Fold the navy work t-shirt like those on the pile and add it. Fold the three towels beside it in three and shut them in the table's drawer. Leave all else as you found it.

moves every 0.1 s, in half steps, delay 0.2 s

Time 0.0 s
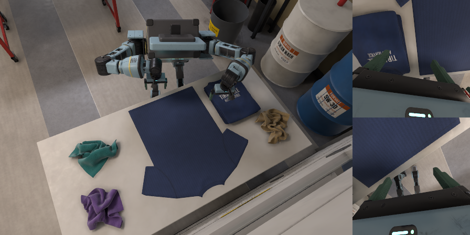C563 R490816460500600501401500490110e415775469 L590801437500600500401500489110e631770498

hold
B502502497
B508509488
B516517477
B522523468
B527527462
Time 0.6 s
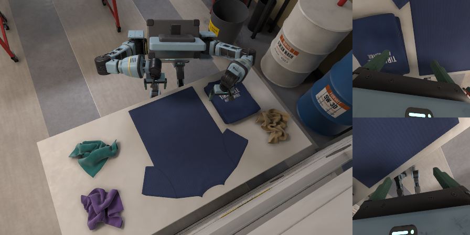C563 R490816459500600500400500493110e415775469 L589801432500600499400500493110e633770491

B529529459
B527528461
B523524466
B517517475
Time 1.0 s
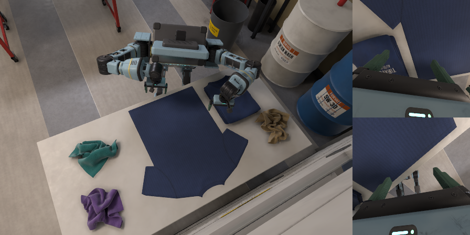C563 R491816450500600501400500505110e417775470 L586802412500600500400500505110e636770466

B509510486
hold
hold
hold
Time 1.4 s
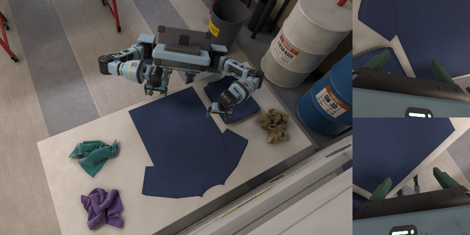C563 R490816447500600501401500510110e419775471 L584802404500600500400500510110e637770456

hold
hold
hold
hold
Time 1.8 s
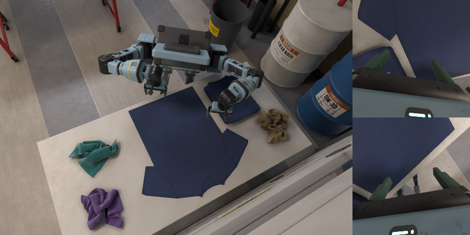C563 R490816448500600501400500510110e418775471 L584801405500600500400500509110e637770456

hold
B499504503
B496512508
B494519512
B494519512
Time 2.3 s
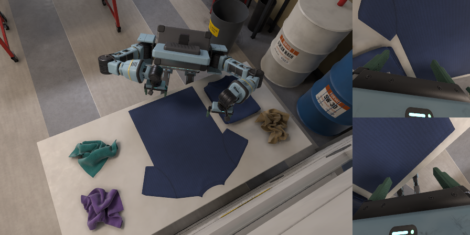C563 R491816448500600501400500509110e421775470 L586801405500600500400500509110e640770458

B496513508
hold
hold
hold
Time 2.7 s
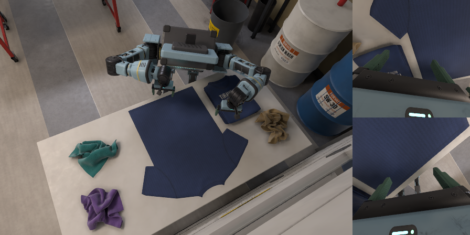C563 R503816448500600501400500506110e430775469 L598801409499600500400499506110e648770462

hold
hold
hold
hold
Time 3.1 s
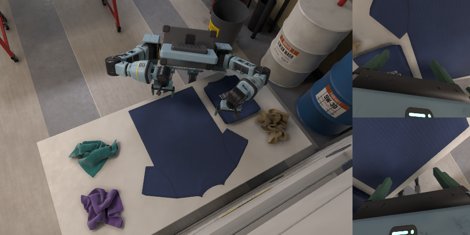C563 R502816448500600501400500506110e429775469 L597801408500600500400500506110e648770462

R520504504504496500495 L514508492498494499495
R545510509506490501485 L527518483496490500485
R570516513510484503500 L541528475496484500500
R582520517512482502490e575496459 L548536469494480499491
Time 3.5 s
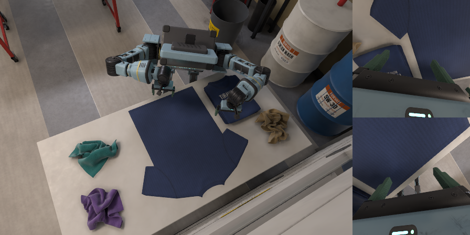C563 R504817449500600503400500504103e433775466 L599802407500600499400500503098e649771462

R583522520513480500500 L552540467494478499500
R579524522513480500490 L551542469494478499490
R575528525514480503500 L548544469492478498500
R572530527512480502491 L547546473492478498491
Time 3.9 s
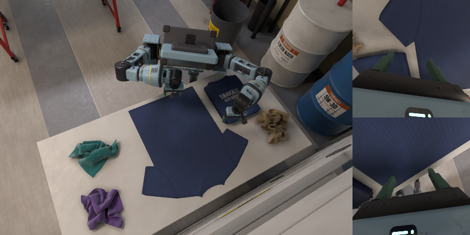C563 R522821453497599511401499490079e450776457 L609810400501600495401500488079e654776463

R566530529513480500500e571516479 L546546475494478499500e518514510
R562530529513480500491e569516483 L544550474494478499491
R558532531512480502500e568522484 L543550475492480498500
R554536534511482501494e561524488 L542552477494482499494
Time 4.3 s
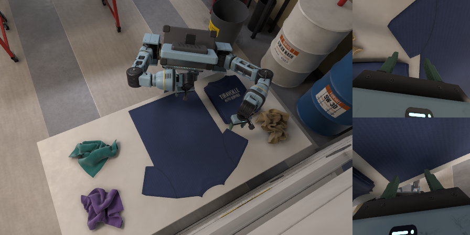C563 R537827458493598521403499475060e466779452 L620821394504599490404501472060e657780465

R548538542506484501500e557520492 L541554479494484499500
R544540549504484500495e553520495 L537556482495488497495
R536538551504486502500e549518497 L533556486496490498500
R528534549502488501500e539516499 L528548486498492499500
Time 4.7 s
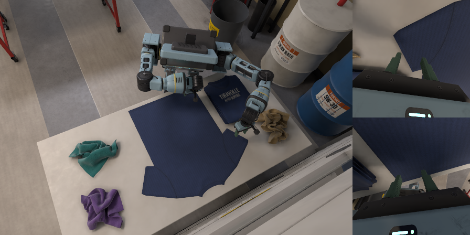C563 R549835467489596526408500461047e479784450 L629832389506599486409500459047e660785466

R519526540502492501500e528514499 L521538491498494499500
R513518527503494499500e516508500 L513524493497496501500
R506510515 L505514498
L503504499498498499497
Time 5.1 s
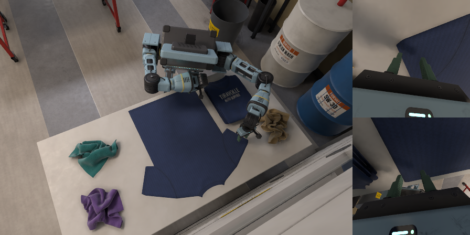C563 R554842477486595527411500454047e487787450 L634842387508599485411500454047e661789466

L500500500501500498497
R500500500 L500498500500500500500
hold
hold
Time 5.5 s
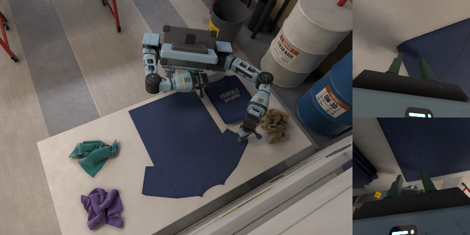C563 R555843478486595528412500453047e487787450 L635843387508599485411500454044e662789466

hold
hold
R498504499 L500506500
R496508500 L500510500
R496510500 L501512498
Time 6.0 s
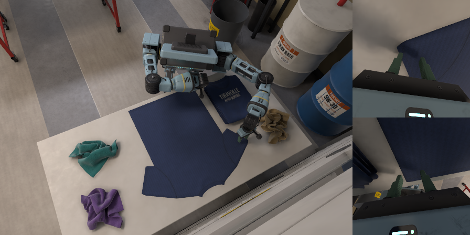C563 R555843478486595528412500453047e487787449 L635843387508598485412500453044e662789466

R496510500 L501512498
R496510500 L501512498
R497510501 L500512500
R498508499 L501510498
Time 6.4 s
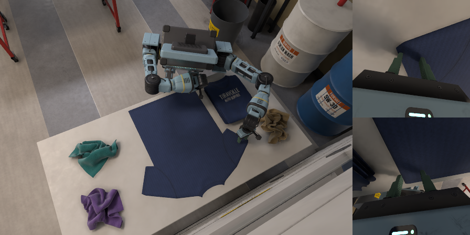C563 R554845478486595528412500453047e486789449 L635846387508598485412500453044e662790466

R498506499 L501508498
R500506500
R500506500500500500497
hold
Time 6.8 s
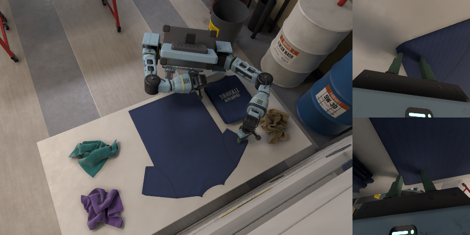C563 R553847478486595527412500453047e486789449 L635847386508598485412500453044e662791466

hold
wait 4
R499504502
R499504502500500500495 L498508499500500500495
R496504498 L496508498
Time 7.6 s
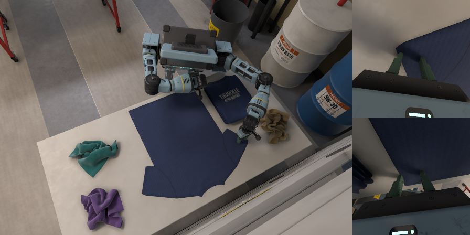C563 R553847478486595527412500453044e486789449 L635847386508598485412500453044e662791465

R495506497500500500490 L495508497500500500493
R493506496 L493508496
R493504496502500501493 L494508494502500501494
R493506496 L494508494
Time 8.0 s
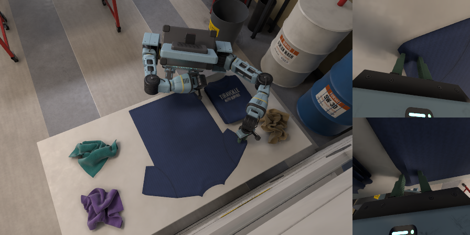C563 R553847478486595527411500453034e485789449 L634847386509598484412500453032e661791465

R493506496500500500494 L493506496500500500494
R493506496 L493508496
R493506496500500500494 L493508496500500500494
R493504496 L493508496
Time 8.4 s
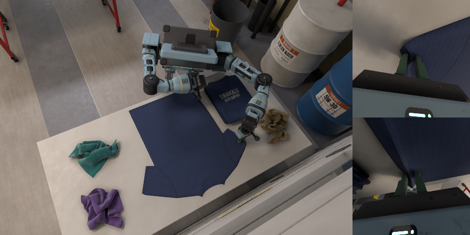C563 R551847477486595527411500454021e483789449 L633847385509598485412500453020e660791464

R493506496502500501495 L493508496500500500495
R492506498 L493508496
R493506496500500500495 L493508496502500501495
R493506496500500500495 L493508496502500501495
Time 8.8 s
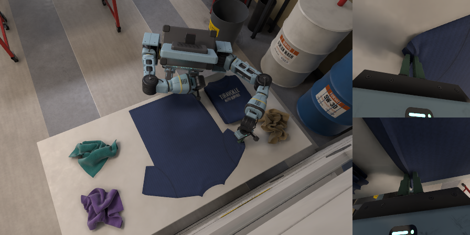C563 R550847476486595527411500454010e482790449 L632847385509598484412500453010e659790463

R495506497 L495508497
hold
R496504498
R496504498500500500490
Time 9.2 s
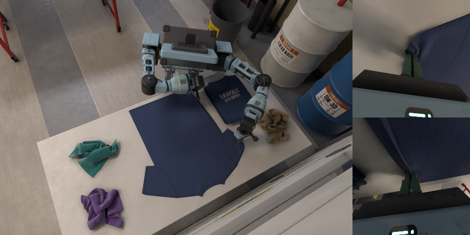C563 R549847476486595527411500454004e481790448 L631847384508598485412500453004e659790462

hold
hold
hold
R498500499 L491494495499500502500
R495494497 L484480491497500501500
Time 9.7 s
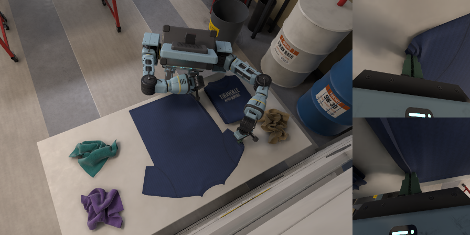C563 R549847476486595527411501454004e481790448 L631847384508598485412500453004e658790462

R491488495501500498500 L477460488496500500500
R490482497502500496500 L471450486495502502500
R490482497502500496500 L464448483495502502500
R489484494502500496500 L460454481495500502500
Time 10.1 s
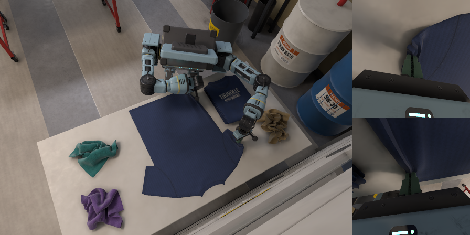C563 R547844475487595528411502454004e478789449 L626839382507598482411498454003e656788461

R489486492503500495500 L457458479495500502500
R486486492503500495500 L454460475495500502500
R486488492503500495500 L451464473495500502500e460478478
R484490491503500495500 L449470472493500501500e460480481
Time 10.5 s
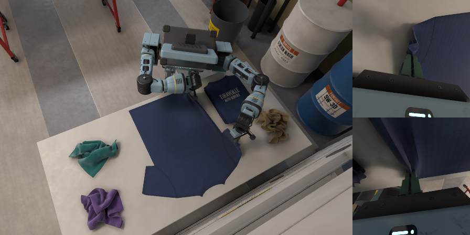C563 R545841473491595529411506454004e473789449 L617830377506597478411495454003e650784457

R483492493504500493500 L449474472493500501500e460486481
R483492493502500492500 L447478471492500502500e460492478
R484494491502500492500 L443482471492498502500e456488481
R482494490502500492500 L443488471493498501500e453492481
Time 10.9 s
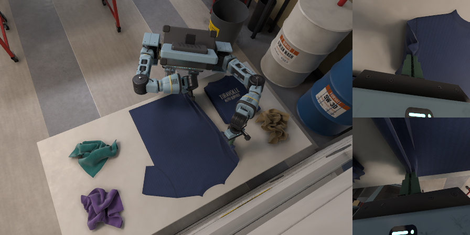C563 R541839472496595531412511454004e467790449 L605824371505596473411492454003e641781452

R482496490504500493500 L444490469491500500500
R484498491504500493500 L444494469490500501500
R484500491502500492500 L444498469492500502500
R484500491502500492500 L441504470492500502500
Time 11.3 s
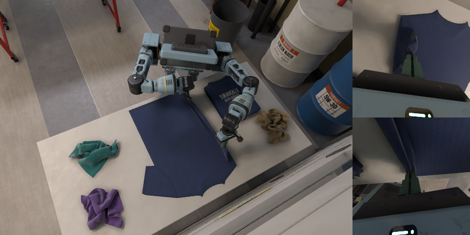C563 R538838470501594533413517455004e460792450 L593821365505594467412488454003e630780448

R482502490504500493500 L441510470492500502500
R482504490503500495500 L444512469492498502500
R484504491501500494500 L446514470493498501500
R484504491502500492500e473506508 L447516471493500501500
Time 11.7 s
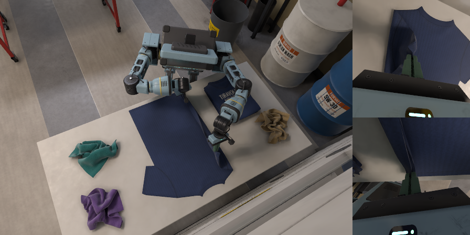C563 R534839468506594535414522455004e454795451 L580823358503593462413484454003e618782444

R484506491504500493500 L446522473492500502500
R484508491504500493500 L448530474492500502500
R486510492501500494500 L451536473493500501500
R486512492501500494500 L454538475493498501500
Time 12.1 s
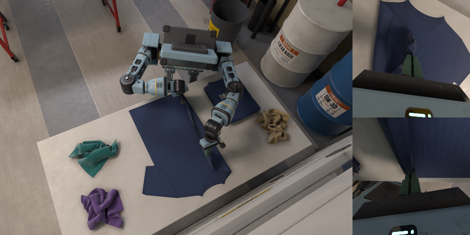C563 R530840466511592537415528456004e448797452 L569828352502591458413481455003e607786442

R488512493503500495500 L458540477493498501500
R489514494503500495500 L463544480495500502500
R491514495 L468546483495500502500
R493514496500500496500 L475540487
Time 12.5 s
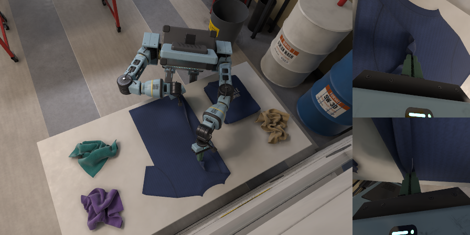C563 R528843464515591538416532456004e444800454 L559837347502589454413479455003e595793441

R495510497 L482532490497500501500
R496506498 L489522494497500501500
R498504499 L495512497
hold
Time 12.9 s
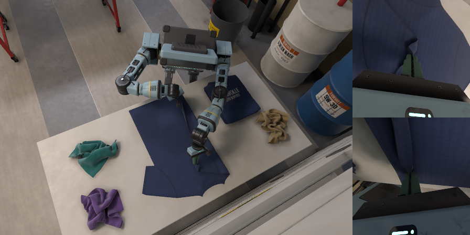C563 R526845464517591538417533456004e442802455 L555844345502588452414477455003e589798441

hold
hold
hold
R498498499501500498510 L498502499497498501510
R496496495501500498530 L495498497496498503530e509492500
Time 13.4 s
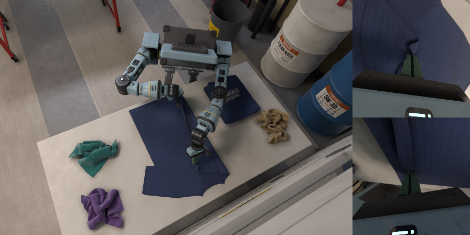C563 R526845464516591538417533456004e442802455 L555844345502587452414477455003e589798441

R489492492499500502500 L489490499494498503500e512484499
R482484490497502505521 L486480501492498502518
R479474489495502509500 L483468507492498502500
R477468488494500511500 L483460514493498501500
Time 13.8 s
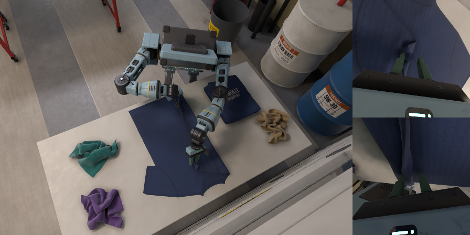C563 R524843462516591537416532456046e440801456 L553842345501585447415473455045e591795441

R479464484493500510500 L490454518
R481466485491500509500e499460506 L496456520500500500500
R484466484491500509500e499460506 L498460524503502499500
R484464482489502508500e504466505 L499460527505502498500
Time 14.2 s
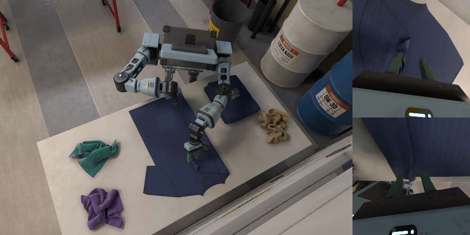C563 R519836459509594532414524455045e439794457 L550833349501583445415472455045e595789441

R487462482489502508500 L497462530505500498500
R487462482489500508500 L497460530504500497500
R491466484491500509500 L497466530
R494470485492500507500 L498470529503500499500
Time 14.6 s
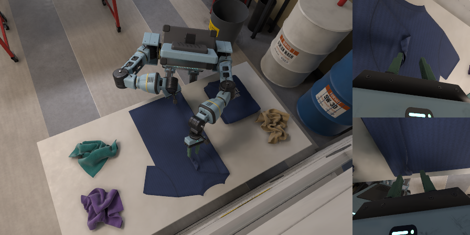C563 R516828455504597525412515454045e440788458 L550824355502585447414474455045e599782442

R497476489494500506500 L499478522503500499500
R498482492 L500486516
R498492495497500501500 L498494508
R498498499
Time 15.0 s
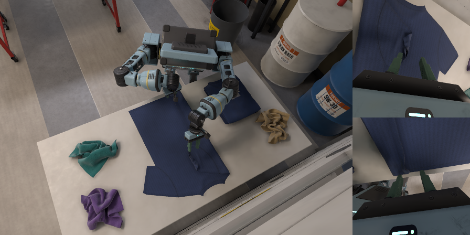C563 R515822453500598520412509454045e442784458 L549819360503586448414475455045e602779443

hold
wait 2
B500499501
B500497503
B500495505
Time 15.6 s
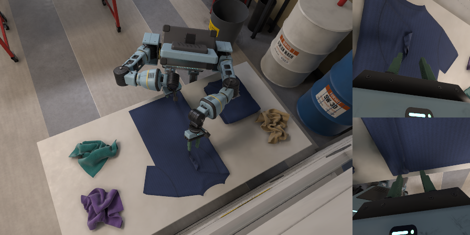C563 R515822453500598519412509454045e441783458 L549819360503586448414475455045e602779444

B500492507
B500490509
B500488511
B500487513
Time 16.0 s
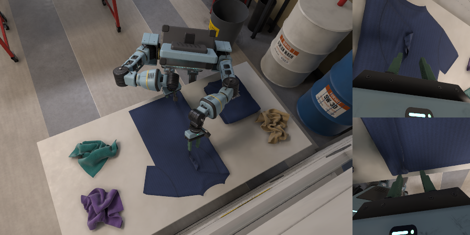C563 R514822452499598519413509452045e440783456 L550819360503586448415475453045e601779445

B500485515
B500482517
R500500500 B500480519
B500479521
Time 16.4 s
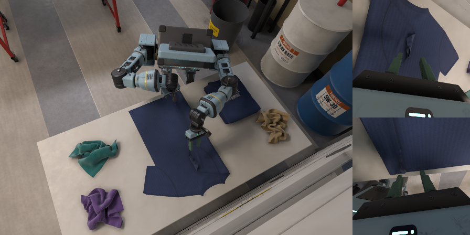C563 R512822452499598519415509449045e438783452 L552819361506586449417475450045e599779448

B500477523
B501475524
B501473526
B500472528
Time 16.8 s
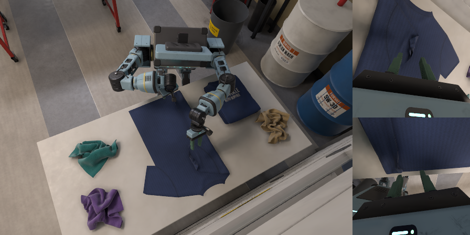C563 R509822450497598519418509443045e435783445 L555819363509586449421475445045e595779453

B500471529
B501469530
L500500500 B501467531
B501466532
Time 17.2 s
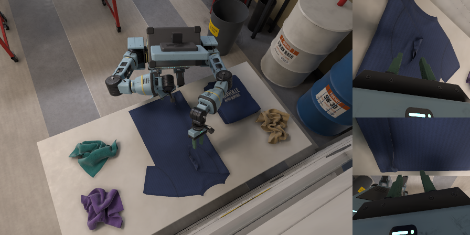C563 R505822448496598519423509436045e432783437 L558819365513586450426475438045e591779458

B500465534
B500465535
B501463536
B501462537
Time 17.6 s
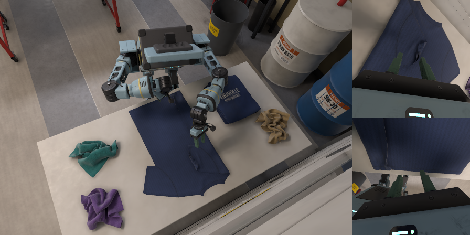C563 R500822445494598519430509429045e428783427 L561819368518586452432475431045e585778464

B501461537
B501461538
B501461538
B501460539
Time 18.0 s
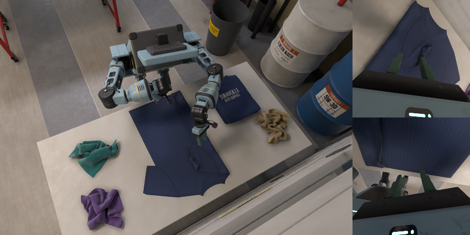C563 R495822442492598518439509422045e426783415 L565819372524586454440475424045e577778470

B501459539
B501459539
B501460539
B501460540
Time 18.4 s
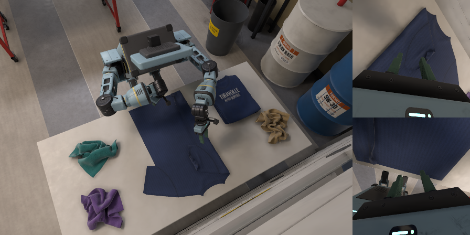C563 R491822437490598517448509415045e425783402 L568819376529586457450475417045e569778475

B501460539
B501460539
B501460538
B501461538
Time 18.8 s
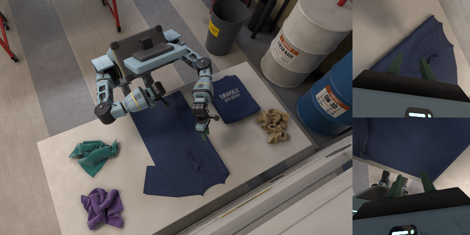C563 R487822432488598515459509409045e426783390 L571819381534586461460475412045e560778479

B501462537
B501463536
B501464535
B501464535
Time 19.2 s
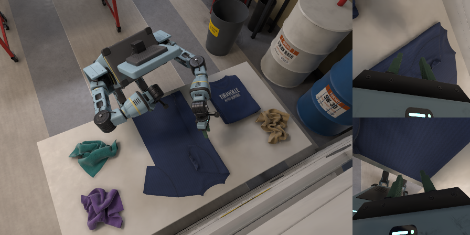C563 R484822427486598514470509405045e428783378 L573819385538586465470475408045e551778482

B501465534
B501466533
B500468531
B500469530
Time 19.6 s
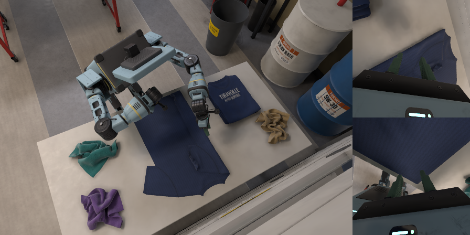C563 R481822422485598512480509402045e431783367 L575819390542586469480475405045e543778483

B501471529
B501472527
B500474525
B500475524
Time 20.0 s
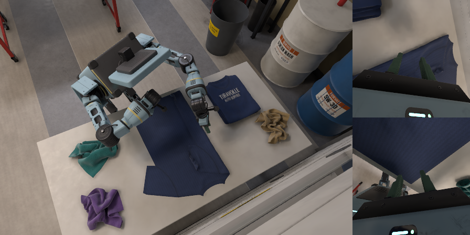C563 R480822417484598511489509401045e435783359 L576819394544586473489475404045e535778484

B500477522
B500479520
B500481519
B500483517
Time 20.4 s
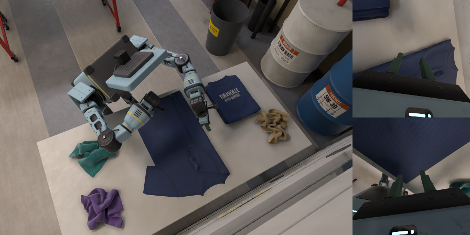C563 R479822414483598510496509400045e438783352 L576819397546586476496475403045e530778484

B500485515
B500487513
B500488511
B500490509
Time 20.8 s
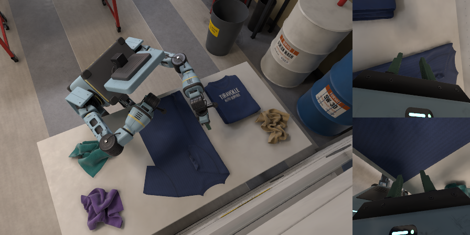C563 R478822411483598509501509400045e440783348 L576819399547586479501475403045e526778484

B500493507
B500496505
B500498502
hold
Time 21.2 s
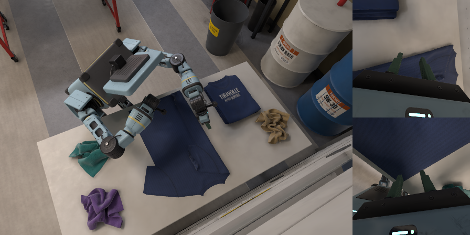C563 R478822410482598508503509400045e441783346 L576819400548586480503475403045e524778484

hold
hold
R501494482499506497500 L485500508503506504500
R499488463497512496497 L466502516505512507500
R497480444495520493500 L450502525507518508500
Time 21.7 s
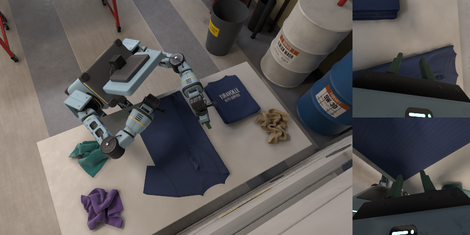C563 R478822410483598508503509400045e440783345 L576819401547586480503476403045e524778485

R499476431493524492500 L436502529509522512497
R499476427493526492500 L430504533510524515500e511488542
R499478427493526492500 L429504530510524515500e508488536
R499478427493526492500 L429506530512524516500e506492531
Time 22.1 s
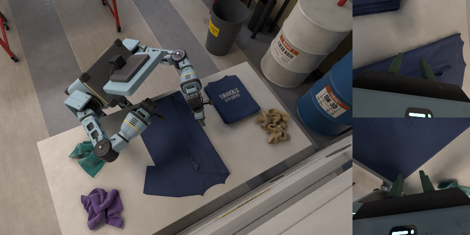C563 R478817396489599507488505401042e430782339 L564819406538590479491481402042e527776494

R500480429493526492500 L427506526510524515500
R501482430493526492497 L425506525510526515500
R501484432493526492500e456494485 L425506521510526515497
R501486432493526492500 L425506521512524516500
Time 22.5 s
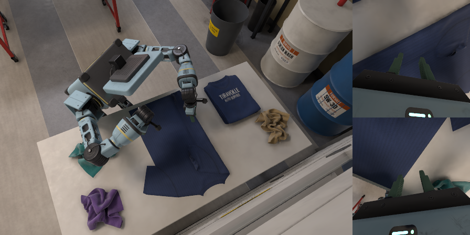C563 R477813381496600503468502405041e420782334 L548820412525595480474486404042e529775501

R501486435493526492500 L424506518513524514500e499496502
R501488435493526492500 L423506515513524514500e497494496
R501492435493526492497 L423506513513524514500e497498489
R501494435493526492500 L423510513514524512500e497502485
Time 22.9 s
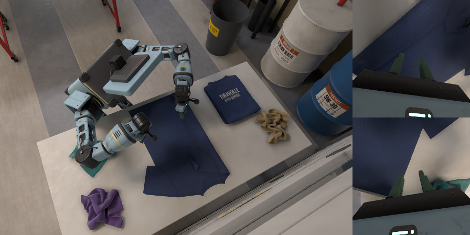C563 R478810366503600498450500413039e412781332 L532821416512598485458491410039e529775502

R503492436492526493500 L421512512514524512496e494498481
R502492437492526493500 L421512512516522513500e493498476
R501494439492528493500 L419514511517522511500
R503494440492528493500 L418516508517522511500
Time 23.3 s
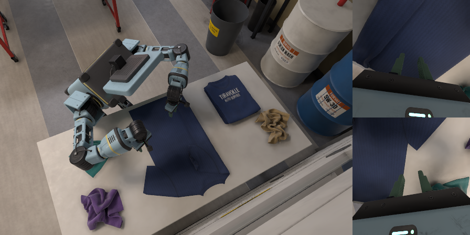C563 R478808352507599492434499425036e407782330 L515823419501600493443495418035e528774498

R503494440494526494497 L418516508516522513500
R502494442494526494500 L417518507514522512500
R501496444492526493500 L417520505514522512497
R502498451492524493500 L425518505515520510500e483506456
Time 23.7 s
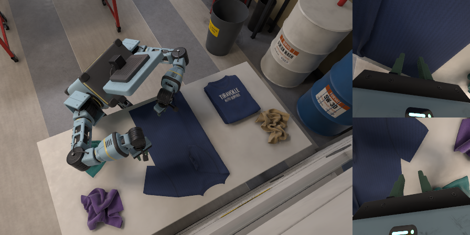C563 R478807338509599486420499440033e404783330 L497827421492600506430499428035e526776490

R502498458494522494500 L433516502513518509500
R502498467496516495500 L450512500508514507500
R501498478497510496500 L466508500506510506500
R501500489498506499500 L482504499
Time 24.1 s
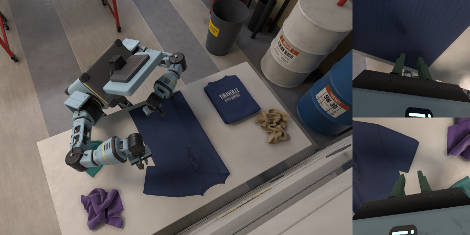C563 R478806328510597479411499455033e403783329 L481831422487598517420500439032e522778481

hold
L500500500
hold
R499502497 L497500501
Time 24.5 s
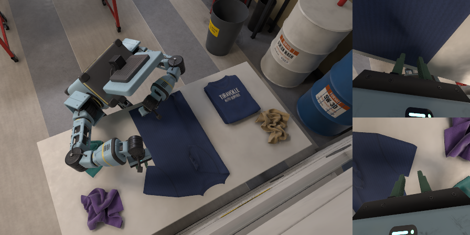C563 R479806326510597478409500458033e403783329 L478831422486597520419500442032e521779479

R502516488 L486504501500502500500
R506532476502498501500 L471508503502504501500
R510550465504496502500e496516495 L458514502504508502500
R514564458504496500500e494520494 L450518505505510503500
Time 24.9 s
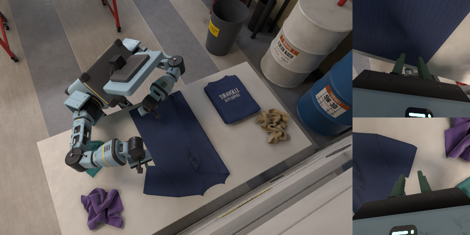C563 R479810323510597478409500458033e402785329 L474832422486597520418500443032e521779478

R514570458504496500500 L450520505505510503500
R512572461504496502500 L454522505505508503500
R512574465504496502500 L459524508505508503500
R512574470 L466526509504508502500
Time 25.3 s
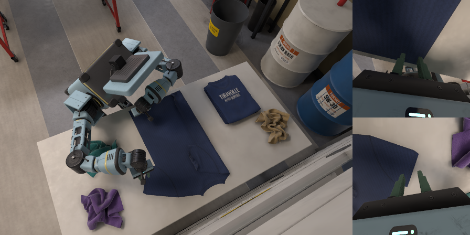C563 R482825315509598482411500455033e402790328 L464837423486596525414500449032e517781472

R511568476503498499500 L471526507503506504500
R508560481 L479522505e494506490
R505546487502500501500 L486518504502502501500
R504532493 L491514504
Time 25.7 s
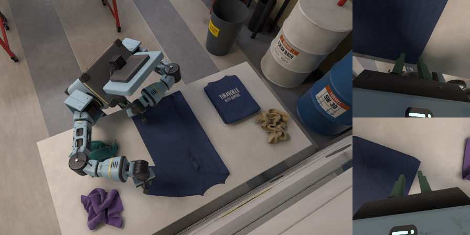C563 R484840309509598484412500453033e403796327 L457842425485595528412500453032e515784468

R504516497
hold
hold
hold
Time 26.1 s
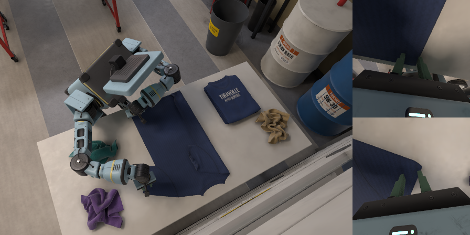C563 R484844308508598485411500453033e404797327 L456844425485595529411500453032e515785467

R500504500 L500504500
R503512499 L499510502
R504516500 L499514502
R504514500 L500512500
R503512499 L500508500
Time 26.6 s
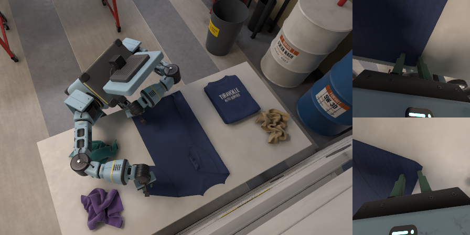C563 R485846308508598485411500454033e404798327 L456846425485595529412500453032e515786467

R501510498
R501508498500500500497
R501508498500500500509
hold
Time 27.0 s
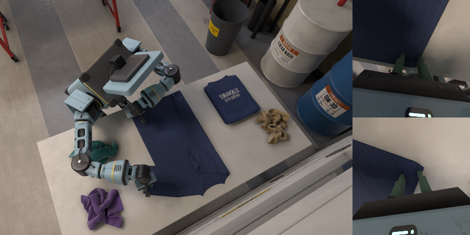C563 R485848308508598485411500454033e404799327 L456846425485595528412500453032e515786467

hold
R501508498500500500493 L500504500500500500493
R504508500 L504504502
R505506503500500500493 L505504503500500500495
R507508504 L507504504
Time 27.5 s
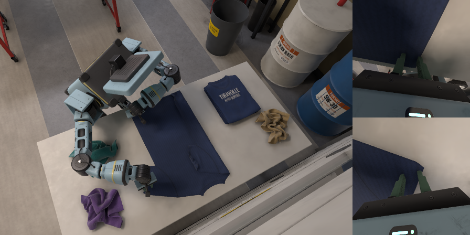C563 R485848308508598484411500454026e405799327 L456846425485595528412500453025e515786467

R507508504501500498494 L507504504500500500494
R507506504 L507504504
R507508504500500500495 L505506503502500501495
R507508504 L507506504
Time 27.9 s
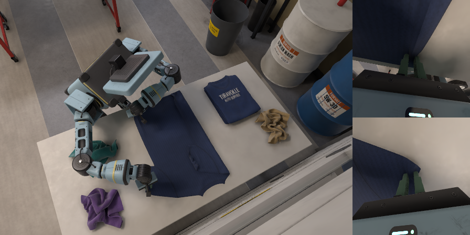C563 R486848308509598484411500454014e406799327 L457846426485595528412500453014e516786468

R507508504502500501495 L508504502500500500495
R507508504502500501495 L507504504500500500495
R505508503 L505506503
hold
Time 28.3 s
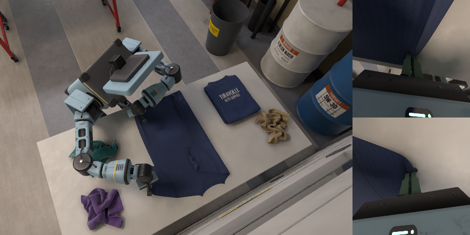C563 R488848309508598485411500454003e407799327 L458846427485595529412500453004e517786469

hold
R503508499500500500490 L504504502500500500490
hold
hold
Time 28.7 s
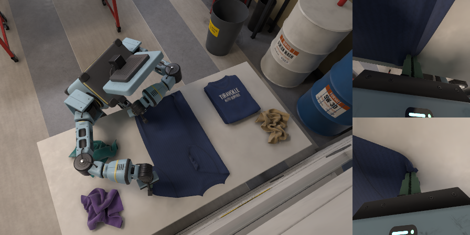C563 R488848309508598485411500454003e407799328 L459846427485595529412500453003e517786470

R500508500
R504500502 L503502499
R509484505499500497500 L504496502499502502500
R517466511 L509490505
R524448518498498495500 L511482508498500504500
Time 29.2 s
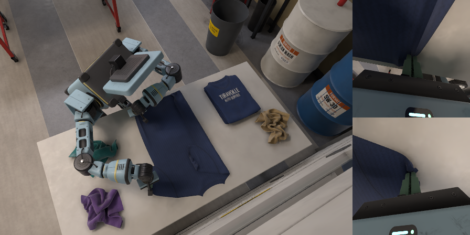C563 R489848310508598484411500454003e408798328 L459846427485595528412500453003e518786470

R531444522497498494500 L513478509497500505500
R534448521498500492500 L514480508497500505500
R539454521498500492500 L516482509497500505500
R544458524498500492500 L518482510496500507500
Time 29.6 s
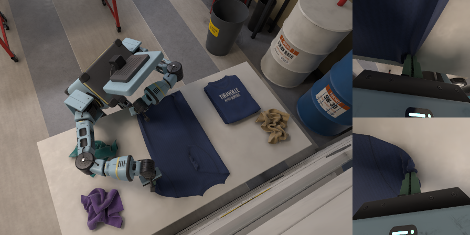C563 R495837313513598483412503453003e412794329 L462842429482595527411496454003e521785474

R548460528497500489500 L519484510493500508500
R551464528495502488500 L521484511493500508500
R553468529495502488500 L521486511495500509500
R554474530497500489500 L521490511495500509500
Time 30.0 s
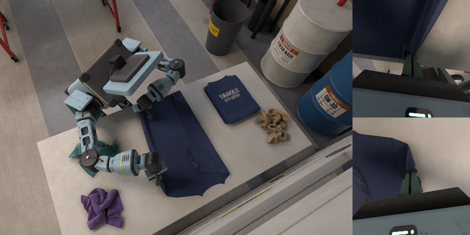C563 R504828319520596481412509453003e419791332 L466838431477595523412490454003e525786481

R558478531497500489500 L523492512495500509500
R559482530496502486500 L523492512495500509500
R558484531496502486500 L523492512493500508500
R560488532496502486500e538488523 L523494512493500508500
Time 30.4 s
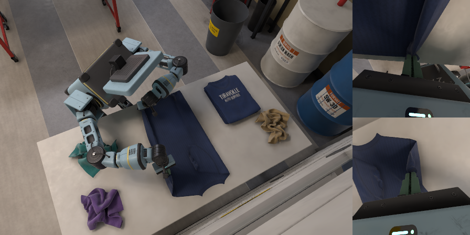C563 R517822325527594478412515454003e428789336 L471836433471594519413482455003e529788489

R562492533495500488500 L525496513495500509500
R558496531495500488500 L525498513495500509500
R558502531496502486500 L524500511493500510500
R560504532496502486500 L524502511493500510500e511512538
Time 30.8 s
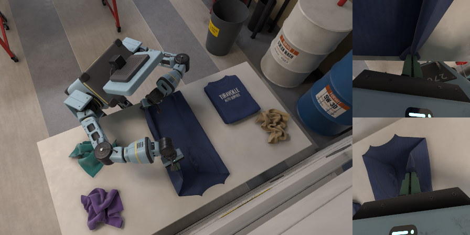C563 R530820332536590474414521454003e436787341 L476835436465592515414475456003e532791497

R560508532496502486500 L525504513495498509500
R558512531496504486500 L525506513495498509500
R559514530496504486500 L523506512493500508500
R558516531497502489500 L521506511493500508500
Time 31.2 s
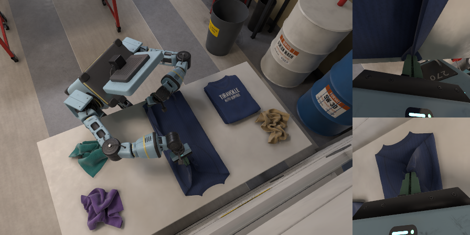C563 R543821339544585471415528455003e445789347 L481835439459590511416467456003e534794505

R554522530497502489500 L521508511495500509500
R553528529495502488500 L521512511495500509500
R551534528495502488500 L521514511494500506500
R549538527497502489500 L519516510494500506500
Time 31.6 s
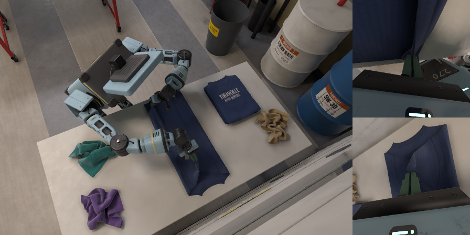C563 R555826346550581468417534456003e453792355 L486837441453588507419460458002e536799512

R544538524499502490500 L518518510496498507500
R540544522499502490500 L516520509496498507500
R536546517498502492500 L515520506497500505500
R530544516497502494500 L512518504497500505500
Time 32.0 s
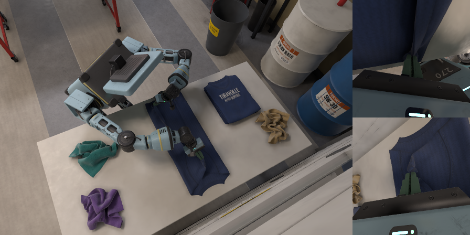C563 R565834351555576465419539457003e460797362 L490841444449586503421454459002e536803517

R523536512498502495500 L509514505
R516528509500502496500 L507512504496500503500
R509516505 L504508502
R504508502
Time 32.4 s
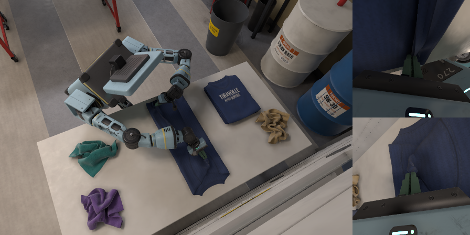C563 R571843354557573463420542458003e463802367 L493844445446584501423451460003e536806520

hold
hold
hold
R501496498498500499510 L501500503502500501511
R503490499496502498527 L504496505502500501527
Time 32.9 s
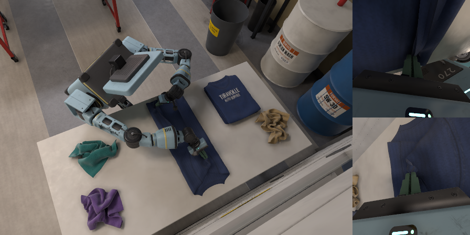C563 R572845355558573463420542458003e464803368 L493845445446584501423450460003e536806520

R503480504 L511488508502498496500
R501470510496502498534 L518482512505498491514
R499460515497502501500 L523474512506500489500e500466504
R494458519 L526468507505500487500
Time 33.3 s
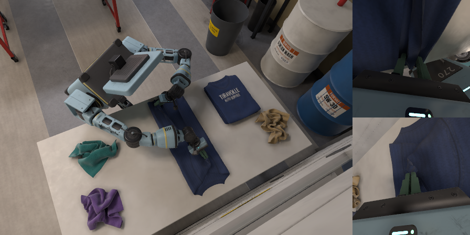C563 R572841355558571461420542458004e464800368 L495843446447585501422452459036e536804521

R487460520502498505500 L525466504504498484500
R482464517501498510500 L522468501502498483500
R477466517502498513500 L522470501502500483500
R472468519503498511500 L522470501501500485500
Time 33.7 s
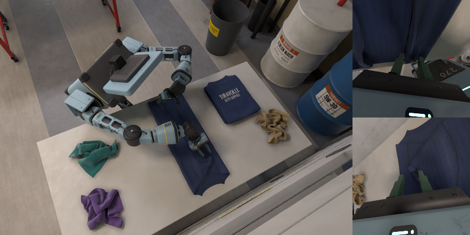C563 R570833359556573460419540458037e464795369 L500836448456590504418462457036e536797521

R465470515503498511500 L521472500501498485500
R459470512501496510500 L519472499501498485500
R455472512501496510500 L519472499502498483500
R452474513503498511500 L517474498504498484500
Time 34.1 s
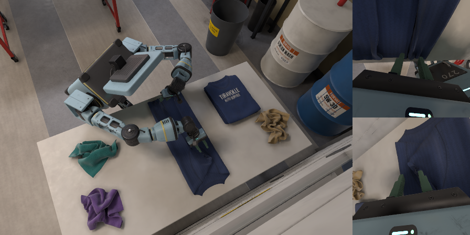C563 R564825363550578463416534457037e461790365 L505830448467594505415472456036e535791520

R453478511503498511500 L515476497503500486500
R457484508501498510500 L514480496501500489500
R465490506501500507500 L509486496500498491500
R475494505502500505500 L505490496501498494500
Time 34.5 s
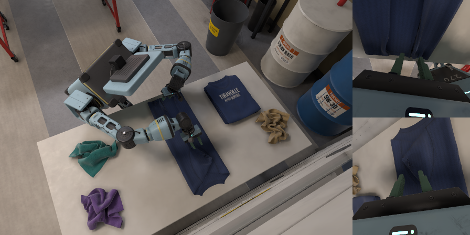C563 R554820365545582465415528455037e456786360 L509824447478597506413483455036e534786518

R486496501
hold
L502500501
hold
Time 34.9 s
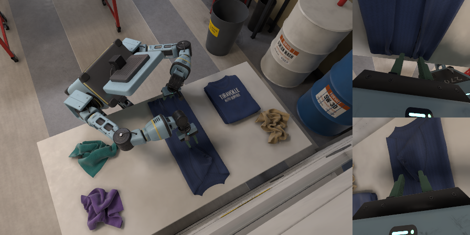C563 R549819366543583466414526455037e454785358 L509822447481598507412486454036e534785517

hold
B501502498
B503506494
B505510489
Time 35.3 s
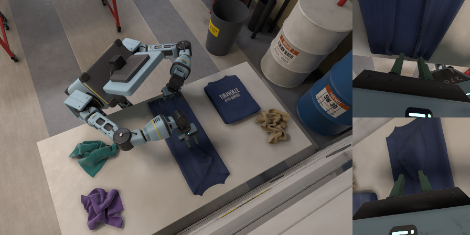C563 R549819366543584466414526455037e454785358 L510822447481598507412486454036e534785517

B507514485
B509517482
B511521478
B512524474
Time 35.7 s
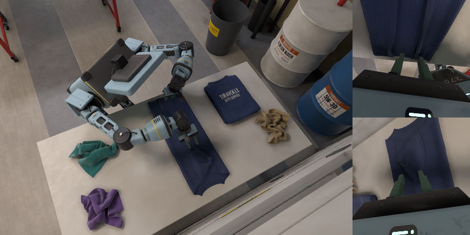C563 R549818364542584464413526459037e455785360 L513822446481598507411486457036e541785515

B514527471
B515530468
B517532465
B518534463
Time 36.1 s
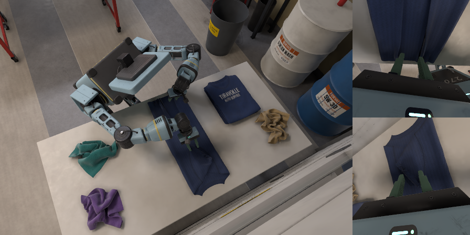C563 R550818359539584461410526466037e455785362 L521822444482598509408486464036e555785510

B519535462
B520537460
B520537460
B520537460
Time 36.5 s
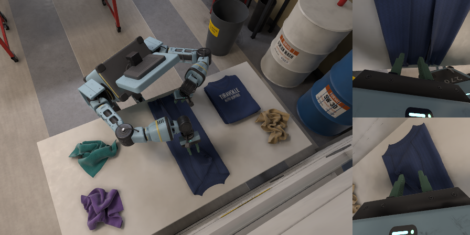C563 R550818352534584457406526476037e457785366 L531822439483598511404486475036e573785501

B520537459
B519537460
B519536461
B518535463
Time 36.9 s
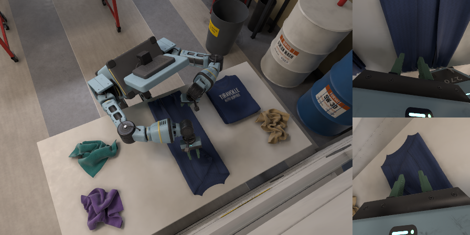C563 R550819344528584453404526488037e459785370 L541822433484598513402486487036e590785489

B517532465
B516530467
B515528470
B513525473
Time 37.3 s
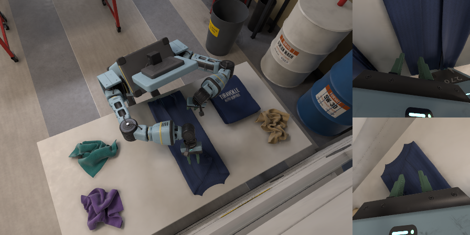C563 R549819337523584450403526499037e461785373 L550822427486598515401486498036e605785478

B511522477
B509518480
B507514484
B505511489
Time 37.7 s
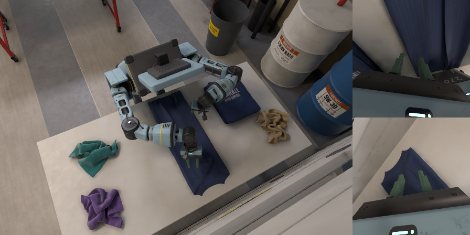C563 R548819332519584448404526506037e462785375 L556822422487598516401486506036e614785469

B504507493
hold
hold
hold
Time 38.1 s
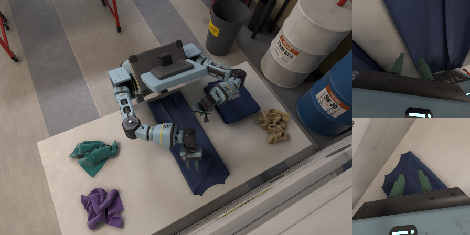C563 R547819330517584448404526509037e463785375 L558822420488598516401486509036e617785465

hold
hold
hold
hold
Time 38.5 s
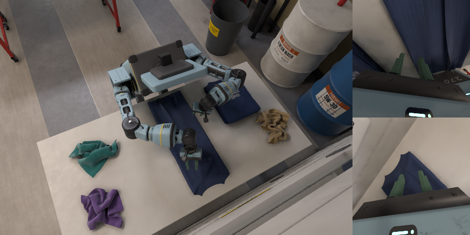C563 R547819330517584448404526509037e463785375 L558822420488598516401486509036e616785465

R497500496499496502500 L510500481495496497500
R497500494498492504500 L523500458490494497500
R494502490497488505500 L532500438484492496500
R493504487497484505500 L538502423481488494500
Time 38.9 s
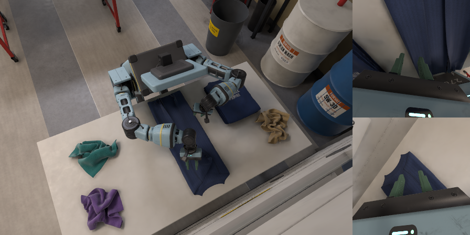C563 R546818330518583448403525506037e463785375 L560822415489599512401488507036e616785465

R492506485496484507500 L540502417479486493500e491496488
R495506484496484507500 L540502417479486493500e491494491
R498506483496482507500 L540500417477488492500e491500488
R499510481496482507500 L540502417477488492500e488500484
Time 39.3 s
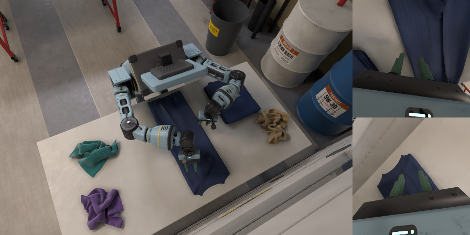C563 R545819327520583448402520494037e460786374 L569822398493600497400493499036e614784463

R499510481496484507500 L539502416478486495500
R499510481496484507500 L538500418478486495500
R500512479496484507500 L536502422477488492500
R503512479497484505500 L534502421477486492500
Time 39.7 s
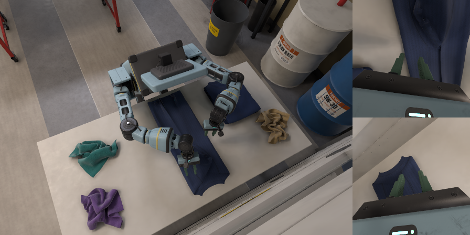C563 R545822323522583449403514481037e460787374 L577823380498598481401496490036e611785459

R504512480497484505500 L534502421477486492500e480500478
R504514480496482507500 L534502421477488492500e478500477
R503516479494482506500 L534504421478488495500e478508474
R505516478495482504500 L533508422480488496500e476514473
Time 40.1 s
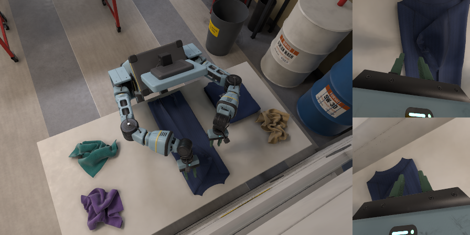C563 R545825318525583450406509468037e461789374 L585823363507594466402500481036e607786454

R511520476495484504500 L529516425482490495500e468514467
R518528476497484505500 L528526427485492494500e464522465
R523530474495482504500 L528534427484494496500e463524464
R523532474496482503500 L527542428486494497500
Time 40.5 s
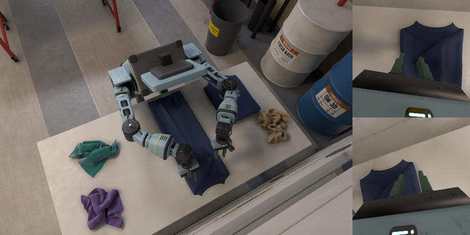C563 R548829313528582451410504456037e464792374 L592827347513589455404501473036e600790446

R525530475496484503500 L524542435487492495500
R521530477496488503500 L518540446488494496500
R518522484496490503500 L514528458490496497500
R511516488497492501500 L509520471492496498500
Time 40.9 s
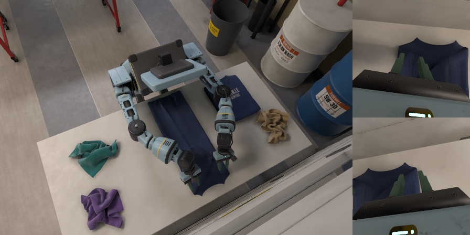C563 R553837307532582453416501445037e471796377 L597836334518584449405501469036e590796439

L502508483
R501502498 L501504494
hold
hold
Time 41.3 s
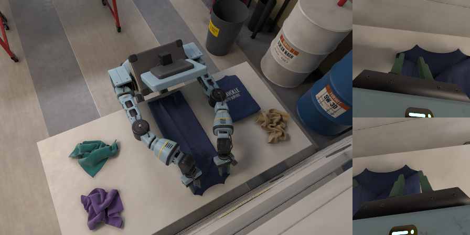C563 R554839306533582453418500442037e474798378 L598839329519582446406500467036e585798436

R504508500 L504506497
R509516500 L508512498
R512520499 L509516496499500502500
R510518499 L511514497
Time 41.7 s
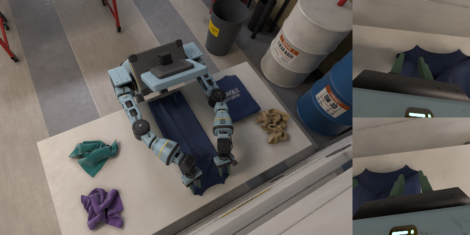C563 R555840306533582453418500442037e475799378 L599840329519582446406500467036e585799436

R509518500 L509516496
R509516500 L509514496
R504510500 L505510498
hold
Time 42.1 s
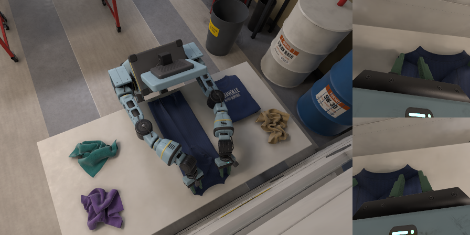C563 R557844306533582453418500442037e478801380 L602843328519582446406500467036e583801435

R500500500
hold
hold
R500502500
R500506500 L500504500
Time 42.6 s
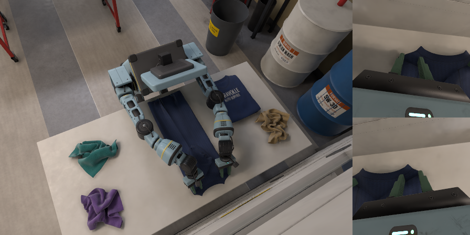C563 R557845306533582453418500442037e479801380 L602844328519582446406500467036e583801435

R500512500 L500510500
R500514500 L501514498
R500512500 L501512498
R500510500 L498510499
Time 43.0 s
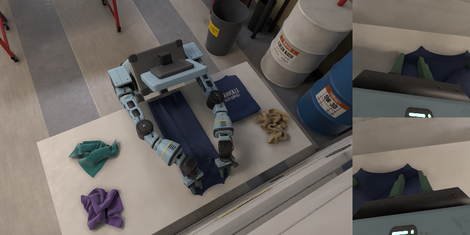C563 R557847306533582453418500442037e479802380 L602845328519582446406500467036e583802435

R500510500 L499512502
R501510498502500501500
L500512500
hold
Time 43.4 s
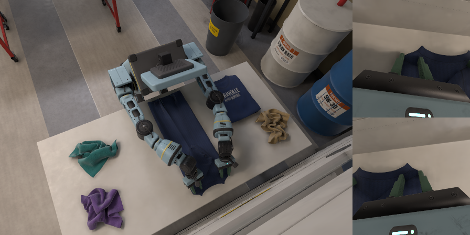C563 R557848306533582453418500442037e479802380 L602846328519581445406500467036e583803435

R500510500502500501493 L498512499502500501494
R502510501
R505510503502500501495 L495512497502500501490
R507508504 L494512499
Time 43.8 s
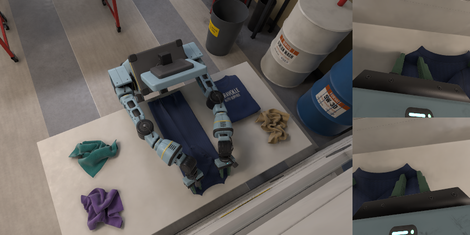C563 R557848306533582453418499442030e479802380 L602846328519581445406500467030e583803435

R507510504503500499494 L494512499502500501496
R507510504 L493512496
R507510504503500499495 L493512496502500501494
R507510504 L492512498
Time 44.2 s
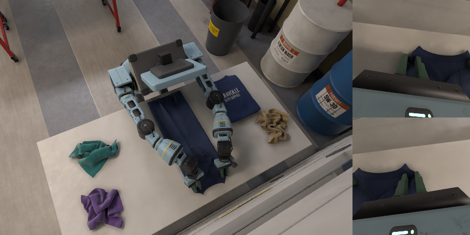C563 R558848307533582453418500442019e480802381 L601846328519581445406500467020e582803435

R507510504502500501495 L494512499502502501495
R509510505 L492512498
R509510505500500500495 L493512496502500501495
R507508504501500498495 L491512495
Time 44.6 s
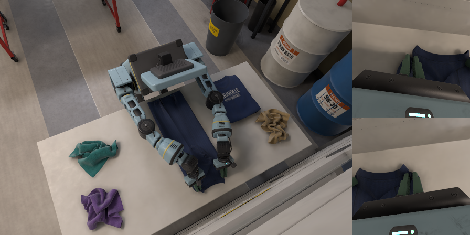C563 R559848307532582453418499443010e482802382 L600846328519581445405500467009e582803435

R505510503503500499500 L493512496
hold
hold
hold
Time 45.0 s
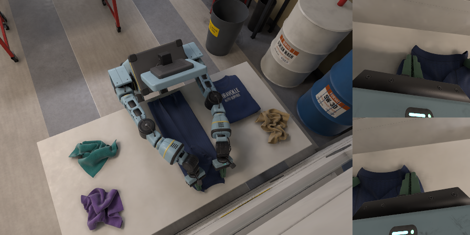C563 R560848308533582453418500443003e482802382 L598846327519581445406500467003e580803434

R498496508500500500500 L494498506500500500500
R495482518499500497500 L491484516498500499500
R488464523496500495500 L489464524495500497500
R484450530494500494500 L484450530492500498500
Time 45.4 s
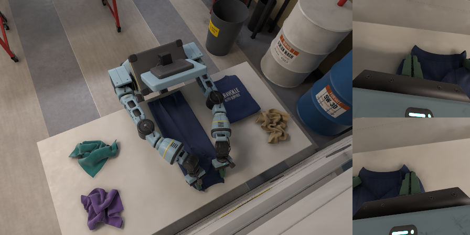C563 R560846310533581452418500443003e477801379 L597845328519581444406500467003e586802436

R482446533492500493500 L482444533490500497500
R483446532492500493500 L485446533490500497500
R484446530494500494500 L486446531492502498500
R484446530494498494500 L486446531492502498500
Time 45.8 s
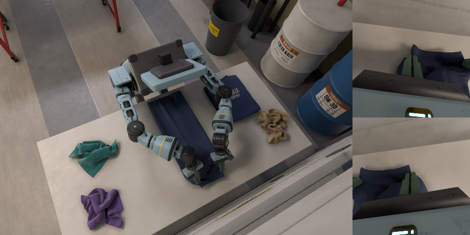C563 R556834316537576447418500443003e464795374 L594833335522576439406500467003e598797444

R484444530491498495500 L484444530490500497500
R484446530491500495500 L484446530490500497500e523468524
R486446531492500493500 L486448531492500498500
R483446532494500494500 L486448531493500496500
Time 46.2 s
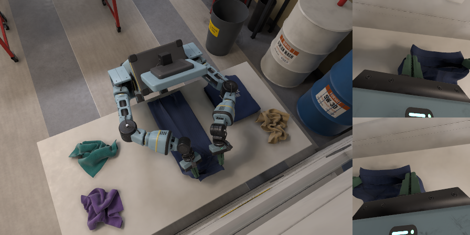C563 R553822323541571443418500442003e456789373 L590821342523571433405500467003e605791450

R483446532494500494500 L483446532491500495500
R482450533493500496500 L482448533490500497500
R482450533491500495500 L484450534492500498500
R483450536492500493500 L484450534492500498500
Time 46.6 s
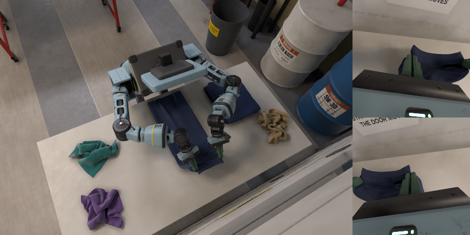C563 R549810330543566439418500442003e450784372 L587809349525566429405500467003e609786456

R481450535494500494500 L481450535490500497500e510470524
R481452535493500496500 L481450535491500495500
R482456533493500496500 L484456534493500496500
R486464529495500497500 L486464529494500499500
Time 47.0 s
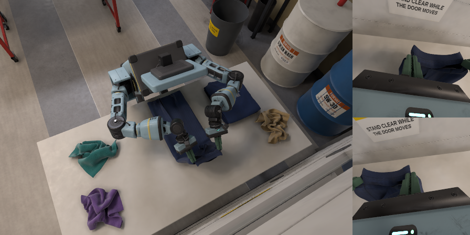C563 R545799337546560435418500442003e444780373 L583798357526560424406500467003e611780461

R489472521496500498500 L489472521
R492482514497500496500 L492480514498500499500
R496490507 L496490507498500499500
R499498502
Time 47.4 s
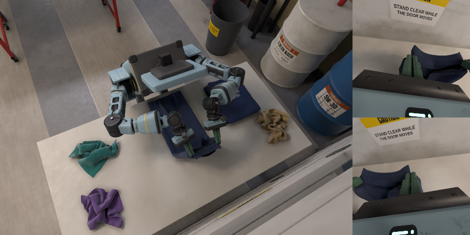C563 R543792343548557433418500442003e441777374 L581791362527557422406500467003e612777463

hold
hold
hold
hold
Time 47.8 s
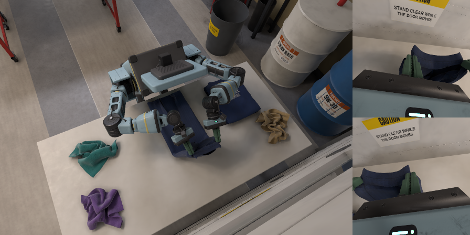C563 R543792343548557433418501442003e441777374 L580791362527557422406500467003e612777464

hold
hold
B494500500
B484500500
B473500500
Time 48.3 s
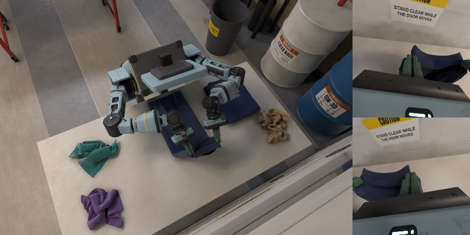C563 R543792343548557433418501442003e441777375 L580791362527557422406500467003e612777464

B463500500
B454500500
B446500500
L498498504 B441499500
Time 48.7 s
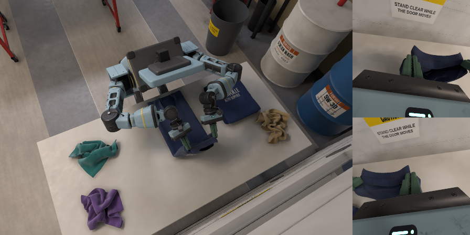C563 R537792354548557433418501442003e434777388 L574791373527557422406500467003e605777478

B436499500
B434500500
B435500500
B436500500
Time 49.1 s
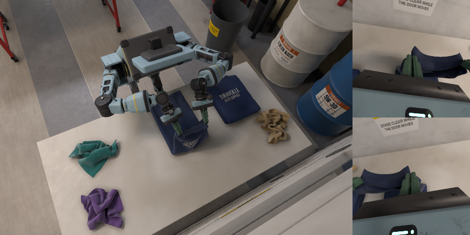C563 R524792378548557433418501442003e421777412 L562791397527557422406500467003e592777502

B439500500
B444500500
B452500500
B460500500
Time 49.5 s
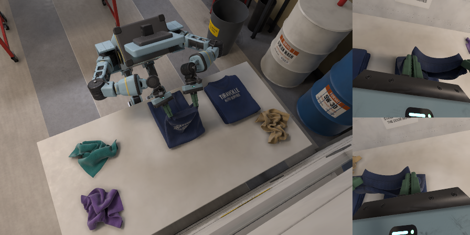C563 R511792403548556433418501442003e408777436 L549791422527556422406500467003e580777526

B469500500
B480500500
B491500500
hold
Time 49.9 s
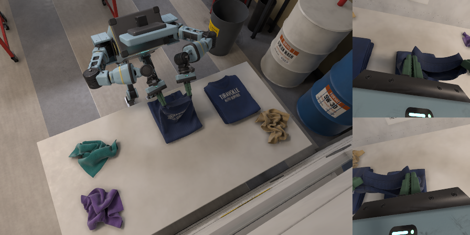C563 R503792417548556433418501442003e402777449 L541791436527556422406500467003e573777538

hold
hold
hold
hold
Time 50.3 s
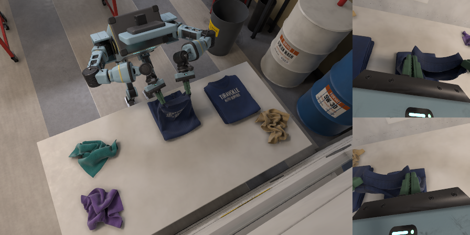C563 R503792417548557433418501442003e401777449 L541791436527557422406500467003e573777538

hold
hold
hold
hold
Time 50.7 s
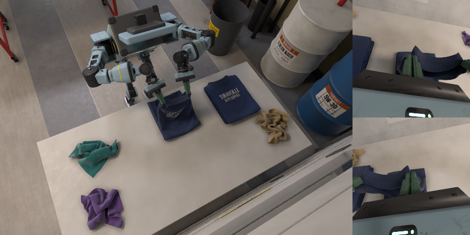C563 R503792418548557433418501442003e401777449 L541791437527557422406500467003e573777538

hold
R506484489498500499500 L506484489498500499500
R514466478496500498500 L513466480496500498500
R521450466495500497500 L520452468494498499500
R526442457494498494500 L526446457492498498500
R529442450492498493500 L528446452493500496500
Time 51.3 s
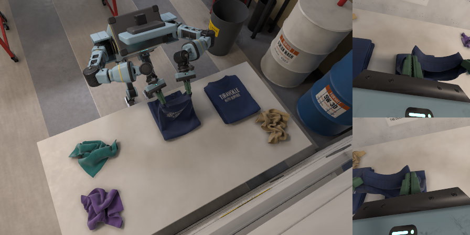C563 R505788414548555432418500442003e404775450 L543786434528555421406500467003e571776537

R531450446491500495500 L529450450491500495500e475484479
R531460446491500495500 L530460448490498497500e473486479
R532468445492498493500 L532470445490498497500
R536476433494500494500 L536478433492500498500
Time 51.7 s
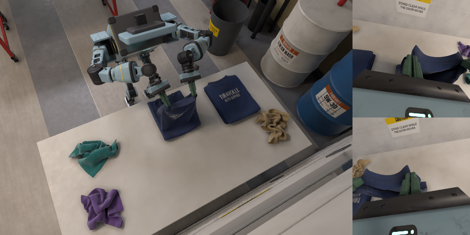C563 R511776403551550430419500442003e412772452 L549775423530550418406500466003e565773532

R541480424495500497500 L539482423494500499500
R541484429495500497500 L537486427495500497500
R535486435494500494500 L534488434495500497500
R530490446494500494500 L531490444492500498500
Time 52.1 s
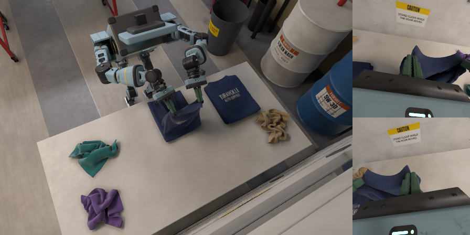C563 R520771388552546428419500441003e426773455 L557770408531546416406500466003e555774523

R524492456493500496500 L522492455492500498500
R515500472495500497500 L515500472495500497500
R502516496 L502518496495500497500
R489532517496502498500 L490534518e564510533
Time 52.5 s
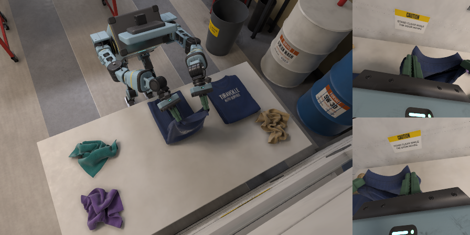C563 R525770377554542427419500441003e438775461 L563769397531542415406500466003e543775515

R483550532496500498500 L485550533e576514544
R478562540 L477560542498500499500
R476568544499500497500 L475566546496500498500
R475568546 L476566548
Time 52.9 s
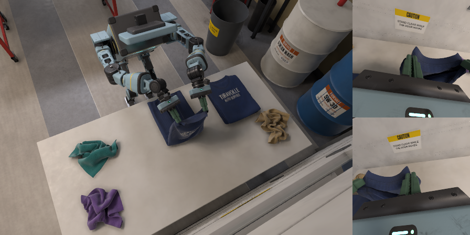C563 R523778382554539425419500441003e424779452 L561777402532539414406500466003e558779523

R474564547498500499500 L476562548497500501500
R474558547498500499500 L474558547
R474558547 L474556547498500499500e531518526
R475554546498500499500 L474554547
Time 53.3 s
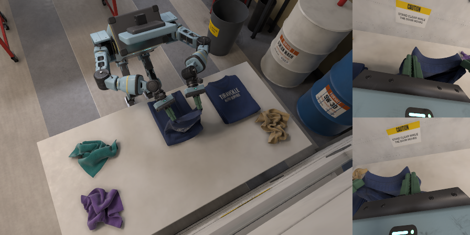C563 R517791392555537425419500441003e412784448 L555790412532536413406500465003e569785530

R474554547 L473552549
R474550547 L474552547498500499500
R473552549498500499500 L474552547
R473552549 L475548550498500499500e519524519
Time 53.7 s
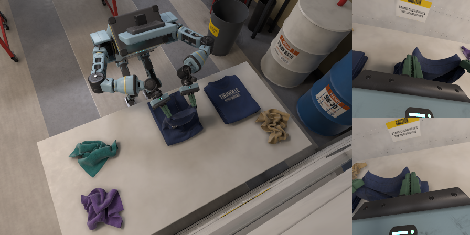C563 R512803403555535424419500441003e404790446 L549802423532535412406500466003e575790536

R473550549498500499500 L474548552e516518518
R473546549498500499500 L472548551498500499500e513522514
R473550549 L473548549498500499500e513522514
R474548552498500499500 L472546551497500501500
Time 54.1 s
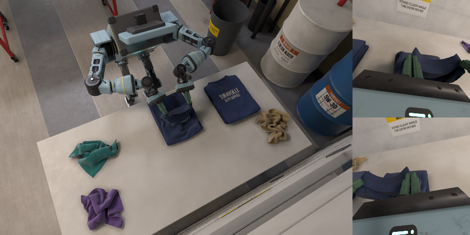C563 R506813414556533424419500441003e398795445 L543813434532534412406500466003e578795539

R471546553 L471546553497500501500
R471546553498500499500 L471546553498500499500
R476542548496500498500e497488501 L474540547498500499500e504522505
R480538541e514424508 L478536540496500498500e500518500
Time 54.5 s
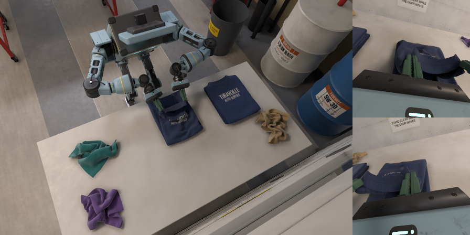C563 R500823425556532423419500441003e395801444 L537823445532532411406500466003e581801542

R482530538498500499500e537378520 L482530538
R478532536498502499500e561366535 L482532538498500499500
R476532535e579366552 L479532539498500499500
R478530529500502500500e578398554 L482528533498500499500
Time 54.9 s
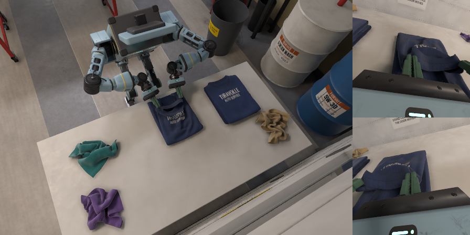C563 R495831435557529423420500441003e403779448 L533830454533529410406500466003e581805542

R482520520500502500500e559440541 L487518525
R490512510500502500500e537470525 L491510513498500499500
L495506504
R499502502
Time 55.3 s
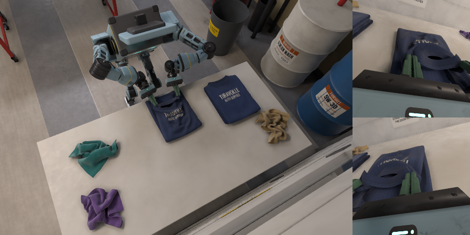C563 R492836441557527423419500441003e415764457 L529835461533528410406500466003e580809542

hold
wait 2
B499500500
B489500500
B474500500
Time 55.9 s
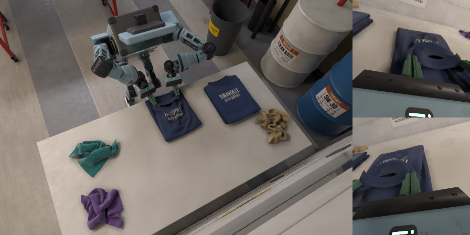C563 R491837441557528422419500441003e416764457 L529836461533528410406500466003e580809542

B461500500
B456499500
B460499500
B475500500
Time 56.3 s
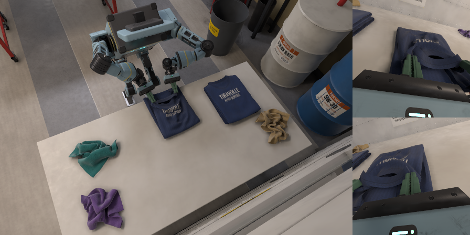C563 R486837452557528422419500441003e409764470 L523836472533527410406500466003e573809555

hold
hold
hold
hold
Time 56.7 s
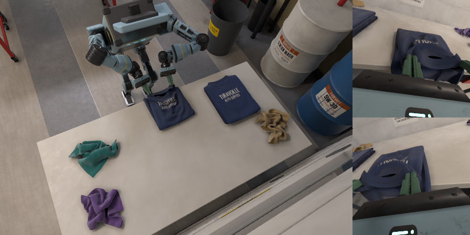C563 R481836460557528422419500441003e406764476 L519836480533527410406500466003e570809560

hold
hold
hold
hold
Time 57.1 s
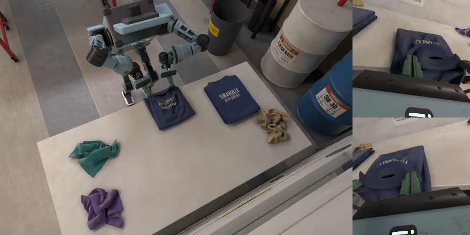C563 R481837460557528422419500441003e406764475 L519836480533527410406500466003e571809560

hold
hold
hold
hold
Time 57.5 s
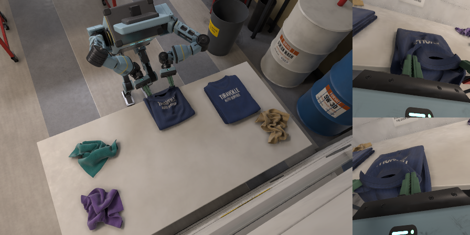C563 R481837460557528422419500441003e406764475 L519836480533528410406500466003e571809560

hold
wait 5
R496502498502500501511 L504502502502500501511
R493502496504500502537e485506494 L506504506504500502537
R486502497504500505500e473504492 L510502510505500503500
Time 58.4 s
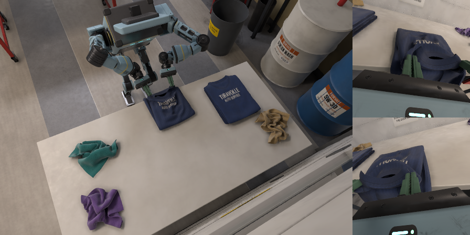C563 R481837460557528422419500441003e405764475 L519836480533528410406500466006e571809560

R479498500508500507521e461500492 L514498517510500503515
R476484510515500510500e445486500 L506484526518500505500
R477470522520500513500e437476507 L494470531523500508500
R481462522521500516500e439474512 L491462525525498509500
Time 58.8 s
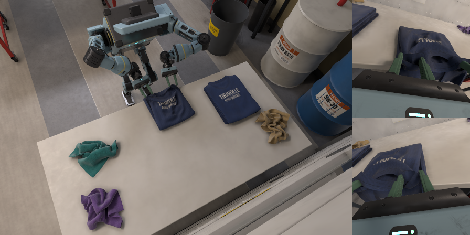C563 R478836459555534424419500441042e397763474 L521836482532534412406500466042e573806564

R491458513523502517504e446480512 L496460516527498510504
R498458504524502515500e455482512 L503460506527498510500
R499458497524502515500e462486511 L506458501527496510500
R500456491523504517500e471494507 L511458497527496510500
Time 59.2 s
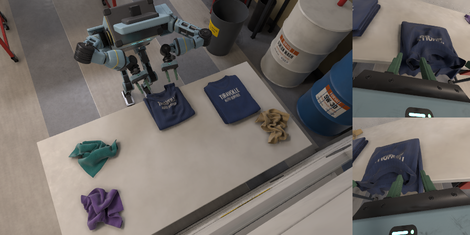C563 R475828463549552431418500442046e385758477 L520827487530552420406500465046e573796565

R503456486524504515503e478500502 L514458492527496510503
R505460482522504514500e488506496 L517462486524496511500
R504466480518502512500e495512493 L516466484520496509500
R506474481513502509500e500514491 L515474485515498506500
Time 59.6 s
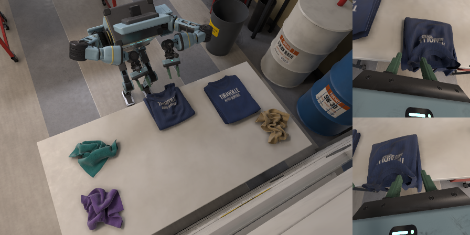C563 R475818460541569440417500444049e380758477 L523818486527569433407500462049e572788565

R504482484508502507500e504510493 L511482488510498503500
R502490492e503506495 L507490492505500503500
R499496497502500501500 L501498498502500501500
hold
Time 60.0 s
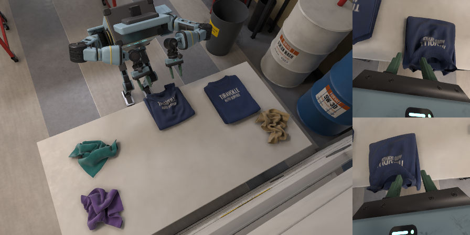C563 R476813457535576446416500445049e381760476 L525813483525576441408500461049e570786564

hold
B501500500
B507500500
B517500500
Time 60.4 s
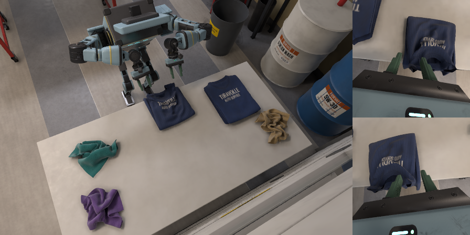C563 R476813456535577447416500445049e380760476 L525813483525577441408500461049e570786563

B529500501
B541500501
B551501501
B558501501
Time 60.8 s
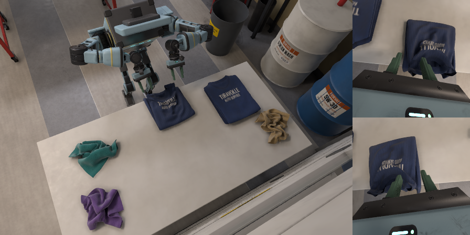C563 R480813449535577446416500445049e386760465 L530813476525577441408500461049e576786553

B562500501
B563500501
B563501501
B561501501
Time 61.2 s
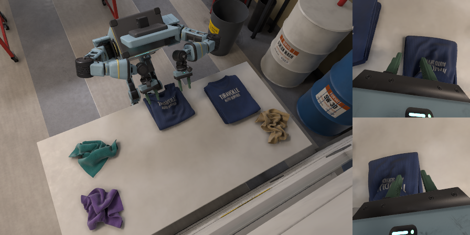C563 R493813426535577447417500445049e399760442 L542813453525577441408500460049e588786531

R502500501 B556500501
B547500500
L496496503 B538500500
B526500500
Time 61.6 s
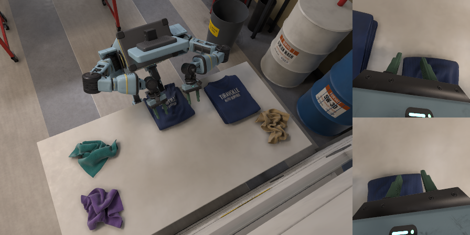C563 R506814403535577447417500445049e411760420 L555814430525577441408500460049e600786509

B515500501
hold
hold
hold
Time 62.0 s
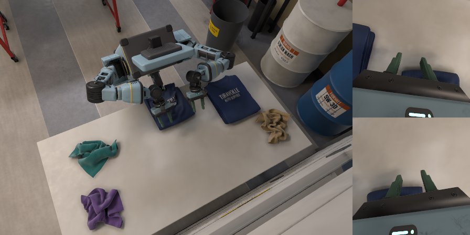C563 R511813394535577447417500445049e415760413 L560813421526577441408500460049e604786503

hold
hold
hold
hold
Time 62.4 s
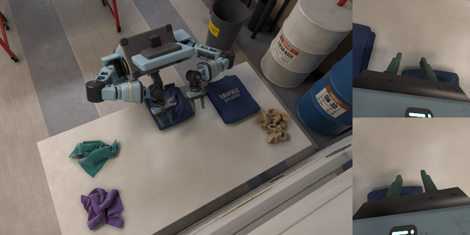C563 R510813395535577447417500445049e415760414 L560813422526577441408500460049e604786503

R497500501504506500500 L498500504504506500500
R495502504509512500500e504510493 L495502504508510498500
R494502506513520498500e509520487 L494502506513516498500
R493504505515524497500e515524485 L492504507515520497500
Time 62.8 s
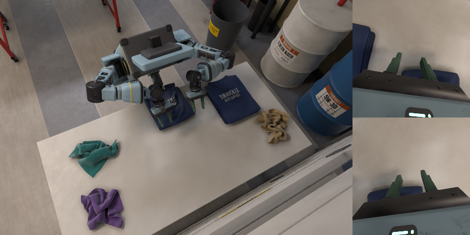C563 R510813395534578447415501447049e415761413 L560813422524578442407501463049e604786503

R492504507517526498500e515524485 L493504510517522498500
R492504507517526498503e515526485 L493504510518522496503
R493506508517526498500e517526486 L493504510516522495500
R493506508519526499500e517528486 L491504509515522497500
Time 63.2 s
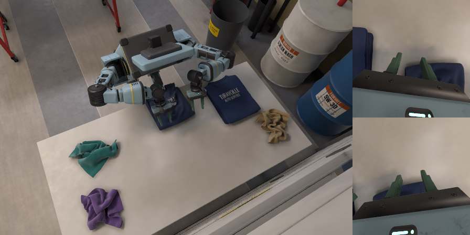C563 R508814397526583451407508464050e418766410 L558814424518584448403507477049e604785503

R496506507519526499500e518528487 L493504510517520498500
R496506507517526498500e516526488 L493506508518520496500
R496506507517526498500e515518492 L493506508518522496500
R496506507517526498500 L493506508517522498500
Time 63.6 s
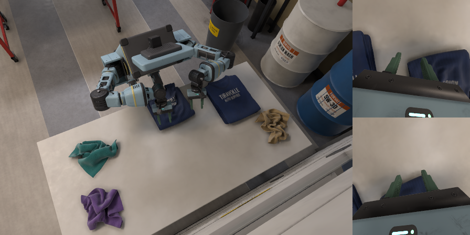C563 R507815398518589459402513485052e422772407 L556815426513589457401511494052e603784502

R496508507517526498500 L495506509517522498500
R496506507517526498500 L496506507516522495500
R496506507517526498500 L494508506516522495500
R498506508517524498503 L494508506518520496503
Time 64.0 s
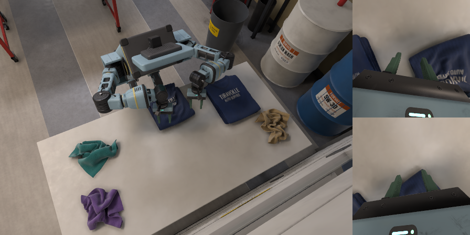C563 R506817400512594468401515506052e424774406 L555816428508594467402513513052e602785499

R498508508517526498500 L494508506518520496500
R499508506517526498500 L497508505517522498500
R499508506517526498500 L497508505517522498500
R499510506517526498500 L497508505515522497500
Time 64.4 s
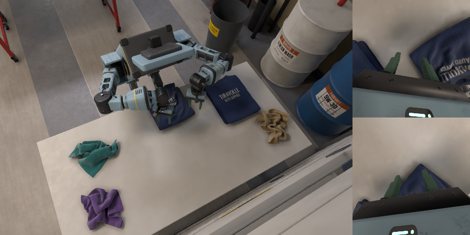C563 R505818401508597478405515528055e425775406 L554818429507597478406513530055e599785496

R499510506517526502500 L495510504514522499500
R498510504515526506500 L496512503514524503500e492502489
R500514504512526507500 L495514502515526506500
R499518506512528507500 L495516502512528507500
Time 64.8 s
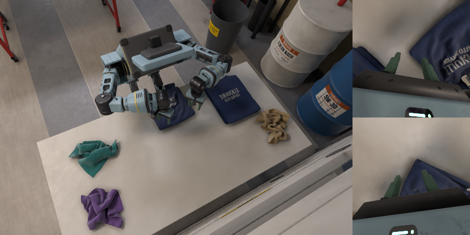C563 R505820403505599489412509547055e427777405 L553820430505599489413510548055e598786494

R499522506514528508500 L494520503511528508500
R502524505514528508500 L495524504513526509500
R504526505511528508500e516506500 L496526503514526508500
R503528504511526508500e516506500 L496528503514528508500
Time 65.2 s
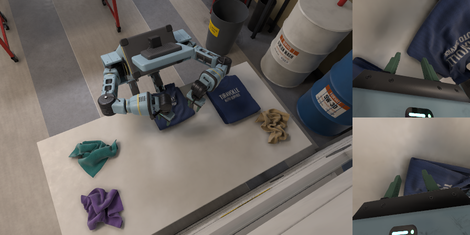C563 R505824404498600499424499565055e430779405 L552824431498600498424499565055e597789492

R502530505514526508500 L496530503511528508500e497508494
R503530506514526508500 L496532503511526508500e496498495
R504528505512524507500 L496528503512524507500e493504492
R505524503509522505500 L498524504511522506500e492508489
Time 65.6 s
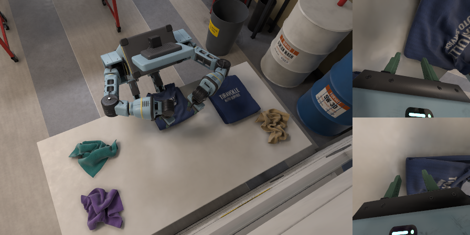C563 R506831405492599510439487579055e433782404 L551831431492599509440488579055e596791490

R504520502507516504500 L499520502507516504500e494512490
R501512503505510503500 L500512500505510503500
R501508503504506502500
hold
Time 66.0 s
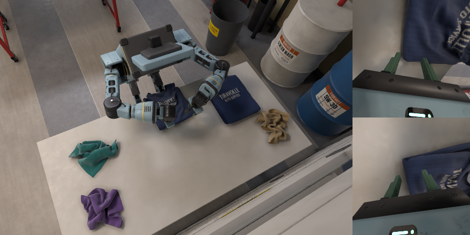C563 R507835406490598518452480585055e435784404 L551835432491598517452480586055e594793488

hold
hold
R499504497498500499500 L501506498
R499512497 L502512496498502499500
R499520497 L505520496
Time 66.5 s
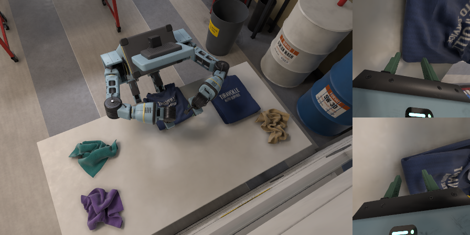C563 R507836406490598519453479586055e435784404 L551836432490598518453479586055e594794487

R499524497498500499500 L505522496497500501500
R499524497 L505522496
R498520499497500501500 L503520495498500499500
R499514497 L502516496
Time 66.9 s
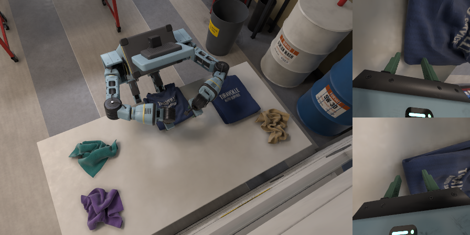C563 R506840406491598517453480586055e435787403 L551840431490598517454480587055e595796488

R501510498498500499500 L501510498
R500506500
hold
hold
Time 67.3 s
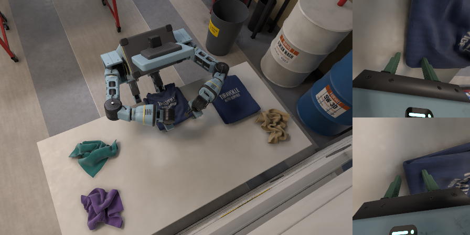C563 R506843405491598516453482587055e434788403 L552843430491598517454481587055e595798488

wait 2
R500506500 L500506500
R500510500 L500510500
R500512500 L500512500
R499510502 L500510500
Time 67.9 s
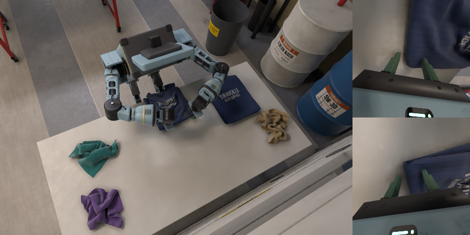C563 R506844405491598516453482587055e434788403 L552844430491598517454481587055e595798488

R499508502 L499508502
R500506500 L499506502
R500506500 L500506500
R499506502500500500493 L500504500500500500493
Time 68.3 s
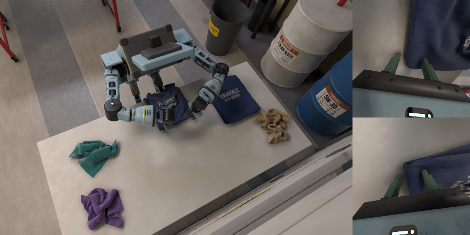C563 R506846406491598516453482587055e434789403 L552846430491598517454481587055e595799488

R498504504 L498504504
R497502505500500500491 L497502505500500500494
R497500505 L496502507
R497502505500500500493 L496502507500500500494
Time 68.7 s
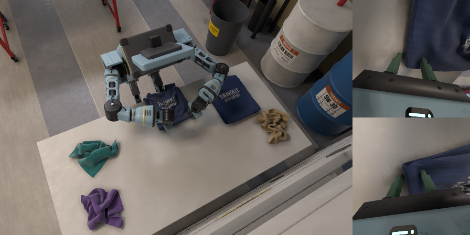C563 R506847406491598516453481587043e434789402 L552846431491598516454481587042e596799488

R496502507 L496502507
R496502507500500500493 L496502507500500500492
R496502507 L496504507
R497504505500500500493 L497504505500500500493
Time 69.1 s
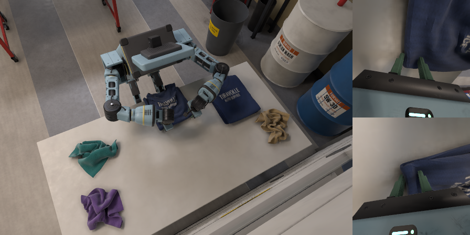C563 R505847408491598516453481586030e433789402 L551846432491598516454481587030e596799489

R497504505 L497504505
R494504506500500500493 L498504508500500500493
R494504506 L498504508
R494506506500500500493 L499504506500500500493
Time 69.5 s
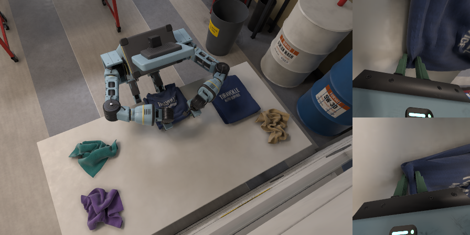C563 R504847409491598516453482586017e432789402 L550846434491598516454481587017e597799489

R496504507 L497504505
R494504506499500502494 L497506505500500500494
R494506506501500503494 L496504507500500500494
R495504504 L498504508
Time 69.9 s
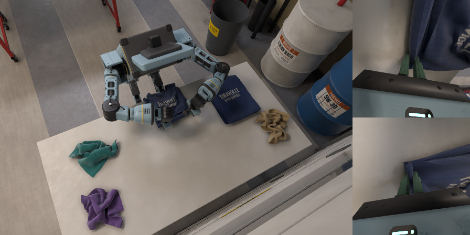C563 R504847410491598516453482587007e431789402 L549846435491598516454481587007e597800490

R498504504500500500500
hold
L500504500
hold
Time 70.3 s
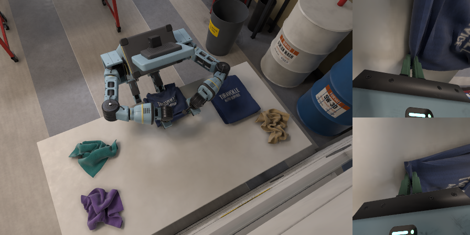C563 R503847411491598516453482587007e431789402 L549846436491598516454481587007e598800490

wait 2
R498490499 L500490500499500497500
R498474499496500498500 L501472498497500496500
R501456498495500497500 L502454496495500497500
R502442496493500496500 L502444496493500496500
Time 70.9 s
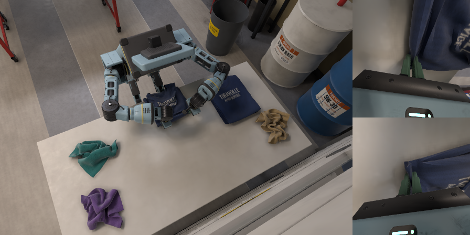C563 R503845411491598516453482587007e430788402 L549844436491598516454482587007e597798490

R502436496493500496500 L502438496493498496500
R501438498493500496500 L501438498494500494500e497450505
R501438498493500496500 L501438498492500493500e495436513
R500438500493500496500 L501438498491500495500e493446510
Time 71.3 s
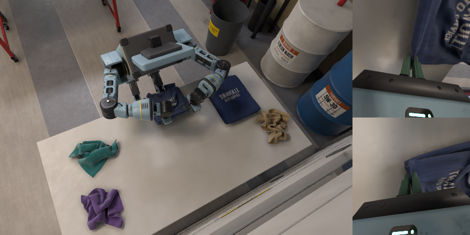C563 R503833410494599511453488587007e430781404 L549832435494599511453487587007e597790491

R500436500491500495500 L501438498493500496500e493462508
R501440498491500495500 L501438498493500496500e493468505
R500444500493500496500 L500442500491500495500e493470505
R499452502495500497500 L499454502493500496500e493472505
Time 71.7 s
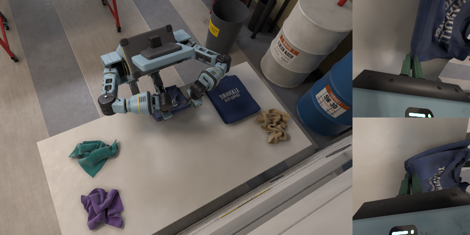C563 R504819410497600505453495588007e429774406 L549818435498600505453494588007e595780492

R500464500495500497500 L500466500495500497500
R500474500 L502474501
R500488500 L502488501
hold
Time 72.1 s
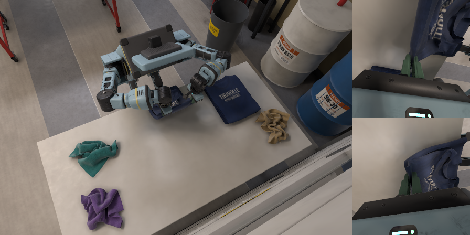C563 R504809410500600501453499588007e428770408 L549809435500600500453500588007e594776494

hold
R498500499
hold
hold
L500498500
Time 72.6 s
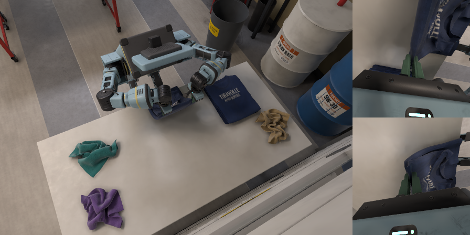C563 R503808410500600501453499588007e428770408 L549808435500600500452500588007e594776494

R500494500 L500494500e501504498
R500484500498500499500e503496499 L500484500498500499500e498506492
R499474502e504494497 L500476500e497502489
R499468502e505486498 L499466502e496492491
R500460500e506476501 L499458502e493482492
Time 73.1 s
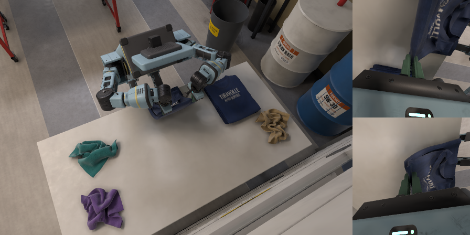C563 R503806410500600500453500588007e429769408 L549805435500600500452500588007e593776492

R500452500e508472502 L500452500e490478493
R500446500e507468504 L500448500e490474493
R500450500e506466506 L500450500e491468495
R500460500497498501500e504470505 L500460500499500497500e494470499
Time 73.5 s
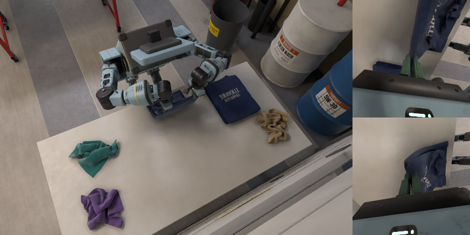C563 R503796410500600500453500588007e430763408 L549795435500600500452500588007e592771491

R500466500e503472504 L500466500e496472500
R500464500e501470503 L500464500e496470503
R500460500e500466504 L500460500e496462503
R500456500e502462505 L500456500e495458504
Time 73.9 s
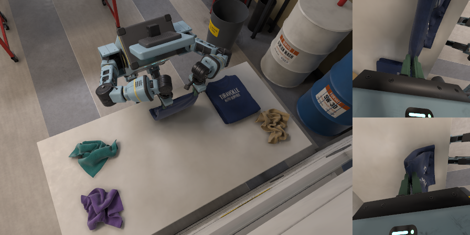C563 R503787411500600499452501588007e431756409 L549786435501600500452501588007e590765490

R500454500e502462505 L500454500e495456504
R500452500e502460505 L500452500e494454506
R500452500e499458506 L500454500e494454506
R500454500e498456508 L500454500e494454506
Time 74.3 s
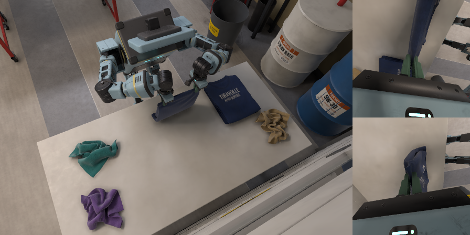C563 R503777410500600499452501588007e431748410 L549776435501600499452501588007e589755491

R499454502498500499500e498456508 L500452500498500499500e493454508
R499454502e500460509 L499454502e496456507
R500458500e500462509 L499458502e493460508
R500464500e500464509 L500464500e494464506
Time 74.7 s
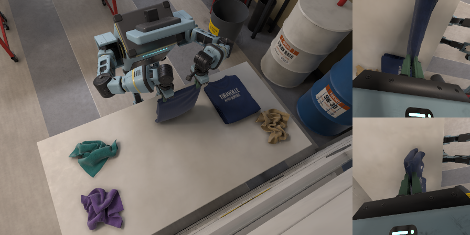C563 R503767411501600499452501588007e431738412 L549766435501600499452502588007e587745493

R500466500e498466508 L500466500e494466506
R500458500e499460511 L500458500e491460509
R499460502e498460512 L499460502e490462510
R499460502e499460515 L499462502e488462509
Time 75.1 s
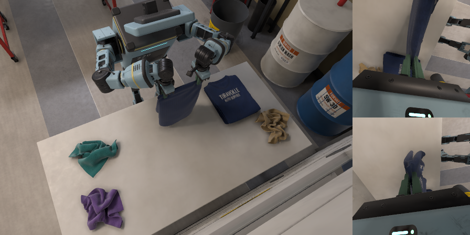C563 R503759411501600499452501588007e431730414 L549758435501600499452502588007e585736494

R500462500e498460517 L500462500e487462511
R501466498e499462518 L501464498e485464510
R501472498e501468519 L501472498e484470509
R501478498e500470521 L501480498e482472513
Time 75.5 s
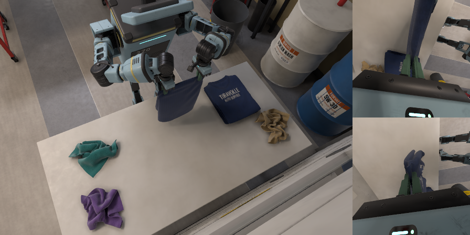C563 R503750411500600499452501588007e431721418 L549749436501600499452502588007e582728496

R501488498502500501500e498478520 L501488498501500503500e483476514
R502504496 L501504498
R502510496 L502510496502500501500
hold
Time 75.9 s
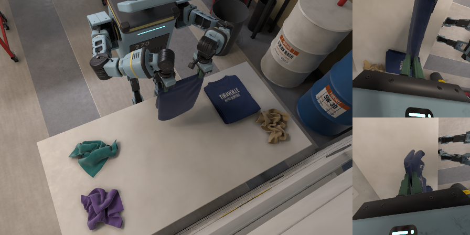C563 R503746411500600500452500588007e432717422 L549745435500600500452500588007e579724498

hold
hold
hold
hold
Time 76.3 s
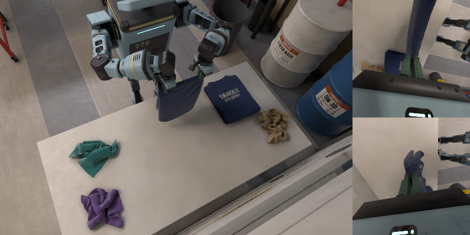C563 R504748410500600500452500588007e432718421 L549747435500600500452500588007e579724498

hold
hold
hold
hold
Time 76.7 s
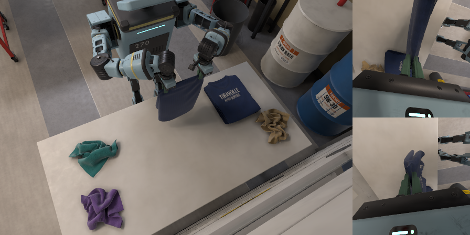C563 R504748410500600500452500588007e432718421 L549747435500600500452500588007e579724498

B499502500
B498505500
R502498501500500500500 B498508500
B497511500
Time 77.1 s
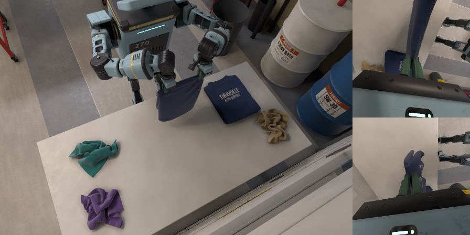C563 R504748410500600500452500588007e433718422 L549747435500600500452500588007e580724499

R502498501 B496514500
B496517500
B495520501
B494522501
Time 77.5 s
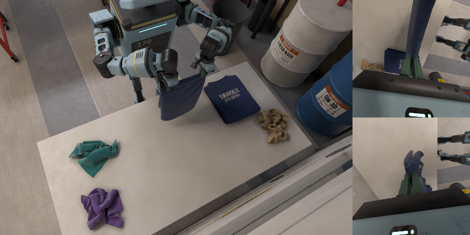C563 R508748414500600500452500588007e437718426 L553747439500600500452500588007e584724503

B493525500
B493527500
L502498501 B492529500
B492531501
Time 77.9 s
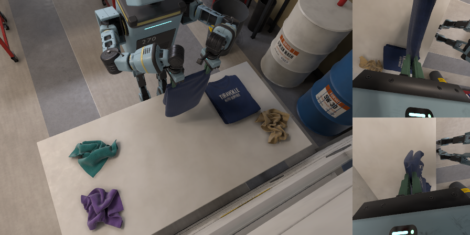C563 R516747421500600500452500588007e445718434 L561746446500600500452500588007e593724510

B491533501
B491534500
B491536500
B490537501
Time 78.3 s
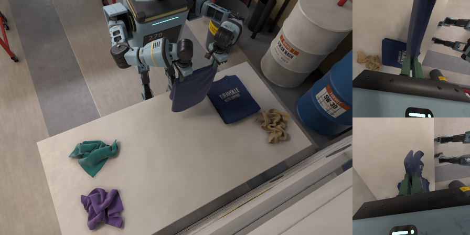C563 R526747431500600500452500588007e456718444 L572746456500600500452500588007e603724521

B490538501
B490538500
B490539500
B489539501
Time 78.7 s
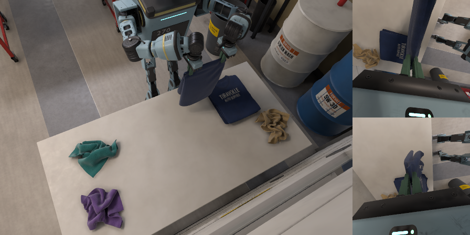C563 R539747443500600500452500588007e469718455 L585746468500600500452500588007e616724533

B489539501
B490539500
B490538500
B490538501
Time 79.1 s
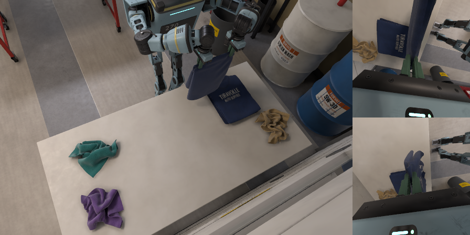C563 R552747456500600500452500588007e482718467 L598746480500600500452500588007e629724545

B490537501
B491536500
B491534500
B491533501
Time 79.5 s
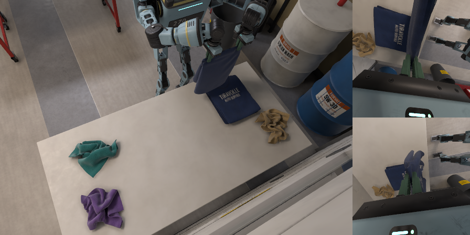C563 R565747467500600500452500588007e494718479 L610746492500600500452500587007e641724557

B492531501
B492529500
B493526500
B494524500
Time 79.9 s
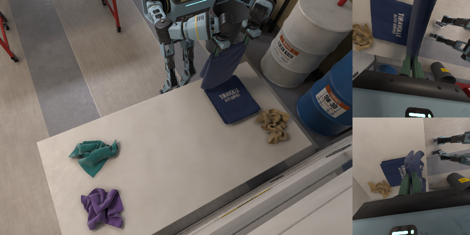C563 R576747477500600500452500588007e505718489 L621746502500600500451500587007e652724567

B494522500
B495519500
B496516501
B496514501
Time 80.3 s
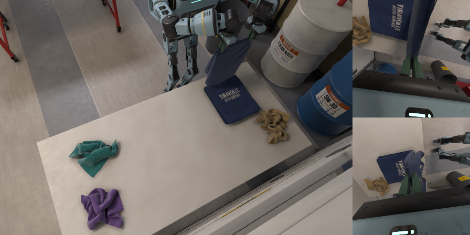C563 R583747485500600500452500588007e512718496 L629746510500600500451500587007e659724574

B497511500
B498508500
B499504500
hold
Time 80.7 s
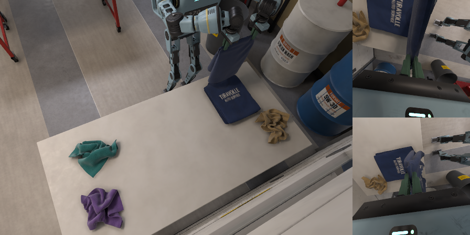C563 R588747489500600500452500587007e516718499 L633746514500600500451500587007e663724577

hold
hold
hold
hold
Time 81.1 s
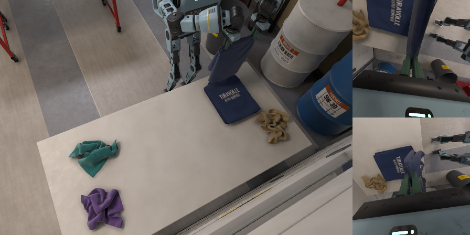C563 R588747489500600500452500587007e516718499 L633746514500600500451500587007e663724577

hold
hold
hold
hold
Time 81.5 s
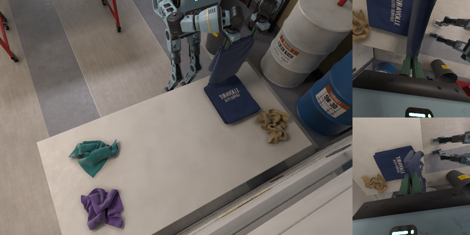C563 R588747489500600500452500587007e516718499 L633746514500600500451500587007e663724577

hold
hold
hold
hold
hold
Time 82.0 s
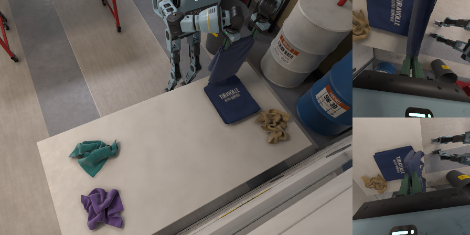C563 R588747489500600500452500587007e516718499 L633746514500600500451500587007e663724577

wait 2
R484502512498500499500e477492497 L484504512498500499500e507494508
R469508524495500497500e453484495 L471508525495500497500e515486519
R458516532493500496500e436478497 L460514533493502496500e518478526
R457524533494502494500e436484497 L460524533493502496500e517474527
R469534524494502494500 L471534523493500496500e515482522
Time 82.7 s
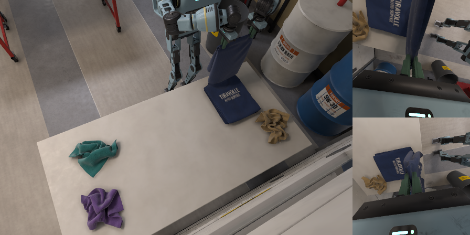C563 R583749493502600496452504587007e508715499 L628748518502600497452504588007e665721581

R484538509493500496500 L485540510495500497500e513500514
R496546498 L497548501e511516506
R505548491500500500500 L505550491
R512542477502500501500 L512540477
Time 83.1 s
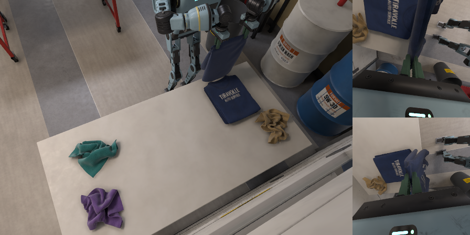C563 R578757496504600492452509587007e500717497 L624757521504600493452508587007e668720584

R520528463502500501500 L519528465502500501500
R527518451502500501500 L526520453502500501500
R530518446504500502500 L530518446504500502500
R531520446 L530520446
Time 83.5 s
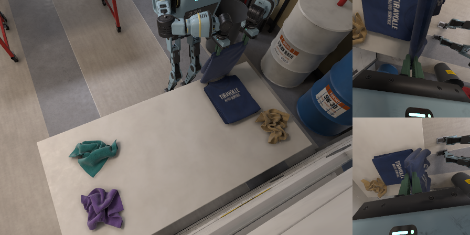C563 R582765489503600494452507588007e504721496 L628764514504600494452507587007e667725581

R527524451502500501500 L527524451502500501500
R524528456502500501500 L524528456502500501500
R522534460504500502500 L522534460504500502500
R521536461 L521538461
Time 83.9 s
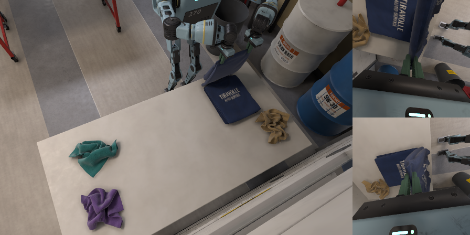C563 R588770478502600497452504588007e512725497 L634769503502600497452504588007e661728575

R521538461502500501500 L520540463502500501500
R522538464502500501500 L520538463502500501500
R522538464502500501500 L520538463502500501500
R521538461 L521540461
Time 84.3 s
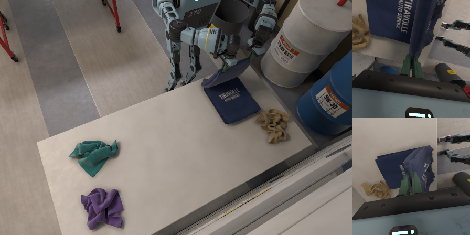C563 R592779470500600500452500588007e520729498 L638778495501600500452501588007e655733570

R521538461 L521538461
R519536465 L518536467
R516530470 L516528470
R511522479 L512522477
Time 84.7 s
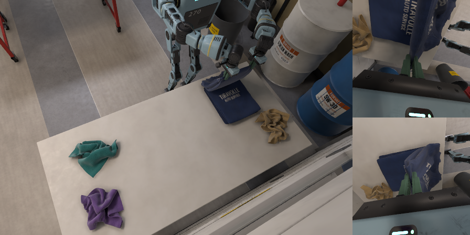C563 R597787462500600501452499588007e530734501 L642786487500600501452500588007e646737564

R508514486 L508516486
R504508493 L504508493
L502502496
hold
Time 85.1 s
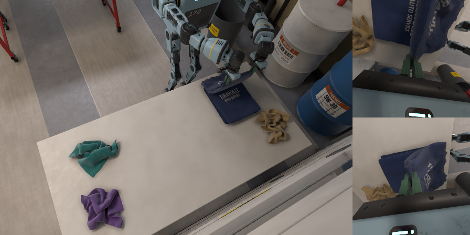C563 R599791459500600500452500588007e535737503 L644790484501600501452500588007e640739561

hold
hold
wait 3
L499498502 B501500500
R498500504 L497498505 B502500500
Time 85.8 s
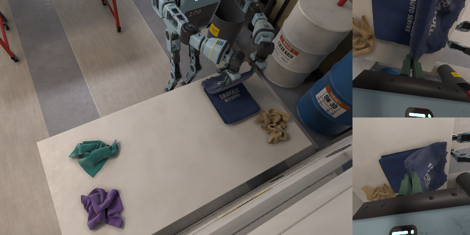C563 R599791459500600500452500588007e535736503 L644790484501600500452500588007e640739561

R497500505 L497500505 B503500500
R496500507 L498502508 B504500500
R495500509 L495500509 B506500500
R494500511 L496500512 B507500500
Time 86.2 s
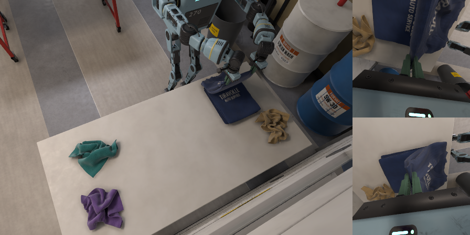C563 R599791459500600500452500588007e534736501 L644790484501600500452500588007e643739561

R496500512 L493500512 B507500500
R492500514 L494500515 B507499500
R490498518 L491500516 B508499500
R490500518 L490500518 B510500500
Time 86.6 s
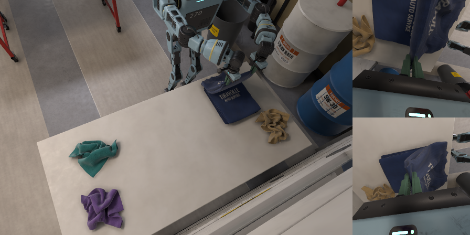C563 R599791459500600500452500588007e531736496 L644790484501600500452500588007e650739561

R490502518 L490500519 B511500500
R492502519 L494502519 B511499500
R490500522 L490502522 B512499500
R487498525 L487498525 B513499500
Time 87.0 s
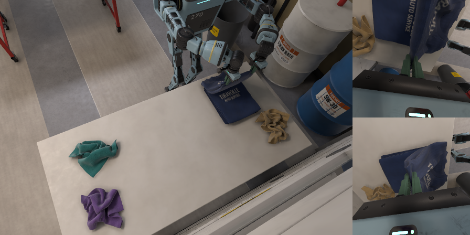C563 R599791459500600500452500588007e528736490 L645790484501600500452500588007e657740560

R487500525 L488500526e523496517 B513500500
R489502524 L489502524e523496517 B514500500
R488500526 L490500527e521498516 B514499500
R486500526 L487500527 B515499500
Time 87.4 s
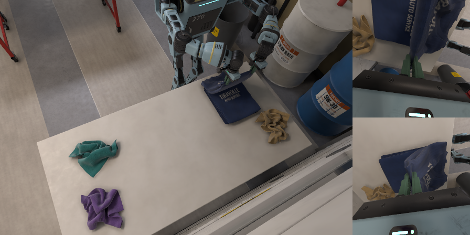C563 R599791459500600499452501588007e526735484 L644790484501600500452501588007e665739558

R485498528 L485496528 B516499500
R485502528 L486502529 B516499500
R486502529 L488502530 B516499500
R486500529e481492497 L486500529 B516499500
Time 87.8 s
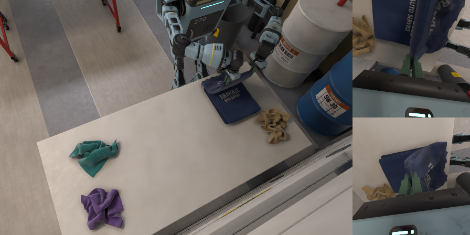C563 R599791459500600499452501588007e523735476 L644790484501600500452501588007e672740556

R486500531 L486500531 B517499500
R484500530 L486500531 B517499500
R485500528502500501500 L486500529 B517499500
R486500531 L486500531 B517500500
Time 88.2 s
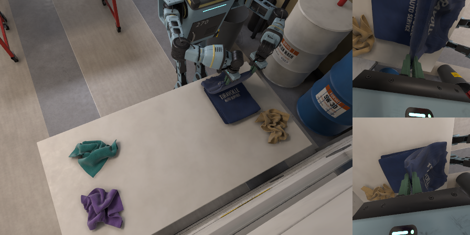C563 R599791459500600499452501588007e522734469 L644790484501600500452501588007e679740553

R485500533 L485498533 B517500500
R485500533 L486498534 B517499500
R486500531 L486500531 B517499500
R485500528 L485500528e511494513 B517499500
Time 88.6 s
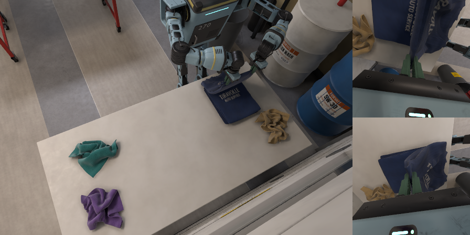C563 R599791459500600500452500588007e522734462 L645790484501600500452501588007e686741549

R484500530 L486500531 B517499500
R486500531 L486498531 B517499500
R486500529 L486500529 B516499500
R486500526 L487500527 B515499500
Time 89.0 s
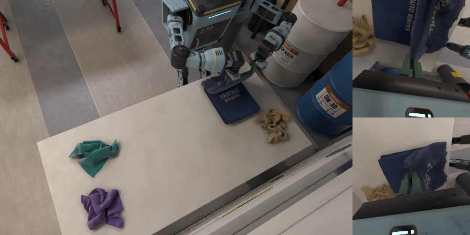C563 R599791459500600500452500588007e522734455 L644790484501600500452501588007e691740545

R485500528 L486500529 B515499500
R486500526 L487500527 B515499500
R488500526 L489500524 B514500500
R489500524 L489500524 B514500500
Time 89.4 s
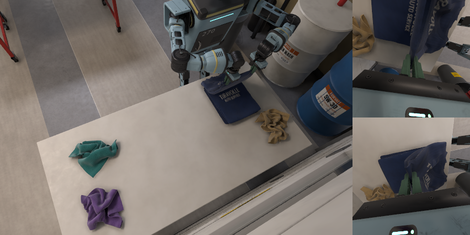C563 R599791459500600500452500588007e522734449 L644790484500600500452500588007e696741541

R489500524 L489500524 B513499500
R488500523 L489500524 B512499500
R488500518e493492501 L489500521 B512499500
R490500519 L491498520 B511499500
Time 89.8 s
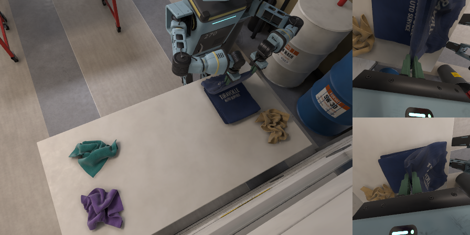C563 R599791459500600500452500588007e523734444 L645790484500600500452500588007e699741538

R492500519 L493500517 B510500500
R491500516 L493500517 B509500500
R491500516 L493500517 B508500499
R492500514 L492500514 B508499500
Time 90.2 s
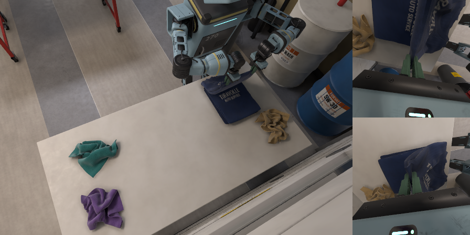C563 R599791459500600500452500588007e524733440 L645790484500600500452500588007e702741535

R493500512 L493500512 B507499500
R495500509 L494500511 B506500500
R495500509 L497500510 B505500500
R498498508 L498498508 B503500500
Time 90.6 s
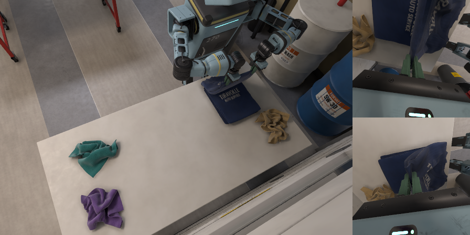C563 R599791459500600500452500588007e525733437 L644790483500600500452500588007e704741532

R497498505 L497498505 B502500500
L498500504 B502500500
hold
hold
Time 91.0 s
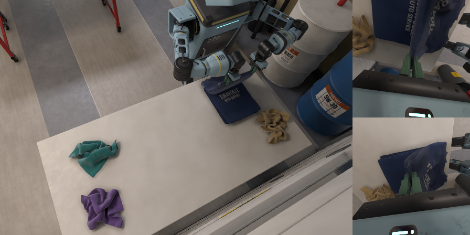C563 R599791459500600500452500588007e525733436 L645790484500600500452500588007e705741532

hold
R499500502 L499498502
hold
hold
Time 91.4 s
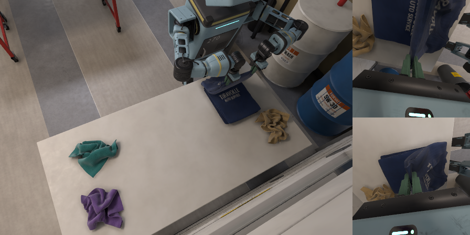C563 R599791459500600500452500588007e525733436 L645790484500600500452500588007e705741532

hold
R500498500 L500498500
R500496500
R500496500e501506494 L500496500e504506493
Re504514488 Le508514489
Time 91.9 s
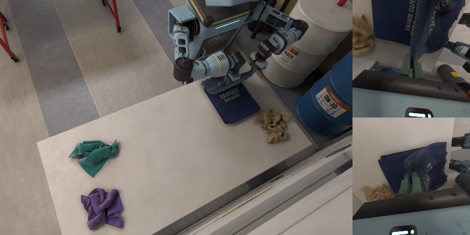C563 R599791459500600500452500588007e525733436 L645790484500600500452500588007e705741532

Re504520484 Le510520485
Re504518484 L501494498498500499500e510520482
Re507526483 Le510526481
Re509528484 Le509528480
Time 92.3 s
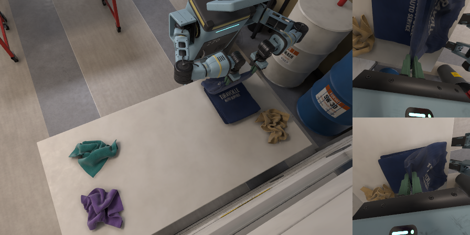C563 R599791459500600500452500588007e526737433 L645790484500600500452500588007e707745529

Re508526486 Le506526481
R499498502e507526488 L502498501e505526482
Re508528489 Le503526481
Re509528491 Le502526483
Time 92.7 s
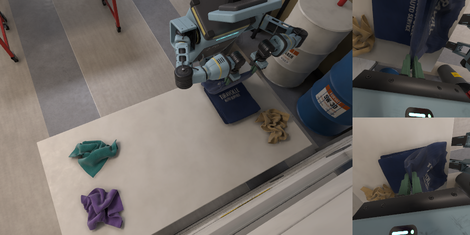C563 R599791459500600500452500588007e528743430 L645790484500600500452500588007e708752524

R500500500e508524493 L500500500e500522484
Re507520495 Le499518488
Re505518496 L500502500e499516490
R500500500 Le499514493
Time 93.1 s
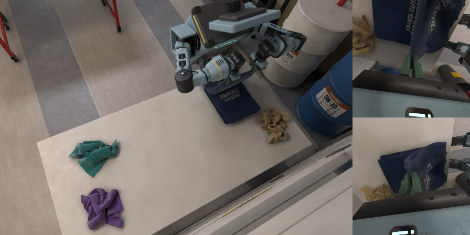C563 R599791459500600500452500588007e530749428 L645790484500600500452500588007e708757521

hold
hold
hold
hold
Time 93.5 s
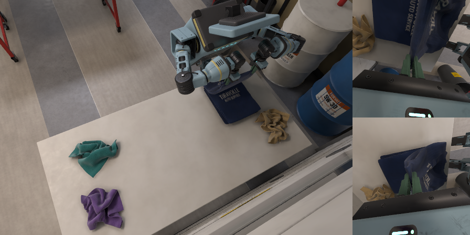C563 R599790459501600500452500588007e530750428 L645789484500600500452500588007e708758520

hold
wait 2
R505510491502500501500 L506510494502500501500e502492505
R510518482 L511518483504500502500e502486508
R516526475504500502500 L516526475504500502500e504488509
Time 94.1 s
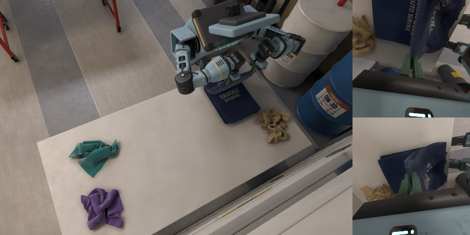C563 R599791459500600500452500588007e530751427 L645790484500600500452500588007e709758521

R519532469504500505500 L519530469505500503500e503492506
R521534466504500505500 L523534467505500503500e500504500
R519532465505500503500 L523534467505500503500
R519534465505498503500 L520534468505500503500
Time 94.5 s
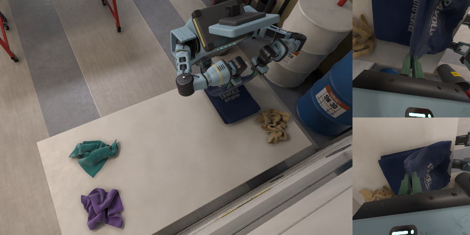C563 R603797453498600503452496588007e533755427 L648796478498600504452496588007e709757522

R521536466505498503500 L518536467505500503500
R520536468507500504500 L520536468507500504500
R518534467507500504500 L519534469507500504500
R518534467509500505500 L517534468509500505500
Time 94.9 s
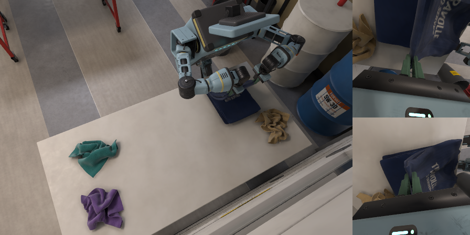C563 R607805445495600508452491587007e535760426 L653804470496600508452491587007e708762520

R517534468511500506500 L517536468511500506500
R517536468512500507500 L519536469512500507500
R517536468512500507500 L517536468512500507500
R517536468511500506500 L517536468512500507500
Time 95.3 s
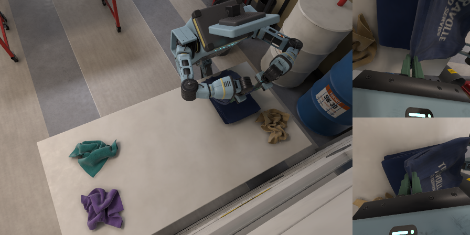C563 R611812438491598516452482586007e540766426 L657812464492598516452482586007e706767516

R516536470511500506500 L516536470511500506500
R516536470512500507500 L516536470512500507500
R518536471512500507500 L515538472514500508500e475514475
R516538470514500508500 L515540472514500508500
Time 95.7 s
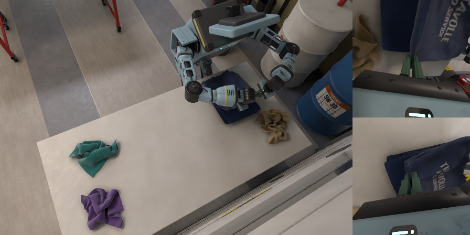C563 R614820432486596525454471584007e547770427 L660819457487596525454472584007e701772511

R514538474514500508500 L515536472514500508500
R512536477514500508500 L513534475514500508500
R510530481511500508500 L510530481511500506500
R509524484508500507500 L508524486509500505500
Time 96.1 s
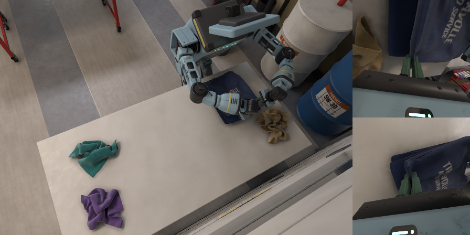C563 R618828426481592535456460580007e556775429 L664828451481591536456459580007e694776505

R507516490505500503500 L505516491505500503500
R503508495 L503508495
hold
hold
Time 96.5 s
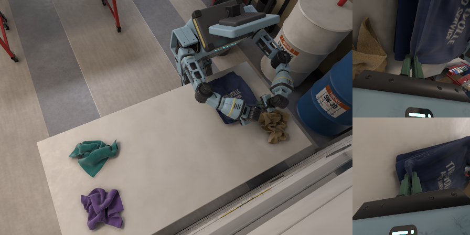C563 R619833423477588541457453577007e561778431 L665832448478588541457453577007e690778502

hold
hold
L500500500502500501500
hold
hold
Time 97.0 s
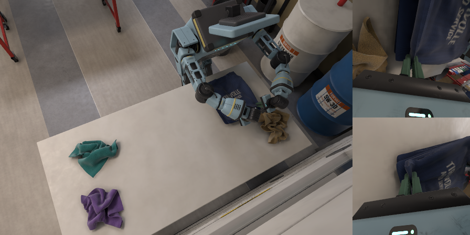C563 R619833423477588541457453577007e561778431 L665832448478588541457453578007e690778502

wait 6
R502502496 L502502496
R504504493 L504504493
R504506493 L504506493
R504506493 L504506493
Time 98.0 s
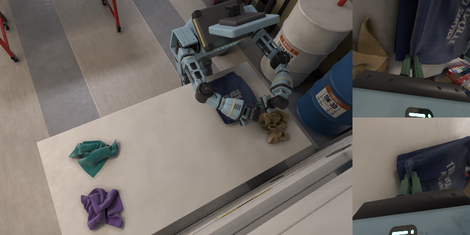C563 R620833423477588541457453577007e562778432 L665833448477588541457453577007e689779501

R504504493 L504504493
R504504493 L504504493
hold
L501502498
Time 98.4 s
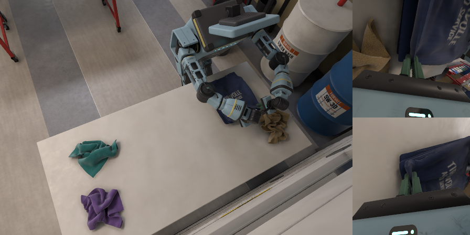C563 R620834421477588541457453577007e564778433 L666834446477588542458453577007e687779500

hold
hold
R501498498500502500508 L499500497500500500508
R502496496500502500533 L500496496500500500533
R504490493496500498500 L503490495496500498500
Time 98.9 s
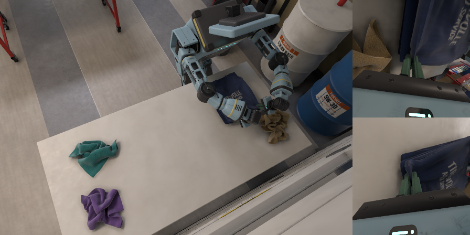C563 R621835421477588541457453577007e564778433 L666834446478588542457453577007e686779499

R507480490493500496516 L505480491490500497520
R508466486489500494500 L508466486487500495500
R510456482486500492503 L510456482486500492500
R506452485484500491500 L509452484484500491500
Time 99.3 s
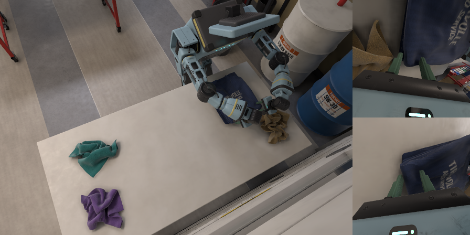C563 R622832419479590538457457579044e564775432 L667831444479590537457457579045e688776500

R503450490484500491500 L505450491484500491503e522462514
R499450497484500491500 L503450499484500491500
R495452502486500492500 L502452505486500492500
R489454508487500491500 L500454513486500492500
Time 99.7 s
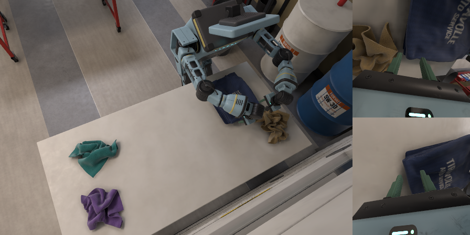C563 R623821416485595527455469584047e559768430 L668820441485595527454469584048e692769503

R484452509487500491503 L499452518486500492500
R479454514486500492500e457466491 L498454524486500492500
R477454517486500492500 L498454529486500492500
R475460521488500493500 L498460533488500493500
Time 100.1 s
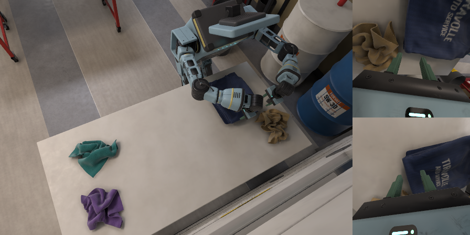C563 R620810418492598516453482586050e549762428 L669810444491598516453482586048e699763509

R475466521489500494500 L498466533489500494500
R479476518493500496500 L497476526493500496500
R484482512495500497500 L498482520495500497500e513484518
R492492507
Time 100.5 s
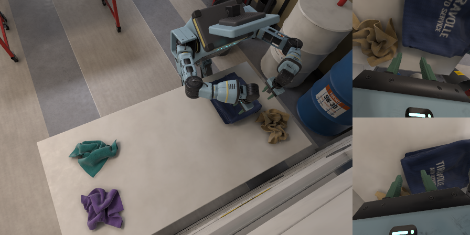C563 R615802422497600506452493588050e540757427 L668801451496600506452493588048e705760516

L501498503
hold
hold
B501500499
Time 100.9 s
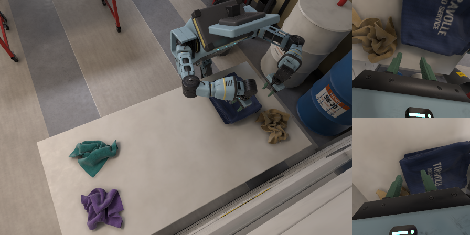C563 R613800423498600505452495588050e539757427 L668800453497600504452495588048e706758517

B507498489
R501500498 B519496472
B528493458
B531493454
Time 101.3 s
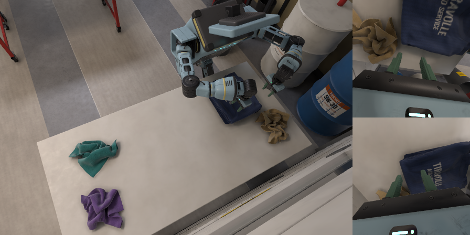C563 R611800421498600504454495589050e535757425 L666799450497600504454495589048e706758509

B526494463
B513497481
hold
hold
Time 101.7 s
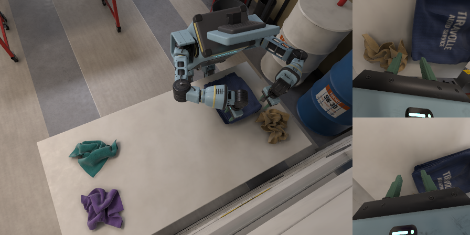C563 R598801404498600506465494594050e524757420 L656800426498600506465494594048e703758485

hold
hold
hold
hold
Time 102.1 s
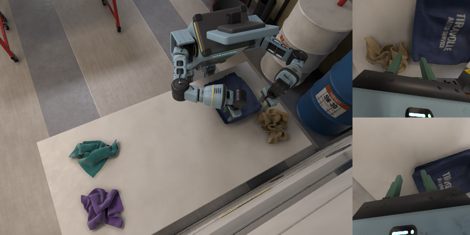C563 R598800406498600505465495594050e525757420 L656800428498600505465495594048e703758486

hold
R519502506500494496500 L524500497497496501500
R539508512500488491496 L549500490495490502500
R558512518502484488500 L574500485489484503500
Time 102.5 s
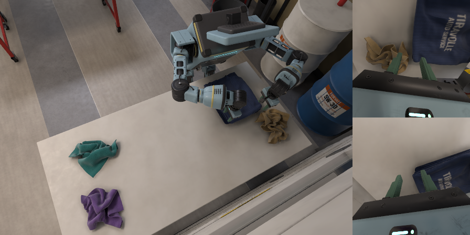C563 R598800406499600505465495593050e526757420 L656800428498600505465495594048e704759487

R573514521501480485495 L585500482487482502500
R577518521500478484500 L584500480487482502500
R578522520501478482500 L577500476487482502500
R576524516502478483500 L564500474487480502500e516500520
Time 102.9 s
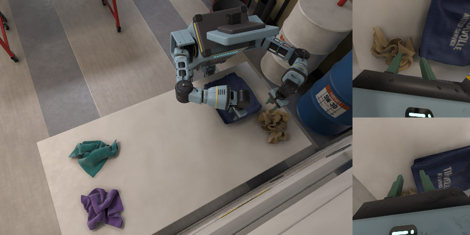C563 R612803410508599506452498588044e534760420 L673800424496600497454501589048e711761494

R575526513504480484496 L553500470489482503500e510498515
R576528514508482486500 L548502467491484504500
R576532514509484487500 L543508467491484504497
R576532512508484489500 L538508464491484504500
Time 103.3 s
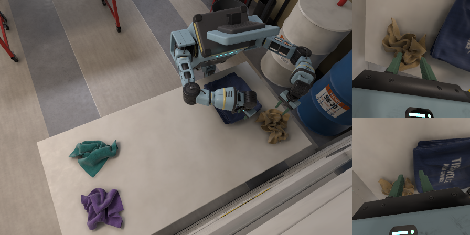C563 R629809413518598511439502579040e545766421 L686800418494599488442507581048e713761497

R573538512508484489500 L536514463493484505500
R573542512508484489500 L531518460493484505500
R571542511508484489497 L526518460494484503500
R565540510508486489500 L518516462494486503500
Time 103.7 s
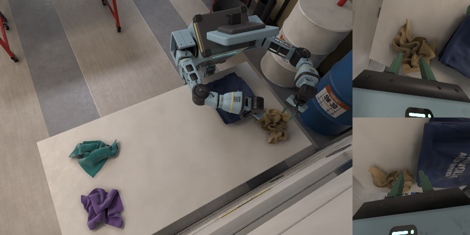C563 R645817416524595521430502571040e560773425 L695803410492598481432509573045e712764495

R556538510507488490500 L514516466494488503500
R542530507504490493500 L507514474496490503500
R529520505503494495500 L504510480496494503500
R513510500
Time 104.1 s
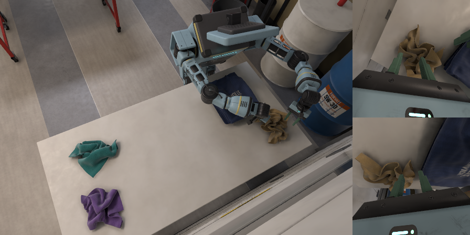C563 R658825419528591530423503563037e572778432 L699806402492597477425509566045e709766491

hold
R500500500 L500500500
hold
R500502500
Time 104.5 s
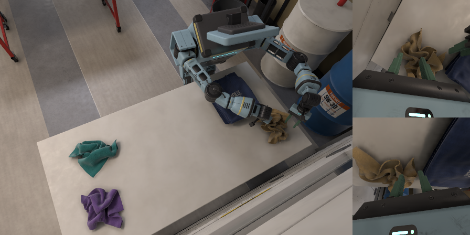C563 R661827419529590531422504562037e575778433 L699807400491597475424509564045e708766490

R500510500
R499518502502504501500
R503528504501506503500
R502536505503506504500 L500500500500498500500
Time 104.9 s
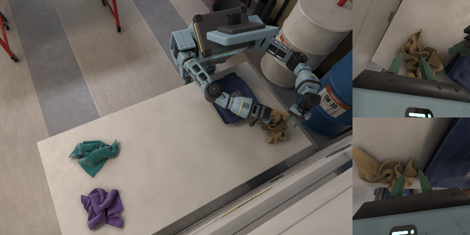C563 R661829419530590531423503563037e574779433 L699807400491596475424510564045e708766490

R502538508503508504500
R503538506502508501500
R507536508502504501500
R507534508502502501500
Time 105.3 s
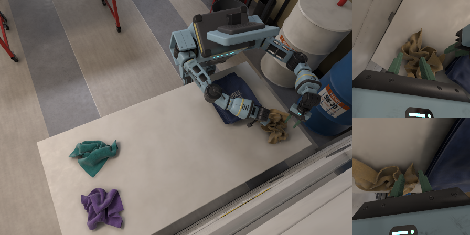C563 R662837421529590531426501567037e575783434 L699807400491596475424510564045e708766490

R508532511
R509528509500502500500
R508520507
R506514506
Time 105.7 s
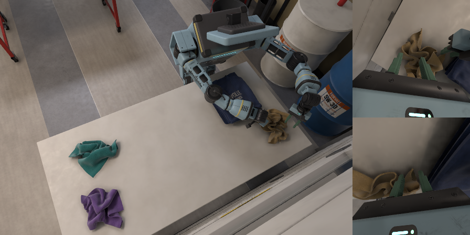C563 R663844423529590532427500568037e577787436 L699807400491597475424510564045e708766490

hold
R502502501
R500500500500500500490
hold
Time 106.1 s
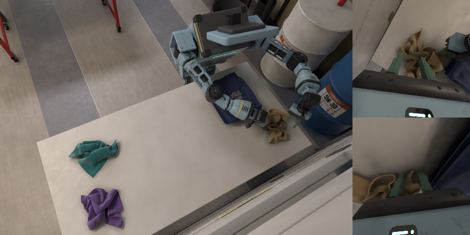C563 R664846423529590531427500568037e578788437 L699807400491596475424510564045e708766490

hold
hold
R500500500500500500491
hold
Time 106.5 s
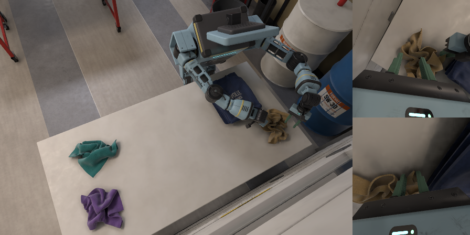C563 R664846424529590531427500568027e578788437 L699807400491596475424510564045e708766490

hold
hold
R500500500500500500491
hold
hold
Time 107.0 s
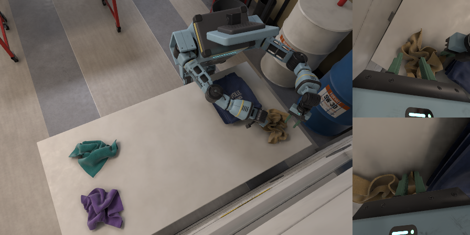C563 R664846424529590531427500568008e578788437 L699807400491596475424510564045e708766490

hold
R500500500500500500495
hold
hold
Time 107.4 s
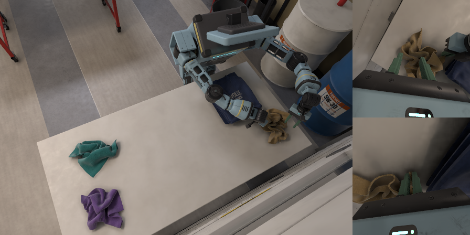C563 R664846424529590531427500568003e578788437 L699807400491596475424510564045e708766490

hold
hold
hold
hold
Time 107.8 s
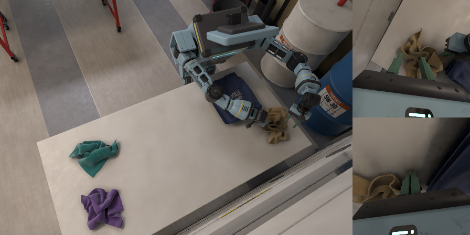C563 R664846424529590531427500568003e578788437 L699807400491596475424510564045e708766490

hold
R493494496 L494508494
R483488493499500497500 L485520490
R474482488498502495500 L476530485e487506486
R469478486498504495500 L472536480
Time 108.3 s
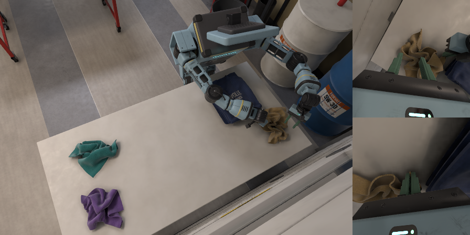C563 R663845423530590531427501568003e575787435 L698809399491596475423510564045e707767489

R466476486498504495500 L471538478
R466476486498502495500 L472544480
R469474486499502493500 L472538480
R469476486 L472538480
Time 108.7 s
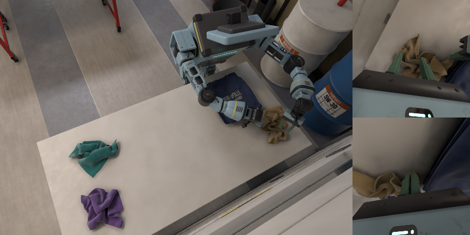C563 R655840420535589528429505570003e564787429 L691818395491597475424510564045e703770485

R470480488500502496500 L476534482
R476480489498502495500 L477530483500502500500
R481486492 L483524489
R488490493499502497500 L489516492500500500500
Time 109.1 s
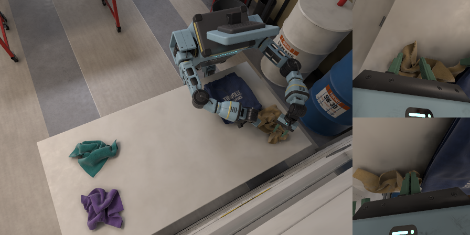C563 R649835417539588527430509571003e555786425 L686825391491597476424509564045e698774481

R493494496 L496506495
hold
L500500500
hold
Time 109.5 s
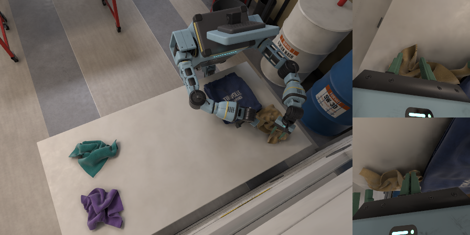C563 R647834416540588527431510572003e552785424 L684827390491597476424509564045e697775480

hold
hold
hold
hold
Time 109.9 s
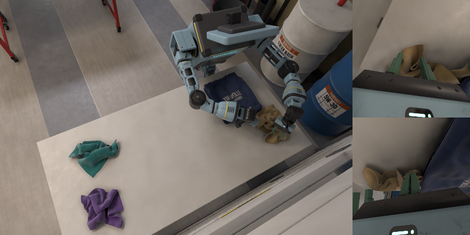C563 R647834416540588527431510572003e552785424 L684827390491597476424509564045e697775480

hold
L494502499500504504500
L487506500501510510503
L482514499501516514500
L479518500500518516500
L479520500502520517500
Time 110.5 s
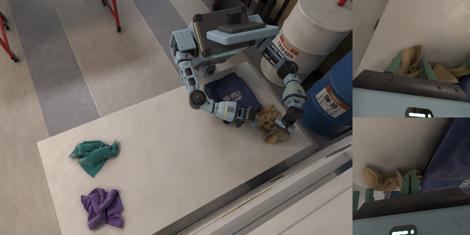C563 R647834416540588527431510572003e552785424 L682829390483596477428504569048e696777480

L479522500502520517503
R500500500 L482526499500516513500
L487528500500510509500
L491532500501506503500
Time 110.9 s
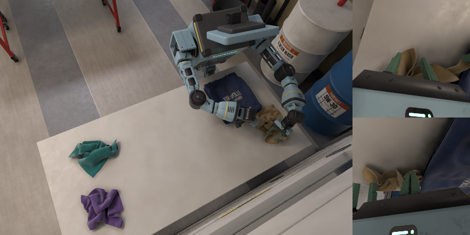C563 R647834416540588527431510572003e552785424 L678834390469593481438496579051e692781477

L492534498498506499500
L492536498
L496532498498502499500
L498524499498502499500
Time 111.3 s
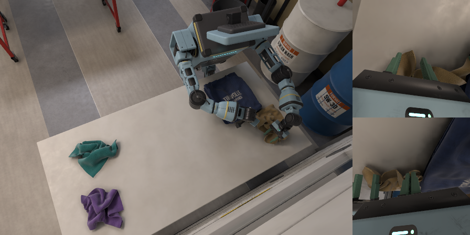C563 R648834416540588527431510572003e552785424 L676841390467593482442495581051e689784476

L498518499
L498510499
hold
hold
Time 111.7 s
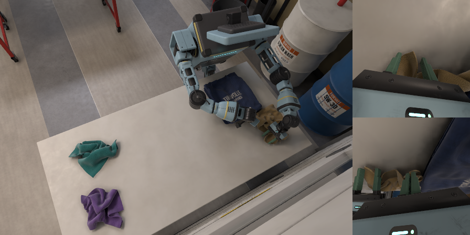C563 R648834416540588527431510572003e552785424 L675846390468593482443496582051e688786476

L500500500500500500490
hold
hold
hold
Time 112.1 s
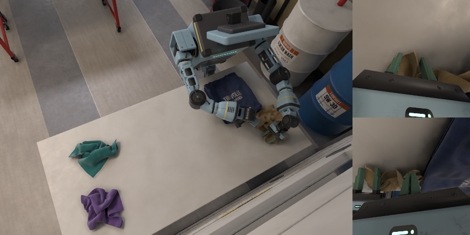C563 R648834416540588527431510572003e552785424 L675846390468593482443496582041e688786476

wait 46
L500500500500500500490
hold
hold
hold
hold
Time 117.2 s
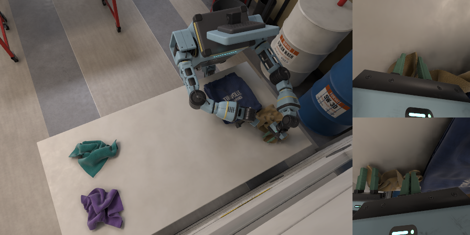C563 R648834416540588527431510572003e552785424 L675846390468593482443496582031e688786476

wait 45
L500500500500500500490
hold
hold
hold
hold
hold
L500500500500500500497
L500500500500500500490
hold
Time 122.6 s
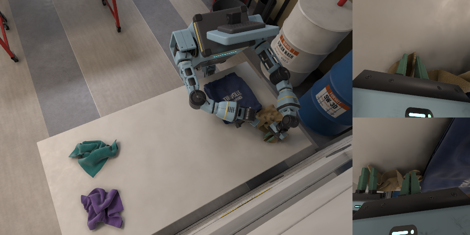C563 R648834416540588527431510572003e552785424 L675846390468593482443496582018e688786476

L500500500500500500497
hold
L500500500500500500504
hold
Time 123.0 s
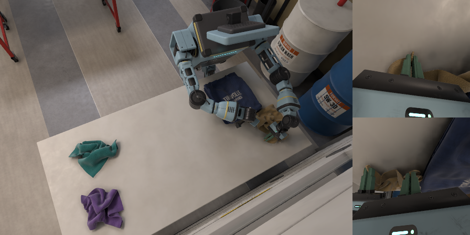C563 R648834416540588527431510572003e552785424 L675846390468593482443496582006e688786476

hold
L500500500500500500495
L500500500500500500495
hold
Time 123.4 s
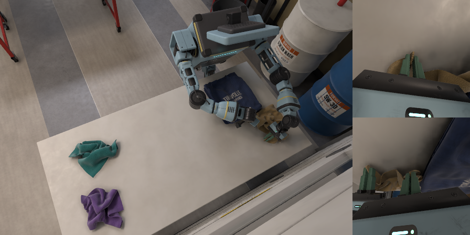C563 R648834416540588527431510572003e552785424 L675846390468593482443496582005e688786476

hold
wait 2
L500500500500500500490
hold
hold
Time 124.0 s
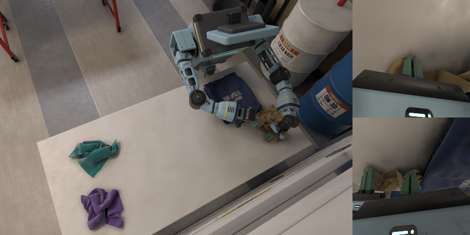C563 R648834416540588527431510572003e552785424 L675846390468593482443496582003e688786476

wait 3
R494490494500502500500 L506484506499500497500e519488506
R488478489497504501500 L513466514499500493500e538480518
R479464484496506503500 L520448522500500491500e546472525
R476456480495508504500 L521438528499502488500e547466528
R475452479494508503500 L523434529499502488500e543464530
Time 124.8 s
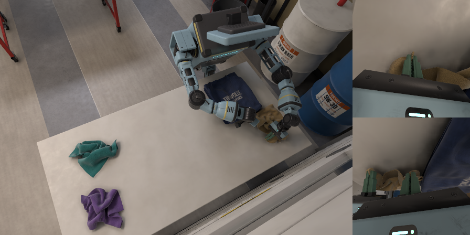C563 R646830415540588525432510573003e550783423 L677841392471594481443498582003e694783479

R476450480494510503500 L520432529499500488500e539462528
R479450484495510504500e481462492 L519434528498500487500
R481448485494508503500 L516434529498500487500
R484444484492508502500 L514430528498500487500
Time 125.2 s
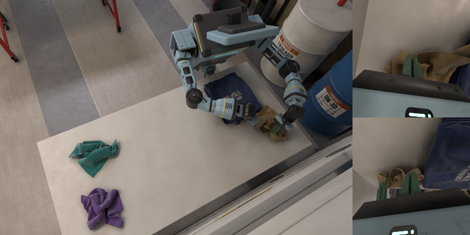C563 R641820410539590518437511577003e545776421 L682826398479596481443504582003e703775486

R485444485490508501500 L512432529497500489500
R485442485489510503500 L511430531495502488500
R485442485489510503500 L511430531495502488500
R486440488487508502500 L509432530497500489500e515460522
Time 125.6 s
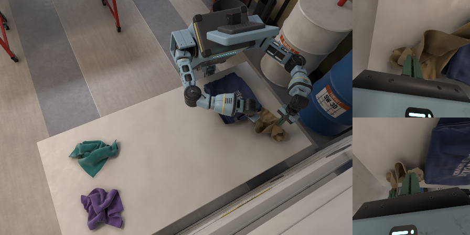C563 R637808407538592510442515580003e542768420 L685811404488597478444512582003e709767491

R488440489487508502500 L509434530497500489500
R488438489487508502500 L508430532495502488500
R488438489489508503500 L508430532495502488500
R489434492487508502500 L504430530495500488500
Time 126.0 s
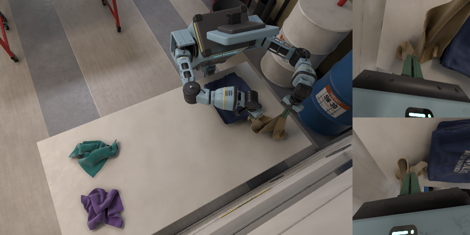C563 R634795404536593499447521582003e541759420 L687796411496597475446519582003e713759497

R490434493488510501500 L504430527497500489500
R489434494488508501500 L502430526494500490500e504464518
R489434494488508501500 L500430525492502489500e503460520
R489432494488508498500 L500428525493502487500
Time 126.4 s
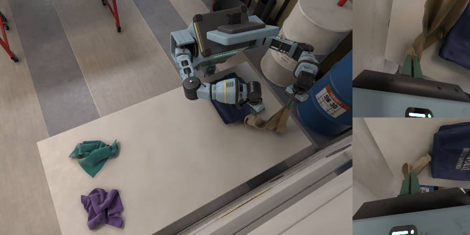C563 R632780402535593489452528583003e540750422 L688780417504596471448526581003e714752501

R491430495486508497500 L501428523492500486500
R491426495486508497500 L497424521489500487500
R490428497486508497500 L499428522491502488500
R490426497487508495500 L500428521492502486500
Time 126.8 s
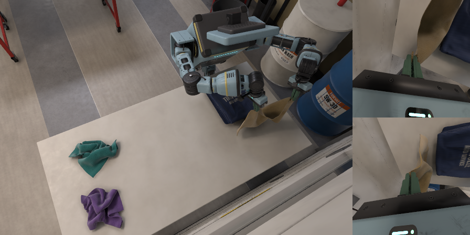C563 R630765401535591478457537582003e540741425 L688764422512593465451536579003e714744504

R491426495488506496500 L500428521492502486500
R493432496488506498500 L498432517491502488500e491462513
R495442497488506498500 L499442515491500491500
R496456498492504498500 L501458512495500493500
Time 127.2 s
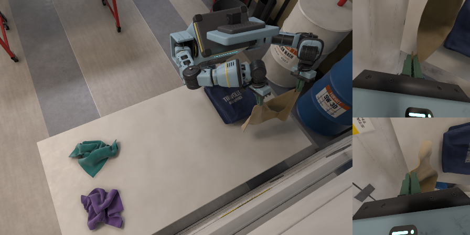C563 R628749400536588468462545581003e540733428 L688748427520589459456546577003e712737507

R496470498495502497500 L501472507497500494500
R499484497496502498500 L499484502497500496500
hold
hold
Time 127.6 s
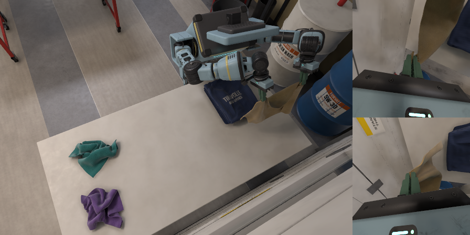C563 R627740399536585462465550579003e540730430 L687740429525586455459551576003e711734507

hold
hold
hold
hold
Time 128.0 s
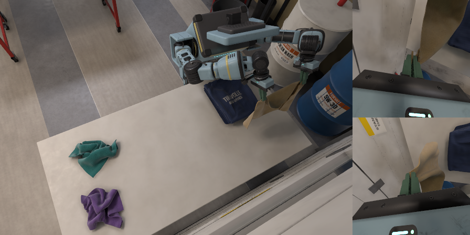C563 R627740399536585461465551579003e540729430 L687740429525586455459551575003e711733507

hold
hold
hold
hold
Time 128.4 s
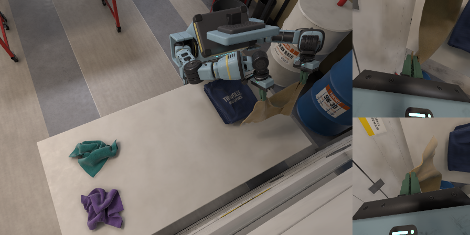C563 R627740399536585461465551579003e540729430 L687740429525586455459551575003e711734507

hold
hold
hold
hold
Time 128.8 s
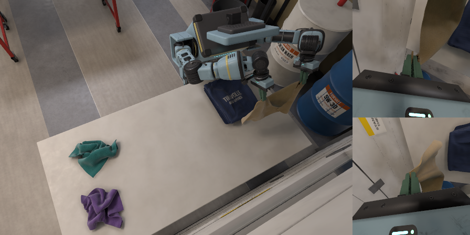C563 R627740399536585461465551579003e540729430 L687740429525586455459551575003e711734507

hold
hold
hold
hold
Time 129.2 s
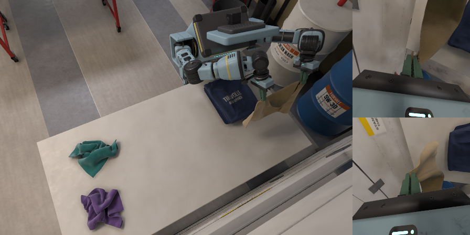C563 R627740399536585461465551579003e540729430 L687740429525586455459551575003e711734507

hold
hold
hold
hold
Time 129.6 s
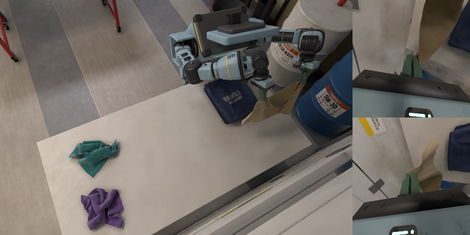C563 R627740399536585461465551579003e540729430 L687740429525586455459551575003e711734507

hold
hold
hold
hold
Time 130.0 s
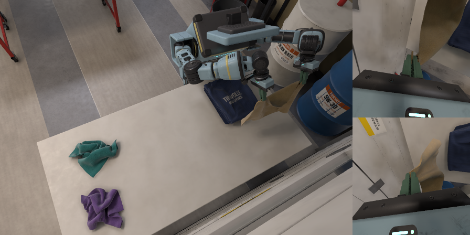C563 R627740399536585461465551579003e540729430 L687740429525586455459551575003e711734507

hold
hold
hold
hold
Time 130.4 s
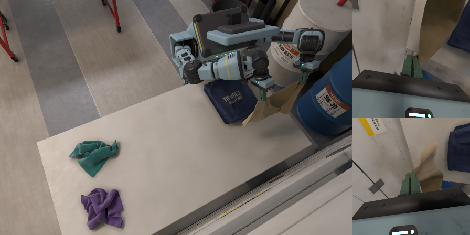C563 R627740399536585461465551579003e540729430 L687740429525586455459551575003e711734507

hold
hold
hold
hold
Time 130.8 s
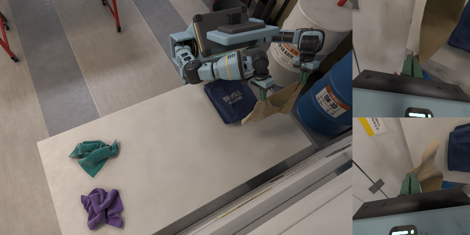C563 R627740399536585461465551579003e540729430 L687740429525586455459551575003e711734507

R490500497501500498500 L505502503498500504500
R480502491503500499500 L508502507497500505500
R468504487504500497500 L513504509497500510500
R463504484505500496500 L516506509496500512500
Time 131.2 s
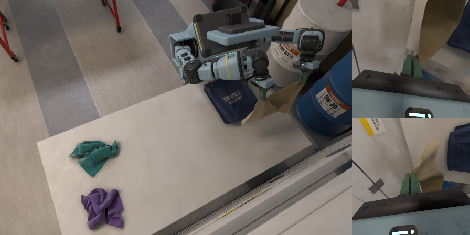C563 R625740399536585462466550579003e538730429 L688740429523586455458551575003e712734509

R459504483505500496500 L518506510495500513500
R459504483505500498500 L517504511495502513500
R458504484505500498500 L517504511495500513500
R458504484505500496500e462508495 L518506510495500513500
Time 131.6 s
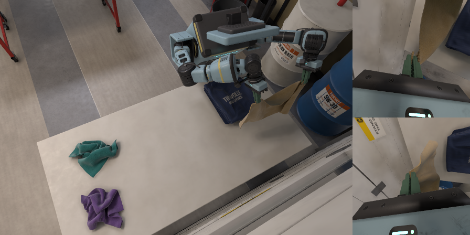C563 R617741395538585465467548581003e530733427 L691741431515586452454549574003e716738513

R463504484505500496500e462508498 L516506509495500513500
R468504487504500497500 L513504509496500512500
R478502490503500499500 L510504507498500508500
R485500494503500499500 L507502504500500504500
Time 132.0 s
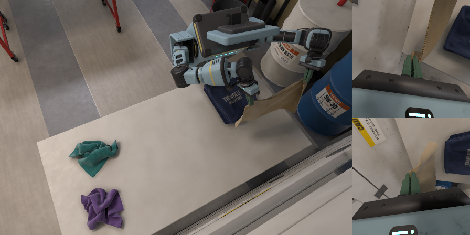C563 R609742392541586468468546583003e522735427 L695742434507586449449547572003e720742517

R491500495
R495500497
hold
hold
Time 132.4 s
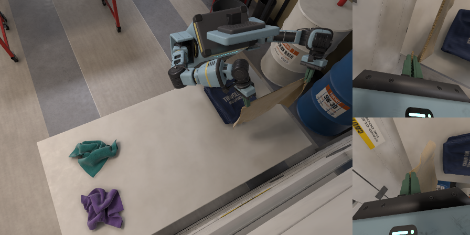C563 R606742391541586469468545583003e521736426 L696743434504586448448546572003e720743518

hold
hold
hold
hold
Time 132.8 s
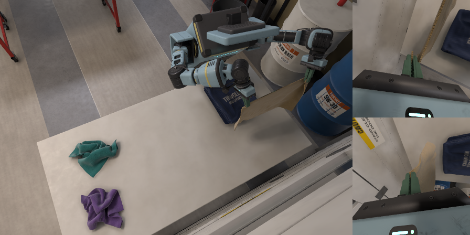C563 R606742391541586469468545583003e521736426 L696743434504586448448546572003e720743518

hold
hold
B499499500
B498496501
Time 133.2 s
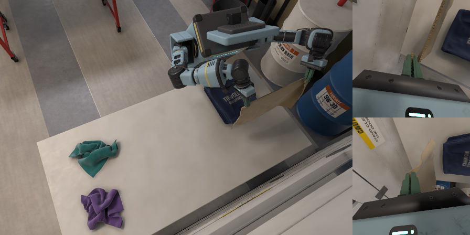C563 R606742391541586469468545583003e521736426 L696743434504586448448546572003e720743518

B497493502
B496490502
R496500498 B495487502
B494484503
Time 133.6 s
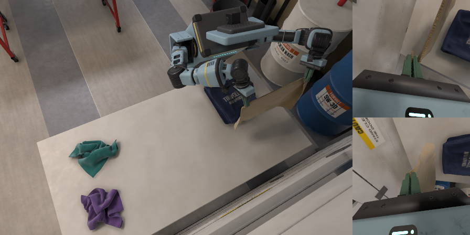C563 R604742391541586470467545583003e519736426 L694743435504586448448546572003e717743519

B493481503
B492478504
B491476504
B490474505
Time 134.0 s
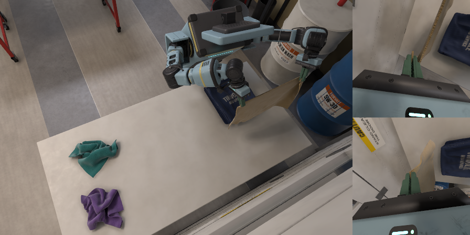C563 R598742391541586470467545583003e511736426 L687743436504586448447546571003e709743520

B489471505
B489470506
B488468506
B487466506
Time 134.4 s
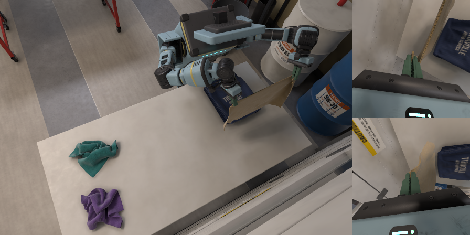C563 R587742392542586471465545582003e500736425 L676743437505586449446546571003e696743522

B486464506
B486463507
B486462507
B486462507
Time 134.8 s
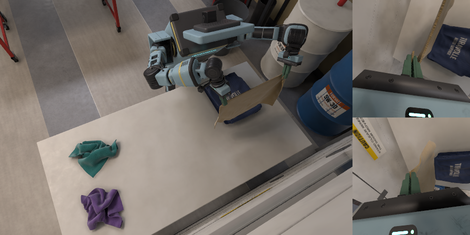C563 R574742392542586471464545582003e485736423 L662743439506586449445546570003e680743524

B485461507
B485460508
L501498503 B485460508
B485461507
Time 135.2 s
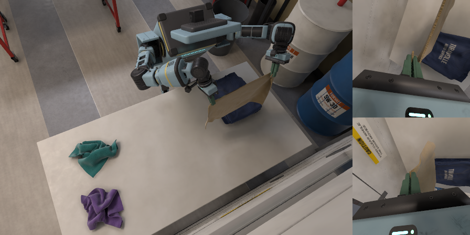C563 R559743391543586472462545581003e470736421 L646743441507586449443546568003e662743526

B485461507
B486462507
B486463507
B486464506
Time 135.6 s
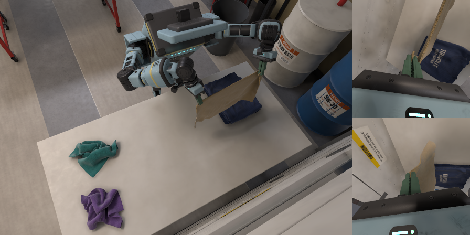C563 R544742391544586473460545580003e454736418 L629743442508586449442546567003e644743528

B487466506
B488467506
B488469506
B489470506
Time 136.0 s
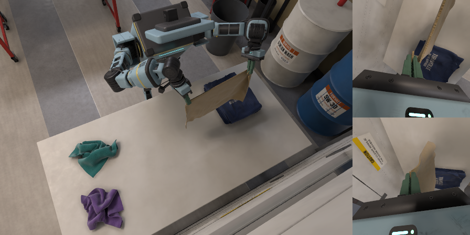C563 R530742390544586474459545579003e440736416 L614742443510586449440546566003e628743529

B489472505
B490475505
B492478504
B493480504
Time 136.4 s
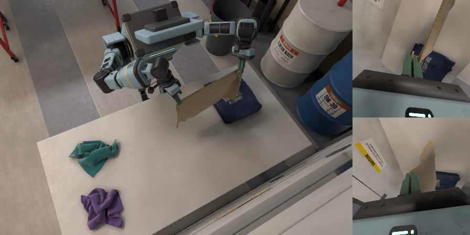C563 R519742389545586475457545579003e429736414 L602743444510586449439546565003e615743530

B493483503
B494486502
B496488502
B497491502
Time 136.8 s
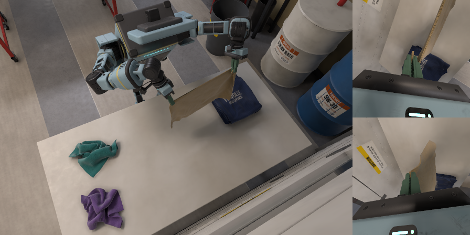C563 R512743389545586475457545578003e422736412 L595743444511586449439546564003e607743530

B498495501
hold
hold
hold
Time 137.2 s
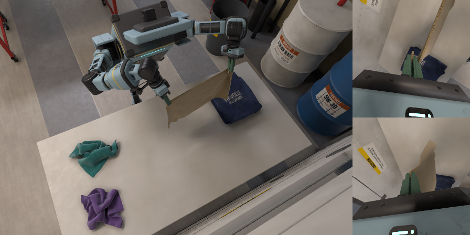C563 R508743388545586476456545578003e419736412 L591743444511586450438546564003e604743530

hold
hold
hold
hold
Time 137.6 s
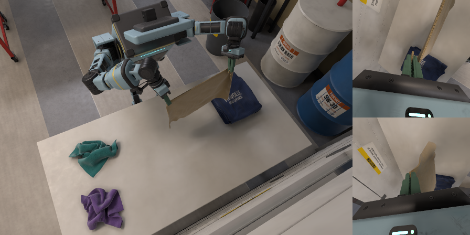C563 R509742388545586476456545578003e420736412 L592743444511586449438546564003e604743530

R500500500 L500500500500500500500
R500500500 L500500500
hold
hold
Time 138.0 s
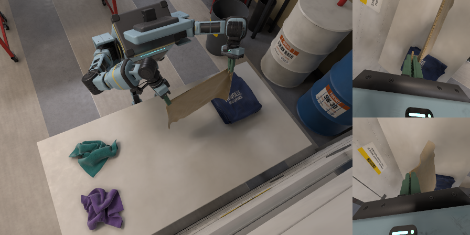C563 R509742388545586476456545578003e420736412 L591743444511586449438546564003e604743530

hold
hold
hold
hold
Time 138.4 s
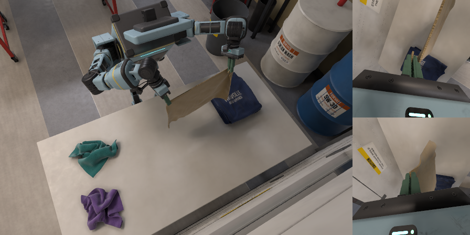C563 R509743388545586476456545578003e420736412 L591743444511586449438546564003e604743530

hold
hold
hold
hold
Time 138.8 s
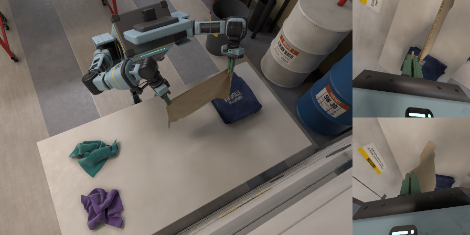C563 R509743388545586476456545578003e420736412 L591743444511586449438546564003e604743530

hold
hold
hold
hold
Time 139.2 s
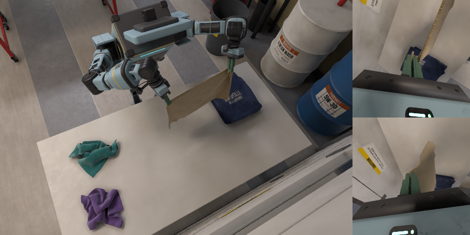C563 R509743388545586476456545578003e420736412 L591743444511586449438546564003e604743530

hold
hold
hold
hold
hold
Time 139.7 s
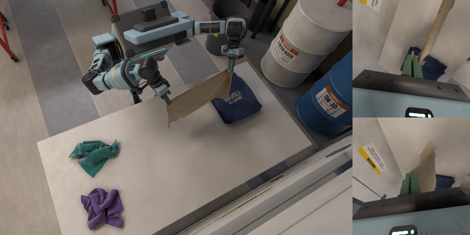C563 R509743388545586476456545578003e420736412 L591743444511586449438546564003e604743530

hold
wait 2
R497502496499498502500 L499502497501492503500
R497504494496496503500 L499504493501486507500
R496506491494494503500 L497504489501480512500
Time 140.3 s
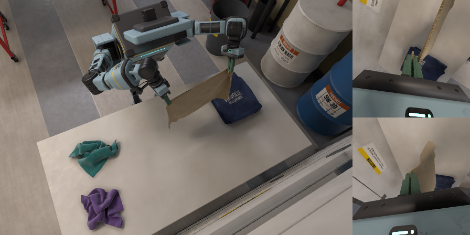C563 R509743388545586476456545578003e420736412 L591743444511586449438546564003e604743530

R496506491494492503500 L494506485501476514500
R494508490493490505500 L494508485501474514500
R494508490493490505500 L494508485501474514500
R494508490493492505500 L494508485503474515500
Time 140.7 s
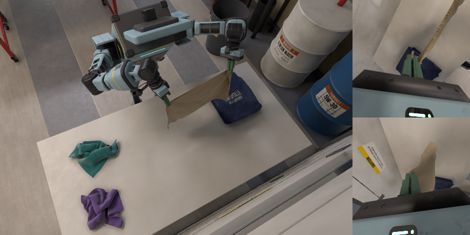C563 R508744387544586475451547574003e419737411 L590744441511587452425539553003e603742527

R495508488493492505500 L495508484503472515500
R495508488493490505500 L495508484500472516500
R497508489493490505500 L492508485500474516500
R496508491494490503500 L494508485501474514500
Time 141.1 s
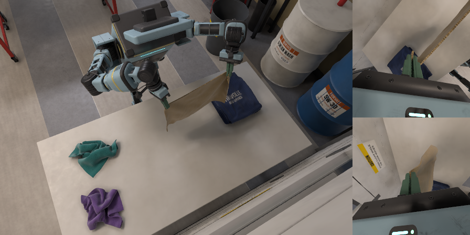C563 R507746384542586473444549567003e418737411 L589746438510589455412528537003e601742522

R494510490495492504500 L494508485501474514500
R493510487494492506500 L495508484500472516500e493494487
R496508486493490505500 L495508484500472516500
R495508488493490505500 L494506485500474516500
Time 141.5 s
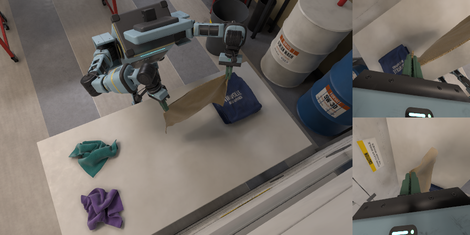C563 R506748382541587472438549561003e418738410 L588748435508590458403517519003e600741519

R495508488493492505500 L494510485503474515500
R495508488494492503500 L495508484501474514500
R495508488496494503500 L495508484500472513500
R493508487 L495508484498472512500
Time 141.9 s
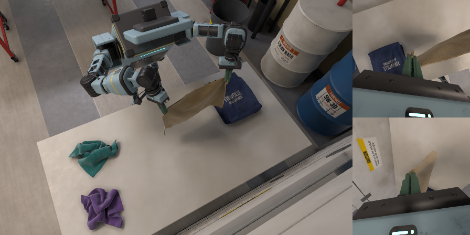C563 R505750379540587470432550554003e417739410 L587750431506592461400506499003e598741516

R493508487 L497508485498472512500
R494510485 L497508485498472512500
R494510485 L495510484498472512500
R494508485 L495510484498472512500
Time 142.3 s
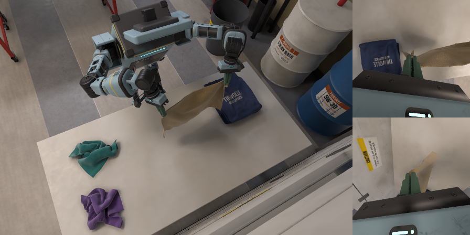C563 R503752377540587470431550553003e416741409 L586751428505592461403496478003e597742513

R494508485 L497508485498472512500e495496493
R496508486 L497508485498472512500
R494508485 L497508485499472511500
R494510485 L498510483501470512500
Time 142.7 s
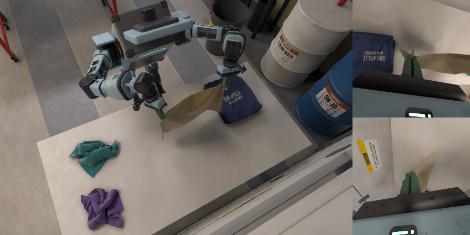C563 R502754373540587470431550553003e415742409 L585753424505592461410487458003e596742511

R494512485 L498510483498470512500
R494510485 L499510486498472512500
R494510485 L499510486498472512500
R496510486 L500510484498472512500
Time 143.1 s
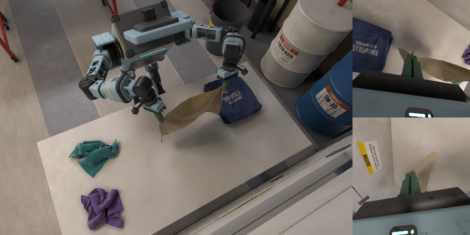C563 R501756370540587470431550553003e414744408 L585756421505592461423479440003e595742508

R498510487 L502510483497472514500
R497510489 L501512485495474513500
R497512489 L501512485493474512500
R495514488 L501512485494472515500e501504498
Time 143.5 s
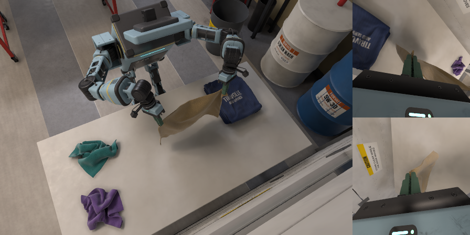C563 R500758367540587470431550553003e414745408 L585758417504592460440471426003e594744506

R496514486 L501512482494472515500e500502500
R498512487 L501512482492474514500
R497512489 L502514483494474515500
R497514489 L504514484494474515500
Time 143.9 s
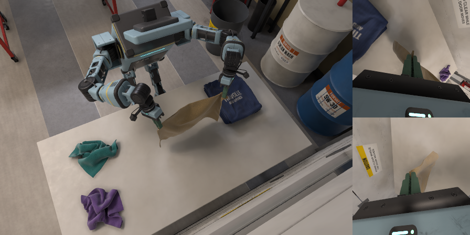C563 R499761365540587470431550553003e413747408 L585761413503590457460462417003e595745506

R498514487 L502512483494474515500
R498514487 L501514485494474515500
R499514490 L504514484493474512500
R498514492 L505512487493476512500
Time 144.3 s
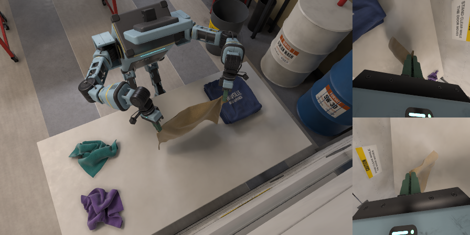C563 R499764362540587470431550553003e413748407 L586764410502589454481455413003e595748505

R498512492 L504510488496478512500
R498508495 L503510490497484510500
R500506496 L502506492497490505500
L502502496498494504500
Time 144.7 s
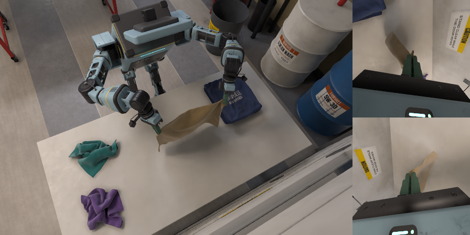C563 R498767360540587470431550553003e412750407 L586766407502587451500451413003e595750504

L500500500
hold
hold
hold
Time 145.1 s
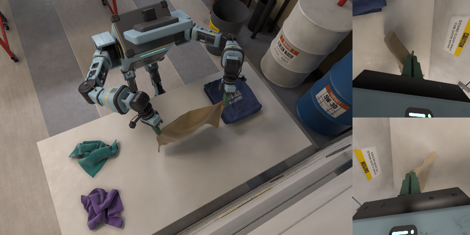C563 R498768360540587470431550553003e413750407 L587767406502587450504450414003e595750504

hold
hold
hold
hold
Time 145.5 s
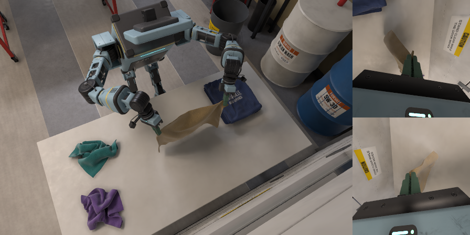C563 R498768360540587470431550553003e413750407 L587767406502587450504450414003e595750504

hold
hold
hold
hold
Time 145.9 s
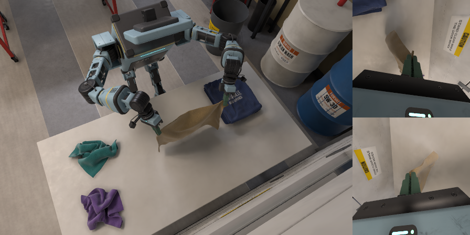C563 R498768360540587470431550553003e413750407 L587767406502587450504450414003e595750504

hold
hold
hold
hold
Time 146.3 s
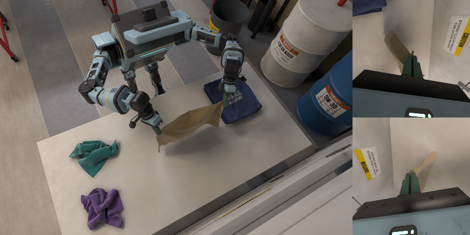C563 R498768360540587470431550553003e413750407 L587767406502587450504450414003e595750504

hold
hold
hold
hold
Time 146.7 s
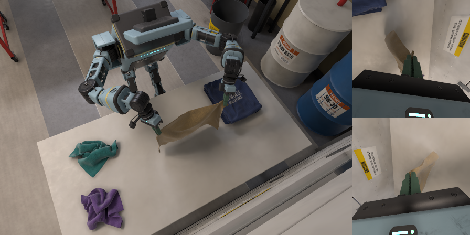C563 R498768360540587470431550553003e413750407 L587767406502587450504450414003e595750504

hold
hold
hold
hold
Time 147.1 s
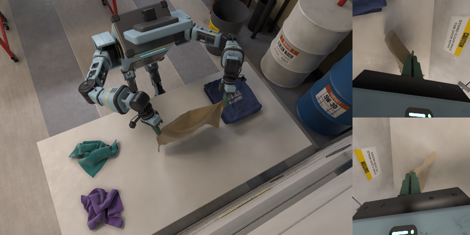C563 R498768360540587470431550553003e413750407 L587767406502587450504450414003e595750504

hold
hold
hold
hold
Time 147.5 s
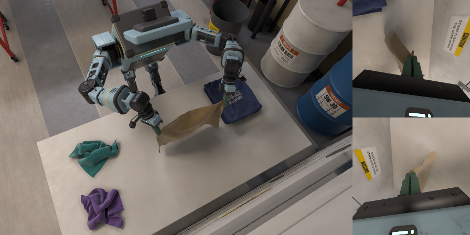C563 R498768360540587470431550553003e413750407 L587767406502587450504450414003e595750504

hold
hold
hold
hold
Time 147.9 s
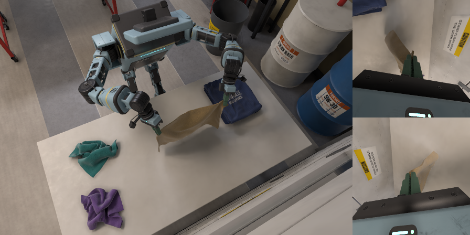C563 R498768360540587470431550553003e413750407 L587767406502587450504450414003e595750504

R505512482498500499500 L509512484498498499500
R509526462496500498500 L518526467
R512540449497500496500 L522538455496500500500
R510544448496498495500 L522544455
R508544461494498494500 L518544467494500499500e496518486
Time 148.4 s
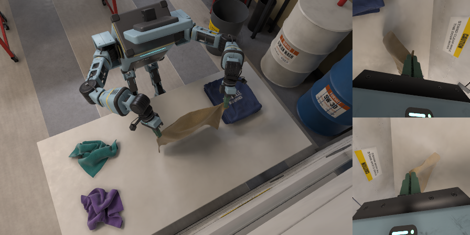C563 R499771355540586469431551552003e415753406 L589771402503586449504449414003e593753500

R505538478 L510540482494500499500
R496534500497498496500 L500534504496500500500
R489532521 L488532523497502501500
R478532540500496500500 L478530540499504502500
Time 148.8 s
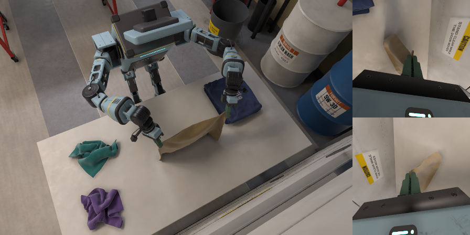C563 R501781348543584467433554550003e414758405 L592780396503584446504446416003e594757500

R470530554 L470528554500504500500
R466528563500496500500e434512508 L467528564500504500500
R465530565500494500500e437508511 L466528566500504500500e530510557
R468532560502494501500 L469532561501506503500
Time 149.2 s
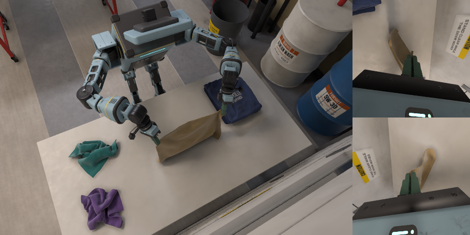C563 R496787357545583467432555548003e402762406 L587787405502584445501445416003e601762510

R471534553501494498500 L471534553499506502500
R473538549501494498500 L473538549499506502500
R474536547499492497500 L474534547497506501500
R475536546499492497500 L476534548497506501500
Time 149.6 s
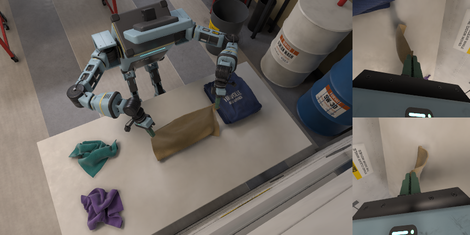C563 R489795370546583469430556545003e390765409 L580794418499583444498444417003e606765521

R475538546498494499500 L476538548497506501500
R475538546500494500500 L477538547497506501500
R475538546499494497500 L475538546497506501500e509510541
R475540546499494497500 L475540546498508499500
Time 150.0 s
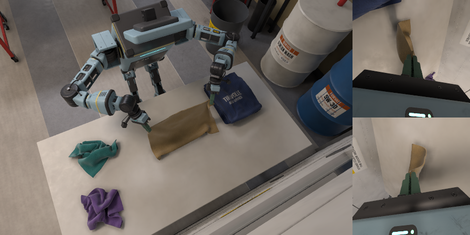C563 R483802380549582470429557541003e381769412 L575802429497582443495443418003e609770531

R475540546499492497500e463508521 L475538546497508501500
R476540544499492497500 L478538545497508501500
R476540544497492496500 L478540545497508501500
R476542544497490496500 L476542544495510502500
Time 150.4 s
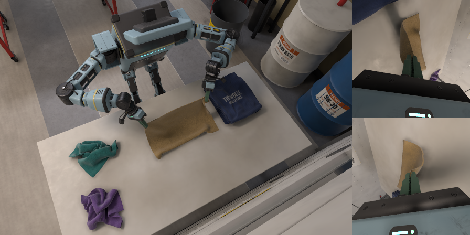C563 R478811390552581472428559537003e372772417 L570810439493581441491441420003e610772540

R476542544498488495500 L476542544495512502500
R477542542499488493500 L476540544495512502500
R477542542498488495500 L476540544492512502500
R477542542497488494500 L477542542492512502500
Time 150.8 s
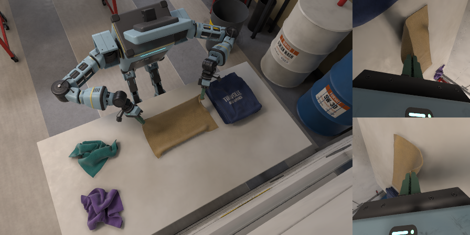C563 R473820400557578475428562531003e364775423 L565819448488579440485438423003e610776549

R477542542497490494500 L477542542493512501500
R474542543498490495500 L476542544495512502500
R476542544498488495500 L478540545495512502500
R477542542498486495500 L478540545495512502500
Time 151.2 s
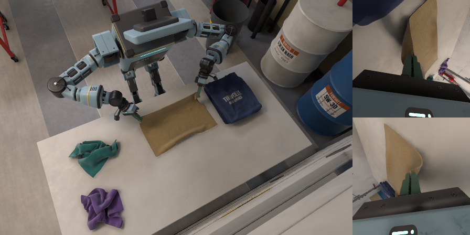C563 R468829410563575479429566523003e357777430 L559829458482575437479434428003e609779559

R477542542498488495500 L476540544495512502500
R479538539498488495500 L479536539495512502500
R482532533500490496500 L484532534496510503500
R484524525499492497500 L487524525496508503500
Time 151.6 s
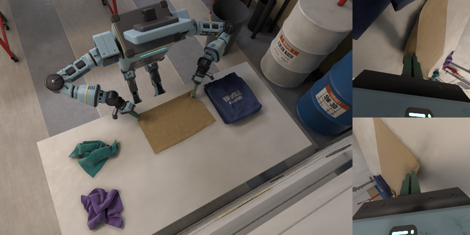C563 R463838419567572484430569516003e352777436 L554837468475572436474431433003e608780568

R489516517499494497500 L490516518497506501500
R493508508 L494508511
hold
hold
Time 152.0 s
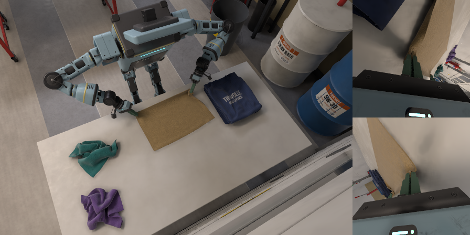C563 R460843424570570488431571512003e350777438 L552842473471571435471429436003e607781571

R500500500
R500500500499500502510 L502500501500500500510
R500496500502500505500 L503498499504500497500
R500492500501500510519 L503494499509502496524
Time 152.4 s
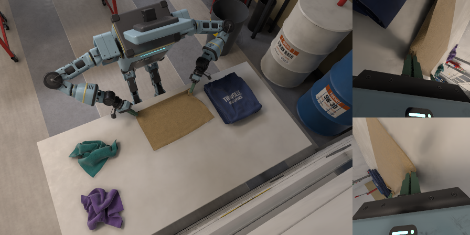C563 R460843424569571487430571512010e350777438 L552842473471571435471429435005e607781571

R496488498502496517500 L505488503515506494500
R490484497502492522504 L510484507518510492504
R483478498504488522500 L514480512522514489500
R476476498503486524500 L516478518523514487500
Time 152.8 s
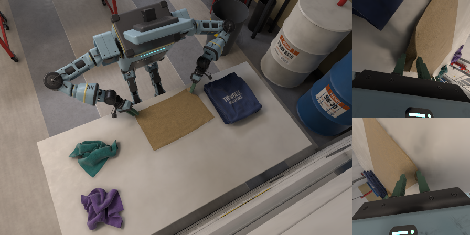C563 R459840423561578490422562511031e351776436 L553840473473578444465437430031e607779569

R476474498501486523500 L516474518520514488500e505482487
R482472499501486523500 L512472516520514488500e507478479
R490472497501484523500 L507472508518516487500e506488467
R497472494498482520503 L504472502517518486503e508492461
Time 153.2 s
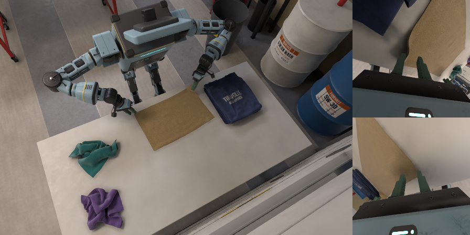C563 R454835423547588497412547503031e352774434 L556834477475588460453453426031e609775565

R499470493498480520500 L504472497516520488500
R501470494498480520500e535488464 L504470493514520487500
R505468491496480520500e539486462 L504470488514518487500
R508470489497482519500 L503470486516518488500
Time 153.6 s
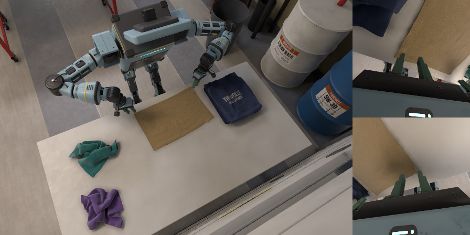C563 R454828422533594503406533490034e359773428 L557828477479594474438466429034e610773556

R513474489499484518500 L503472481513518489500
R515476490499486515500 L502476483512516491500
R513480493498488512500 L503480486509512491500
R509486496498492508500 L501486489506508494500
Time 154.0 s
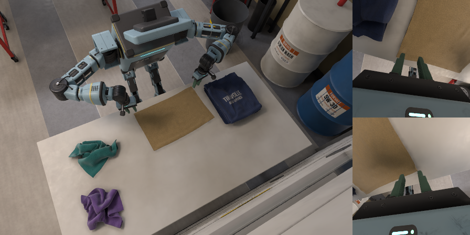C563 R456822420520598504405521477034e368771420 L558822473484598486427479435034e610771544

R505494498 L501494494
hold
hold
R512502477499496502500 L511494501501500498500
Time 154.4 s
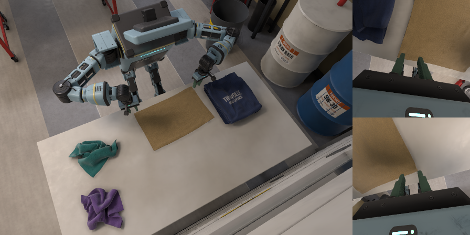C563 R457820419517599504405517474034e371771418 L558820472487598489424483437034e610770540

R526504453500490504500 L523488503502502496500
R535510435499486506500 L535482503505504496500
R542518427496482507500 L541480504506506494500
R542524432496480507500e563504473 L545478506506506494500
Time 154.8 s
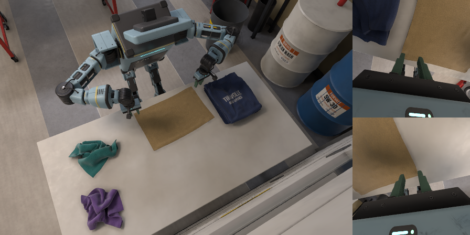C563 R462821410514599505407515468034e378771414 L562817472488599491423485438034e610769542

R539530444496480507500e558502477 L545476506504506493500
R539534457494482506500 L545474506504506493500
R533538472494482506500 L542476507506506494500
R530542487494486506500 L545476506506506494500
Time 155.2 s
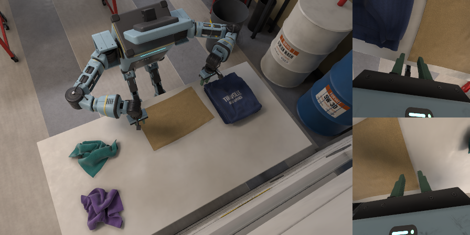C563 R471828398507600505412509454034e391773408 L572812474493600495419491442034e610767545

R529548497496490507500 L545476504505506491500
R524550506496496507500 L540478506504506493500
R518550510494500506500 L534482505503504495497e499484506
R513542509 L526486503503502495497e499490502
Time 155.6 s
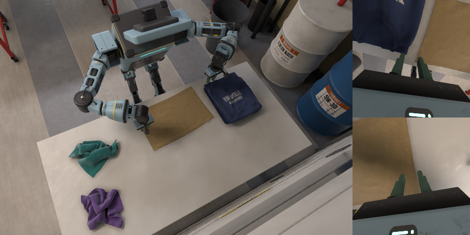C563 R477838397502600502416503447034e400777406 L581807475498600498416497445034e610765547

R509530509499500502500 L517490502502502496500e500498500
R503516506 Le500500500
L503498499
hold
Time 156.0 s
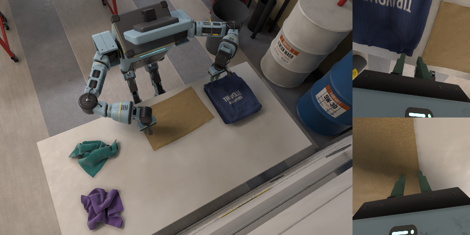C563 R479845399500600501415500447034e403781406 L585805475500600500416500446031e610764547

L500500500
R498502499
R496506498
R493512496
R495516497
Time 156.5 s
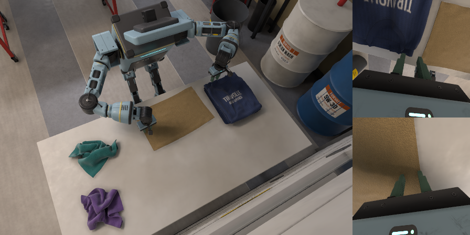C563 R479845399500600501415500447034e403781406 L586805475500600500416500446031e610764547

R496514498
R500510500
R500508500500500500497
hold
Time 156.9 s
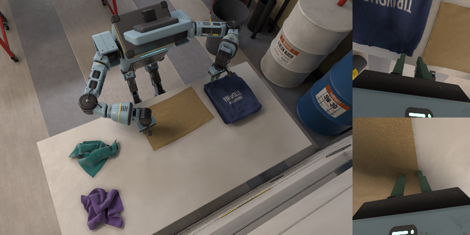C563 R478848398500600501415500447034e402782406 L586805475500600500416500446031e610763547

R500508500500500500490
R502506501500500500495
R504506502500500500496
R505506503
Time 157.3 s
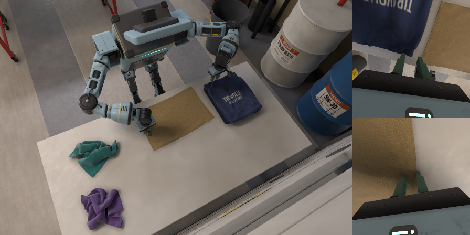C563 R478848398500600500415500447025e402782406 L586805475500600500416500446031e610764547

R504506505499500502493
R506506506
R506506506502500501494
R506506506
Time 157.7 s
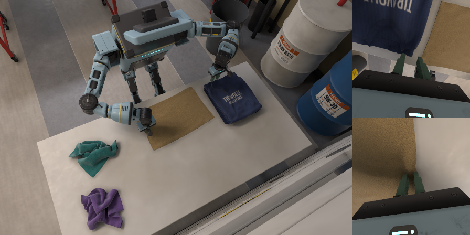C563 R479848399500600500415499447015e403782406 L585805475500600500416500446031e610764547

R506508506500500500495
R506506506500500500495
R504506505
hold
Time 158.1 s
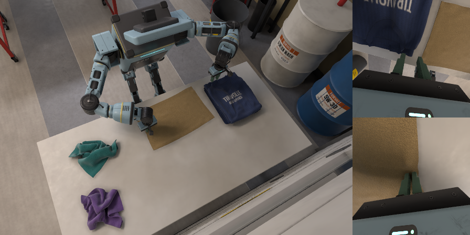C563 R480848399500600500415499447005e404782406 L585805475500600500416500446031e610764547

hold
R501506503501498498490
hold
R502506501502500501500
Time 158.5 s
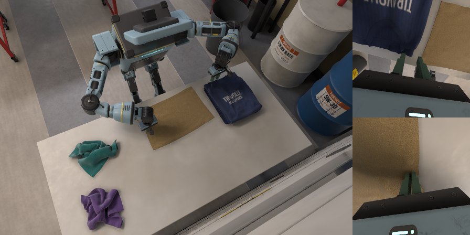C563 R480848400500600500415500447003e404782406 L585805475500600500416500446031e610764547

hold
hold
R504492505501500498500
R509474509502498496500
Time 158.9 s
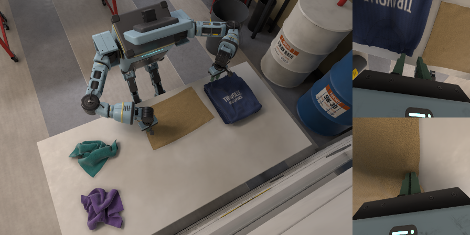C563 R481848400499600500415500447003e405782406 L585805475500600500416500446031e610764547

R517458514503498495500
R524448518
R531446522
R537450525499500502500
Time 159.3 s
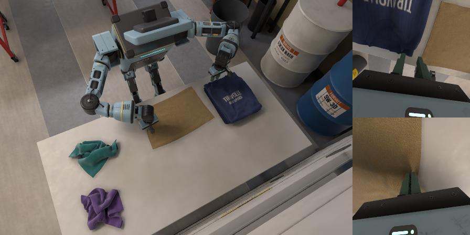C563 R483841402502600501416503447003e406779405 L585805475500600500416500446031e610764547

R540460526497500505500
R542468527496500507500e556476498
R546474529494500511500e564474500
R549478531492500511500
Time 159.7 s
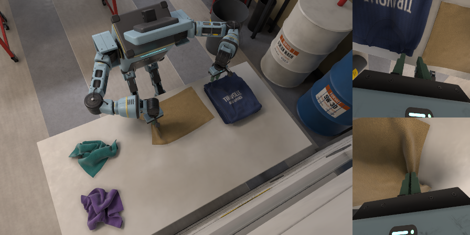C563 R492831407500600500415500447003e416775404 L586805475500600500416500446031e610763547

R550486534491498513500
R551490532490500515500
R549500531488500518500
R549508531487500520500
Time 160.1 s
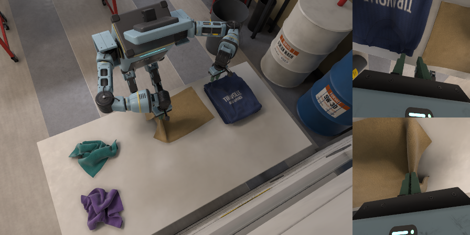C563 R502827414491599494416489446003e434771406 L586805475500600500416500446031e610763547

R547516530487500520500e591490533
R546522529487500520500e592480541
R542526527487500520500e587482545
R540532526488500518500e584488550
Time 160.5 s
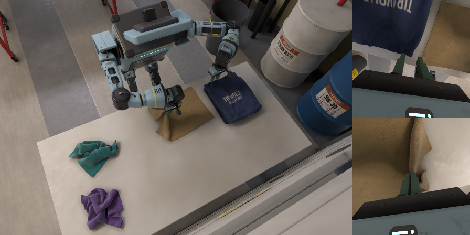C563 R513829421476596485419471449003e454768413 L586804475500600500416500446031e610763547

R539536524488500518500e580504555
R538538523487500516500e570516556
R531540522491498513500e555526550
R527534517493498510500
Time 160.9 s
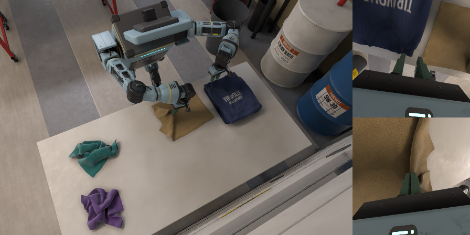C563 R522837426462589477425455452003e471769425 L586805475500600500416500446031e610763547

R518530512494500506500
R512520507495500504500
R507510504
hold
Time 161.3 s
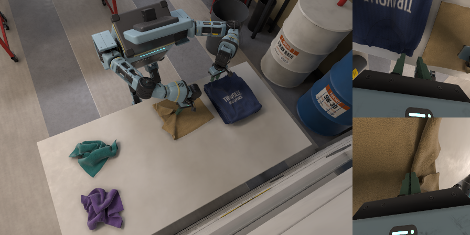C563 R527844430456585472428448454003e479774433 L586805475500600500416500446031e610763547

hold
hold
R494488494501502498500
R488474489505502496500
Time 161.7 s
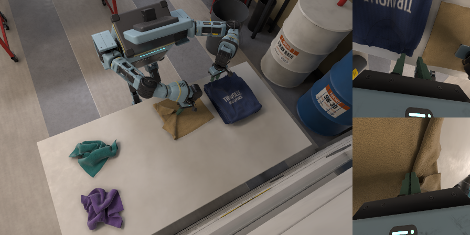C563 R528844430456585471428447454003e479774433 L585805475500600500416500446031e610763547

R479462484506500494500
R472454480507500492500
R470452479509502487500
R468452480510502485500
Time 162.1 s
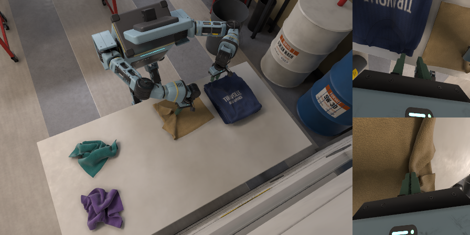C563 R523837427460588475426453453003e472768426 L586805475500600500416500446031e610763547

R466454479511500483500
R464458478511500483500
R462468477512500482500
R459476475513500480500
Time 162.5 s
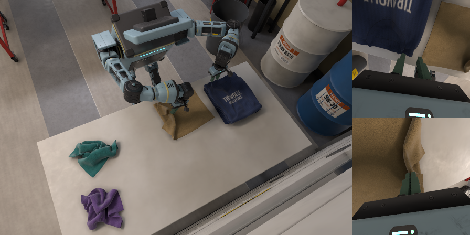C563 R516827422471594482420466450003e458762416 L586805475500600500416500446031e610763547

R456484472516500479500
R454488471517500477500
R453494470515500476500
R453498470514500478500
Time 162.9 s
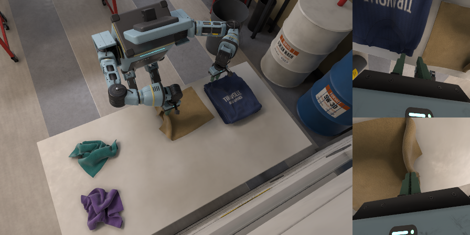C563 R507823416487599492416485447003e438761408 L586805475500600500416500446031e610763547

R454510471513500480500
R456522472512500482500
R458530473512500482500
R458534473512500482500
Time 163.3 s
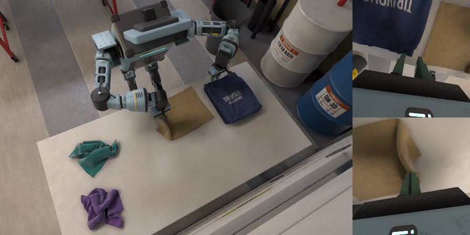C563 R496825410503600502415503447003e418766404 L586805475500600500416500446031e610763547

R460538474511500483500
R461540475509500487500
R465540476508500486500
R467542477507500488500
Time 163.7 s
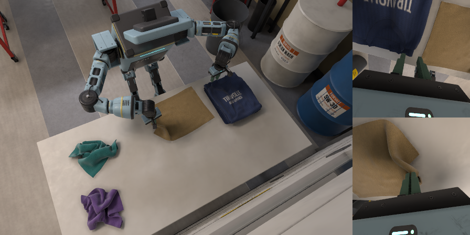C563 R487833404515598510416518448003e403773406 L585805475500600500416500446031e610763547

R469540481506500489500e463516509
R475536484504500493500
R482528488503500495500
R489520494
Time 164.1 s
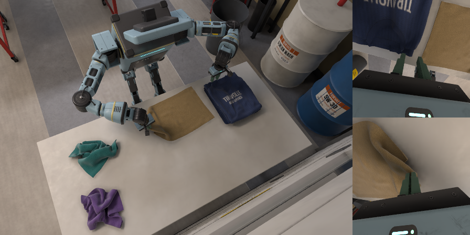C563 R481841400522597514418526449003e394777408 L585805475500600500416500446031e610763547

R495512497
hold
hold
hold
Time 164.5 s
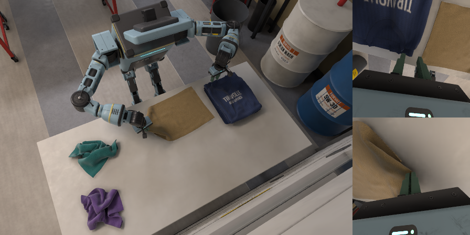C563 R479844399523596515418527449003e392779408 L586805475500600500416500446031e610763547

R500496500499500502510
R501492498498500504529
R497478496494500511500
R493466496490500515500
R497458501491500513500
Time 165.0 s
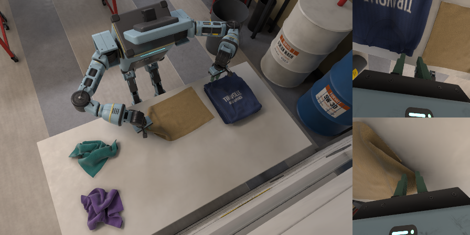C563 R479842399519597512417523448032e394777408 L585805475500600500416500446031e610763547

R503458504494500511500
R511456506494500511500
R517456511494500511500
R525456516494500511500
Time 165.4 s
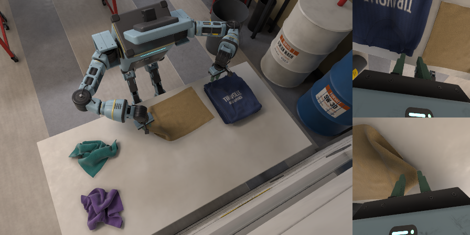C563 R479833399510599506416512447032e398772407 L585805475500600500416500446031e610763547

R531458519495500509500
R531462522495500509500
R531466522494500506500e543474496
R527476517495500504500e535474498
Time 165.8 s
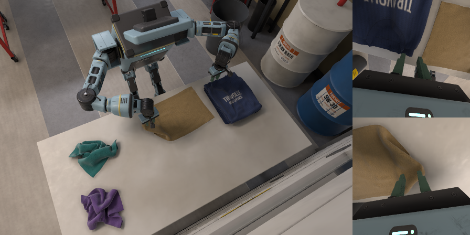C563 R486823403503600502415504447032e407767405 L586805475500600500416500446031e610763547

R520484513498500504500e528484499
R510492507
hold
hold
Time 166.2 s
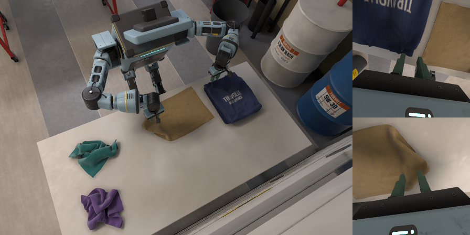C563 R490820406501600500415501447032e413763405 L586805475500600500416500446031e610763547

hold
hold
B502504500
B505509499
R503500499 B508516499
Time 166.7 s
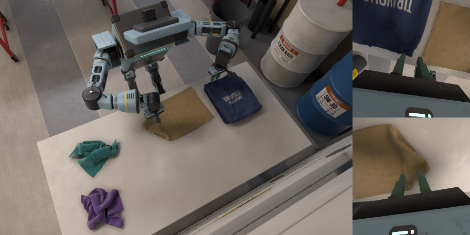C563 R490820406501600500415501447032e413763405 L586804475500600500416500446031e611763547

L504502500502500501500 B511522498
R504500500499500502500 B514527498
B516530498
B518533498
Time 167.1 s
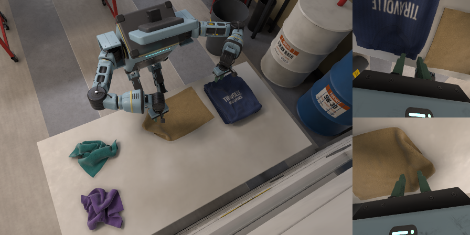C563 R500819406501600500415501447032e422763405 L596804475500600500415500447031e621763546

B518534497
B518534497
B517532497
B515529498
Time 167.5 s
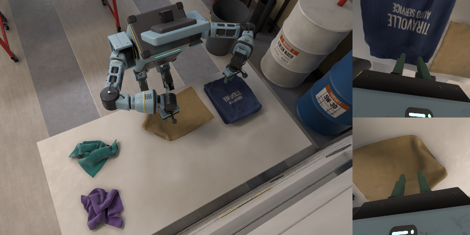C563 R516820406500600500415500448032e438763406 L612805474500600500415500447031e638763545

L498500499 B513525498
B511520499
B508515499
B504508499
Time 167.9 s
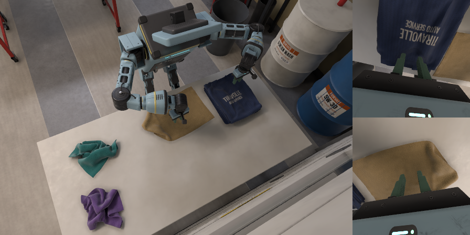C563 R528820406500600500414500449032e450763406 L625805473500600500415500448031e651763544

hold
hold
hold
R500500500
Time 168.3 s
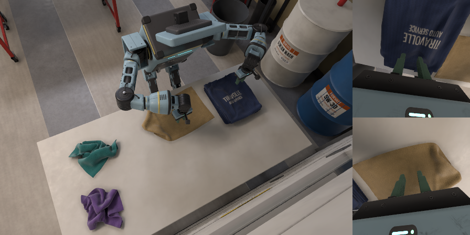C563 R530819406500600500414500449032e452763406 L626805473500600500415500448031e653763544

hold
hold
hold
R515500506 L474500502
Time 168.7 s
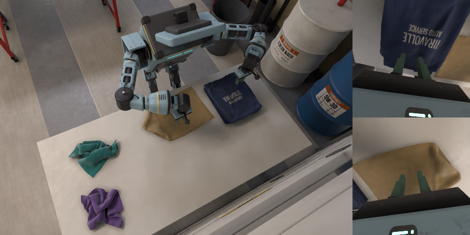C563 R530820406500600500414500449032e452763406 L627805473500600500415500448031e653763544

R532500513 L445502504
R548502521 L421504507
R556502526 L407504508
R561504526 L400506507
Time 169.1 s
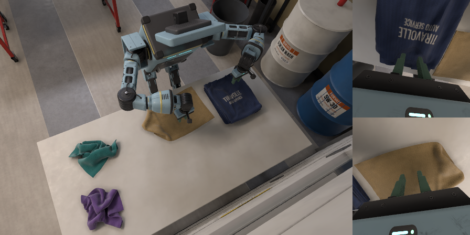C563 R536820408500600500414500449032e458763406 L616805474500600500415500448031e653763541

R559506525500498500500 L405508508e491490445
R557506524 L409512508e489488444
R556506526 L414512508e485490440
R555508525 L417514510500498500500e482496436
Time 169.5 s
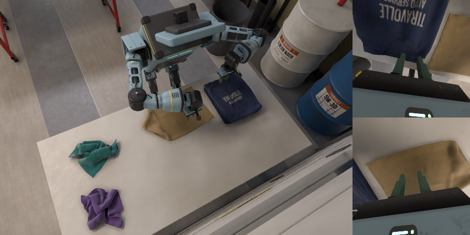C563 R549821414500600500415500448032e472763407 L595807476500600500415500448031e650761528

R555508525 L422518510e480494437
R554508522 L427518508
R553510524 L433518507
R549512522500498500500 L439522508
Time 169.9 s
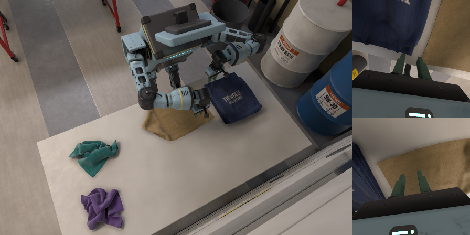C563 R561822419500600500415500448032e484764410 L578810478500600500415500447031e645759514

R549514522 L442526510
R549518522 L445534509
R548526521 L450544509
R546536520 L454560509
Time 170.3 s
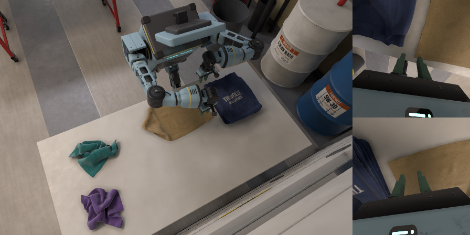C563 R572826424500600501415500447032e495767415 L565816479500600500415500447031e639761501

R544546519 L459572508
R538548518 L465572506
R533542515 L472566505
R526532512 L481554506
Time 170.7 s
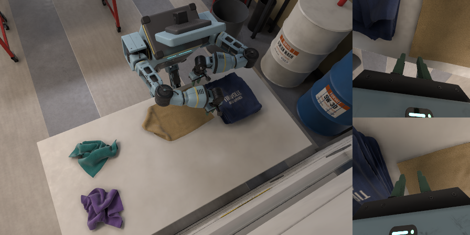C563 R581835428499600501415500447032e505772420 L555831481500600501415500447031e632771492

R516524509 L488538505e493520492
R507512504 L495518502
hold
hold
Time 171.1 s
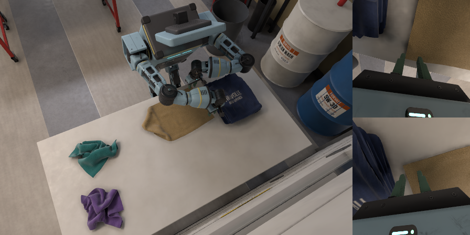C563 R585840431500600501415500447032e509775423 L553839482500600500415500447031e629776489

L500500500
R500502500 L500502500
R498510499 L498510499
R496520500 L496518500
R493524501498500499500 L494522499
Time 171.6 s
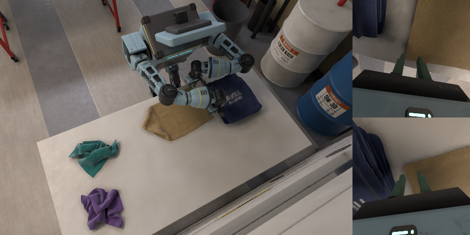C563 R585841430500600500415500447032e509775423 L552840482500600500415500447031e629777489

R493522501 L495522497
R496512500 L496514498
hold
hold
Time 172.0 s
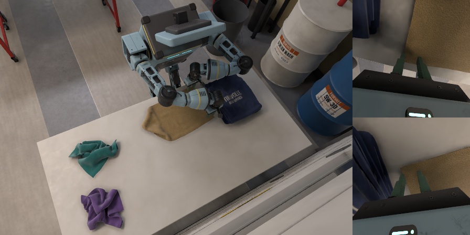C563 R583845430500600500415500447032e508778423 L551845482500600500415500447031e628780488

R500502500 L500500500
R500508500 L500506500
R500514500 L500512500
R500516500 L500512500
R500514500 L500510500
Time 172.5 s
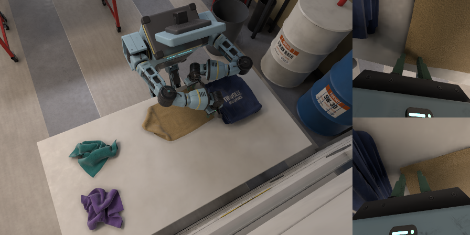C563 R583847430500600500415500447032e508778423 L551846482500600500415500447031e628781488

R500510500 L500508500
R500510500 L500508500
L500506500500500500500
R500508500500500500493 L500506500500500500495
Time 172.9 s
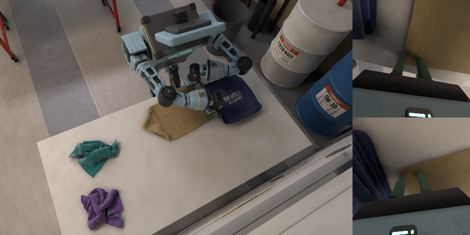C563 R583848430500600499415500447032e508779423 L551847482500600500415500447031e628781489

R498506499 L499506497
R495506497502500501490 L496504495500500500490
R493506496 L496504495
R492506493500502500490 L495506497500500500493
R493506496500500500491 L493504496
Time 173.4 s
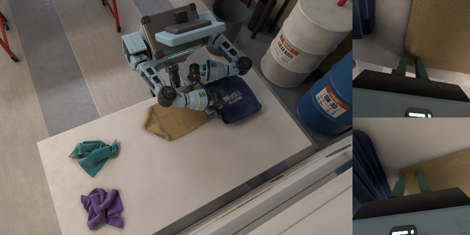C563 R583848430500600500415500447022e507779422 L551847481500600499415500447021e627781488

R493506496500500500490 L495504497500500500494
R493508496500500500495 L496506495
R493508496500500500493 L494506494502500501494
R491506495501500503495 L494504494502500501494
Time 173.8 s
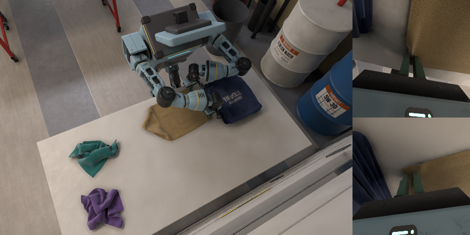C563 R582848429501600499415500447011e506779421 L549847481500600499415500447011e626782487

R494506494 L495504497
R496508495 L496504498
hold
L498506499
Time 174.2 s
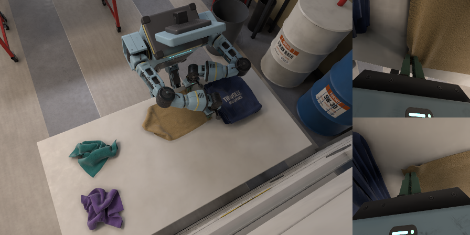C563 R581848429500600500415500447004e505779421 L549847480500600500415500448008e625782486

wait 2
R492490493500504500500 L498490499500502500500
R485470490500506500500 L499472497500504500500
R480448482500508500500 L498452495500508500500
R476434478500512500500 L500440491500512500500
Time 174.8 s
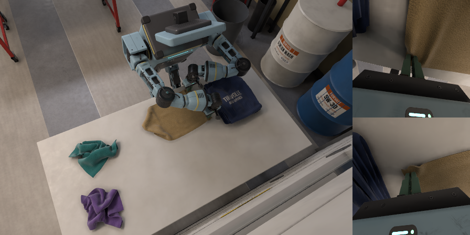C563 R580846428500600500414500449004e503777420 L548845480500600500414500448003e625780486

R473432474501518498500 L504438488501518498500
R471440470502522496500 L508442486502522496500
R465444463503526495500 L512444482503526495500
R463446459503528495500 L515446476503526495500
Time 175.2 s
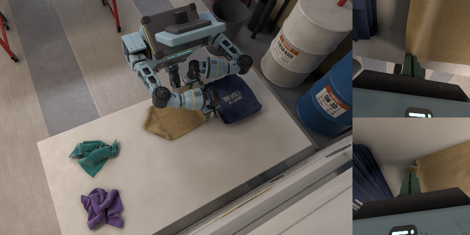C563 R574833423501600500409501458004e496770415 L549832477501600500409500458003e625771485

R463446455502528496500 L520448472503526495500
R463448455502526496500 L521450470501526494500e502460505
R464448453501526494500 L522450469501528494500e503462506
R463448455501526494500 L524448465501528494500e499464506
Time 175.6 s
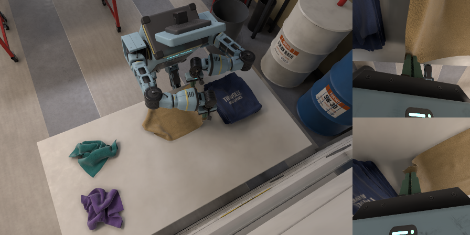C563 R566821414505600501403505478004e485764410 L552820472505600501403505477003e626763486

R464450458500526491500 L524450465500526491500
R468450458499526488500 L523450462499526488500
R468448458499526486500 L522448460499526486500
R468448458497526485500 L524448456496526482500e480448498
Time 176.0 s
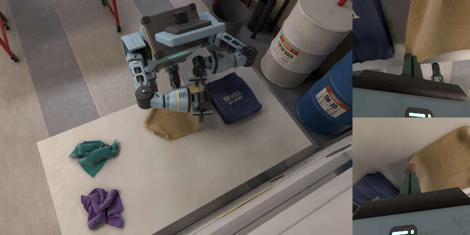C563 R558809404511599499401511497004e474760408 L558809465510599499401510497003e625755487

R469450460495526484500 L525450454496526482500e481434506
R469448460496526482500 L527448451496526482500e479432509
R478460470499520486500 L521460461496518486500e482448508
R490482485 L510482481499508493500e491474504
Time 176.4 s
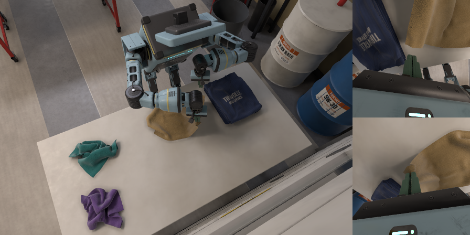C563 R552798395523597493404523517004e462757407 L563797455522597494404523517000e621742488

L503498495e497492501
hold
hold
hold
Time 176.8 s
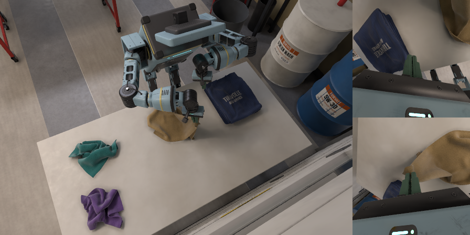C563 R549794392526596491407528523004e460756407 L565794451526596492406527522000e620739488

hold
hold
hold
hold
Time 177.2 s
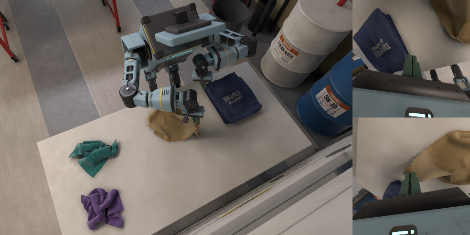C563 R549794392526596491407528523004e460756407 L565794451526596492406528522000e620739488

hold
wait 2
R490502485502504501500 L500508484501506503507
R479506472504510502500 L498516465504512505511
R468510458507514504500 L497526446505516507500
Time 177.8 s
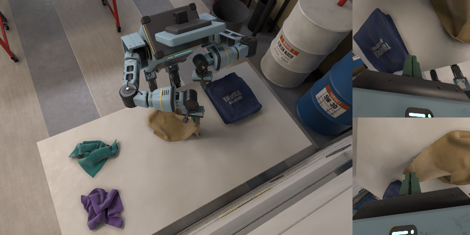C563 R549794391526596492407527524004e460756407 L565794450526596491407527524005e620740488

R461512449509518505500 L496534436504520509508
R460516449509520505500 L495538434504524509500
R463516455509518505500 L494538435504524509508
R463518459509518505500 L493540437504522509500
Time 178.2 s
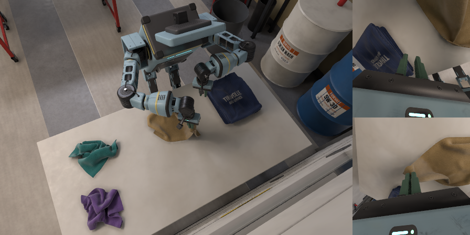C563 R541797381522597494410523537004e456758407 L564801437518598492410520538019e618747484

R464518462507520504500 L493542437506522510507e482532479
R465520468507520504500 L492544439504524509500e477532476
R467520473509518505500 L491544441504524509500e477536479
R468522480509520505500 L492546443504520509500e470536475
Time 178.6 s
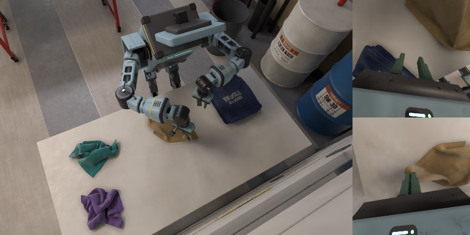C563 R533801373518598497415517550004e454760406 L563810423510599494417512554034e614755478

R470520484510520503500 L492546443503518506500
R470528488512520504500 L490554447503518504500
R473524487510520503500 L490552447503518504503
R473528490510520503500 L491554450503518504500
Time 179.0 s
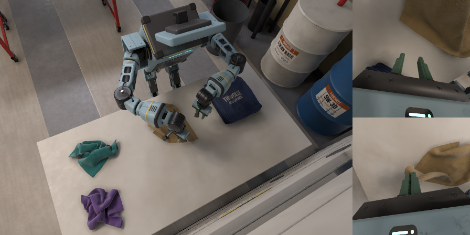C563 R526806370515599503423510564004e452762406 L561821411505600497425506566034e607763473

R476530494512520504500 L490554451503518504500
R481526494510518503500 L490550456502516505500
R482524495508516502500 L491546463503512504500
R488520498506512501500 L492536473501510503500
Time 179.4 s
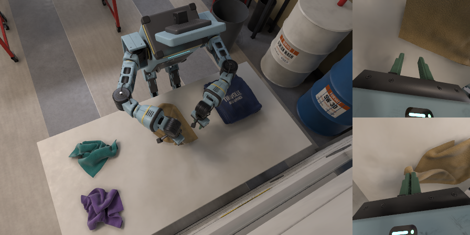C563 R521812368514599508434503575004e450765406 L559833401501600499435501576037e596771468

R491514500504508500500 L492524482499506502500
L497510489500502500500
R500502500500502500500 L499504497
hold
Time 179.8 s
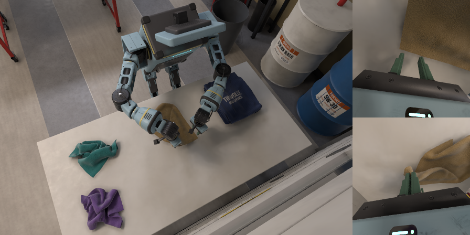C563 R519815368514599510439500579004e448766406 L558838396500600500438500579037e589775466

hold
hold
hold
L496506491496502503500
L492514485494504506500
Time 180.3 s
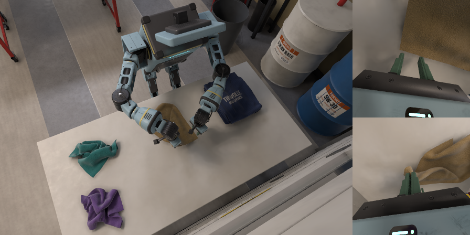C563 R519816368514599510439500579004e448766406 L558839396500600500438500579037e588775466

L489518483495504509500
L490516481493502508503
L490516481493504508500
L491516484493504508500
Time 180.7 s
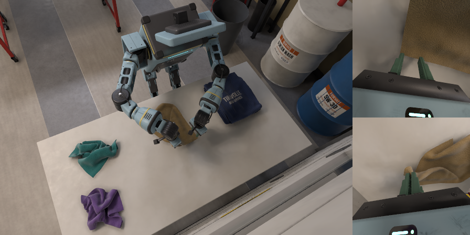C563 R519816368514599510439500579004e448766406 L556841393495600497440500580039e586778466

L494510490
hold
hold
hold
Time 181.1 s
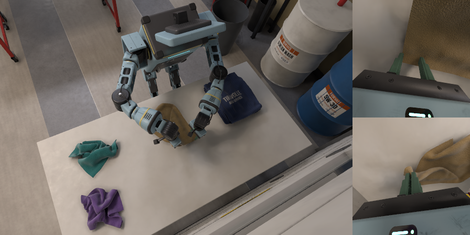C563 R519816368514599510439500579004e448766406 L554844390491599494442500581040e585780466

L500506500
L500514500
L500520500
L500518500
L500514500500500500497
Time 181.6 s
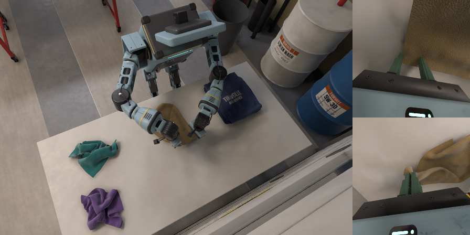C563 R519816368514599510439500579004e448766406 L554846390491599494442500581040e584781466

R500500500
L501510498
L501508498
L500508500500500500495
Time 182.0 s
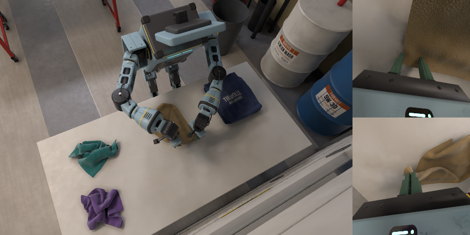C563 R519815368514599510439500579004e448766406 L554847390491599494442500581038e583782466

L498508504
L497506505498500499494
L494506506
L496508507500500500494
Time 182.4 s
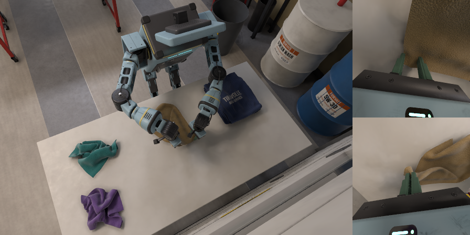C563 R519815368514599510439500579004e448766406 L554847391491599494442500581027e585782466

L496506507
L497506505500500500494
L494506506
L494506506500500500495
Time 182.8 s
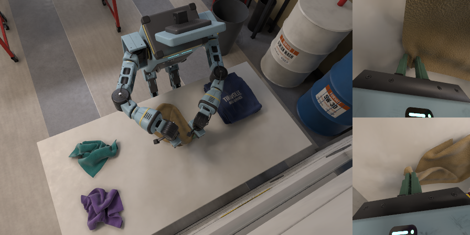C563 R519815368514599510439500579004e448766406 L553847392492599493442500581015e586782467

L494508506
L496506507502500501495
L495506509502500501495
L497508505
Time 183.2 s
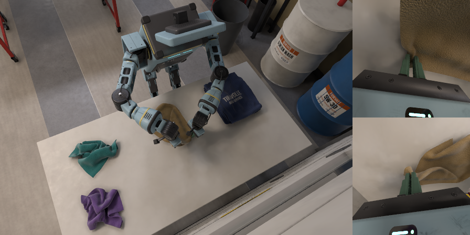C563 R519815368514599510439500579004e448766406 L552847393492599493442501581005e587782467

hold
hold
L499506502500500500490
hold
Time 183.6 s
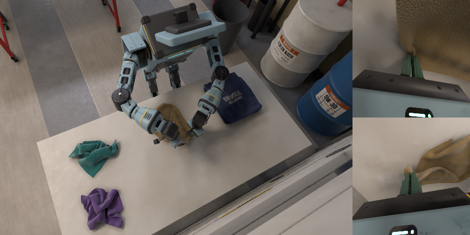C563 R519815368514599510439500579004e448766406 L552847394492599493442501581005e588782467

hold
L499504502
R499492497498502499500 L504492502500500500500
R499484497495502497500 L508476502497502496500
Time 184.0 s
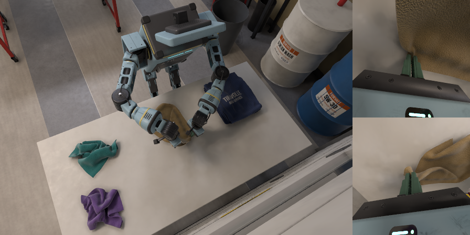C563 R519815368514599510439500579004e448766406 L552847394492599493442501581004e588782467

R499474497490504497500 L512454502494502494500
R499468497488504496500 L516440504492500493500
R500466496488504496500 L519436503493502492500
R500466496488506496500 L518438501493502492500
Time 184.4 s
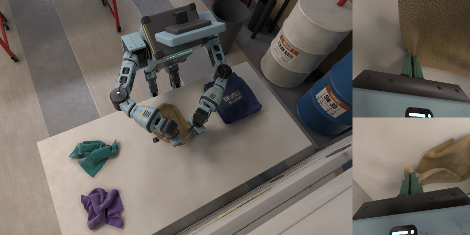C563 R519810367516599503441507580003e446764407 L554838394495599489443506582004e594777468

R501464494487506495500 L519436499493502492500e519456506
R501466494487504495500 L521436500493502492500e516452504
R500464496487504495500 L521436500493502492500e515458506
R500464496487504495500e483478507 L519438499491502491500
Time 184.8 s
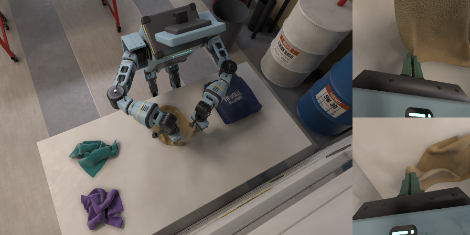C563 R519803366519598493444517581003e443761408 L559824394501599484444514582004e598767469

R503464495485504494500e483478507 L520436497486502488500
R506464494481504492500 L522438498484500487500
R506466494481506494500 L524440497484500487500
R508460493481506492500 L523434492483502486500
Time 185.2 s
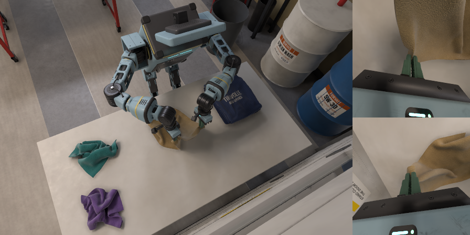C563 R519795364523595481448529580003e439758409 L563810394509597475447525581004e602759471

R510462494481504492500 L524436493483502486500
R511462492481504492500 L523436492483502486500
R511460492481504492500 L524436493483502486500
R513460493481504492500 L525436491483500486500e506456515
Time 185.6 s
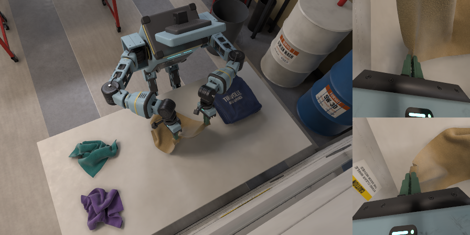C563 R522787363527590467453543577003e437755410 L568796392518591463451541577004e605752474

R513460493481504492500 L523436492483500486500
R515458494481504492500 L523434492483502486500
R515456494481504492500 L523436492484502487500
R515452494481504492500 L524434490484502487500
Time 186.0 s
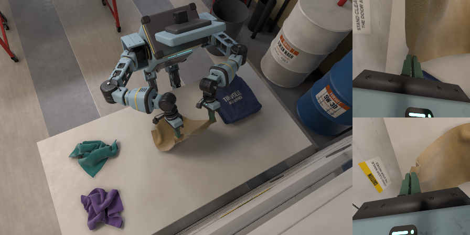C563 R524777361531583454458556572003e437752410 L573782391526584452457555571004e607743477

R513452493481504492500 L521434491483502486500
R513450493481504492500 L521436491482502488500
R513446493481504492500 L519434490481500490500
R513442493482502490500 L518432492481500490500e502470517
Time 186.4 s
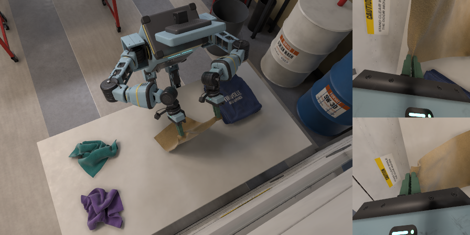C563 R527767360534574442463567564003e438749411 L578767389533574442463567564004e608738480

R515440494482502490500 L516434491482502490500e501468519
R515436494482502490500 L519432490482502490500
R515434494482502490500 L519432490482502490500
R515432492482502490500e511474506 L517434489482502490500
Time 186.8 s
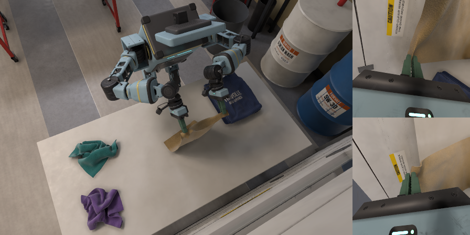C563 R530754358538563432469578555003e440746411 L582752387537563432469577555004e608731484

R516430495482502490500 L516434491481502490500
R515428494482502490500 L516434491481502490500
R515434494484502491500 L515438490484502491500
R514442496486500492500 L512446491486500492500
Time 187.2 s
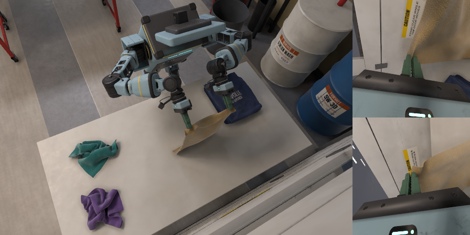C563 R534738357540551424476586545003e442741412 L586738385540551424476586545004e609728487

R509454496489500494500 L508460493488500493500
R506468497493500496500 L505472496491500495500
R503484499 L504484497
hold
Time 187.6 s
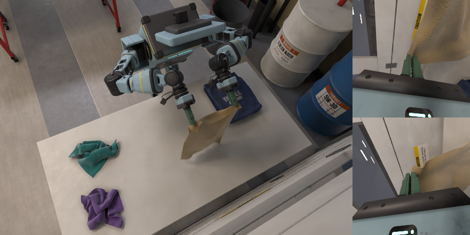C563 R536728356542543420480590538003e445738413 L588729383542543420479590538004e608726488

hold
R500500500
hold
hold
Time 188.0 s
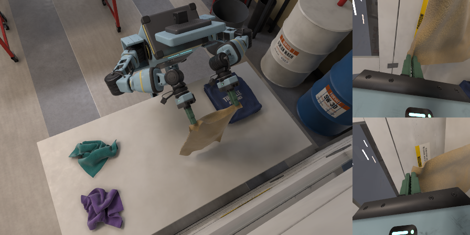C563 R536728356542543420480590538003e445738413 L588728383542542420480591537004e608725488

hold
hold
hold
hold
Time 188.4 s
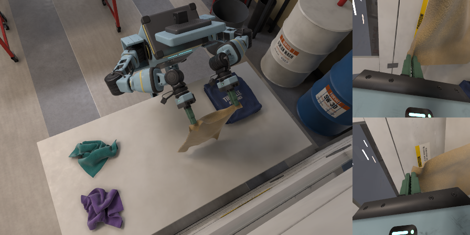C563 R536728356542543420480590538003e445738413 L588728383542543420480590537004e608725488

hold
hold
hold
hold
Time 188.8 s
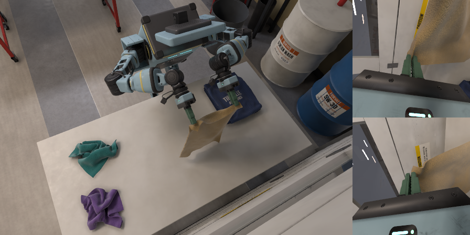C563 R536728356542543420480590538003e445738413 L588728383542543420480590537004e608725488

hold
hold
hold
hold
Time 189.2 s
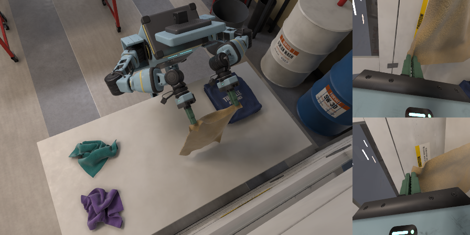C563 R536728356542543420480590538003e445738413 L588728383542543420480590537004e608725488

hold
hold
hold
hold
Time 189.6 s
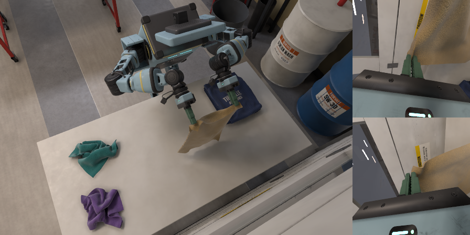C563 R536728356542543420480590538003e445738413 L588728383542543420480590537004e608725488

hold
hold
hold
hold
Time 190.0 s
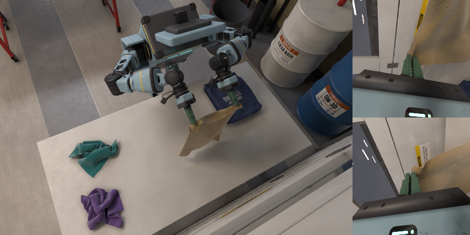C563 R536728356542543420480590538003e445738413 L588728383542543420480590537004e608725488

hold
hold
hold
hold
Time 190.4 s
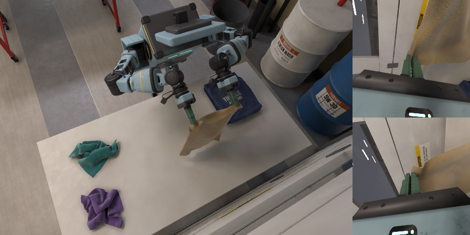C563 R536728356542543420480590538003e445738413 L588728383542543420480590537004e608725488

hold
hold
hold
hold
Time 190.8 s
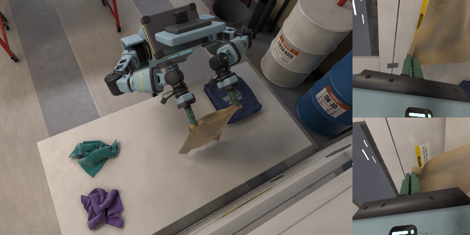C563 R536728356542543420480590538003e445738413 L588728383542543420480590537004e608725488

hold
hold
hold
hold
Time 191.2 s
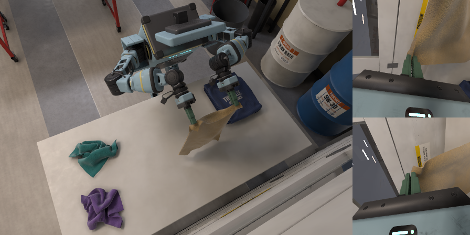C563 R536728356542543420480590538003e445738413 L588728383542543420480590537004e608725488

hold
hold
hold
hold
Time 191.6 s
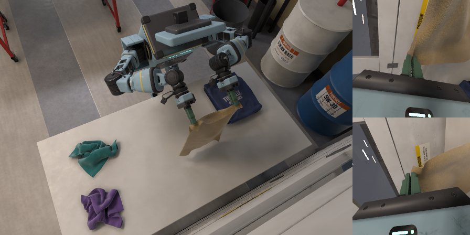C563 R536728356542543420480590538003e445738413 L588728383542543420480590537004e608725488

hold
hold
hold
hold
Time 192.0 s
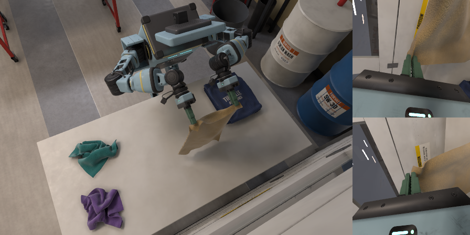C563 R536728356542543420480590538003e445738413 L588728383542543420480590537004e608725488

R500520500503500499500 L500522500503502499500e504502502
R502542501504500500500 L499544502504502500500
R500558500507502504500 L498558504507500504500
R496558507511502506500e490512497 L493560510511500506500
R485554533514500508500e478504502 L482556533514500508500
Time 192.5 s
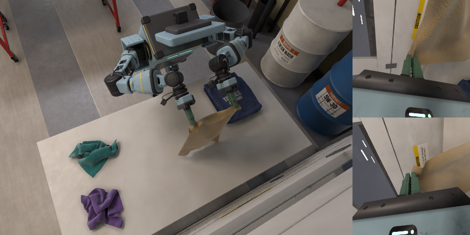C563 R536734356542545421480590540003e444741412 L588735383541545421480589540004e610728488

R469546558518500510500 L471546557519500508500
R463544569521500511500 L465542568522500510500
R465546565523500512500 L465546568523500512500
R469548561523500512500 L468548562523500512500e510500507
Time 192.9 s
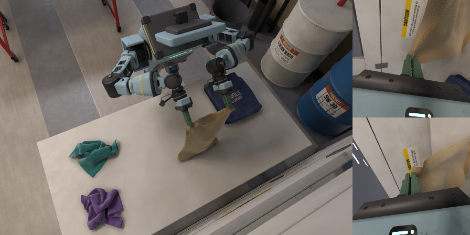C563 R532745365538556426475583550003e438742413 L583746392538556426475583550004e613729489

R469550561523500512500 L469550561526498512500e506500506
R468550560525500513500 L469548561526498512500e506506501
R469550558525500513500 L468550560525500513500e509510500
R470554554523500512500 L471554557523500512500e510514499
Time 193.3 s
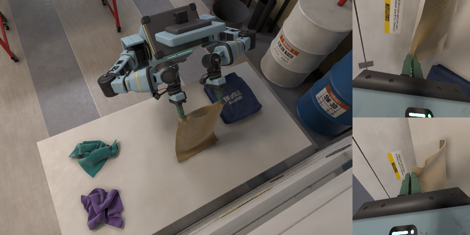C563 R525756378533570437468571562003e434743414 L576756405533570437468571562004e615729490

R470556554523500512500 L472556555523500512500e508514498
R470556554523500512500 L472554555525500513500
R470558554523500512500 L471554557525500513500
R470558554523500512500 L472556555524500511500
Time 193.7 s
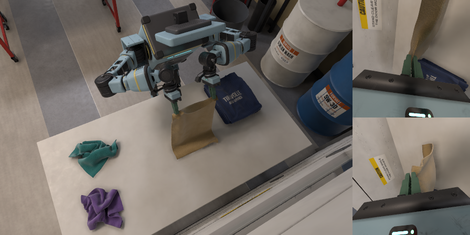C563 R518767391526583450462556573003e430746414 L570768418526582450462557573004e618733490

R473558554524500511500e487510502 L471558553524500511500
R471558553524500511500 L470558554523500512500
R471556553523500512500 L472556555523500512500
R473556554523500512500 L473556554523500512500
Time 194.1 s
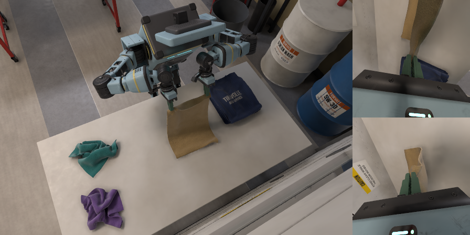C563 R512780403519592465458540581003e427749414 L563780430519592465458540581004e619738488

R473558554523500512500 L474556552523500512500
R472558551521500511500 L472558551523500512500
R472556551521500511500 L471556553522500510500e503530490
R472558551521500511500 L473556554522500510500e502526492
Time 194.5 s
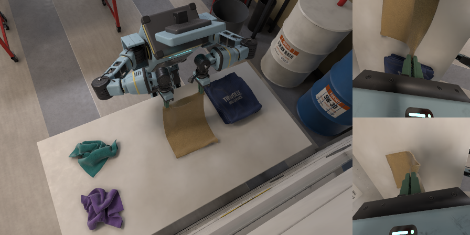C563 R506792415510598481455522587003e425754414 L557793442510598481455522587004e621745486

R473556549521500511500 L474556552521500511500
R478550545519500510500e494518499 L476550544519500510500
R481546540518500510500e491514500 L481546540518500510500
R484534530513500505500 L486534531514500508500
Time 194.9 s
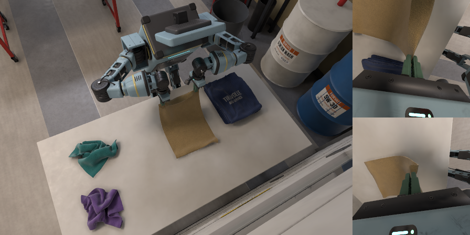C563 R500804425502600496454505589003e424759414 L551805453503600496454505589004e621752484

R489522521509500505500 L489522521509500505500
R494512511505500503500 L494510511505500503500
L498504504
hold
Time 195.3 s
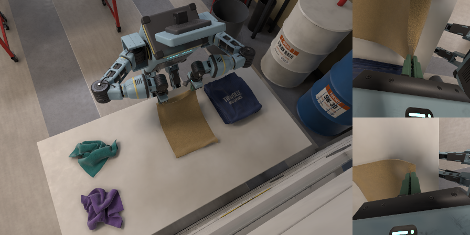C563 R497811431498600504454495589003e423761414 L548812459498600504454495589004e622756484

L500500500502500501500
hold
hold
R505510491498500499500 L503508490498500499500
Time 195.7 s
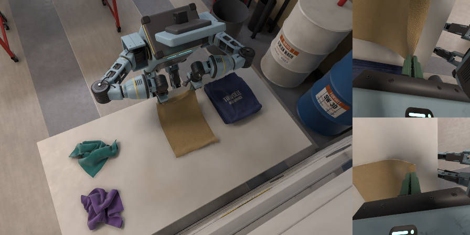C563 R497811432498600505454495589003e423761414 L548812459498600505454494589004e622757484

R508520481496500498500 L508520481496498498500
R512530474495498497500 L514530471495498497500
R515536467492498498500 L517534464492500498500
R518538462492500498500 L517536461494500499500
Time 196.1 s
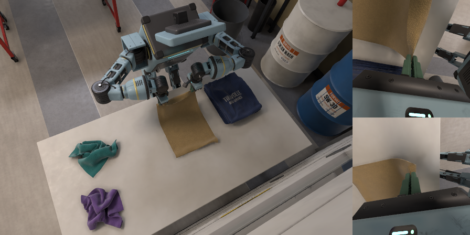C563 R498814429499600503454497589003e423763414 L549815456499600503453497588004e622759483

R519538460 L517538464496500498500
R520536463497500496500 L517536464496500498500
R520536463496500498500 L519536465
R520536463496500498500 L519536465498500499500e497516496
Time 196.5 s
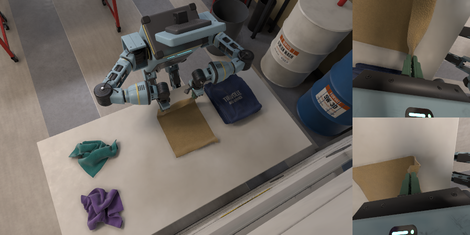C563 R502823421500600499453501588003e426767412 L553823448500600499453501588004e622763483

R521536461e515510494 L519536465498500499500e497512496
R520538463e517508493 L517536464
R520538463498500499500 L517534464
R518538467 L518536467
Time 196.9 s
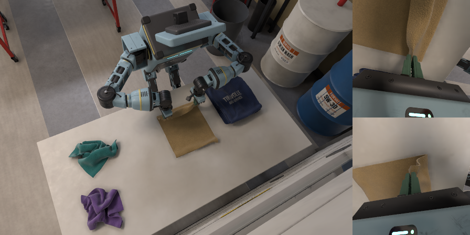C563 R507831413501600497453503588003e430770411 L557831440501600498453502588004e621767482

R518538467500500500500 L517538468
R516536470502500501500 L514536474502500501500
R512532477504500502500 L512532477504500502500
R509526484 L509526484
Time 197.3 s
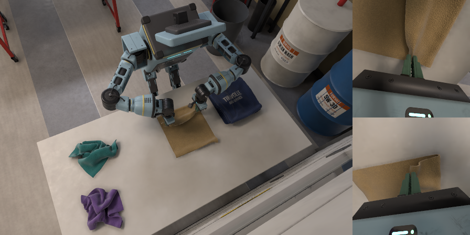C563 R510839405501600498453502588003e434774409 L561839433501600498454502589004e620772481

R506518489502500501500 L506518489501500503500
R503510495 L503510495
hold
hold
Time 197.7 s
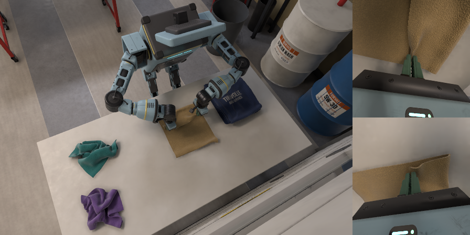C563 R512844402500600500453500588003e437776409 L563843430500600500453500588004e620775481

L498504504503500499500
hold
L499504502
R501498498 L500502500
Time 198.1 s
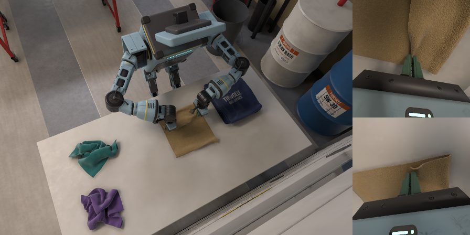C563 R512845402500600500453500588003e437776409 L563844430500600500453499588004e619775481

R500490496 L503492499500500500500
R502482492500500500536 L504484497498500499535
R504484493 L504486493
R504492493 L504492493
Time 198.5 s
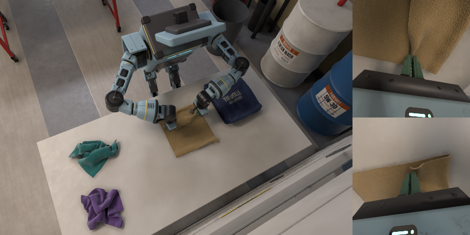C563 R512843402500600500453500588004e437775409 L563843429500600500453500588006e620774481

R507496488 L506496489
R509496484 L509496484
R510492485 L507492483
R508484486 L508484486
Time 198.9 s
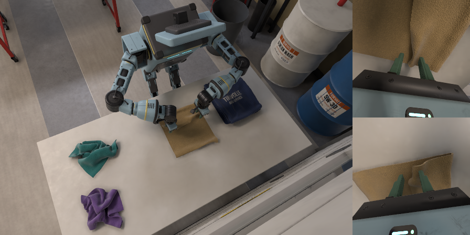C563 R513841399500600500453500588039e438774408 L564841427500600500453500588039e619773480

R507474483 L509474484
R508466477 L512466477e492476493
R513458468 L516460466
R517458457 L522460455
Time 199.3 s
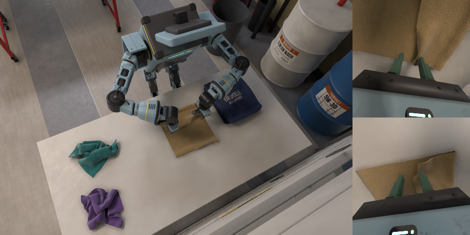C563 R515837396500600500453500588039e440772408 L566837424500600500453500588039e618770480

R522474451 L525476450
R523492449e535490494 L527490446
R525502445 L527502442
R527504442 L529504438
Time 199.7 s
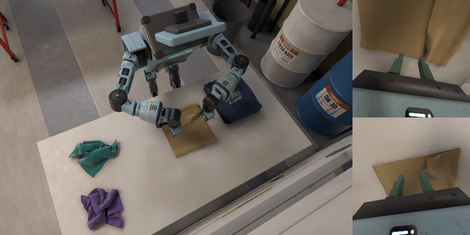C563 R519830386500600500453500588039e446769407 L571830414500600500453500588039e614768477

R530510441 L529508438
R531516439 L530512437
R530520441 L529516438
R526522448498500499500 L526516444
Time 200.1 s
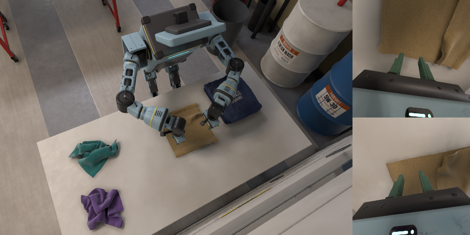C563 R525832374500600501453499588039e457771406 L578831401500600501453499588039e604771471

R520520459 L521514457
R515516472 L514512471
R508510486 L507506483
hold
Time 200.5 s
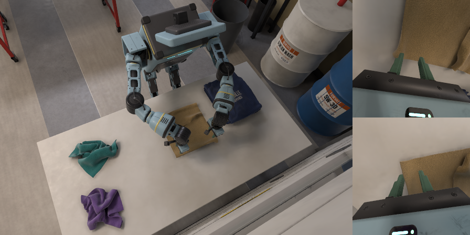C563 R530836363500600501453499588039e467773406 L583835390500600501453499588039e589774466

L501500498
hold
R500502500 L501502498
R499510502 L503512499
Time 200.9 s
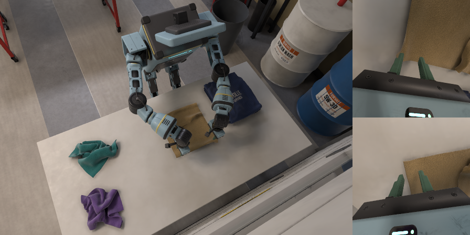C563 R531837362500600500453500588039e468774406 L583835389500600500453500588039e587774466

R496518503 L504522500
R496522503 L507528499
R498522504 L505526498
R498524504 L506526497499500502500
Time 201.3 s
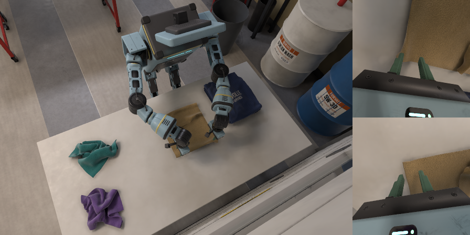C563 R530840363500600500453500588039e467775406 L584838389500600500453500588039e585777466

R496522503 L506524497
R497514501 L503516499
hold
hold
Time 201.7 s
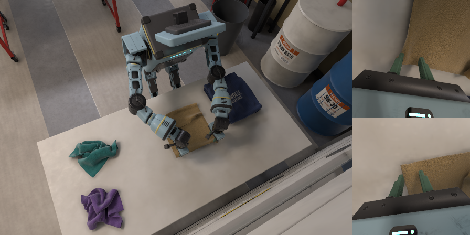C563 R530845363500600500453500588039e467777406 L585844389499600500453500588039e580779465

hold
R500504500 L500504500
R500512500 L500514500
R500518500 L499520502
R500520500 L500516500
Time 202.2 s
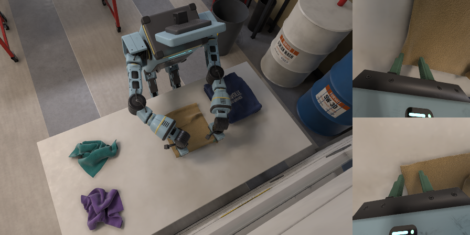C563 R529845363500600500453500588039e467778407 L586844389500600500453500588039e579780465

R500514500 L500508500
hold
hold
hold
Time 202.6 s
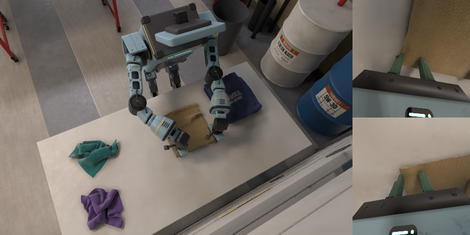C563 R529848364500600500453500588039e467779407 L585847389500600499453501588039e578781465

R500506500500500500494 L501506503500500500494
R498506504 L499506506
R497508505500500500490e491504495 L497506510503500499494e557500508
R496508507 L494506511
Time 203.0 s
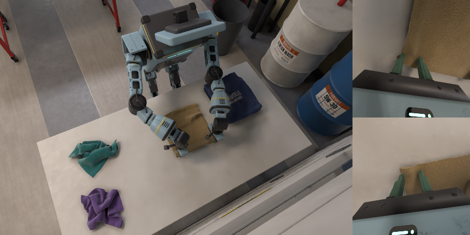C563 R529848364500600499453501588033e467778407 L585847389500600499453501588033e578780466

R495506509502500501494 L499508511502500501494
R496508507 L498506508
R496506507502500501494 L498504508502500501494
R495506509 L497506510
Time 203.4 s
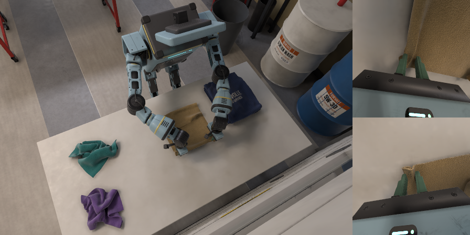C563 R529848365501600499453501588022e465779407 L585847390500600499453501588021e590780467

R493506508502500501494 L497506510502500501494
R493506508 L495506509
R494508506502500501494 L496506507503500499495
R496506503502500501494 L500506504501500498495
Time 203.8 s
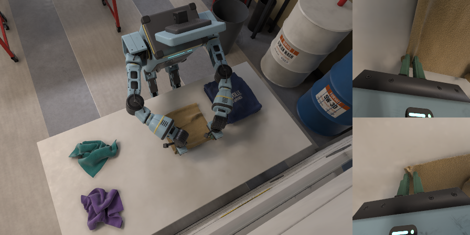C563 R528848367500600499453501588012e463778406 L584847392500600499453501588010e593780468

L501506503
L501506503502500501500
hold
L502506501502500501490
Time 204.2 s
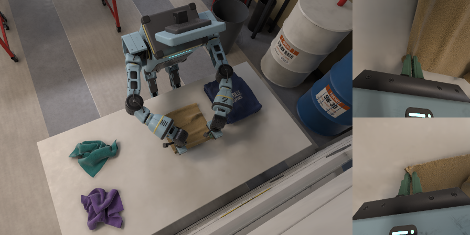C563 R528848367500600500453500588008e463778406 L583846393500600499453501588005e594780468

R499508502
hold
hold
hold
hold
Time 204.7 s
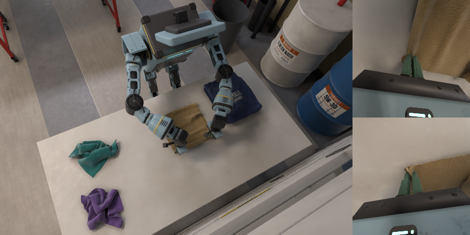C563 R528848367501600500453501588008e463779406 L583846392499600499453501588004e594780468

hold
hold
R501502498500500500500
hold
R500502500
hold
R501502498
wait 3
R500502500500500500511
hold
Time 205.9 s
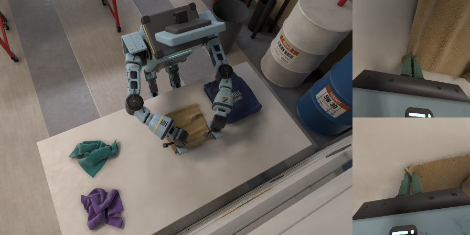C563 R528848367500600500453500588008e463778406 L583846392499600499453501588004e594780468

hold
hold
R501502498500500500491
R501502498500500500491
R501502498500500500491
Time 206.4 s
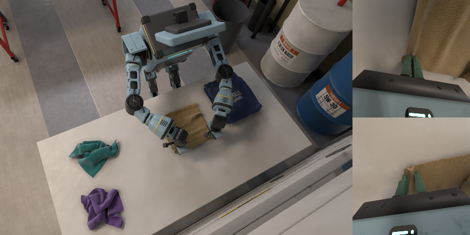C563 R528848367500600500453501588018e463778406 L583846392499600499453501588004e594780468

R500502500500500500495
R500502500500500500495
hold
hold
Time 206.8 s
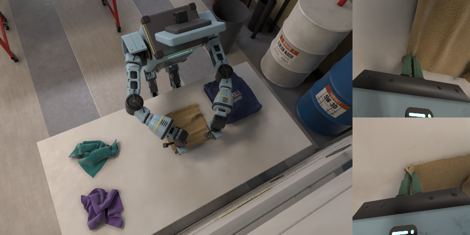C563 R528848367501600499453501588007e463778406 L583846392499600499453500588004e594780468

hold
R495494509502502501500 L498498508501500498500
R490486518 L493488517
R488472523 L489474524503500499500
R485460528 L486462529503500499500
R484456530502500501500 L485458533
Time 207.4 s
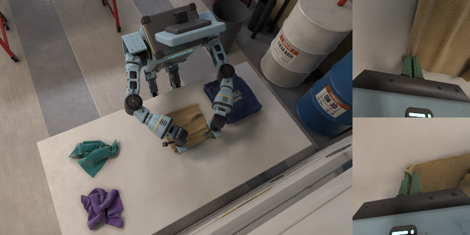C563 R527846369500600500454500589007e459777406 L582845395500600499453501588004e599778470

R486458531 L485460533
R485460533 L484460534
R483460532 L484458534
R483462532 L484460534e524470511
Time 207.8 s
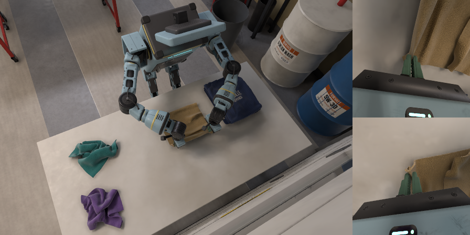C563 R524836376500600501453500589007e452772406 L579836401501600500453500588004e608773473

R482464533 L481462535
R483468536 L480466537
R482472538 L481470540
R478476540 L480474541
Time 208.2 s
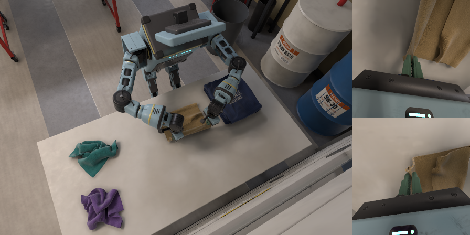C563 R520828383500600500454500589007e446769407 L575827409501600500453500588004e613767476

R478480545 L478480545
R478494545 L477494547
R478508545 L477508547
R479520543 L476520544e513502509
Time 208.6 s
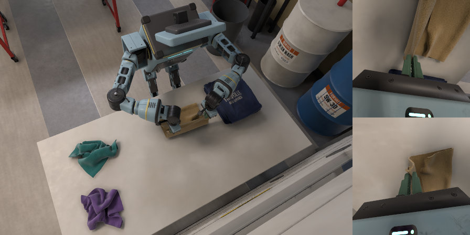C563 R516823392500600500454500589007e439767408 L570822418501600500453500588004e618765480

R478524540e478504506 L479526543
R479528539e478504506 L479530543
R482532538 L479532539
R482536538 L482536538
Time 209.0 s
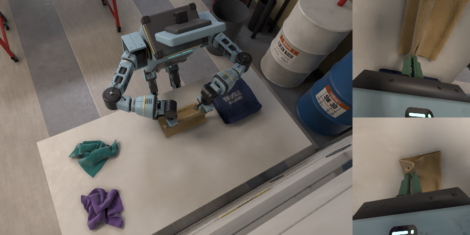C563 R511827401500600500454500589007e434768409 L565826428500600500453500588004e621766482

R483536536 L483538536
R483538536 L483538536
R483536532 L484534534
R484534530 L485530533
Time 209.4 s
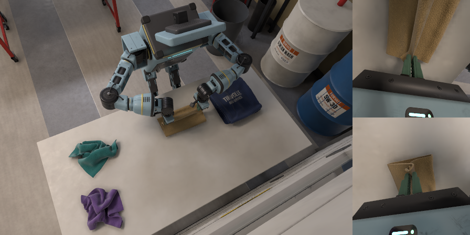C563 R507835409500600500454500589007e430772411 L561834436500600500453500588004e622770483

R486532526 L486526526
R490526519502502501500 L490520519
R493516512 L492514514
L498508508
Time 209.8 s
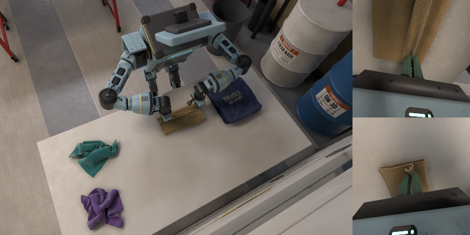C563 R504842416500600501454500589007e428775412 L558841443500600500453500588004e622774483

hold
R500502500
L500500500
R500500500 L500498500
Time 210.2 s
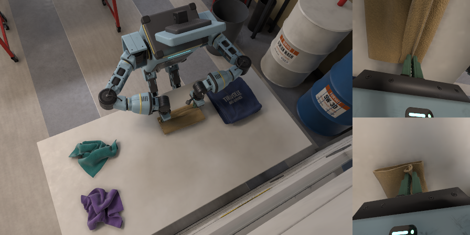C563 R503843417500600501454499589007e427776412 L557842444500600500453500588004e623774483

R499490502497498501500 L500488500
R498482504497498501526 L499478502501500498529
R498482504 L498480504
R497486505 L496486507
R495488509 L495488509
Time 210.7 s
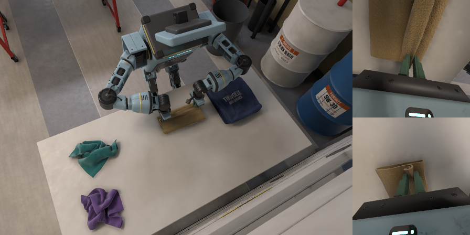C563 R503840417499600500453500588030e427775412 L557838444501600500453500588025e622772483

R493486512 L494486511
R490476518 L490476518
R489464521e488478505 L488464523e503474499
R487456525 L487456525e502468501
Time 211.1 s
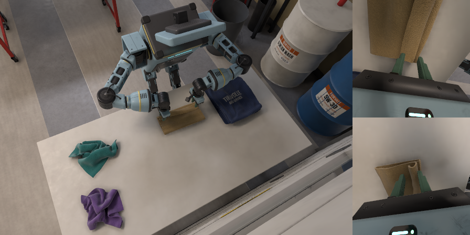C563 R502836420500600500453500588033e426773412 L556835447501600500453500588033e623771483

R486452526 L487452525
R490458519 L490458518
R493470512 L494470511
R497484505 L497484505
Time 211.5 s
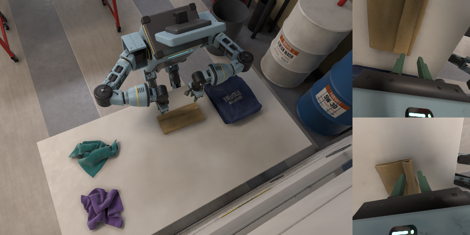C563 R499827425500600499453500588033e423768413 L553825452501600500453500588033e623764483

hold
hold
hold
R506504494502500501494 L505504487502500501495
R511506488504500502485 L509508471504500502485
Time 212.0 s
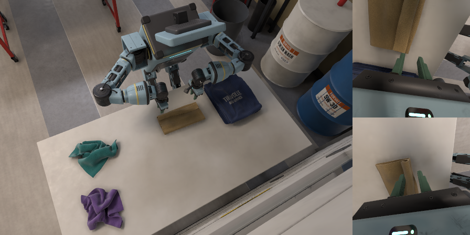C563 R499824426500600500453500588033e423767413 L553823453501600500453500588033e623763483

R519512481505500503500 L512514457504500505500
R521520477506498501491 L514520449506500506491
R520526479506498501500 L512526452507500504500
R519530481505500503500 L509530459505502503500
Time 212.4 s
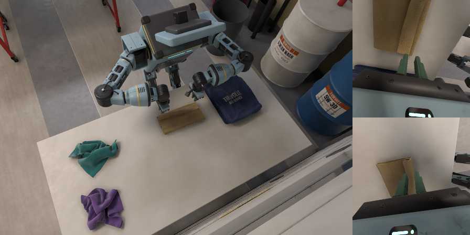C563 R502826423498600503453497588011e427769412 L555825445498600503453496588011e622767482

R518536483 L506538464e487518491
R516542484 L506544469e489518492
R514544487 L503546474e487522491
R509544491500500500492 L503544481500498500492e491524495
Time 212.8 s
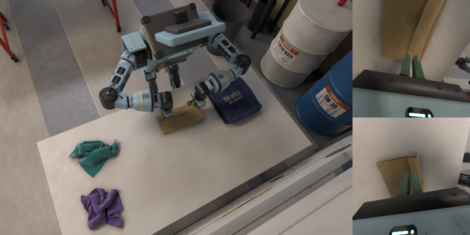C563 R506834419497600506453493588008e431772410 L557833437497600507454492589008e619771480

R508534493 L502534488
R506526497 L501526494
R503514499 L499514497
R500504500
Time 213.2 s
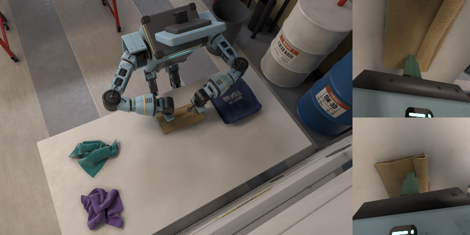C563 R508842417496600506453493588000e434776410 L557841433497600507454492588000e617775479

hold
hold
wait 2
R500504500 L500504500
R499510497501502498500 L503512499497500501500
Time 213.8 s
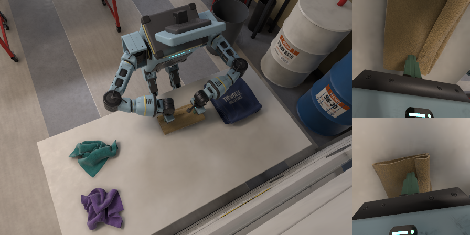C563 R508843417497600506453493588000e434776410 L557842433497600507454492588000e617776479

R499514497 L503516499
R500512500 L500512500
R500510500 L500508500
L500504500
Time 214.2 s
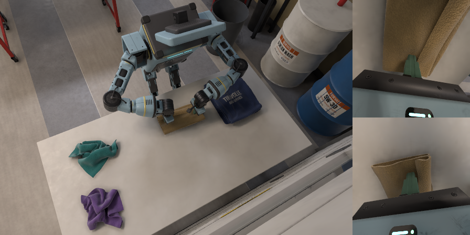C563 R508846417497600506454493588000e433777410 L557844433496600505454493588000e617777479

hold
hold
R499504502500500500512 L499502502501500498512
R496502507 L497502505
R494502511500500500521 L495502509500500500517
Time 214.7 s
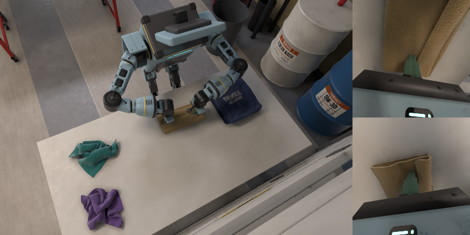C563 R508846417497600506454493588000e433778410 L557844433496600505453494588000e617777479

R494504511 L497502510
R493502508500500500525 L497502510500500500510
R493502508 L494504511
R494504511502500501511 L495502509502500501510
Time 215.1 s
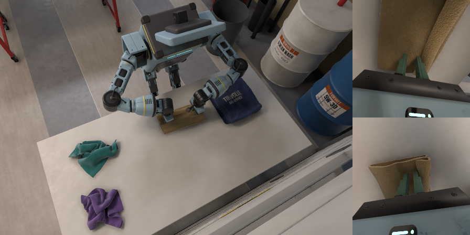C563 R507846419498600506454493588027e432778410 L556844435497600505454494588028e618777480

R493504512 L494502511
R493504512501500503510 L496502512500500500509
R493502512 L493502512
R494502511500500500510 L494502511503500499510
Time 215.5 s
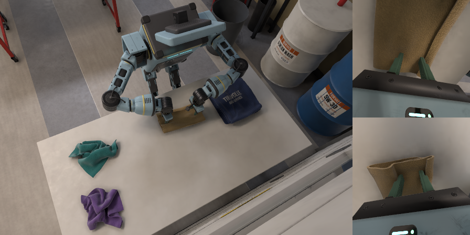C563 R506845420498600506454493588047e431778410 L555844437496600505454494588048e618777480

R493504510 L494502511
R493502510502500501510 L497502510502500501510
R493502512 L496502512
R496502507 L498504508500500500500
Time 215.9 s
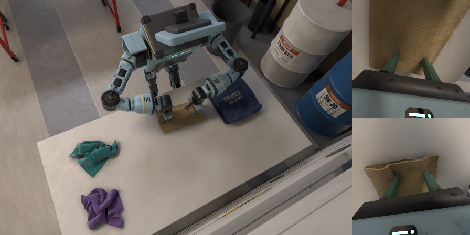C563 R505845423498600506454494588067e430778411 L554844439497600506454494588067e618777480

L497504505
hold
hold
hold
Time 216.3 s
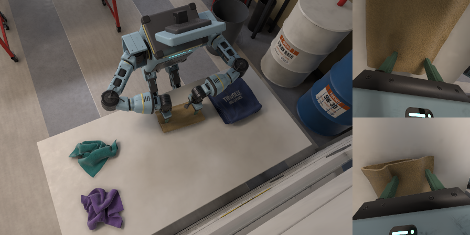C563 R504845424497600506454493588070e430778411 L554844440497600505454494588070e618777480

R496488503500500500500 L501488503
R496472503498498499496 L501472503500500500495
R495460504496498500500 L500462504499500497496
R492456507496500500484 L499458511497500496485
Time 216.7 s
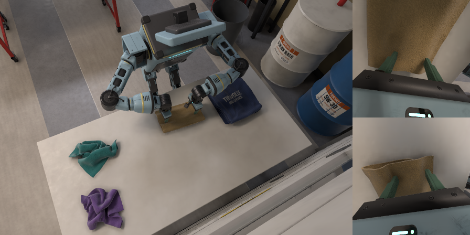C563 R504842424498600505453494588066e429777411 L554841440497600505454494588065e619776480

R486460513496500498500 L494462524496500498500
R481468519496500498486 L491468534496500498481
R478478524 L489476542
R478486524498500499495 L490482544498500499494
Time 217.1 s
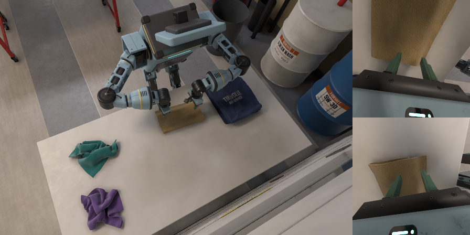C563 R501834427499600502453498588038e426773412 L552833445499600502454497589039e620771481

R481492522498500499500 L491490538498500499500
R485496515 L494496528e504490502
R491498509 L496500516
L497500505500500500500
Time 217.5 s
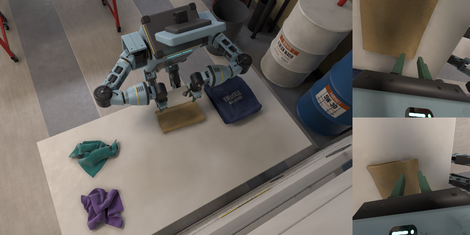C563 R497831431500600500453500588033e422772414 L550830453500600501454499589033e622769482

hold
L500500500
R500502500500498500500
R500502500500492500500 L500500500500492500500
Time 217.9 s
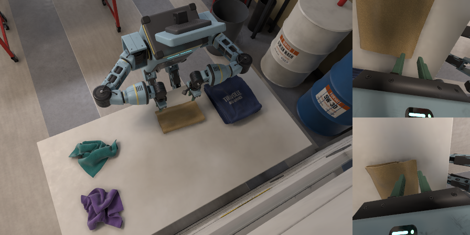C563 R496831432500600501453499588033e422772414 L550830454500600501454499589033e622769482

R502500501500484500500e503494499 L502500501500484500500
R502500501500476500500 L501502503500476500500
R502500501498470499500 L501502503500470500500
R499504502500468500500 L500504504500466500500
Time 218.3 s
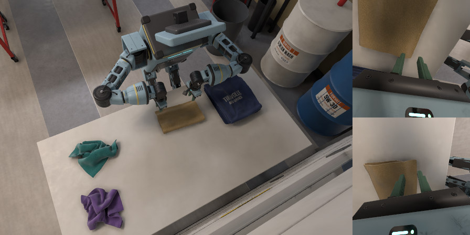C563 R497831432500600500443499582033e422772414 L550830454500600501444499583033e622768483

R499502502500466500500 L501502503500466500500
R499502502500466500500 L501504503500466500500
R501504503500466500500 L501504503500466500500
R501506503500468500500e501496498 L503506504501468498500
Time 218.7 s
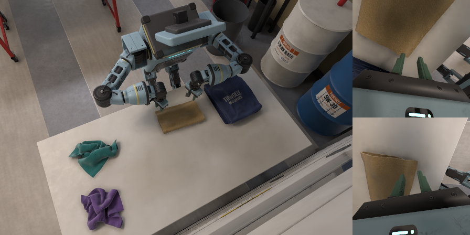C563 R496832432500600500424500565033e422772414 L550831455499600501425499566033e622769483

R501506503500468500503 L503506504499468497503
R500504500500468500500 L501506503498466499500
R499504502500466500500 L502506501500466500500
R499506502500466500500 L502506501500468500500e502500501
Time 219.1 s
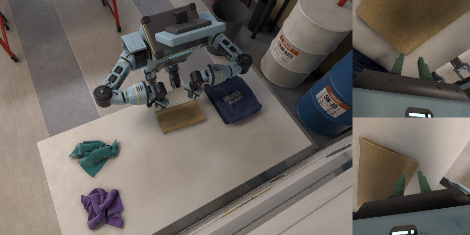C563 R497833432500600500411500545033e422772414 L551832456500600500411500545036e623771483

R501508503500468500500 L502506501500468500500
R502508501498468499500 L502508501500466500500
R500508500498466499500 L502510501500466500500
R499508502500466500500 L502510501500468500500
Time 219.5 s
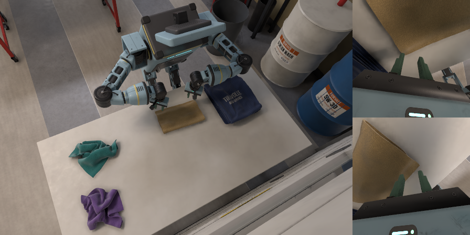C563 R497834433500600500402500521036e422773414 L551833456500600500402500521036e623771483

R499510502500468500500e504496500 L502510501500468500500
R499514502499468502500 L504514500498466499500
R502516501500466500500 L504518500498466499500
R501522503500466500500 L502522501500468500500
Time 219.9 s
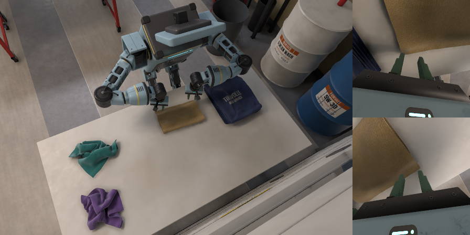C563 R497837433500600499400500495036e423773414 L552836456500600500400500495036e623773484

R500526500500468500500 L503524499500468500500
R500526500500470500500 L503524499500470500500e501514503
R500522500500474500500 L502522501500474500500e502506501
R499516502500482500500 L500518500500482500500e500508500
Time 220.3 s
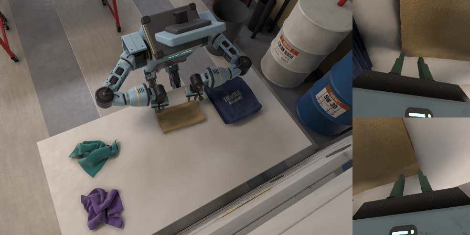C563 R497842433500600500404500471036e423775414 L552841456500600500404500471036e624777484

R499512502500488500500 L500512500500488500500
R500504500500494500500 L500504500500494500500
R500502500 L502502501500498500500
hold
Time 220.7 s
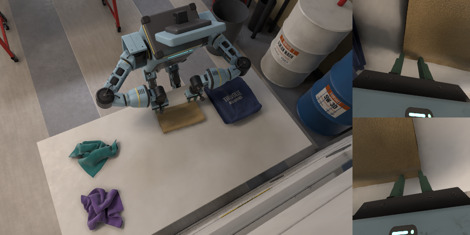C563 R497845434500600500408500461036e423777413 L552844456500600500408500462036e623778484

hold
L500502500
R500508500 L500508500
R500516500 L500516500
R500518500 L498518499
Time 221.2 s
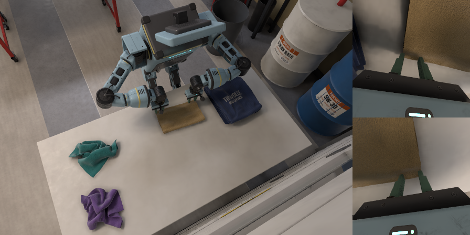C563 R497845434500600500408500461036e423777413 L553844456500600500408500462036e624779484

R500516500 L498516499
R500512500 L500512500
hold
R500508500 L500506500
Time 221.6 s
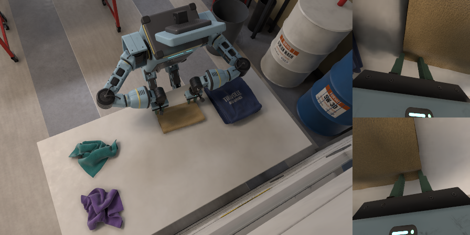C563 R497847434500600500408500461036e424778414 L553847456500600500408500462035e623780485

R500506500500500500493 L500506500502500501494
R502506501 L498506499
R505504503500500500490 L496506498501500498493
R508504502 L495504497
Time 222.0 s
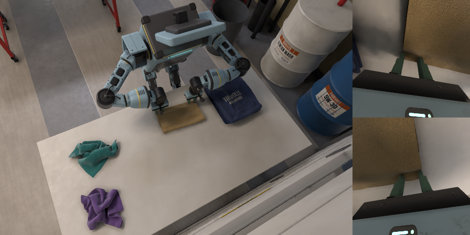C563 R497847434500600499408500461029e424778413 L552847456499600500408499462030e623780485

R506506501502500501492 L495504497500500500494
R506506501 L493506496
R505504503500500500491 L493506496500500500491
R509506505500500500491 L490504497501500498491
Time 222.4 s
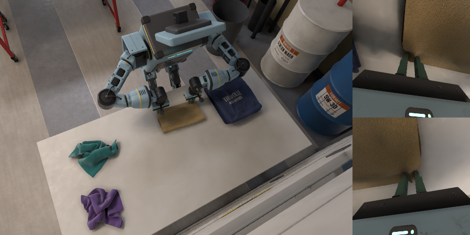C563 R498847434500600500408500461017e425778413 L551847455500600499408500462017e622781484

R512506504 L490504497
R508504502500500500495 L493506496502500501495
R504506502
hold
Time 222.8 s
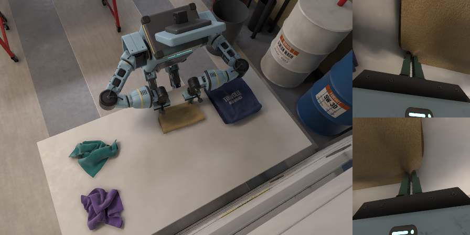C563 R500847435500600500408500461004e428779412 L549847455500600500408500462003e620781482

hold
R504492493504500502500 L504492493502498501500
R509476484505500503500 L507478483505498503500
R512460474508500502500 L513462473508500502500
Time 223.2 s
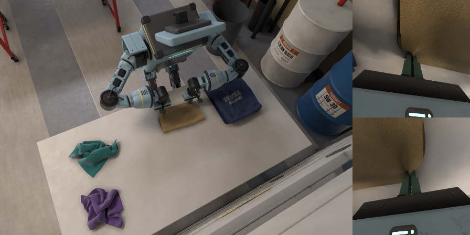C563 R500847435499600500408500461004e428778412 L549846454500600501408500461003e620781482

R514450466510500503500 L514450466508500502500
R516448463510500503500 L515448465510500503500
R517452461509500505500 L517452461510498503500
R520452459509500505500 L518452458507498504500
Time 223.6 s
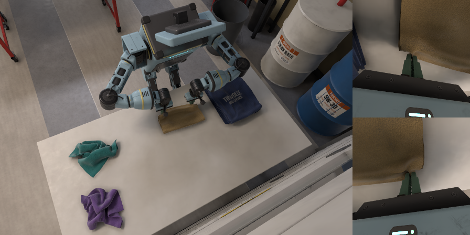C563 R503837428497600507408500461004e429774411 L552836447498600507408500461003e620776482

R521452457507500504500 L518452458507500504500
R520454454507500504500e524474493 L519454456507500504500
R521456452508500502500 L518456455508500502500
R522460451506502501500 L519460453506500501500
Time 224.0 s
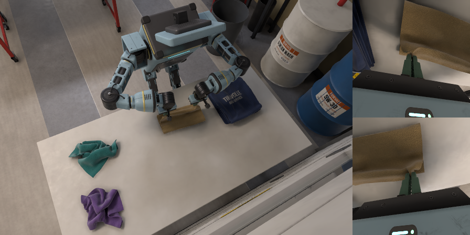C563 R508826418494599513408500461004e434769409 L556826438494599513408500461003e619771480

R522464451505502503500 L520464450505500503500e480476487
R524470447505500503500 L523470449507500504500
R526476444505500503500 L524476447505500503500
R530480437505500503500 L529480438504500500500
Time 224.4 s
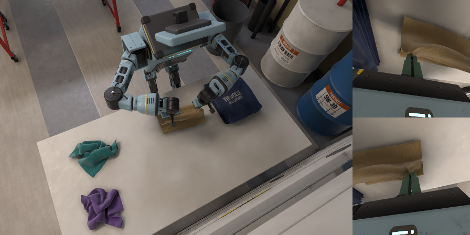C563 R512818407492598518408500461004e440765408 L561818427492598518408500461003e614767477

R534482430504500502500 L532482429504500500500
R533486431504500502500 L531486430504500502500
R528490440504500502500 L529490438504500502500
R516494466 L517496464
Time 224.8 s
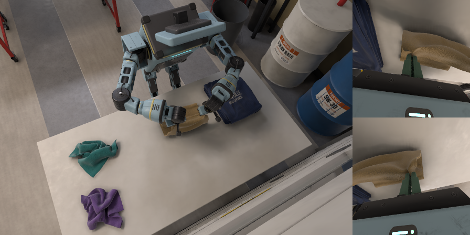C563 R519815393490597523408500461004e452764406 L567814413491597523408500461003e603765471

R503502495498500499500 L504502493
R487512527496500498500e470498502 L488512526495500497500
R476522553495502497500 L476522553495498497500e561508526
R470528563495502497500 L471528566495498497500e562510529
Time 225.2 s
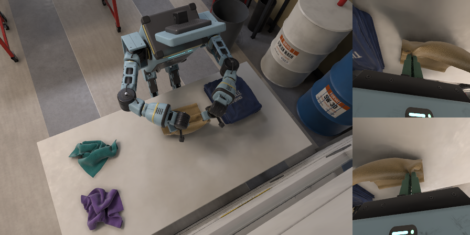C563 R520815391490597522408500461004e454764406 L568814411491597522408501461003e601766470

R470532563495500497500 L470532568496500500500e552514526
R475536555495500497500 L474538561494500499500
R481538547493500496500 L478538554493500496500
R484540542491500495500 L480540549491500495500
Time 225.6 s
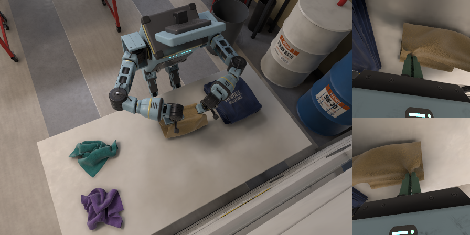C563 R514822404492598517408500461004e442766407 L562821424493598517408500461003e613768476

R483542539491500495500 L480542549490500497500
R483544541491500495500 L479542548490498497500
R482542542491500495500 L480542546491498495500
R478542545491498495500 L480542546491498495500
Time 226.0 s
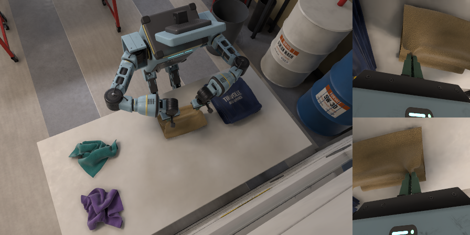C563 R511831413496599510408500461004e436770409 L558830435496599510408500461003e618772480

R479540543493498496500 L481540544492498498500
R481540540493500496500 L481540540492498498500e506512506
R485536533493500496500 L485536533493498496500
R488528523495500497500 L490526522495500497500
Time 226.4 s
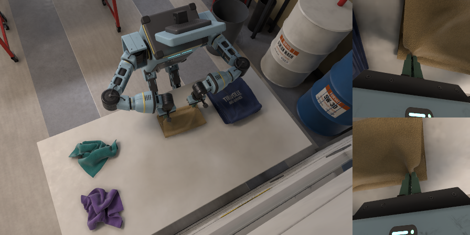C563 R506840422499600504408500460004e431775410 L553839444499600503409500459003e620776482

R494520515496500498500 L494520515
Re503496499 L498512508498500499500
R499504502
hold
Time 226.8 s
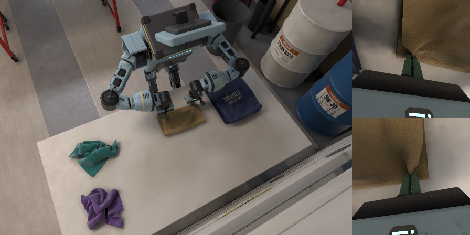C563 R505844426500600501409500460004e430776411 L552844448500600500409500459003e620778482

hold
R495488509 L500486504
R490476515497500501500 L497474510502500501500
R490474515 L496472512
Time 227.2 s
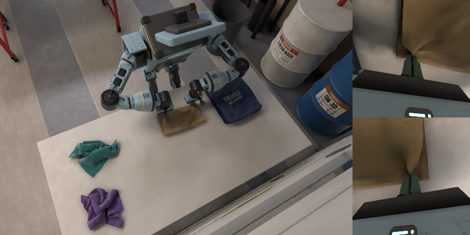C563 R504843427500600501409500460004e430776411 L552842448500600500409500459003e621778482

R493482512 L495482509
R498500504 L499500502
R502518496 L502518496
R505528491 L504528493
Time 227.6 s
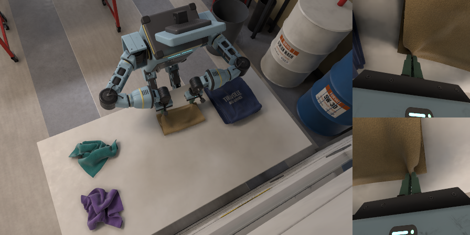C563 R503840429500600499409499459004e429774411 L551839450500600501409500459003e621776482

R505526491 L505526491
R504516493 L503518495
R501508498500500500510 L503510499500500500511
R496504498 L504504502
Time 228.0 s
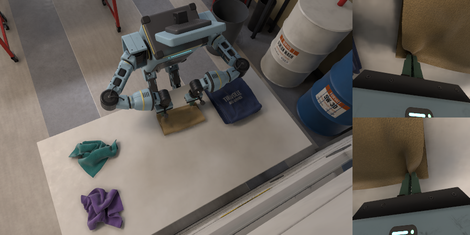C563 R504845427499600499409499459004e430777411 L552844448500600501409500459003e621779482

R491502495500500500512 L510502503500500500519
R488502496 L512500504
R488500496500500500510 L509500505500500500510
R489500494 L509500505
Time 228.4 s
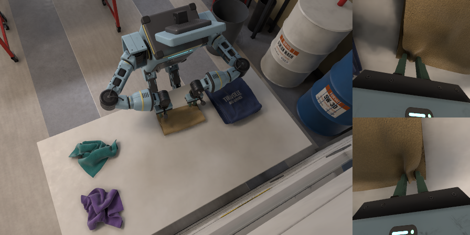C563 R502845427500600499409499459024e428777412 L553844449500600501409500459024e622779483

R491500495500500500510 L512500504500500500510
R489502494 L512500504
R488500496 L509500505
R492494498 L507494504
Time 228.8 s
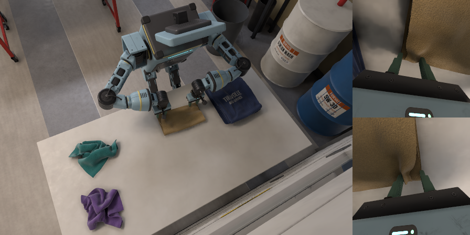C563 R500845426500600500409499459044e425777413 L556844450499600501409500459044e624779485

R495486497 L505486503
R496470498 L504470502e503472499
R497452501 L502452501e503466499
R497440505 L498440504e503466499
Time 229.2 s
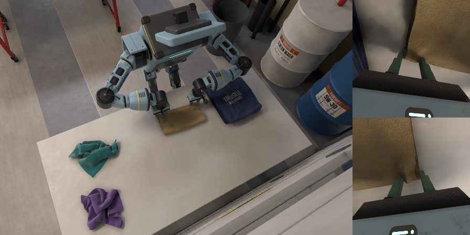C563 R498842425499600500409499459044e423775413 L557841451499600500409500459044e625777486

R497438510 L495438509
R497448510 L495448509
R496462507 L497460505
R498480504 L498480504
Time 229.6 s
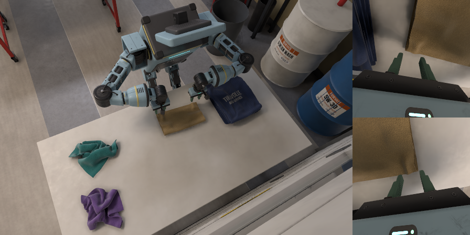C563 R498829427500600499409499459044e422770414 L556828452499600500409500459044e626770486

hold
hold
hold
R500484496e497488501 L499486497498500499500
R502466492498498499500e495476502 L498468495496498498500
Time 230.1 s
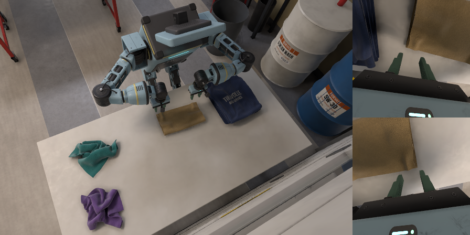C563 R498827427499600499409499459044e422769414 L556826452499600501409500459044e626768486

R502450488496498498500 L498450492496498498500
R503440486496496498500 L498440492497498496500
R502434483496496498500 L498436492495496497500
R502432483495496497500 L497434489495496497500
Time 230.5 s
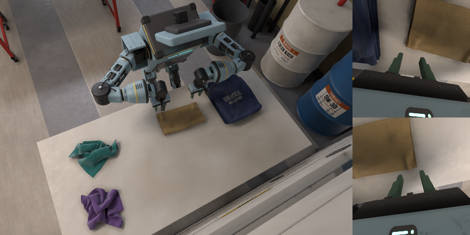C563 R498818425500600498409499458044e422763414 L556817451501600498409500459044e625762485

R504432484495496497500 L497434489496496498500
R504434484496496498500 L498436492496496498500
R504440484496496498500e504468505 L498442492495496497500
R502448488e501476503 L498450492e490464501
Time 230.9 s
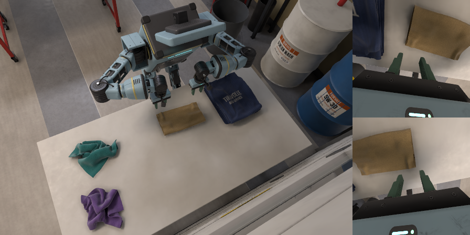C563 R499803421503600495410500455044e422758415 L555803449503600495410500456044e623754485

R500460491498498499500e504484502 L498462495496498498500
R501474494498498499500 L500474496
R502488496 L499488497
hold
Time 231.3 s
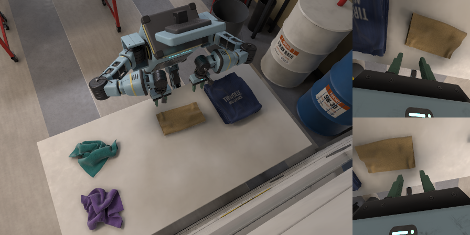C563 R499793419504600493411500454044e422754415 L555793448504600492411500454044e621748485

hold
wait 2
B500498500
B500495500
B500492500
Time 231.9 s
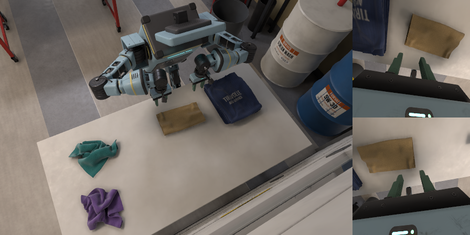C563 R499792418504600493412500453044e422753415 L554792447504600492411500454044e621748485

B500490500
B500488500
B500485500
B500483500
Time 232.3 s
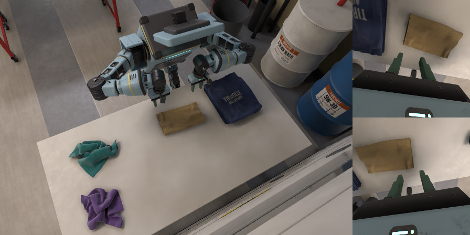C563 R496792417504600493411500453044e418753413 L551792446504600492411500454044e617748483

B500481500
B499479500
B499476500
B500474500
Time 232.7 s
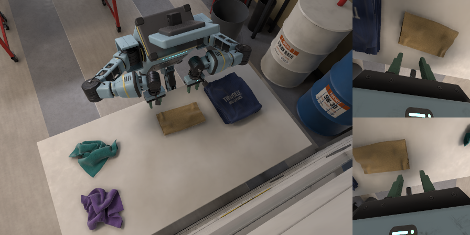C563 R489792413504600493411500453044e411753410 L544792442504600492411500454044e610748480

B500473500
B500471500
B500469499
B500468499
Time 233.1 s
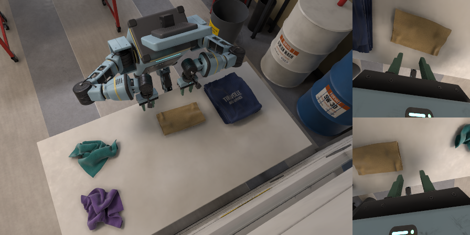C563 R479792408504600493411500453044e400753404 L534792437504600492411500454044e599748474

R498500499 B499466500
B499465500
B500464500
B500463500
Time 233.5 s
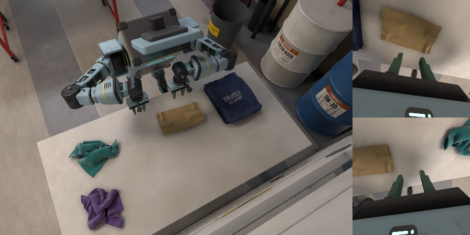C563 R466792401504600493411500454044e387753398 L521792430504600492411500454044e586748467

B500462500
B500462500
B499461500
B499460500
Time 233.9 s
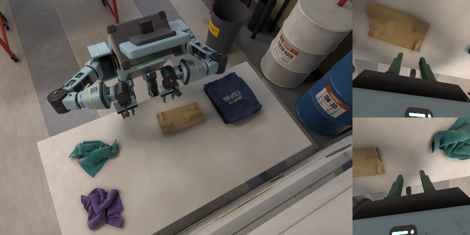C563 R451792394504600493411500454044e372753390 L506792423504600492411500454044e571748460

B500460500
L500500500 B500460499
B500460499
B500461500
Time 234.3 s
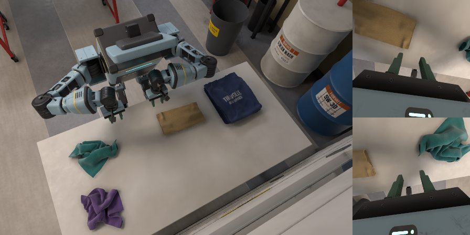C563 R435792386504600493411500454044e356753382 L491792415504600492411500454044e555748452

B499461500
B499461500
B500462500
B500463500
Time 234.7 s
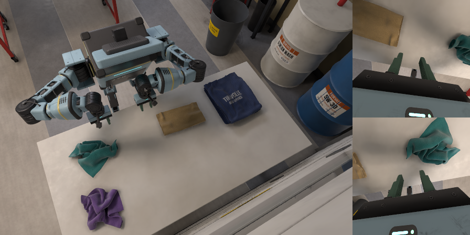C563 R420792378504600493411500454044e341753375 L475792407504600492411500454044e540748444

B500464500
B500465500
B499467500
B499469500
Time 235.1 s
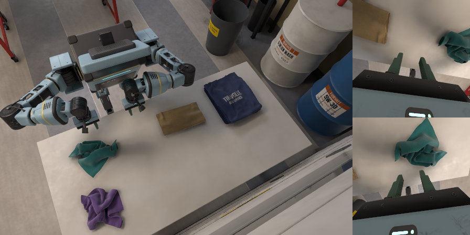C563 R406792371504600493411500454044e327753367 L461792400504600492411500454044e526748437

B500470500
B500471499
B500473499
B500475500
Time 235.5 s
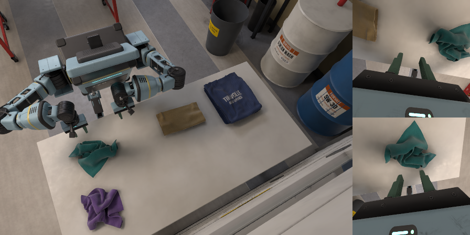C563 R393792365504600493411500454044e315753361 L449792394504600492411500454044e514748431

B500477500
B499479500
B499482500
B500484500
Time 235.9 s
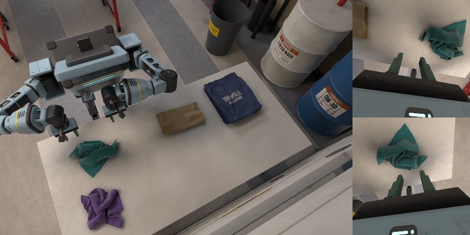C563 R384792360504600493411500454044e305753357 L439792389504600492411500454044e505748426

B500486500
B500489500
B500491500
B500493500
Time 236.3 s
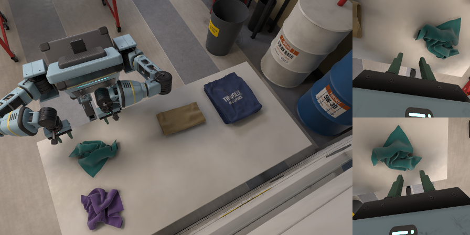C563 R378792357504600493411500454044e300753354 L433792386504600492411500454044e499748423

B500496500
hold
hold
hold
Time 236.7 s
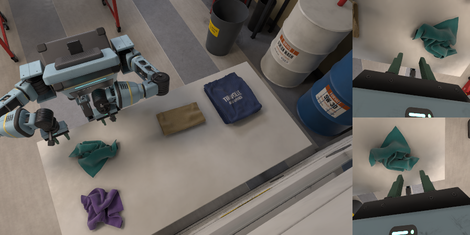C563 R375792356504600493411500454044e298753353 L430792385504600492411500454044e497748422

hold
hold
R513510484500494500500 L503512495
R529520468502488501497 L505524491502500501503
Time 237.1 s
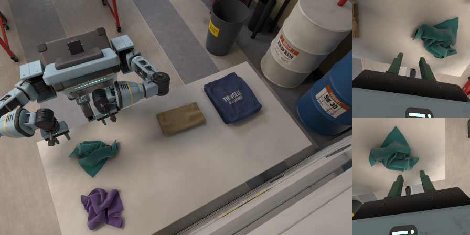C563 R375792356504600493411500454044e298753353 L431792385504600492411500454044e497748422

R543532450504482502500 L506538485504498502500
R551540444502478501496 L506546481504498502500
R551548444501476503500 L506552481
R549552447501476503500e548516483 L504552484504500502500
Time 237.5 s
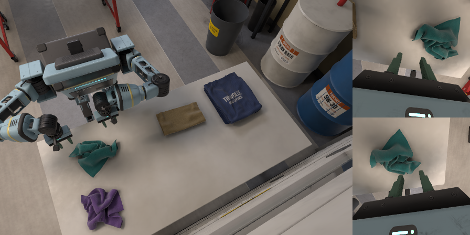C563 R382797348504600495417500445039e306757349 L432798382503600494411500454047e498753421

R549558452502476501500 L501554485504498502500
R546558457500476500500 L501554485504498502500
R542562464500478500500 L501556485504500502503
R540564467502480501497 L500554487501500503500
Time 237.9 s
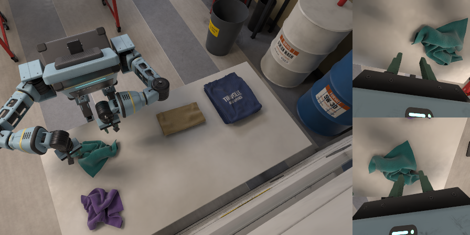C563 R393809337503600497428500431039e316762346 L432810379502600496412500453047e498760419

R536572472501482503500 L499556488501500503500
R534574475499484502500 L499554488502500501500
R529572480499484502500 L497552489504500502500e494522494
R525564484502486501500 L495546493
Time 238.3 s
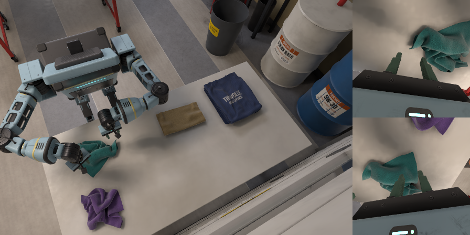C563 R401824330501600499439500421036e326769344 L433822376501600498412500453050e497768418

R519548490502492501500 L496534495
R512534495500494500500 L497522496
R504518497 L498512499
R500506500
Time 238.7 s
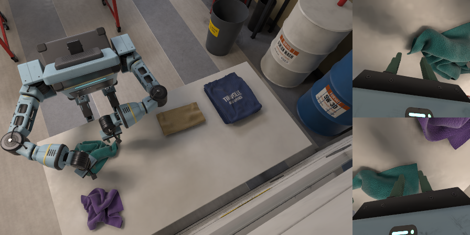C563 R406837327500600500446500416036e331774344 L432831374500600500412500453050e495771417

hold
hold
L500500500502506501500
R500500500 L500500500502514501500
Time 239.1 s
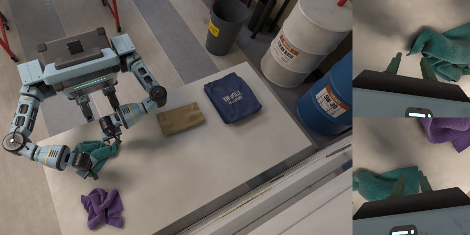C563 R406838327500600500447500415036e331775344 L432832374500600500412500453050e495771417

R500502500 L502502501500522500500
R499504502 L502504501500528500497
R499506502 L502508501500530500500
R499506502 L502510501500530500500
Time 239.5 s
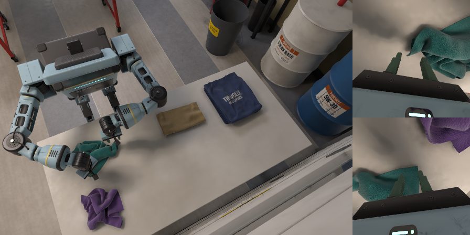C563 R406839327500600500447500415036e331775344 L432833374500600500406500467047e496772418

R499508502 L502510501500530500500
R498510504 L500512500500528500500
R498510504e498498499 L500516500500528500500
R498512504 L500520500500528500500e500506500
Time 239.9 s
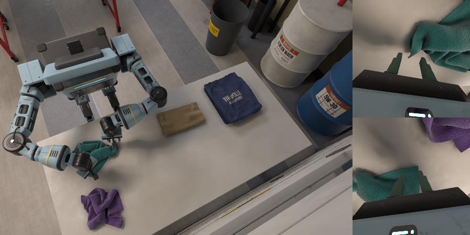C563 R406841328500600500447500415036e331776344 L432835374500600500401500489047e496773418

R498514504 L501528498500524500500e498508499
R499514502 L501536498500518500500e496512498
R499514502 L500534500502512501500e499520502
R499510502 L500524500500510500500e499514502
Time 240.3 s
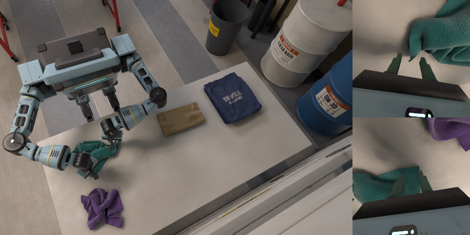C563 R405844329500600500447500415036e331776344 L432841374500600500400500507047e495776417

L500514500
hold
hold
R500500500
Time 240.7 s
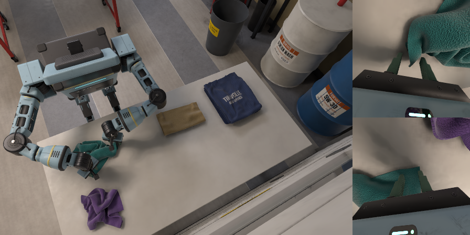C563 R405845329500600500447500415036e331777344 L432845374500600500401500512047e495778417

R500508500 L500504500
R500516500 L500512500
R500516500 L500514500
R501514498 L500512500
R500512500 L500508500
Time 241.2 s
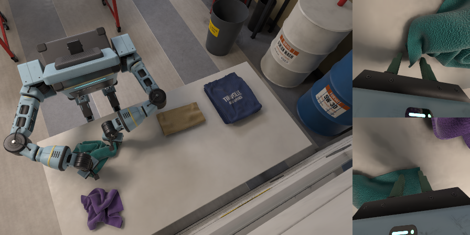C563 R405847329500600500447500415036e331778344 L432846374500600500401500512047e495779418

R500510500 L500508500
L501506498
R502508501499500502493 L501508498502500501490
R503508504
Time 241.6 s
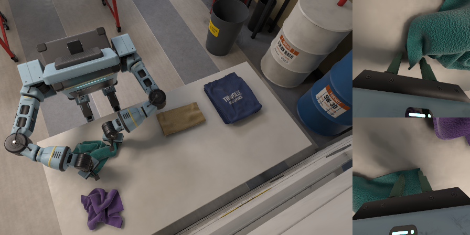C563 R405848329500600500447500415036e331779344 L432848374500600500401500512047e495780418

R503508506500500500490 L500508500500500500484
R502508505 L500506500
R503508506502500501492 L503504499500500500490
R504506509
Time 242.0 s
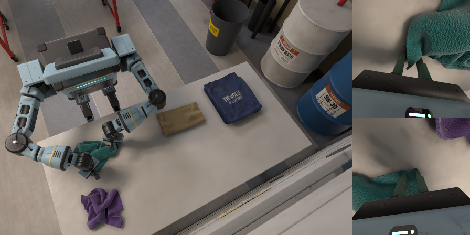C563 R406848329500600499447500415025e331779344 L432848374500600500401500512027e495780418

R502506508500500500491 L501506498500500500491
R506508510500500500491 L501506498500500500491
R506508510500500500495 L500506500502500501495
hold
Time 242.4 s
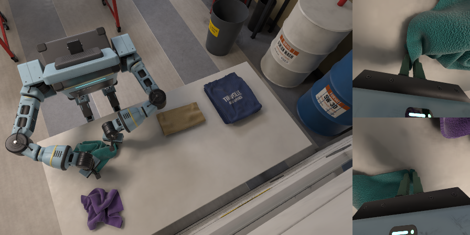C563 R407848331500600500447500415007e332779344 L432848374500600500401500512006e495780418

hold
L500504500
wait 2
R500490504500502500500 L504488500500502500500
R501470507500506500500 L512468499499506497500
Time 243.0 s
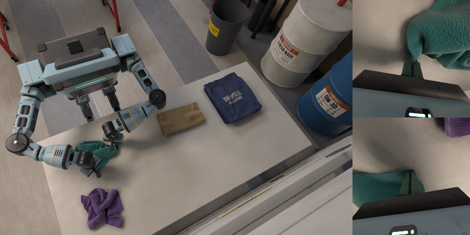C563 R407848332501600500447500415003e332779344 L432848374500600500401500512003e495780418

R501446507497510501500 L517444498496510498500
R500430509496512500500 L521432500495512497500
R501428512496514498500 L525430500496512495500
R502430508495514497500 L527430496496514495500
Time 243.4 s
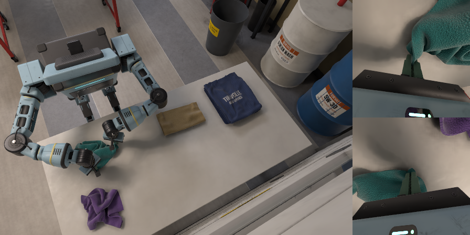C563 R408840333501600498443499418003e331774344 L435839374501600498401501517003e498774419

R506432506492512493500 L530432496492516493500e517454514
R511436506489512492500 L535434494490516490500e516450516
R517436507487512491500 L540436494488516489500e518456521
R521436507487510491500 L545436493488518489500e519460524
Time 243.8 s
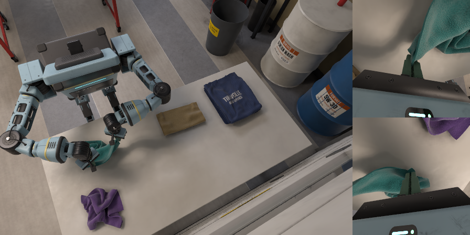C563 R409824335504600493435497424003e329768344 L441824373505600493404506527003e502764423

R526440507487510491500 L548442492489518487500e521462528
R530442507487512491500 L549442490489518487500
R534438505486512488500 L550438488486518488500
R535444507487510491500 L550444491488518489500
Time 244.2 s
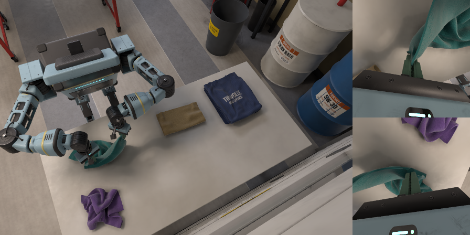C563 R414810336510598482428495430003e332760344 L451810372512598483409518538003e507756429

R537440504485510490500 L551440489487518486500
R537442504485510490500 L550440488487516486500
R537440504488510489500 L548440487486516488500
R536438501486510488500 L548438487486518488500e517474536
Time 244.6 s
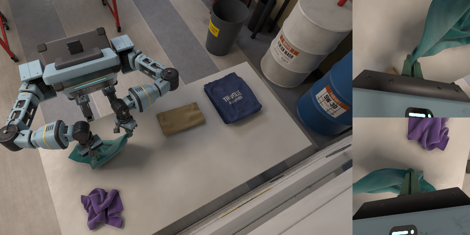C563 R421798337516594471423494437003e337754345 L462797369518594471417530547003e511750436

R536440501485510490500e526462512 L548438487488518484500e512472532
R537440499483508489500 L548438487488516480500e508474527
R539438496484506487500 L549438486488516480500e508478527
R539440496484504487500 L549438486488516480500e508480527
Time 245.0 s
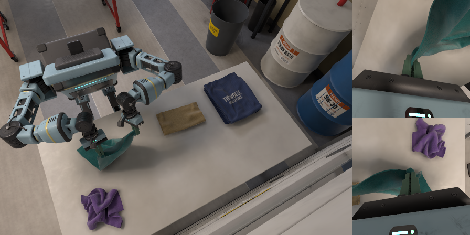C563 R429784337521589460418494443003e344746347 L473783366523589460428543554003e515745443

R541438495483504486500 L547436485488516480500e508482527
R542438493483504486500 L547436485486516479500e506482526
R541438491484506487500 L548438483489516478500
R541436491484506487500 L546436482488516480500
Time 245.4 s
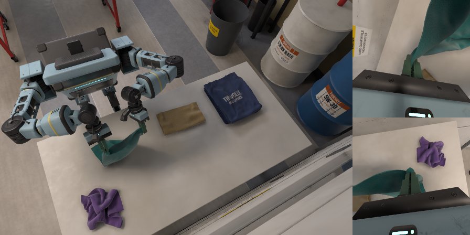C563 R438771336528581448416495447003e350741350 L483770363530581449442558558003e516741449

R541438491484504487500 L544438483488516480500
R540436490484504487500 L542436482488516480500
R537434486483504486500 L538434480486514479500
R535436485484504487500 L537434479486512483500e500486513
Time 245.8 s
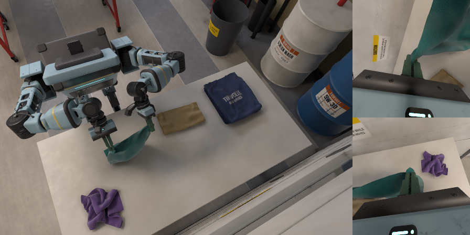C563 R447757334533571438413498450003e356735354 L493756359535571439459570558003e517739453

R535436482485502490500 L534434475486508488500e497484510
R534434480485502490500 L533434472485502490500e493484501
R530432473484502491500 L531434472484500491500
R530434471484500491500 L530434471484500491500
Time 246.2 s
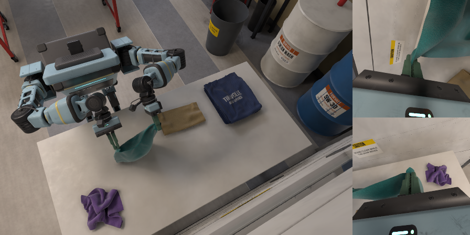C563 R455743330537561430412499452003e362730359 L501741355538561430471579554003e517735455

R527438471486500492500 L527438471486500492500
R523448474488500493500 L521448475488500493500
R516458479491500495500 L515460481489500494500
R512472486493500496500 L509472487493500496500
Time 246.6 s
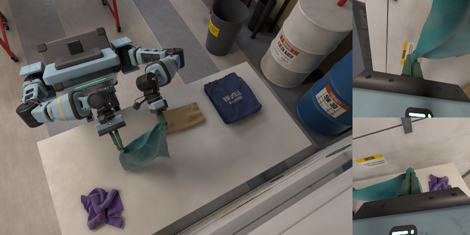C563 R462729324540551424412499453003e367726364 L508728348541551425476586545003e514733453

R506486494 L504484493
R501496498
hold
hold
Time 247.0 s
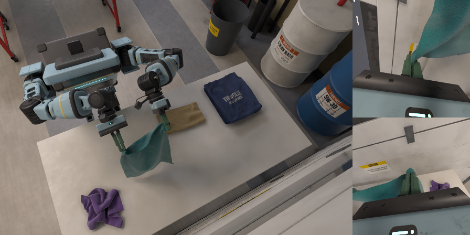C563 R464724321541547422412499453003e369725365 L509723346542547423478588542003e513732451

hold
hold
hold
hold
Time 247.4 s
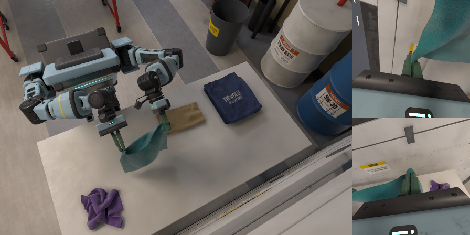C563 R464724321541547422412499453003e369725365 L509723346542547423478588542003e513732451

hold
hold
hold
hold
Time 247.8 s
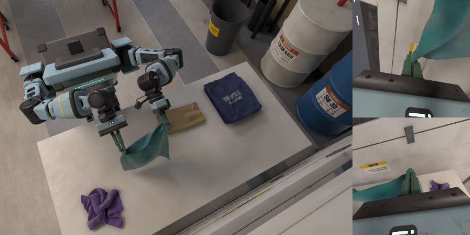C563 R464724321541547422412499453003e369725365 L509723346542547423478588542003e513732451

hold
hold
hold
hold
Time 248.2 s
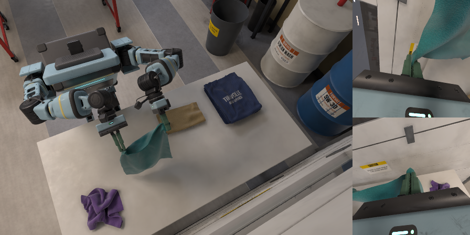C563 R464724321541547422412499453003e369725365 L509723346542547423478588542003e513732452

hold
hold
hold
hold
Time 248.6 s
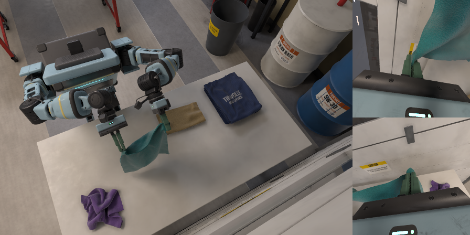C563 R464724321541547422412499453003e369725365 L509723346542547423478588542003e513732452

hold
hold
hold
hold
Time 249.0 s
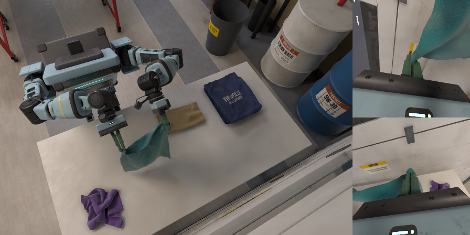C563 R464724321541547422412499453003e369725365 L509723346542547423478588542003e513732452

hold
hold
hold
hold
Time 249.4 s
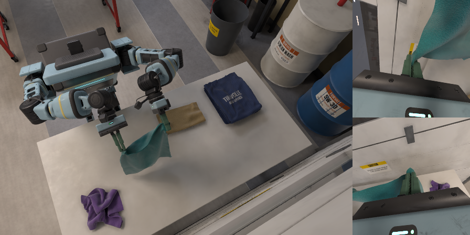C563 R464724321541547422412499453003e369725365 L509723346542547423478588542003e513732452

hold
hold
hold
hold
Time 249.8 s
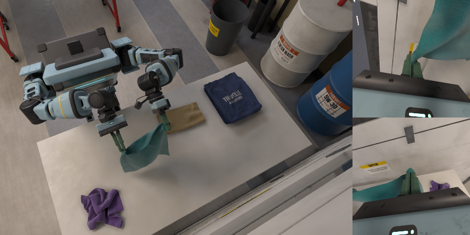C563 R464724321541547422412499453003e369725365 L509723346542547423478588542003e513732451

hold
hold
hold
hold
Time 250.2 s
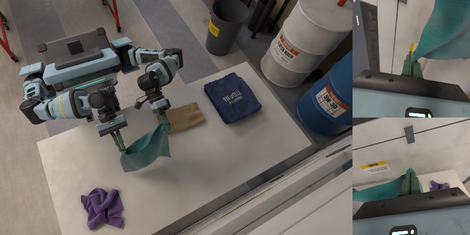C563 R464724321541547422412499453003e369725365 L509723346542547423478588542003e513732451

R501516503503500499500 L512516507500500500500
R499532506506500501500 L522534514504500502500
R500546513508500502500 L521550525506500506500e521518528
R494552524511500506500 L510556535508500507500e522516535
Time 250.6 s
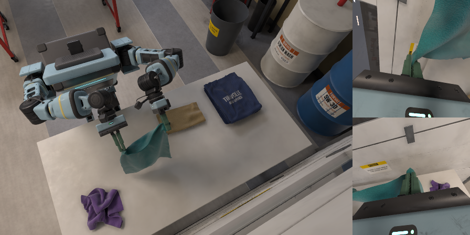C563 R463726322542548423412500452003e368726364 L511725347542548423478588542003e515734453

R480554541514502508500 L492556548512500507500
R469552556516502509500 L473552558516500509500
R465550561518500510500 L465548561518500510500
R466550559521500511500 L466550559521500511500
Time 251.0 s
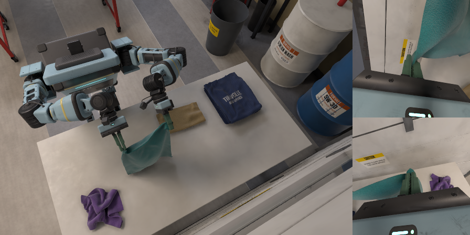C563 R461737329539556427412500453003e365729361 L511737355539555427473583549003e520738461

R469550558521500511500 L469552558522500510500
R469550558521500511500 L470552559521500511500
R469552558521502511500 L469552558523500512500e506502522
R469554556521502511500 L469552558523500512500
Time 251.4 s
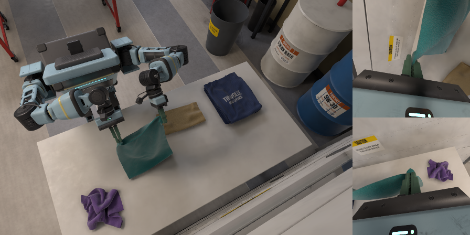C563 R454748342535569436412501452003e362730359 L504748369535568435468574560003e522740466

R469556554521500511500 L469554556523500512500
R469556554523500512500 L471558553523500512500
R471558553523500512500 L471558553521500511500
R473558554521500511500 L471558553521500511500
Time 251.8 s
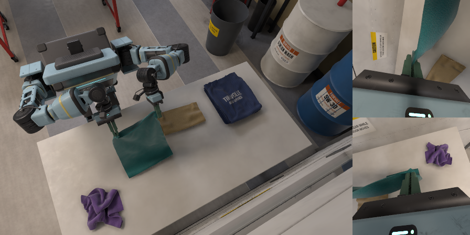C563 R447760354529580448412501452003e361734356 L497759381528580447462560570003e524742470

R471560553521500511500e496506495 L473558554523500512500
R471558553521500511500e494498499 L472558551523500512500
R470558552521502511500 L471558553521500511500
R471558550521500511500 L471558553521500511500e505514512
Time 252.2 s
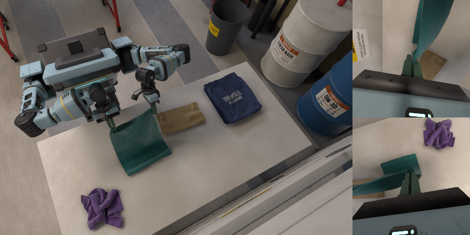C563 R441772366522590461412501452003e360736355 L491772392521589460457545579003e526746473

R472558551521500511500 L472558551521500511500e503510511
R472558551521500511500 L472558551521500511500
R472560551523500512500 L471558553523500512500
R472560551523500512500 L471558553523500512500
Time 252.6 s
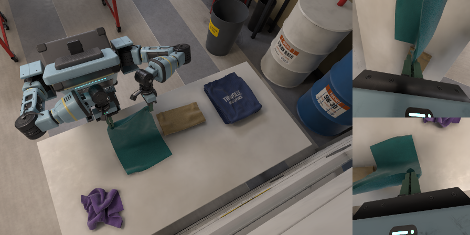C563 R435785377514596476412501453003e361743353 L485785404514596474454529584003e527749475

R472558551521500511500 L472558551521500511500
R473556549519500510500 L473556549521500511500
R475552546519500510500 L475552546519500510500
R479544539518500510500 L479544539518500510500
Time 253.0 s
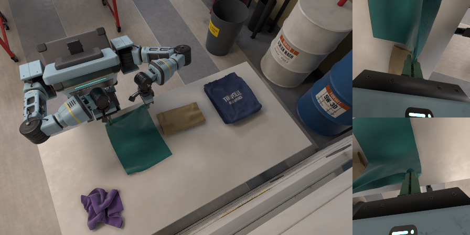C563 R429798389505599491412501453003e362751350 L479798415505599490453511587003e528754477

R485534528512500507500 L485532528512500507500
R489524521509500505500 L489522521509500505500
R494510511 L494512511505500503500e501500503
Le499492502
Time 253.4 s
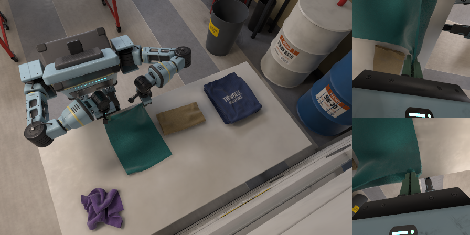C563 R425807396499600502412500453003e363757350 L475806423500600501452499588003e529758478

hold
hold
hold
L500500500502500501500
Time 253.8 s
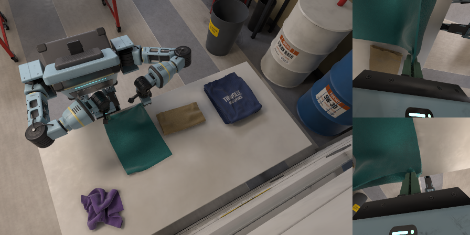C563 R424807397499600503412500453003e363758349 L474807423499600502452497588003e529757478

hold
hold
R501508498 L499514502504500502500
R501516494500498500500 L501530503505500503500
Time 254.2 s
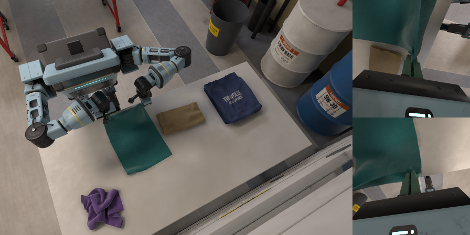C563 R424807397499600503412500453003e363758349 L474807423498600503452497588003e528757478

R504522488e496506498 L502542501507500504500
R507526483500498500500 L503546499511498506500
R512528477500498500500 L505540496512498507500
R515528472500498500500 L507532492512498507500
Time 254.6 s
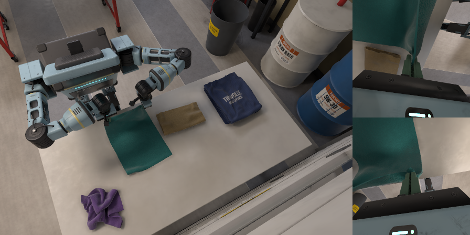C563 R425812395498600503413500452003e363760349 L475816424496600508452490587003e529760476

R521528466500498500500 L512526482514498508500
R523528462500498500500 L519522474516498509500
R526528460500498500500 L521522470514498508500
R526528460 L520522468514498508500
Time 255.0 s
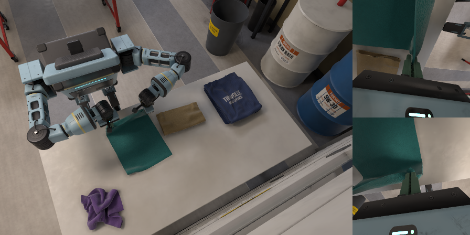C563 R429818388498600503413500450003e363764349 L477822420490598519452478585003e529764472

R525528461499498497500 L519522469516498509500
R524528461 L519522469517498507500
R523528462498498499500 L521522470515498506500
R525528463 L522524469514498508500
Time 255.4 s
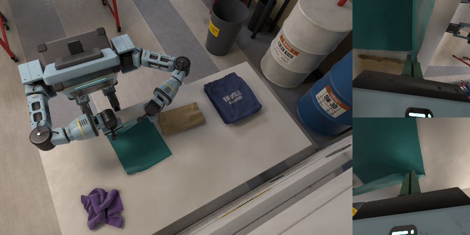C563 R434825379498600503414500449003e364768349 L482827413484594530452466581003e527767464

R525530463498498499500 L521524470514498508500
R525530463496498498500 L519526469515500506500e486510458
R525530461496498498500 L519526469515500506500e484510457
R525530459499498497500 L519524469515498506500e483514459
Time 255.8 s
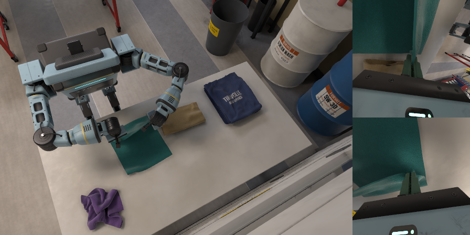C563 R440831371499600502415500448003e366771350 L486833407479589540454455576003e525770456

R522534464499498497500 L517528473515498506500e481520460
R516536475498498499500 L514530478512498507500e482522463
R510536485498498499500 L510530485509498505500
R504538493 L507530492507500504500
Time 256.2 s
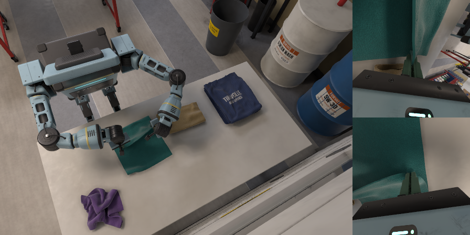C563 R444838364499600501415500447003e369775351 L490838401474583549455445570003e521774447

R502530496 L502524496
R501522498 L499518497504500502500
R502512501
hold
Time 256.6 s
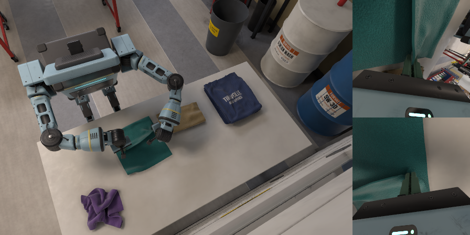C563 R445845363500600500415500447003e369779352 L491844400472581552456441568003e519777444

R500500500
hold
R500500500500500500510 L499500502500500500510
R500502500500500500504 L498496504499500497509
R500504500498500499507 L498492508499500497521
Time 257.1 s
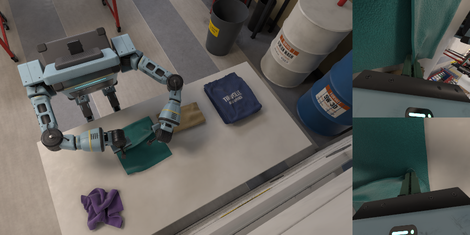C563 R445846363500600500415500447003e369779352 L491844400472581552456441568003e519777444

R495504497 L497490510
R489502494500500500520 L495492509500500500510
R487500491 L498492504
R487500491500500500514 L501490498
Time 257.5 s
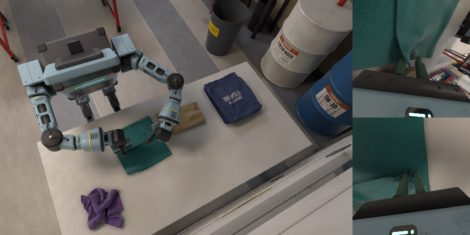C563 R444846362500600500415500447023e368779351 L490842401473581552456442568026e520776446

R487500491 L505482491
R489500492 L506476485
R492494493 L508472481
R496484498 L511468479502500501503
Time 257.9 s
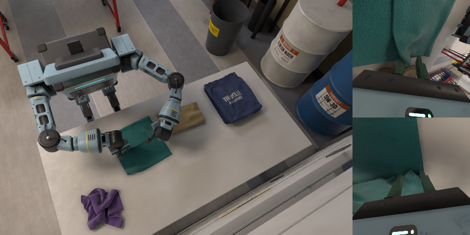C563 R441846360500600500415500447044e365779350 L491839400473581552456442568026e519775445

R499466502 L513466480
R500454500 L510466481498498499500e494478485
R504462497 L509476484497494496500
R506476494 L508486486498488492500
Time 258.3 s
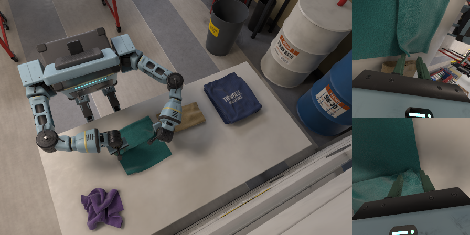C563 R440841360500600500415500447044e365775349 L493832396472581552456441568029e518772442

R508482489498500499500 L510492482496482486500
R510478485 L511490479495478484503
R511476483496500498500 L513488480493476483500
R511478483496500498497 L513490480492476485500
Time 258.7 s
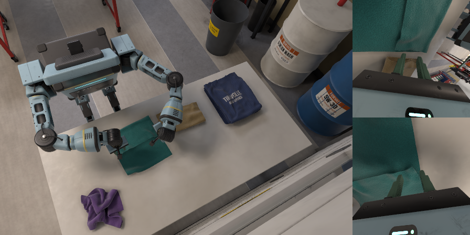C563 R442835358501600499415500447044e366773350 L495829392474584547444447564029e518769442

R511480483 L513492480492476485500
R511482483498500499500 L512494477493476483500
R511484483496500498500 L512494477493476483500
R512484482 L512496477493476483503
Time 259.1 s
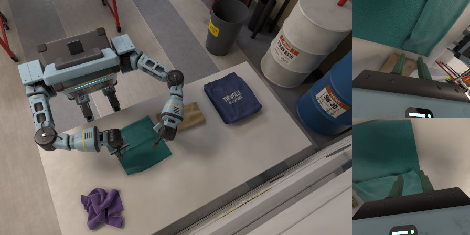C563 R444831354501600497415500447041e367770350 L498827388476590538428458555032e518766443

R512488482498500499500 L514496478493476483500
R512490482497500496500 L514498478493476483503e498486499
R512494482 L514500478493476483500e496482498
R512496482496500498500 L514500478493476483500
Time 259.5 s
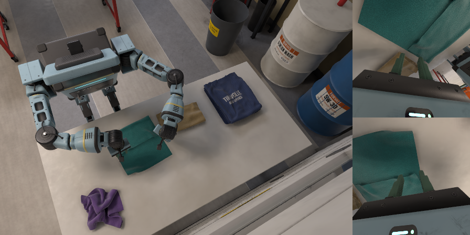C563 R447828350502600495415500447041e369769351 L501826383482594529414471542036e518764443

R512498482 L514500478493474487500
R513502480496500498497 L513504480495472493500
R513500480 L511504479495470493500
R513500480496500498500 L511506479495472493500
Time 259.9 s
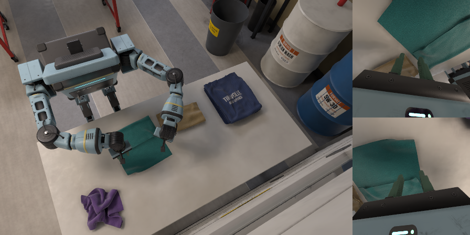C563 R450827346504600494415500447041e371768352 L504826378487597522405482525036e518763442

R513500480496500498500 L512506477493472492500
R513500480496500498500 L511508479493472492500
R516500479496500498500 L511510479495472493500
R514502478496500498500 L511512479495470493500
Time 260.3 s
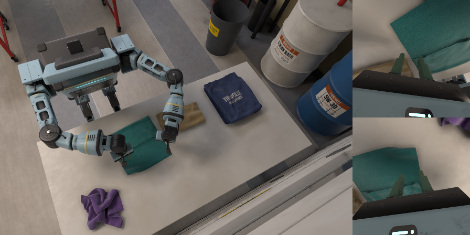C563 R452827342505599491415500447038e373768353 L506827373489598515401488504036e517763441

R514504478496500498500 L514512478493470492500
R514504478496500498500 L514514478493472492500e497498494
R514504478496500498500 L514514478495472493500
R514504478497500496500 L513516480495472493500
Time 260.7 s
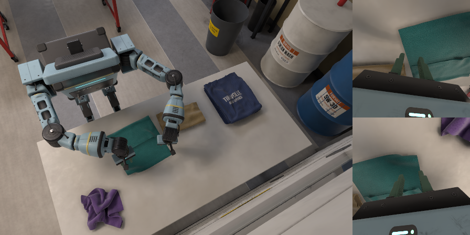C563 R456828337507599489415500447038e376769355 L509830368492599509402494482036e516764440

R517504477497500496500 L514518478495472493500
R514506478496500498500 L514520478495472493500
R513508480 L512518482495474493500
R512508482496500498500 L510516485495478493500
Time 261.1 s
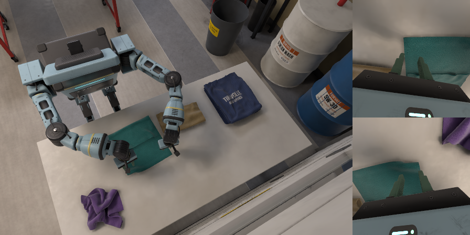C563 R459829332508599487415500447038e380770357 L512834364496600504408498462036e515765437

R510506485 L508512489496484495500
R507502490 L505510491497488496500
hold
R501500498 L501502498
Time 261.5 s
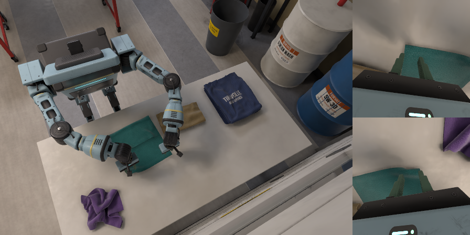C563 R461830329509599485415500447038e383771359 L514837361500600500414500448036e514767436

hold
hold
R497512501 L500504500
R492524502502500501500 L501510498
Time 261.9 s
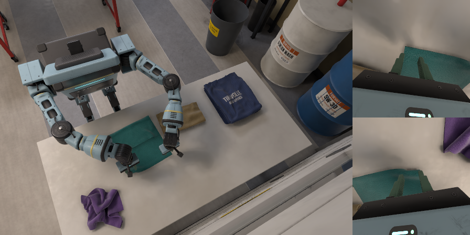C563 R461830328509598485415500447038e383771359 L514837360501600500415501447036e514767436

R488538505504500502500 L500518496499498502500
R487544507505500503500 L500522496
R486544508505500503500 L502524496
R488536509504500502500 L502520496
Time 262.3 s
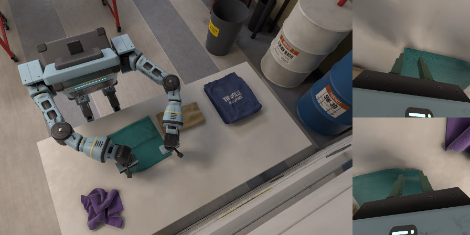C563 R459838329508599487415500447038e381775358 L514841360500600500416500446036e513769435

R491528509 L502516496e496504495
R493520508502500501500 L499512497e496498495
hold
R500502500500500500497
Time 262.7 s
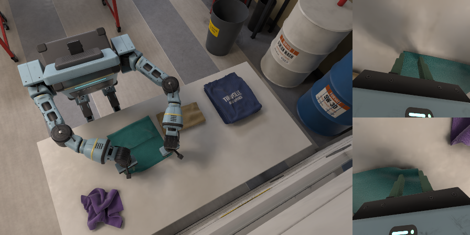C563 R457844331507599489415500447038e380778358 L515845359500600500416500446036e512770434

R502500501500500500500 L502500501
hold
R500500500
hold
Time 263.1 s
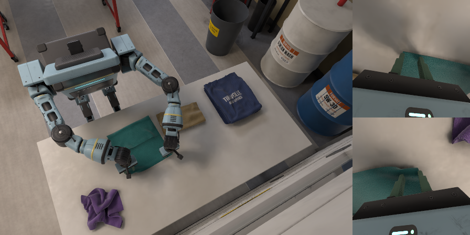C563 R457844331507599490415500447035e380778358 L515845359500600500416500446036e512770434

hold
R500504500 L500504500
R500514500 L500512500
R501520498 L500516500
R501518498 L500516500
R500514500 L500514500
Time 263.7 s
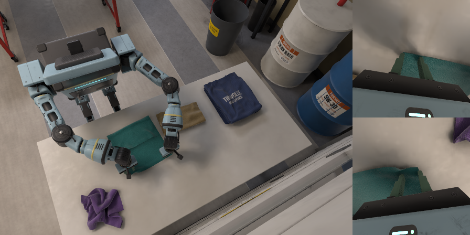C563 R457847331507599490415500447035e380780358 L515847359500600500416500446036e512771433

R500512500
R501512498 L500510500
R501510498
R502508501502500501495 L498508499500500500493
R504508502 L496508498
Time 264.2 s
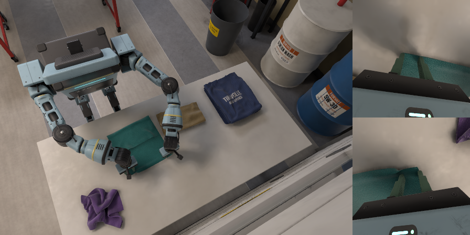C563 R457848331507599489415500447035e381780358 L515847359500600500416500446036e512772433

R505508503500500500493 L495508497500500500490
R507508504 L495508497
R507508504500500500494 L495508497502500501495
R509508505 L494508494
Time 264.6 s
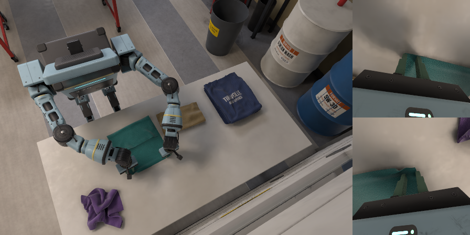C563 R458848332507599490415500447024e381780359 L514847358500600499416499446023e512772433

R509508505502500501491 L492508493500502500491
R512508507502500501491 L486508492500502500491
R511508506 L489508494500500500495
R506508506500500500495
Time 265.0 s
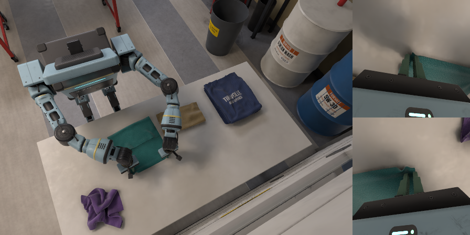C563 R459848333507599490415500447009e384781361 L513847357500600499415500447008e511772432

hold
hold
R497498505 L494498506
R492488511 L490486515502500501490
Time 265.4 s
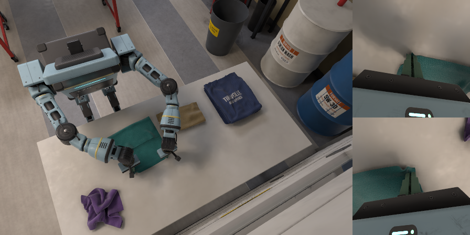C563 R460848333507599489415500447003e384781361 L512847357500600499416500446003e511772432

R489476517 L486472522
R486464522 L481460526
R485462524498500499500 L481458531500500500500
R485464524495500497500 L481460531499500497500
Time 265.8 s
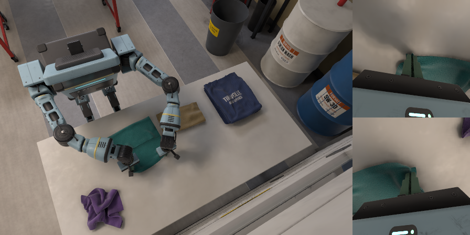C563 R459844336507599490415500447003e380778357 L509843360500600500416500447003e514768436

R485466524491500495500 L482458529496500498500
R483466523489500494500 L481458531495500497500e518466535
R483468523488500493500 L481460531493500496500
R485470524489500492500 L479462530493500496500
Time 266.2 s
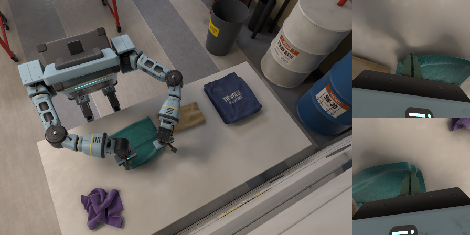C563 R456836341510598484415500447003e373772353 L505833367502600498416500446003e519762444

R484476525489500492500 L480466532495500497500
R482478524488500493500 L480468532495500497500
R482480524482500490500 L478472531491500495500
R484480525477500488500 L478474531489500492500
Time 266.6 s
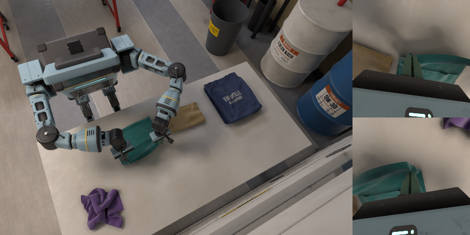C563 R452830346516595475415500447003e367768350 L501825374505600492415500447003e522757451

R483484527476500485500 L479478534489500492500
R481488526476500485500 L479482534488500493500
R481492526476500485500 L476492535488500493500e509488534
R481498531478500486500 L475500539488500493500
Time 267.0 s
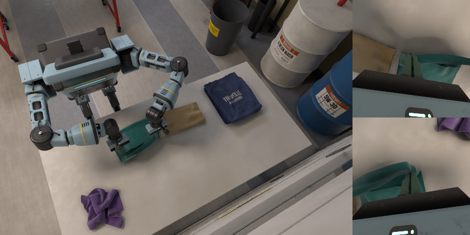C563 R448826352525588460415500447003e362765348 L496820381511598484415500447003e525755459

R478506531479500489500 L475508541489500494500
R478512531479500489500 L473512542489500494500
R480516532483500489500 L473518542492500493500
R479518530490500493500 L476522539496500495500
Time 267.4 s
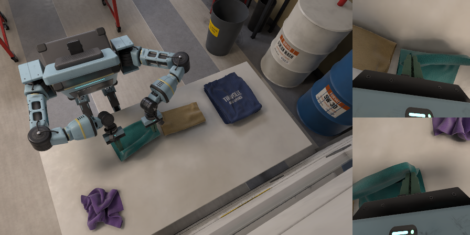C563 R444825358534577445415500447003e362766348 L491820389516596475415500447003e526755466

R480520528495500497500 L476526539498500499500
R482524529 L475530537
R482526529 L477532538
R481528526 L478534536e503510504
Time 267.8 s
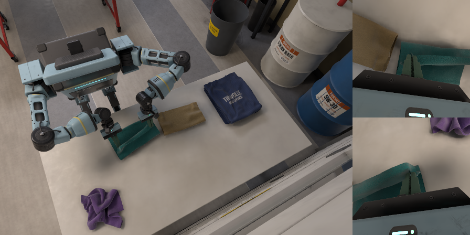C563 R440829365538571440415500447003e364769349 L485825398518594472415500447003e527758469

R482526524 L479536534
R483528523 L478536531
R487524520 L483536527
R488522518 L485532524
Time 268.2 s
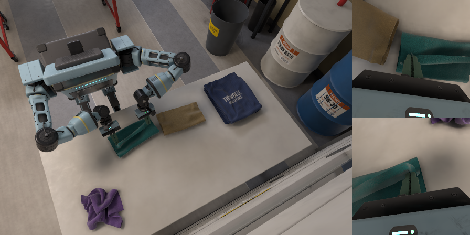C563 R436835371538571440415500447003e365774349 L480832406518594472415500447003e528761469

R491516513 L489524517
R495512509 L492518511
R498506504 L497510505
hold
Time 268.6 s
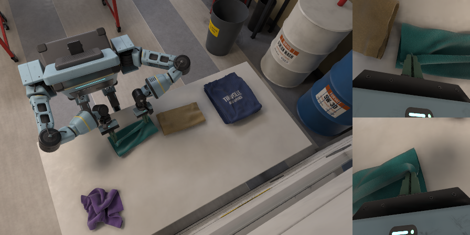C563 R434839375538571440415500447003e367777350 L477839410518594472415500447003e528765468

hold
R503490495498500499500 L505488496498500499500
R506480489 L509476487495500497500
R510470482496500498500 L516464479493500496500
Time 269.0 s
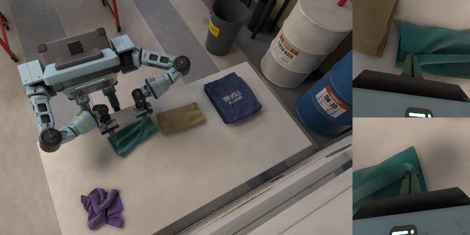C563 R434839375538571440415500447003e367776350 L477839410518594472415500447003e528765468

R513466480495500497500 L519458474491500495500e500474509
R515464476495500497500 L521456470491500495500
R516466475495500497500 L522458469492500493500
R517470473495500497500 L523462467492500493500
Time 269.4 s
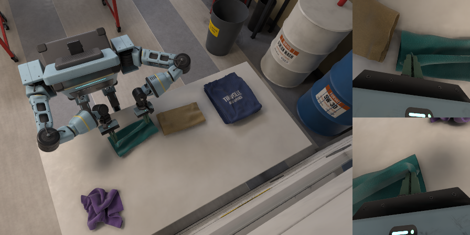C563 R436833371539568438416500446003e365771350 L481831405521592466415500447003e528760470

R520472472495500497500 L522464464489500494500
R522474469493500496500 L525468461486500492500
R524476465493500496500 L528468456482500488500
R527478458495500497500 L533468447478502486500e497490496
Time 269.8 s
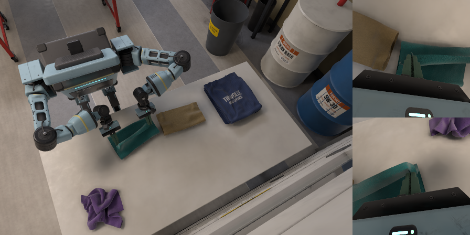C563 R440826365541565436415500447003e364767349 L486823398525588460415500447003e528758471

R530480453495500497500 L536468442476502485500
R531480451494500494500 L536470442474500486500
R529482454494500494500 L533474447474500486500
R524484465493500496500 L526478457475500484500
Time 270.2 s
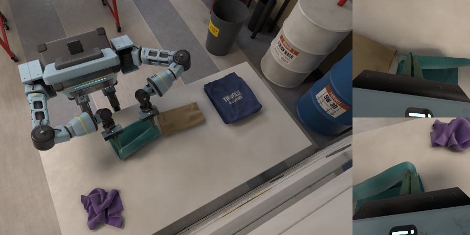C563 R446822355542561433415499447003e363764349 L493816386534578447415500447003e527757470

R514490478493500496500 L518484471478500486500
R501496498495500497500 L502492496491500495500
R489502517495500497500 L486502522504500505500e502494505
R478506536495500497500 L473506542511500508500e501490507
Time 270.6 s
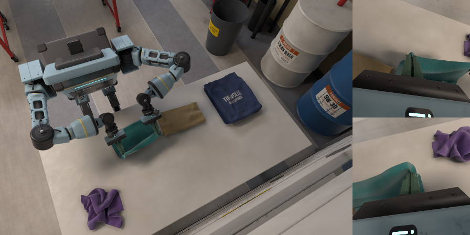C563 R450819349544556430415499447003e364764349 L498812379541564435415500447003e528759469

R471508546496500498500e506504501 L466512554518500510500e501492512
R472510544e506512501 L467516553518500510500e501494510
R475514537498500499500e506514501 L470520547517500511500e501498507
R481514531e512498504 L476520539515500510500
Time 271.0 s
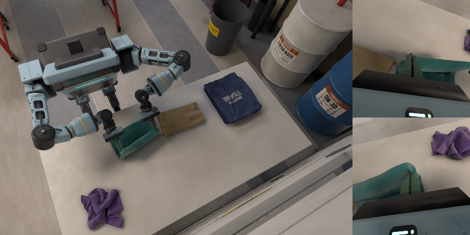C563 R445820357545554428415499447003e365765349 L492814388537572441415500447003e528757471

R483516527e517482507 L479522534514500508500
R487512520e516490509 L483518527511500506500
R491508513e509502505 L488512518506500506500
R494508506e501504498 L495508509
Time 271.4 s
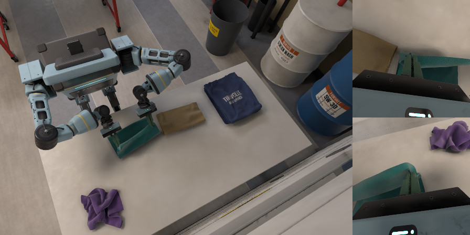C563 R441823363545553428416500446003e368764351 L487818396532580449415500447003e528757471

L499504502502500501500
hold
hold
hold
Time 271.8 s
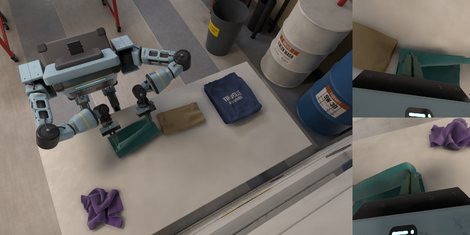C563 R440824364545553428415500447003e368765351 L486819398531582451415500447003e528758472

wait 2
R496498503e500488500 L501500498
R493494508e504480502 L502500496498500499500
R493494512e507478504 L502500496
R494496511502500501540e510478507 L502502496498500499540
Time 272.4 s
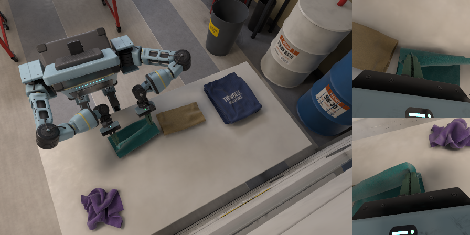C563 R440824365545553428415500447003e369763351 L486819397531582451415500447003e528758472

R497496505502500501540 L502500496498500499540
R497500501500500500540 L500500500500500500533
R498500499500500500527 L500498500
hold
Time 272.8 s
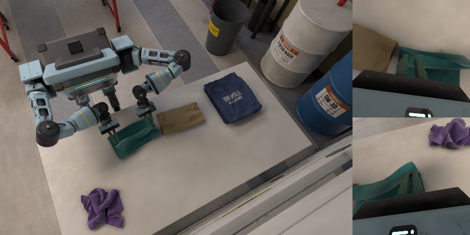C563 R439823367545554429416500446024e370760352 L486819397531581450415500447032e528758471

hold
R500498500
R501488503505500503500 L500492500504500502500
R499478506514502508500 L500482500507500504500
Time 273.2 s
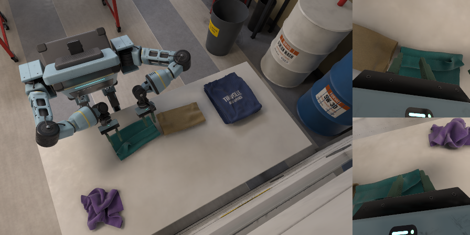C563 R439823367545554429416500446044e370760352 L486819397531581450415500447044e528758471

R496466507518502512500 L499472502511500506500
R497462505520500513500 L498470504514500508500
R498474504514500508500 L499482502
R499492502505500503500 L500494500
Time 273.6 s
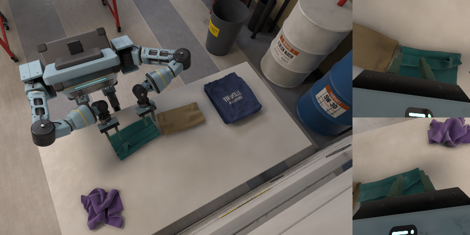C563 R438816368540565436415500447044e365754351 L486814397528586457415500447044e527754472

R500500500
hold
L500500500502502501500
R503502499505506498500 L500500500502506501500
R505502498511512497500 L503502499504512500496
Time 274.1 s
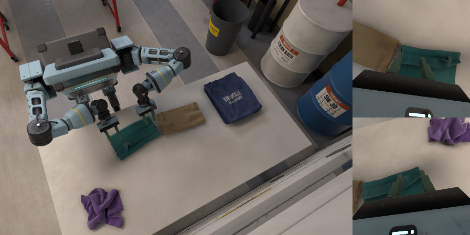C563 R438815368539567437415500447044e365753351 L486813397527586458415501447044e527754472

R508502498516518495500 L504502500507520499500
R508502498519524494500 L505502498510526499496
R510504499521526495500 L505504498512526499500
R510504499521526495503 L505506498512526499497e500494509
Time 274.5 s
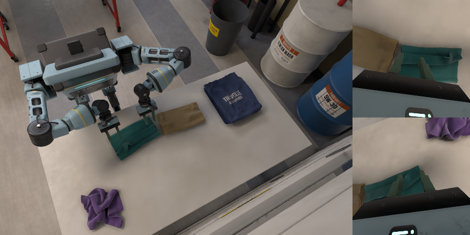C563 R439816367534572440410507457044e365756351 L487814397522588459410503457037e528754475

R510504499522526494500 L505506498510528499500
R510506499522526494500 L505506498511528497497
R510506499522526494500 L505508498513526498500
R509504500522526494500 L505508498512526499500
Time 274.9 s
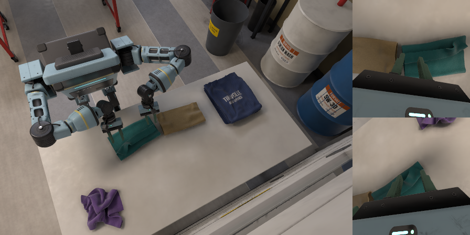C563 R441817367526580446404516478047e367760351 L488815397515591462403507477031e528754477

R509504500522526494500 L505508498512526499500
R511504501522526494500 L505510498512528499495
R511506501521526495500 L504510497510528499500
R511506501521526495500 L505510498510526499497
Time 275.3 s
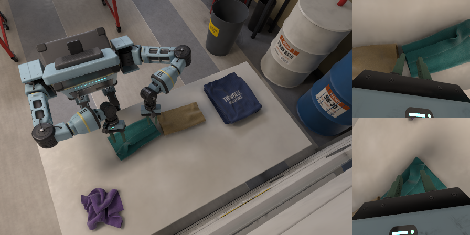C563 R443818367520587455403522501047e368763351 L489817397509594468400509498026e528755477

R510506503522526494500 L505510498513526498500
R508506502522526494500 L505510498513526498497e498494487
R508506502521526495500 L505510496509528500500e498492492
R510506503519526499500 L505510496508530502497e500500496
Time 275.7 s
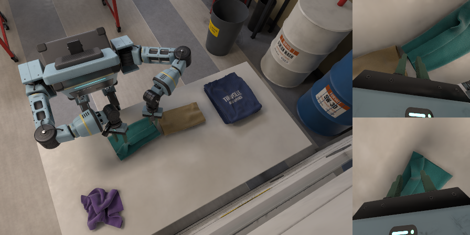C563 R446819368516593467406524524047e368767351 L490819396505597475402510520020e528754475

R510508503516528500500 L505512498508532502500
R508514502515528501500 L505516498509532505496
R507516504514528503500 L505516496508532507500
R507516504514528503500 L503518495506534506497
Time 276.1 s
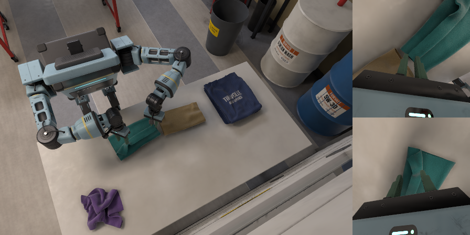C563 R447821368511597477414520546047e371771352 L491822396498598481410506542013e528755473

R507520504515530501500 L505520496507534504500
R508520502515530501500 L505520496507534504500
R508522502515528501500 L503522495506534506500
R507524504512528502500 L505524496506532506497
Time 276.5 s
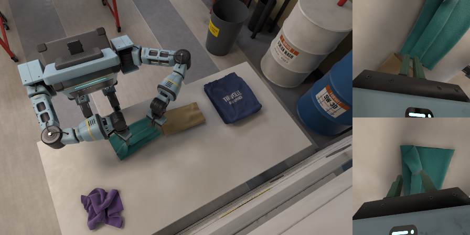C563 R449825369504599487426512566047e374775353 L492826395490599489423500564010e528758470

R507522504512526502500 L505522496507530504500e496504478
R507518504511522501500 L505518496505526503500e495500479
R504514502509516500500 L505514496504518502500
R504510502506510501500 L501510498504512502500
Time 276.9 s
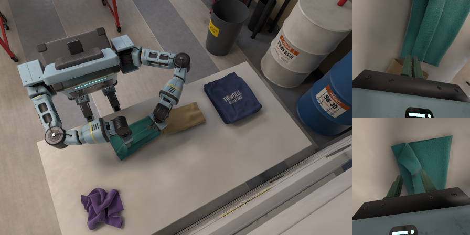C563 R451830369501600496441503581047e375779355 L493831394485599497440494580005e527759466

L500506500
R500502500500502500500 L500500500500502500500
R500500500 L500500500
hold
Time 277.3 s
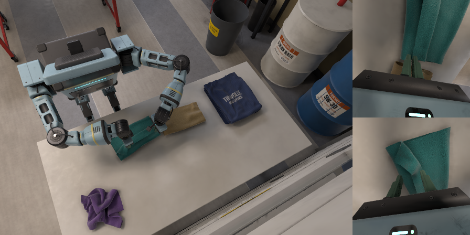C563 R451832370500600500446500584047e376780355 L494832393484599500447491584005e527760465

R502502501 L503500499
R508512507 L507500499498500504500
R514526512 L513498500497498505500
R509534512
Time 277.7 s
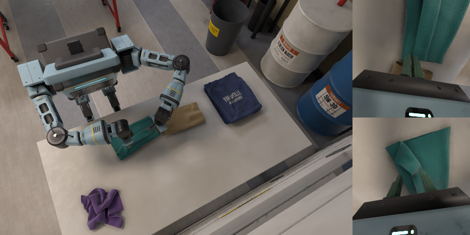C563 R452833370500600500447500585047e376780356 L494832393483599499447492585005e527760465

R503536506 L503500499
R499530502503500499500
R497524501
R497514501500500500500
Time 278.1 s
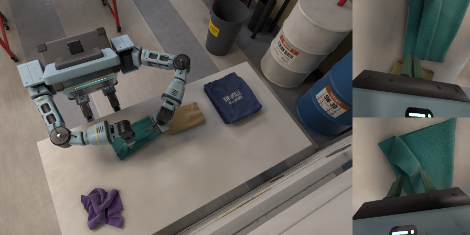C563 R453840372500600500447500585047e378784357 L495832393482598498447492584005e527761466

R499506502498500499491
R498500504
R497500505500500500487
R496500507
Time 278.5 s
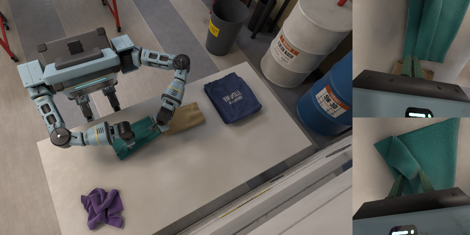C563 R453842373500600500447500585038e377785357 L495832393482598498447492584005e527761466

R495500509500500500490
R493500508
R493500508500500500491
R495500509500500500491
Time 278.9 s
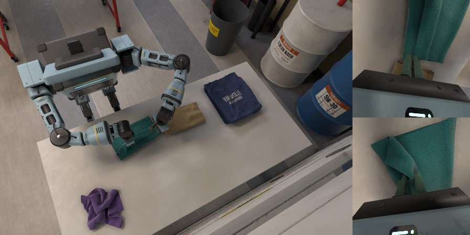C563 R452842374500600500447500585018e376785357 L495832393482598498447492584005e527761466

R495500509500500500495
hold
hold
R500500500
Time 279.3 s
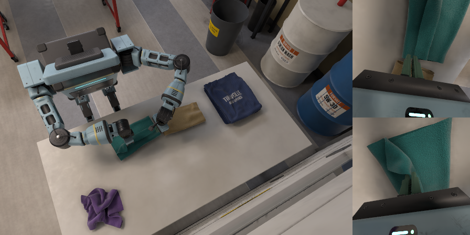C563 R451842376500600500447500585004e376786356 L495832393482598498447492584005e527761466

hold
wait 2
R499490502495500497500
R497478505489500494500
R493470508484500491500
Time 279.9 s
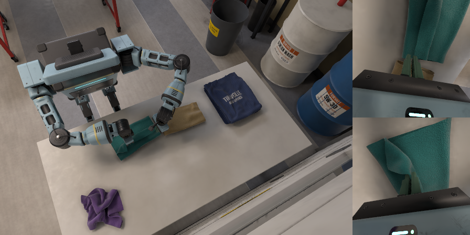C563 R450841376501600499447502585004e376785356 L495832393482598498447492584005e527761466

R492472511480500491500
R490480515476500489500
R489490517475500487500
R486496517475500487500
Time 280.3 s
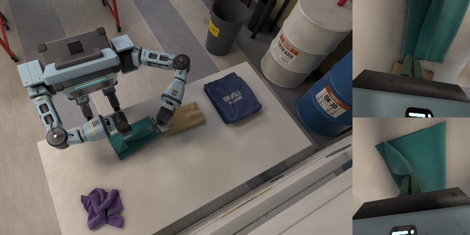C563 R449835379508598484447518583004e374781355 L495832393482598498447492584005e527761466

R485498519475500487500
R486498522477500488500
R486498522476500489500
R487506520478500490500
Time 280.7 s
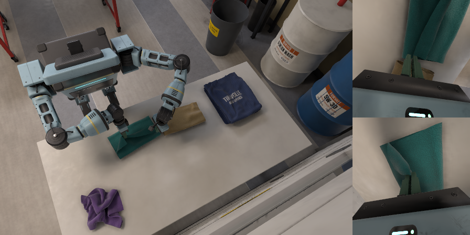C563 R446834383518593467450538578004e374780355 L495832393482598498447492584005e527761466

R487514520481500490500
R488522518484500491500
R490524515486500492500
R492520511489500494500
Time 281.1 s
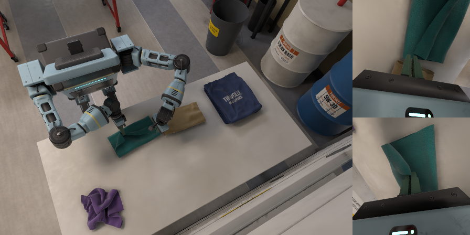C563 R443837387525585454454553571004e377781356 L495832393482598498447492584005e527761466

R493514508493500496500
R498508504496500498500
hold
hold
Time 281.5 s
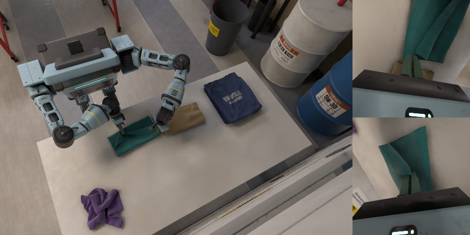C563 R442840389528581449456558568004e379783358 L495832393482598498447492584005e527761466

hold
R498506499497500501500e504496502
R499512497497500501512e507494504
R505508491e503490499
R507500488500502500509
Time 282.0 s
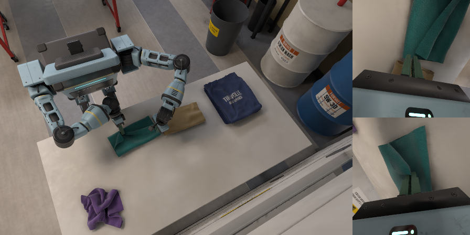C563 R442841389527581448455559568006e380782358 L495832393482598498447492584005e527761466

R506494489
R502492496
R492494511
R484494525
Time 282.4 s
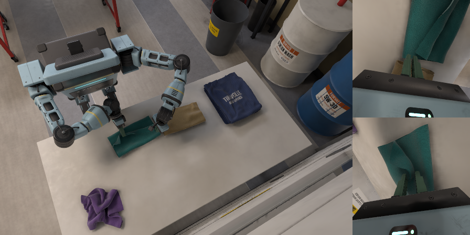C563 R443841387527581448456559568022e380780358 L495832393482598498447492584005e527761466

R479486534507500504500e508482502
R479478534512498507497e505462498
R487476520511494508500e501466498
R495478504509490509500 L498500499
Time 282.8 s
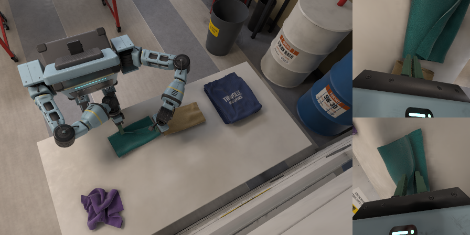C563 R440838392526583451455556570022e381777358 L495832393482598498447492584005e527761466

R501476494509486512500 L496502498
R501470489510482515497 L496502498
R499472488511480517500 L496502498501502498500
R499472488511478517500 L496502498
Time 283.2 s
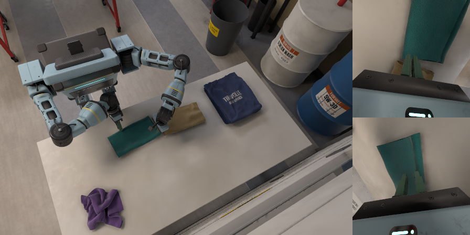C563 R439833393523588459444546569016e378772356 L495832393482598498447492584005e527761466

R502476488512478516500 L496502498501500498500
R501482485510480515496 L496504498
R501486485509480516500 L496504498501500498500
R501490485509478516500
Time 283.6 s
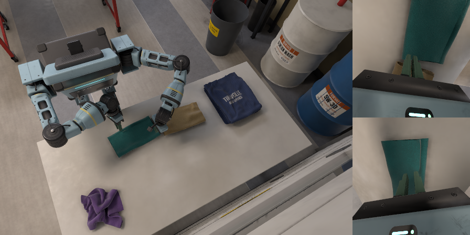C563 R439827390518594470429533562012e373768353 L494833392483599499447492584005e527761464

R502496483510478515500 L497502501
R503500481510476510497 L496504500501500498500
R508502481510476510500 L496504498
R510502481510476510500 L496504498501500498500
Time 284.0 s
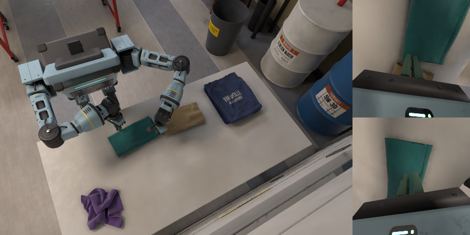C563 R439826387511597480416520551008e371767352 L494833392484599499447492584005e527761464

R512502482511476508500 L496504498499500497500
R513504480510476507500 L496506500
R517506477509474509500 L496504500501502498500
R519508478509474509503 L496504498
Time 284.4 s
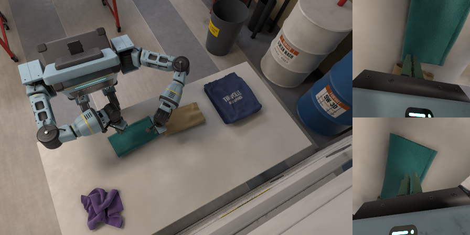C563 R441826383507599490407510536008e370769351 L493834392486599499447493584005e526761463

R518510480510478507503 L497504496501500498500
R515510481508482507496 L498506499
R510508485504486505500 L497504501501500498500
R507506490503490504500
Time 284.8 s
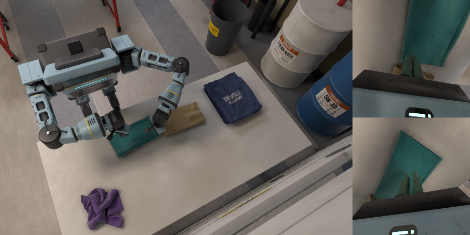C563 R445828378502600498402502519010e372771353 L492835391487599500447493585005e526761461

R505504496502494501500
hold
R501500498
hold
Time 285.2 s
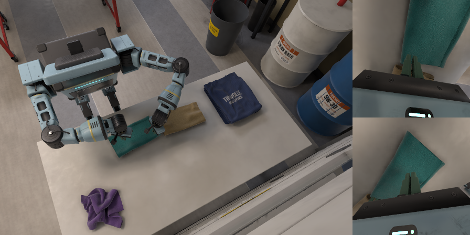C563 R446830376500600500401500512003e373771353 L492836392487599501447493585005e526761461

R499498497500500500504 L499500497500498500500
R491490491500496500500 L498490495500492500500
R481480481498494499505 L493478492498486499505
R473472470496490498500 L490466485497480496500
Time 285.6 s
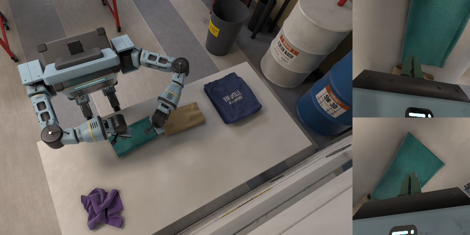C563 R446829375500600500401500511004e372771353 L492835391487599500445493583005e526761461

R467466460496488500503 L486460479497474496500e493474487
R465464456496486500500 L486458476497472496500e491472484
R464464453496486500503 L485458474497470496506e489474483
R465466451496486498500 L484460471497470496500e488474480
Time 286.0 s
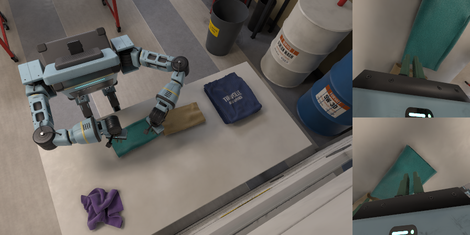C563 R439822367501600497400501502012e364766349 L489827387490599496431496572009e524756459

R465468451496486498503 L482462470497472496503
R465466451495488497500 L480462466497472496500
R465472451496488500504 L478466465496472498503
R465474447496486500500 L479470463496470498500
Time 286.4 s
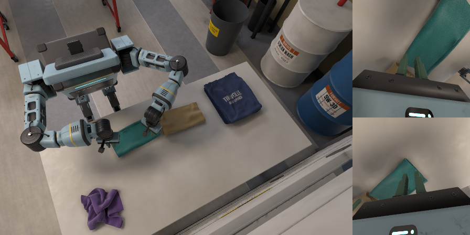C563 R431815356503600494400503492018e354763346 L485818380494600492417499555018e521751453

R468476446496486500500 L479472463497470496503
R466478445494488499500 L477474463494472499500
R467478443494490499505e461482497 L475476459492474502503
R467480443492490498500 L475478454491474504500e476482469
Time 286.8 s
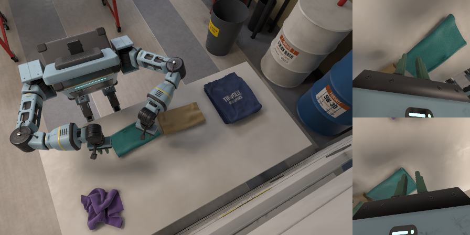C563 R424809345505599490402503482022e344761345 L480812372497599488406502535024e517747447

R466480441492490498503 L472476451491472504503
R465480438494490499500 L469476449491472504500
R468480437494490499503 L467480448491472504500
R468482437492490498500 L469480444488472505500
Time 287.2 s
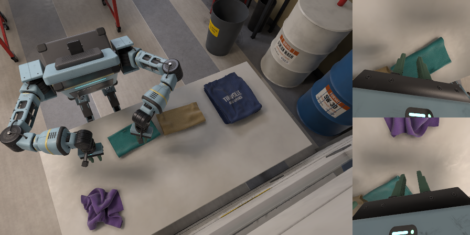C563 R416805332507599486403503474030e336758344 L474807362497598481401500515030e512744440

R467484434492490498500 L468480442488474505505
R467484434491490500500 L465482438491474504500
R468484433491490500505 L464482437491474504503e455488457
R467486430492490498500 L463484434488472505500e450486457
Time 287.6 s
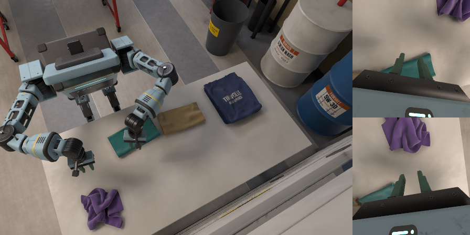C563 R409801318509598481406502466033e329758344 L466802349499596474400497495035e504743431

R469488431492490498503 L462484432488472505503
R468488428494490499500 L459488428491474504500
R470488429494490499500 L459488428491474504500
R472492435492492498500 L464490433491476504500
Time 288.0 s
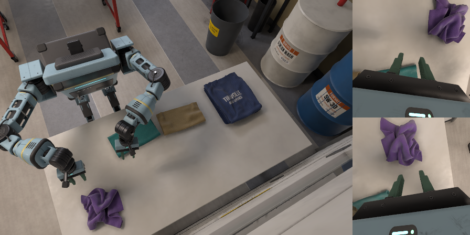C563 R402798302512597477409501459041e325758345 L458799334501594467404492474041e492741421

R476494444492492498503 L468492442491478504503
R483496456496494500500 L475496457492484502500
R489498469497496501500 L484498471495490502500
R494498485 L492498485
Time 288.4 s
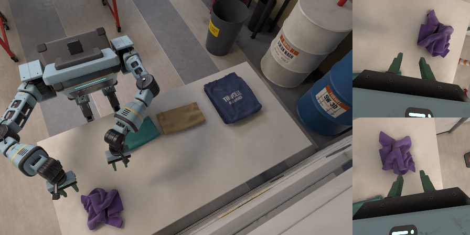C563 R396797290514595474411500454044e324758345 L451797322504592462409488460044e480744413

R497498496498500499500 L498500495498498499500
hold
hold
R498514508495500497500
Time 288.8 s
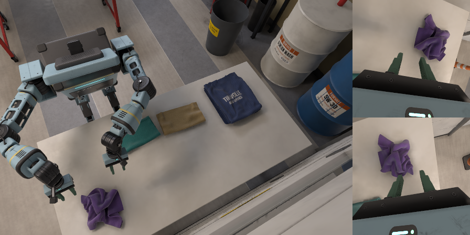C563 R395797288514595473412500453044e324758345 L450797320505592461410487458044e478744412

R495530518489500494500
R493546526486500492500
R492554527482500490500
R492560527481500490500
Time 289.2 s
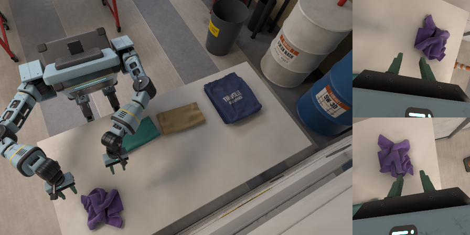C563 R395802291518592466412500453044e317761346 L450797320505592461410487458044e478744412

R496560525481500490497
R496560520481500490500
R498564517481500490500e467528511
R501564512483500489500
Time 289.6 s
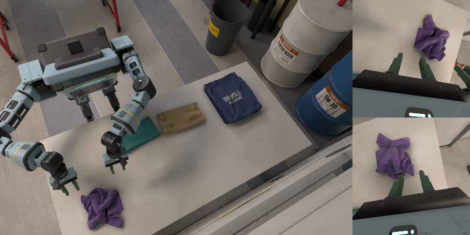C563 R393815297524585453412499453041e307769348 L450797320505592461410487458044e478744412

R502562508483500489500
R500558504484500491500 L500500500
R501552503486500492500
R503538499489500494500
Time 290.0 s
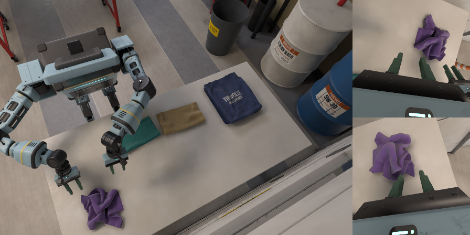C563 R393829299530576442412500453041e303776350 L450797320505592461410487458044e478744412

R503526499491500495500
R502512501
hold
R500500500
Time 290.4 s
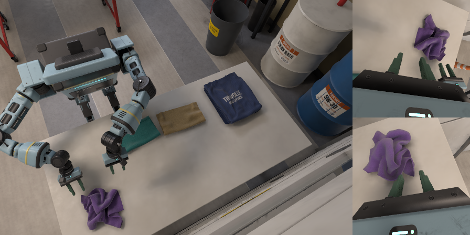C563 R394835299533571437412500453041e302780351 L450797320505592461410487458044e478744412

hold
R501504498
R506518489500498500500
R511534479
R513540475
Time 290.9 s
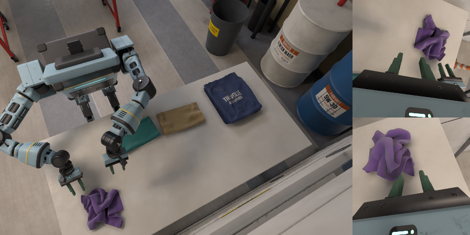C563 R394837298533571438412500453041e303781350 L450797320505592461410487458044e478744412

R512536477
R510524481
R507516488 L500500500
R503510495
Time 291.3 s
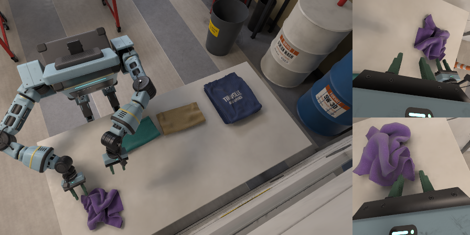C563 R397844293534571438412500452041e308784349 L450797320505592461410487458044e478744412

hold
hold
R498500499500500500490
hold
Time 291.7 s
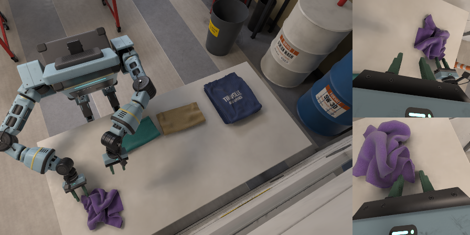C563 R397845292534571438412500452041e308785349 L450797320505592461410487458044e478744412

hold
hold
R500500500500500500488
hold
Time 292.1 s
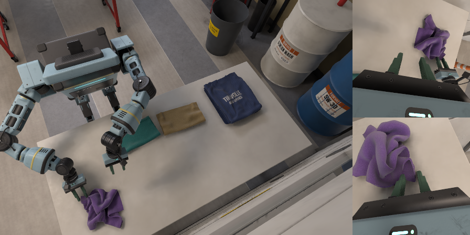C563 R397846292534571438412500452031e308785349 L450797320505592461410487458044e478744412

hold
hold
R498500499500500500491
R498498499500500500491
R498498499500500500495
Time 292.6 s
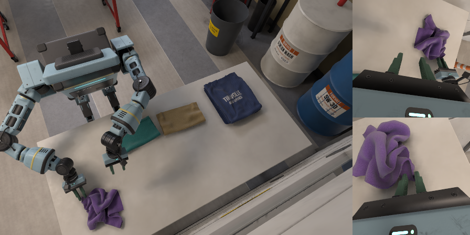C563 R397846292534571438412500452012e308785349 L450797320505592461410487458044e478744412

R500498500500500500495
R500500500500500500495
hold
hold
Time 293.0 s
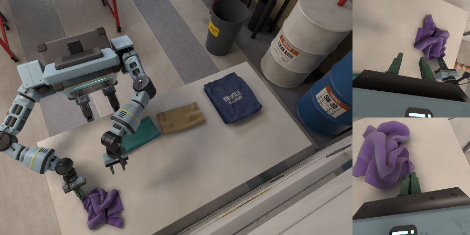C563 R397845292534571438412500452003e308785349 L450797320505592461410487458044e478744412

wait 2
R500488500 L498498504498506499500
R500476500 L496498507497514496503
R501460498 L496496512496522495500e517488511
R500452500e495472497 L495496513495528493500
R499446497 L495496513493530492500
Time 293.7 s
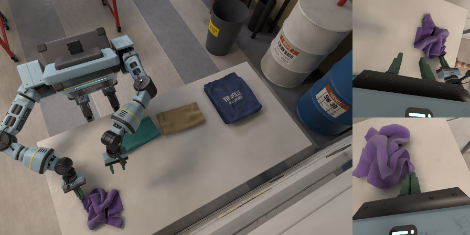C563 R397842292534571438412500453003e307783349 L449797321504591459407488464047e481743413

R499446497 L492496511493530492500
R498446499 L493500510494528494500
R499440497 L493498510494528494503
R499440497 L493498508491524495500
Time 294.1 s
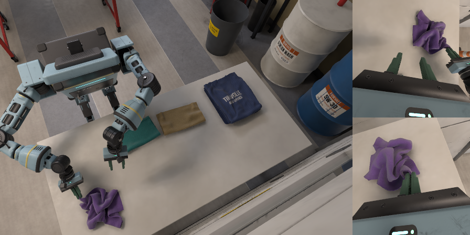C563 R397830292534571438412500452003e306777349 L448796323500589454401493486047e486742416

R501440498 L491498504489520499500
R499436497498500499500 L489500503490520501500
R499434497 L491500504490520501500
R499434497 L491500504489520499500
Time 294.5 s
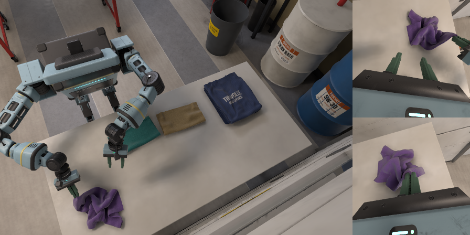C563 R397817291534571438412500452003e305772349 L446796325494586449400495504050e490743419

R499432497498500499500 L489498503489520499500
R499430497e500470500 L487500502490520501500
R499432497e502466501 L490500501488518501500e517506511
R499432497498502499500 L491500504488520501500e517504511
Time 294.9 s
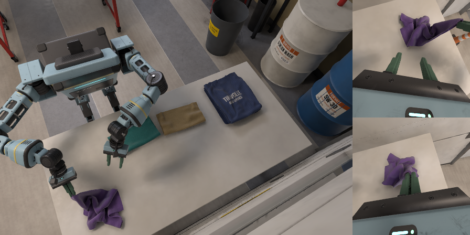C563 R397802290534569437412500452003e305766349 L444795325485581444402496520050e495745421

R499428497 L490496501488520501500e515504510
R498436499 L489504503491520500500
R500432500498498499500 L487498502491520500500
R500434500 L489500503489516503500
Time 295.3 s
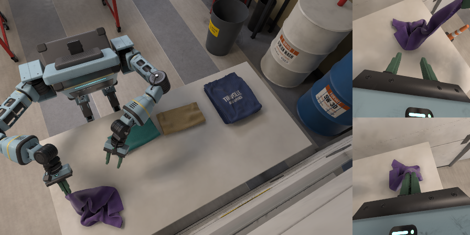C563 R396787290534569436412500453003e305760349 L442796326477576440406498534050e498747423

R500432500496500498500 L490502501490516506500
R497432501 L489500503493516505500
R497432501496500498500 L491500504493514505500
R497432501495500497500 L489502503492514507500
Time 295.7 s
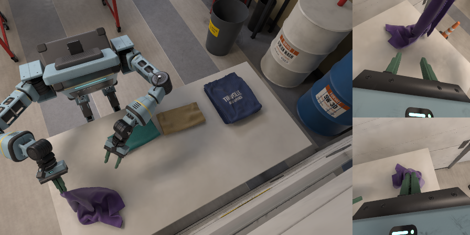C563 R396772290535567435412500453003e307754350 L439796326467571438411499547050e501751424

R497432501 L489504503492516507500
R497432501496500498500 L489504503493516505500
R497434501496500498500e508466507 L492504502493514505500
R497432501496500498500 L490504501492514507500
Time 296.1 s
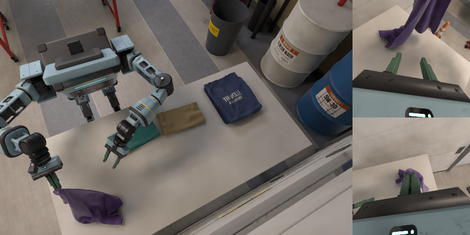C563 R396757290536565433412500453003e309749350 L437796327457566439417499556050e504756425

R496432503496500498500 L489504503492514507500
R496442503496500498500 L492504502493514505500
R497448501496500498500 L495502502494512503500
R499460502 L495502502494508503500
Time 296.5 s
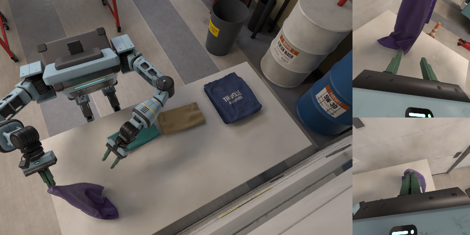C563 R395743290537563432412500453003e311743351 L435797328448561440424499565050e505763426

R499474502498500499500 L495500502496506503500
R499486502
hold
hold
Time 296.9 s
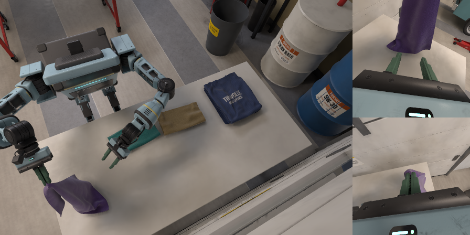C563 R395736290537562431412500453003e312740352 L434797328443558441428500569050e506766426

hold
hold
hold
hold
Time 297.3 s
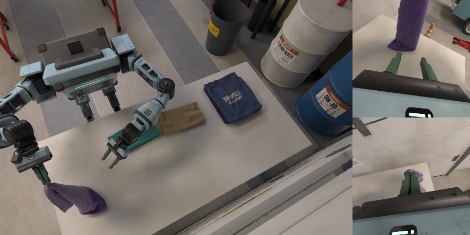C563 R395735290537562431412500453003e312740352 L434797328443558441428500569050e506766426

hold
hold
hold
hold
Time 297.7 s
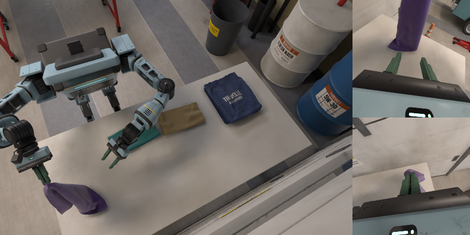C563 R395735290537562431412500453003e312740352 L434797328443558441428500569050e506766426

hold
hold
hold
hold
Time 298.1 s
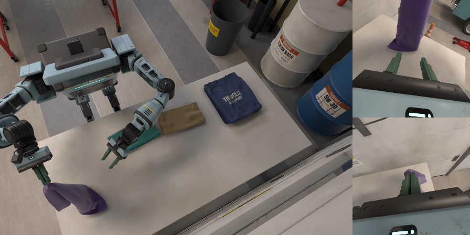C563 R395735290537562431412500453003e312740352 L434797328443558441428500569050e506766426

hold
hold
hold
hold
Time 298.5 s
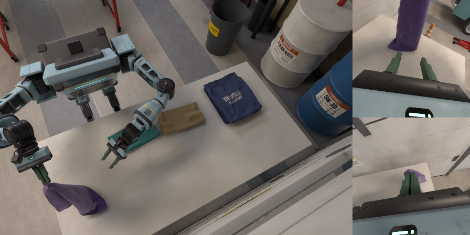C563 R395735290537562431412500453003e312740352 L434797328443558441428500569050e506766426

hold
hold
hold
hold
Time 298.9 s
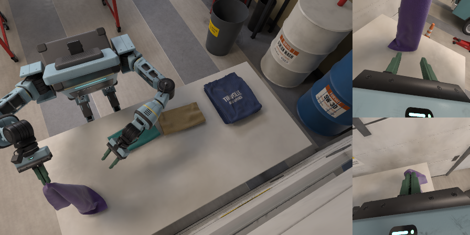C563 R395735290537562431412500453003e312740352 L434797328443558441428500569050e506766426

hold
hold
hold
hold
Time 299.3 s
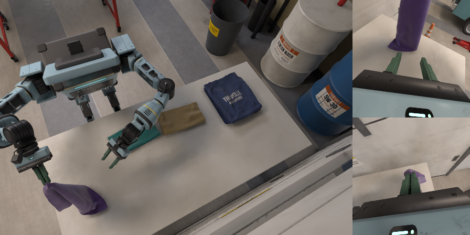C563 R395735290537562431412500453003e312740352 L434797328443558441428500569050e506766426

hold
hold
hold
hold
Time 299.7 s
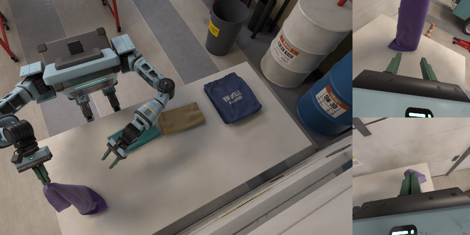C563 R395735290537562431412500453003e312740352 L434797328443558441428500569050e506766426

hold
hold
hold
hold
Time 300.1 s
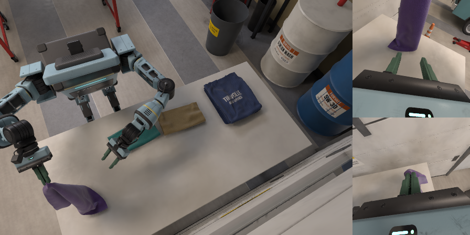C563 R395735290537562431412500453003e312740352 L434797328443558441428500569050e506766426

hold
hold
hold
hold
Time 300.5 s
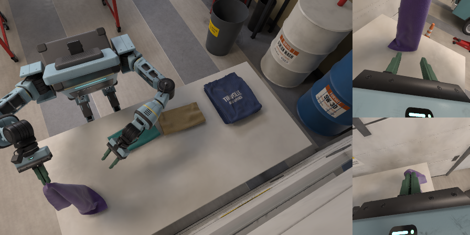C563 R395735290537562431412500453003e312740352 L434797328443558441428500569050e506766426

R500484504503502495500 L502496505
R500468509507504490500 L501488510
R501450514510506485500 L504480514e509484512
R502442517514508483500 L505478516e509482512
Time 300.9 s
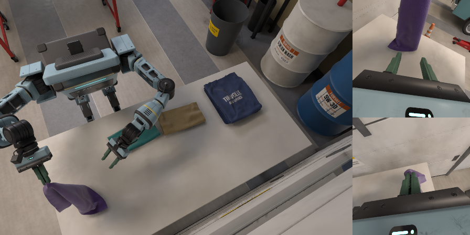C563 R394733291538562431411503454003e313739352 L434797329443558441428500569050e506765427

R499440518516508479500 L507478517499502502500e512484516
R501442519516508479500 L505476516e509486512
R500452516516510479500 L505478516e509490512
R500462516516510479500 L503480515
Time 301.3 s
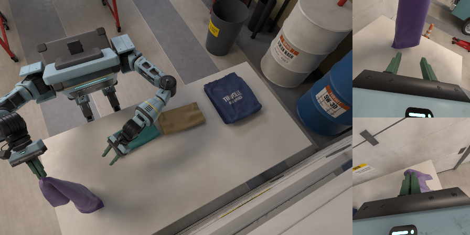C563 R395721294543563436411520460003e316733354 L435792332442557441428500570050e509761430

R500472516515508481500 L504480514
R499480518518508483500 L502482513500502500500
R499486518520508484500 L503482511
R501486519521508486500 L503482511500502500500
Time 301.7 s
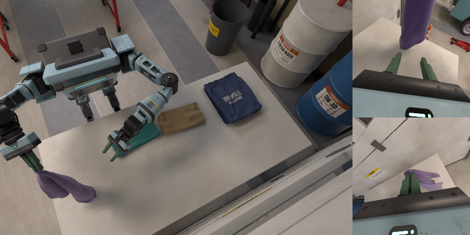C563 R395713298548564440412538470003e318730355 L436788335442557441429500570050e510760432

R501488519521508486500 L502482513
R501490519522510485500 L502484513
R501490519522510485500 L501484510500502500500
R501490519521508486500 L501484510
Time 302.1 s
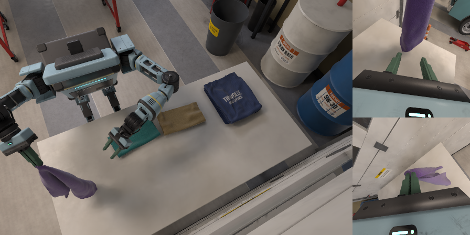C563 R395711302552568448416551483003e319729355 L436784338441557442430500571050e512758434

R502492517521508486500 L503484511
R502492517522508485500 L503486511
R502492517522508485500 L501486510500502500500
R500494516521508486500 L500486509
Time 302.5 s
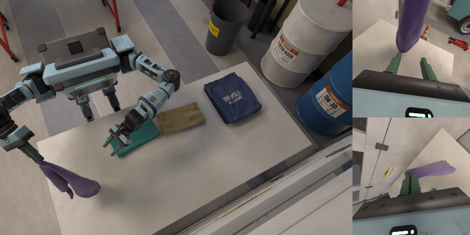C563 R396709306556570455421562498003e320728356 L437780340441557442430500571050e513757436

R501496514521508486500 L501486507500502500500
R502496513522508485500 L501488507
R502498513524508486500 L502488505
R503498511523508487500 L502488505501502498500
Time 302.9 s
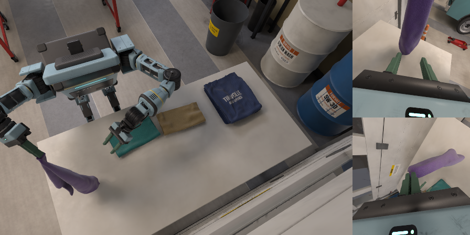C563 R396707309561570463429569513003e320728356 L437777342440557443431500572050e513756437

R501500510522510489500 L500488504
R501502510523512492500 L499488506
R500504509524512493500 L499488506
R502506508523512495500 L500488504
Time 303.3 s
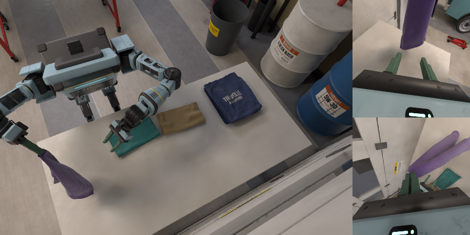C563 R396707312565570470437571531003e321728355 L437775343440557444432500573050e513755437

R503508506523512495500 L500490504e501492503
R502508508524512493500 L500490504e502490505
R501510507523512492500 L500490504500502500500e501494503
R501510507522510494500 L500490504e501496503
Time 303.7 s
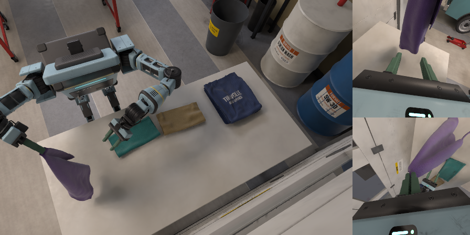C563 R397709313566572477444567549003e322729355 L437772344440557444432500573050e513753438

R502512505523510495500 L500492504
R503512506524512493500 L501490503
R502516505524512493500 L499492502
R502516505523512495500 L499492502
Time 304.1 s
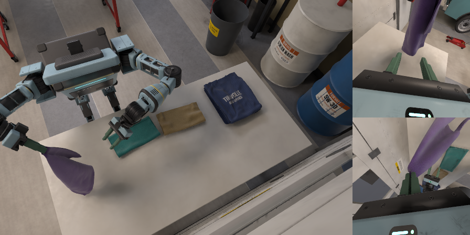C563 R397711315568572484452560564003e321731354 L437770345440557445432500574050e514752438

R501514503521510495500 L499494502
R501512503519508494500 L501494503
R502512501515508494500 L499496502500502500500
R502508501508506498500 L500496500
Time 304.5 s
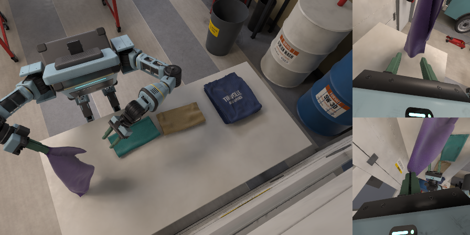C563 R398715316570571490461550577003e320734353 L437768346440557445432500574050e514752439

R502502501505502498500
R502500501 L500500500
hold
hold
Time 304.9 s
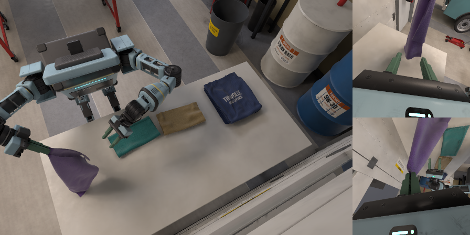C563 R398716316571570492465546582003e319735352 L437768346439557445433500574050e513752438

hold
hold
hold
hold
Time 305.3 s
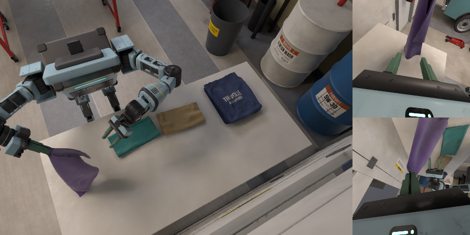C563 R398716316571570492464546582003e319735352 L437768346439557445433500574050e513752438

hold
hold
hold
hold
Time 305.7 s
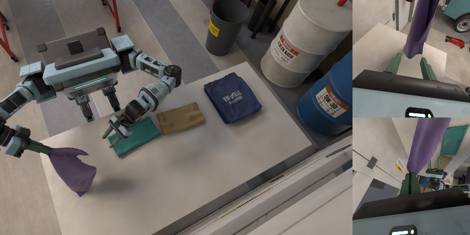C563 R398716316571570492464546582003e319735352 L437768346439557445433500574050e513752438

hold
hold
hold
hold
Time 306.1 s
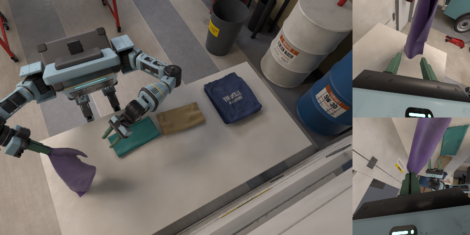C563 R398716316571570492464546582003e319735352 L437768346439557445433500574050e513752438

hold
hold
hold
hold
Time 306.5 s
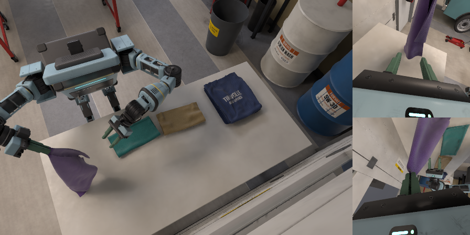C563 R398716316571570492464546582003e319735352 L437768346439557445433500574050e513752438

hold
hold
hold
hold
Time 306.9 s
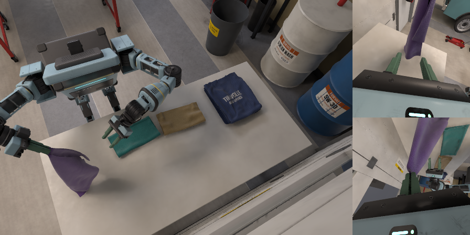C563 R398716316571570492464546582003e319735352 L437768346439557445433500574050e513752438

hold
hold
hold
hold
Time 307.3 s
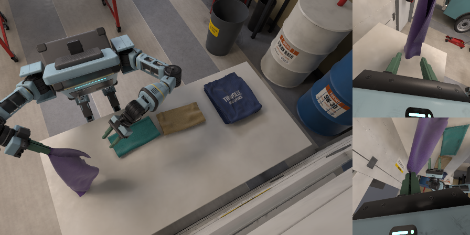C563 R398716316571570492464546582003e319735352 L437768346439557445433500574050e513752438

hold
hold
hold
hold
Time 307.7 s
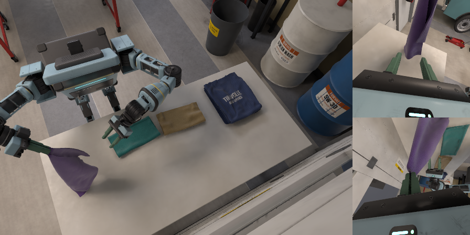C563 R398716316571570492464546582003e319735352 L437768346439557445433500574050e513752438

hold
hold
hold
hold
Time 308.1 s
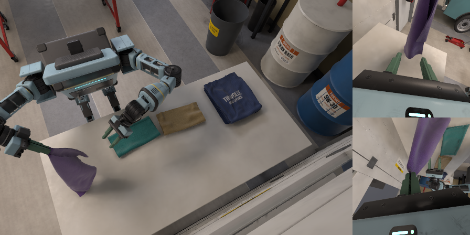C563 R398716316571570492464546582003e319735352 L437768346439557445433500574050e513752438

hold
hold
hold
hold
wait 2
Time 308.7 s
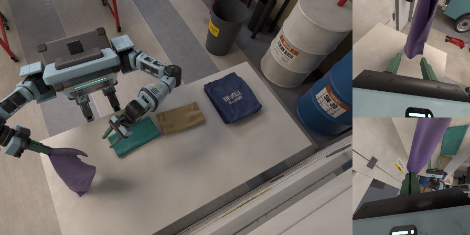C563 R398716316571570492464546582003e319735352 L437768346439557445433500574050e513752438

hold
hold
hold
hold
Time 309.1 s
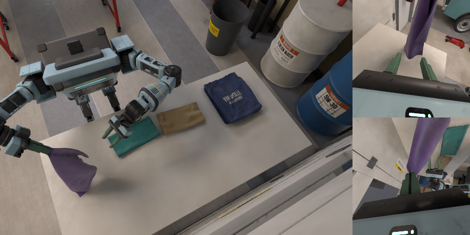C563 R398716316571570492464546582003e319735352 L437768346439557445433500574050e513752438

hold
hold
hold
hold
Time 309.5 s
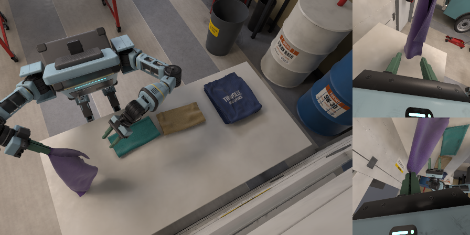C563 R398716316571570492464546582003e319735352 L437768346439557445433500574050e513752438

hold
hold
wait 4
L492502493499506502497
L483504489498514504500
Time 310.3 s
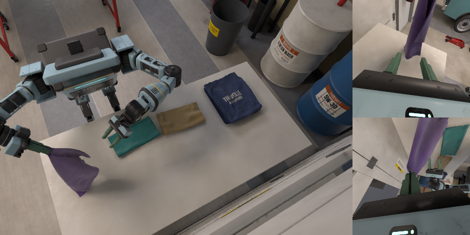C563 R398716316571570492464546582003e319735352 L437768346439557445433500574050e513752438

L476506482498522504500
L470504479498528504497
L467506477497530505500
L468506476497530505500
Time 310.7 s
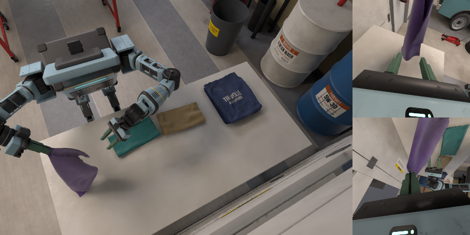C563 R398716316571570492464546582003e319735352 L433769343432555452443500582044e509758431

L468506476497528505500e456520451
L469506477497528505496e455514457
L472506480498526504500e452514458
L476504482496522503500
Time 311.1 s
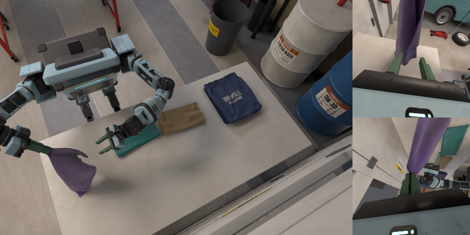C563 R398716316571570492464546582003e319735352 L426770338421552468462499593040e500763421

L482504488496516503500
L489504492499512502500
L493500496
hold
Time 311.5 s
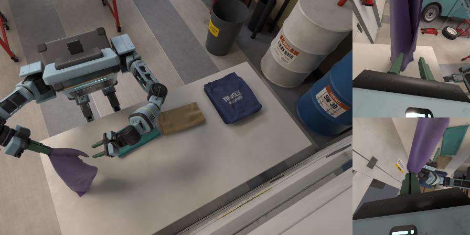C563 R398716316571570492464546582003e319735352 L421771335416550480477500597040e492765415

L500500500
hold
hold
hold
hold
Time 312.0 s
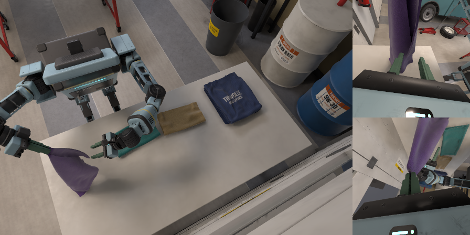C563 R398716316571570492464546582003e319735352 L421771334415550481479500598040e491765415

hold
hold
hold
hold
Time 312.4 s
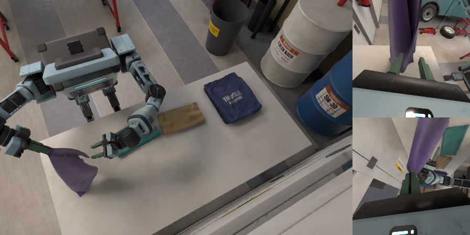C563 R398716316571570492464546582003e319735352 L421771334415550481479500598040e491765415

hold
hold
hold
hold
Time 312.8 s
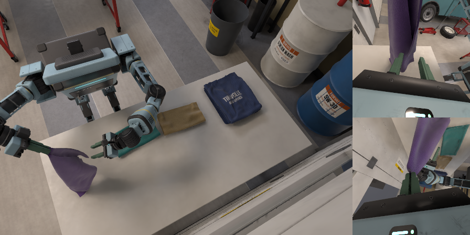C563 R398716316571570492464546582003e319735352 L421771334415550481479500598040e491765415

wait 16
L495506497
L487510495
L480516491
L475518491
L473520492
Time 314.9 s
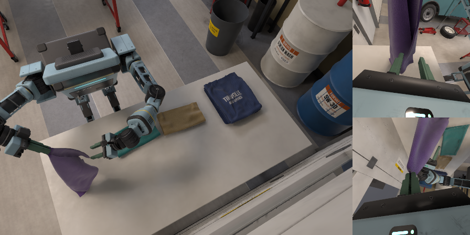C563 R398716316571570492464546582003e319735352 L419773333415550481479500598040e490766414

L474518493
L476516494
L478512495
L484510496
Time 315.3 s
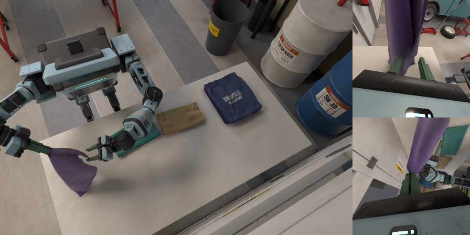C563 R398716316571570492464546582003e319735352 L413777332415550481479500598040e486768412

L488508498
hold
hold
L500500500500500500489
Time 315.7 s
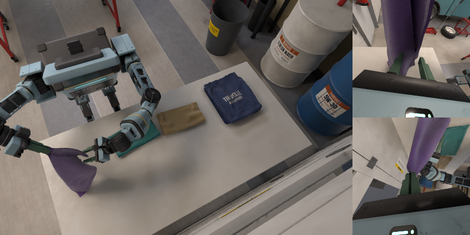C563 R398716316571570492464546582003e319735352 L410779331415550481479500598040e485769411

hold
hold
hold
L500498500500502500491
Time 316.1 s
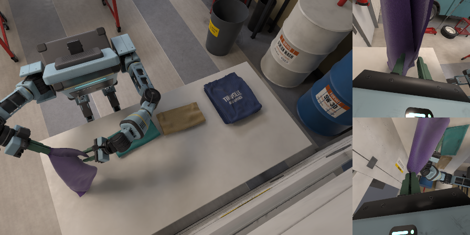C563 R398716316571570492464546582003e319735352 L410779331415550481479500598029e485769411

Le498494499
L500500500500500500500
hold
hold
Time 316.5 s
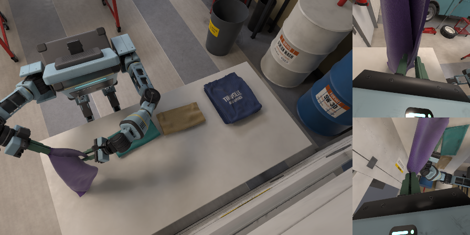C563 R398716316571570492464546582003e319735352 L410779331415550482479500598020e485768411

L500500500500500500490
L500500500500500500490
L500500500500500500495
L500500500500500500495
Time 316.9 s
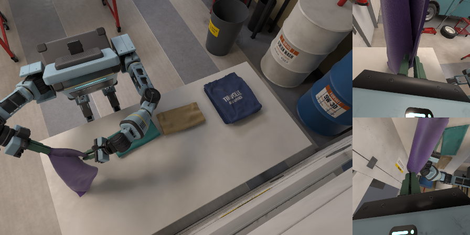C563 R398716316571570492464546582003e319735352 L410779331415550482479500598010e485768411

hold
hold
hold
hold
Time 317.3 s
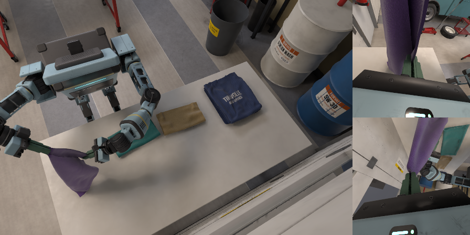C563 R398716316571570492464546582003e319735352 L410779331415550482479500598004e485768411

hold
hold
hold
hold
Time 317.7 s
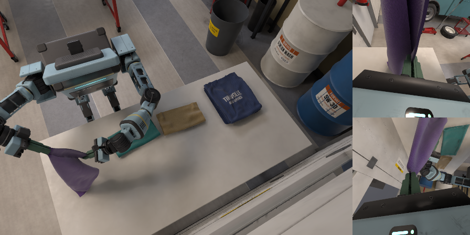C563 R398716316571570492464546582003e319735352 L410779331415550482479500598004e485768411

hold
hold
hold
hold
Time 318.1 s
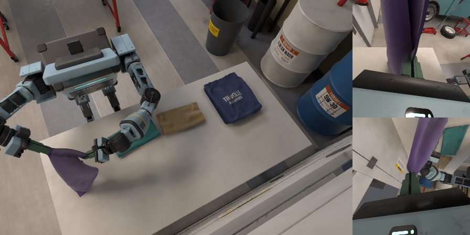C563 R398716316571570492464546582003e319735352 L410779331415550482479500598004e485768411

hold
hold
hold
hold
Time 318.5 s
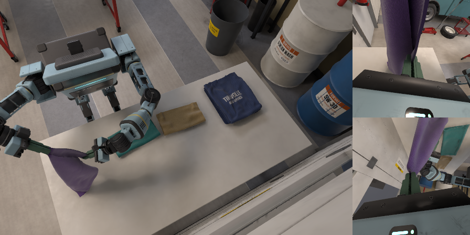C563 R398716316571570492464546582003e319735352 L410779331415550482479500598004e485768411

hold
hold
hold
hold
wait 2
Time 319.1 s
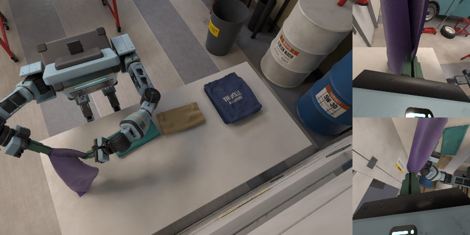C563 R398716316571570492464546582003e319735352 L410779331415550482479500598004e485768411

hold
hold
hold
hold
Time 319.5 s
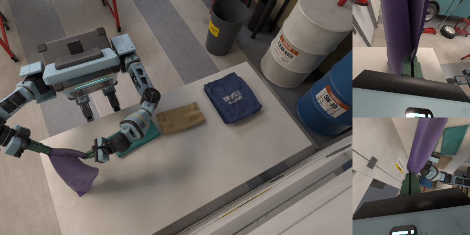C563 R398716316571570492464546582003e319735352 L410779331415550482479500598004e485768411

hold
hold
hold
hold
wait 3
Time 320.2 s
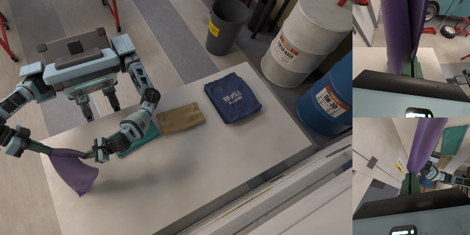C563 R398716316571570492464546582003e319735352 L410779331415550482479500598004e485768411

hold
hold
hold
hold
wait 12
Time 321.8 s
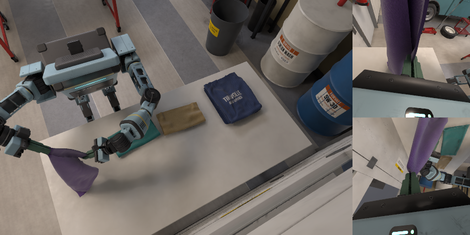C563 R398716316571570492464546582003e319735352 L410779331415550482479500598004e485768411

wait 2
L502498501
R503502495497500501500 L518490505498496495500
R507502488495502502500 L535480507497492489500
R512502482492504502500 L553470511496490486500
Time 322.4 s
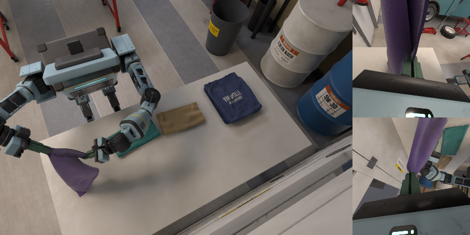C563 R398716316571570492464546581003e319735352 L410779331415550482479500598004e486767411

R517504477489504503500 L564464512493488483500e541454529
R515504476490504501500 L563460509493486480500e537444532
R514504478488504501500 L555462507494486478500
R511504479487504502500 L547466505494484478500
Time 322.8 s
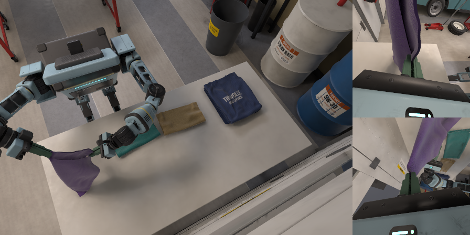C563 R401717312569571486465550579003e322734352 L422772333424559472471507595004e495758418

R510504481487504502500 L544466503492484477500
R511502483487504502500 L540466501493484476500
R511502483487504502500 L537466499493482476500
R509502484486504504500 L534468500493482476500
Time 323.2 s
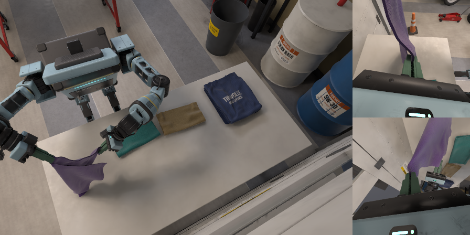C563 R403718307568570477466557575003e323734352 L433764334438568461462518591003e498748423

R509502484486504504500 L532468499493484476500
R510502485486504501500 L530468498493484476500
R509504487486504501500 L530468500491482475500e491450520
R510504485487504502500e499496502 L528468499491482475500e489450521
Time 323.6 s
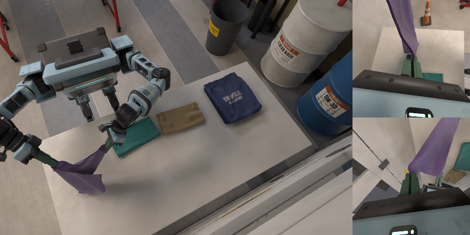C563 R406718304565569469467563570003e324733352 L440757334457575450456530584003e498738426

R509502487487504502500 L529466497492482477500
R509498487487504502500 L527466496492484477500
R509504484487504502500 L527470496493484476500
R510502485487504502500 L526468494493482476500
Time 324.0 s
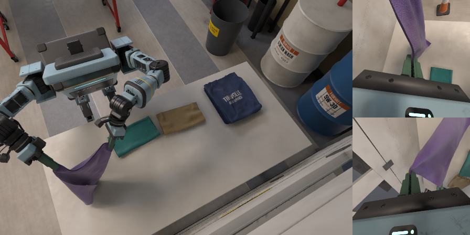C563 R408719301563567460467569565003e324733352 L446749334478578441451544576003e495729430

R508504486486504504500 L526466494491482475500
R509502487486504504500 L523466495491484475500
R509502487487504502500 L522466494493482476500
R510502485486504501500 L521464491492482477500
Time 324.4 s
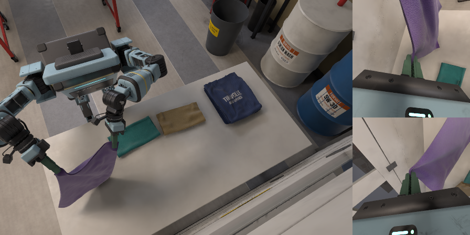C563 R410720297560564452467574558003e325733352 L452742333500576435452557566003e490722431

R509502484486504501500 L518462492490484476500e472484494
R509502484487504502500 L519460490491484475500e471494486
R509502487487504502500 L518462487493482476500e467496482
R510502485487504502500 L518460484493482476500e460490485
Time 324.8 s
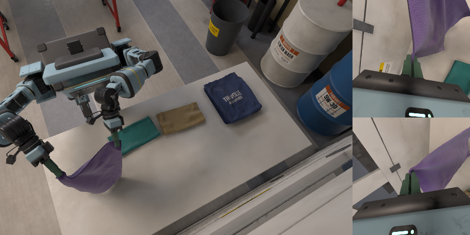C563 R412720294557560444468579552003e326734352 L456734331522570432455569557003e483718430

R509504484487504502500 L517460486491484475500e463494484
R508504486487504502500 L514462487492484477500e467502482
R508502489489504503500 L511466488492486482500
R506502489492502502500 L508474489494490485500
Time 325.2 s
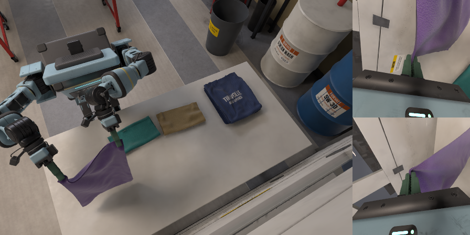C563 R414721291554556437467583545003e326734352 L460726328543560432462580547003e475717426

R504502493 L507482492497494489500
R502500496497500501500 L502490496497496494500
L500498500
hold
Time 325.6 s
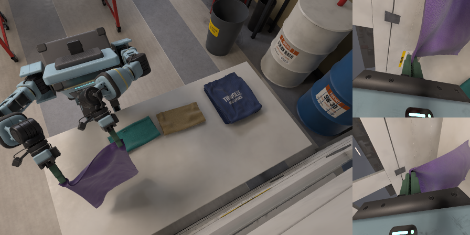C563 R415721289553553434467585542003e327734351 L462721326552553434467585542003e471716425

hold
hold
B500500498
B500500487
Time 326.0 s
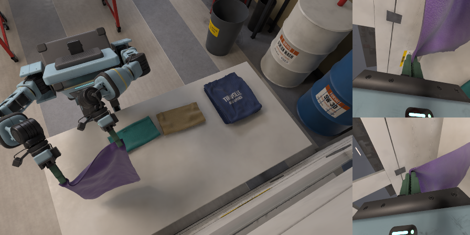C563 R415721289553553433466585541003e327734351 L462721326553553434467585541003e471716425

B500500470
B500500455
B500500449
B500500454
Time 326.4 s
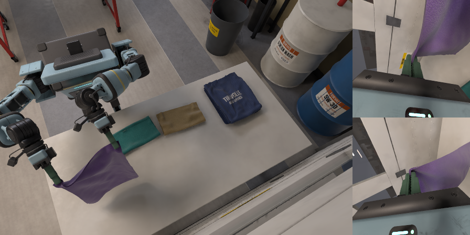C563 R404721287548553430469585543003e318734356 L453721321549553431470585543003e467716418

B500500468
hold
hold
hold
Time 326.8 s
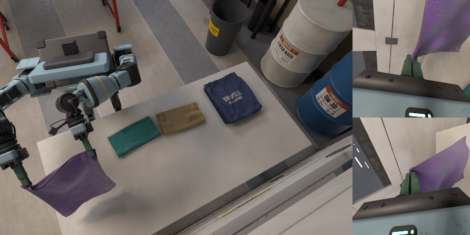C563 R381721286540553425474585546003e307734363 L434721314540553425475585547003e461716410

hold
hold
hold
hold
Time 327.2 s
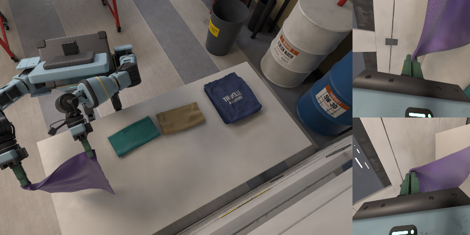C563 R383721286540553425474585546003e307734363 L435721314541553425475585546003e462716410

hold
hold
hold
hold
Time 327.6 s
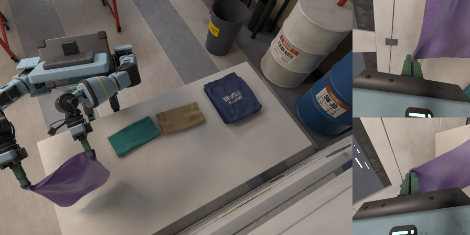C563 R383721286540553425474585546003e307734363 L435721314540553425475585546003e462716410

hold
hold
hold
hold
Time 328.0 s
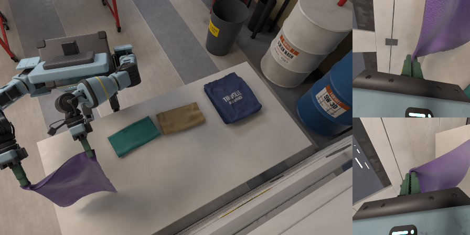C563 R383721286540553425474585546003e307734363 L435721314540553425475585546003e462716410

hold
hold
hold
hold
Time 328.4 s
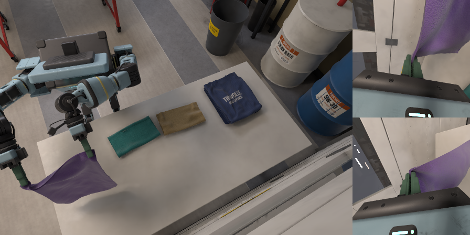C563 R383721286540553425474585546003e307734363 L435721314540553425475585546003e462716410

hold
hold
hold
hold
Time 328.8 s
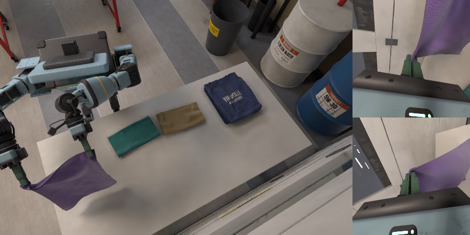C563 R383721286540553425474585546003e307734363 L435721314540553425475585546003e462716410

hold
hold
hold
hold
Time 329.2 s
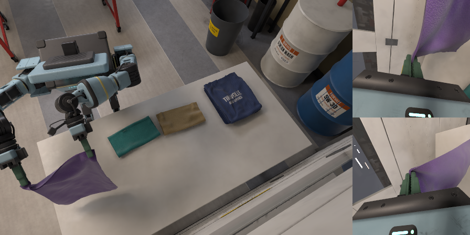C563 R383721286540553425474585546003e307734363 L435721314540553425475585546003e462716410

hold
hold
hold
hold
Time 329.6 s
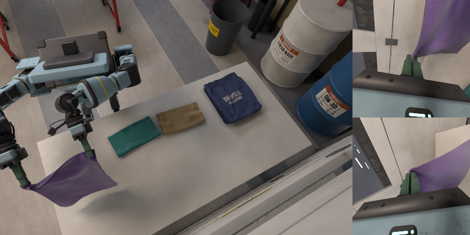C563 R383721286540553425474585546003e307734363 L435721314540553425475585546003e462716410

hold
hold
hold
hold
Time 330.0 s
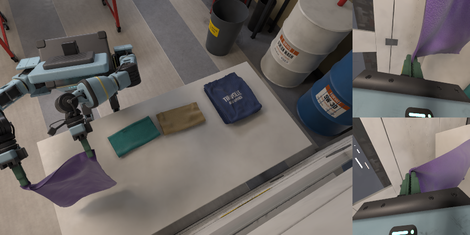C563 R383721286540553425474585546003e307734363 L435721314540553425475585546003e462716410

hold
hold
hold
hold
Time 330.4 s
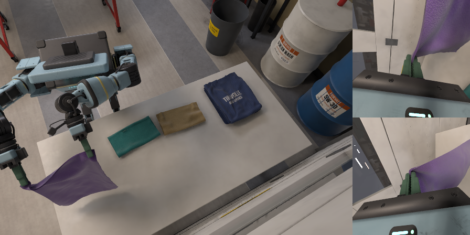C563 R383721286540553425474585546003e307734363 L435721314540553425475585546003e462716410

hold
hold
hold
hold
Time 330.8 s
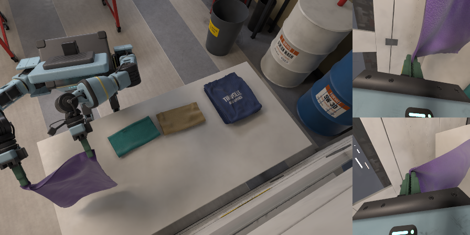C563 R383721286540553425474585546003e307734363 L435721314540553425475585546003e462716410

hold
hold
hold
hold
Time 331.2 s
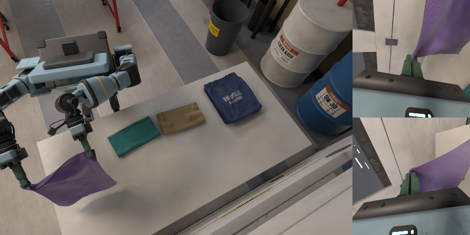C563 R383721286540553425474585546003e307734363 L435721314540553425475585546003e462716410

hold
hold
hold
hold
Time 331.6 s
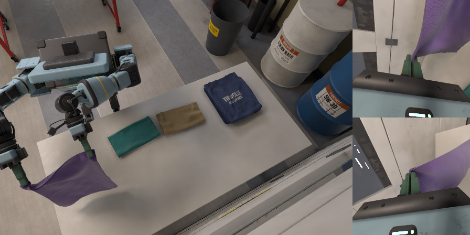C563 R383721286540553425474585546003e307734363 L435721314540553425475585546003e462716410

hold
hold
hold
hold
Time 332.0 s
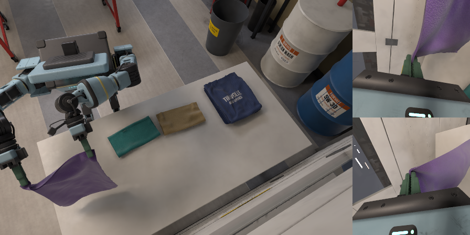C563 R383721286540553425474585546003e307734363 L435721314540553425475585546003e462716410

hold
hold
hold
hold
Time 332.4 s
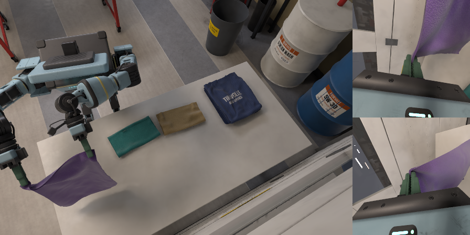C563 R383721286540553425474585546003e307734363 L435721314540553425475585546003e462716410

hold
hold
hold
hold
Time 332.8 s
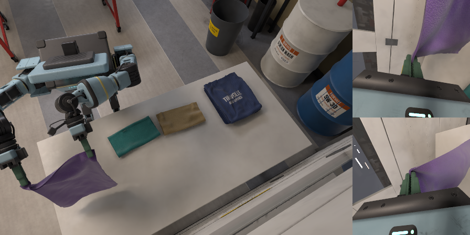C563 R383721286540553425474585546003e307734363 L435721314540553425475585546003e462716410

hold
hold
hold
hold
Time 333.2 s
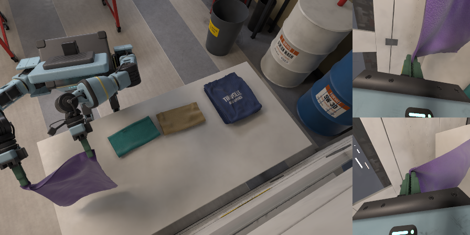C563 R383721286540553425474585546003e307734363 L435721314540553425475585546003e462716410

hold
R500516500502500501500 L500516500502500501500
R499534502504500502500 L499536502504502502500
R497550505506502501500 L498550504505502503500
R493554512508502502500 L494552511509500505500
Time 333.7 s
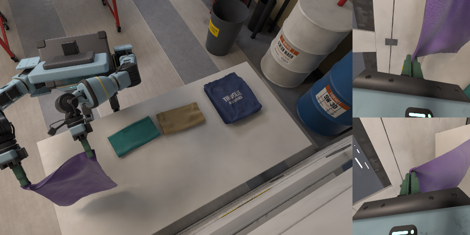C563 R383724286540554426474584547003e306736363 L435723314540554426475584547003e463718409

R485550528511500506500 L486550529511500506500
R476544544512500507500 L475544546512500507500
R471540553512500507500 L473540554512500507500e512496507
R470540554514500508500 L472538555513500505500e510494507
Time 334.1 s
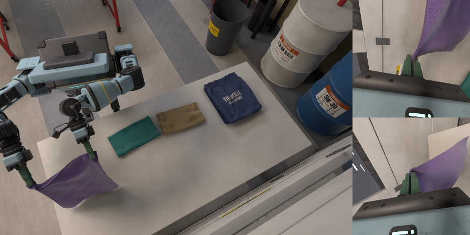C563 R380735291538560429472580553003e300740363 L433734319537560429472580553003e468720409

R471536553514500508500 L471534553515500506500e508496507
R472534551512500507500 L472534551514500508500
R472534551512500507500 L473534554512500507500
R471534553514500508500 L472532555512500507500
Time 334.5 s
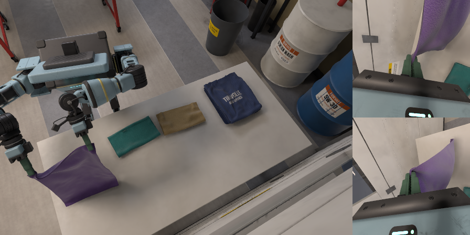C563 R374743303534568435468574560003e292742366 L426742330534568435468573560003e470719410

R470534554514500508500 L471532553512500507500
R471534553514500508500 L472534551515500506500
R472536551515500506500 L472536551515500506500
R473536549515500506500e474504515 L472536551514500508500e502524483
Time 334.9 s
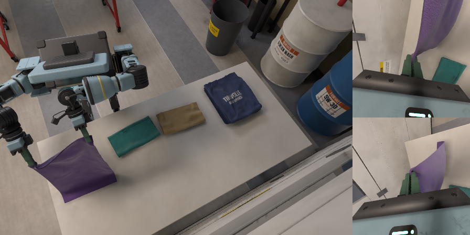C563 R368750314531575442464566566003e285744368 L420750342531575441465566566003e471720410

R473538549516500509500e475502516 L474538552516500509500
R473540549518500510500 L475540550518500510500
R472542551518500510500 L473540549518500510500e497504496
R472542551518500510500 L472542551518500510500e497502496
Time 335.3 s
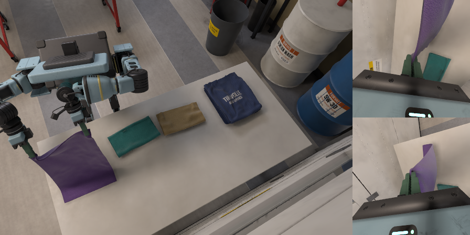C563 R362758325526583450461556573003e280746372 L414758353526583450462556573003e472725407

R473544549518500510500 L473542549519500508500
R474544547518500510500 L474544547519500508500
R475546546518500510500 L475544546518500510500
R476546544518500510500 L477544547518500510500
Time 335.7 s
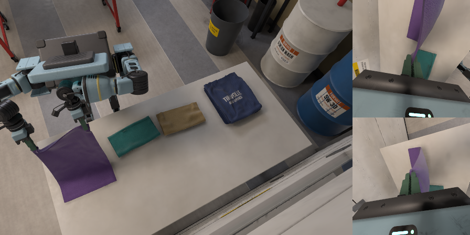C563 R356767337521590461458544579003e275748374 L408767364521590462458544580003e471727405

R477546542518500510500 L478546545518500510500
R477546542519500510500 L477548542518500510500
R477550542519500510500 L478550540518500510500
R478550540518500510500 L478550540518500510500e500528487
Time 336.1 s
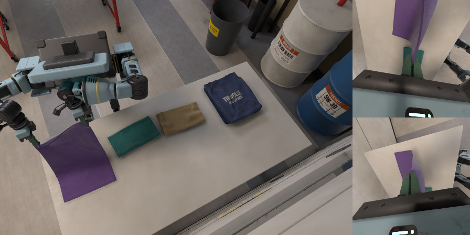C563 R351777346514595473455530584003e272752376 L403777374514595473456530584003e471732402

R479552539518500510500 L480550541519500510500e498528487
R479552539518500510500 L479552539518500510500
R479554539518500510500 L480554537518500510500
R479554534518500510500 L481552535518500510500
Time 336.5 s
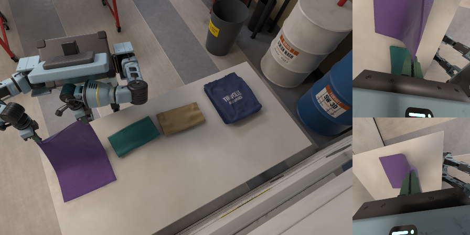C563 R346789355507599486454515587003e269756378 L399788383507599486454515587003e471739399

R484548530516500509500e490512506 L483548532516500509500
R486542526514500508500e493508505 L486544529514500508500
R489532521511500506500 L490532522511500506500
R492524514507500504500 L492522514507500504500
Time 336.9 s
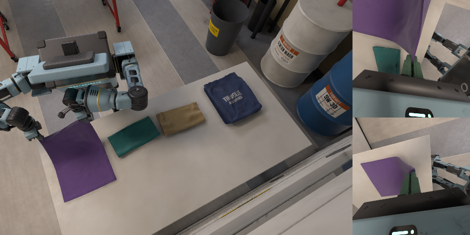C563 R342800363501600498453502588003e267759379 L394799391501600498453502588003e471747396

R496512507504500502500 L496512507504500502500
L499504502
hold
hold
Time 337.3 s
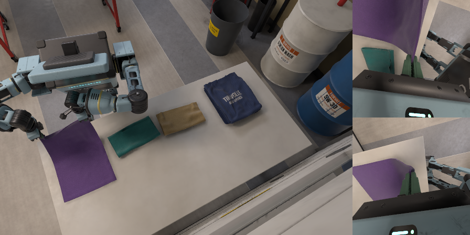C563 R341804365498600503453497588003e267760379 L393803393499600503453497588003e471750396

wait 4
R501502498 L501502498502500501500
R503512495504500502500 L503512495504500502500
R504524488507500504500 L506524489507500504500
R509534480509500505500 L510534481511500506500
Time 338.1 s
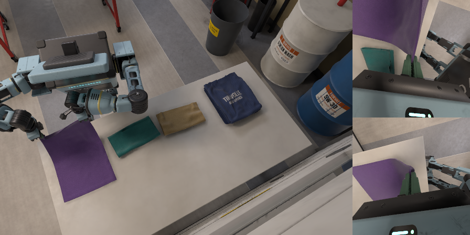C563 R341804365498600503453496588003e267760379 L393804393498600503453496588003e472751395

R511538472511500506500 L515540476512500507500
R513538468514500508500 L517538473512500507500
R515532465514500508500 L517532468514500508500e519528503
R518526462514500508500 L521526466516500509500e522530505
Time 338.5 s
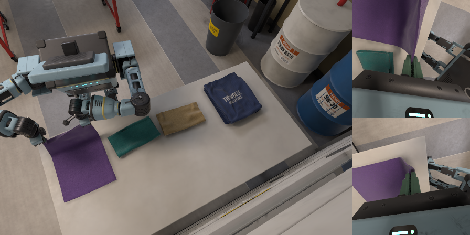C563 R343812360494599511453488588003e273763374 L396811389494599511454487588003e476759395

R519522460516500509500 L522522464516500509500e516530504
R520520459516500509500 L523520462516500509500
R521520457516500509500 L524520461516498509500
R520522459516500509500 L523522462516498509500
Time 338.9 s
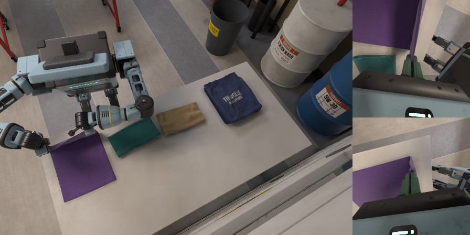C563 R346817352488597523455474585003e282765366 L400817381488597523455474586003e479766396

R520524459514500508500 L521524461514500508500
R519526460512500507500 L520526463514500508500
R519526460512500507500e554506477 L519526465514500508500
R518528462513500509500e560496478 L522528464514500508500
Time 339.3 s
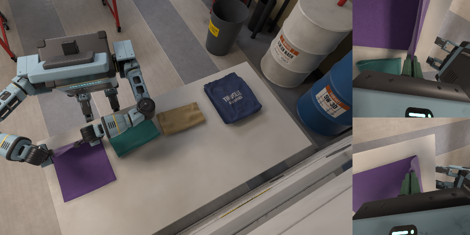C563 R351823343483592534457461581003e294768360 L405822373482592534456462581003e480773396

R518530462513500509500e563500480 L521530466514500508500
R518532462512498507500e564508482 L519532465512500507500
R516536466511498506500e560518487 L518536467511500506500
R515538467511500506500e566516488 L517538468511500506500
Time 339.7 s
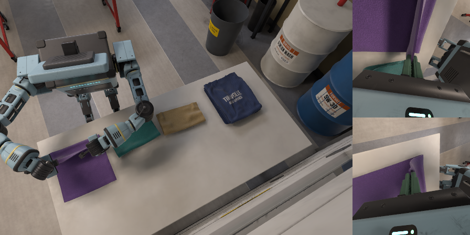C563 R355829335477587544459450577003e308768355 L410829365477587544459450577003e476779395

R514538471511500506500e567514491 L514540474511500506500
R512538477506500506500 L512538477507500504500
R509536484503500504500 L509536484504500502500
R506528489 L506528489502500501500
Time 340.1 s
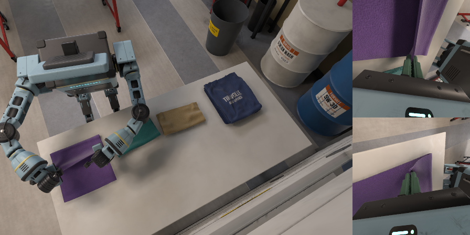C563 R358837328473582551461442572003e322772353 L414837358473582551461442572003e470784394

R504520493500500500500 L503522495
R502512496
L500504500
hold
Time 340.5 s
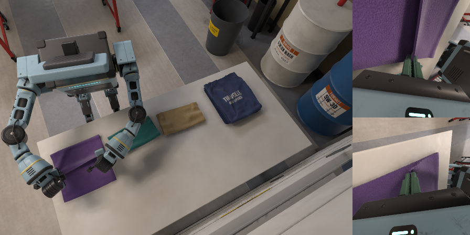C563 R359843326473581552462441571003e326776353 L415843357473581552462441571003e468787394

hold
hold
R498500499500500500507 L500498500500500500506
R498498499500500500514 L500498500502500501513
R500498500 L500498500
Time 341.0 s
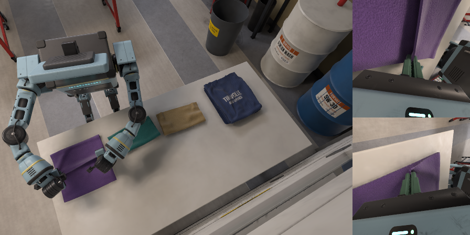C563 R359843326473581552462441571006e325776353 L415843357473581552462441571009e468787394

R503496499 L499496497500500500500
R505488496 L503488495
R507480488 L507480488
R510468481 L510470481
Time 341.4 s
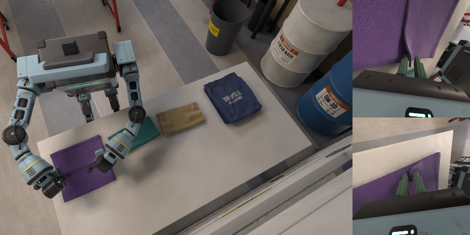C563 R359842326473581552462441571017e326775353 L415841356473581552462441571016e467786394

R512462477500500500504 L513462475500500500504
R512466477495500497500 L513466475495500497500
R511476479488498493506 L510474478487500495503e506468497
R514474474481500490500 L514476471481500490500
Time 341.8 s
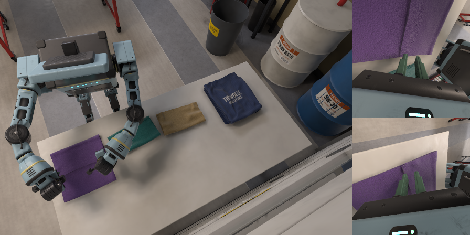C563 R362835321474582551462443572021e331772353 L418834351473582551462442572020e465782393

R520472468477500488503 L520472463477500488503
R524478461475500487500 L522480455475500487500
R527486455475500487503 L525488450473500487503
R529496450475500487500 L527496446473500487500
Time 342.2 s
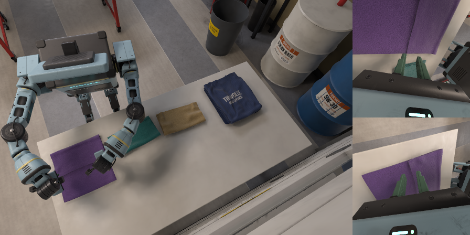C563 R366830314481591537457459580027e328767353 L421829343481591537457458580026e466774392

R531502446474500486503 L530502441475500487503
R533508443474500486500 L531508435475500487500
R531510442475500487500 L531512435475500487500
R529516450481500490500 L529518443481500490500
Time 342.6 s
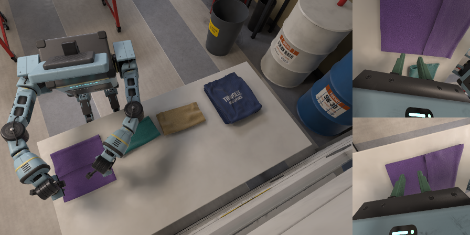C563 R373830302491598519454479586033e331766353 L428829331490598519454478586032e463772391

R525520459485500494500 L521522452486498492500
R518522471490500497500 L515522465491498495500
R512518482495500497500 L511518476495500497500
R506510489496500498500 L506512489
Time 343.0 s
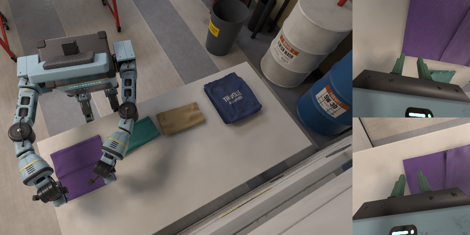C563 R378834293496600508453491588033e339770353 L433833320495600508453491588032e455773390

L502504496498500499500
L500500500498500499500
hold
hold
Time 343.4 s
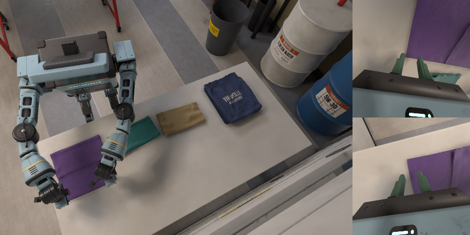C563 R379835292497600506453493588033e340771354 L434835319496600507453492588032e453774390

R497508501 L501508498
R497516501 L503516499
R497526501 L502526501
R497530501 L502530501
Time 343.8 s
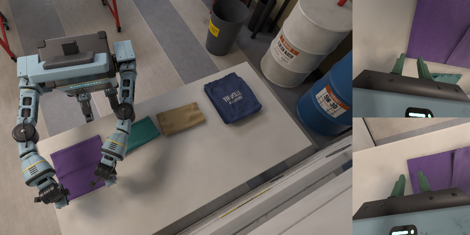C563 R378837292497600506453493588033e340771354 L434836319496600506453493588032e453775390

R497528501 L502528501
R496524500 L503524499
R496520500 L503520499
R498514499 L500512500
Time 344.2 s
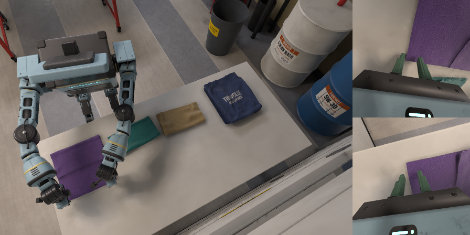C563 R378843292497600506453493588033e340775354 L434843319496600507453492588032e452778390

L502506501
hold
hold
hold
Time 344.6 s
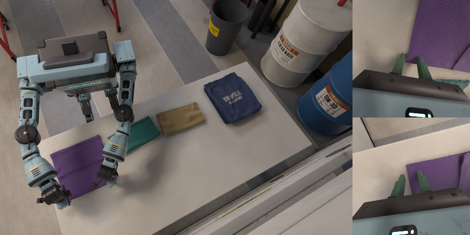C563 R377845292497600506453493588033e340776354 L435844319496600506453493588032e452779391

R500502500
R500508500 L500506500
R500516500 L500514500
R499518502 L498516499
R499514502 L498514499
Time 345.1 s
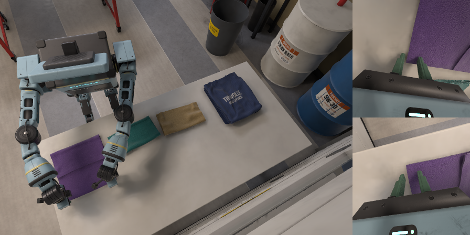C563 R377846292497600506453493588033e341777354 L435846319496600507453493588032e451780391

R500510500 L500510500
R500508500 L500508500
R502508501
R500510500500500500495 L500506500498500499496
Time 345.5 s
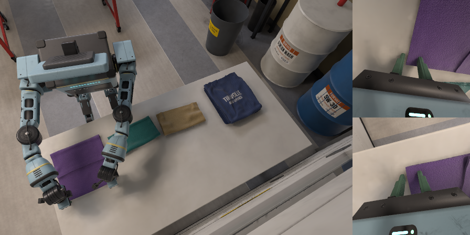C563 R377849293497600506453493588033e341778354 L435847319496600506453493588032e449781391

R499508502 L499506502
R498508504501500498494 L498508504500502500494
R498508504 L498506504
R498508504500500500495 L497506505500500500494
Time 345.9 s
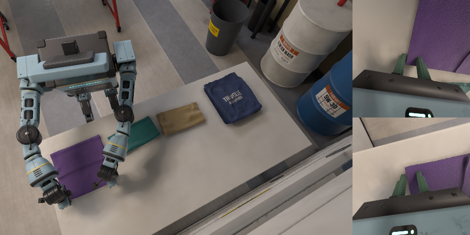C563 R377849293497600506453493588023e340778354 L434847320497600506453493588023e452781391

R497508505 L497506505
R496508507500500500491 L499508506500500500491
R494508511500500500491 L495506509500500500491
R493508510500502500495 L495506509500500500495
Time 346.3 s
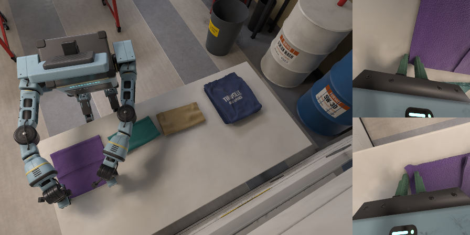C563 R377849294497600506453493588009e337777354 L433847321496600506454493588008e455781391

L498506508
R495508502
R496508503502500501500
hold
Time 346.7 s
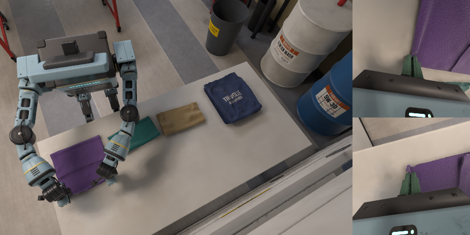C563 R376849295497600506453494588003e334776353 L433847322496600505454494588003e459781391

R497508501502500501490
hold
hold
R495494504502500501500 L500494504504500500500
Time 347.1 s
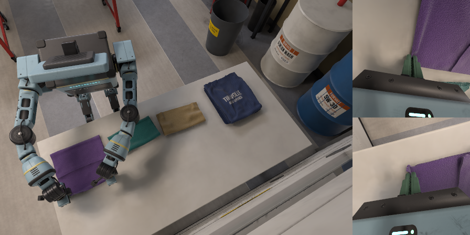C563 R376849296497600506453493588003e334777353 L433847322496600505454494588003e459781391

R493478510504500502500 L497478510
R489460512504500502500 L493462517504500500500
R488450518504500502500 L490450522504498500500
R487446525 L487446527
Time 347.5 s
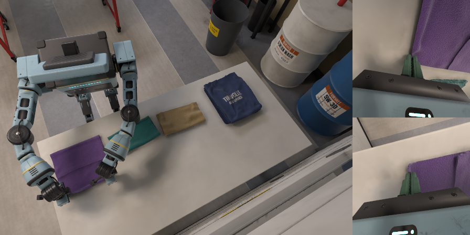C563 R375844297496600508453491588003e331774353 L432843324496600508453491588003e461779391

R483450527500500500500 L486448529501500498500
R482456529498500499500 L485454533499502497500
R480460532496500498500 L481456535496500498500e536470508
R481466535493500496500 L481462540493500496500
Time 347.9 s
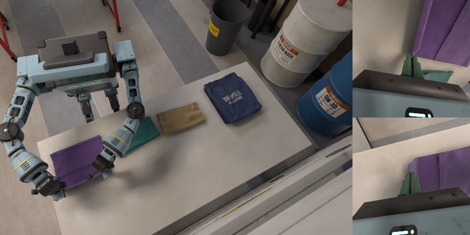C563 R372833303496600507453492588003e320767353 L429831330497600508453492588003e469773393

R480470537489500494500 L480468541489500494500
R478474540488500493500 L476474544488500493500
R476476544486502492500 L475476546488500493500
R473482545486500492500 L476480548488500493500
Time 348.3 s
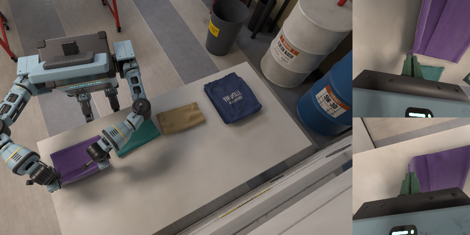C563 R368826311500600500453500588003e305762356 L424824339501600500453500588003e477768395

R473490545486500492500 L475488550487500491500
R476498544486500492500e436494529 L476498548485500490500e507480504
R476504544482500490500e437496532 L476504548482500490500
R476508544481500490500 L476508548482500490500
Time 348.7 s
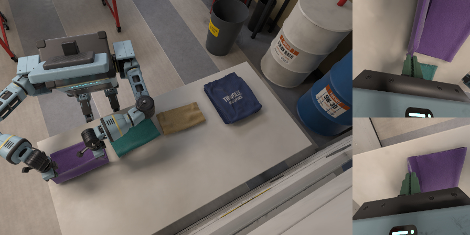C563 R362824321506599488453513587003e291760362 L418821349507599488453514587003e480764396

R475510546481500490500 L474510547483500489500
R474516543481500490500 L474514547483502489500
R476516539481500490500 L478514545481502490500
R477520538482500490500 L479520543481500490500
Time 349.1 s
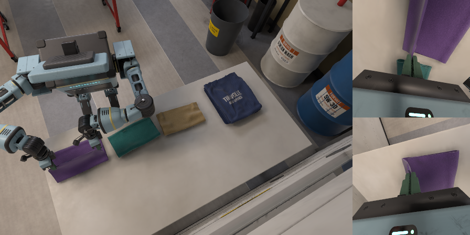C563 R357825330514596474455530584002e277762370 L412823360514596475455529585003e478762396

R480526537482500490500 L480526541482500490500
R481534535481500490500 L480534537482500490500
R480538532481500490500 L483538536482500488500
R481538531482500490500 L483540536483500489500
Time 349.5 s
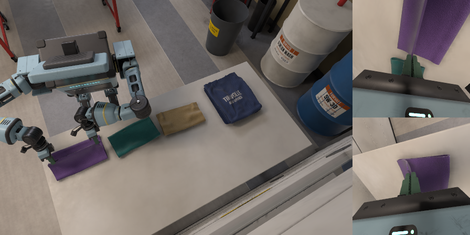C563 R353831339521590461458544579002e268767378 L408829369521590461458544579003e472763394

R482538529486502492500 L482540533486500492500
R486536526488502493500 L486540529489500494500e462518491
R489532521491500495500 L489534524491500495500
R490524515495500497500 L492526519493500496500
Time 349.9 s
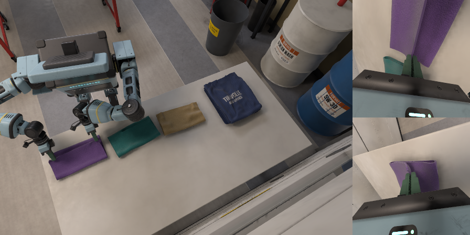C563 R349839345526583451461555574002e262773385 L404837376526583452461555574003e462767391

R493516510496500498500 L493518512
R497510505 L497510505
R500504500497500501500
L502502501
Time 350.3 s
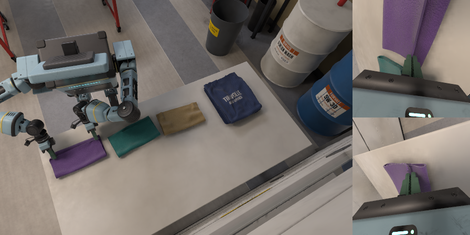C563 R348843348528581449462558572002e260775387 L402842379527582449462558572003e458770390

R498500499
R498500499500500500510 L500500500498500499510
R498498499500502500507 L500498500498500499507
R498496499498502499510 L500496500498500499512
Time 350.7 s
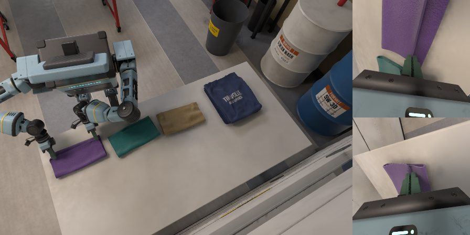C563 R348843348528581449462558572007e260775387 L403842379527581449462558572006e458770390

R500496500 L500496500498500499500
R501496503502500501503 L499496502500500500510
R496494507506500506500 L495494509505500503500
R491490516512500507500 L491490516512500507500
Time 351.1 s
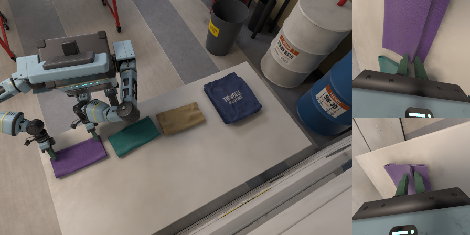C563 R348842348527581448462559572020e260775387 L403841379528581448462559571019e458770390

R490482522519500510500e500478496 L489482521519500510500
R490474522521500511504 L490474519521500511504
R493466512516502509500 L496470512515502506500
R496460503510504503503 L501466503506502501503
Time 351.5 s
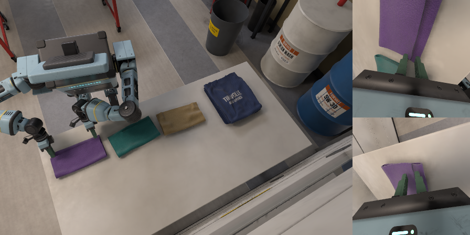C563 R346838352521588458459547578024e260771387 L400837383522588458459547578023e462769391

R498452499509506500500 L507458499503504499500
R501442498509508500500 L513452498502506496500
R504444497504510500500 L521456495497510496500
R506450497500510500504 L530462496495512497504e530464512
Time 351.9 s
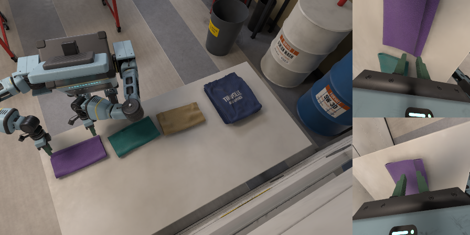C563 R345827352519592464462540583027e260767387 L402828383521590461461544581026e465764392

R516454500499512502500 L541468495490512497500
R524456502496512503500 L551472494489512499500
R529464502496510503500 L558480493489510499500
R529474502497508501500 L557486495492510498500
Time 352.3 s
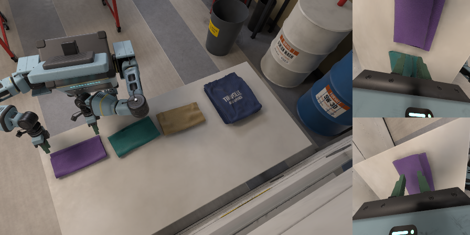C563 R348817352515591462469541586031e264763382 L410821382519587454470550581030e475757395

R522482501497508501500e529482475 L545492497495508497500
R516488500497506501503e521480482 L531494497496504500503
R509494500e512488491 L517498498497502501500
hold
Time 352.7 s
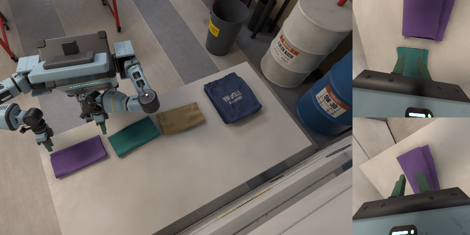C563 R354812352512590459473543586031e270759376 L420818381517584448475555580031e486755400

R500500500
R500502500500500500503
hold
R500500500
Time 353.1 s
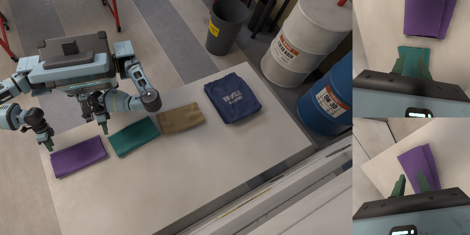C563 R354812352512590459474543587034e270759376 L421818381516584448475555580033e487755401

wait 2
B497499501
B490497504
B479495507
B468492511
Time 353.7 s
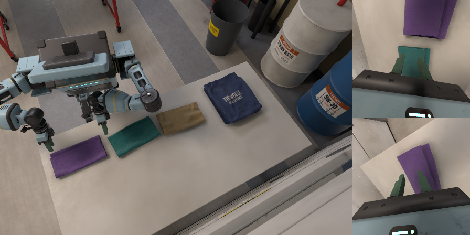C563 R354812352512591459473542587034e270759377 L421819381516584448475555580033e486755403

B458488515
B450486518
B444485520
B440483521
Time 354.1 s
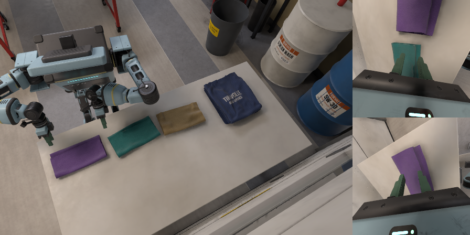C563 R350812365513591460470542585034e264759387 L416819396518584449472555579033e480755422

B437482522
B437482522
B439483522
B442484521
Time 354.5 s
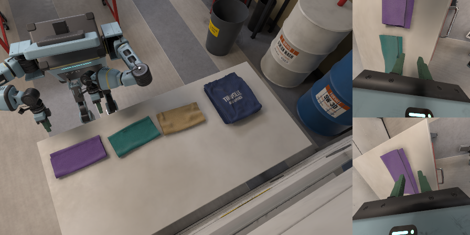C563 R341812386516590460465543583034e255759403 L405818421522584450467555577033e467755452

B448485519
B456488516
B465490512
B474493509
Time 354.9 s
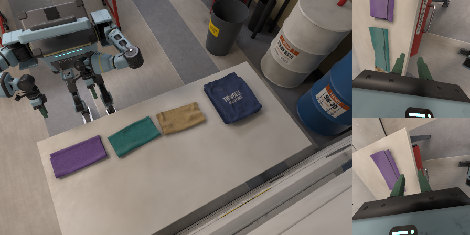C563 R332812405519590461460543581034e245759416 L394818445525584451462555575033e455755477

B484496506
hold
hold
hold
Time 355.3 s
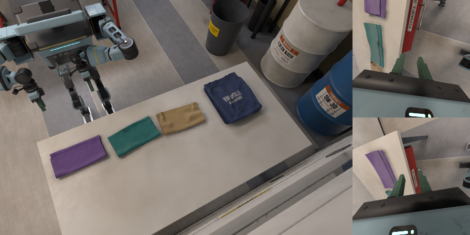C563 R328812413520590462458543580034e242759420 L389818454526583452461555574033e450755486

hold
hold
hold
hold
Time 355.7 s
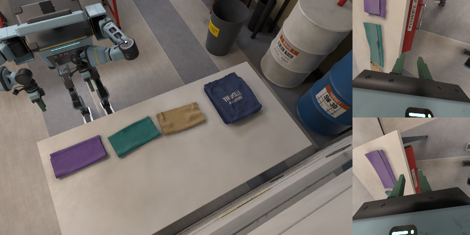C563 R329812412519590462458543580034e242759420 L390818453526584452460555574033e450755485

hold
hold
L489516494496500498500
L478536486493500496500
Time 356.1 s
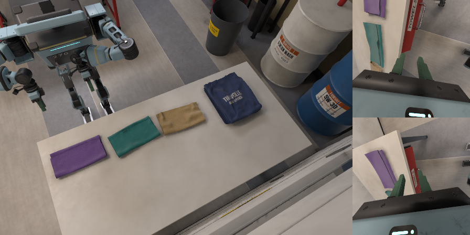C563 R329812412519590462458543580034e242759420 L390818453526584452460555574033e450755485

L469554478489500494500
L462566473488500493500
L463572468486500492500
L466572466486500492500
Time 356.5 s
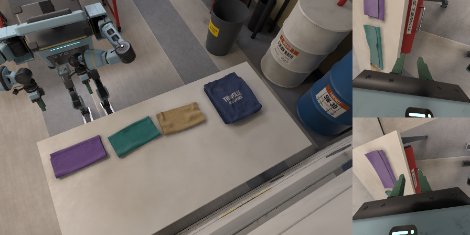C563 R329812412519590462458543580034e242759420 L384827449529580447462560570033e441763478

L469570465485500494500e445546472
L473570462485502494500e446544478
L478570461486502492500e448548483
L481570460486500492500e449550488
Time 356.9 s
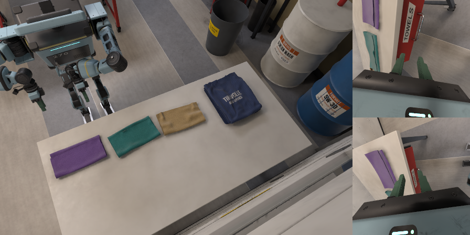C563 R329812412519590462458543580034e242759420 L377843442533572439466570563033e428774471

L484570457483500493500e449554493
L486568454483500493500e459564500
L490562456486502492500e475578512
L493554462488502493500e487580520
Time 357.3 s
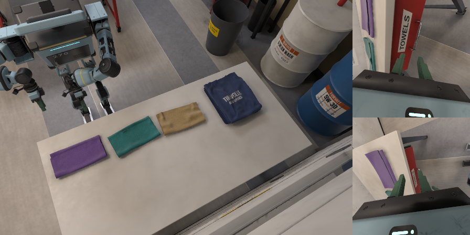C563 R329812412519590462458543580034e242759420 L373859433537562431470578554033e418786470

L497542471489500494500e493568521
L498528478493500496500e498548517
L499514488e501526510
L502504496
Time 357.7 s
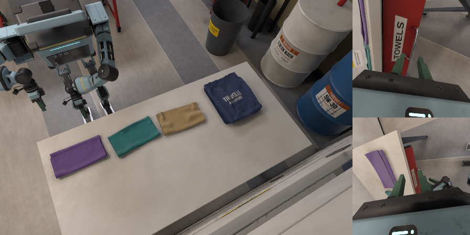C563 R329812412519590462458543580034e242759420 L372869425540554426475584548033e415801474

hold
hold
L504506493497500501500
L506514485496500500497e501520510
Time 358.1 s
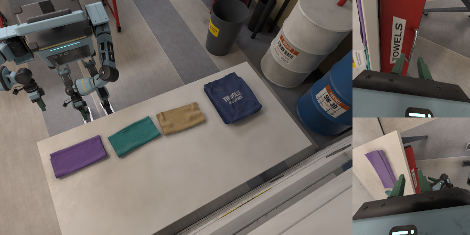C563 R329812412519590462458543580034e242759420 L372870424540553425475585547033e416802474

L510522478495500497500e502534517
L513526473495500497500e499536518
L514526469493500496500e497530514
L514524469493500496500e495526513
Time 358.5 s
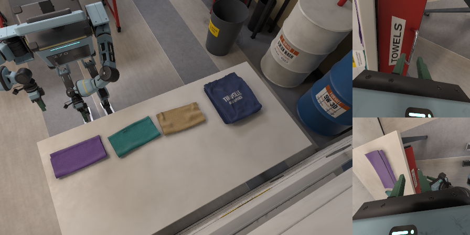C563 R329812412519590462458543580034e242759420 L373874421541550424476586544030e416807477

L514524469495500497500e494520511
L515522467496500500497e496520512
L514518469
L513516475
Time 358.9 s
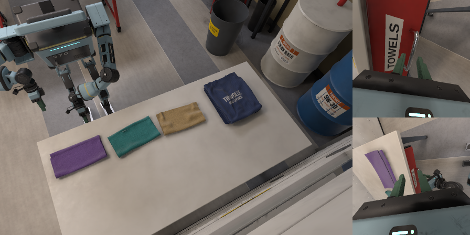C563 R329812412519590462458543580034e242759420 L377879414542546422478589540030e414813479

L510510481
L507506488
L504504493
hold
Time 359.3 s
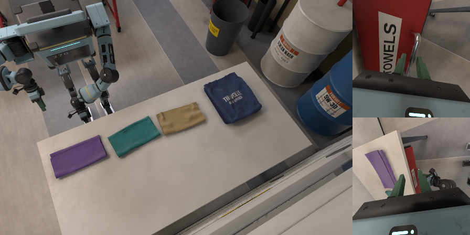C563 R329812412519590462458543580034e242759420 L380882408542545422478589540027e414814480

hold
L499500502500500500473
hold
L500500500
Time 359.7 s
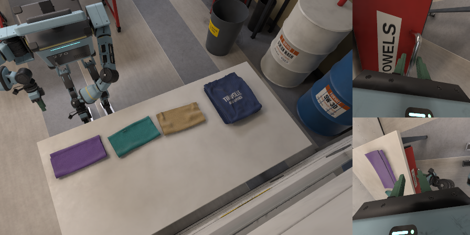C563 R329812412519590462458543580034e242759420 L380882408542546422478589540026e414814480

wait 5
L499498502
L497498505
L495498509
L492498514
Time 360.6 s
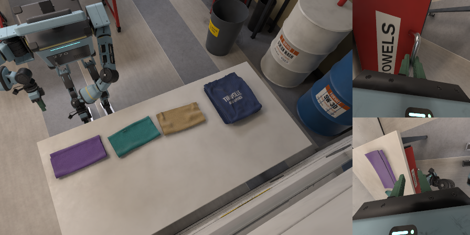C563 R329812412519590462458543580034e242759420 L380883408542546422478589540012e414814480

L490498518
L490498519
L489498521
L490498519
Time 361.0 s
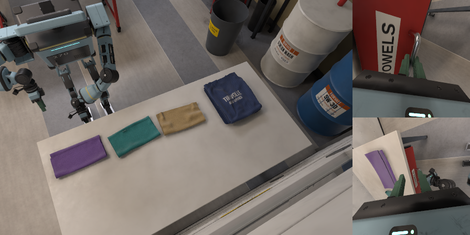C563 R329812412519590462458543580034e242759420 L379883409542546422478589540012e414814480

L492498514
hold
hold
L497498505
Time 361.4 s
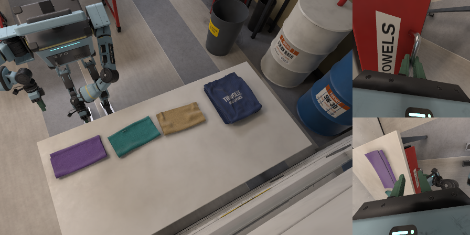C563 R329812412519590462458543580034e242759420 L378883412542546422478589540012e414815481

L491498516
L485498528
L480498537
L478498540
L475498546
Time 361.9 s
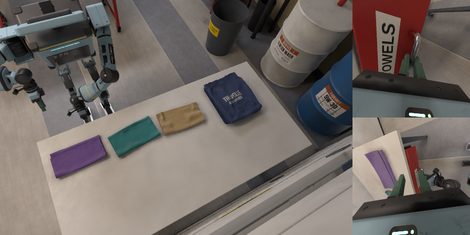C563 R329812412519590462458543580034e242759420 L376883415542546422478589540012e414816481

L476498548
L475498550
L472498551
L472498551500500500500
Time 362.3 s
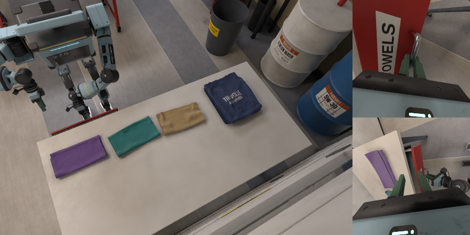C563 R329812412519590462458543580034e242759420 L371883424542545421478589540012e413819483

L472498551
L472498551
L473498554
L474498552
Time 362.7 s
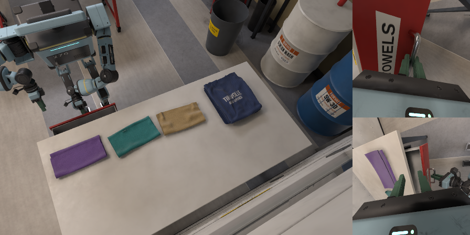C563 R329812412519590462458543580034e242759420 L366883434542545421478589540012e411822486

L473498549
L475498546
L476498544
L479498539
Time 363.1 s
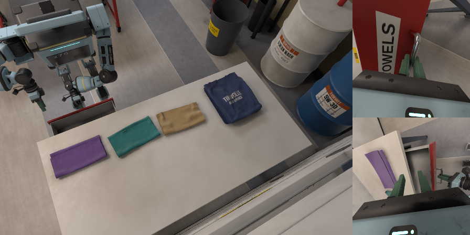C563 R329812412519590462458543580034e242759420 L361883444542545421479589540012e408826488

L483498532
L487500525
L490500519
hold
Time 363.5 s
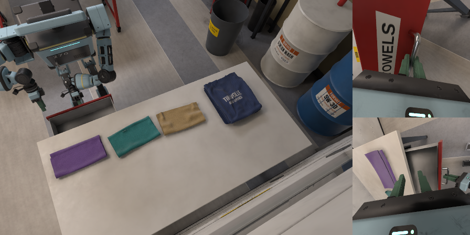C563 R329812412519590462458543580034e242759420 L357883451542545421479589540012e405828490

hold
hold
L496500507
L494500511
L492498514
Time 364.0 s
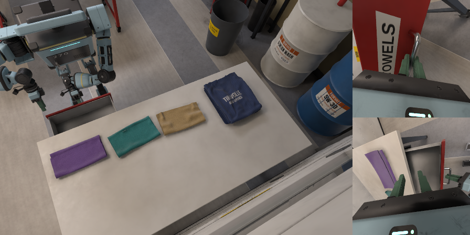C563 R329812412519590462458543580034e242759420 L356883452542545421479589540012e405829491

L491498516e498510512
L491498516e497512514
L491498516e496510512
L492498514e497510510
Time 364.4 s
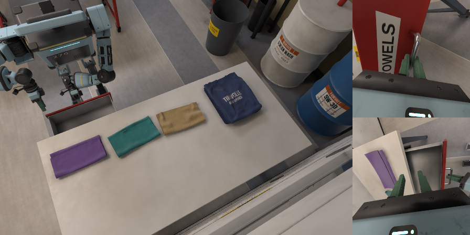C563 R329812412519590462458543580034e242759420 L355883454542545421479589540012e404830493

L492498514e497510510
L492498514e497508510
L492498514e497508510
L491498516e497510510
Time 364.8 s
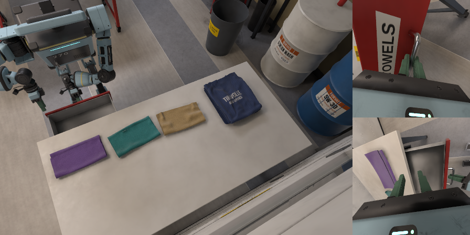C563 R329812412519590462458543580034e242759420 L354883456542545421479589540012e404832494

L491498516e497510510
L491498516e497508510
L492498514
L492498514
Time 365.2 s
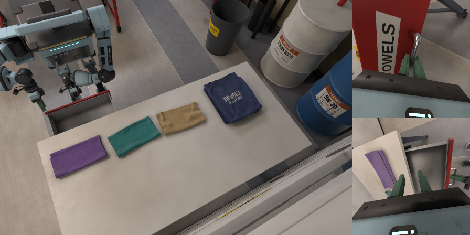C563 R329812412519590462458543580034e242759420 L353883459542545421479589540012e403834496

L491498516
L491498516e495510513
L491498516e498516520
L491498513e499518522
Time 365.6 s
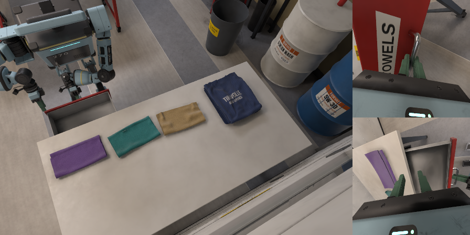C563 R329812412519590462458543580034e242759420 L352883461542545421479589540012e402835498

L492498514e498516524
L492498514e498514524
L491498516e497514519
L491498516e496512516
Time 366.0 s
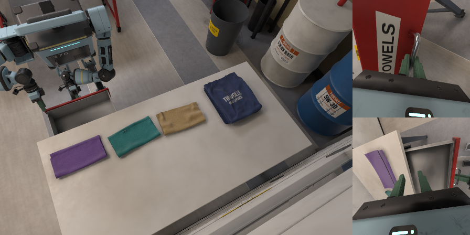C563 R329812412519590462458543580034e242759420 L351883463542545421479589540012e402838503

L492498514e496510516
L492498514e497510519
L491498516e495512518
L491498516e495510518
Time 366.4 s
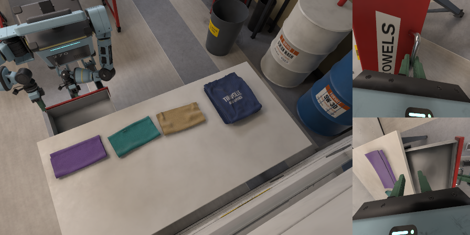C563 R329812412519590462458543580034e242759420 L350883465542545421479589540012e402841506

L492498514e496510516
L492498514e496510516
L491498516e496510516
L491498516e495508518
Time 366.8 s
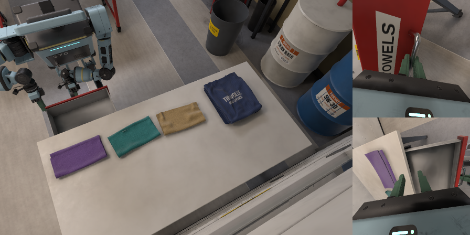C563 R329812412519590462458543580034e242759420 L349883467542545421479589540012e401843509

L491498516e496508516
L492498514e494508515
L492498514e494508515
L492498514e494506515
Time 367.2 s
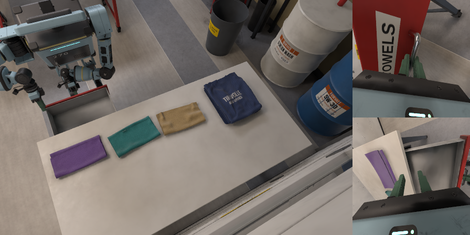C563 R329812412519590462458543580034e242759420 L347883470542545421479589540012e400844512

L491498513e494506515
L491498513
hold
hold
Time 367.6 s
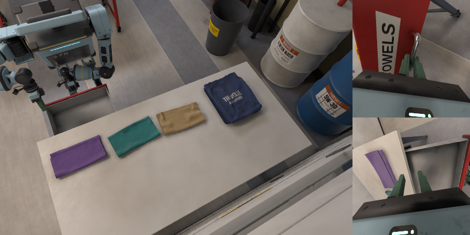C563 R329812412519590462458543580034e242759420 L346883472542545421479589540012e399845515

hold
L500500500500500500500
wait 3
L500500500500500500513
hold
hold
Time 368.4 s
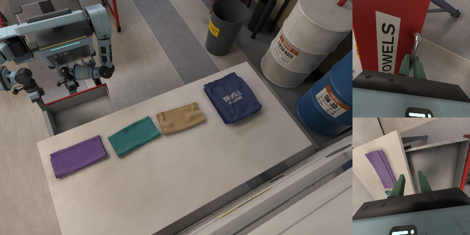C563 R329812412519590462458543580034e242759420 L346883472542545421479589540012e399845515

hold
L499500502500500500515
L497496505
L493494508499500502500e498504512
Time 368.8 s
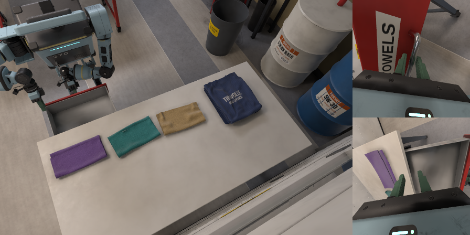C563 R329812412519590462458543580034e242759420 L346883472542545421479589540032e399845515

L494496506e498506512
L497498505e500504509
hold
L500500500
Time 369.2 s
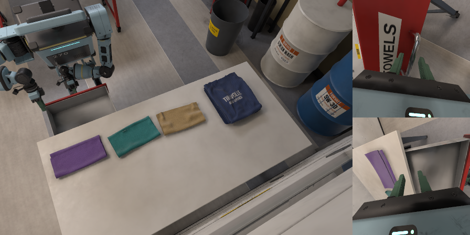C563 R329812412519590462458543580034e242759420 L345882474542545421478589540040e399846517

hold
hold
B497501500
B487504500
B474507500
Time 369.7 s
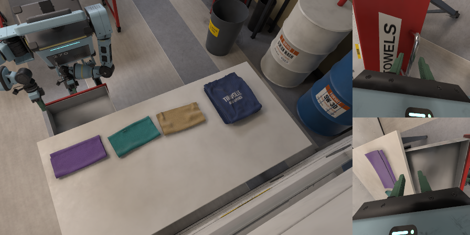C563 R329812412519590462458543580034e242759420 L345882474542545421478589540040e398846518

B466509500
B469508500
B483505500
B496503500
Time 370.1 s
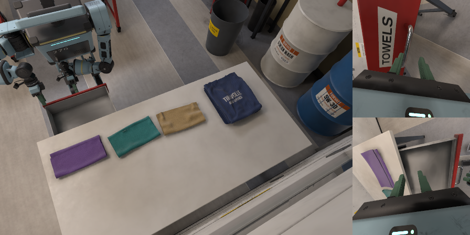C563 R326812426519590462458543580034e239759433 L342882487542545421478589539040e396846530

B502504500
B502509500
B501514500
B500519500
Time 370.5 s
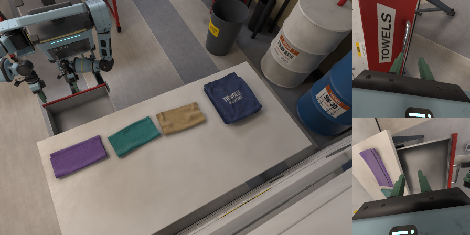C563 R327813426519591462458543580034e241759435 L344882488542545421478589540040e397846532

B499522500
B499526500
B500529500
B500532500
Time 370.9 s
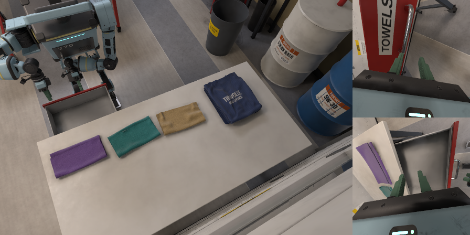C563 R336812431519590462458543580034e249759439 L352882493542545421478589540040e405846536

B500534500
B500536500
B500536500
B500537500
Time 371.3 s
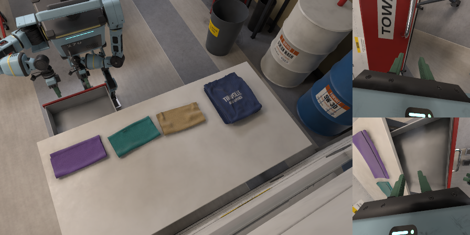C563 R349812438519590462458543580034e262759446 L365882500542545421478589540040e418846543

B500537500
B500537500
B500536500
B500534500
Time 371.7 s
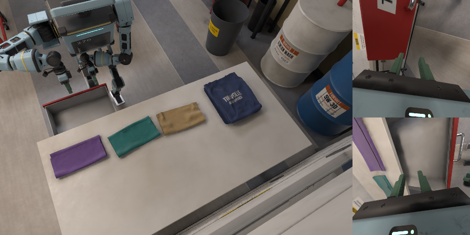C563 R363812446519590462458543580034e277759454 L379882507542545421478589539040e433846551

B500532500
B500530500
B500527500
B500523500
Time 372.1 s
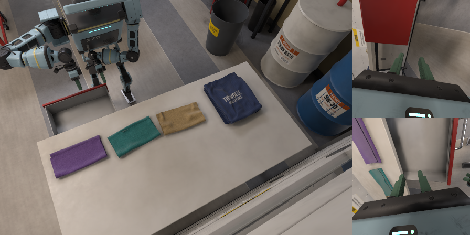C563 R376812452519590462458543580034e289759460 L392882514542545421478589539040e445846558

B500519500
B500515500
B500510500
B500506500
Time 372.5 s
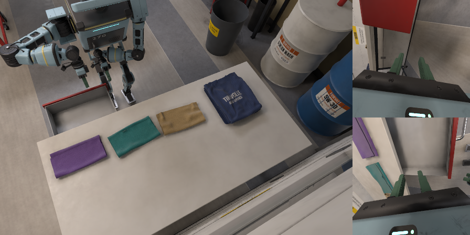C563 R384812457519590462458543580034e297759464 L400882518542545421478589539040e453846562

B501503500
B508506500
B519512500
B531520500
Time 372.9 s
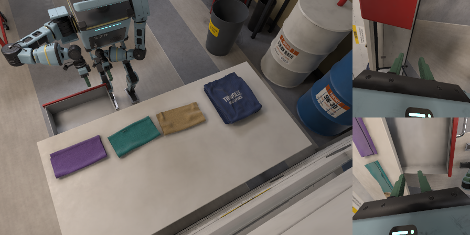C563 R385812457520590462458543580034e300759465 L402882519542545421479589539040e456846562

B541526499
B547531499
B549532499
B548531500
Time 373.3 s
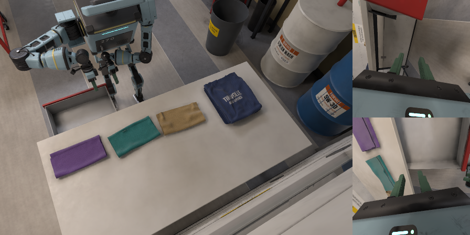C563 R403812447519590462458543580034e316759455 L419882509542545421479589539040e473846552

B544528500
B537524499
B527518499
B515510500
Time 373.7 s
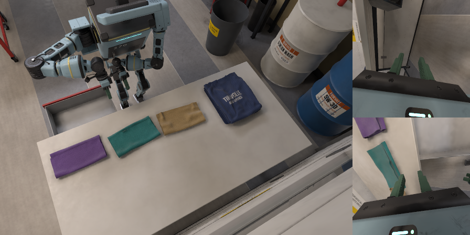C563 R423812435519591462458542580034e336759444 L440882497542545421478589540040e493846541

hold
hold
hold
hold
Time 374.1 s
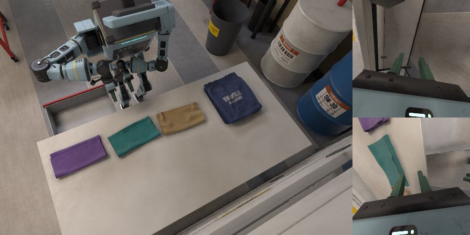C563 R427812434519590462458543580034e341759442 L443882495542545421479589540040e497846539

hold
hold
hold
R501500498 L513498480501504503500e523502508
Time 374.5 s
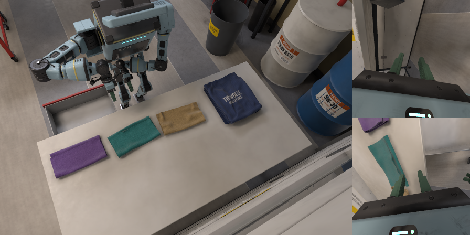C563 R427812434519590462458543580034e340759442 L443882495542545421478589540040e497846539

R505500496 L529494459503508506500e547506519
R510500494502500501500 L546488441506512510500e568502521
R512500495 L557482433507514513500e584490505
R515500494502498501500 L560474439506516515500e593478489
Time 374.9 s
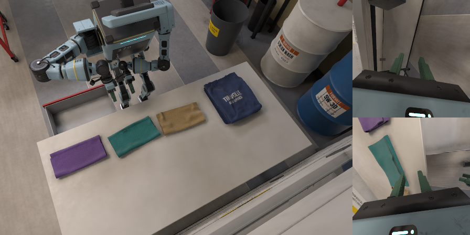C563 R428812433519591462458542580034e341759441 L449881488536549420477587543040e506847542

R517502493 L556470455506516515500e591472488
R520502493502500501500 L556466476507512513500e584470496
R520500493502500501500 L558462493509508512500
R522502494504500502500 L557452504513504509500
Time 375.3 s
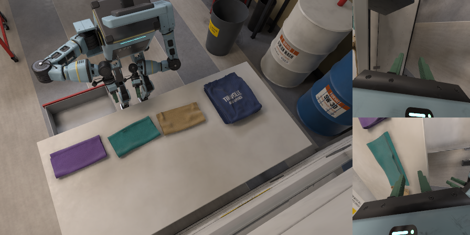C563 R432813431519591464457541581034e345758439 L462874477521556420473582551040e525841540

R525504495504500500500 L557444508514502508500
R530506496504500500500 L559438509514500508500
R531506494504500502503 L561434508516500509503e560460503
R533506493503500504500 L561436510517500507500e557458499
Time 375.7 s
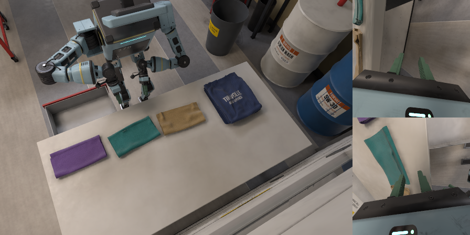C563 R437813430518592467457538582034e351757436 L475862479516566426468574559040e540835542

R535506494504500502500 L561438508515498506500e554458505
R538506498504500502500 L562442507515498506500
R542506498505500503500 L567440502518498505500
R544510499505500503500 L569442499519498503500
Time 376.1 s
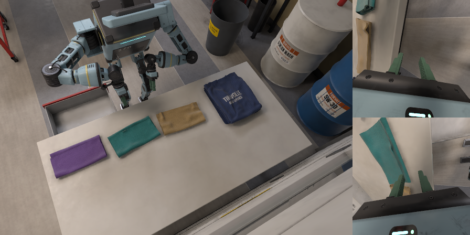C563 R445815429516594469456535583037e360757433 L488848480512575435464565567043e552825543

R547510498505500503500 L569446494519496503500
R548510499505500503500 L568450492518496505500
R551510498505500503500e557494492 L569456490518496505500
R555512500505500503500 L573462487519496503500
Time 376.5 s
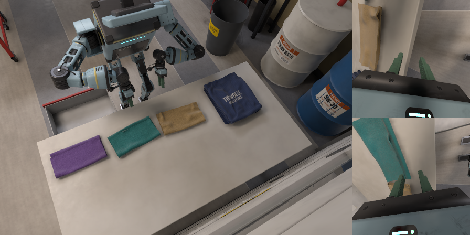C563 R455817429514595473455530584037e372757430 L503836479511583446461554575043e562814544

R557512499505500503503 L573468483520496502500
R562512499508500502500 L575474475521496500500
R564514499508500502500 L577476467521496500500
R566516500505500503500 L580478462521496500500
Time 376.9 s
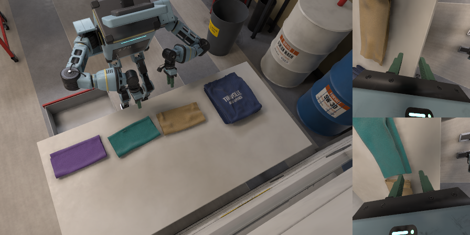C563 R467820429511597478455525586040e386757429 L519829475510590459458542580043e568804546

R566516500505500503500 L577482460521496500500
R564518499507500504500 L572488455521498500500
R563520498507500504500 L569494453520500502500
R558526497506504501500 L565506451517504502500
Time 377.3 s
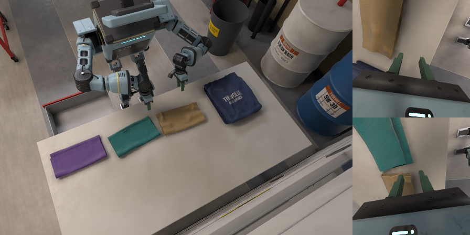C563 R482823428508598483454519587040e401760430 L536825467511596474455528585043e570797542

R554530497504510500500 L559518450514508503500
R546534495504510502500 L553528453512508504500
R539530496504508502500 L543532459507508504500
R529526497502506501500 L532530467505506503500
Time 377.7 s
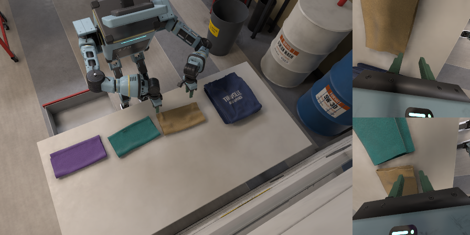C563 R494830428505599487458514590040e414765433 L549828456507599486459516590043e568795535

R519516499501504498500 L520522476504504502500
R509508500501502498500 L509512487
R503502499
hold
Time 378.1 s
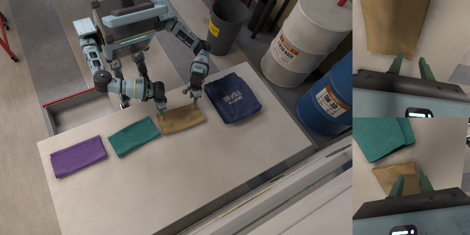C563 R498834427505599489462512592040e419768435 L554833451504599489462512592043e565795531

hold
R500508500 L500508500
R501516498 L501518498
R501524498 L502526496
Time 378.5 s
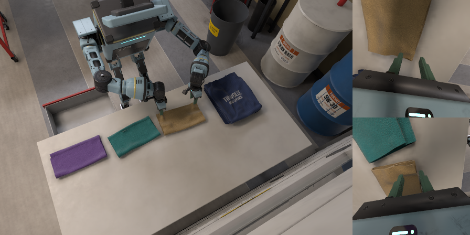C563 R498835427505599489462512591040e419768435 L554834451505599488462513591043e565795531

R502528496 L502530496
R499528497 L502528496
R499524497 L502524496501500498500
R501518498 L501520498
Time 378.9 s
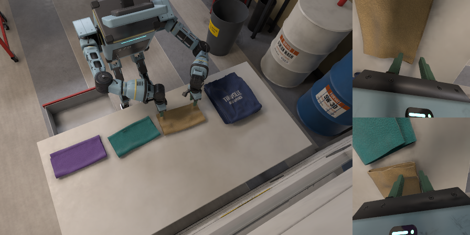C563 R498840427505599489461512591040e420772436 L555840450505599488462512591043e565798532

R500514500 L500514500
R500508500 L500506500
hold
hold
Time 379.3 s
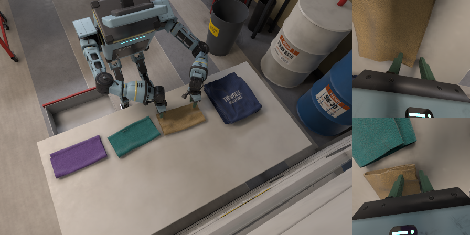C563 R498844427505599489462512591040e420773436 L555843450505599489462512592043e564799531

R500500500 L500502500
R500508500 L501510498
R501518498 L501518498
R501522498 L500520500
R501518498 L500516500
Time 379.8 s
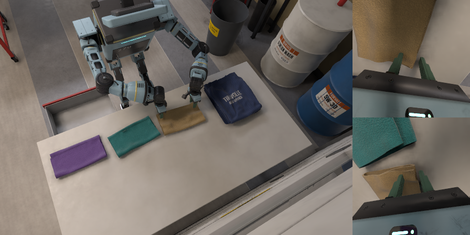C563 R498845427505599489461512591040e420774436 L555845450505599489462512592043e564800531

R500512500 L500512500
R500510500 L500510500
hold
R500506500501500503497 L501506498502500501494
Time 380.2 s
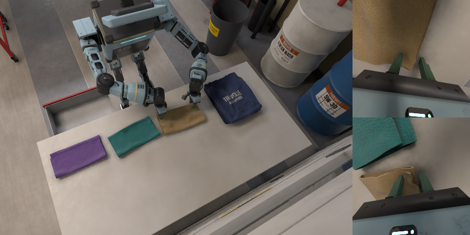C563 R499847426505599488462513591040e421776436 L555847450506599488462513591043e563800532

R501506498
R502508496502500501495 L502508496502500501494
R500508496 L502508496
R500508496502500501494 L502508496502500501495
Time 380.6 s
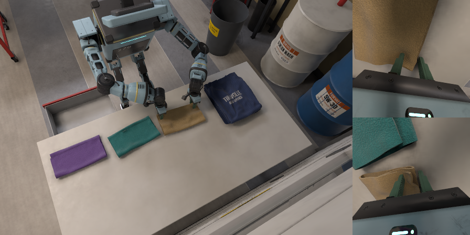C563 R499847426505599488462513591032e421776437 L555846449506599488462513591031e563800531

R501508494 L503508495
R502508496502500501495 L503508495502500501495
R503508495 L503508495
R501508494502500501490 L503508495502500501490
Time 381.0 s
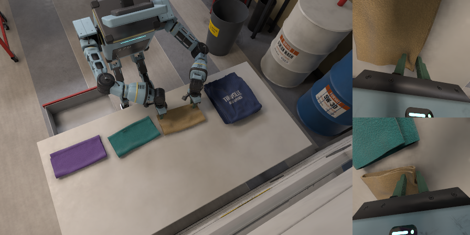C563 R499847425505599488462513591022e421776437 L555846448505599488462513591022e563800530

R503508490502500501490 L506508489502500501490
R505508487502500501493 L508508486502500501493
R504508488502500501493 L507508490500500500493
R500510491499500502495 L505508496500500500495
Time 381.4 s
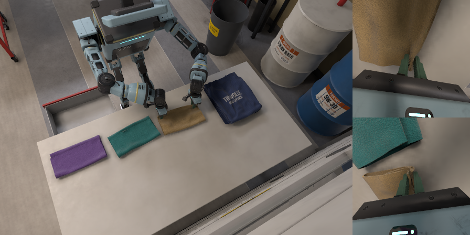C563 R500847424505599489462512592009e422776437 L556846446505599488462513592009e562800529

L503508499
hold
hold
R498504495502502501500 L503502499504500500500
R498494495504502500500 L503492499
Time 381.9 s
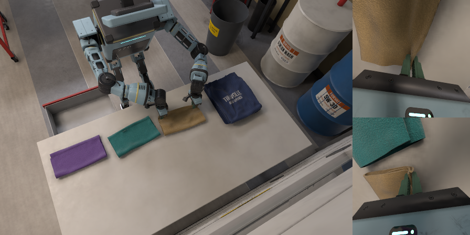C563 R500847423505599488461513591007e423776437 L556846446505599488462513592007e562800528

R498484495 L502482496504498500500
R500474496504500500500 L502472496504498500500
R502466496 L502464496504500500500
R501464494502500501500 L503464495
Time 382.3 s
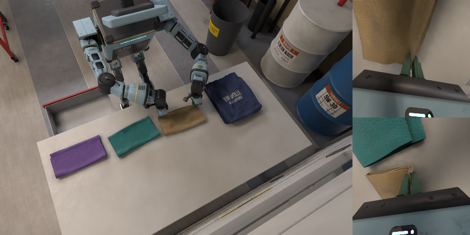C563 R500843422505600491462510592006e422774437 L557842445505599491461510592006e562797526

R501468494 L503470495502500501500
R500476496 L503476495
R501482498501500503500 L502482496
R501486498 L501486498
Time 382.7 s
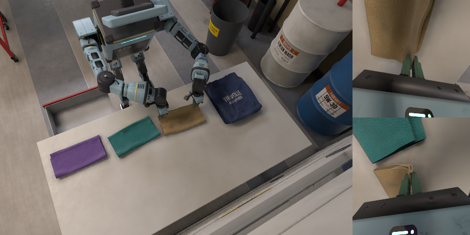C563 R501836421505600492462509592006e423771437 L557835444504600493462508592006e561794524

R501492498
L500498500
hold
hold
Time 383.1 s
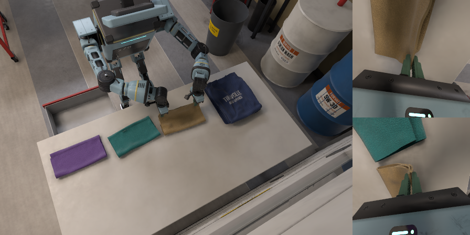C563 R501834421504600493462508592006e423770437 L557833444504600493462508592006e561793523

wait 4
R500484500 L500484500502500501500
R499466502 L499466502
R499448502 L499448502502500501500
R498440504502500501500 L500440504
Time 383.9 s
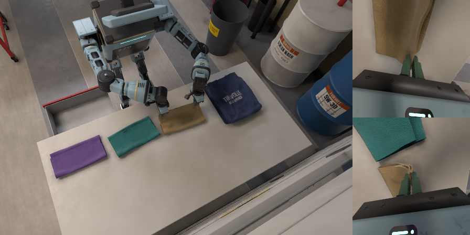C563 R501831421504600493462508592006e423768437 L557830444504600493462508592006e561791523

R495436509 L495436509502498501500e511456497
R491438513502498501500 L491438516e519444506
R483440523502498501500 L485440528502498501500e524442518
R478446531502498501500 L477446538504498502500e523446521
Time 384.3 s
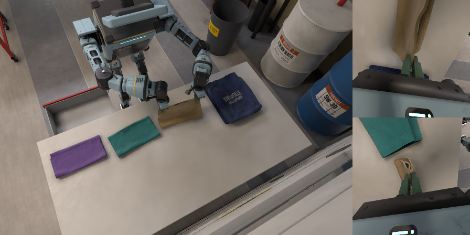C563 R500817422503600494461507592006e422761437 L556816446503600494461507592006e564782522

R471456532502496501500 L469456540504496502500e521450525
R463470530504496502500 L462468536504496502500e515460522
R453478527 L452478533504496502500e511460517
R444482524501496503500 L442482532e508460514
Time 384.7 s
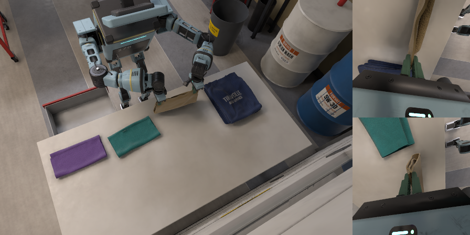C563 R494807429503600495459506591006e415756435 L550806454502600496459505591006e568772527

R438488518501496503500 L435486528502496501500e500474500
R434490512504496502500 L432490520502496501500e494490490
R435494503 L433494511502496501500e488494480
R436500497501496503500 L434498505502496501500e486486479
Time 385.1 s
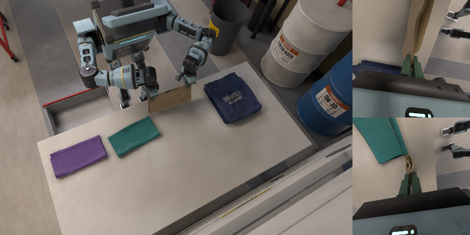C563 R481804433503600496457505590006e403754431 L536803459502600497457504590006e568766528

R438498493 L433498502502496501500e485478478
R436498492502496501500 L431500501502496501500e480480473
R433500493502496501500 L431500497
R434500492 L433498493500496500500
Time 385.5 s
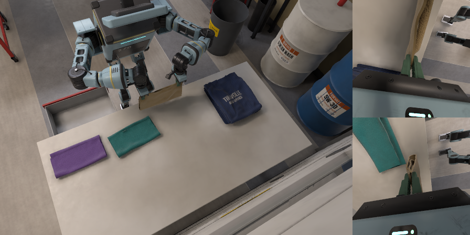C563 R467804432502600497455504589006e389754429 L521802460502600498454503589006e565762523

R442502489 L439502490
R451500485 L450502487
R462500486499498502500 L465502485
R474500488 L474500488
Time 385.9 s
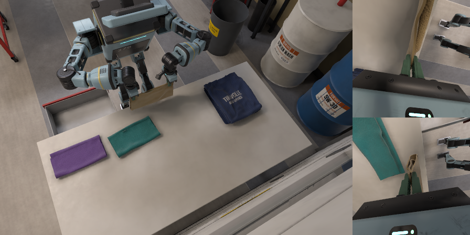C563 R455803430503600497454504589006e377755430 L508802458502600498453503588006e559761515

R488500493 L486500492
hold
hold
hold
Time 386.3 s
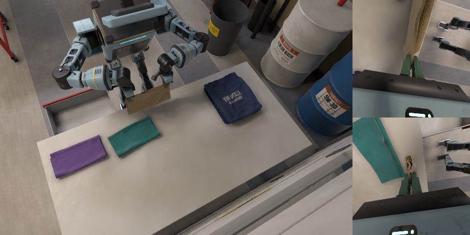C563 R451803429502600497454504589006e373756430 L505802456502600498453503588006e556761513

hold
B500498500
B500495500
B499492500
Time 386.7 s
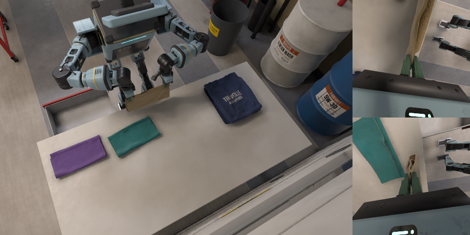C563 R451803428502600497454504589006e373756430 L505802456502600497453503588006e556762512

B499489500
B500486500
B500483500
B499480500
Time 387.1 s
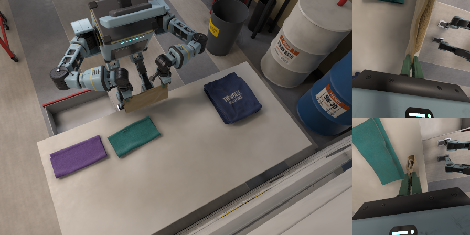C563 R447803427502600496454504589006e369756428 L501802455502600497453503588006e552762511

B499477500
L499500502500500500500 B499475500
B499473500
B499471500
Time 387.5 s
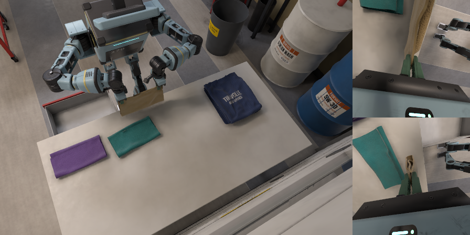C563 R438803422502600497454504589006e360756424 L492802450502600497453503588006e543762506

B500469499
B500466499
B499464500
B499464500
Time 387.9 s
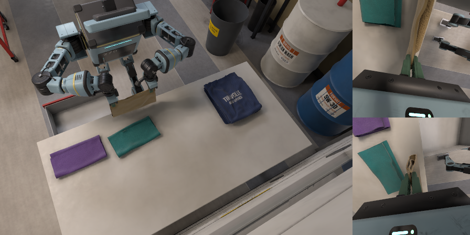C563 R426803416502600497454504589006e348756418 L480802444501600497454503588006e531762500

B499463500
B499462500
B499461500
B499461500
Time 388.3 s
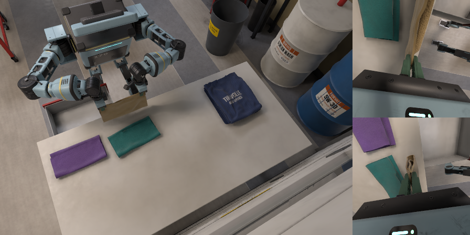C563 R411803409502600497454504589006e333756410 L465802437501600497453503588006e516762493

B498461500
B498461500
B499461499
B499462499
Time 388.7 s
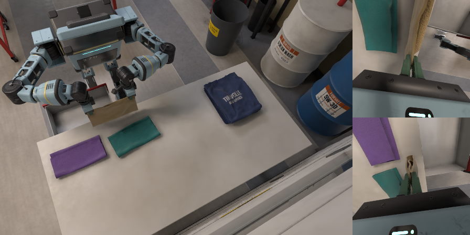C563 R395803401502600497454504589006e318756403 L449802429502600497453503588006e501762485

B499464500
B499465500
B499466500
B499468500
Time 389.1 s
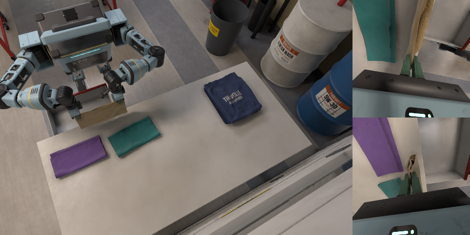C563 R381803394502600497454504589006e303756396 L435802422502600497454503589006e486762478

B499470500
B500472500
B500475500
B499478500
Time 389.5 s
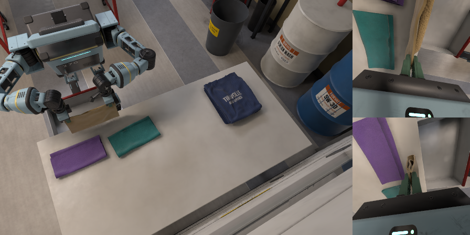C563 R369803388502600497454504589006e291756390 L423802416502600497454503589006e474762472

B499480500
B499482500
B500486500
B500489500
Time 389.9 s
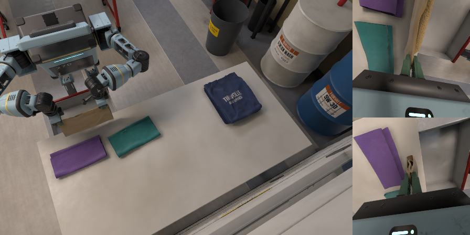C563 R361803384502600497454504589006e283756386 L414802412502600497454503589006e466762468

B500492500
B500495500
hold
hold
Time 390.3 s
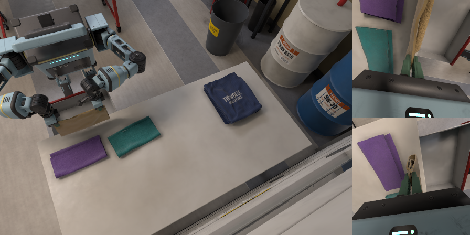C563 R357803383502600497454504589006e280756384 L411802410502600497454503589006e463762467

hold
hold
hold
R500500500500500500500
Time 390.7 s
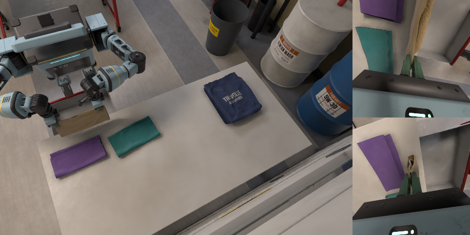C563 R358803383502600497454504589006e280756384 L411802410502600497454503589006e463762467

R500500500
hold
hold
hold
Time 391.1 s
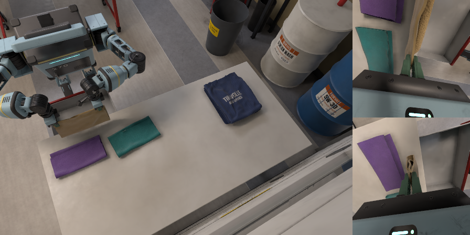C563 R358803383502600497454504589006e280756384 L411802410502600497454503589006e463762467

hold
L500500500
hold
hold
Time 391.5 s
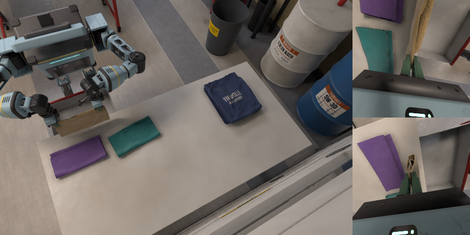C563 R357803383502600497454504589006e280756384 L411802410502600497454503589006e463762467

hold
hold
hold
hold
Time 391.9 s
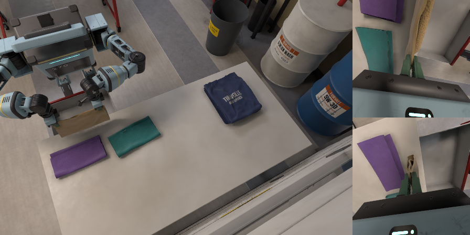C563 R357803383502600497454504589006e280756384 L411802410502600497454503589006e463762466

hold
hold
hold
hold
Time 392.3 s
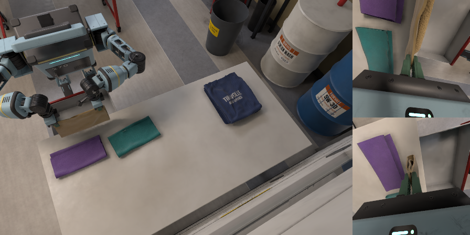C563 R357803383502600497454504589006e280756384 L411802410502600497454503589006e463762466

hold
hold
hold
hold
hold
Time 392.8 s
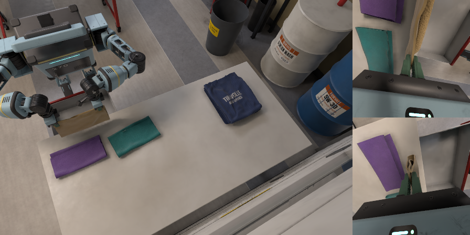C563 R357803383502600497454504589006e280756384 L411802410502600497454503589006e463762466

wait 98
R494500515 L493500517
R487502532 L486502534500500500500
R480502546 L481504547
R478506554 L478506554
R480508550 L479508552
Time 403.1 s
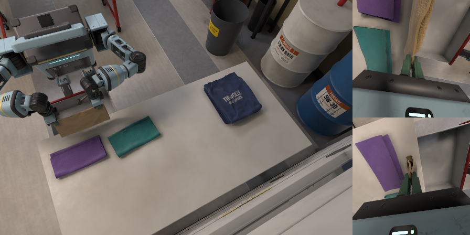C563 R356804387502600496454504589006e277756385 L409803415502600497454503589006e465762468

R482512542502498501500 L482512545
R485514533 L486516534500498500500
R489520524 L489520524498498499500
R491534516497500501500 L491534516498500499500
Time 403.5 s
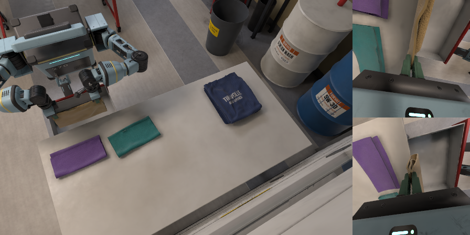C563 R352806398502600497454504588006e275757385 L405805426502600497454504589006e467764470

R493548512e495514502 L493548512498500499500e502518501
R495558509498500499500 L495556509498500499500
R497560505496500498500 L496560507496500498500
R498558504 L498560504
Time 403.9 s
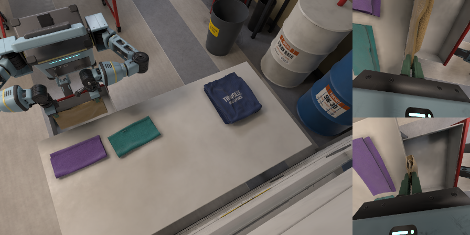C563 R350814401502600495454505589006e274761385 L403813429503600495454506588006e467768471

R499554502496498498500 L499554502498498499500
R498554499 L502552501496498498500
R498554499496500498500 L500554500496500498500
R500554500496500498500 L500554500496500498500
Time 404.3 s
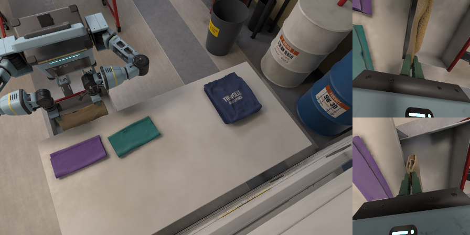C563 R350827402504600493454508588006e273768384 L403826430504600493453508588006e468775472

R500554500496500498500 L500552500496500498500
R500554500e504522500 L499552502
R499554502 L498554504e500524504
R497550505 L497552505e498522504
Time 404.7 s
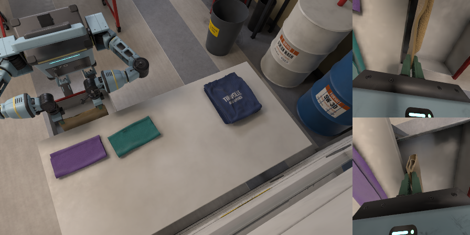C563 R349839402505599491454510588006e274774384 L402838430505599491454510588006e467782472

R494548511502500501500 L494548511502500501500
R488542523504500502500 L488542523504498502500
R482538533505498503500 L484538534505498503500
R476534539507498504500 L480534541506500506500
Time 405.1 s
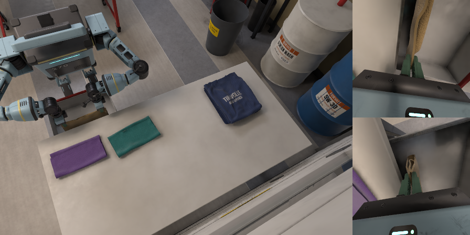C563 R348850404504600492454509588006e274779385 L401849432505600492454509588006e466788473

R475532541507500504500 L478532540506500506500
R478532540507500504500 L478530540509500505500
R478532540509500505500 L479530543510500503500
R479532539511500506500 L480532541509498505500
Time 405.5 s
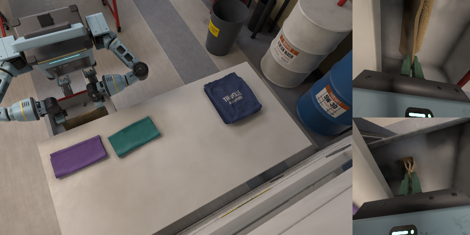C563 R344857412502600497454503589006e273784386 L397857440501600497454503589006e466793475

R479534539509500505500e503518504 L481536540509500505500
R480538537509500505500 L482538538509500505500
R482540533509500505500 L482538533509500505500e493522505
R484542530509500505500 L484542530509500505500e491522504
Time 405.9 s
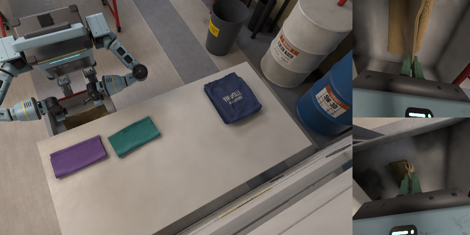C563 R339865421498600504454496589006e273789387 L393864449498600503454496589006e464800476

R485544528509500505500 L485542528509500505500
R487542525507500504500 L487540525507500504500
R490534519505500503500 L490534519505498503500
R492526514 L492528514505498503500
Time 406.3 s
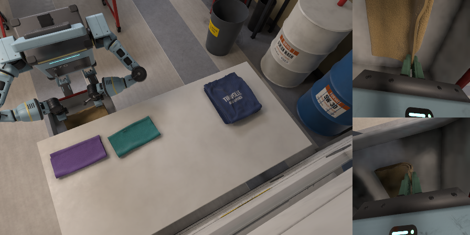C563 R336874428495599510454489588006e274795389 L389873456495599509454489588006e462805478

R495520509504498502500 L496520512
hold
R497502501
L500500500
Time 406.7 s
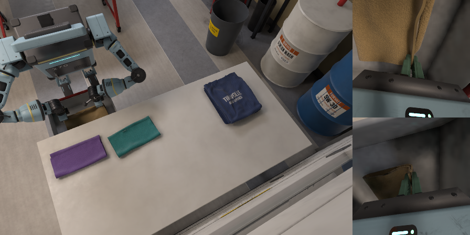C563 R334879430494599512454487588006e274798389 L387879458494599512454487588006e462808479

hold
hold
R499500502501500503510 L500500500502500501510
R498500504 L498500504
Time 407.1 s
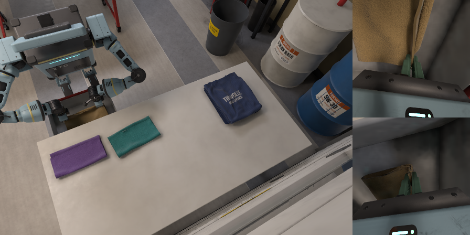C563 R334879430494599512454486588006e274798389 L387879458494599511454487588006e462808479

R496500507501502503521 L496500507503502499514
R494498511 L494498511
R493496512500500500514 L493496512500500500514
R493496512 L492496514
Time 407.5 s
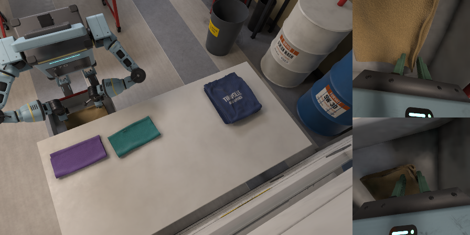C563 R334879432493599513455485588030e274798390 L387879460494599513454486588030e461808479

R493496512 L495494513
R496492507 L496490507
R499486502 L499486502
R500476500 L500478500
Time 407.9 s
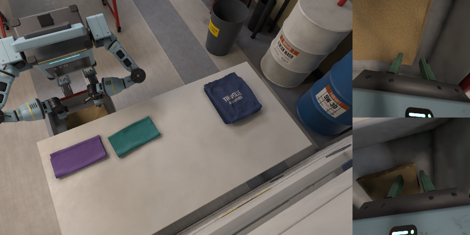C563 R332878434493599513454485588044e273798390 L386877462494599513454486588044e461808479

R500468500e501480494 L501468498
R502464496e502476492 L503464495
R507460490498500499500 L506460489
R511452483 L510452482498500499500
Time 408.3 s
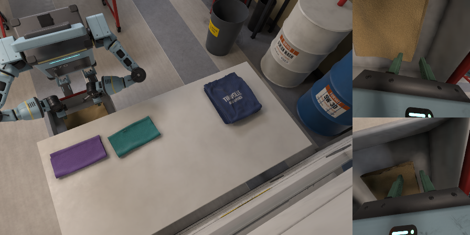C563 R332871434493599512454486588044e273794389 L386871462494599512454486588044e462805478

R515442476496500498500 L515442476496500498500
R518440471495500497500 L518440471495500497500e512454486
R520444468495500497500 L521444466495500497500
R524452465 L523452462496500498500
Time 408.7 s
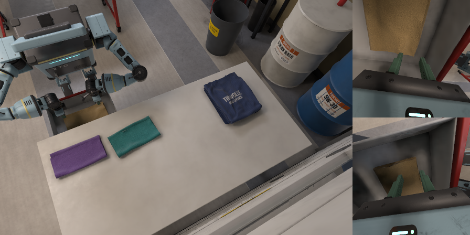C563 R336860429495599510454489588044e273788387 L389859457495599510454489588044e465798476

R524460468496500498500 L524460465496500498500
R519470474 L520472472
R513480480e509478496 L513482480499500497500
R508492489498500499500e506486497 L506492489
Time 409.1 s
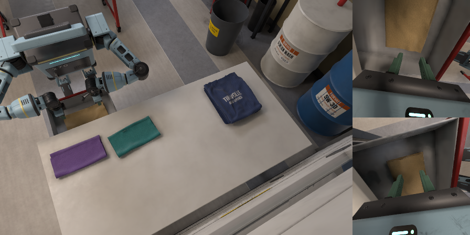C563 R340851422496600507454492588044e274782385 L393850449496600507454492588044e467791475

Re503496499 L502496496
hold
hold
R509484491 L509484491497500501500
R520466479498498499500 L521466482496500500500
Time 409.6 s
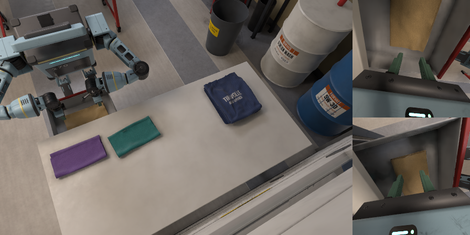C563 R341850420496600506454493589044e275780385 L394849448497600507454492588044e467790475

R535450469496498498500 L534452475495498497500
R546444466495498497503 L544446469495498497503
R553448465495498497500 L551448469495498497500
R558456465495498497500 L555458471495498497500
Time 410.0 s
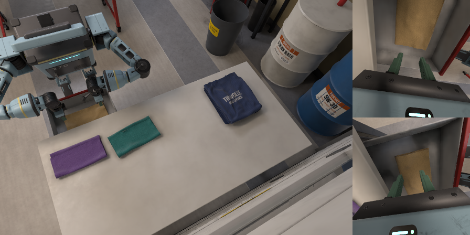C563 R347841415497600504453495588044e279775384 L400841444498600504453496588046e471783477

R563466468495496497500 L560468473495498497500
R569472474495496497500 L565474476495498497500
R574478477495496497500e566482500 L571478479495496497500
R580480475495496497500 L576478482495496497500
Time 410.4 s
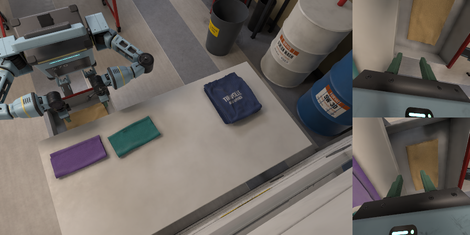C563 R360833408499600501451499587047e289771382 L412832438500600500452500587047e476778484

R581482476495498497500 L578482483495496497500
R585484478495498497500 L580486482e523480546
R585488478495496497500 L580490482495498497500
R586492476493496496500 L578492481495496497500
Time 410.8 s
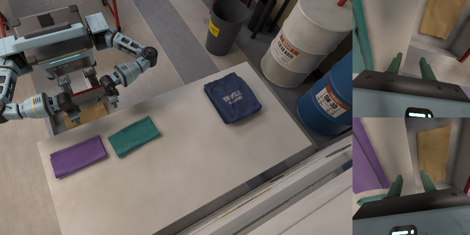C563 R377828403501600497449503586047e305768383 L429828434501600496449504586047e481774494

R582496474 L577498480495496497500
R579502472496498495503 L576502478495498497503
R577508471496496495500 L575508475495498497500
R577512471496496495500 L573512474497496496500
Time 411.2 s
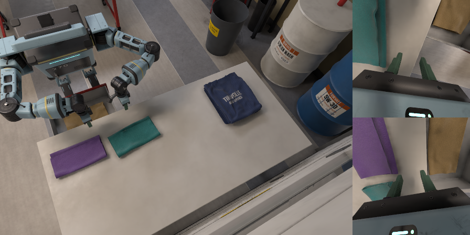C563 R396827397502600494447506585047e320768387 L446827429503600493447508585047e483773501

R578518470496498495500 L574518472497496496500
R578524470493498496500 L575522470495498497500
R570526472495498497500 L567524473495498497500
R558522477496498495500 L555522478
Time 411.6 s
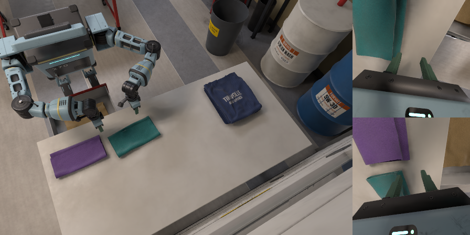C563 R412830391505599491446510583050e335771394 L463830423505599491446511583050e484775502

R543518480 L542518482497498496500
R529516484 L530512487e499498497
R515508492 L515508494
R505502498
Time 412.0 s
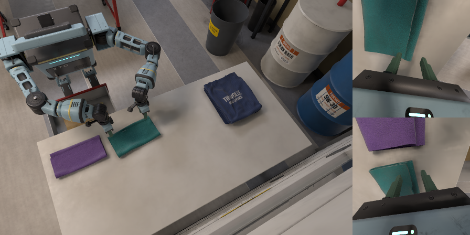C563 R424835386507599489445513582050e345773401 L474834419507599488445514582050e483776501

R500500500498500499500
hold
hold
R501510498 L501510498
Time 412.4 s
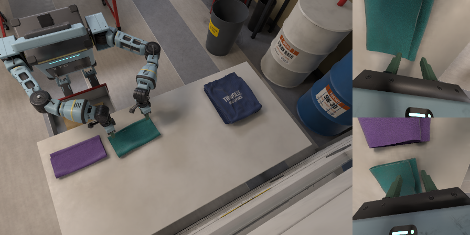C563 R425836386507599489445514582050e345774402 L475835418508599488445514582050e483776501

R499520497498498499500 L502520496498500499503
R499524497 L502524496
R499524497499500497500 L502524496
R501524498 L500524496498500499500
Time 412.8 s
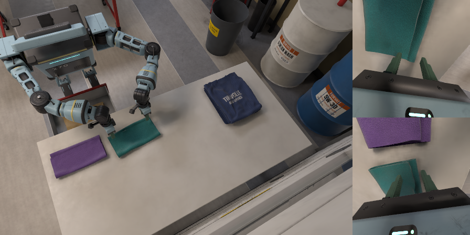C563 R425838385508599488444514582050e345775402 L476838418508599488445515582053e483778501

R502522496498500499500 L500522496
R501512498 L501512498
hold
L500500500
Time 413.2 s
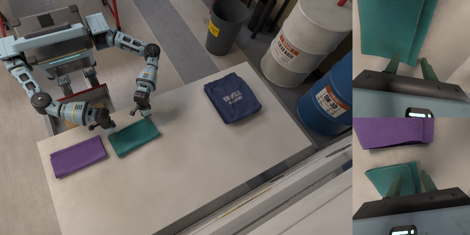C563 R425843385509599487444516582050e345778402 L476842417508599487445516582053e482780500

hold
R500502500 L500502500
R500510500 L500510500
R500520500 L500520500
R501522498 L501522498
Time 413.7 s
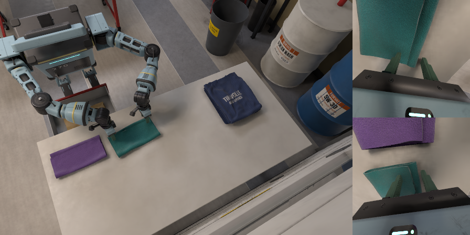C563 R425844385509599487444516582050e345778402 L476843417509599487445516582053e482780500

R501518498 L501518498
R503512499 L501514498
R503510499
hold
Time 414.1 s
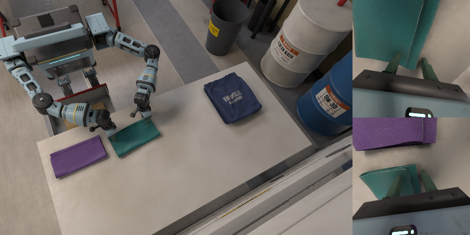C563 R425848385509599487444516582050e345780403 L476846417509599487445516582053e482781500

R501508498500500500494 L500508500500498500494
R502508496 L503508499
R503506495500500500495 L504508497500500500488
R504506493 L506508494
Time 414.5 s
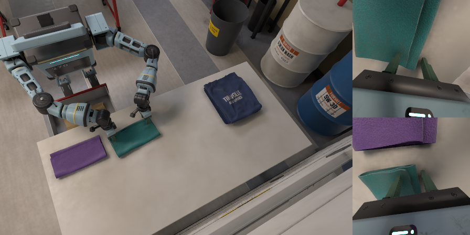C563 R425848385509599487444516582044e345780403 L476846417509599487445516582053e482781500

R503506495502500501493 L507506492500500500484
R503506495 L503506495
R503506495502500501494 L503506495502500501492
R504506493 L505506496
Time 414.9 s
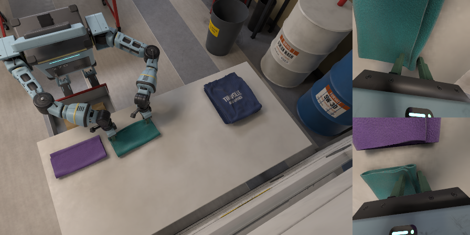C563 R426848384509599487444516581032e346780404 L477846416509599486445516582035e482781499

R503508495500500500495 L505508496502500501494
R503508495 L506508494
R503508495502500501490 L505508496502500501490
R506506489502500501490 L507508490502500501490
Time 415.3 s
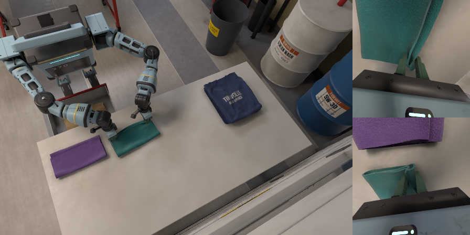C563 R427848383510599486444517581022e347780404 L478846415509599486445516582021e481782498

R507508488502500501493 L510508490502500501493
R506508489500500500493 L508508493502500501493
R504510493499500502495 L504510497502500501495
R500508496501500503495 L503510499500500500495
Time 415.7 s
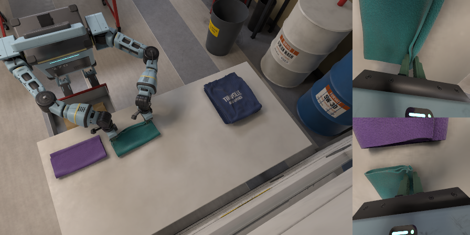C563 R428847381510599487444516582010e349780406 L479846413509599486445516582011e481782496

L503510499500500500495
hold
hold
R500498496501504503500 L503500499502502501500
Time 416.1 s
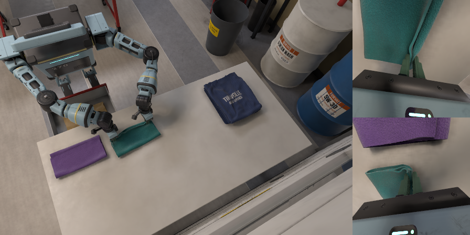C563 R428847381509599487444516581008e350780407 L479845413508599486445516582010e481782496

R503482495503506504500 L503486499504504502500
R502464492503506504500 L503468495505504503500
R504448493504504505500 L501450494507502504500
R502438496 L503440495505502503500
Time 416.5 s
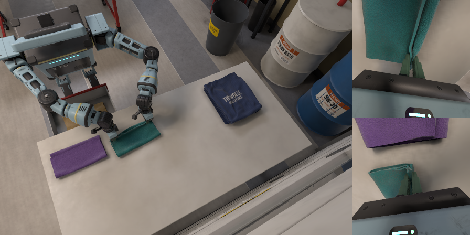C563 R429843380507599488447514583007e351778408 L479842412507599488446513583009e481780495

R500440500505502503500 L502438496504502502500
R497440501 L500440500504502502500
R495442504 L498440504504500502500e501468498
R493442505501500503500 L494442506
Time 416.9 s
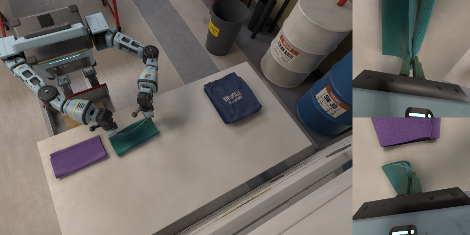C563 R429829380505600491447510584007e353771410 L479829412505600492447510584009e480775493

R492444511504500502500 L492444511502500501500
R484446521 L487446520
R477450526502502501500 L479448525502502501500
R469454531 L473454529504502500500
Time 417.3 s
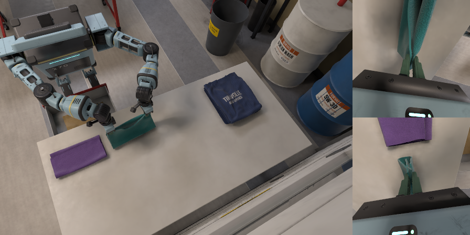C563 R427817382504600492447509585007e350764407 L478816414504600493447508584009e481769495

R465464531503500504500 L469462528
R461476526504502502500 L464474524502502501500
R455484524 L458484518
R447488519502502501500 L449486514502502501500
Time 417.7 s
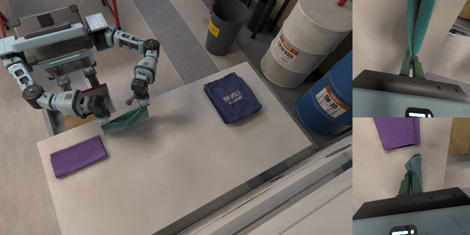C563 R420809388503600493448507585007e341760400 L471808420503600494448507585009e482766498

R440488518504504502500 L446488512502504501500e497486494
R438492514 L442490510502504501500e495486488
R437494511 L440494506502504501500
R437498507503502504500 L442500503
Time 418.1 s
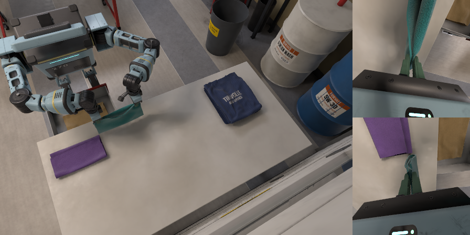C563 R408806392503600494450507586007e329758392 L459805422503600495449506586009e482764497

R438496501502504501500 L443496496502502501500
R440500497502504501500 L444498495504504502500
R440500497 L445498493
R440500497503502504500 L443500492
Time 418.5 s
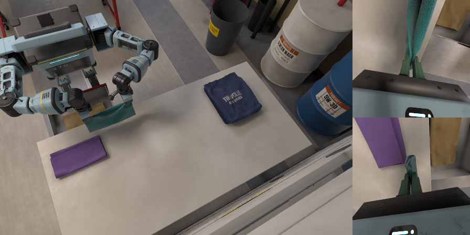C563 R394805393503600495451506587007e317758387 L446804422502600496451504587009e480764492

R440500497 L443500492500504500500
R439500494502504501500 L443500492502504501500
R439500494 L443500492
R439502494502502501500 L443500492502502501500e480490466
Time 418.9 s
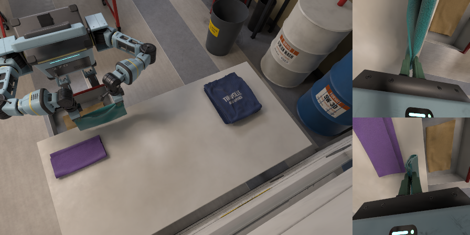C563 R381805392502600496453505588007e304759384 L434804420502600497452504588009e476764484

R439500494 L443500492
R440500493502502501500 L441500491500502500500
R443502492 L441502491
R447504492 L447504492
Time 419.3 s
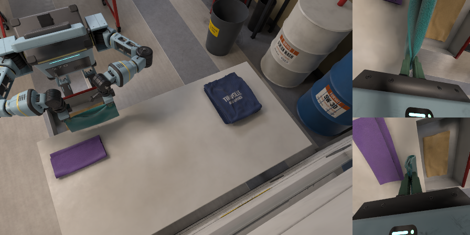C563 R368805391502600496454504589007e291760383 L421804418502600497453503588009e471763476

R455504491 L456504492
R465502493 L467502494
R477502497 L477502497
R488502498 L489500499
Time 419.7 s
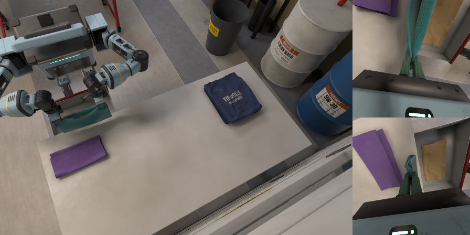C563 R358806389502600497454504589007e281762383 L411805417502600497453503588009e466763470

L497500501
hold
hold
hold
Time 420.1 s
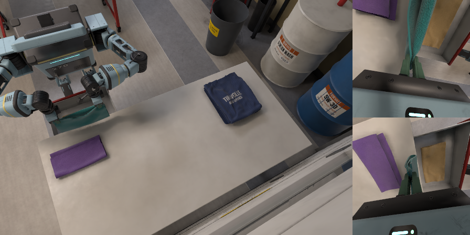C563 R357806389502600497454504589007e280762384 L410805416501600497453503588009e465763469

hold
hold
hold
hold
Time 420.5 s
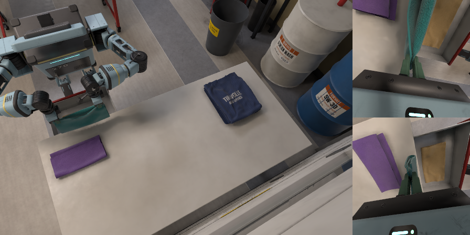C563 R357806389502600497454504589007e280762384 L409805416501600497453503588009e465763469

R499500502 L499500502
R493500512 L493502512
R485504524 L485504524
R479510534501500503500 L478510536
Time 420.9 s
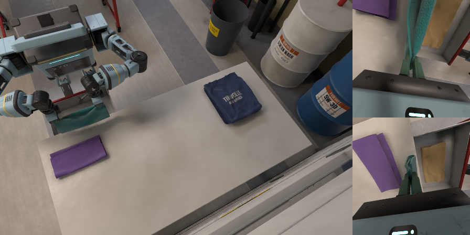C563 R356806390502600497454504589007e279762384 L409805417501600497453503588009e465763469

R476516539e483500502 L475516541501502498500
R478520536 L480522537
R483524527500500500500 L484526530500502500500e504506505
R488536523 L489536524
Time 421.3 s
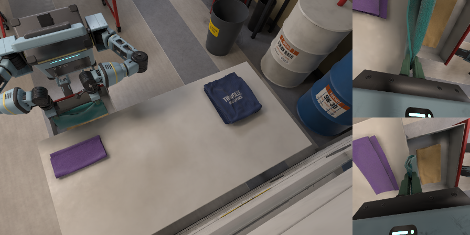C563 R351809398501600497454503589007e276762384 L404808425502600497454504588009e466765470

R490546519498500499500 L492544519498500499500
R492554514496500498500 L492552514496500498500
R494556511 L493554512
R496554507498500499500 L496556507496502498500
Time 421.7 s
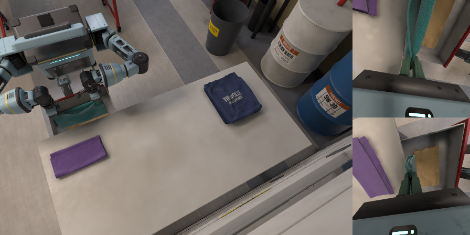C563 R349819402502600495453505588007e274767384 L402818430503600495453505588009e467769471

R499554502496502498500 L498554504
R498554499496502498500 L499552502496500498500
R498552499496500498500e495522502 L502552501496500498500
R500552500e497520501 L500554500496500498500
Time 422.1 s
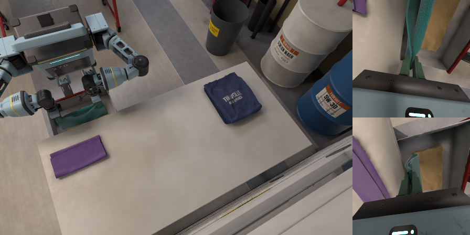C563 R349831403503600493454508588007e273774385 L401830431504600493454508588009e467776471

R500552500498500499500e499524502 L500552500
R499554502e501526503 L499552502498502499500
R497552505 L497552505
R494548511 L496548512500500500500
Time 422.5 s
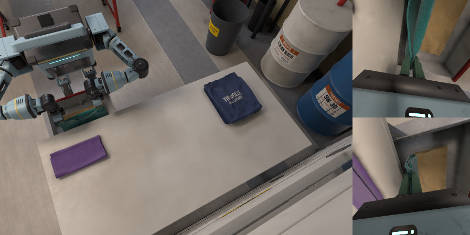C563 R349842403504600492453509588007e273779385 L401842431505600492454510588009e467782472

R490544518502502501500 L492544519502500501500e498520504
R486540526505502503500 L487538527504500502500
R481536535507500504500 L481536535507500504500
R476534539509500505500 L478534540511502506500
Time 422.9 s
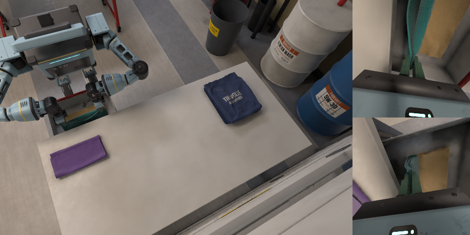C563 R347852407503600494454507588007e273785386 L399851435504600493454508588009e466787473

R476534539511500506500 L480534541511502506500
R479534539511500506500 L481534540511500506500
R479534539511500506500 L481534540512500504500
R480534537511500506500 L479532539512500504500
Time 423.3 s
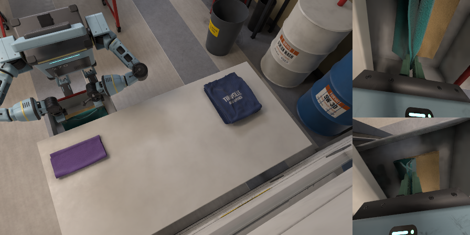C563 R342860416499600501453499588007e272790387 L395859443500600500454500589008e465794474

R480534537511502506500e500516504 L480532537509500505500
R481538535509502505500 L483538536509500505500
R483538532509500505500 L485538533509500505500
R484538525509500505500 L487536527509500505500
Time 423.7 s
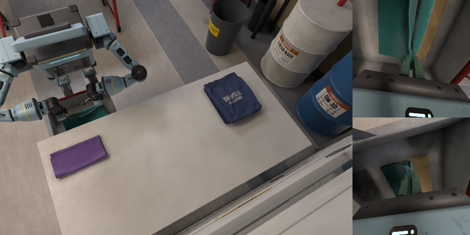C563 R338867424496600508454491588007e272794389 L391867452497600507454492588008e463800475

R488534518 L490534522507500504500e495516504
R492526514503500504500 L494526515
R494518511503500504500 L494518511504500502500
L497510505
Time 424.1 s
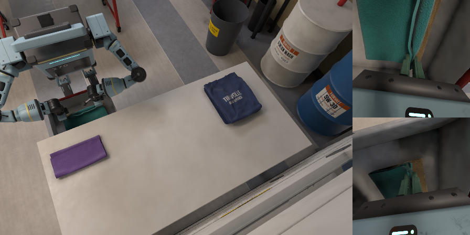C563 R335875429494599512454487588007e272799390 L388874456494599512454487588008e462804477

hold
hold
hold
R496500503501500498500 L501498503
R494500506501498498513 L498498508500500500512
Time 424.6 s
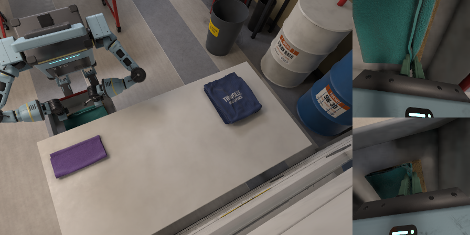C563 R335876429493599512454486588007e272799391 L388875457494599513454486588008e462805477

R493498512 L494498511
R491498516500500500524 L492498514500502500517
R491498516500500500500 L491496516
R491496516500500500512 L491496516500500500512
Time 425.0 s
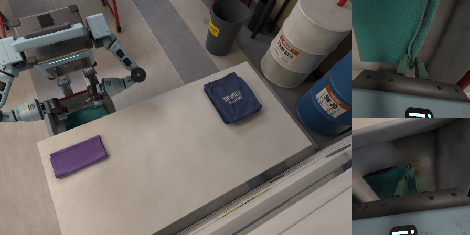C563 R334875432494599512454486588034e271800391 L387875459494599512454486588034e462805477

R491494516 L491496516
R492494514 L492494514
R495492509 L495492509
R499488502 L499488502
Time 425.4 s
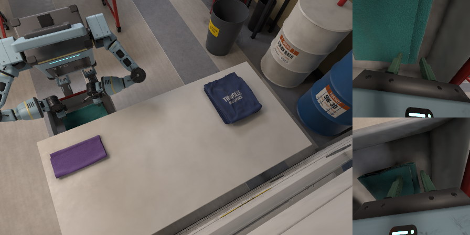C563 R332874435494599512454486588046e270800392 L385874462494599512454486588046e462806477

R501478498 L501476498
R502468496 L502468496
R505464491e500476491 L503464490
R507464483498500499503e501472489 L504462484498500499503
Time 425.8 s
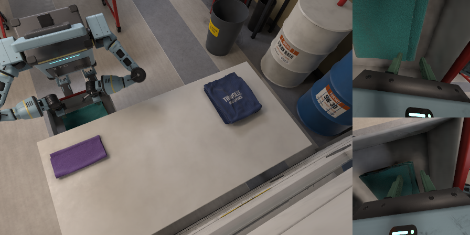C563 R332870435494599512454486587046e269798391 L385869462494599512454486588046e462804477

R510456473496500498500 L507454474495500497500
R512448465495500497500 L511446467495500497500
R515444460495500497500 L515444460495500497500
R516446458495500497500 L517448457495500497500
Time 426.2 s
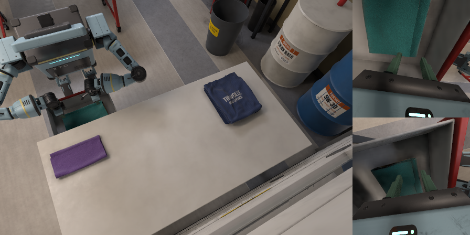C563 R334860429496599510453489588049e269792389 L387859457495599509454489588049e463798474

R517452459495500497500 L516454458495500497500
R517460461496500498500 L516462463496500498500e503464490
R512472470496500498500 L512472470496500498500
R509482480 L510482478
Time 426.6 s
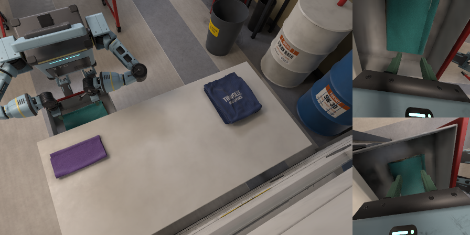C563 R337849420498600506453493588049e268785387 L390849448497600506454493588049e464790472

R506492489 L504490488
hold
R500500500 L500500500
hold
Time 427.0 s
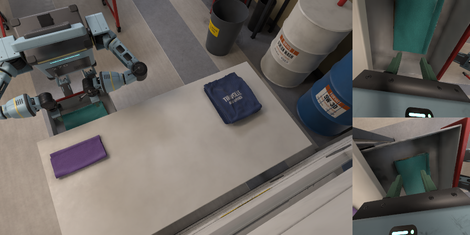C563 R339847418498600505453495588049e268783387 L391846445497600505454495589049e465788471

R501498498500500500503 L501498498500500500503
R503484486497500501500 L503486486498500499500
R506468472496500500500 L506472472496500498500
R509456455496500498500 L507458454496500498500
R512450440495500497500e492460498 L510450439495500497500
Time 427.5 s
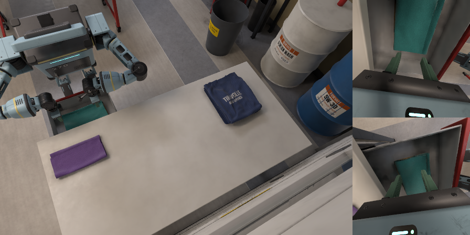C563 R339845415498600504453496588052e268781387 L392844443498600504454496589052e464786470

R511454433495500497500e489464499 L509454432495500497500
R510460428495500497503 L510464428495498497503
R507470424495500497500 L505472423496500495500
R506474421492500498500 L504474418493500496500
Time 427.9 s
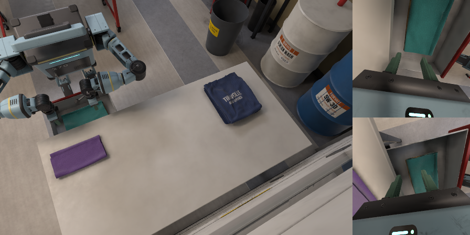C563 R341835402500600501453500588052e266774387 L394834430500600500454499589053e462779466

R505478416492500498500 L505478416493500496500
R505482416495500497500 L505482416493500496500e468480471
R506488417495500497500 L506490417495500497500e467482473
R509496416493500496500 L508498418495500497500
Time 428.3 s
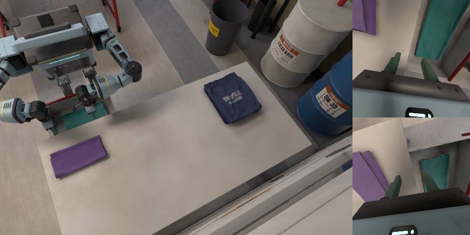C563 R342829384502600496453504588055e264772387 L395829412502600496454504588055e455775459

R511508417493500496500 L510508419492500498500
R512516420493500496500 L512518420490500497500
R510522431493500496500 L513524430493500496500
R508526439493500496500 L512526440493500496500
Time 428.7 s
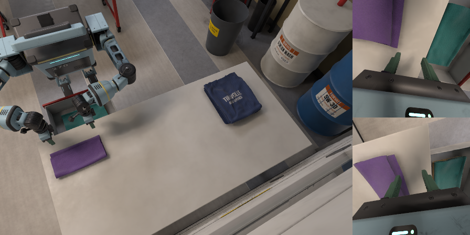C563 R344830366504600492453509588055e267772386 L397829394504600492454509588055e447775454

R505522453e511502497 L510524456
R506516469496500498500 L507520470496500498500
R504508484 L504510484
hold
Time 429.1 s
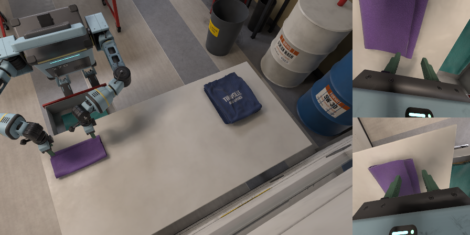C563 R345835354506599489453513588055e270774385 L399834382507599489454513588055e441777450

hold
hold
R500510500 L500510500497500501500
R501520498498500499500 L501520498
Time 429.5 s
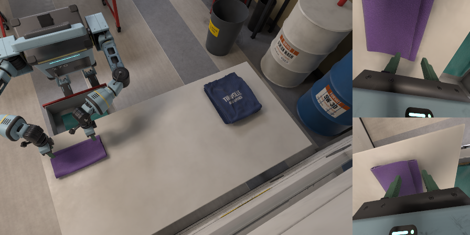C563 R346835353506599488453514587055e270774385 L399835381507599488454514588055e441777450

R501526498 L503526499
R499526497498502499500 L501524498498500499500e498504499
R499524497 L501524498
R499522497498500499500 L501522498498500499500
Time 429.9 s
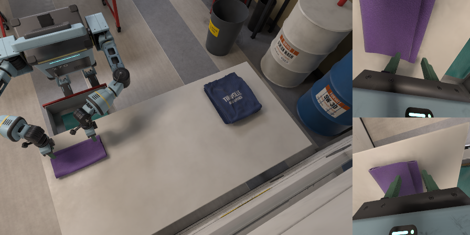C563 R346840353507599487454515587055e270776386 L400839381507599487454515588055e441779451

R500514500 L502516501
hold
R500500500
hold
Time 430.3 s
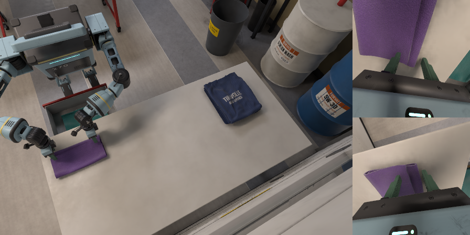C563 R346843352507599486454516587055e270777386 L400843381507599486454516587055e441781451

R500502500 L500502500
R500510500 L501510498
R501518498 L501518498
R501520498 L498520499
R501518498 L498518499
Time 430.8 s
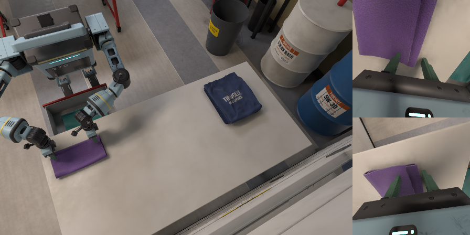C563 R346845352507599486454516587055e270778386 L400844381507599486454516587055e441782451

R500514500 L500512500
R500510500 L500510500
hold
R501510498500500500494 L500508500500500500494
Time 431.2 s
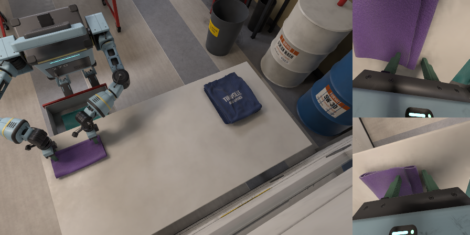C563 R346847352507599486454516587054e271779386 L400846380507599486454516587055e440783451

R502508496 L502508496
R504508493500500500493 L504506493500500500492
R505506491 L505506491
R504504493501500498492 L504506493500500500493
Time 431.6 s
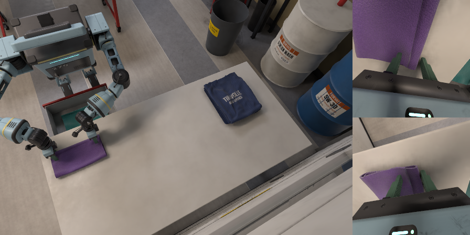C563 R346847352507599485454516587042e271780386 L400846380507599485454516587043e440783451

R504506493 L504506493
R503506495502500501494 L503506495502500501493
R504506493 L504506493
R504508493500500500493 L504506493502500501493
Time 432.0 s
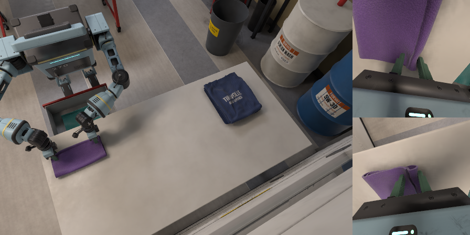C563 R347847350508599485454517587029e272780385 L401846379508599485454517587029e439783450

R502506492500500500500 L506506494
R501508494502500501490 L506508494502500501490
R504506488502500501490 L507508490502500501490
R505508487502500501493 L507508488503500499493
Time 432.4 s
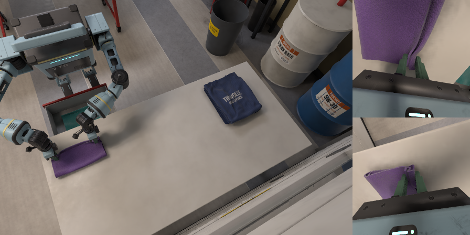C563 R348847349508599485454517587016e273780385 L402846377507599485454517587016e439783450

R504508488500500500493 L507506490501500498493
L505508496500500500494
R499510497 L504508497500500500494
L504510497503500499495
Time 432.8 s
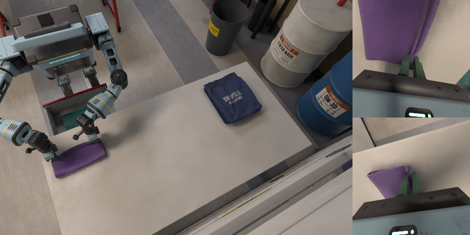C563 R348847347508599486454517587009e274780385 L402846376507599485454517587009e438783450

hold
hold
R502496496503500504500 L503498499
R503480495504500505500 L503484499504500500500
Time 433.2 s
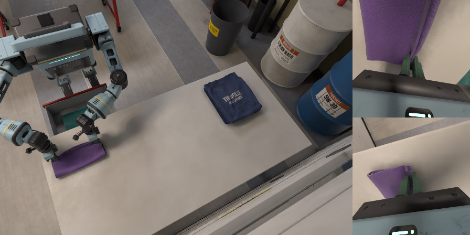C563 R348847348508599485454517587009e274780385 L402845375507599485454516587008e437783449

R504462493505500503500 L502466496506500501500
R504446493505500503500 L501448494505500503500
R505438496505500503500 L502440496505500503500
R503440499505500503500 L504440497506500501500
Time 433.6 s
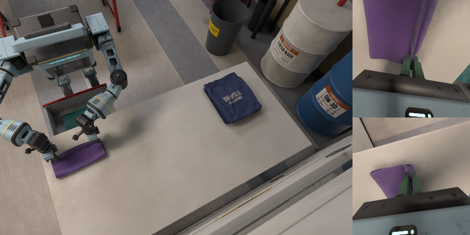C563 R349841346506599489454513588008e276776384 L403840375506599488454513588007e437779449

R500442500 L500440500
R498442504503502504500 L498440504504500502500
R496442507 L498442508e504464500
R498442512502500501500 L499444511
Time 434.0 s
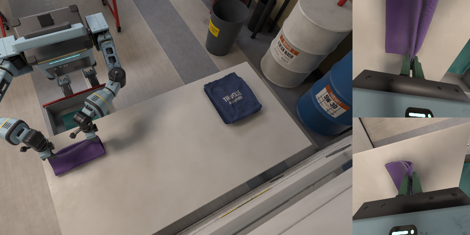C563 R349828346504600492454509588008e278771384 L403827374505599491454510588007e436773448

R493444521 L496444520502500501500
R491446529504500502500 L493446530504500502500
R493452537 L492452539
R494462545 L492462544
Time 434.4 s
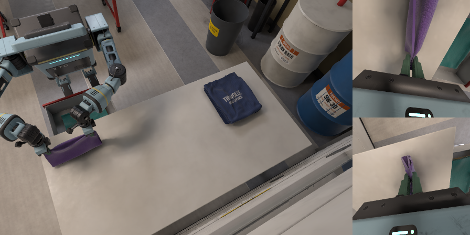C563 R348815349503600493454508588008e276766384 L402814378504600493454508588007e439766449

R497472548502500501500e486480504 L497472548504500502500
R500482550504500502500 L502480551
R507486554 L509484555
R513488560504500502500 L514490558504500500500
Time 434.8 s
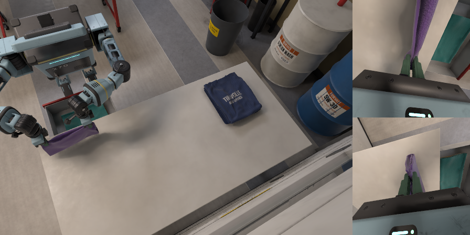C563 R348807359503600494454507589008e273762385 L401807388503600494454507588007e446764453

R517492561 L518494560e541496529
R518496560 L517496561e542496532
R516498559504500502500 L516496559e541500534
R517500557 L517500557504500502500e536504531
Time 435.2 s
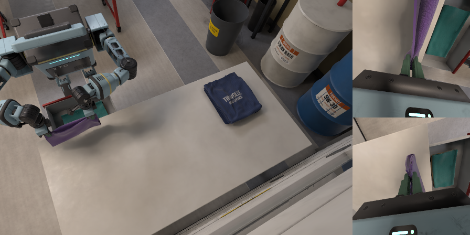C563 R351805372502600495454505589008e274761385 L404804400503600495453506588007e455763459

R515502552 L515502552e532506529
R513500543502500501500 L515502544504500502500e527504526
R510500533 L511500533
R506500522502500501500 L508500523
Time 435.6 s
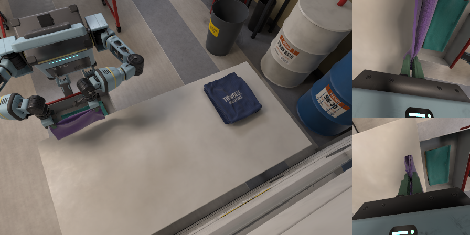C563 R354805384501600496454504589008e278760384 L407804412502600496454505588007e463764466

R503502511 L502502513
R501502503
hold
L500500500502500501500
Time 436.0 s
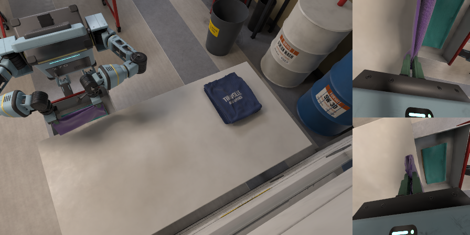C563 R356805388501600497454503589008e279760384 L409804416502600497454504588007e465764468

hold
hold
hold
R495500513 L496502512
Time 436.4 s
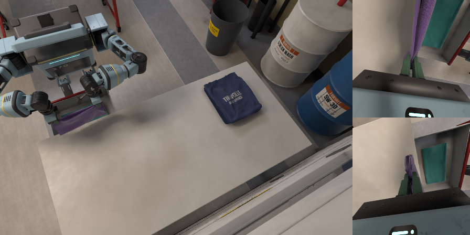C563 R356805388501600497454503589008e279760384 L409804416502600497454503588007e465764468

R489502528498500499500 L490504527498500499500
R483508539496498498500 L485506535496500498500
R481514540496498495500 L484512537496500498500
R486524531496500495500 L486522529496500498500
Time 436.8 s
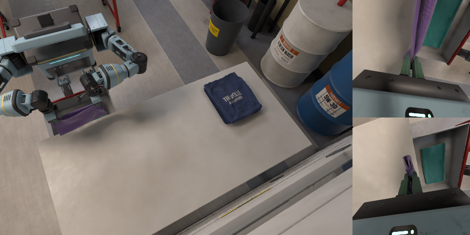C563 R354805392502600496454504588008e277761384 L407805420502600496454505588007e466765469

R490532522495500497500 L491532520495500497500
R492546514494500499500 L493544517495500497500
R494554511495500497500 L493554512495500497500
R495558509495500497500 L495558509495500497500
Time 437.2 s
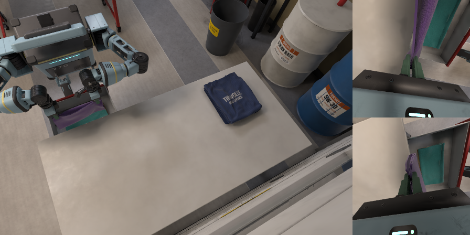C563 R351811398504600492453509588008e274764384 L405810426504600492454509588007e467768471

R498556504495500497500e493522501 L497558505495500497500e503524504
R499556502495500497500e493520501 L499554502495500497500
R500554500495500497500 L500552500495500497500
R500554500495500497500 L500552500495500497500
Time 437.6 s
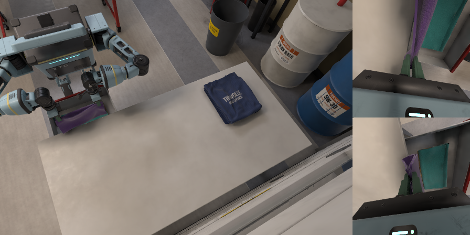C563 R351824399506599488454514588008e273770384 L404823427506599488454514588007e468774471

R500552500495500497500 L500554500496500498500
R500554500 L502554501496500498500
R497554501 L499554502
R495550504 L496550507
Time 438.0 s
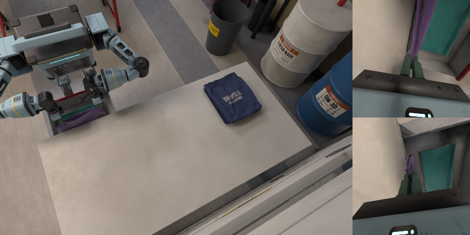C563 R351836400508598484454518587008e273776385 L404835427508599485454517587007e467781472

R493542512502500501500 L493542512502500501500
R485532528505500503500 L485530528505500503500
R477522542507500504500e495510502 L478522545509500505500
R473520549509500505500e495508502 L475520550509500505500
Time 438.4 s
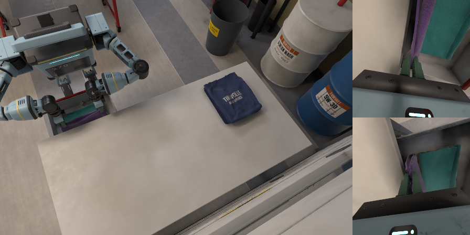C563 R349846402507599486454516587008e272782386 L403845430508599486454516587007e467787473

R473522549511500506500 L475520550511500506500
R475524546511500506500 L475522546511500506500e495516502
R477526542511500506500 L476526544511500506500e495518502
R478530540511500506500 L477530542512500507500e495522504
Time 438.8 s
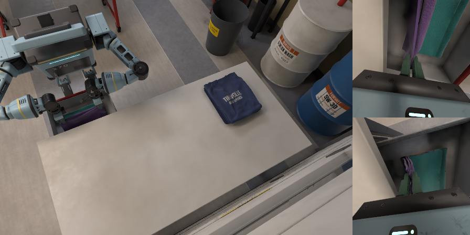C563 R344851412504600493453508588008e271784386 L397850440504600493454508588007e466791474

R479534539512500507500 L479534539512500507500
R480538537512500507500 L481538535512500507500
R481540535512500507500 L481540535512500507500
R483542532511500506500 L482540533511500506500
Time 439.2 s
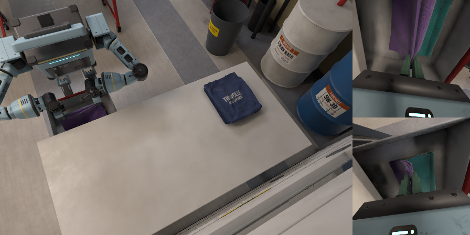C563 R339857421500600501453499588008e271789388 L392857449500600501454499589007e465797475

R485542528509500505500 L486540531509500505500
R487538525507500504500 L488538526509500505500
R490534519507500504500 L490534519507500504500
R492528514 L492528514505500503500
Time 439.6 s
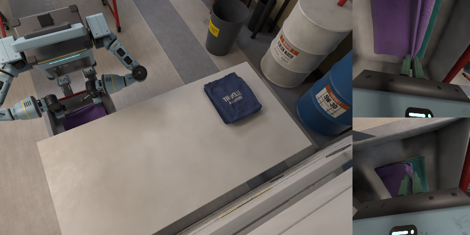C563 R336867428496600508453491588008e271795389 L389866456496600508454491588007e463803477

R495520509504500502500 L495520509
R497508505 L497510505
R499502502
hold
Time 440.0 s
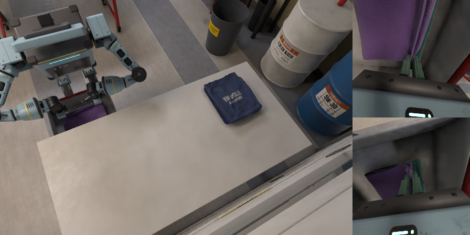C563 R334872431494599511453487588008e271798390 L387871459494599511454488588007e462806479

hold
hold
R498498504 L500498504
R496498507498500499512 L498498508503500499513
R494498511e501496498 L494498511
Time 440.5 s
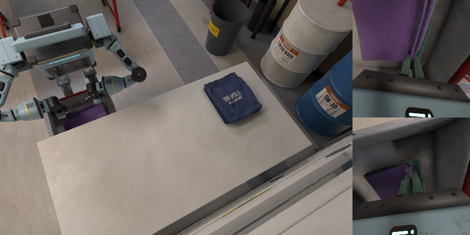C563 R334872431494599511453487588008e271798390 L387871459494599511454488588007e462806479

R491498513500502500519 L491498513500500500520
R492496514 L491496516
R491496516500500500514 L493496517500500500514
R491496516 L492496514
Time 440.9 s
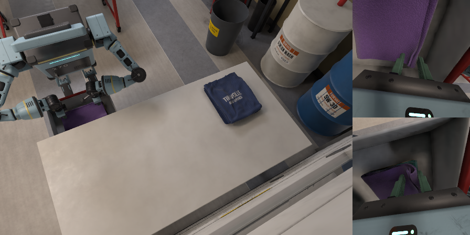C563 R332871434495599511454488588034e270798390 L386870462495599511454488588034e462807478

R492496514 L492494514
R495492509 L495492509
R498486504 L498488504
R501476498 L501476498
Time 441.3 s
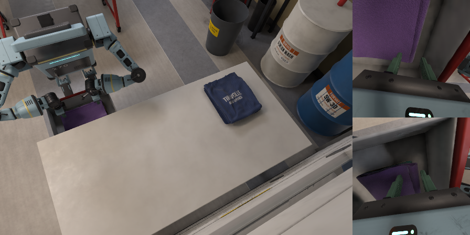C563 R331870437495599511454488588048e270798391 L384869465495599511454488588048e461807478

R502470496 L503468495
R506470489 L507470488e506476489
R511472479497500501500 L510474481498500499500
R516468470496500500500 L517468468496500498500
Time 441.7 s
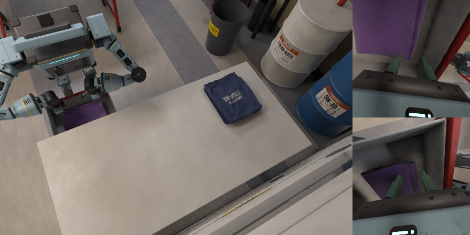C563 R332864435495599510454488588048e270795390 L385863463495599511454488588048e462804477

R520460463495500497500 L521462461495500497500
R520456459493500496500 L521456457493500496500
R520456459493500496500 L520456459491500495500
R520454459491500495500e500462491 L520456459491500495500
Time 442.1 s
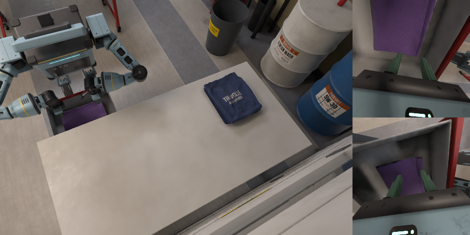C563 R335856428497600506454493588048e270790388 L389855456496600507453492588048e464797475

R518454458491500495500 L518456458491500495500
R516458463491500495500 L517458461491500495500
R514464469493500496500 L513466468493500496500
R511472476495500497500 L509472475495500497500
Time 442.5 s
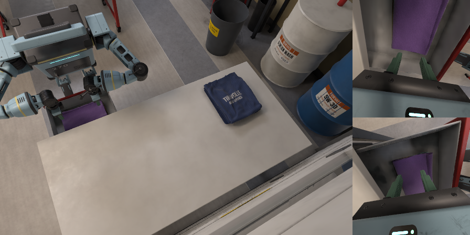C563 R339846419500600500454500589048e270782386 L393846447500600501453499588048e465790473

R507482483495500497500 L507482483496500498500
R502492492 L505490491
hold
R501500498
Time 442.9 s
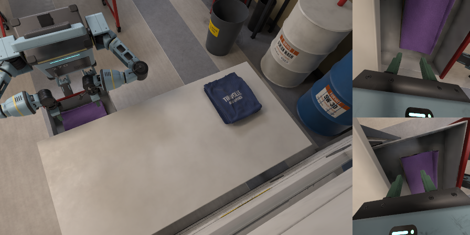C563 R341842415502600497454504588048e270780386 L394841443501600498453502588048e466787472

hold
B499500500
B493500500
B481500500
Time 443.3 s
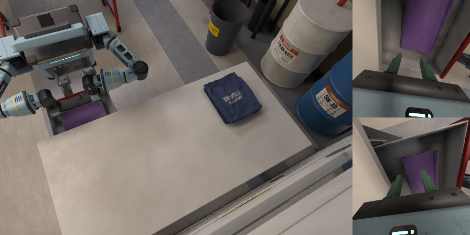C563 R341842415502600497454504589048e270780386 L395841443501600498453503588048e466787472

B467500500
L496498507498500499500 B454500500
L497498505 B445500500
B441500500
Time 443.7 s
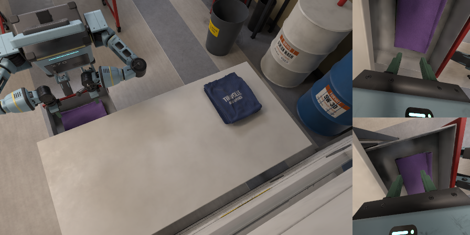C563 R335842426502600497454504589048e264780398 L389841454501600498453503588048e460787484

B439500500
B442500500
B448500499
B456500499
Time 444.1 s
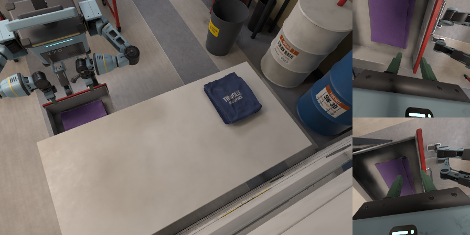C563 R323842450502600497454504589048e251780421 L376841478502600497453503588048e448787507

B467500500
B480500500
hold
hold
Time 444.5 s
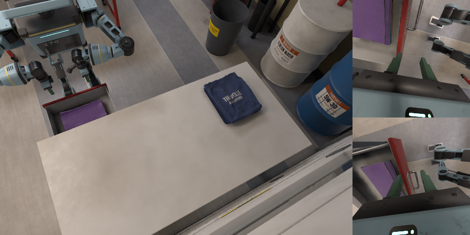C563 R315842464502600496454504589048e244780435 L369841492502600497453503588048e440787520

L500510496495500497495 B500500500
L495518502488500493487
L487524507481500490500
L487532502475500487491
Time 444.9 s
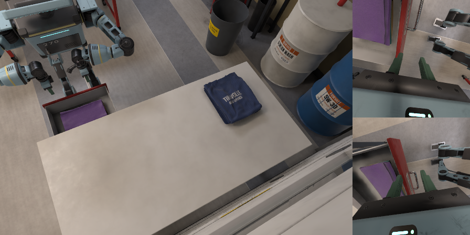C563 R316842463502600497454504589048e244780435 L369843491504600493453508588035e439788520

L488534496474500486500
L488532493474500486493
L483530493473500487500
L484530491473500487492
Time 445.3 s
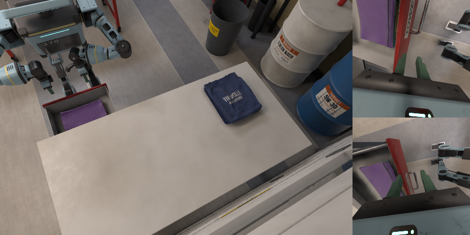C563 R316842463502600497454504589048e244780435 L366850491514596474455529585019e434793516

L482530490474500486500
L480530487475500487496
L479528484475500487500
L481528485474500486495e450524475
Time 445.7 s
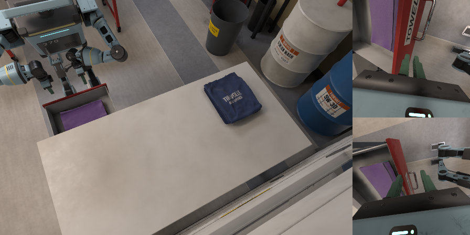C563 R315842463502600497454504589048e244780435 L362857489523587456459550577004e425800512

L481528485474500486500e448524479
L480528482474500486500e448526483
L481528476474500486500e447526485
L481528472475500487500e449524488
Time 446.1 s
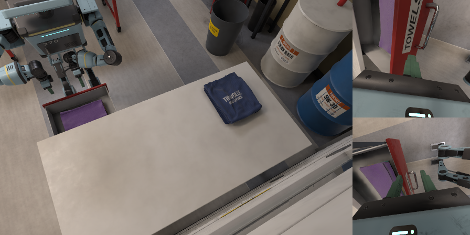C563 R315842463502600497454504589048e244780435 L357863485532573440466568565000e414805507

L487524470477500488500e457516491
L494518469481500490500
L500512470486500492500
L503506474492500498500
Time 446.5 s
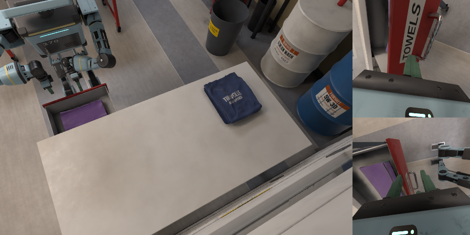C563 R315842464502600497454504589048e244780435 L354868479539558428473581552000e405809505

L501502485496502500500
hold
L500500500
hold
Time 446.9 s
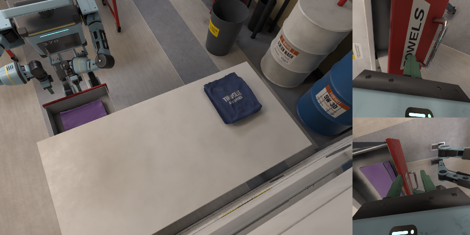C563 R315842464502600497454504589048e244780435 L355869475539555426474584548000e404809505

hold
L504500497
L507500492501498498500
L507500488
L506500485
L510498482
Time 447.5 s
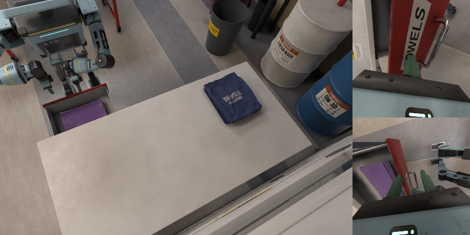C563 R315842464502600497454504589048e244780435 L356869474540555426474584548000e404809505

L513498475
L516500470
L518500467
L520500463e513480493
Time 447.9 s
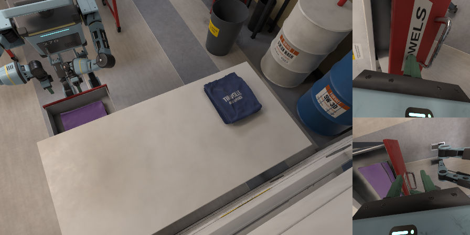C563 R315842464502600497454504589048e244780435 L357869470540555427475583549000e406807505

L523500458
L524500456500500500500
L524500456
L524500456
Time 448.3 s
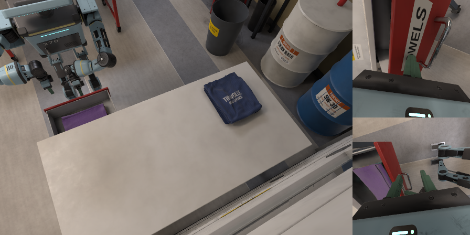C563 R315842464502600497454504589048e244780435 L361869463540555426474584549000e409803504

L525500454
L525500454e509484496
L525500454e507482495
L524500456e506486497
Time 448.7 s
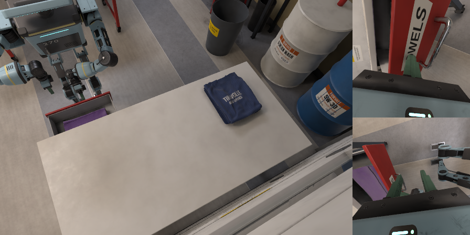C563 R315842464502600497454504589048e244780435 L366869454539555427475583549000e412800503

L524500456e505488498
L524500456e505490498
L524500456e504492500
L524500456e503492499
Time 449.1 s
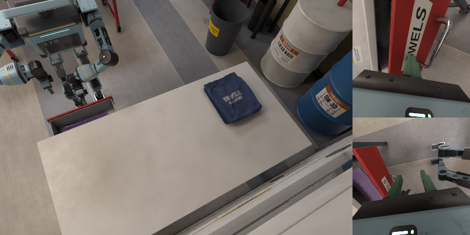C563 R315842464502600497454504589048e244780435 L371869445539555427475583549000e413798503

L524502456e501492498
L523502458e499494497
L522502460e499494497
L523502458e499496497
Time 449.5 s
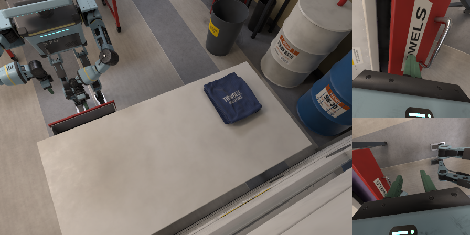C563 R315842464502600497454504589048e244780435 L376869436539555426475583549000e413796503

L523502458e497496496
L522502460
L521502461
L519502465
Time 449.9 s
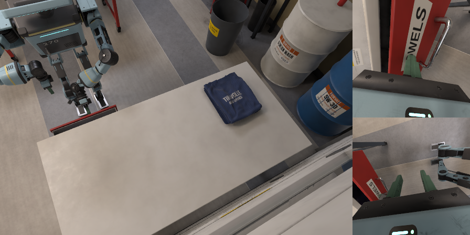C563 R315842464502600497454504589048e244780435 L380869427539555426475584549000e413795502

L519502469
L517502473
L515502476
L511502479
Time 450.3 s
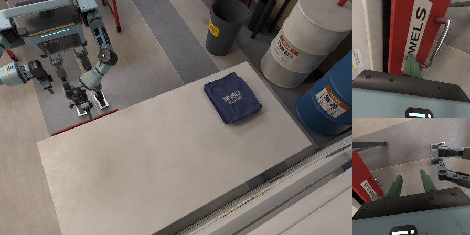C563 R315842464502600497454504589048e244780435 L384869420539555426475583549000e412795501

L510502482
L507502490
hold
hold
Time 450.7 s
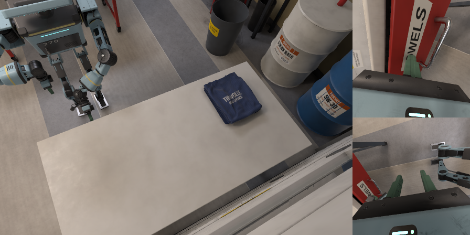C563 R315842464502600497454504589048e244780435 L386869416539555426475584549000e411796501

L504500497
L504500493
L506500489497498501500e493496496
L506500489
L506500489
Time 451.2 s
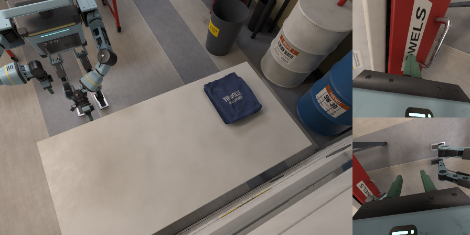C563 R315842464502600497454504589048e244780435 L387869416539555426475584549000e410795501

L506498489
L506498489
L506498489
L506500489
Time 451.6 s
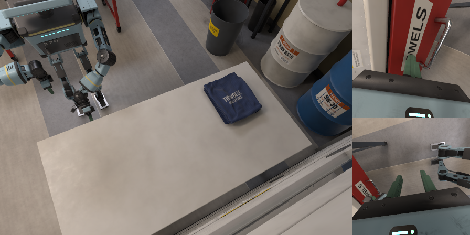C563 R315842464502600497454504589048e244780435 L388869414540555426474584548000e410795501

L506500489
L505498491
L505498491
L506500489
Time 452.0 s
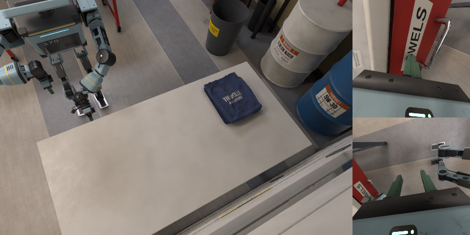C563 R315842464502600497454504589048e244780435 L389869412540555426474584548000e409795500

L506500489
L502500492
L502498492
L505498491
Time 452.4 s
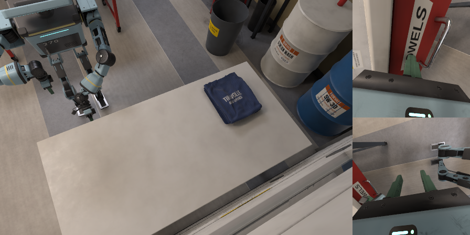C563 R315842464502600497454504589048e244780435 L390869410540554426474584548000e408796500

L507498488
L509498484
L501500498500500500500
hold
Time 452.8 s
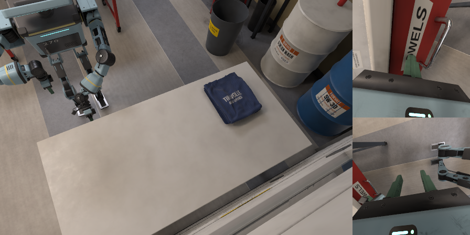C563 R315842464502600496454504589048e244780435 L390869410539555426474584548000e408796500

hold
hold
hold
hold
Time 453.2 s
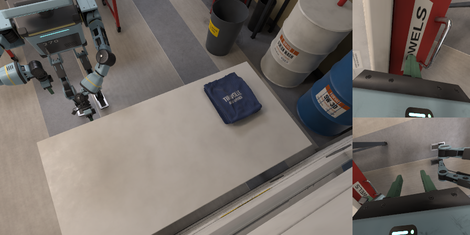C563 R315842464502600497454504589048e244780435 L390869410539555426474583548000e409796500

L492494511500500500510
L484490530500502500516
L482484550502502501500
L487478561505500503514e538474509
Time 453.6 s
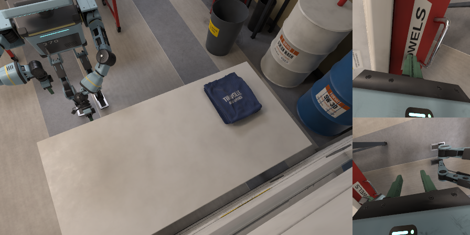C563 R315842463502600497454504589048e244780435 L388868413539555426474584549016e410795501

L490472565509500505500e540468510
L494470565512500504513e542466514
L496466566512500504500e542466516
L497464564511500506509e539466517
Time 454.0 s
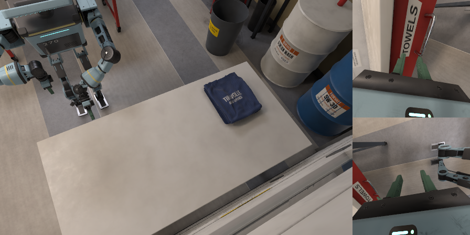C563 R315842463502600497454504589048e244780435 L386862426537560429472580553043e419789503

L500460564512498507500
L501462562512498507505
L503460561514500508500
L507460558515500506504
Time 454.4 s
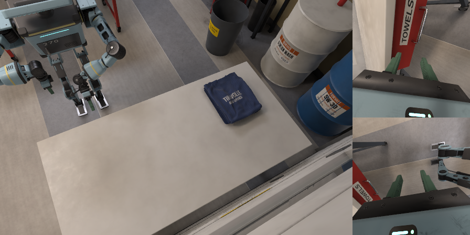C563 R315842464502600497454504589048e244780435 L385854440534567435468574559057e428782508

L510456558515500506500
L510456558514500508504e535458528
L511460551512500507500
L511464542511500506500
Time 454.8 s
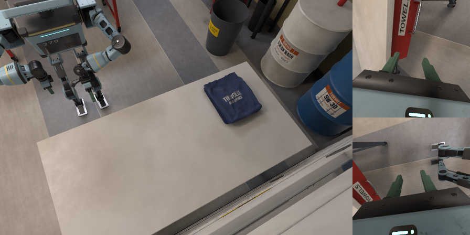C563 R315842464502600497454504589048e244780435 L387844453530576442465566567065e436773513

L511472531510500503500
L506480522508500502500
L503488511
hold
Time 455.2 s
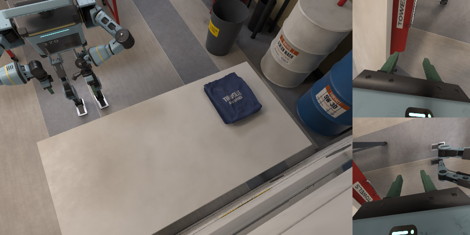C563 R315842464502600497454504589048e244780435 L389838460528580447463560571065e441768518

hold
hold
hold
hold
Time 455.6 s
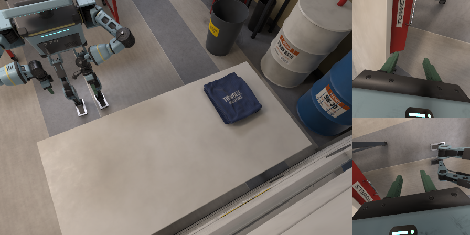C563 R315842464502600497454504589048e244780435 L389838460528580447463559571065e441768519

hold
hold
hold
hold
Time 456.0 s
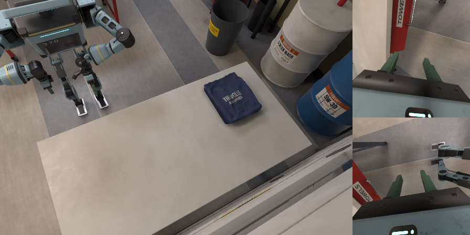C563 R315842464502600497454504589048e244780435 L389838460528580447463559571065e441768518

done
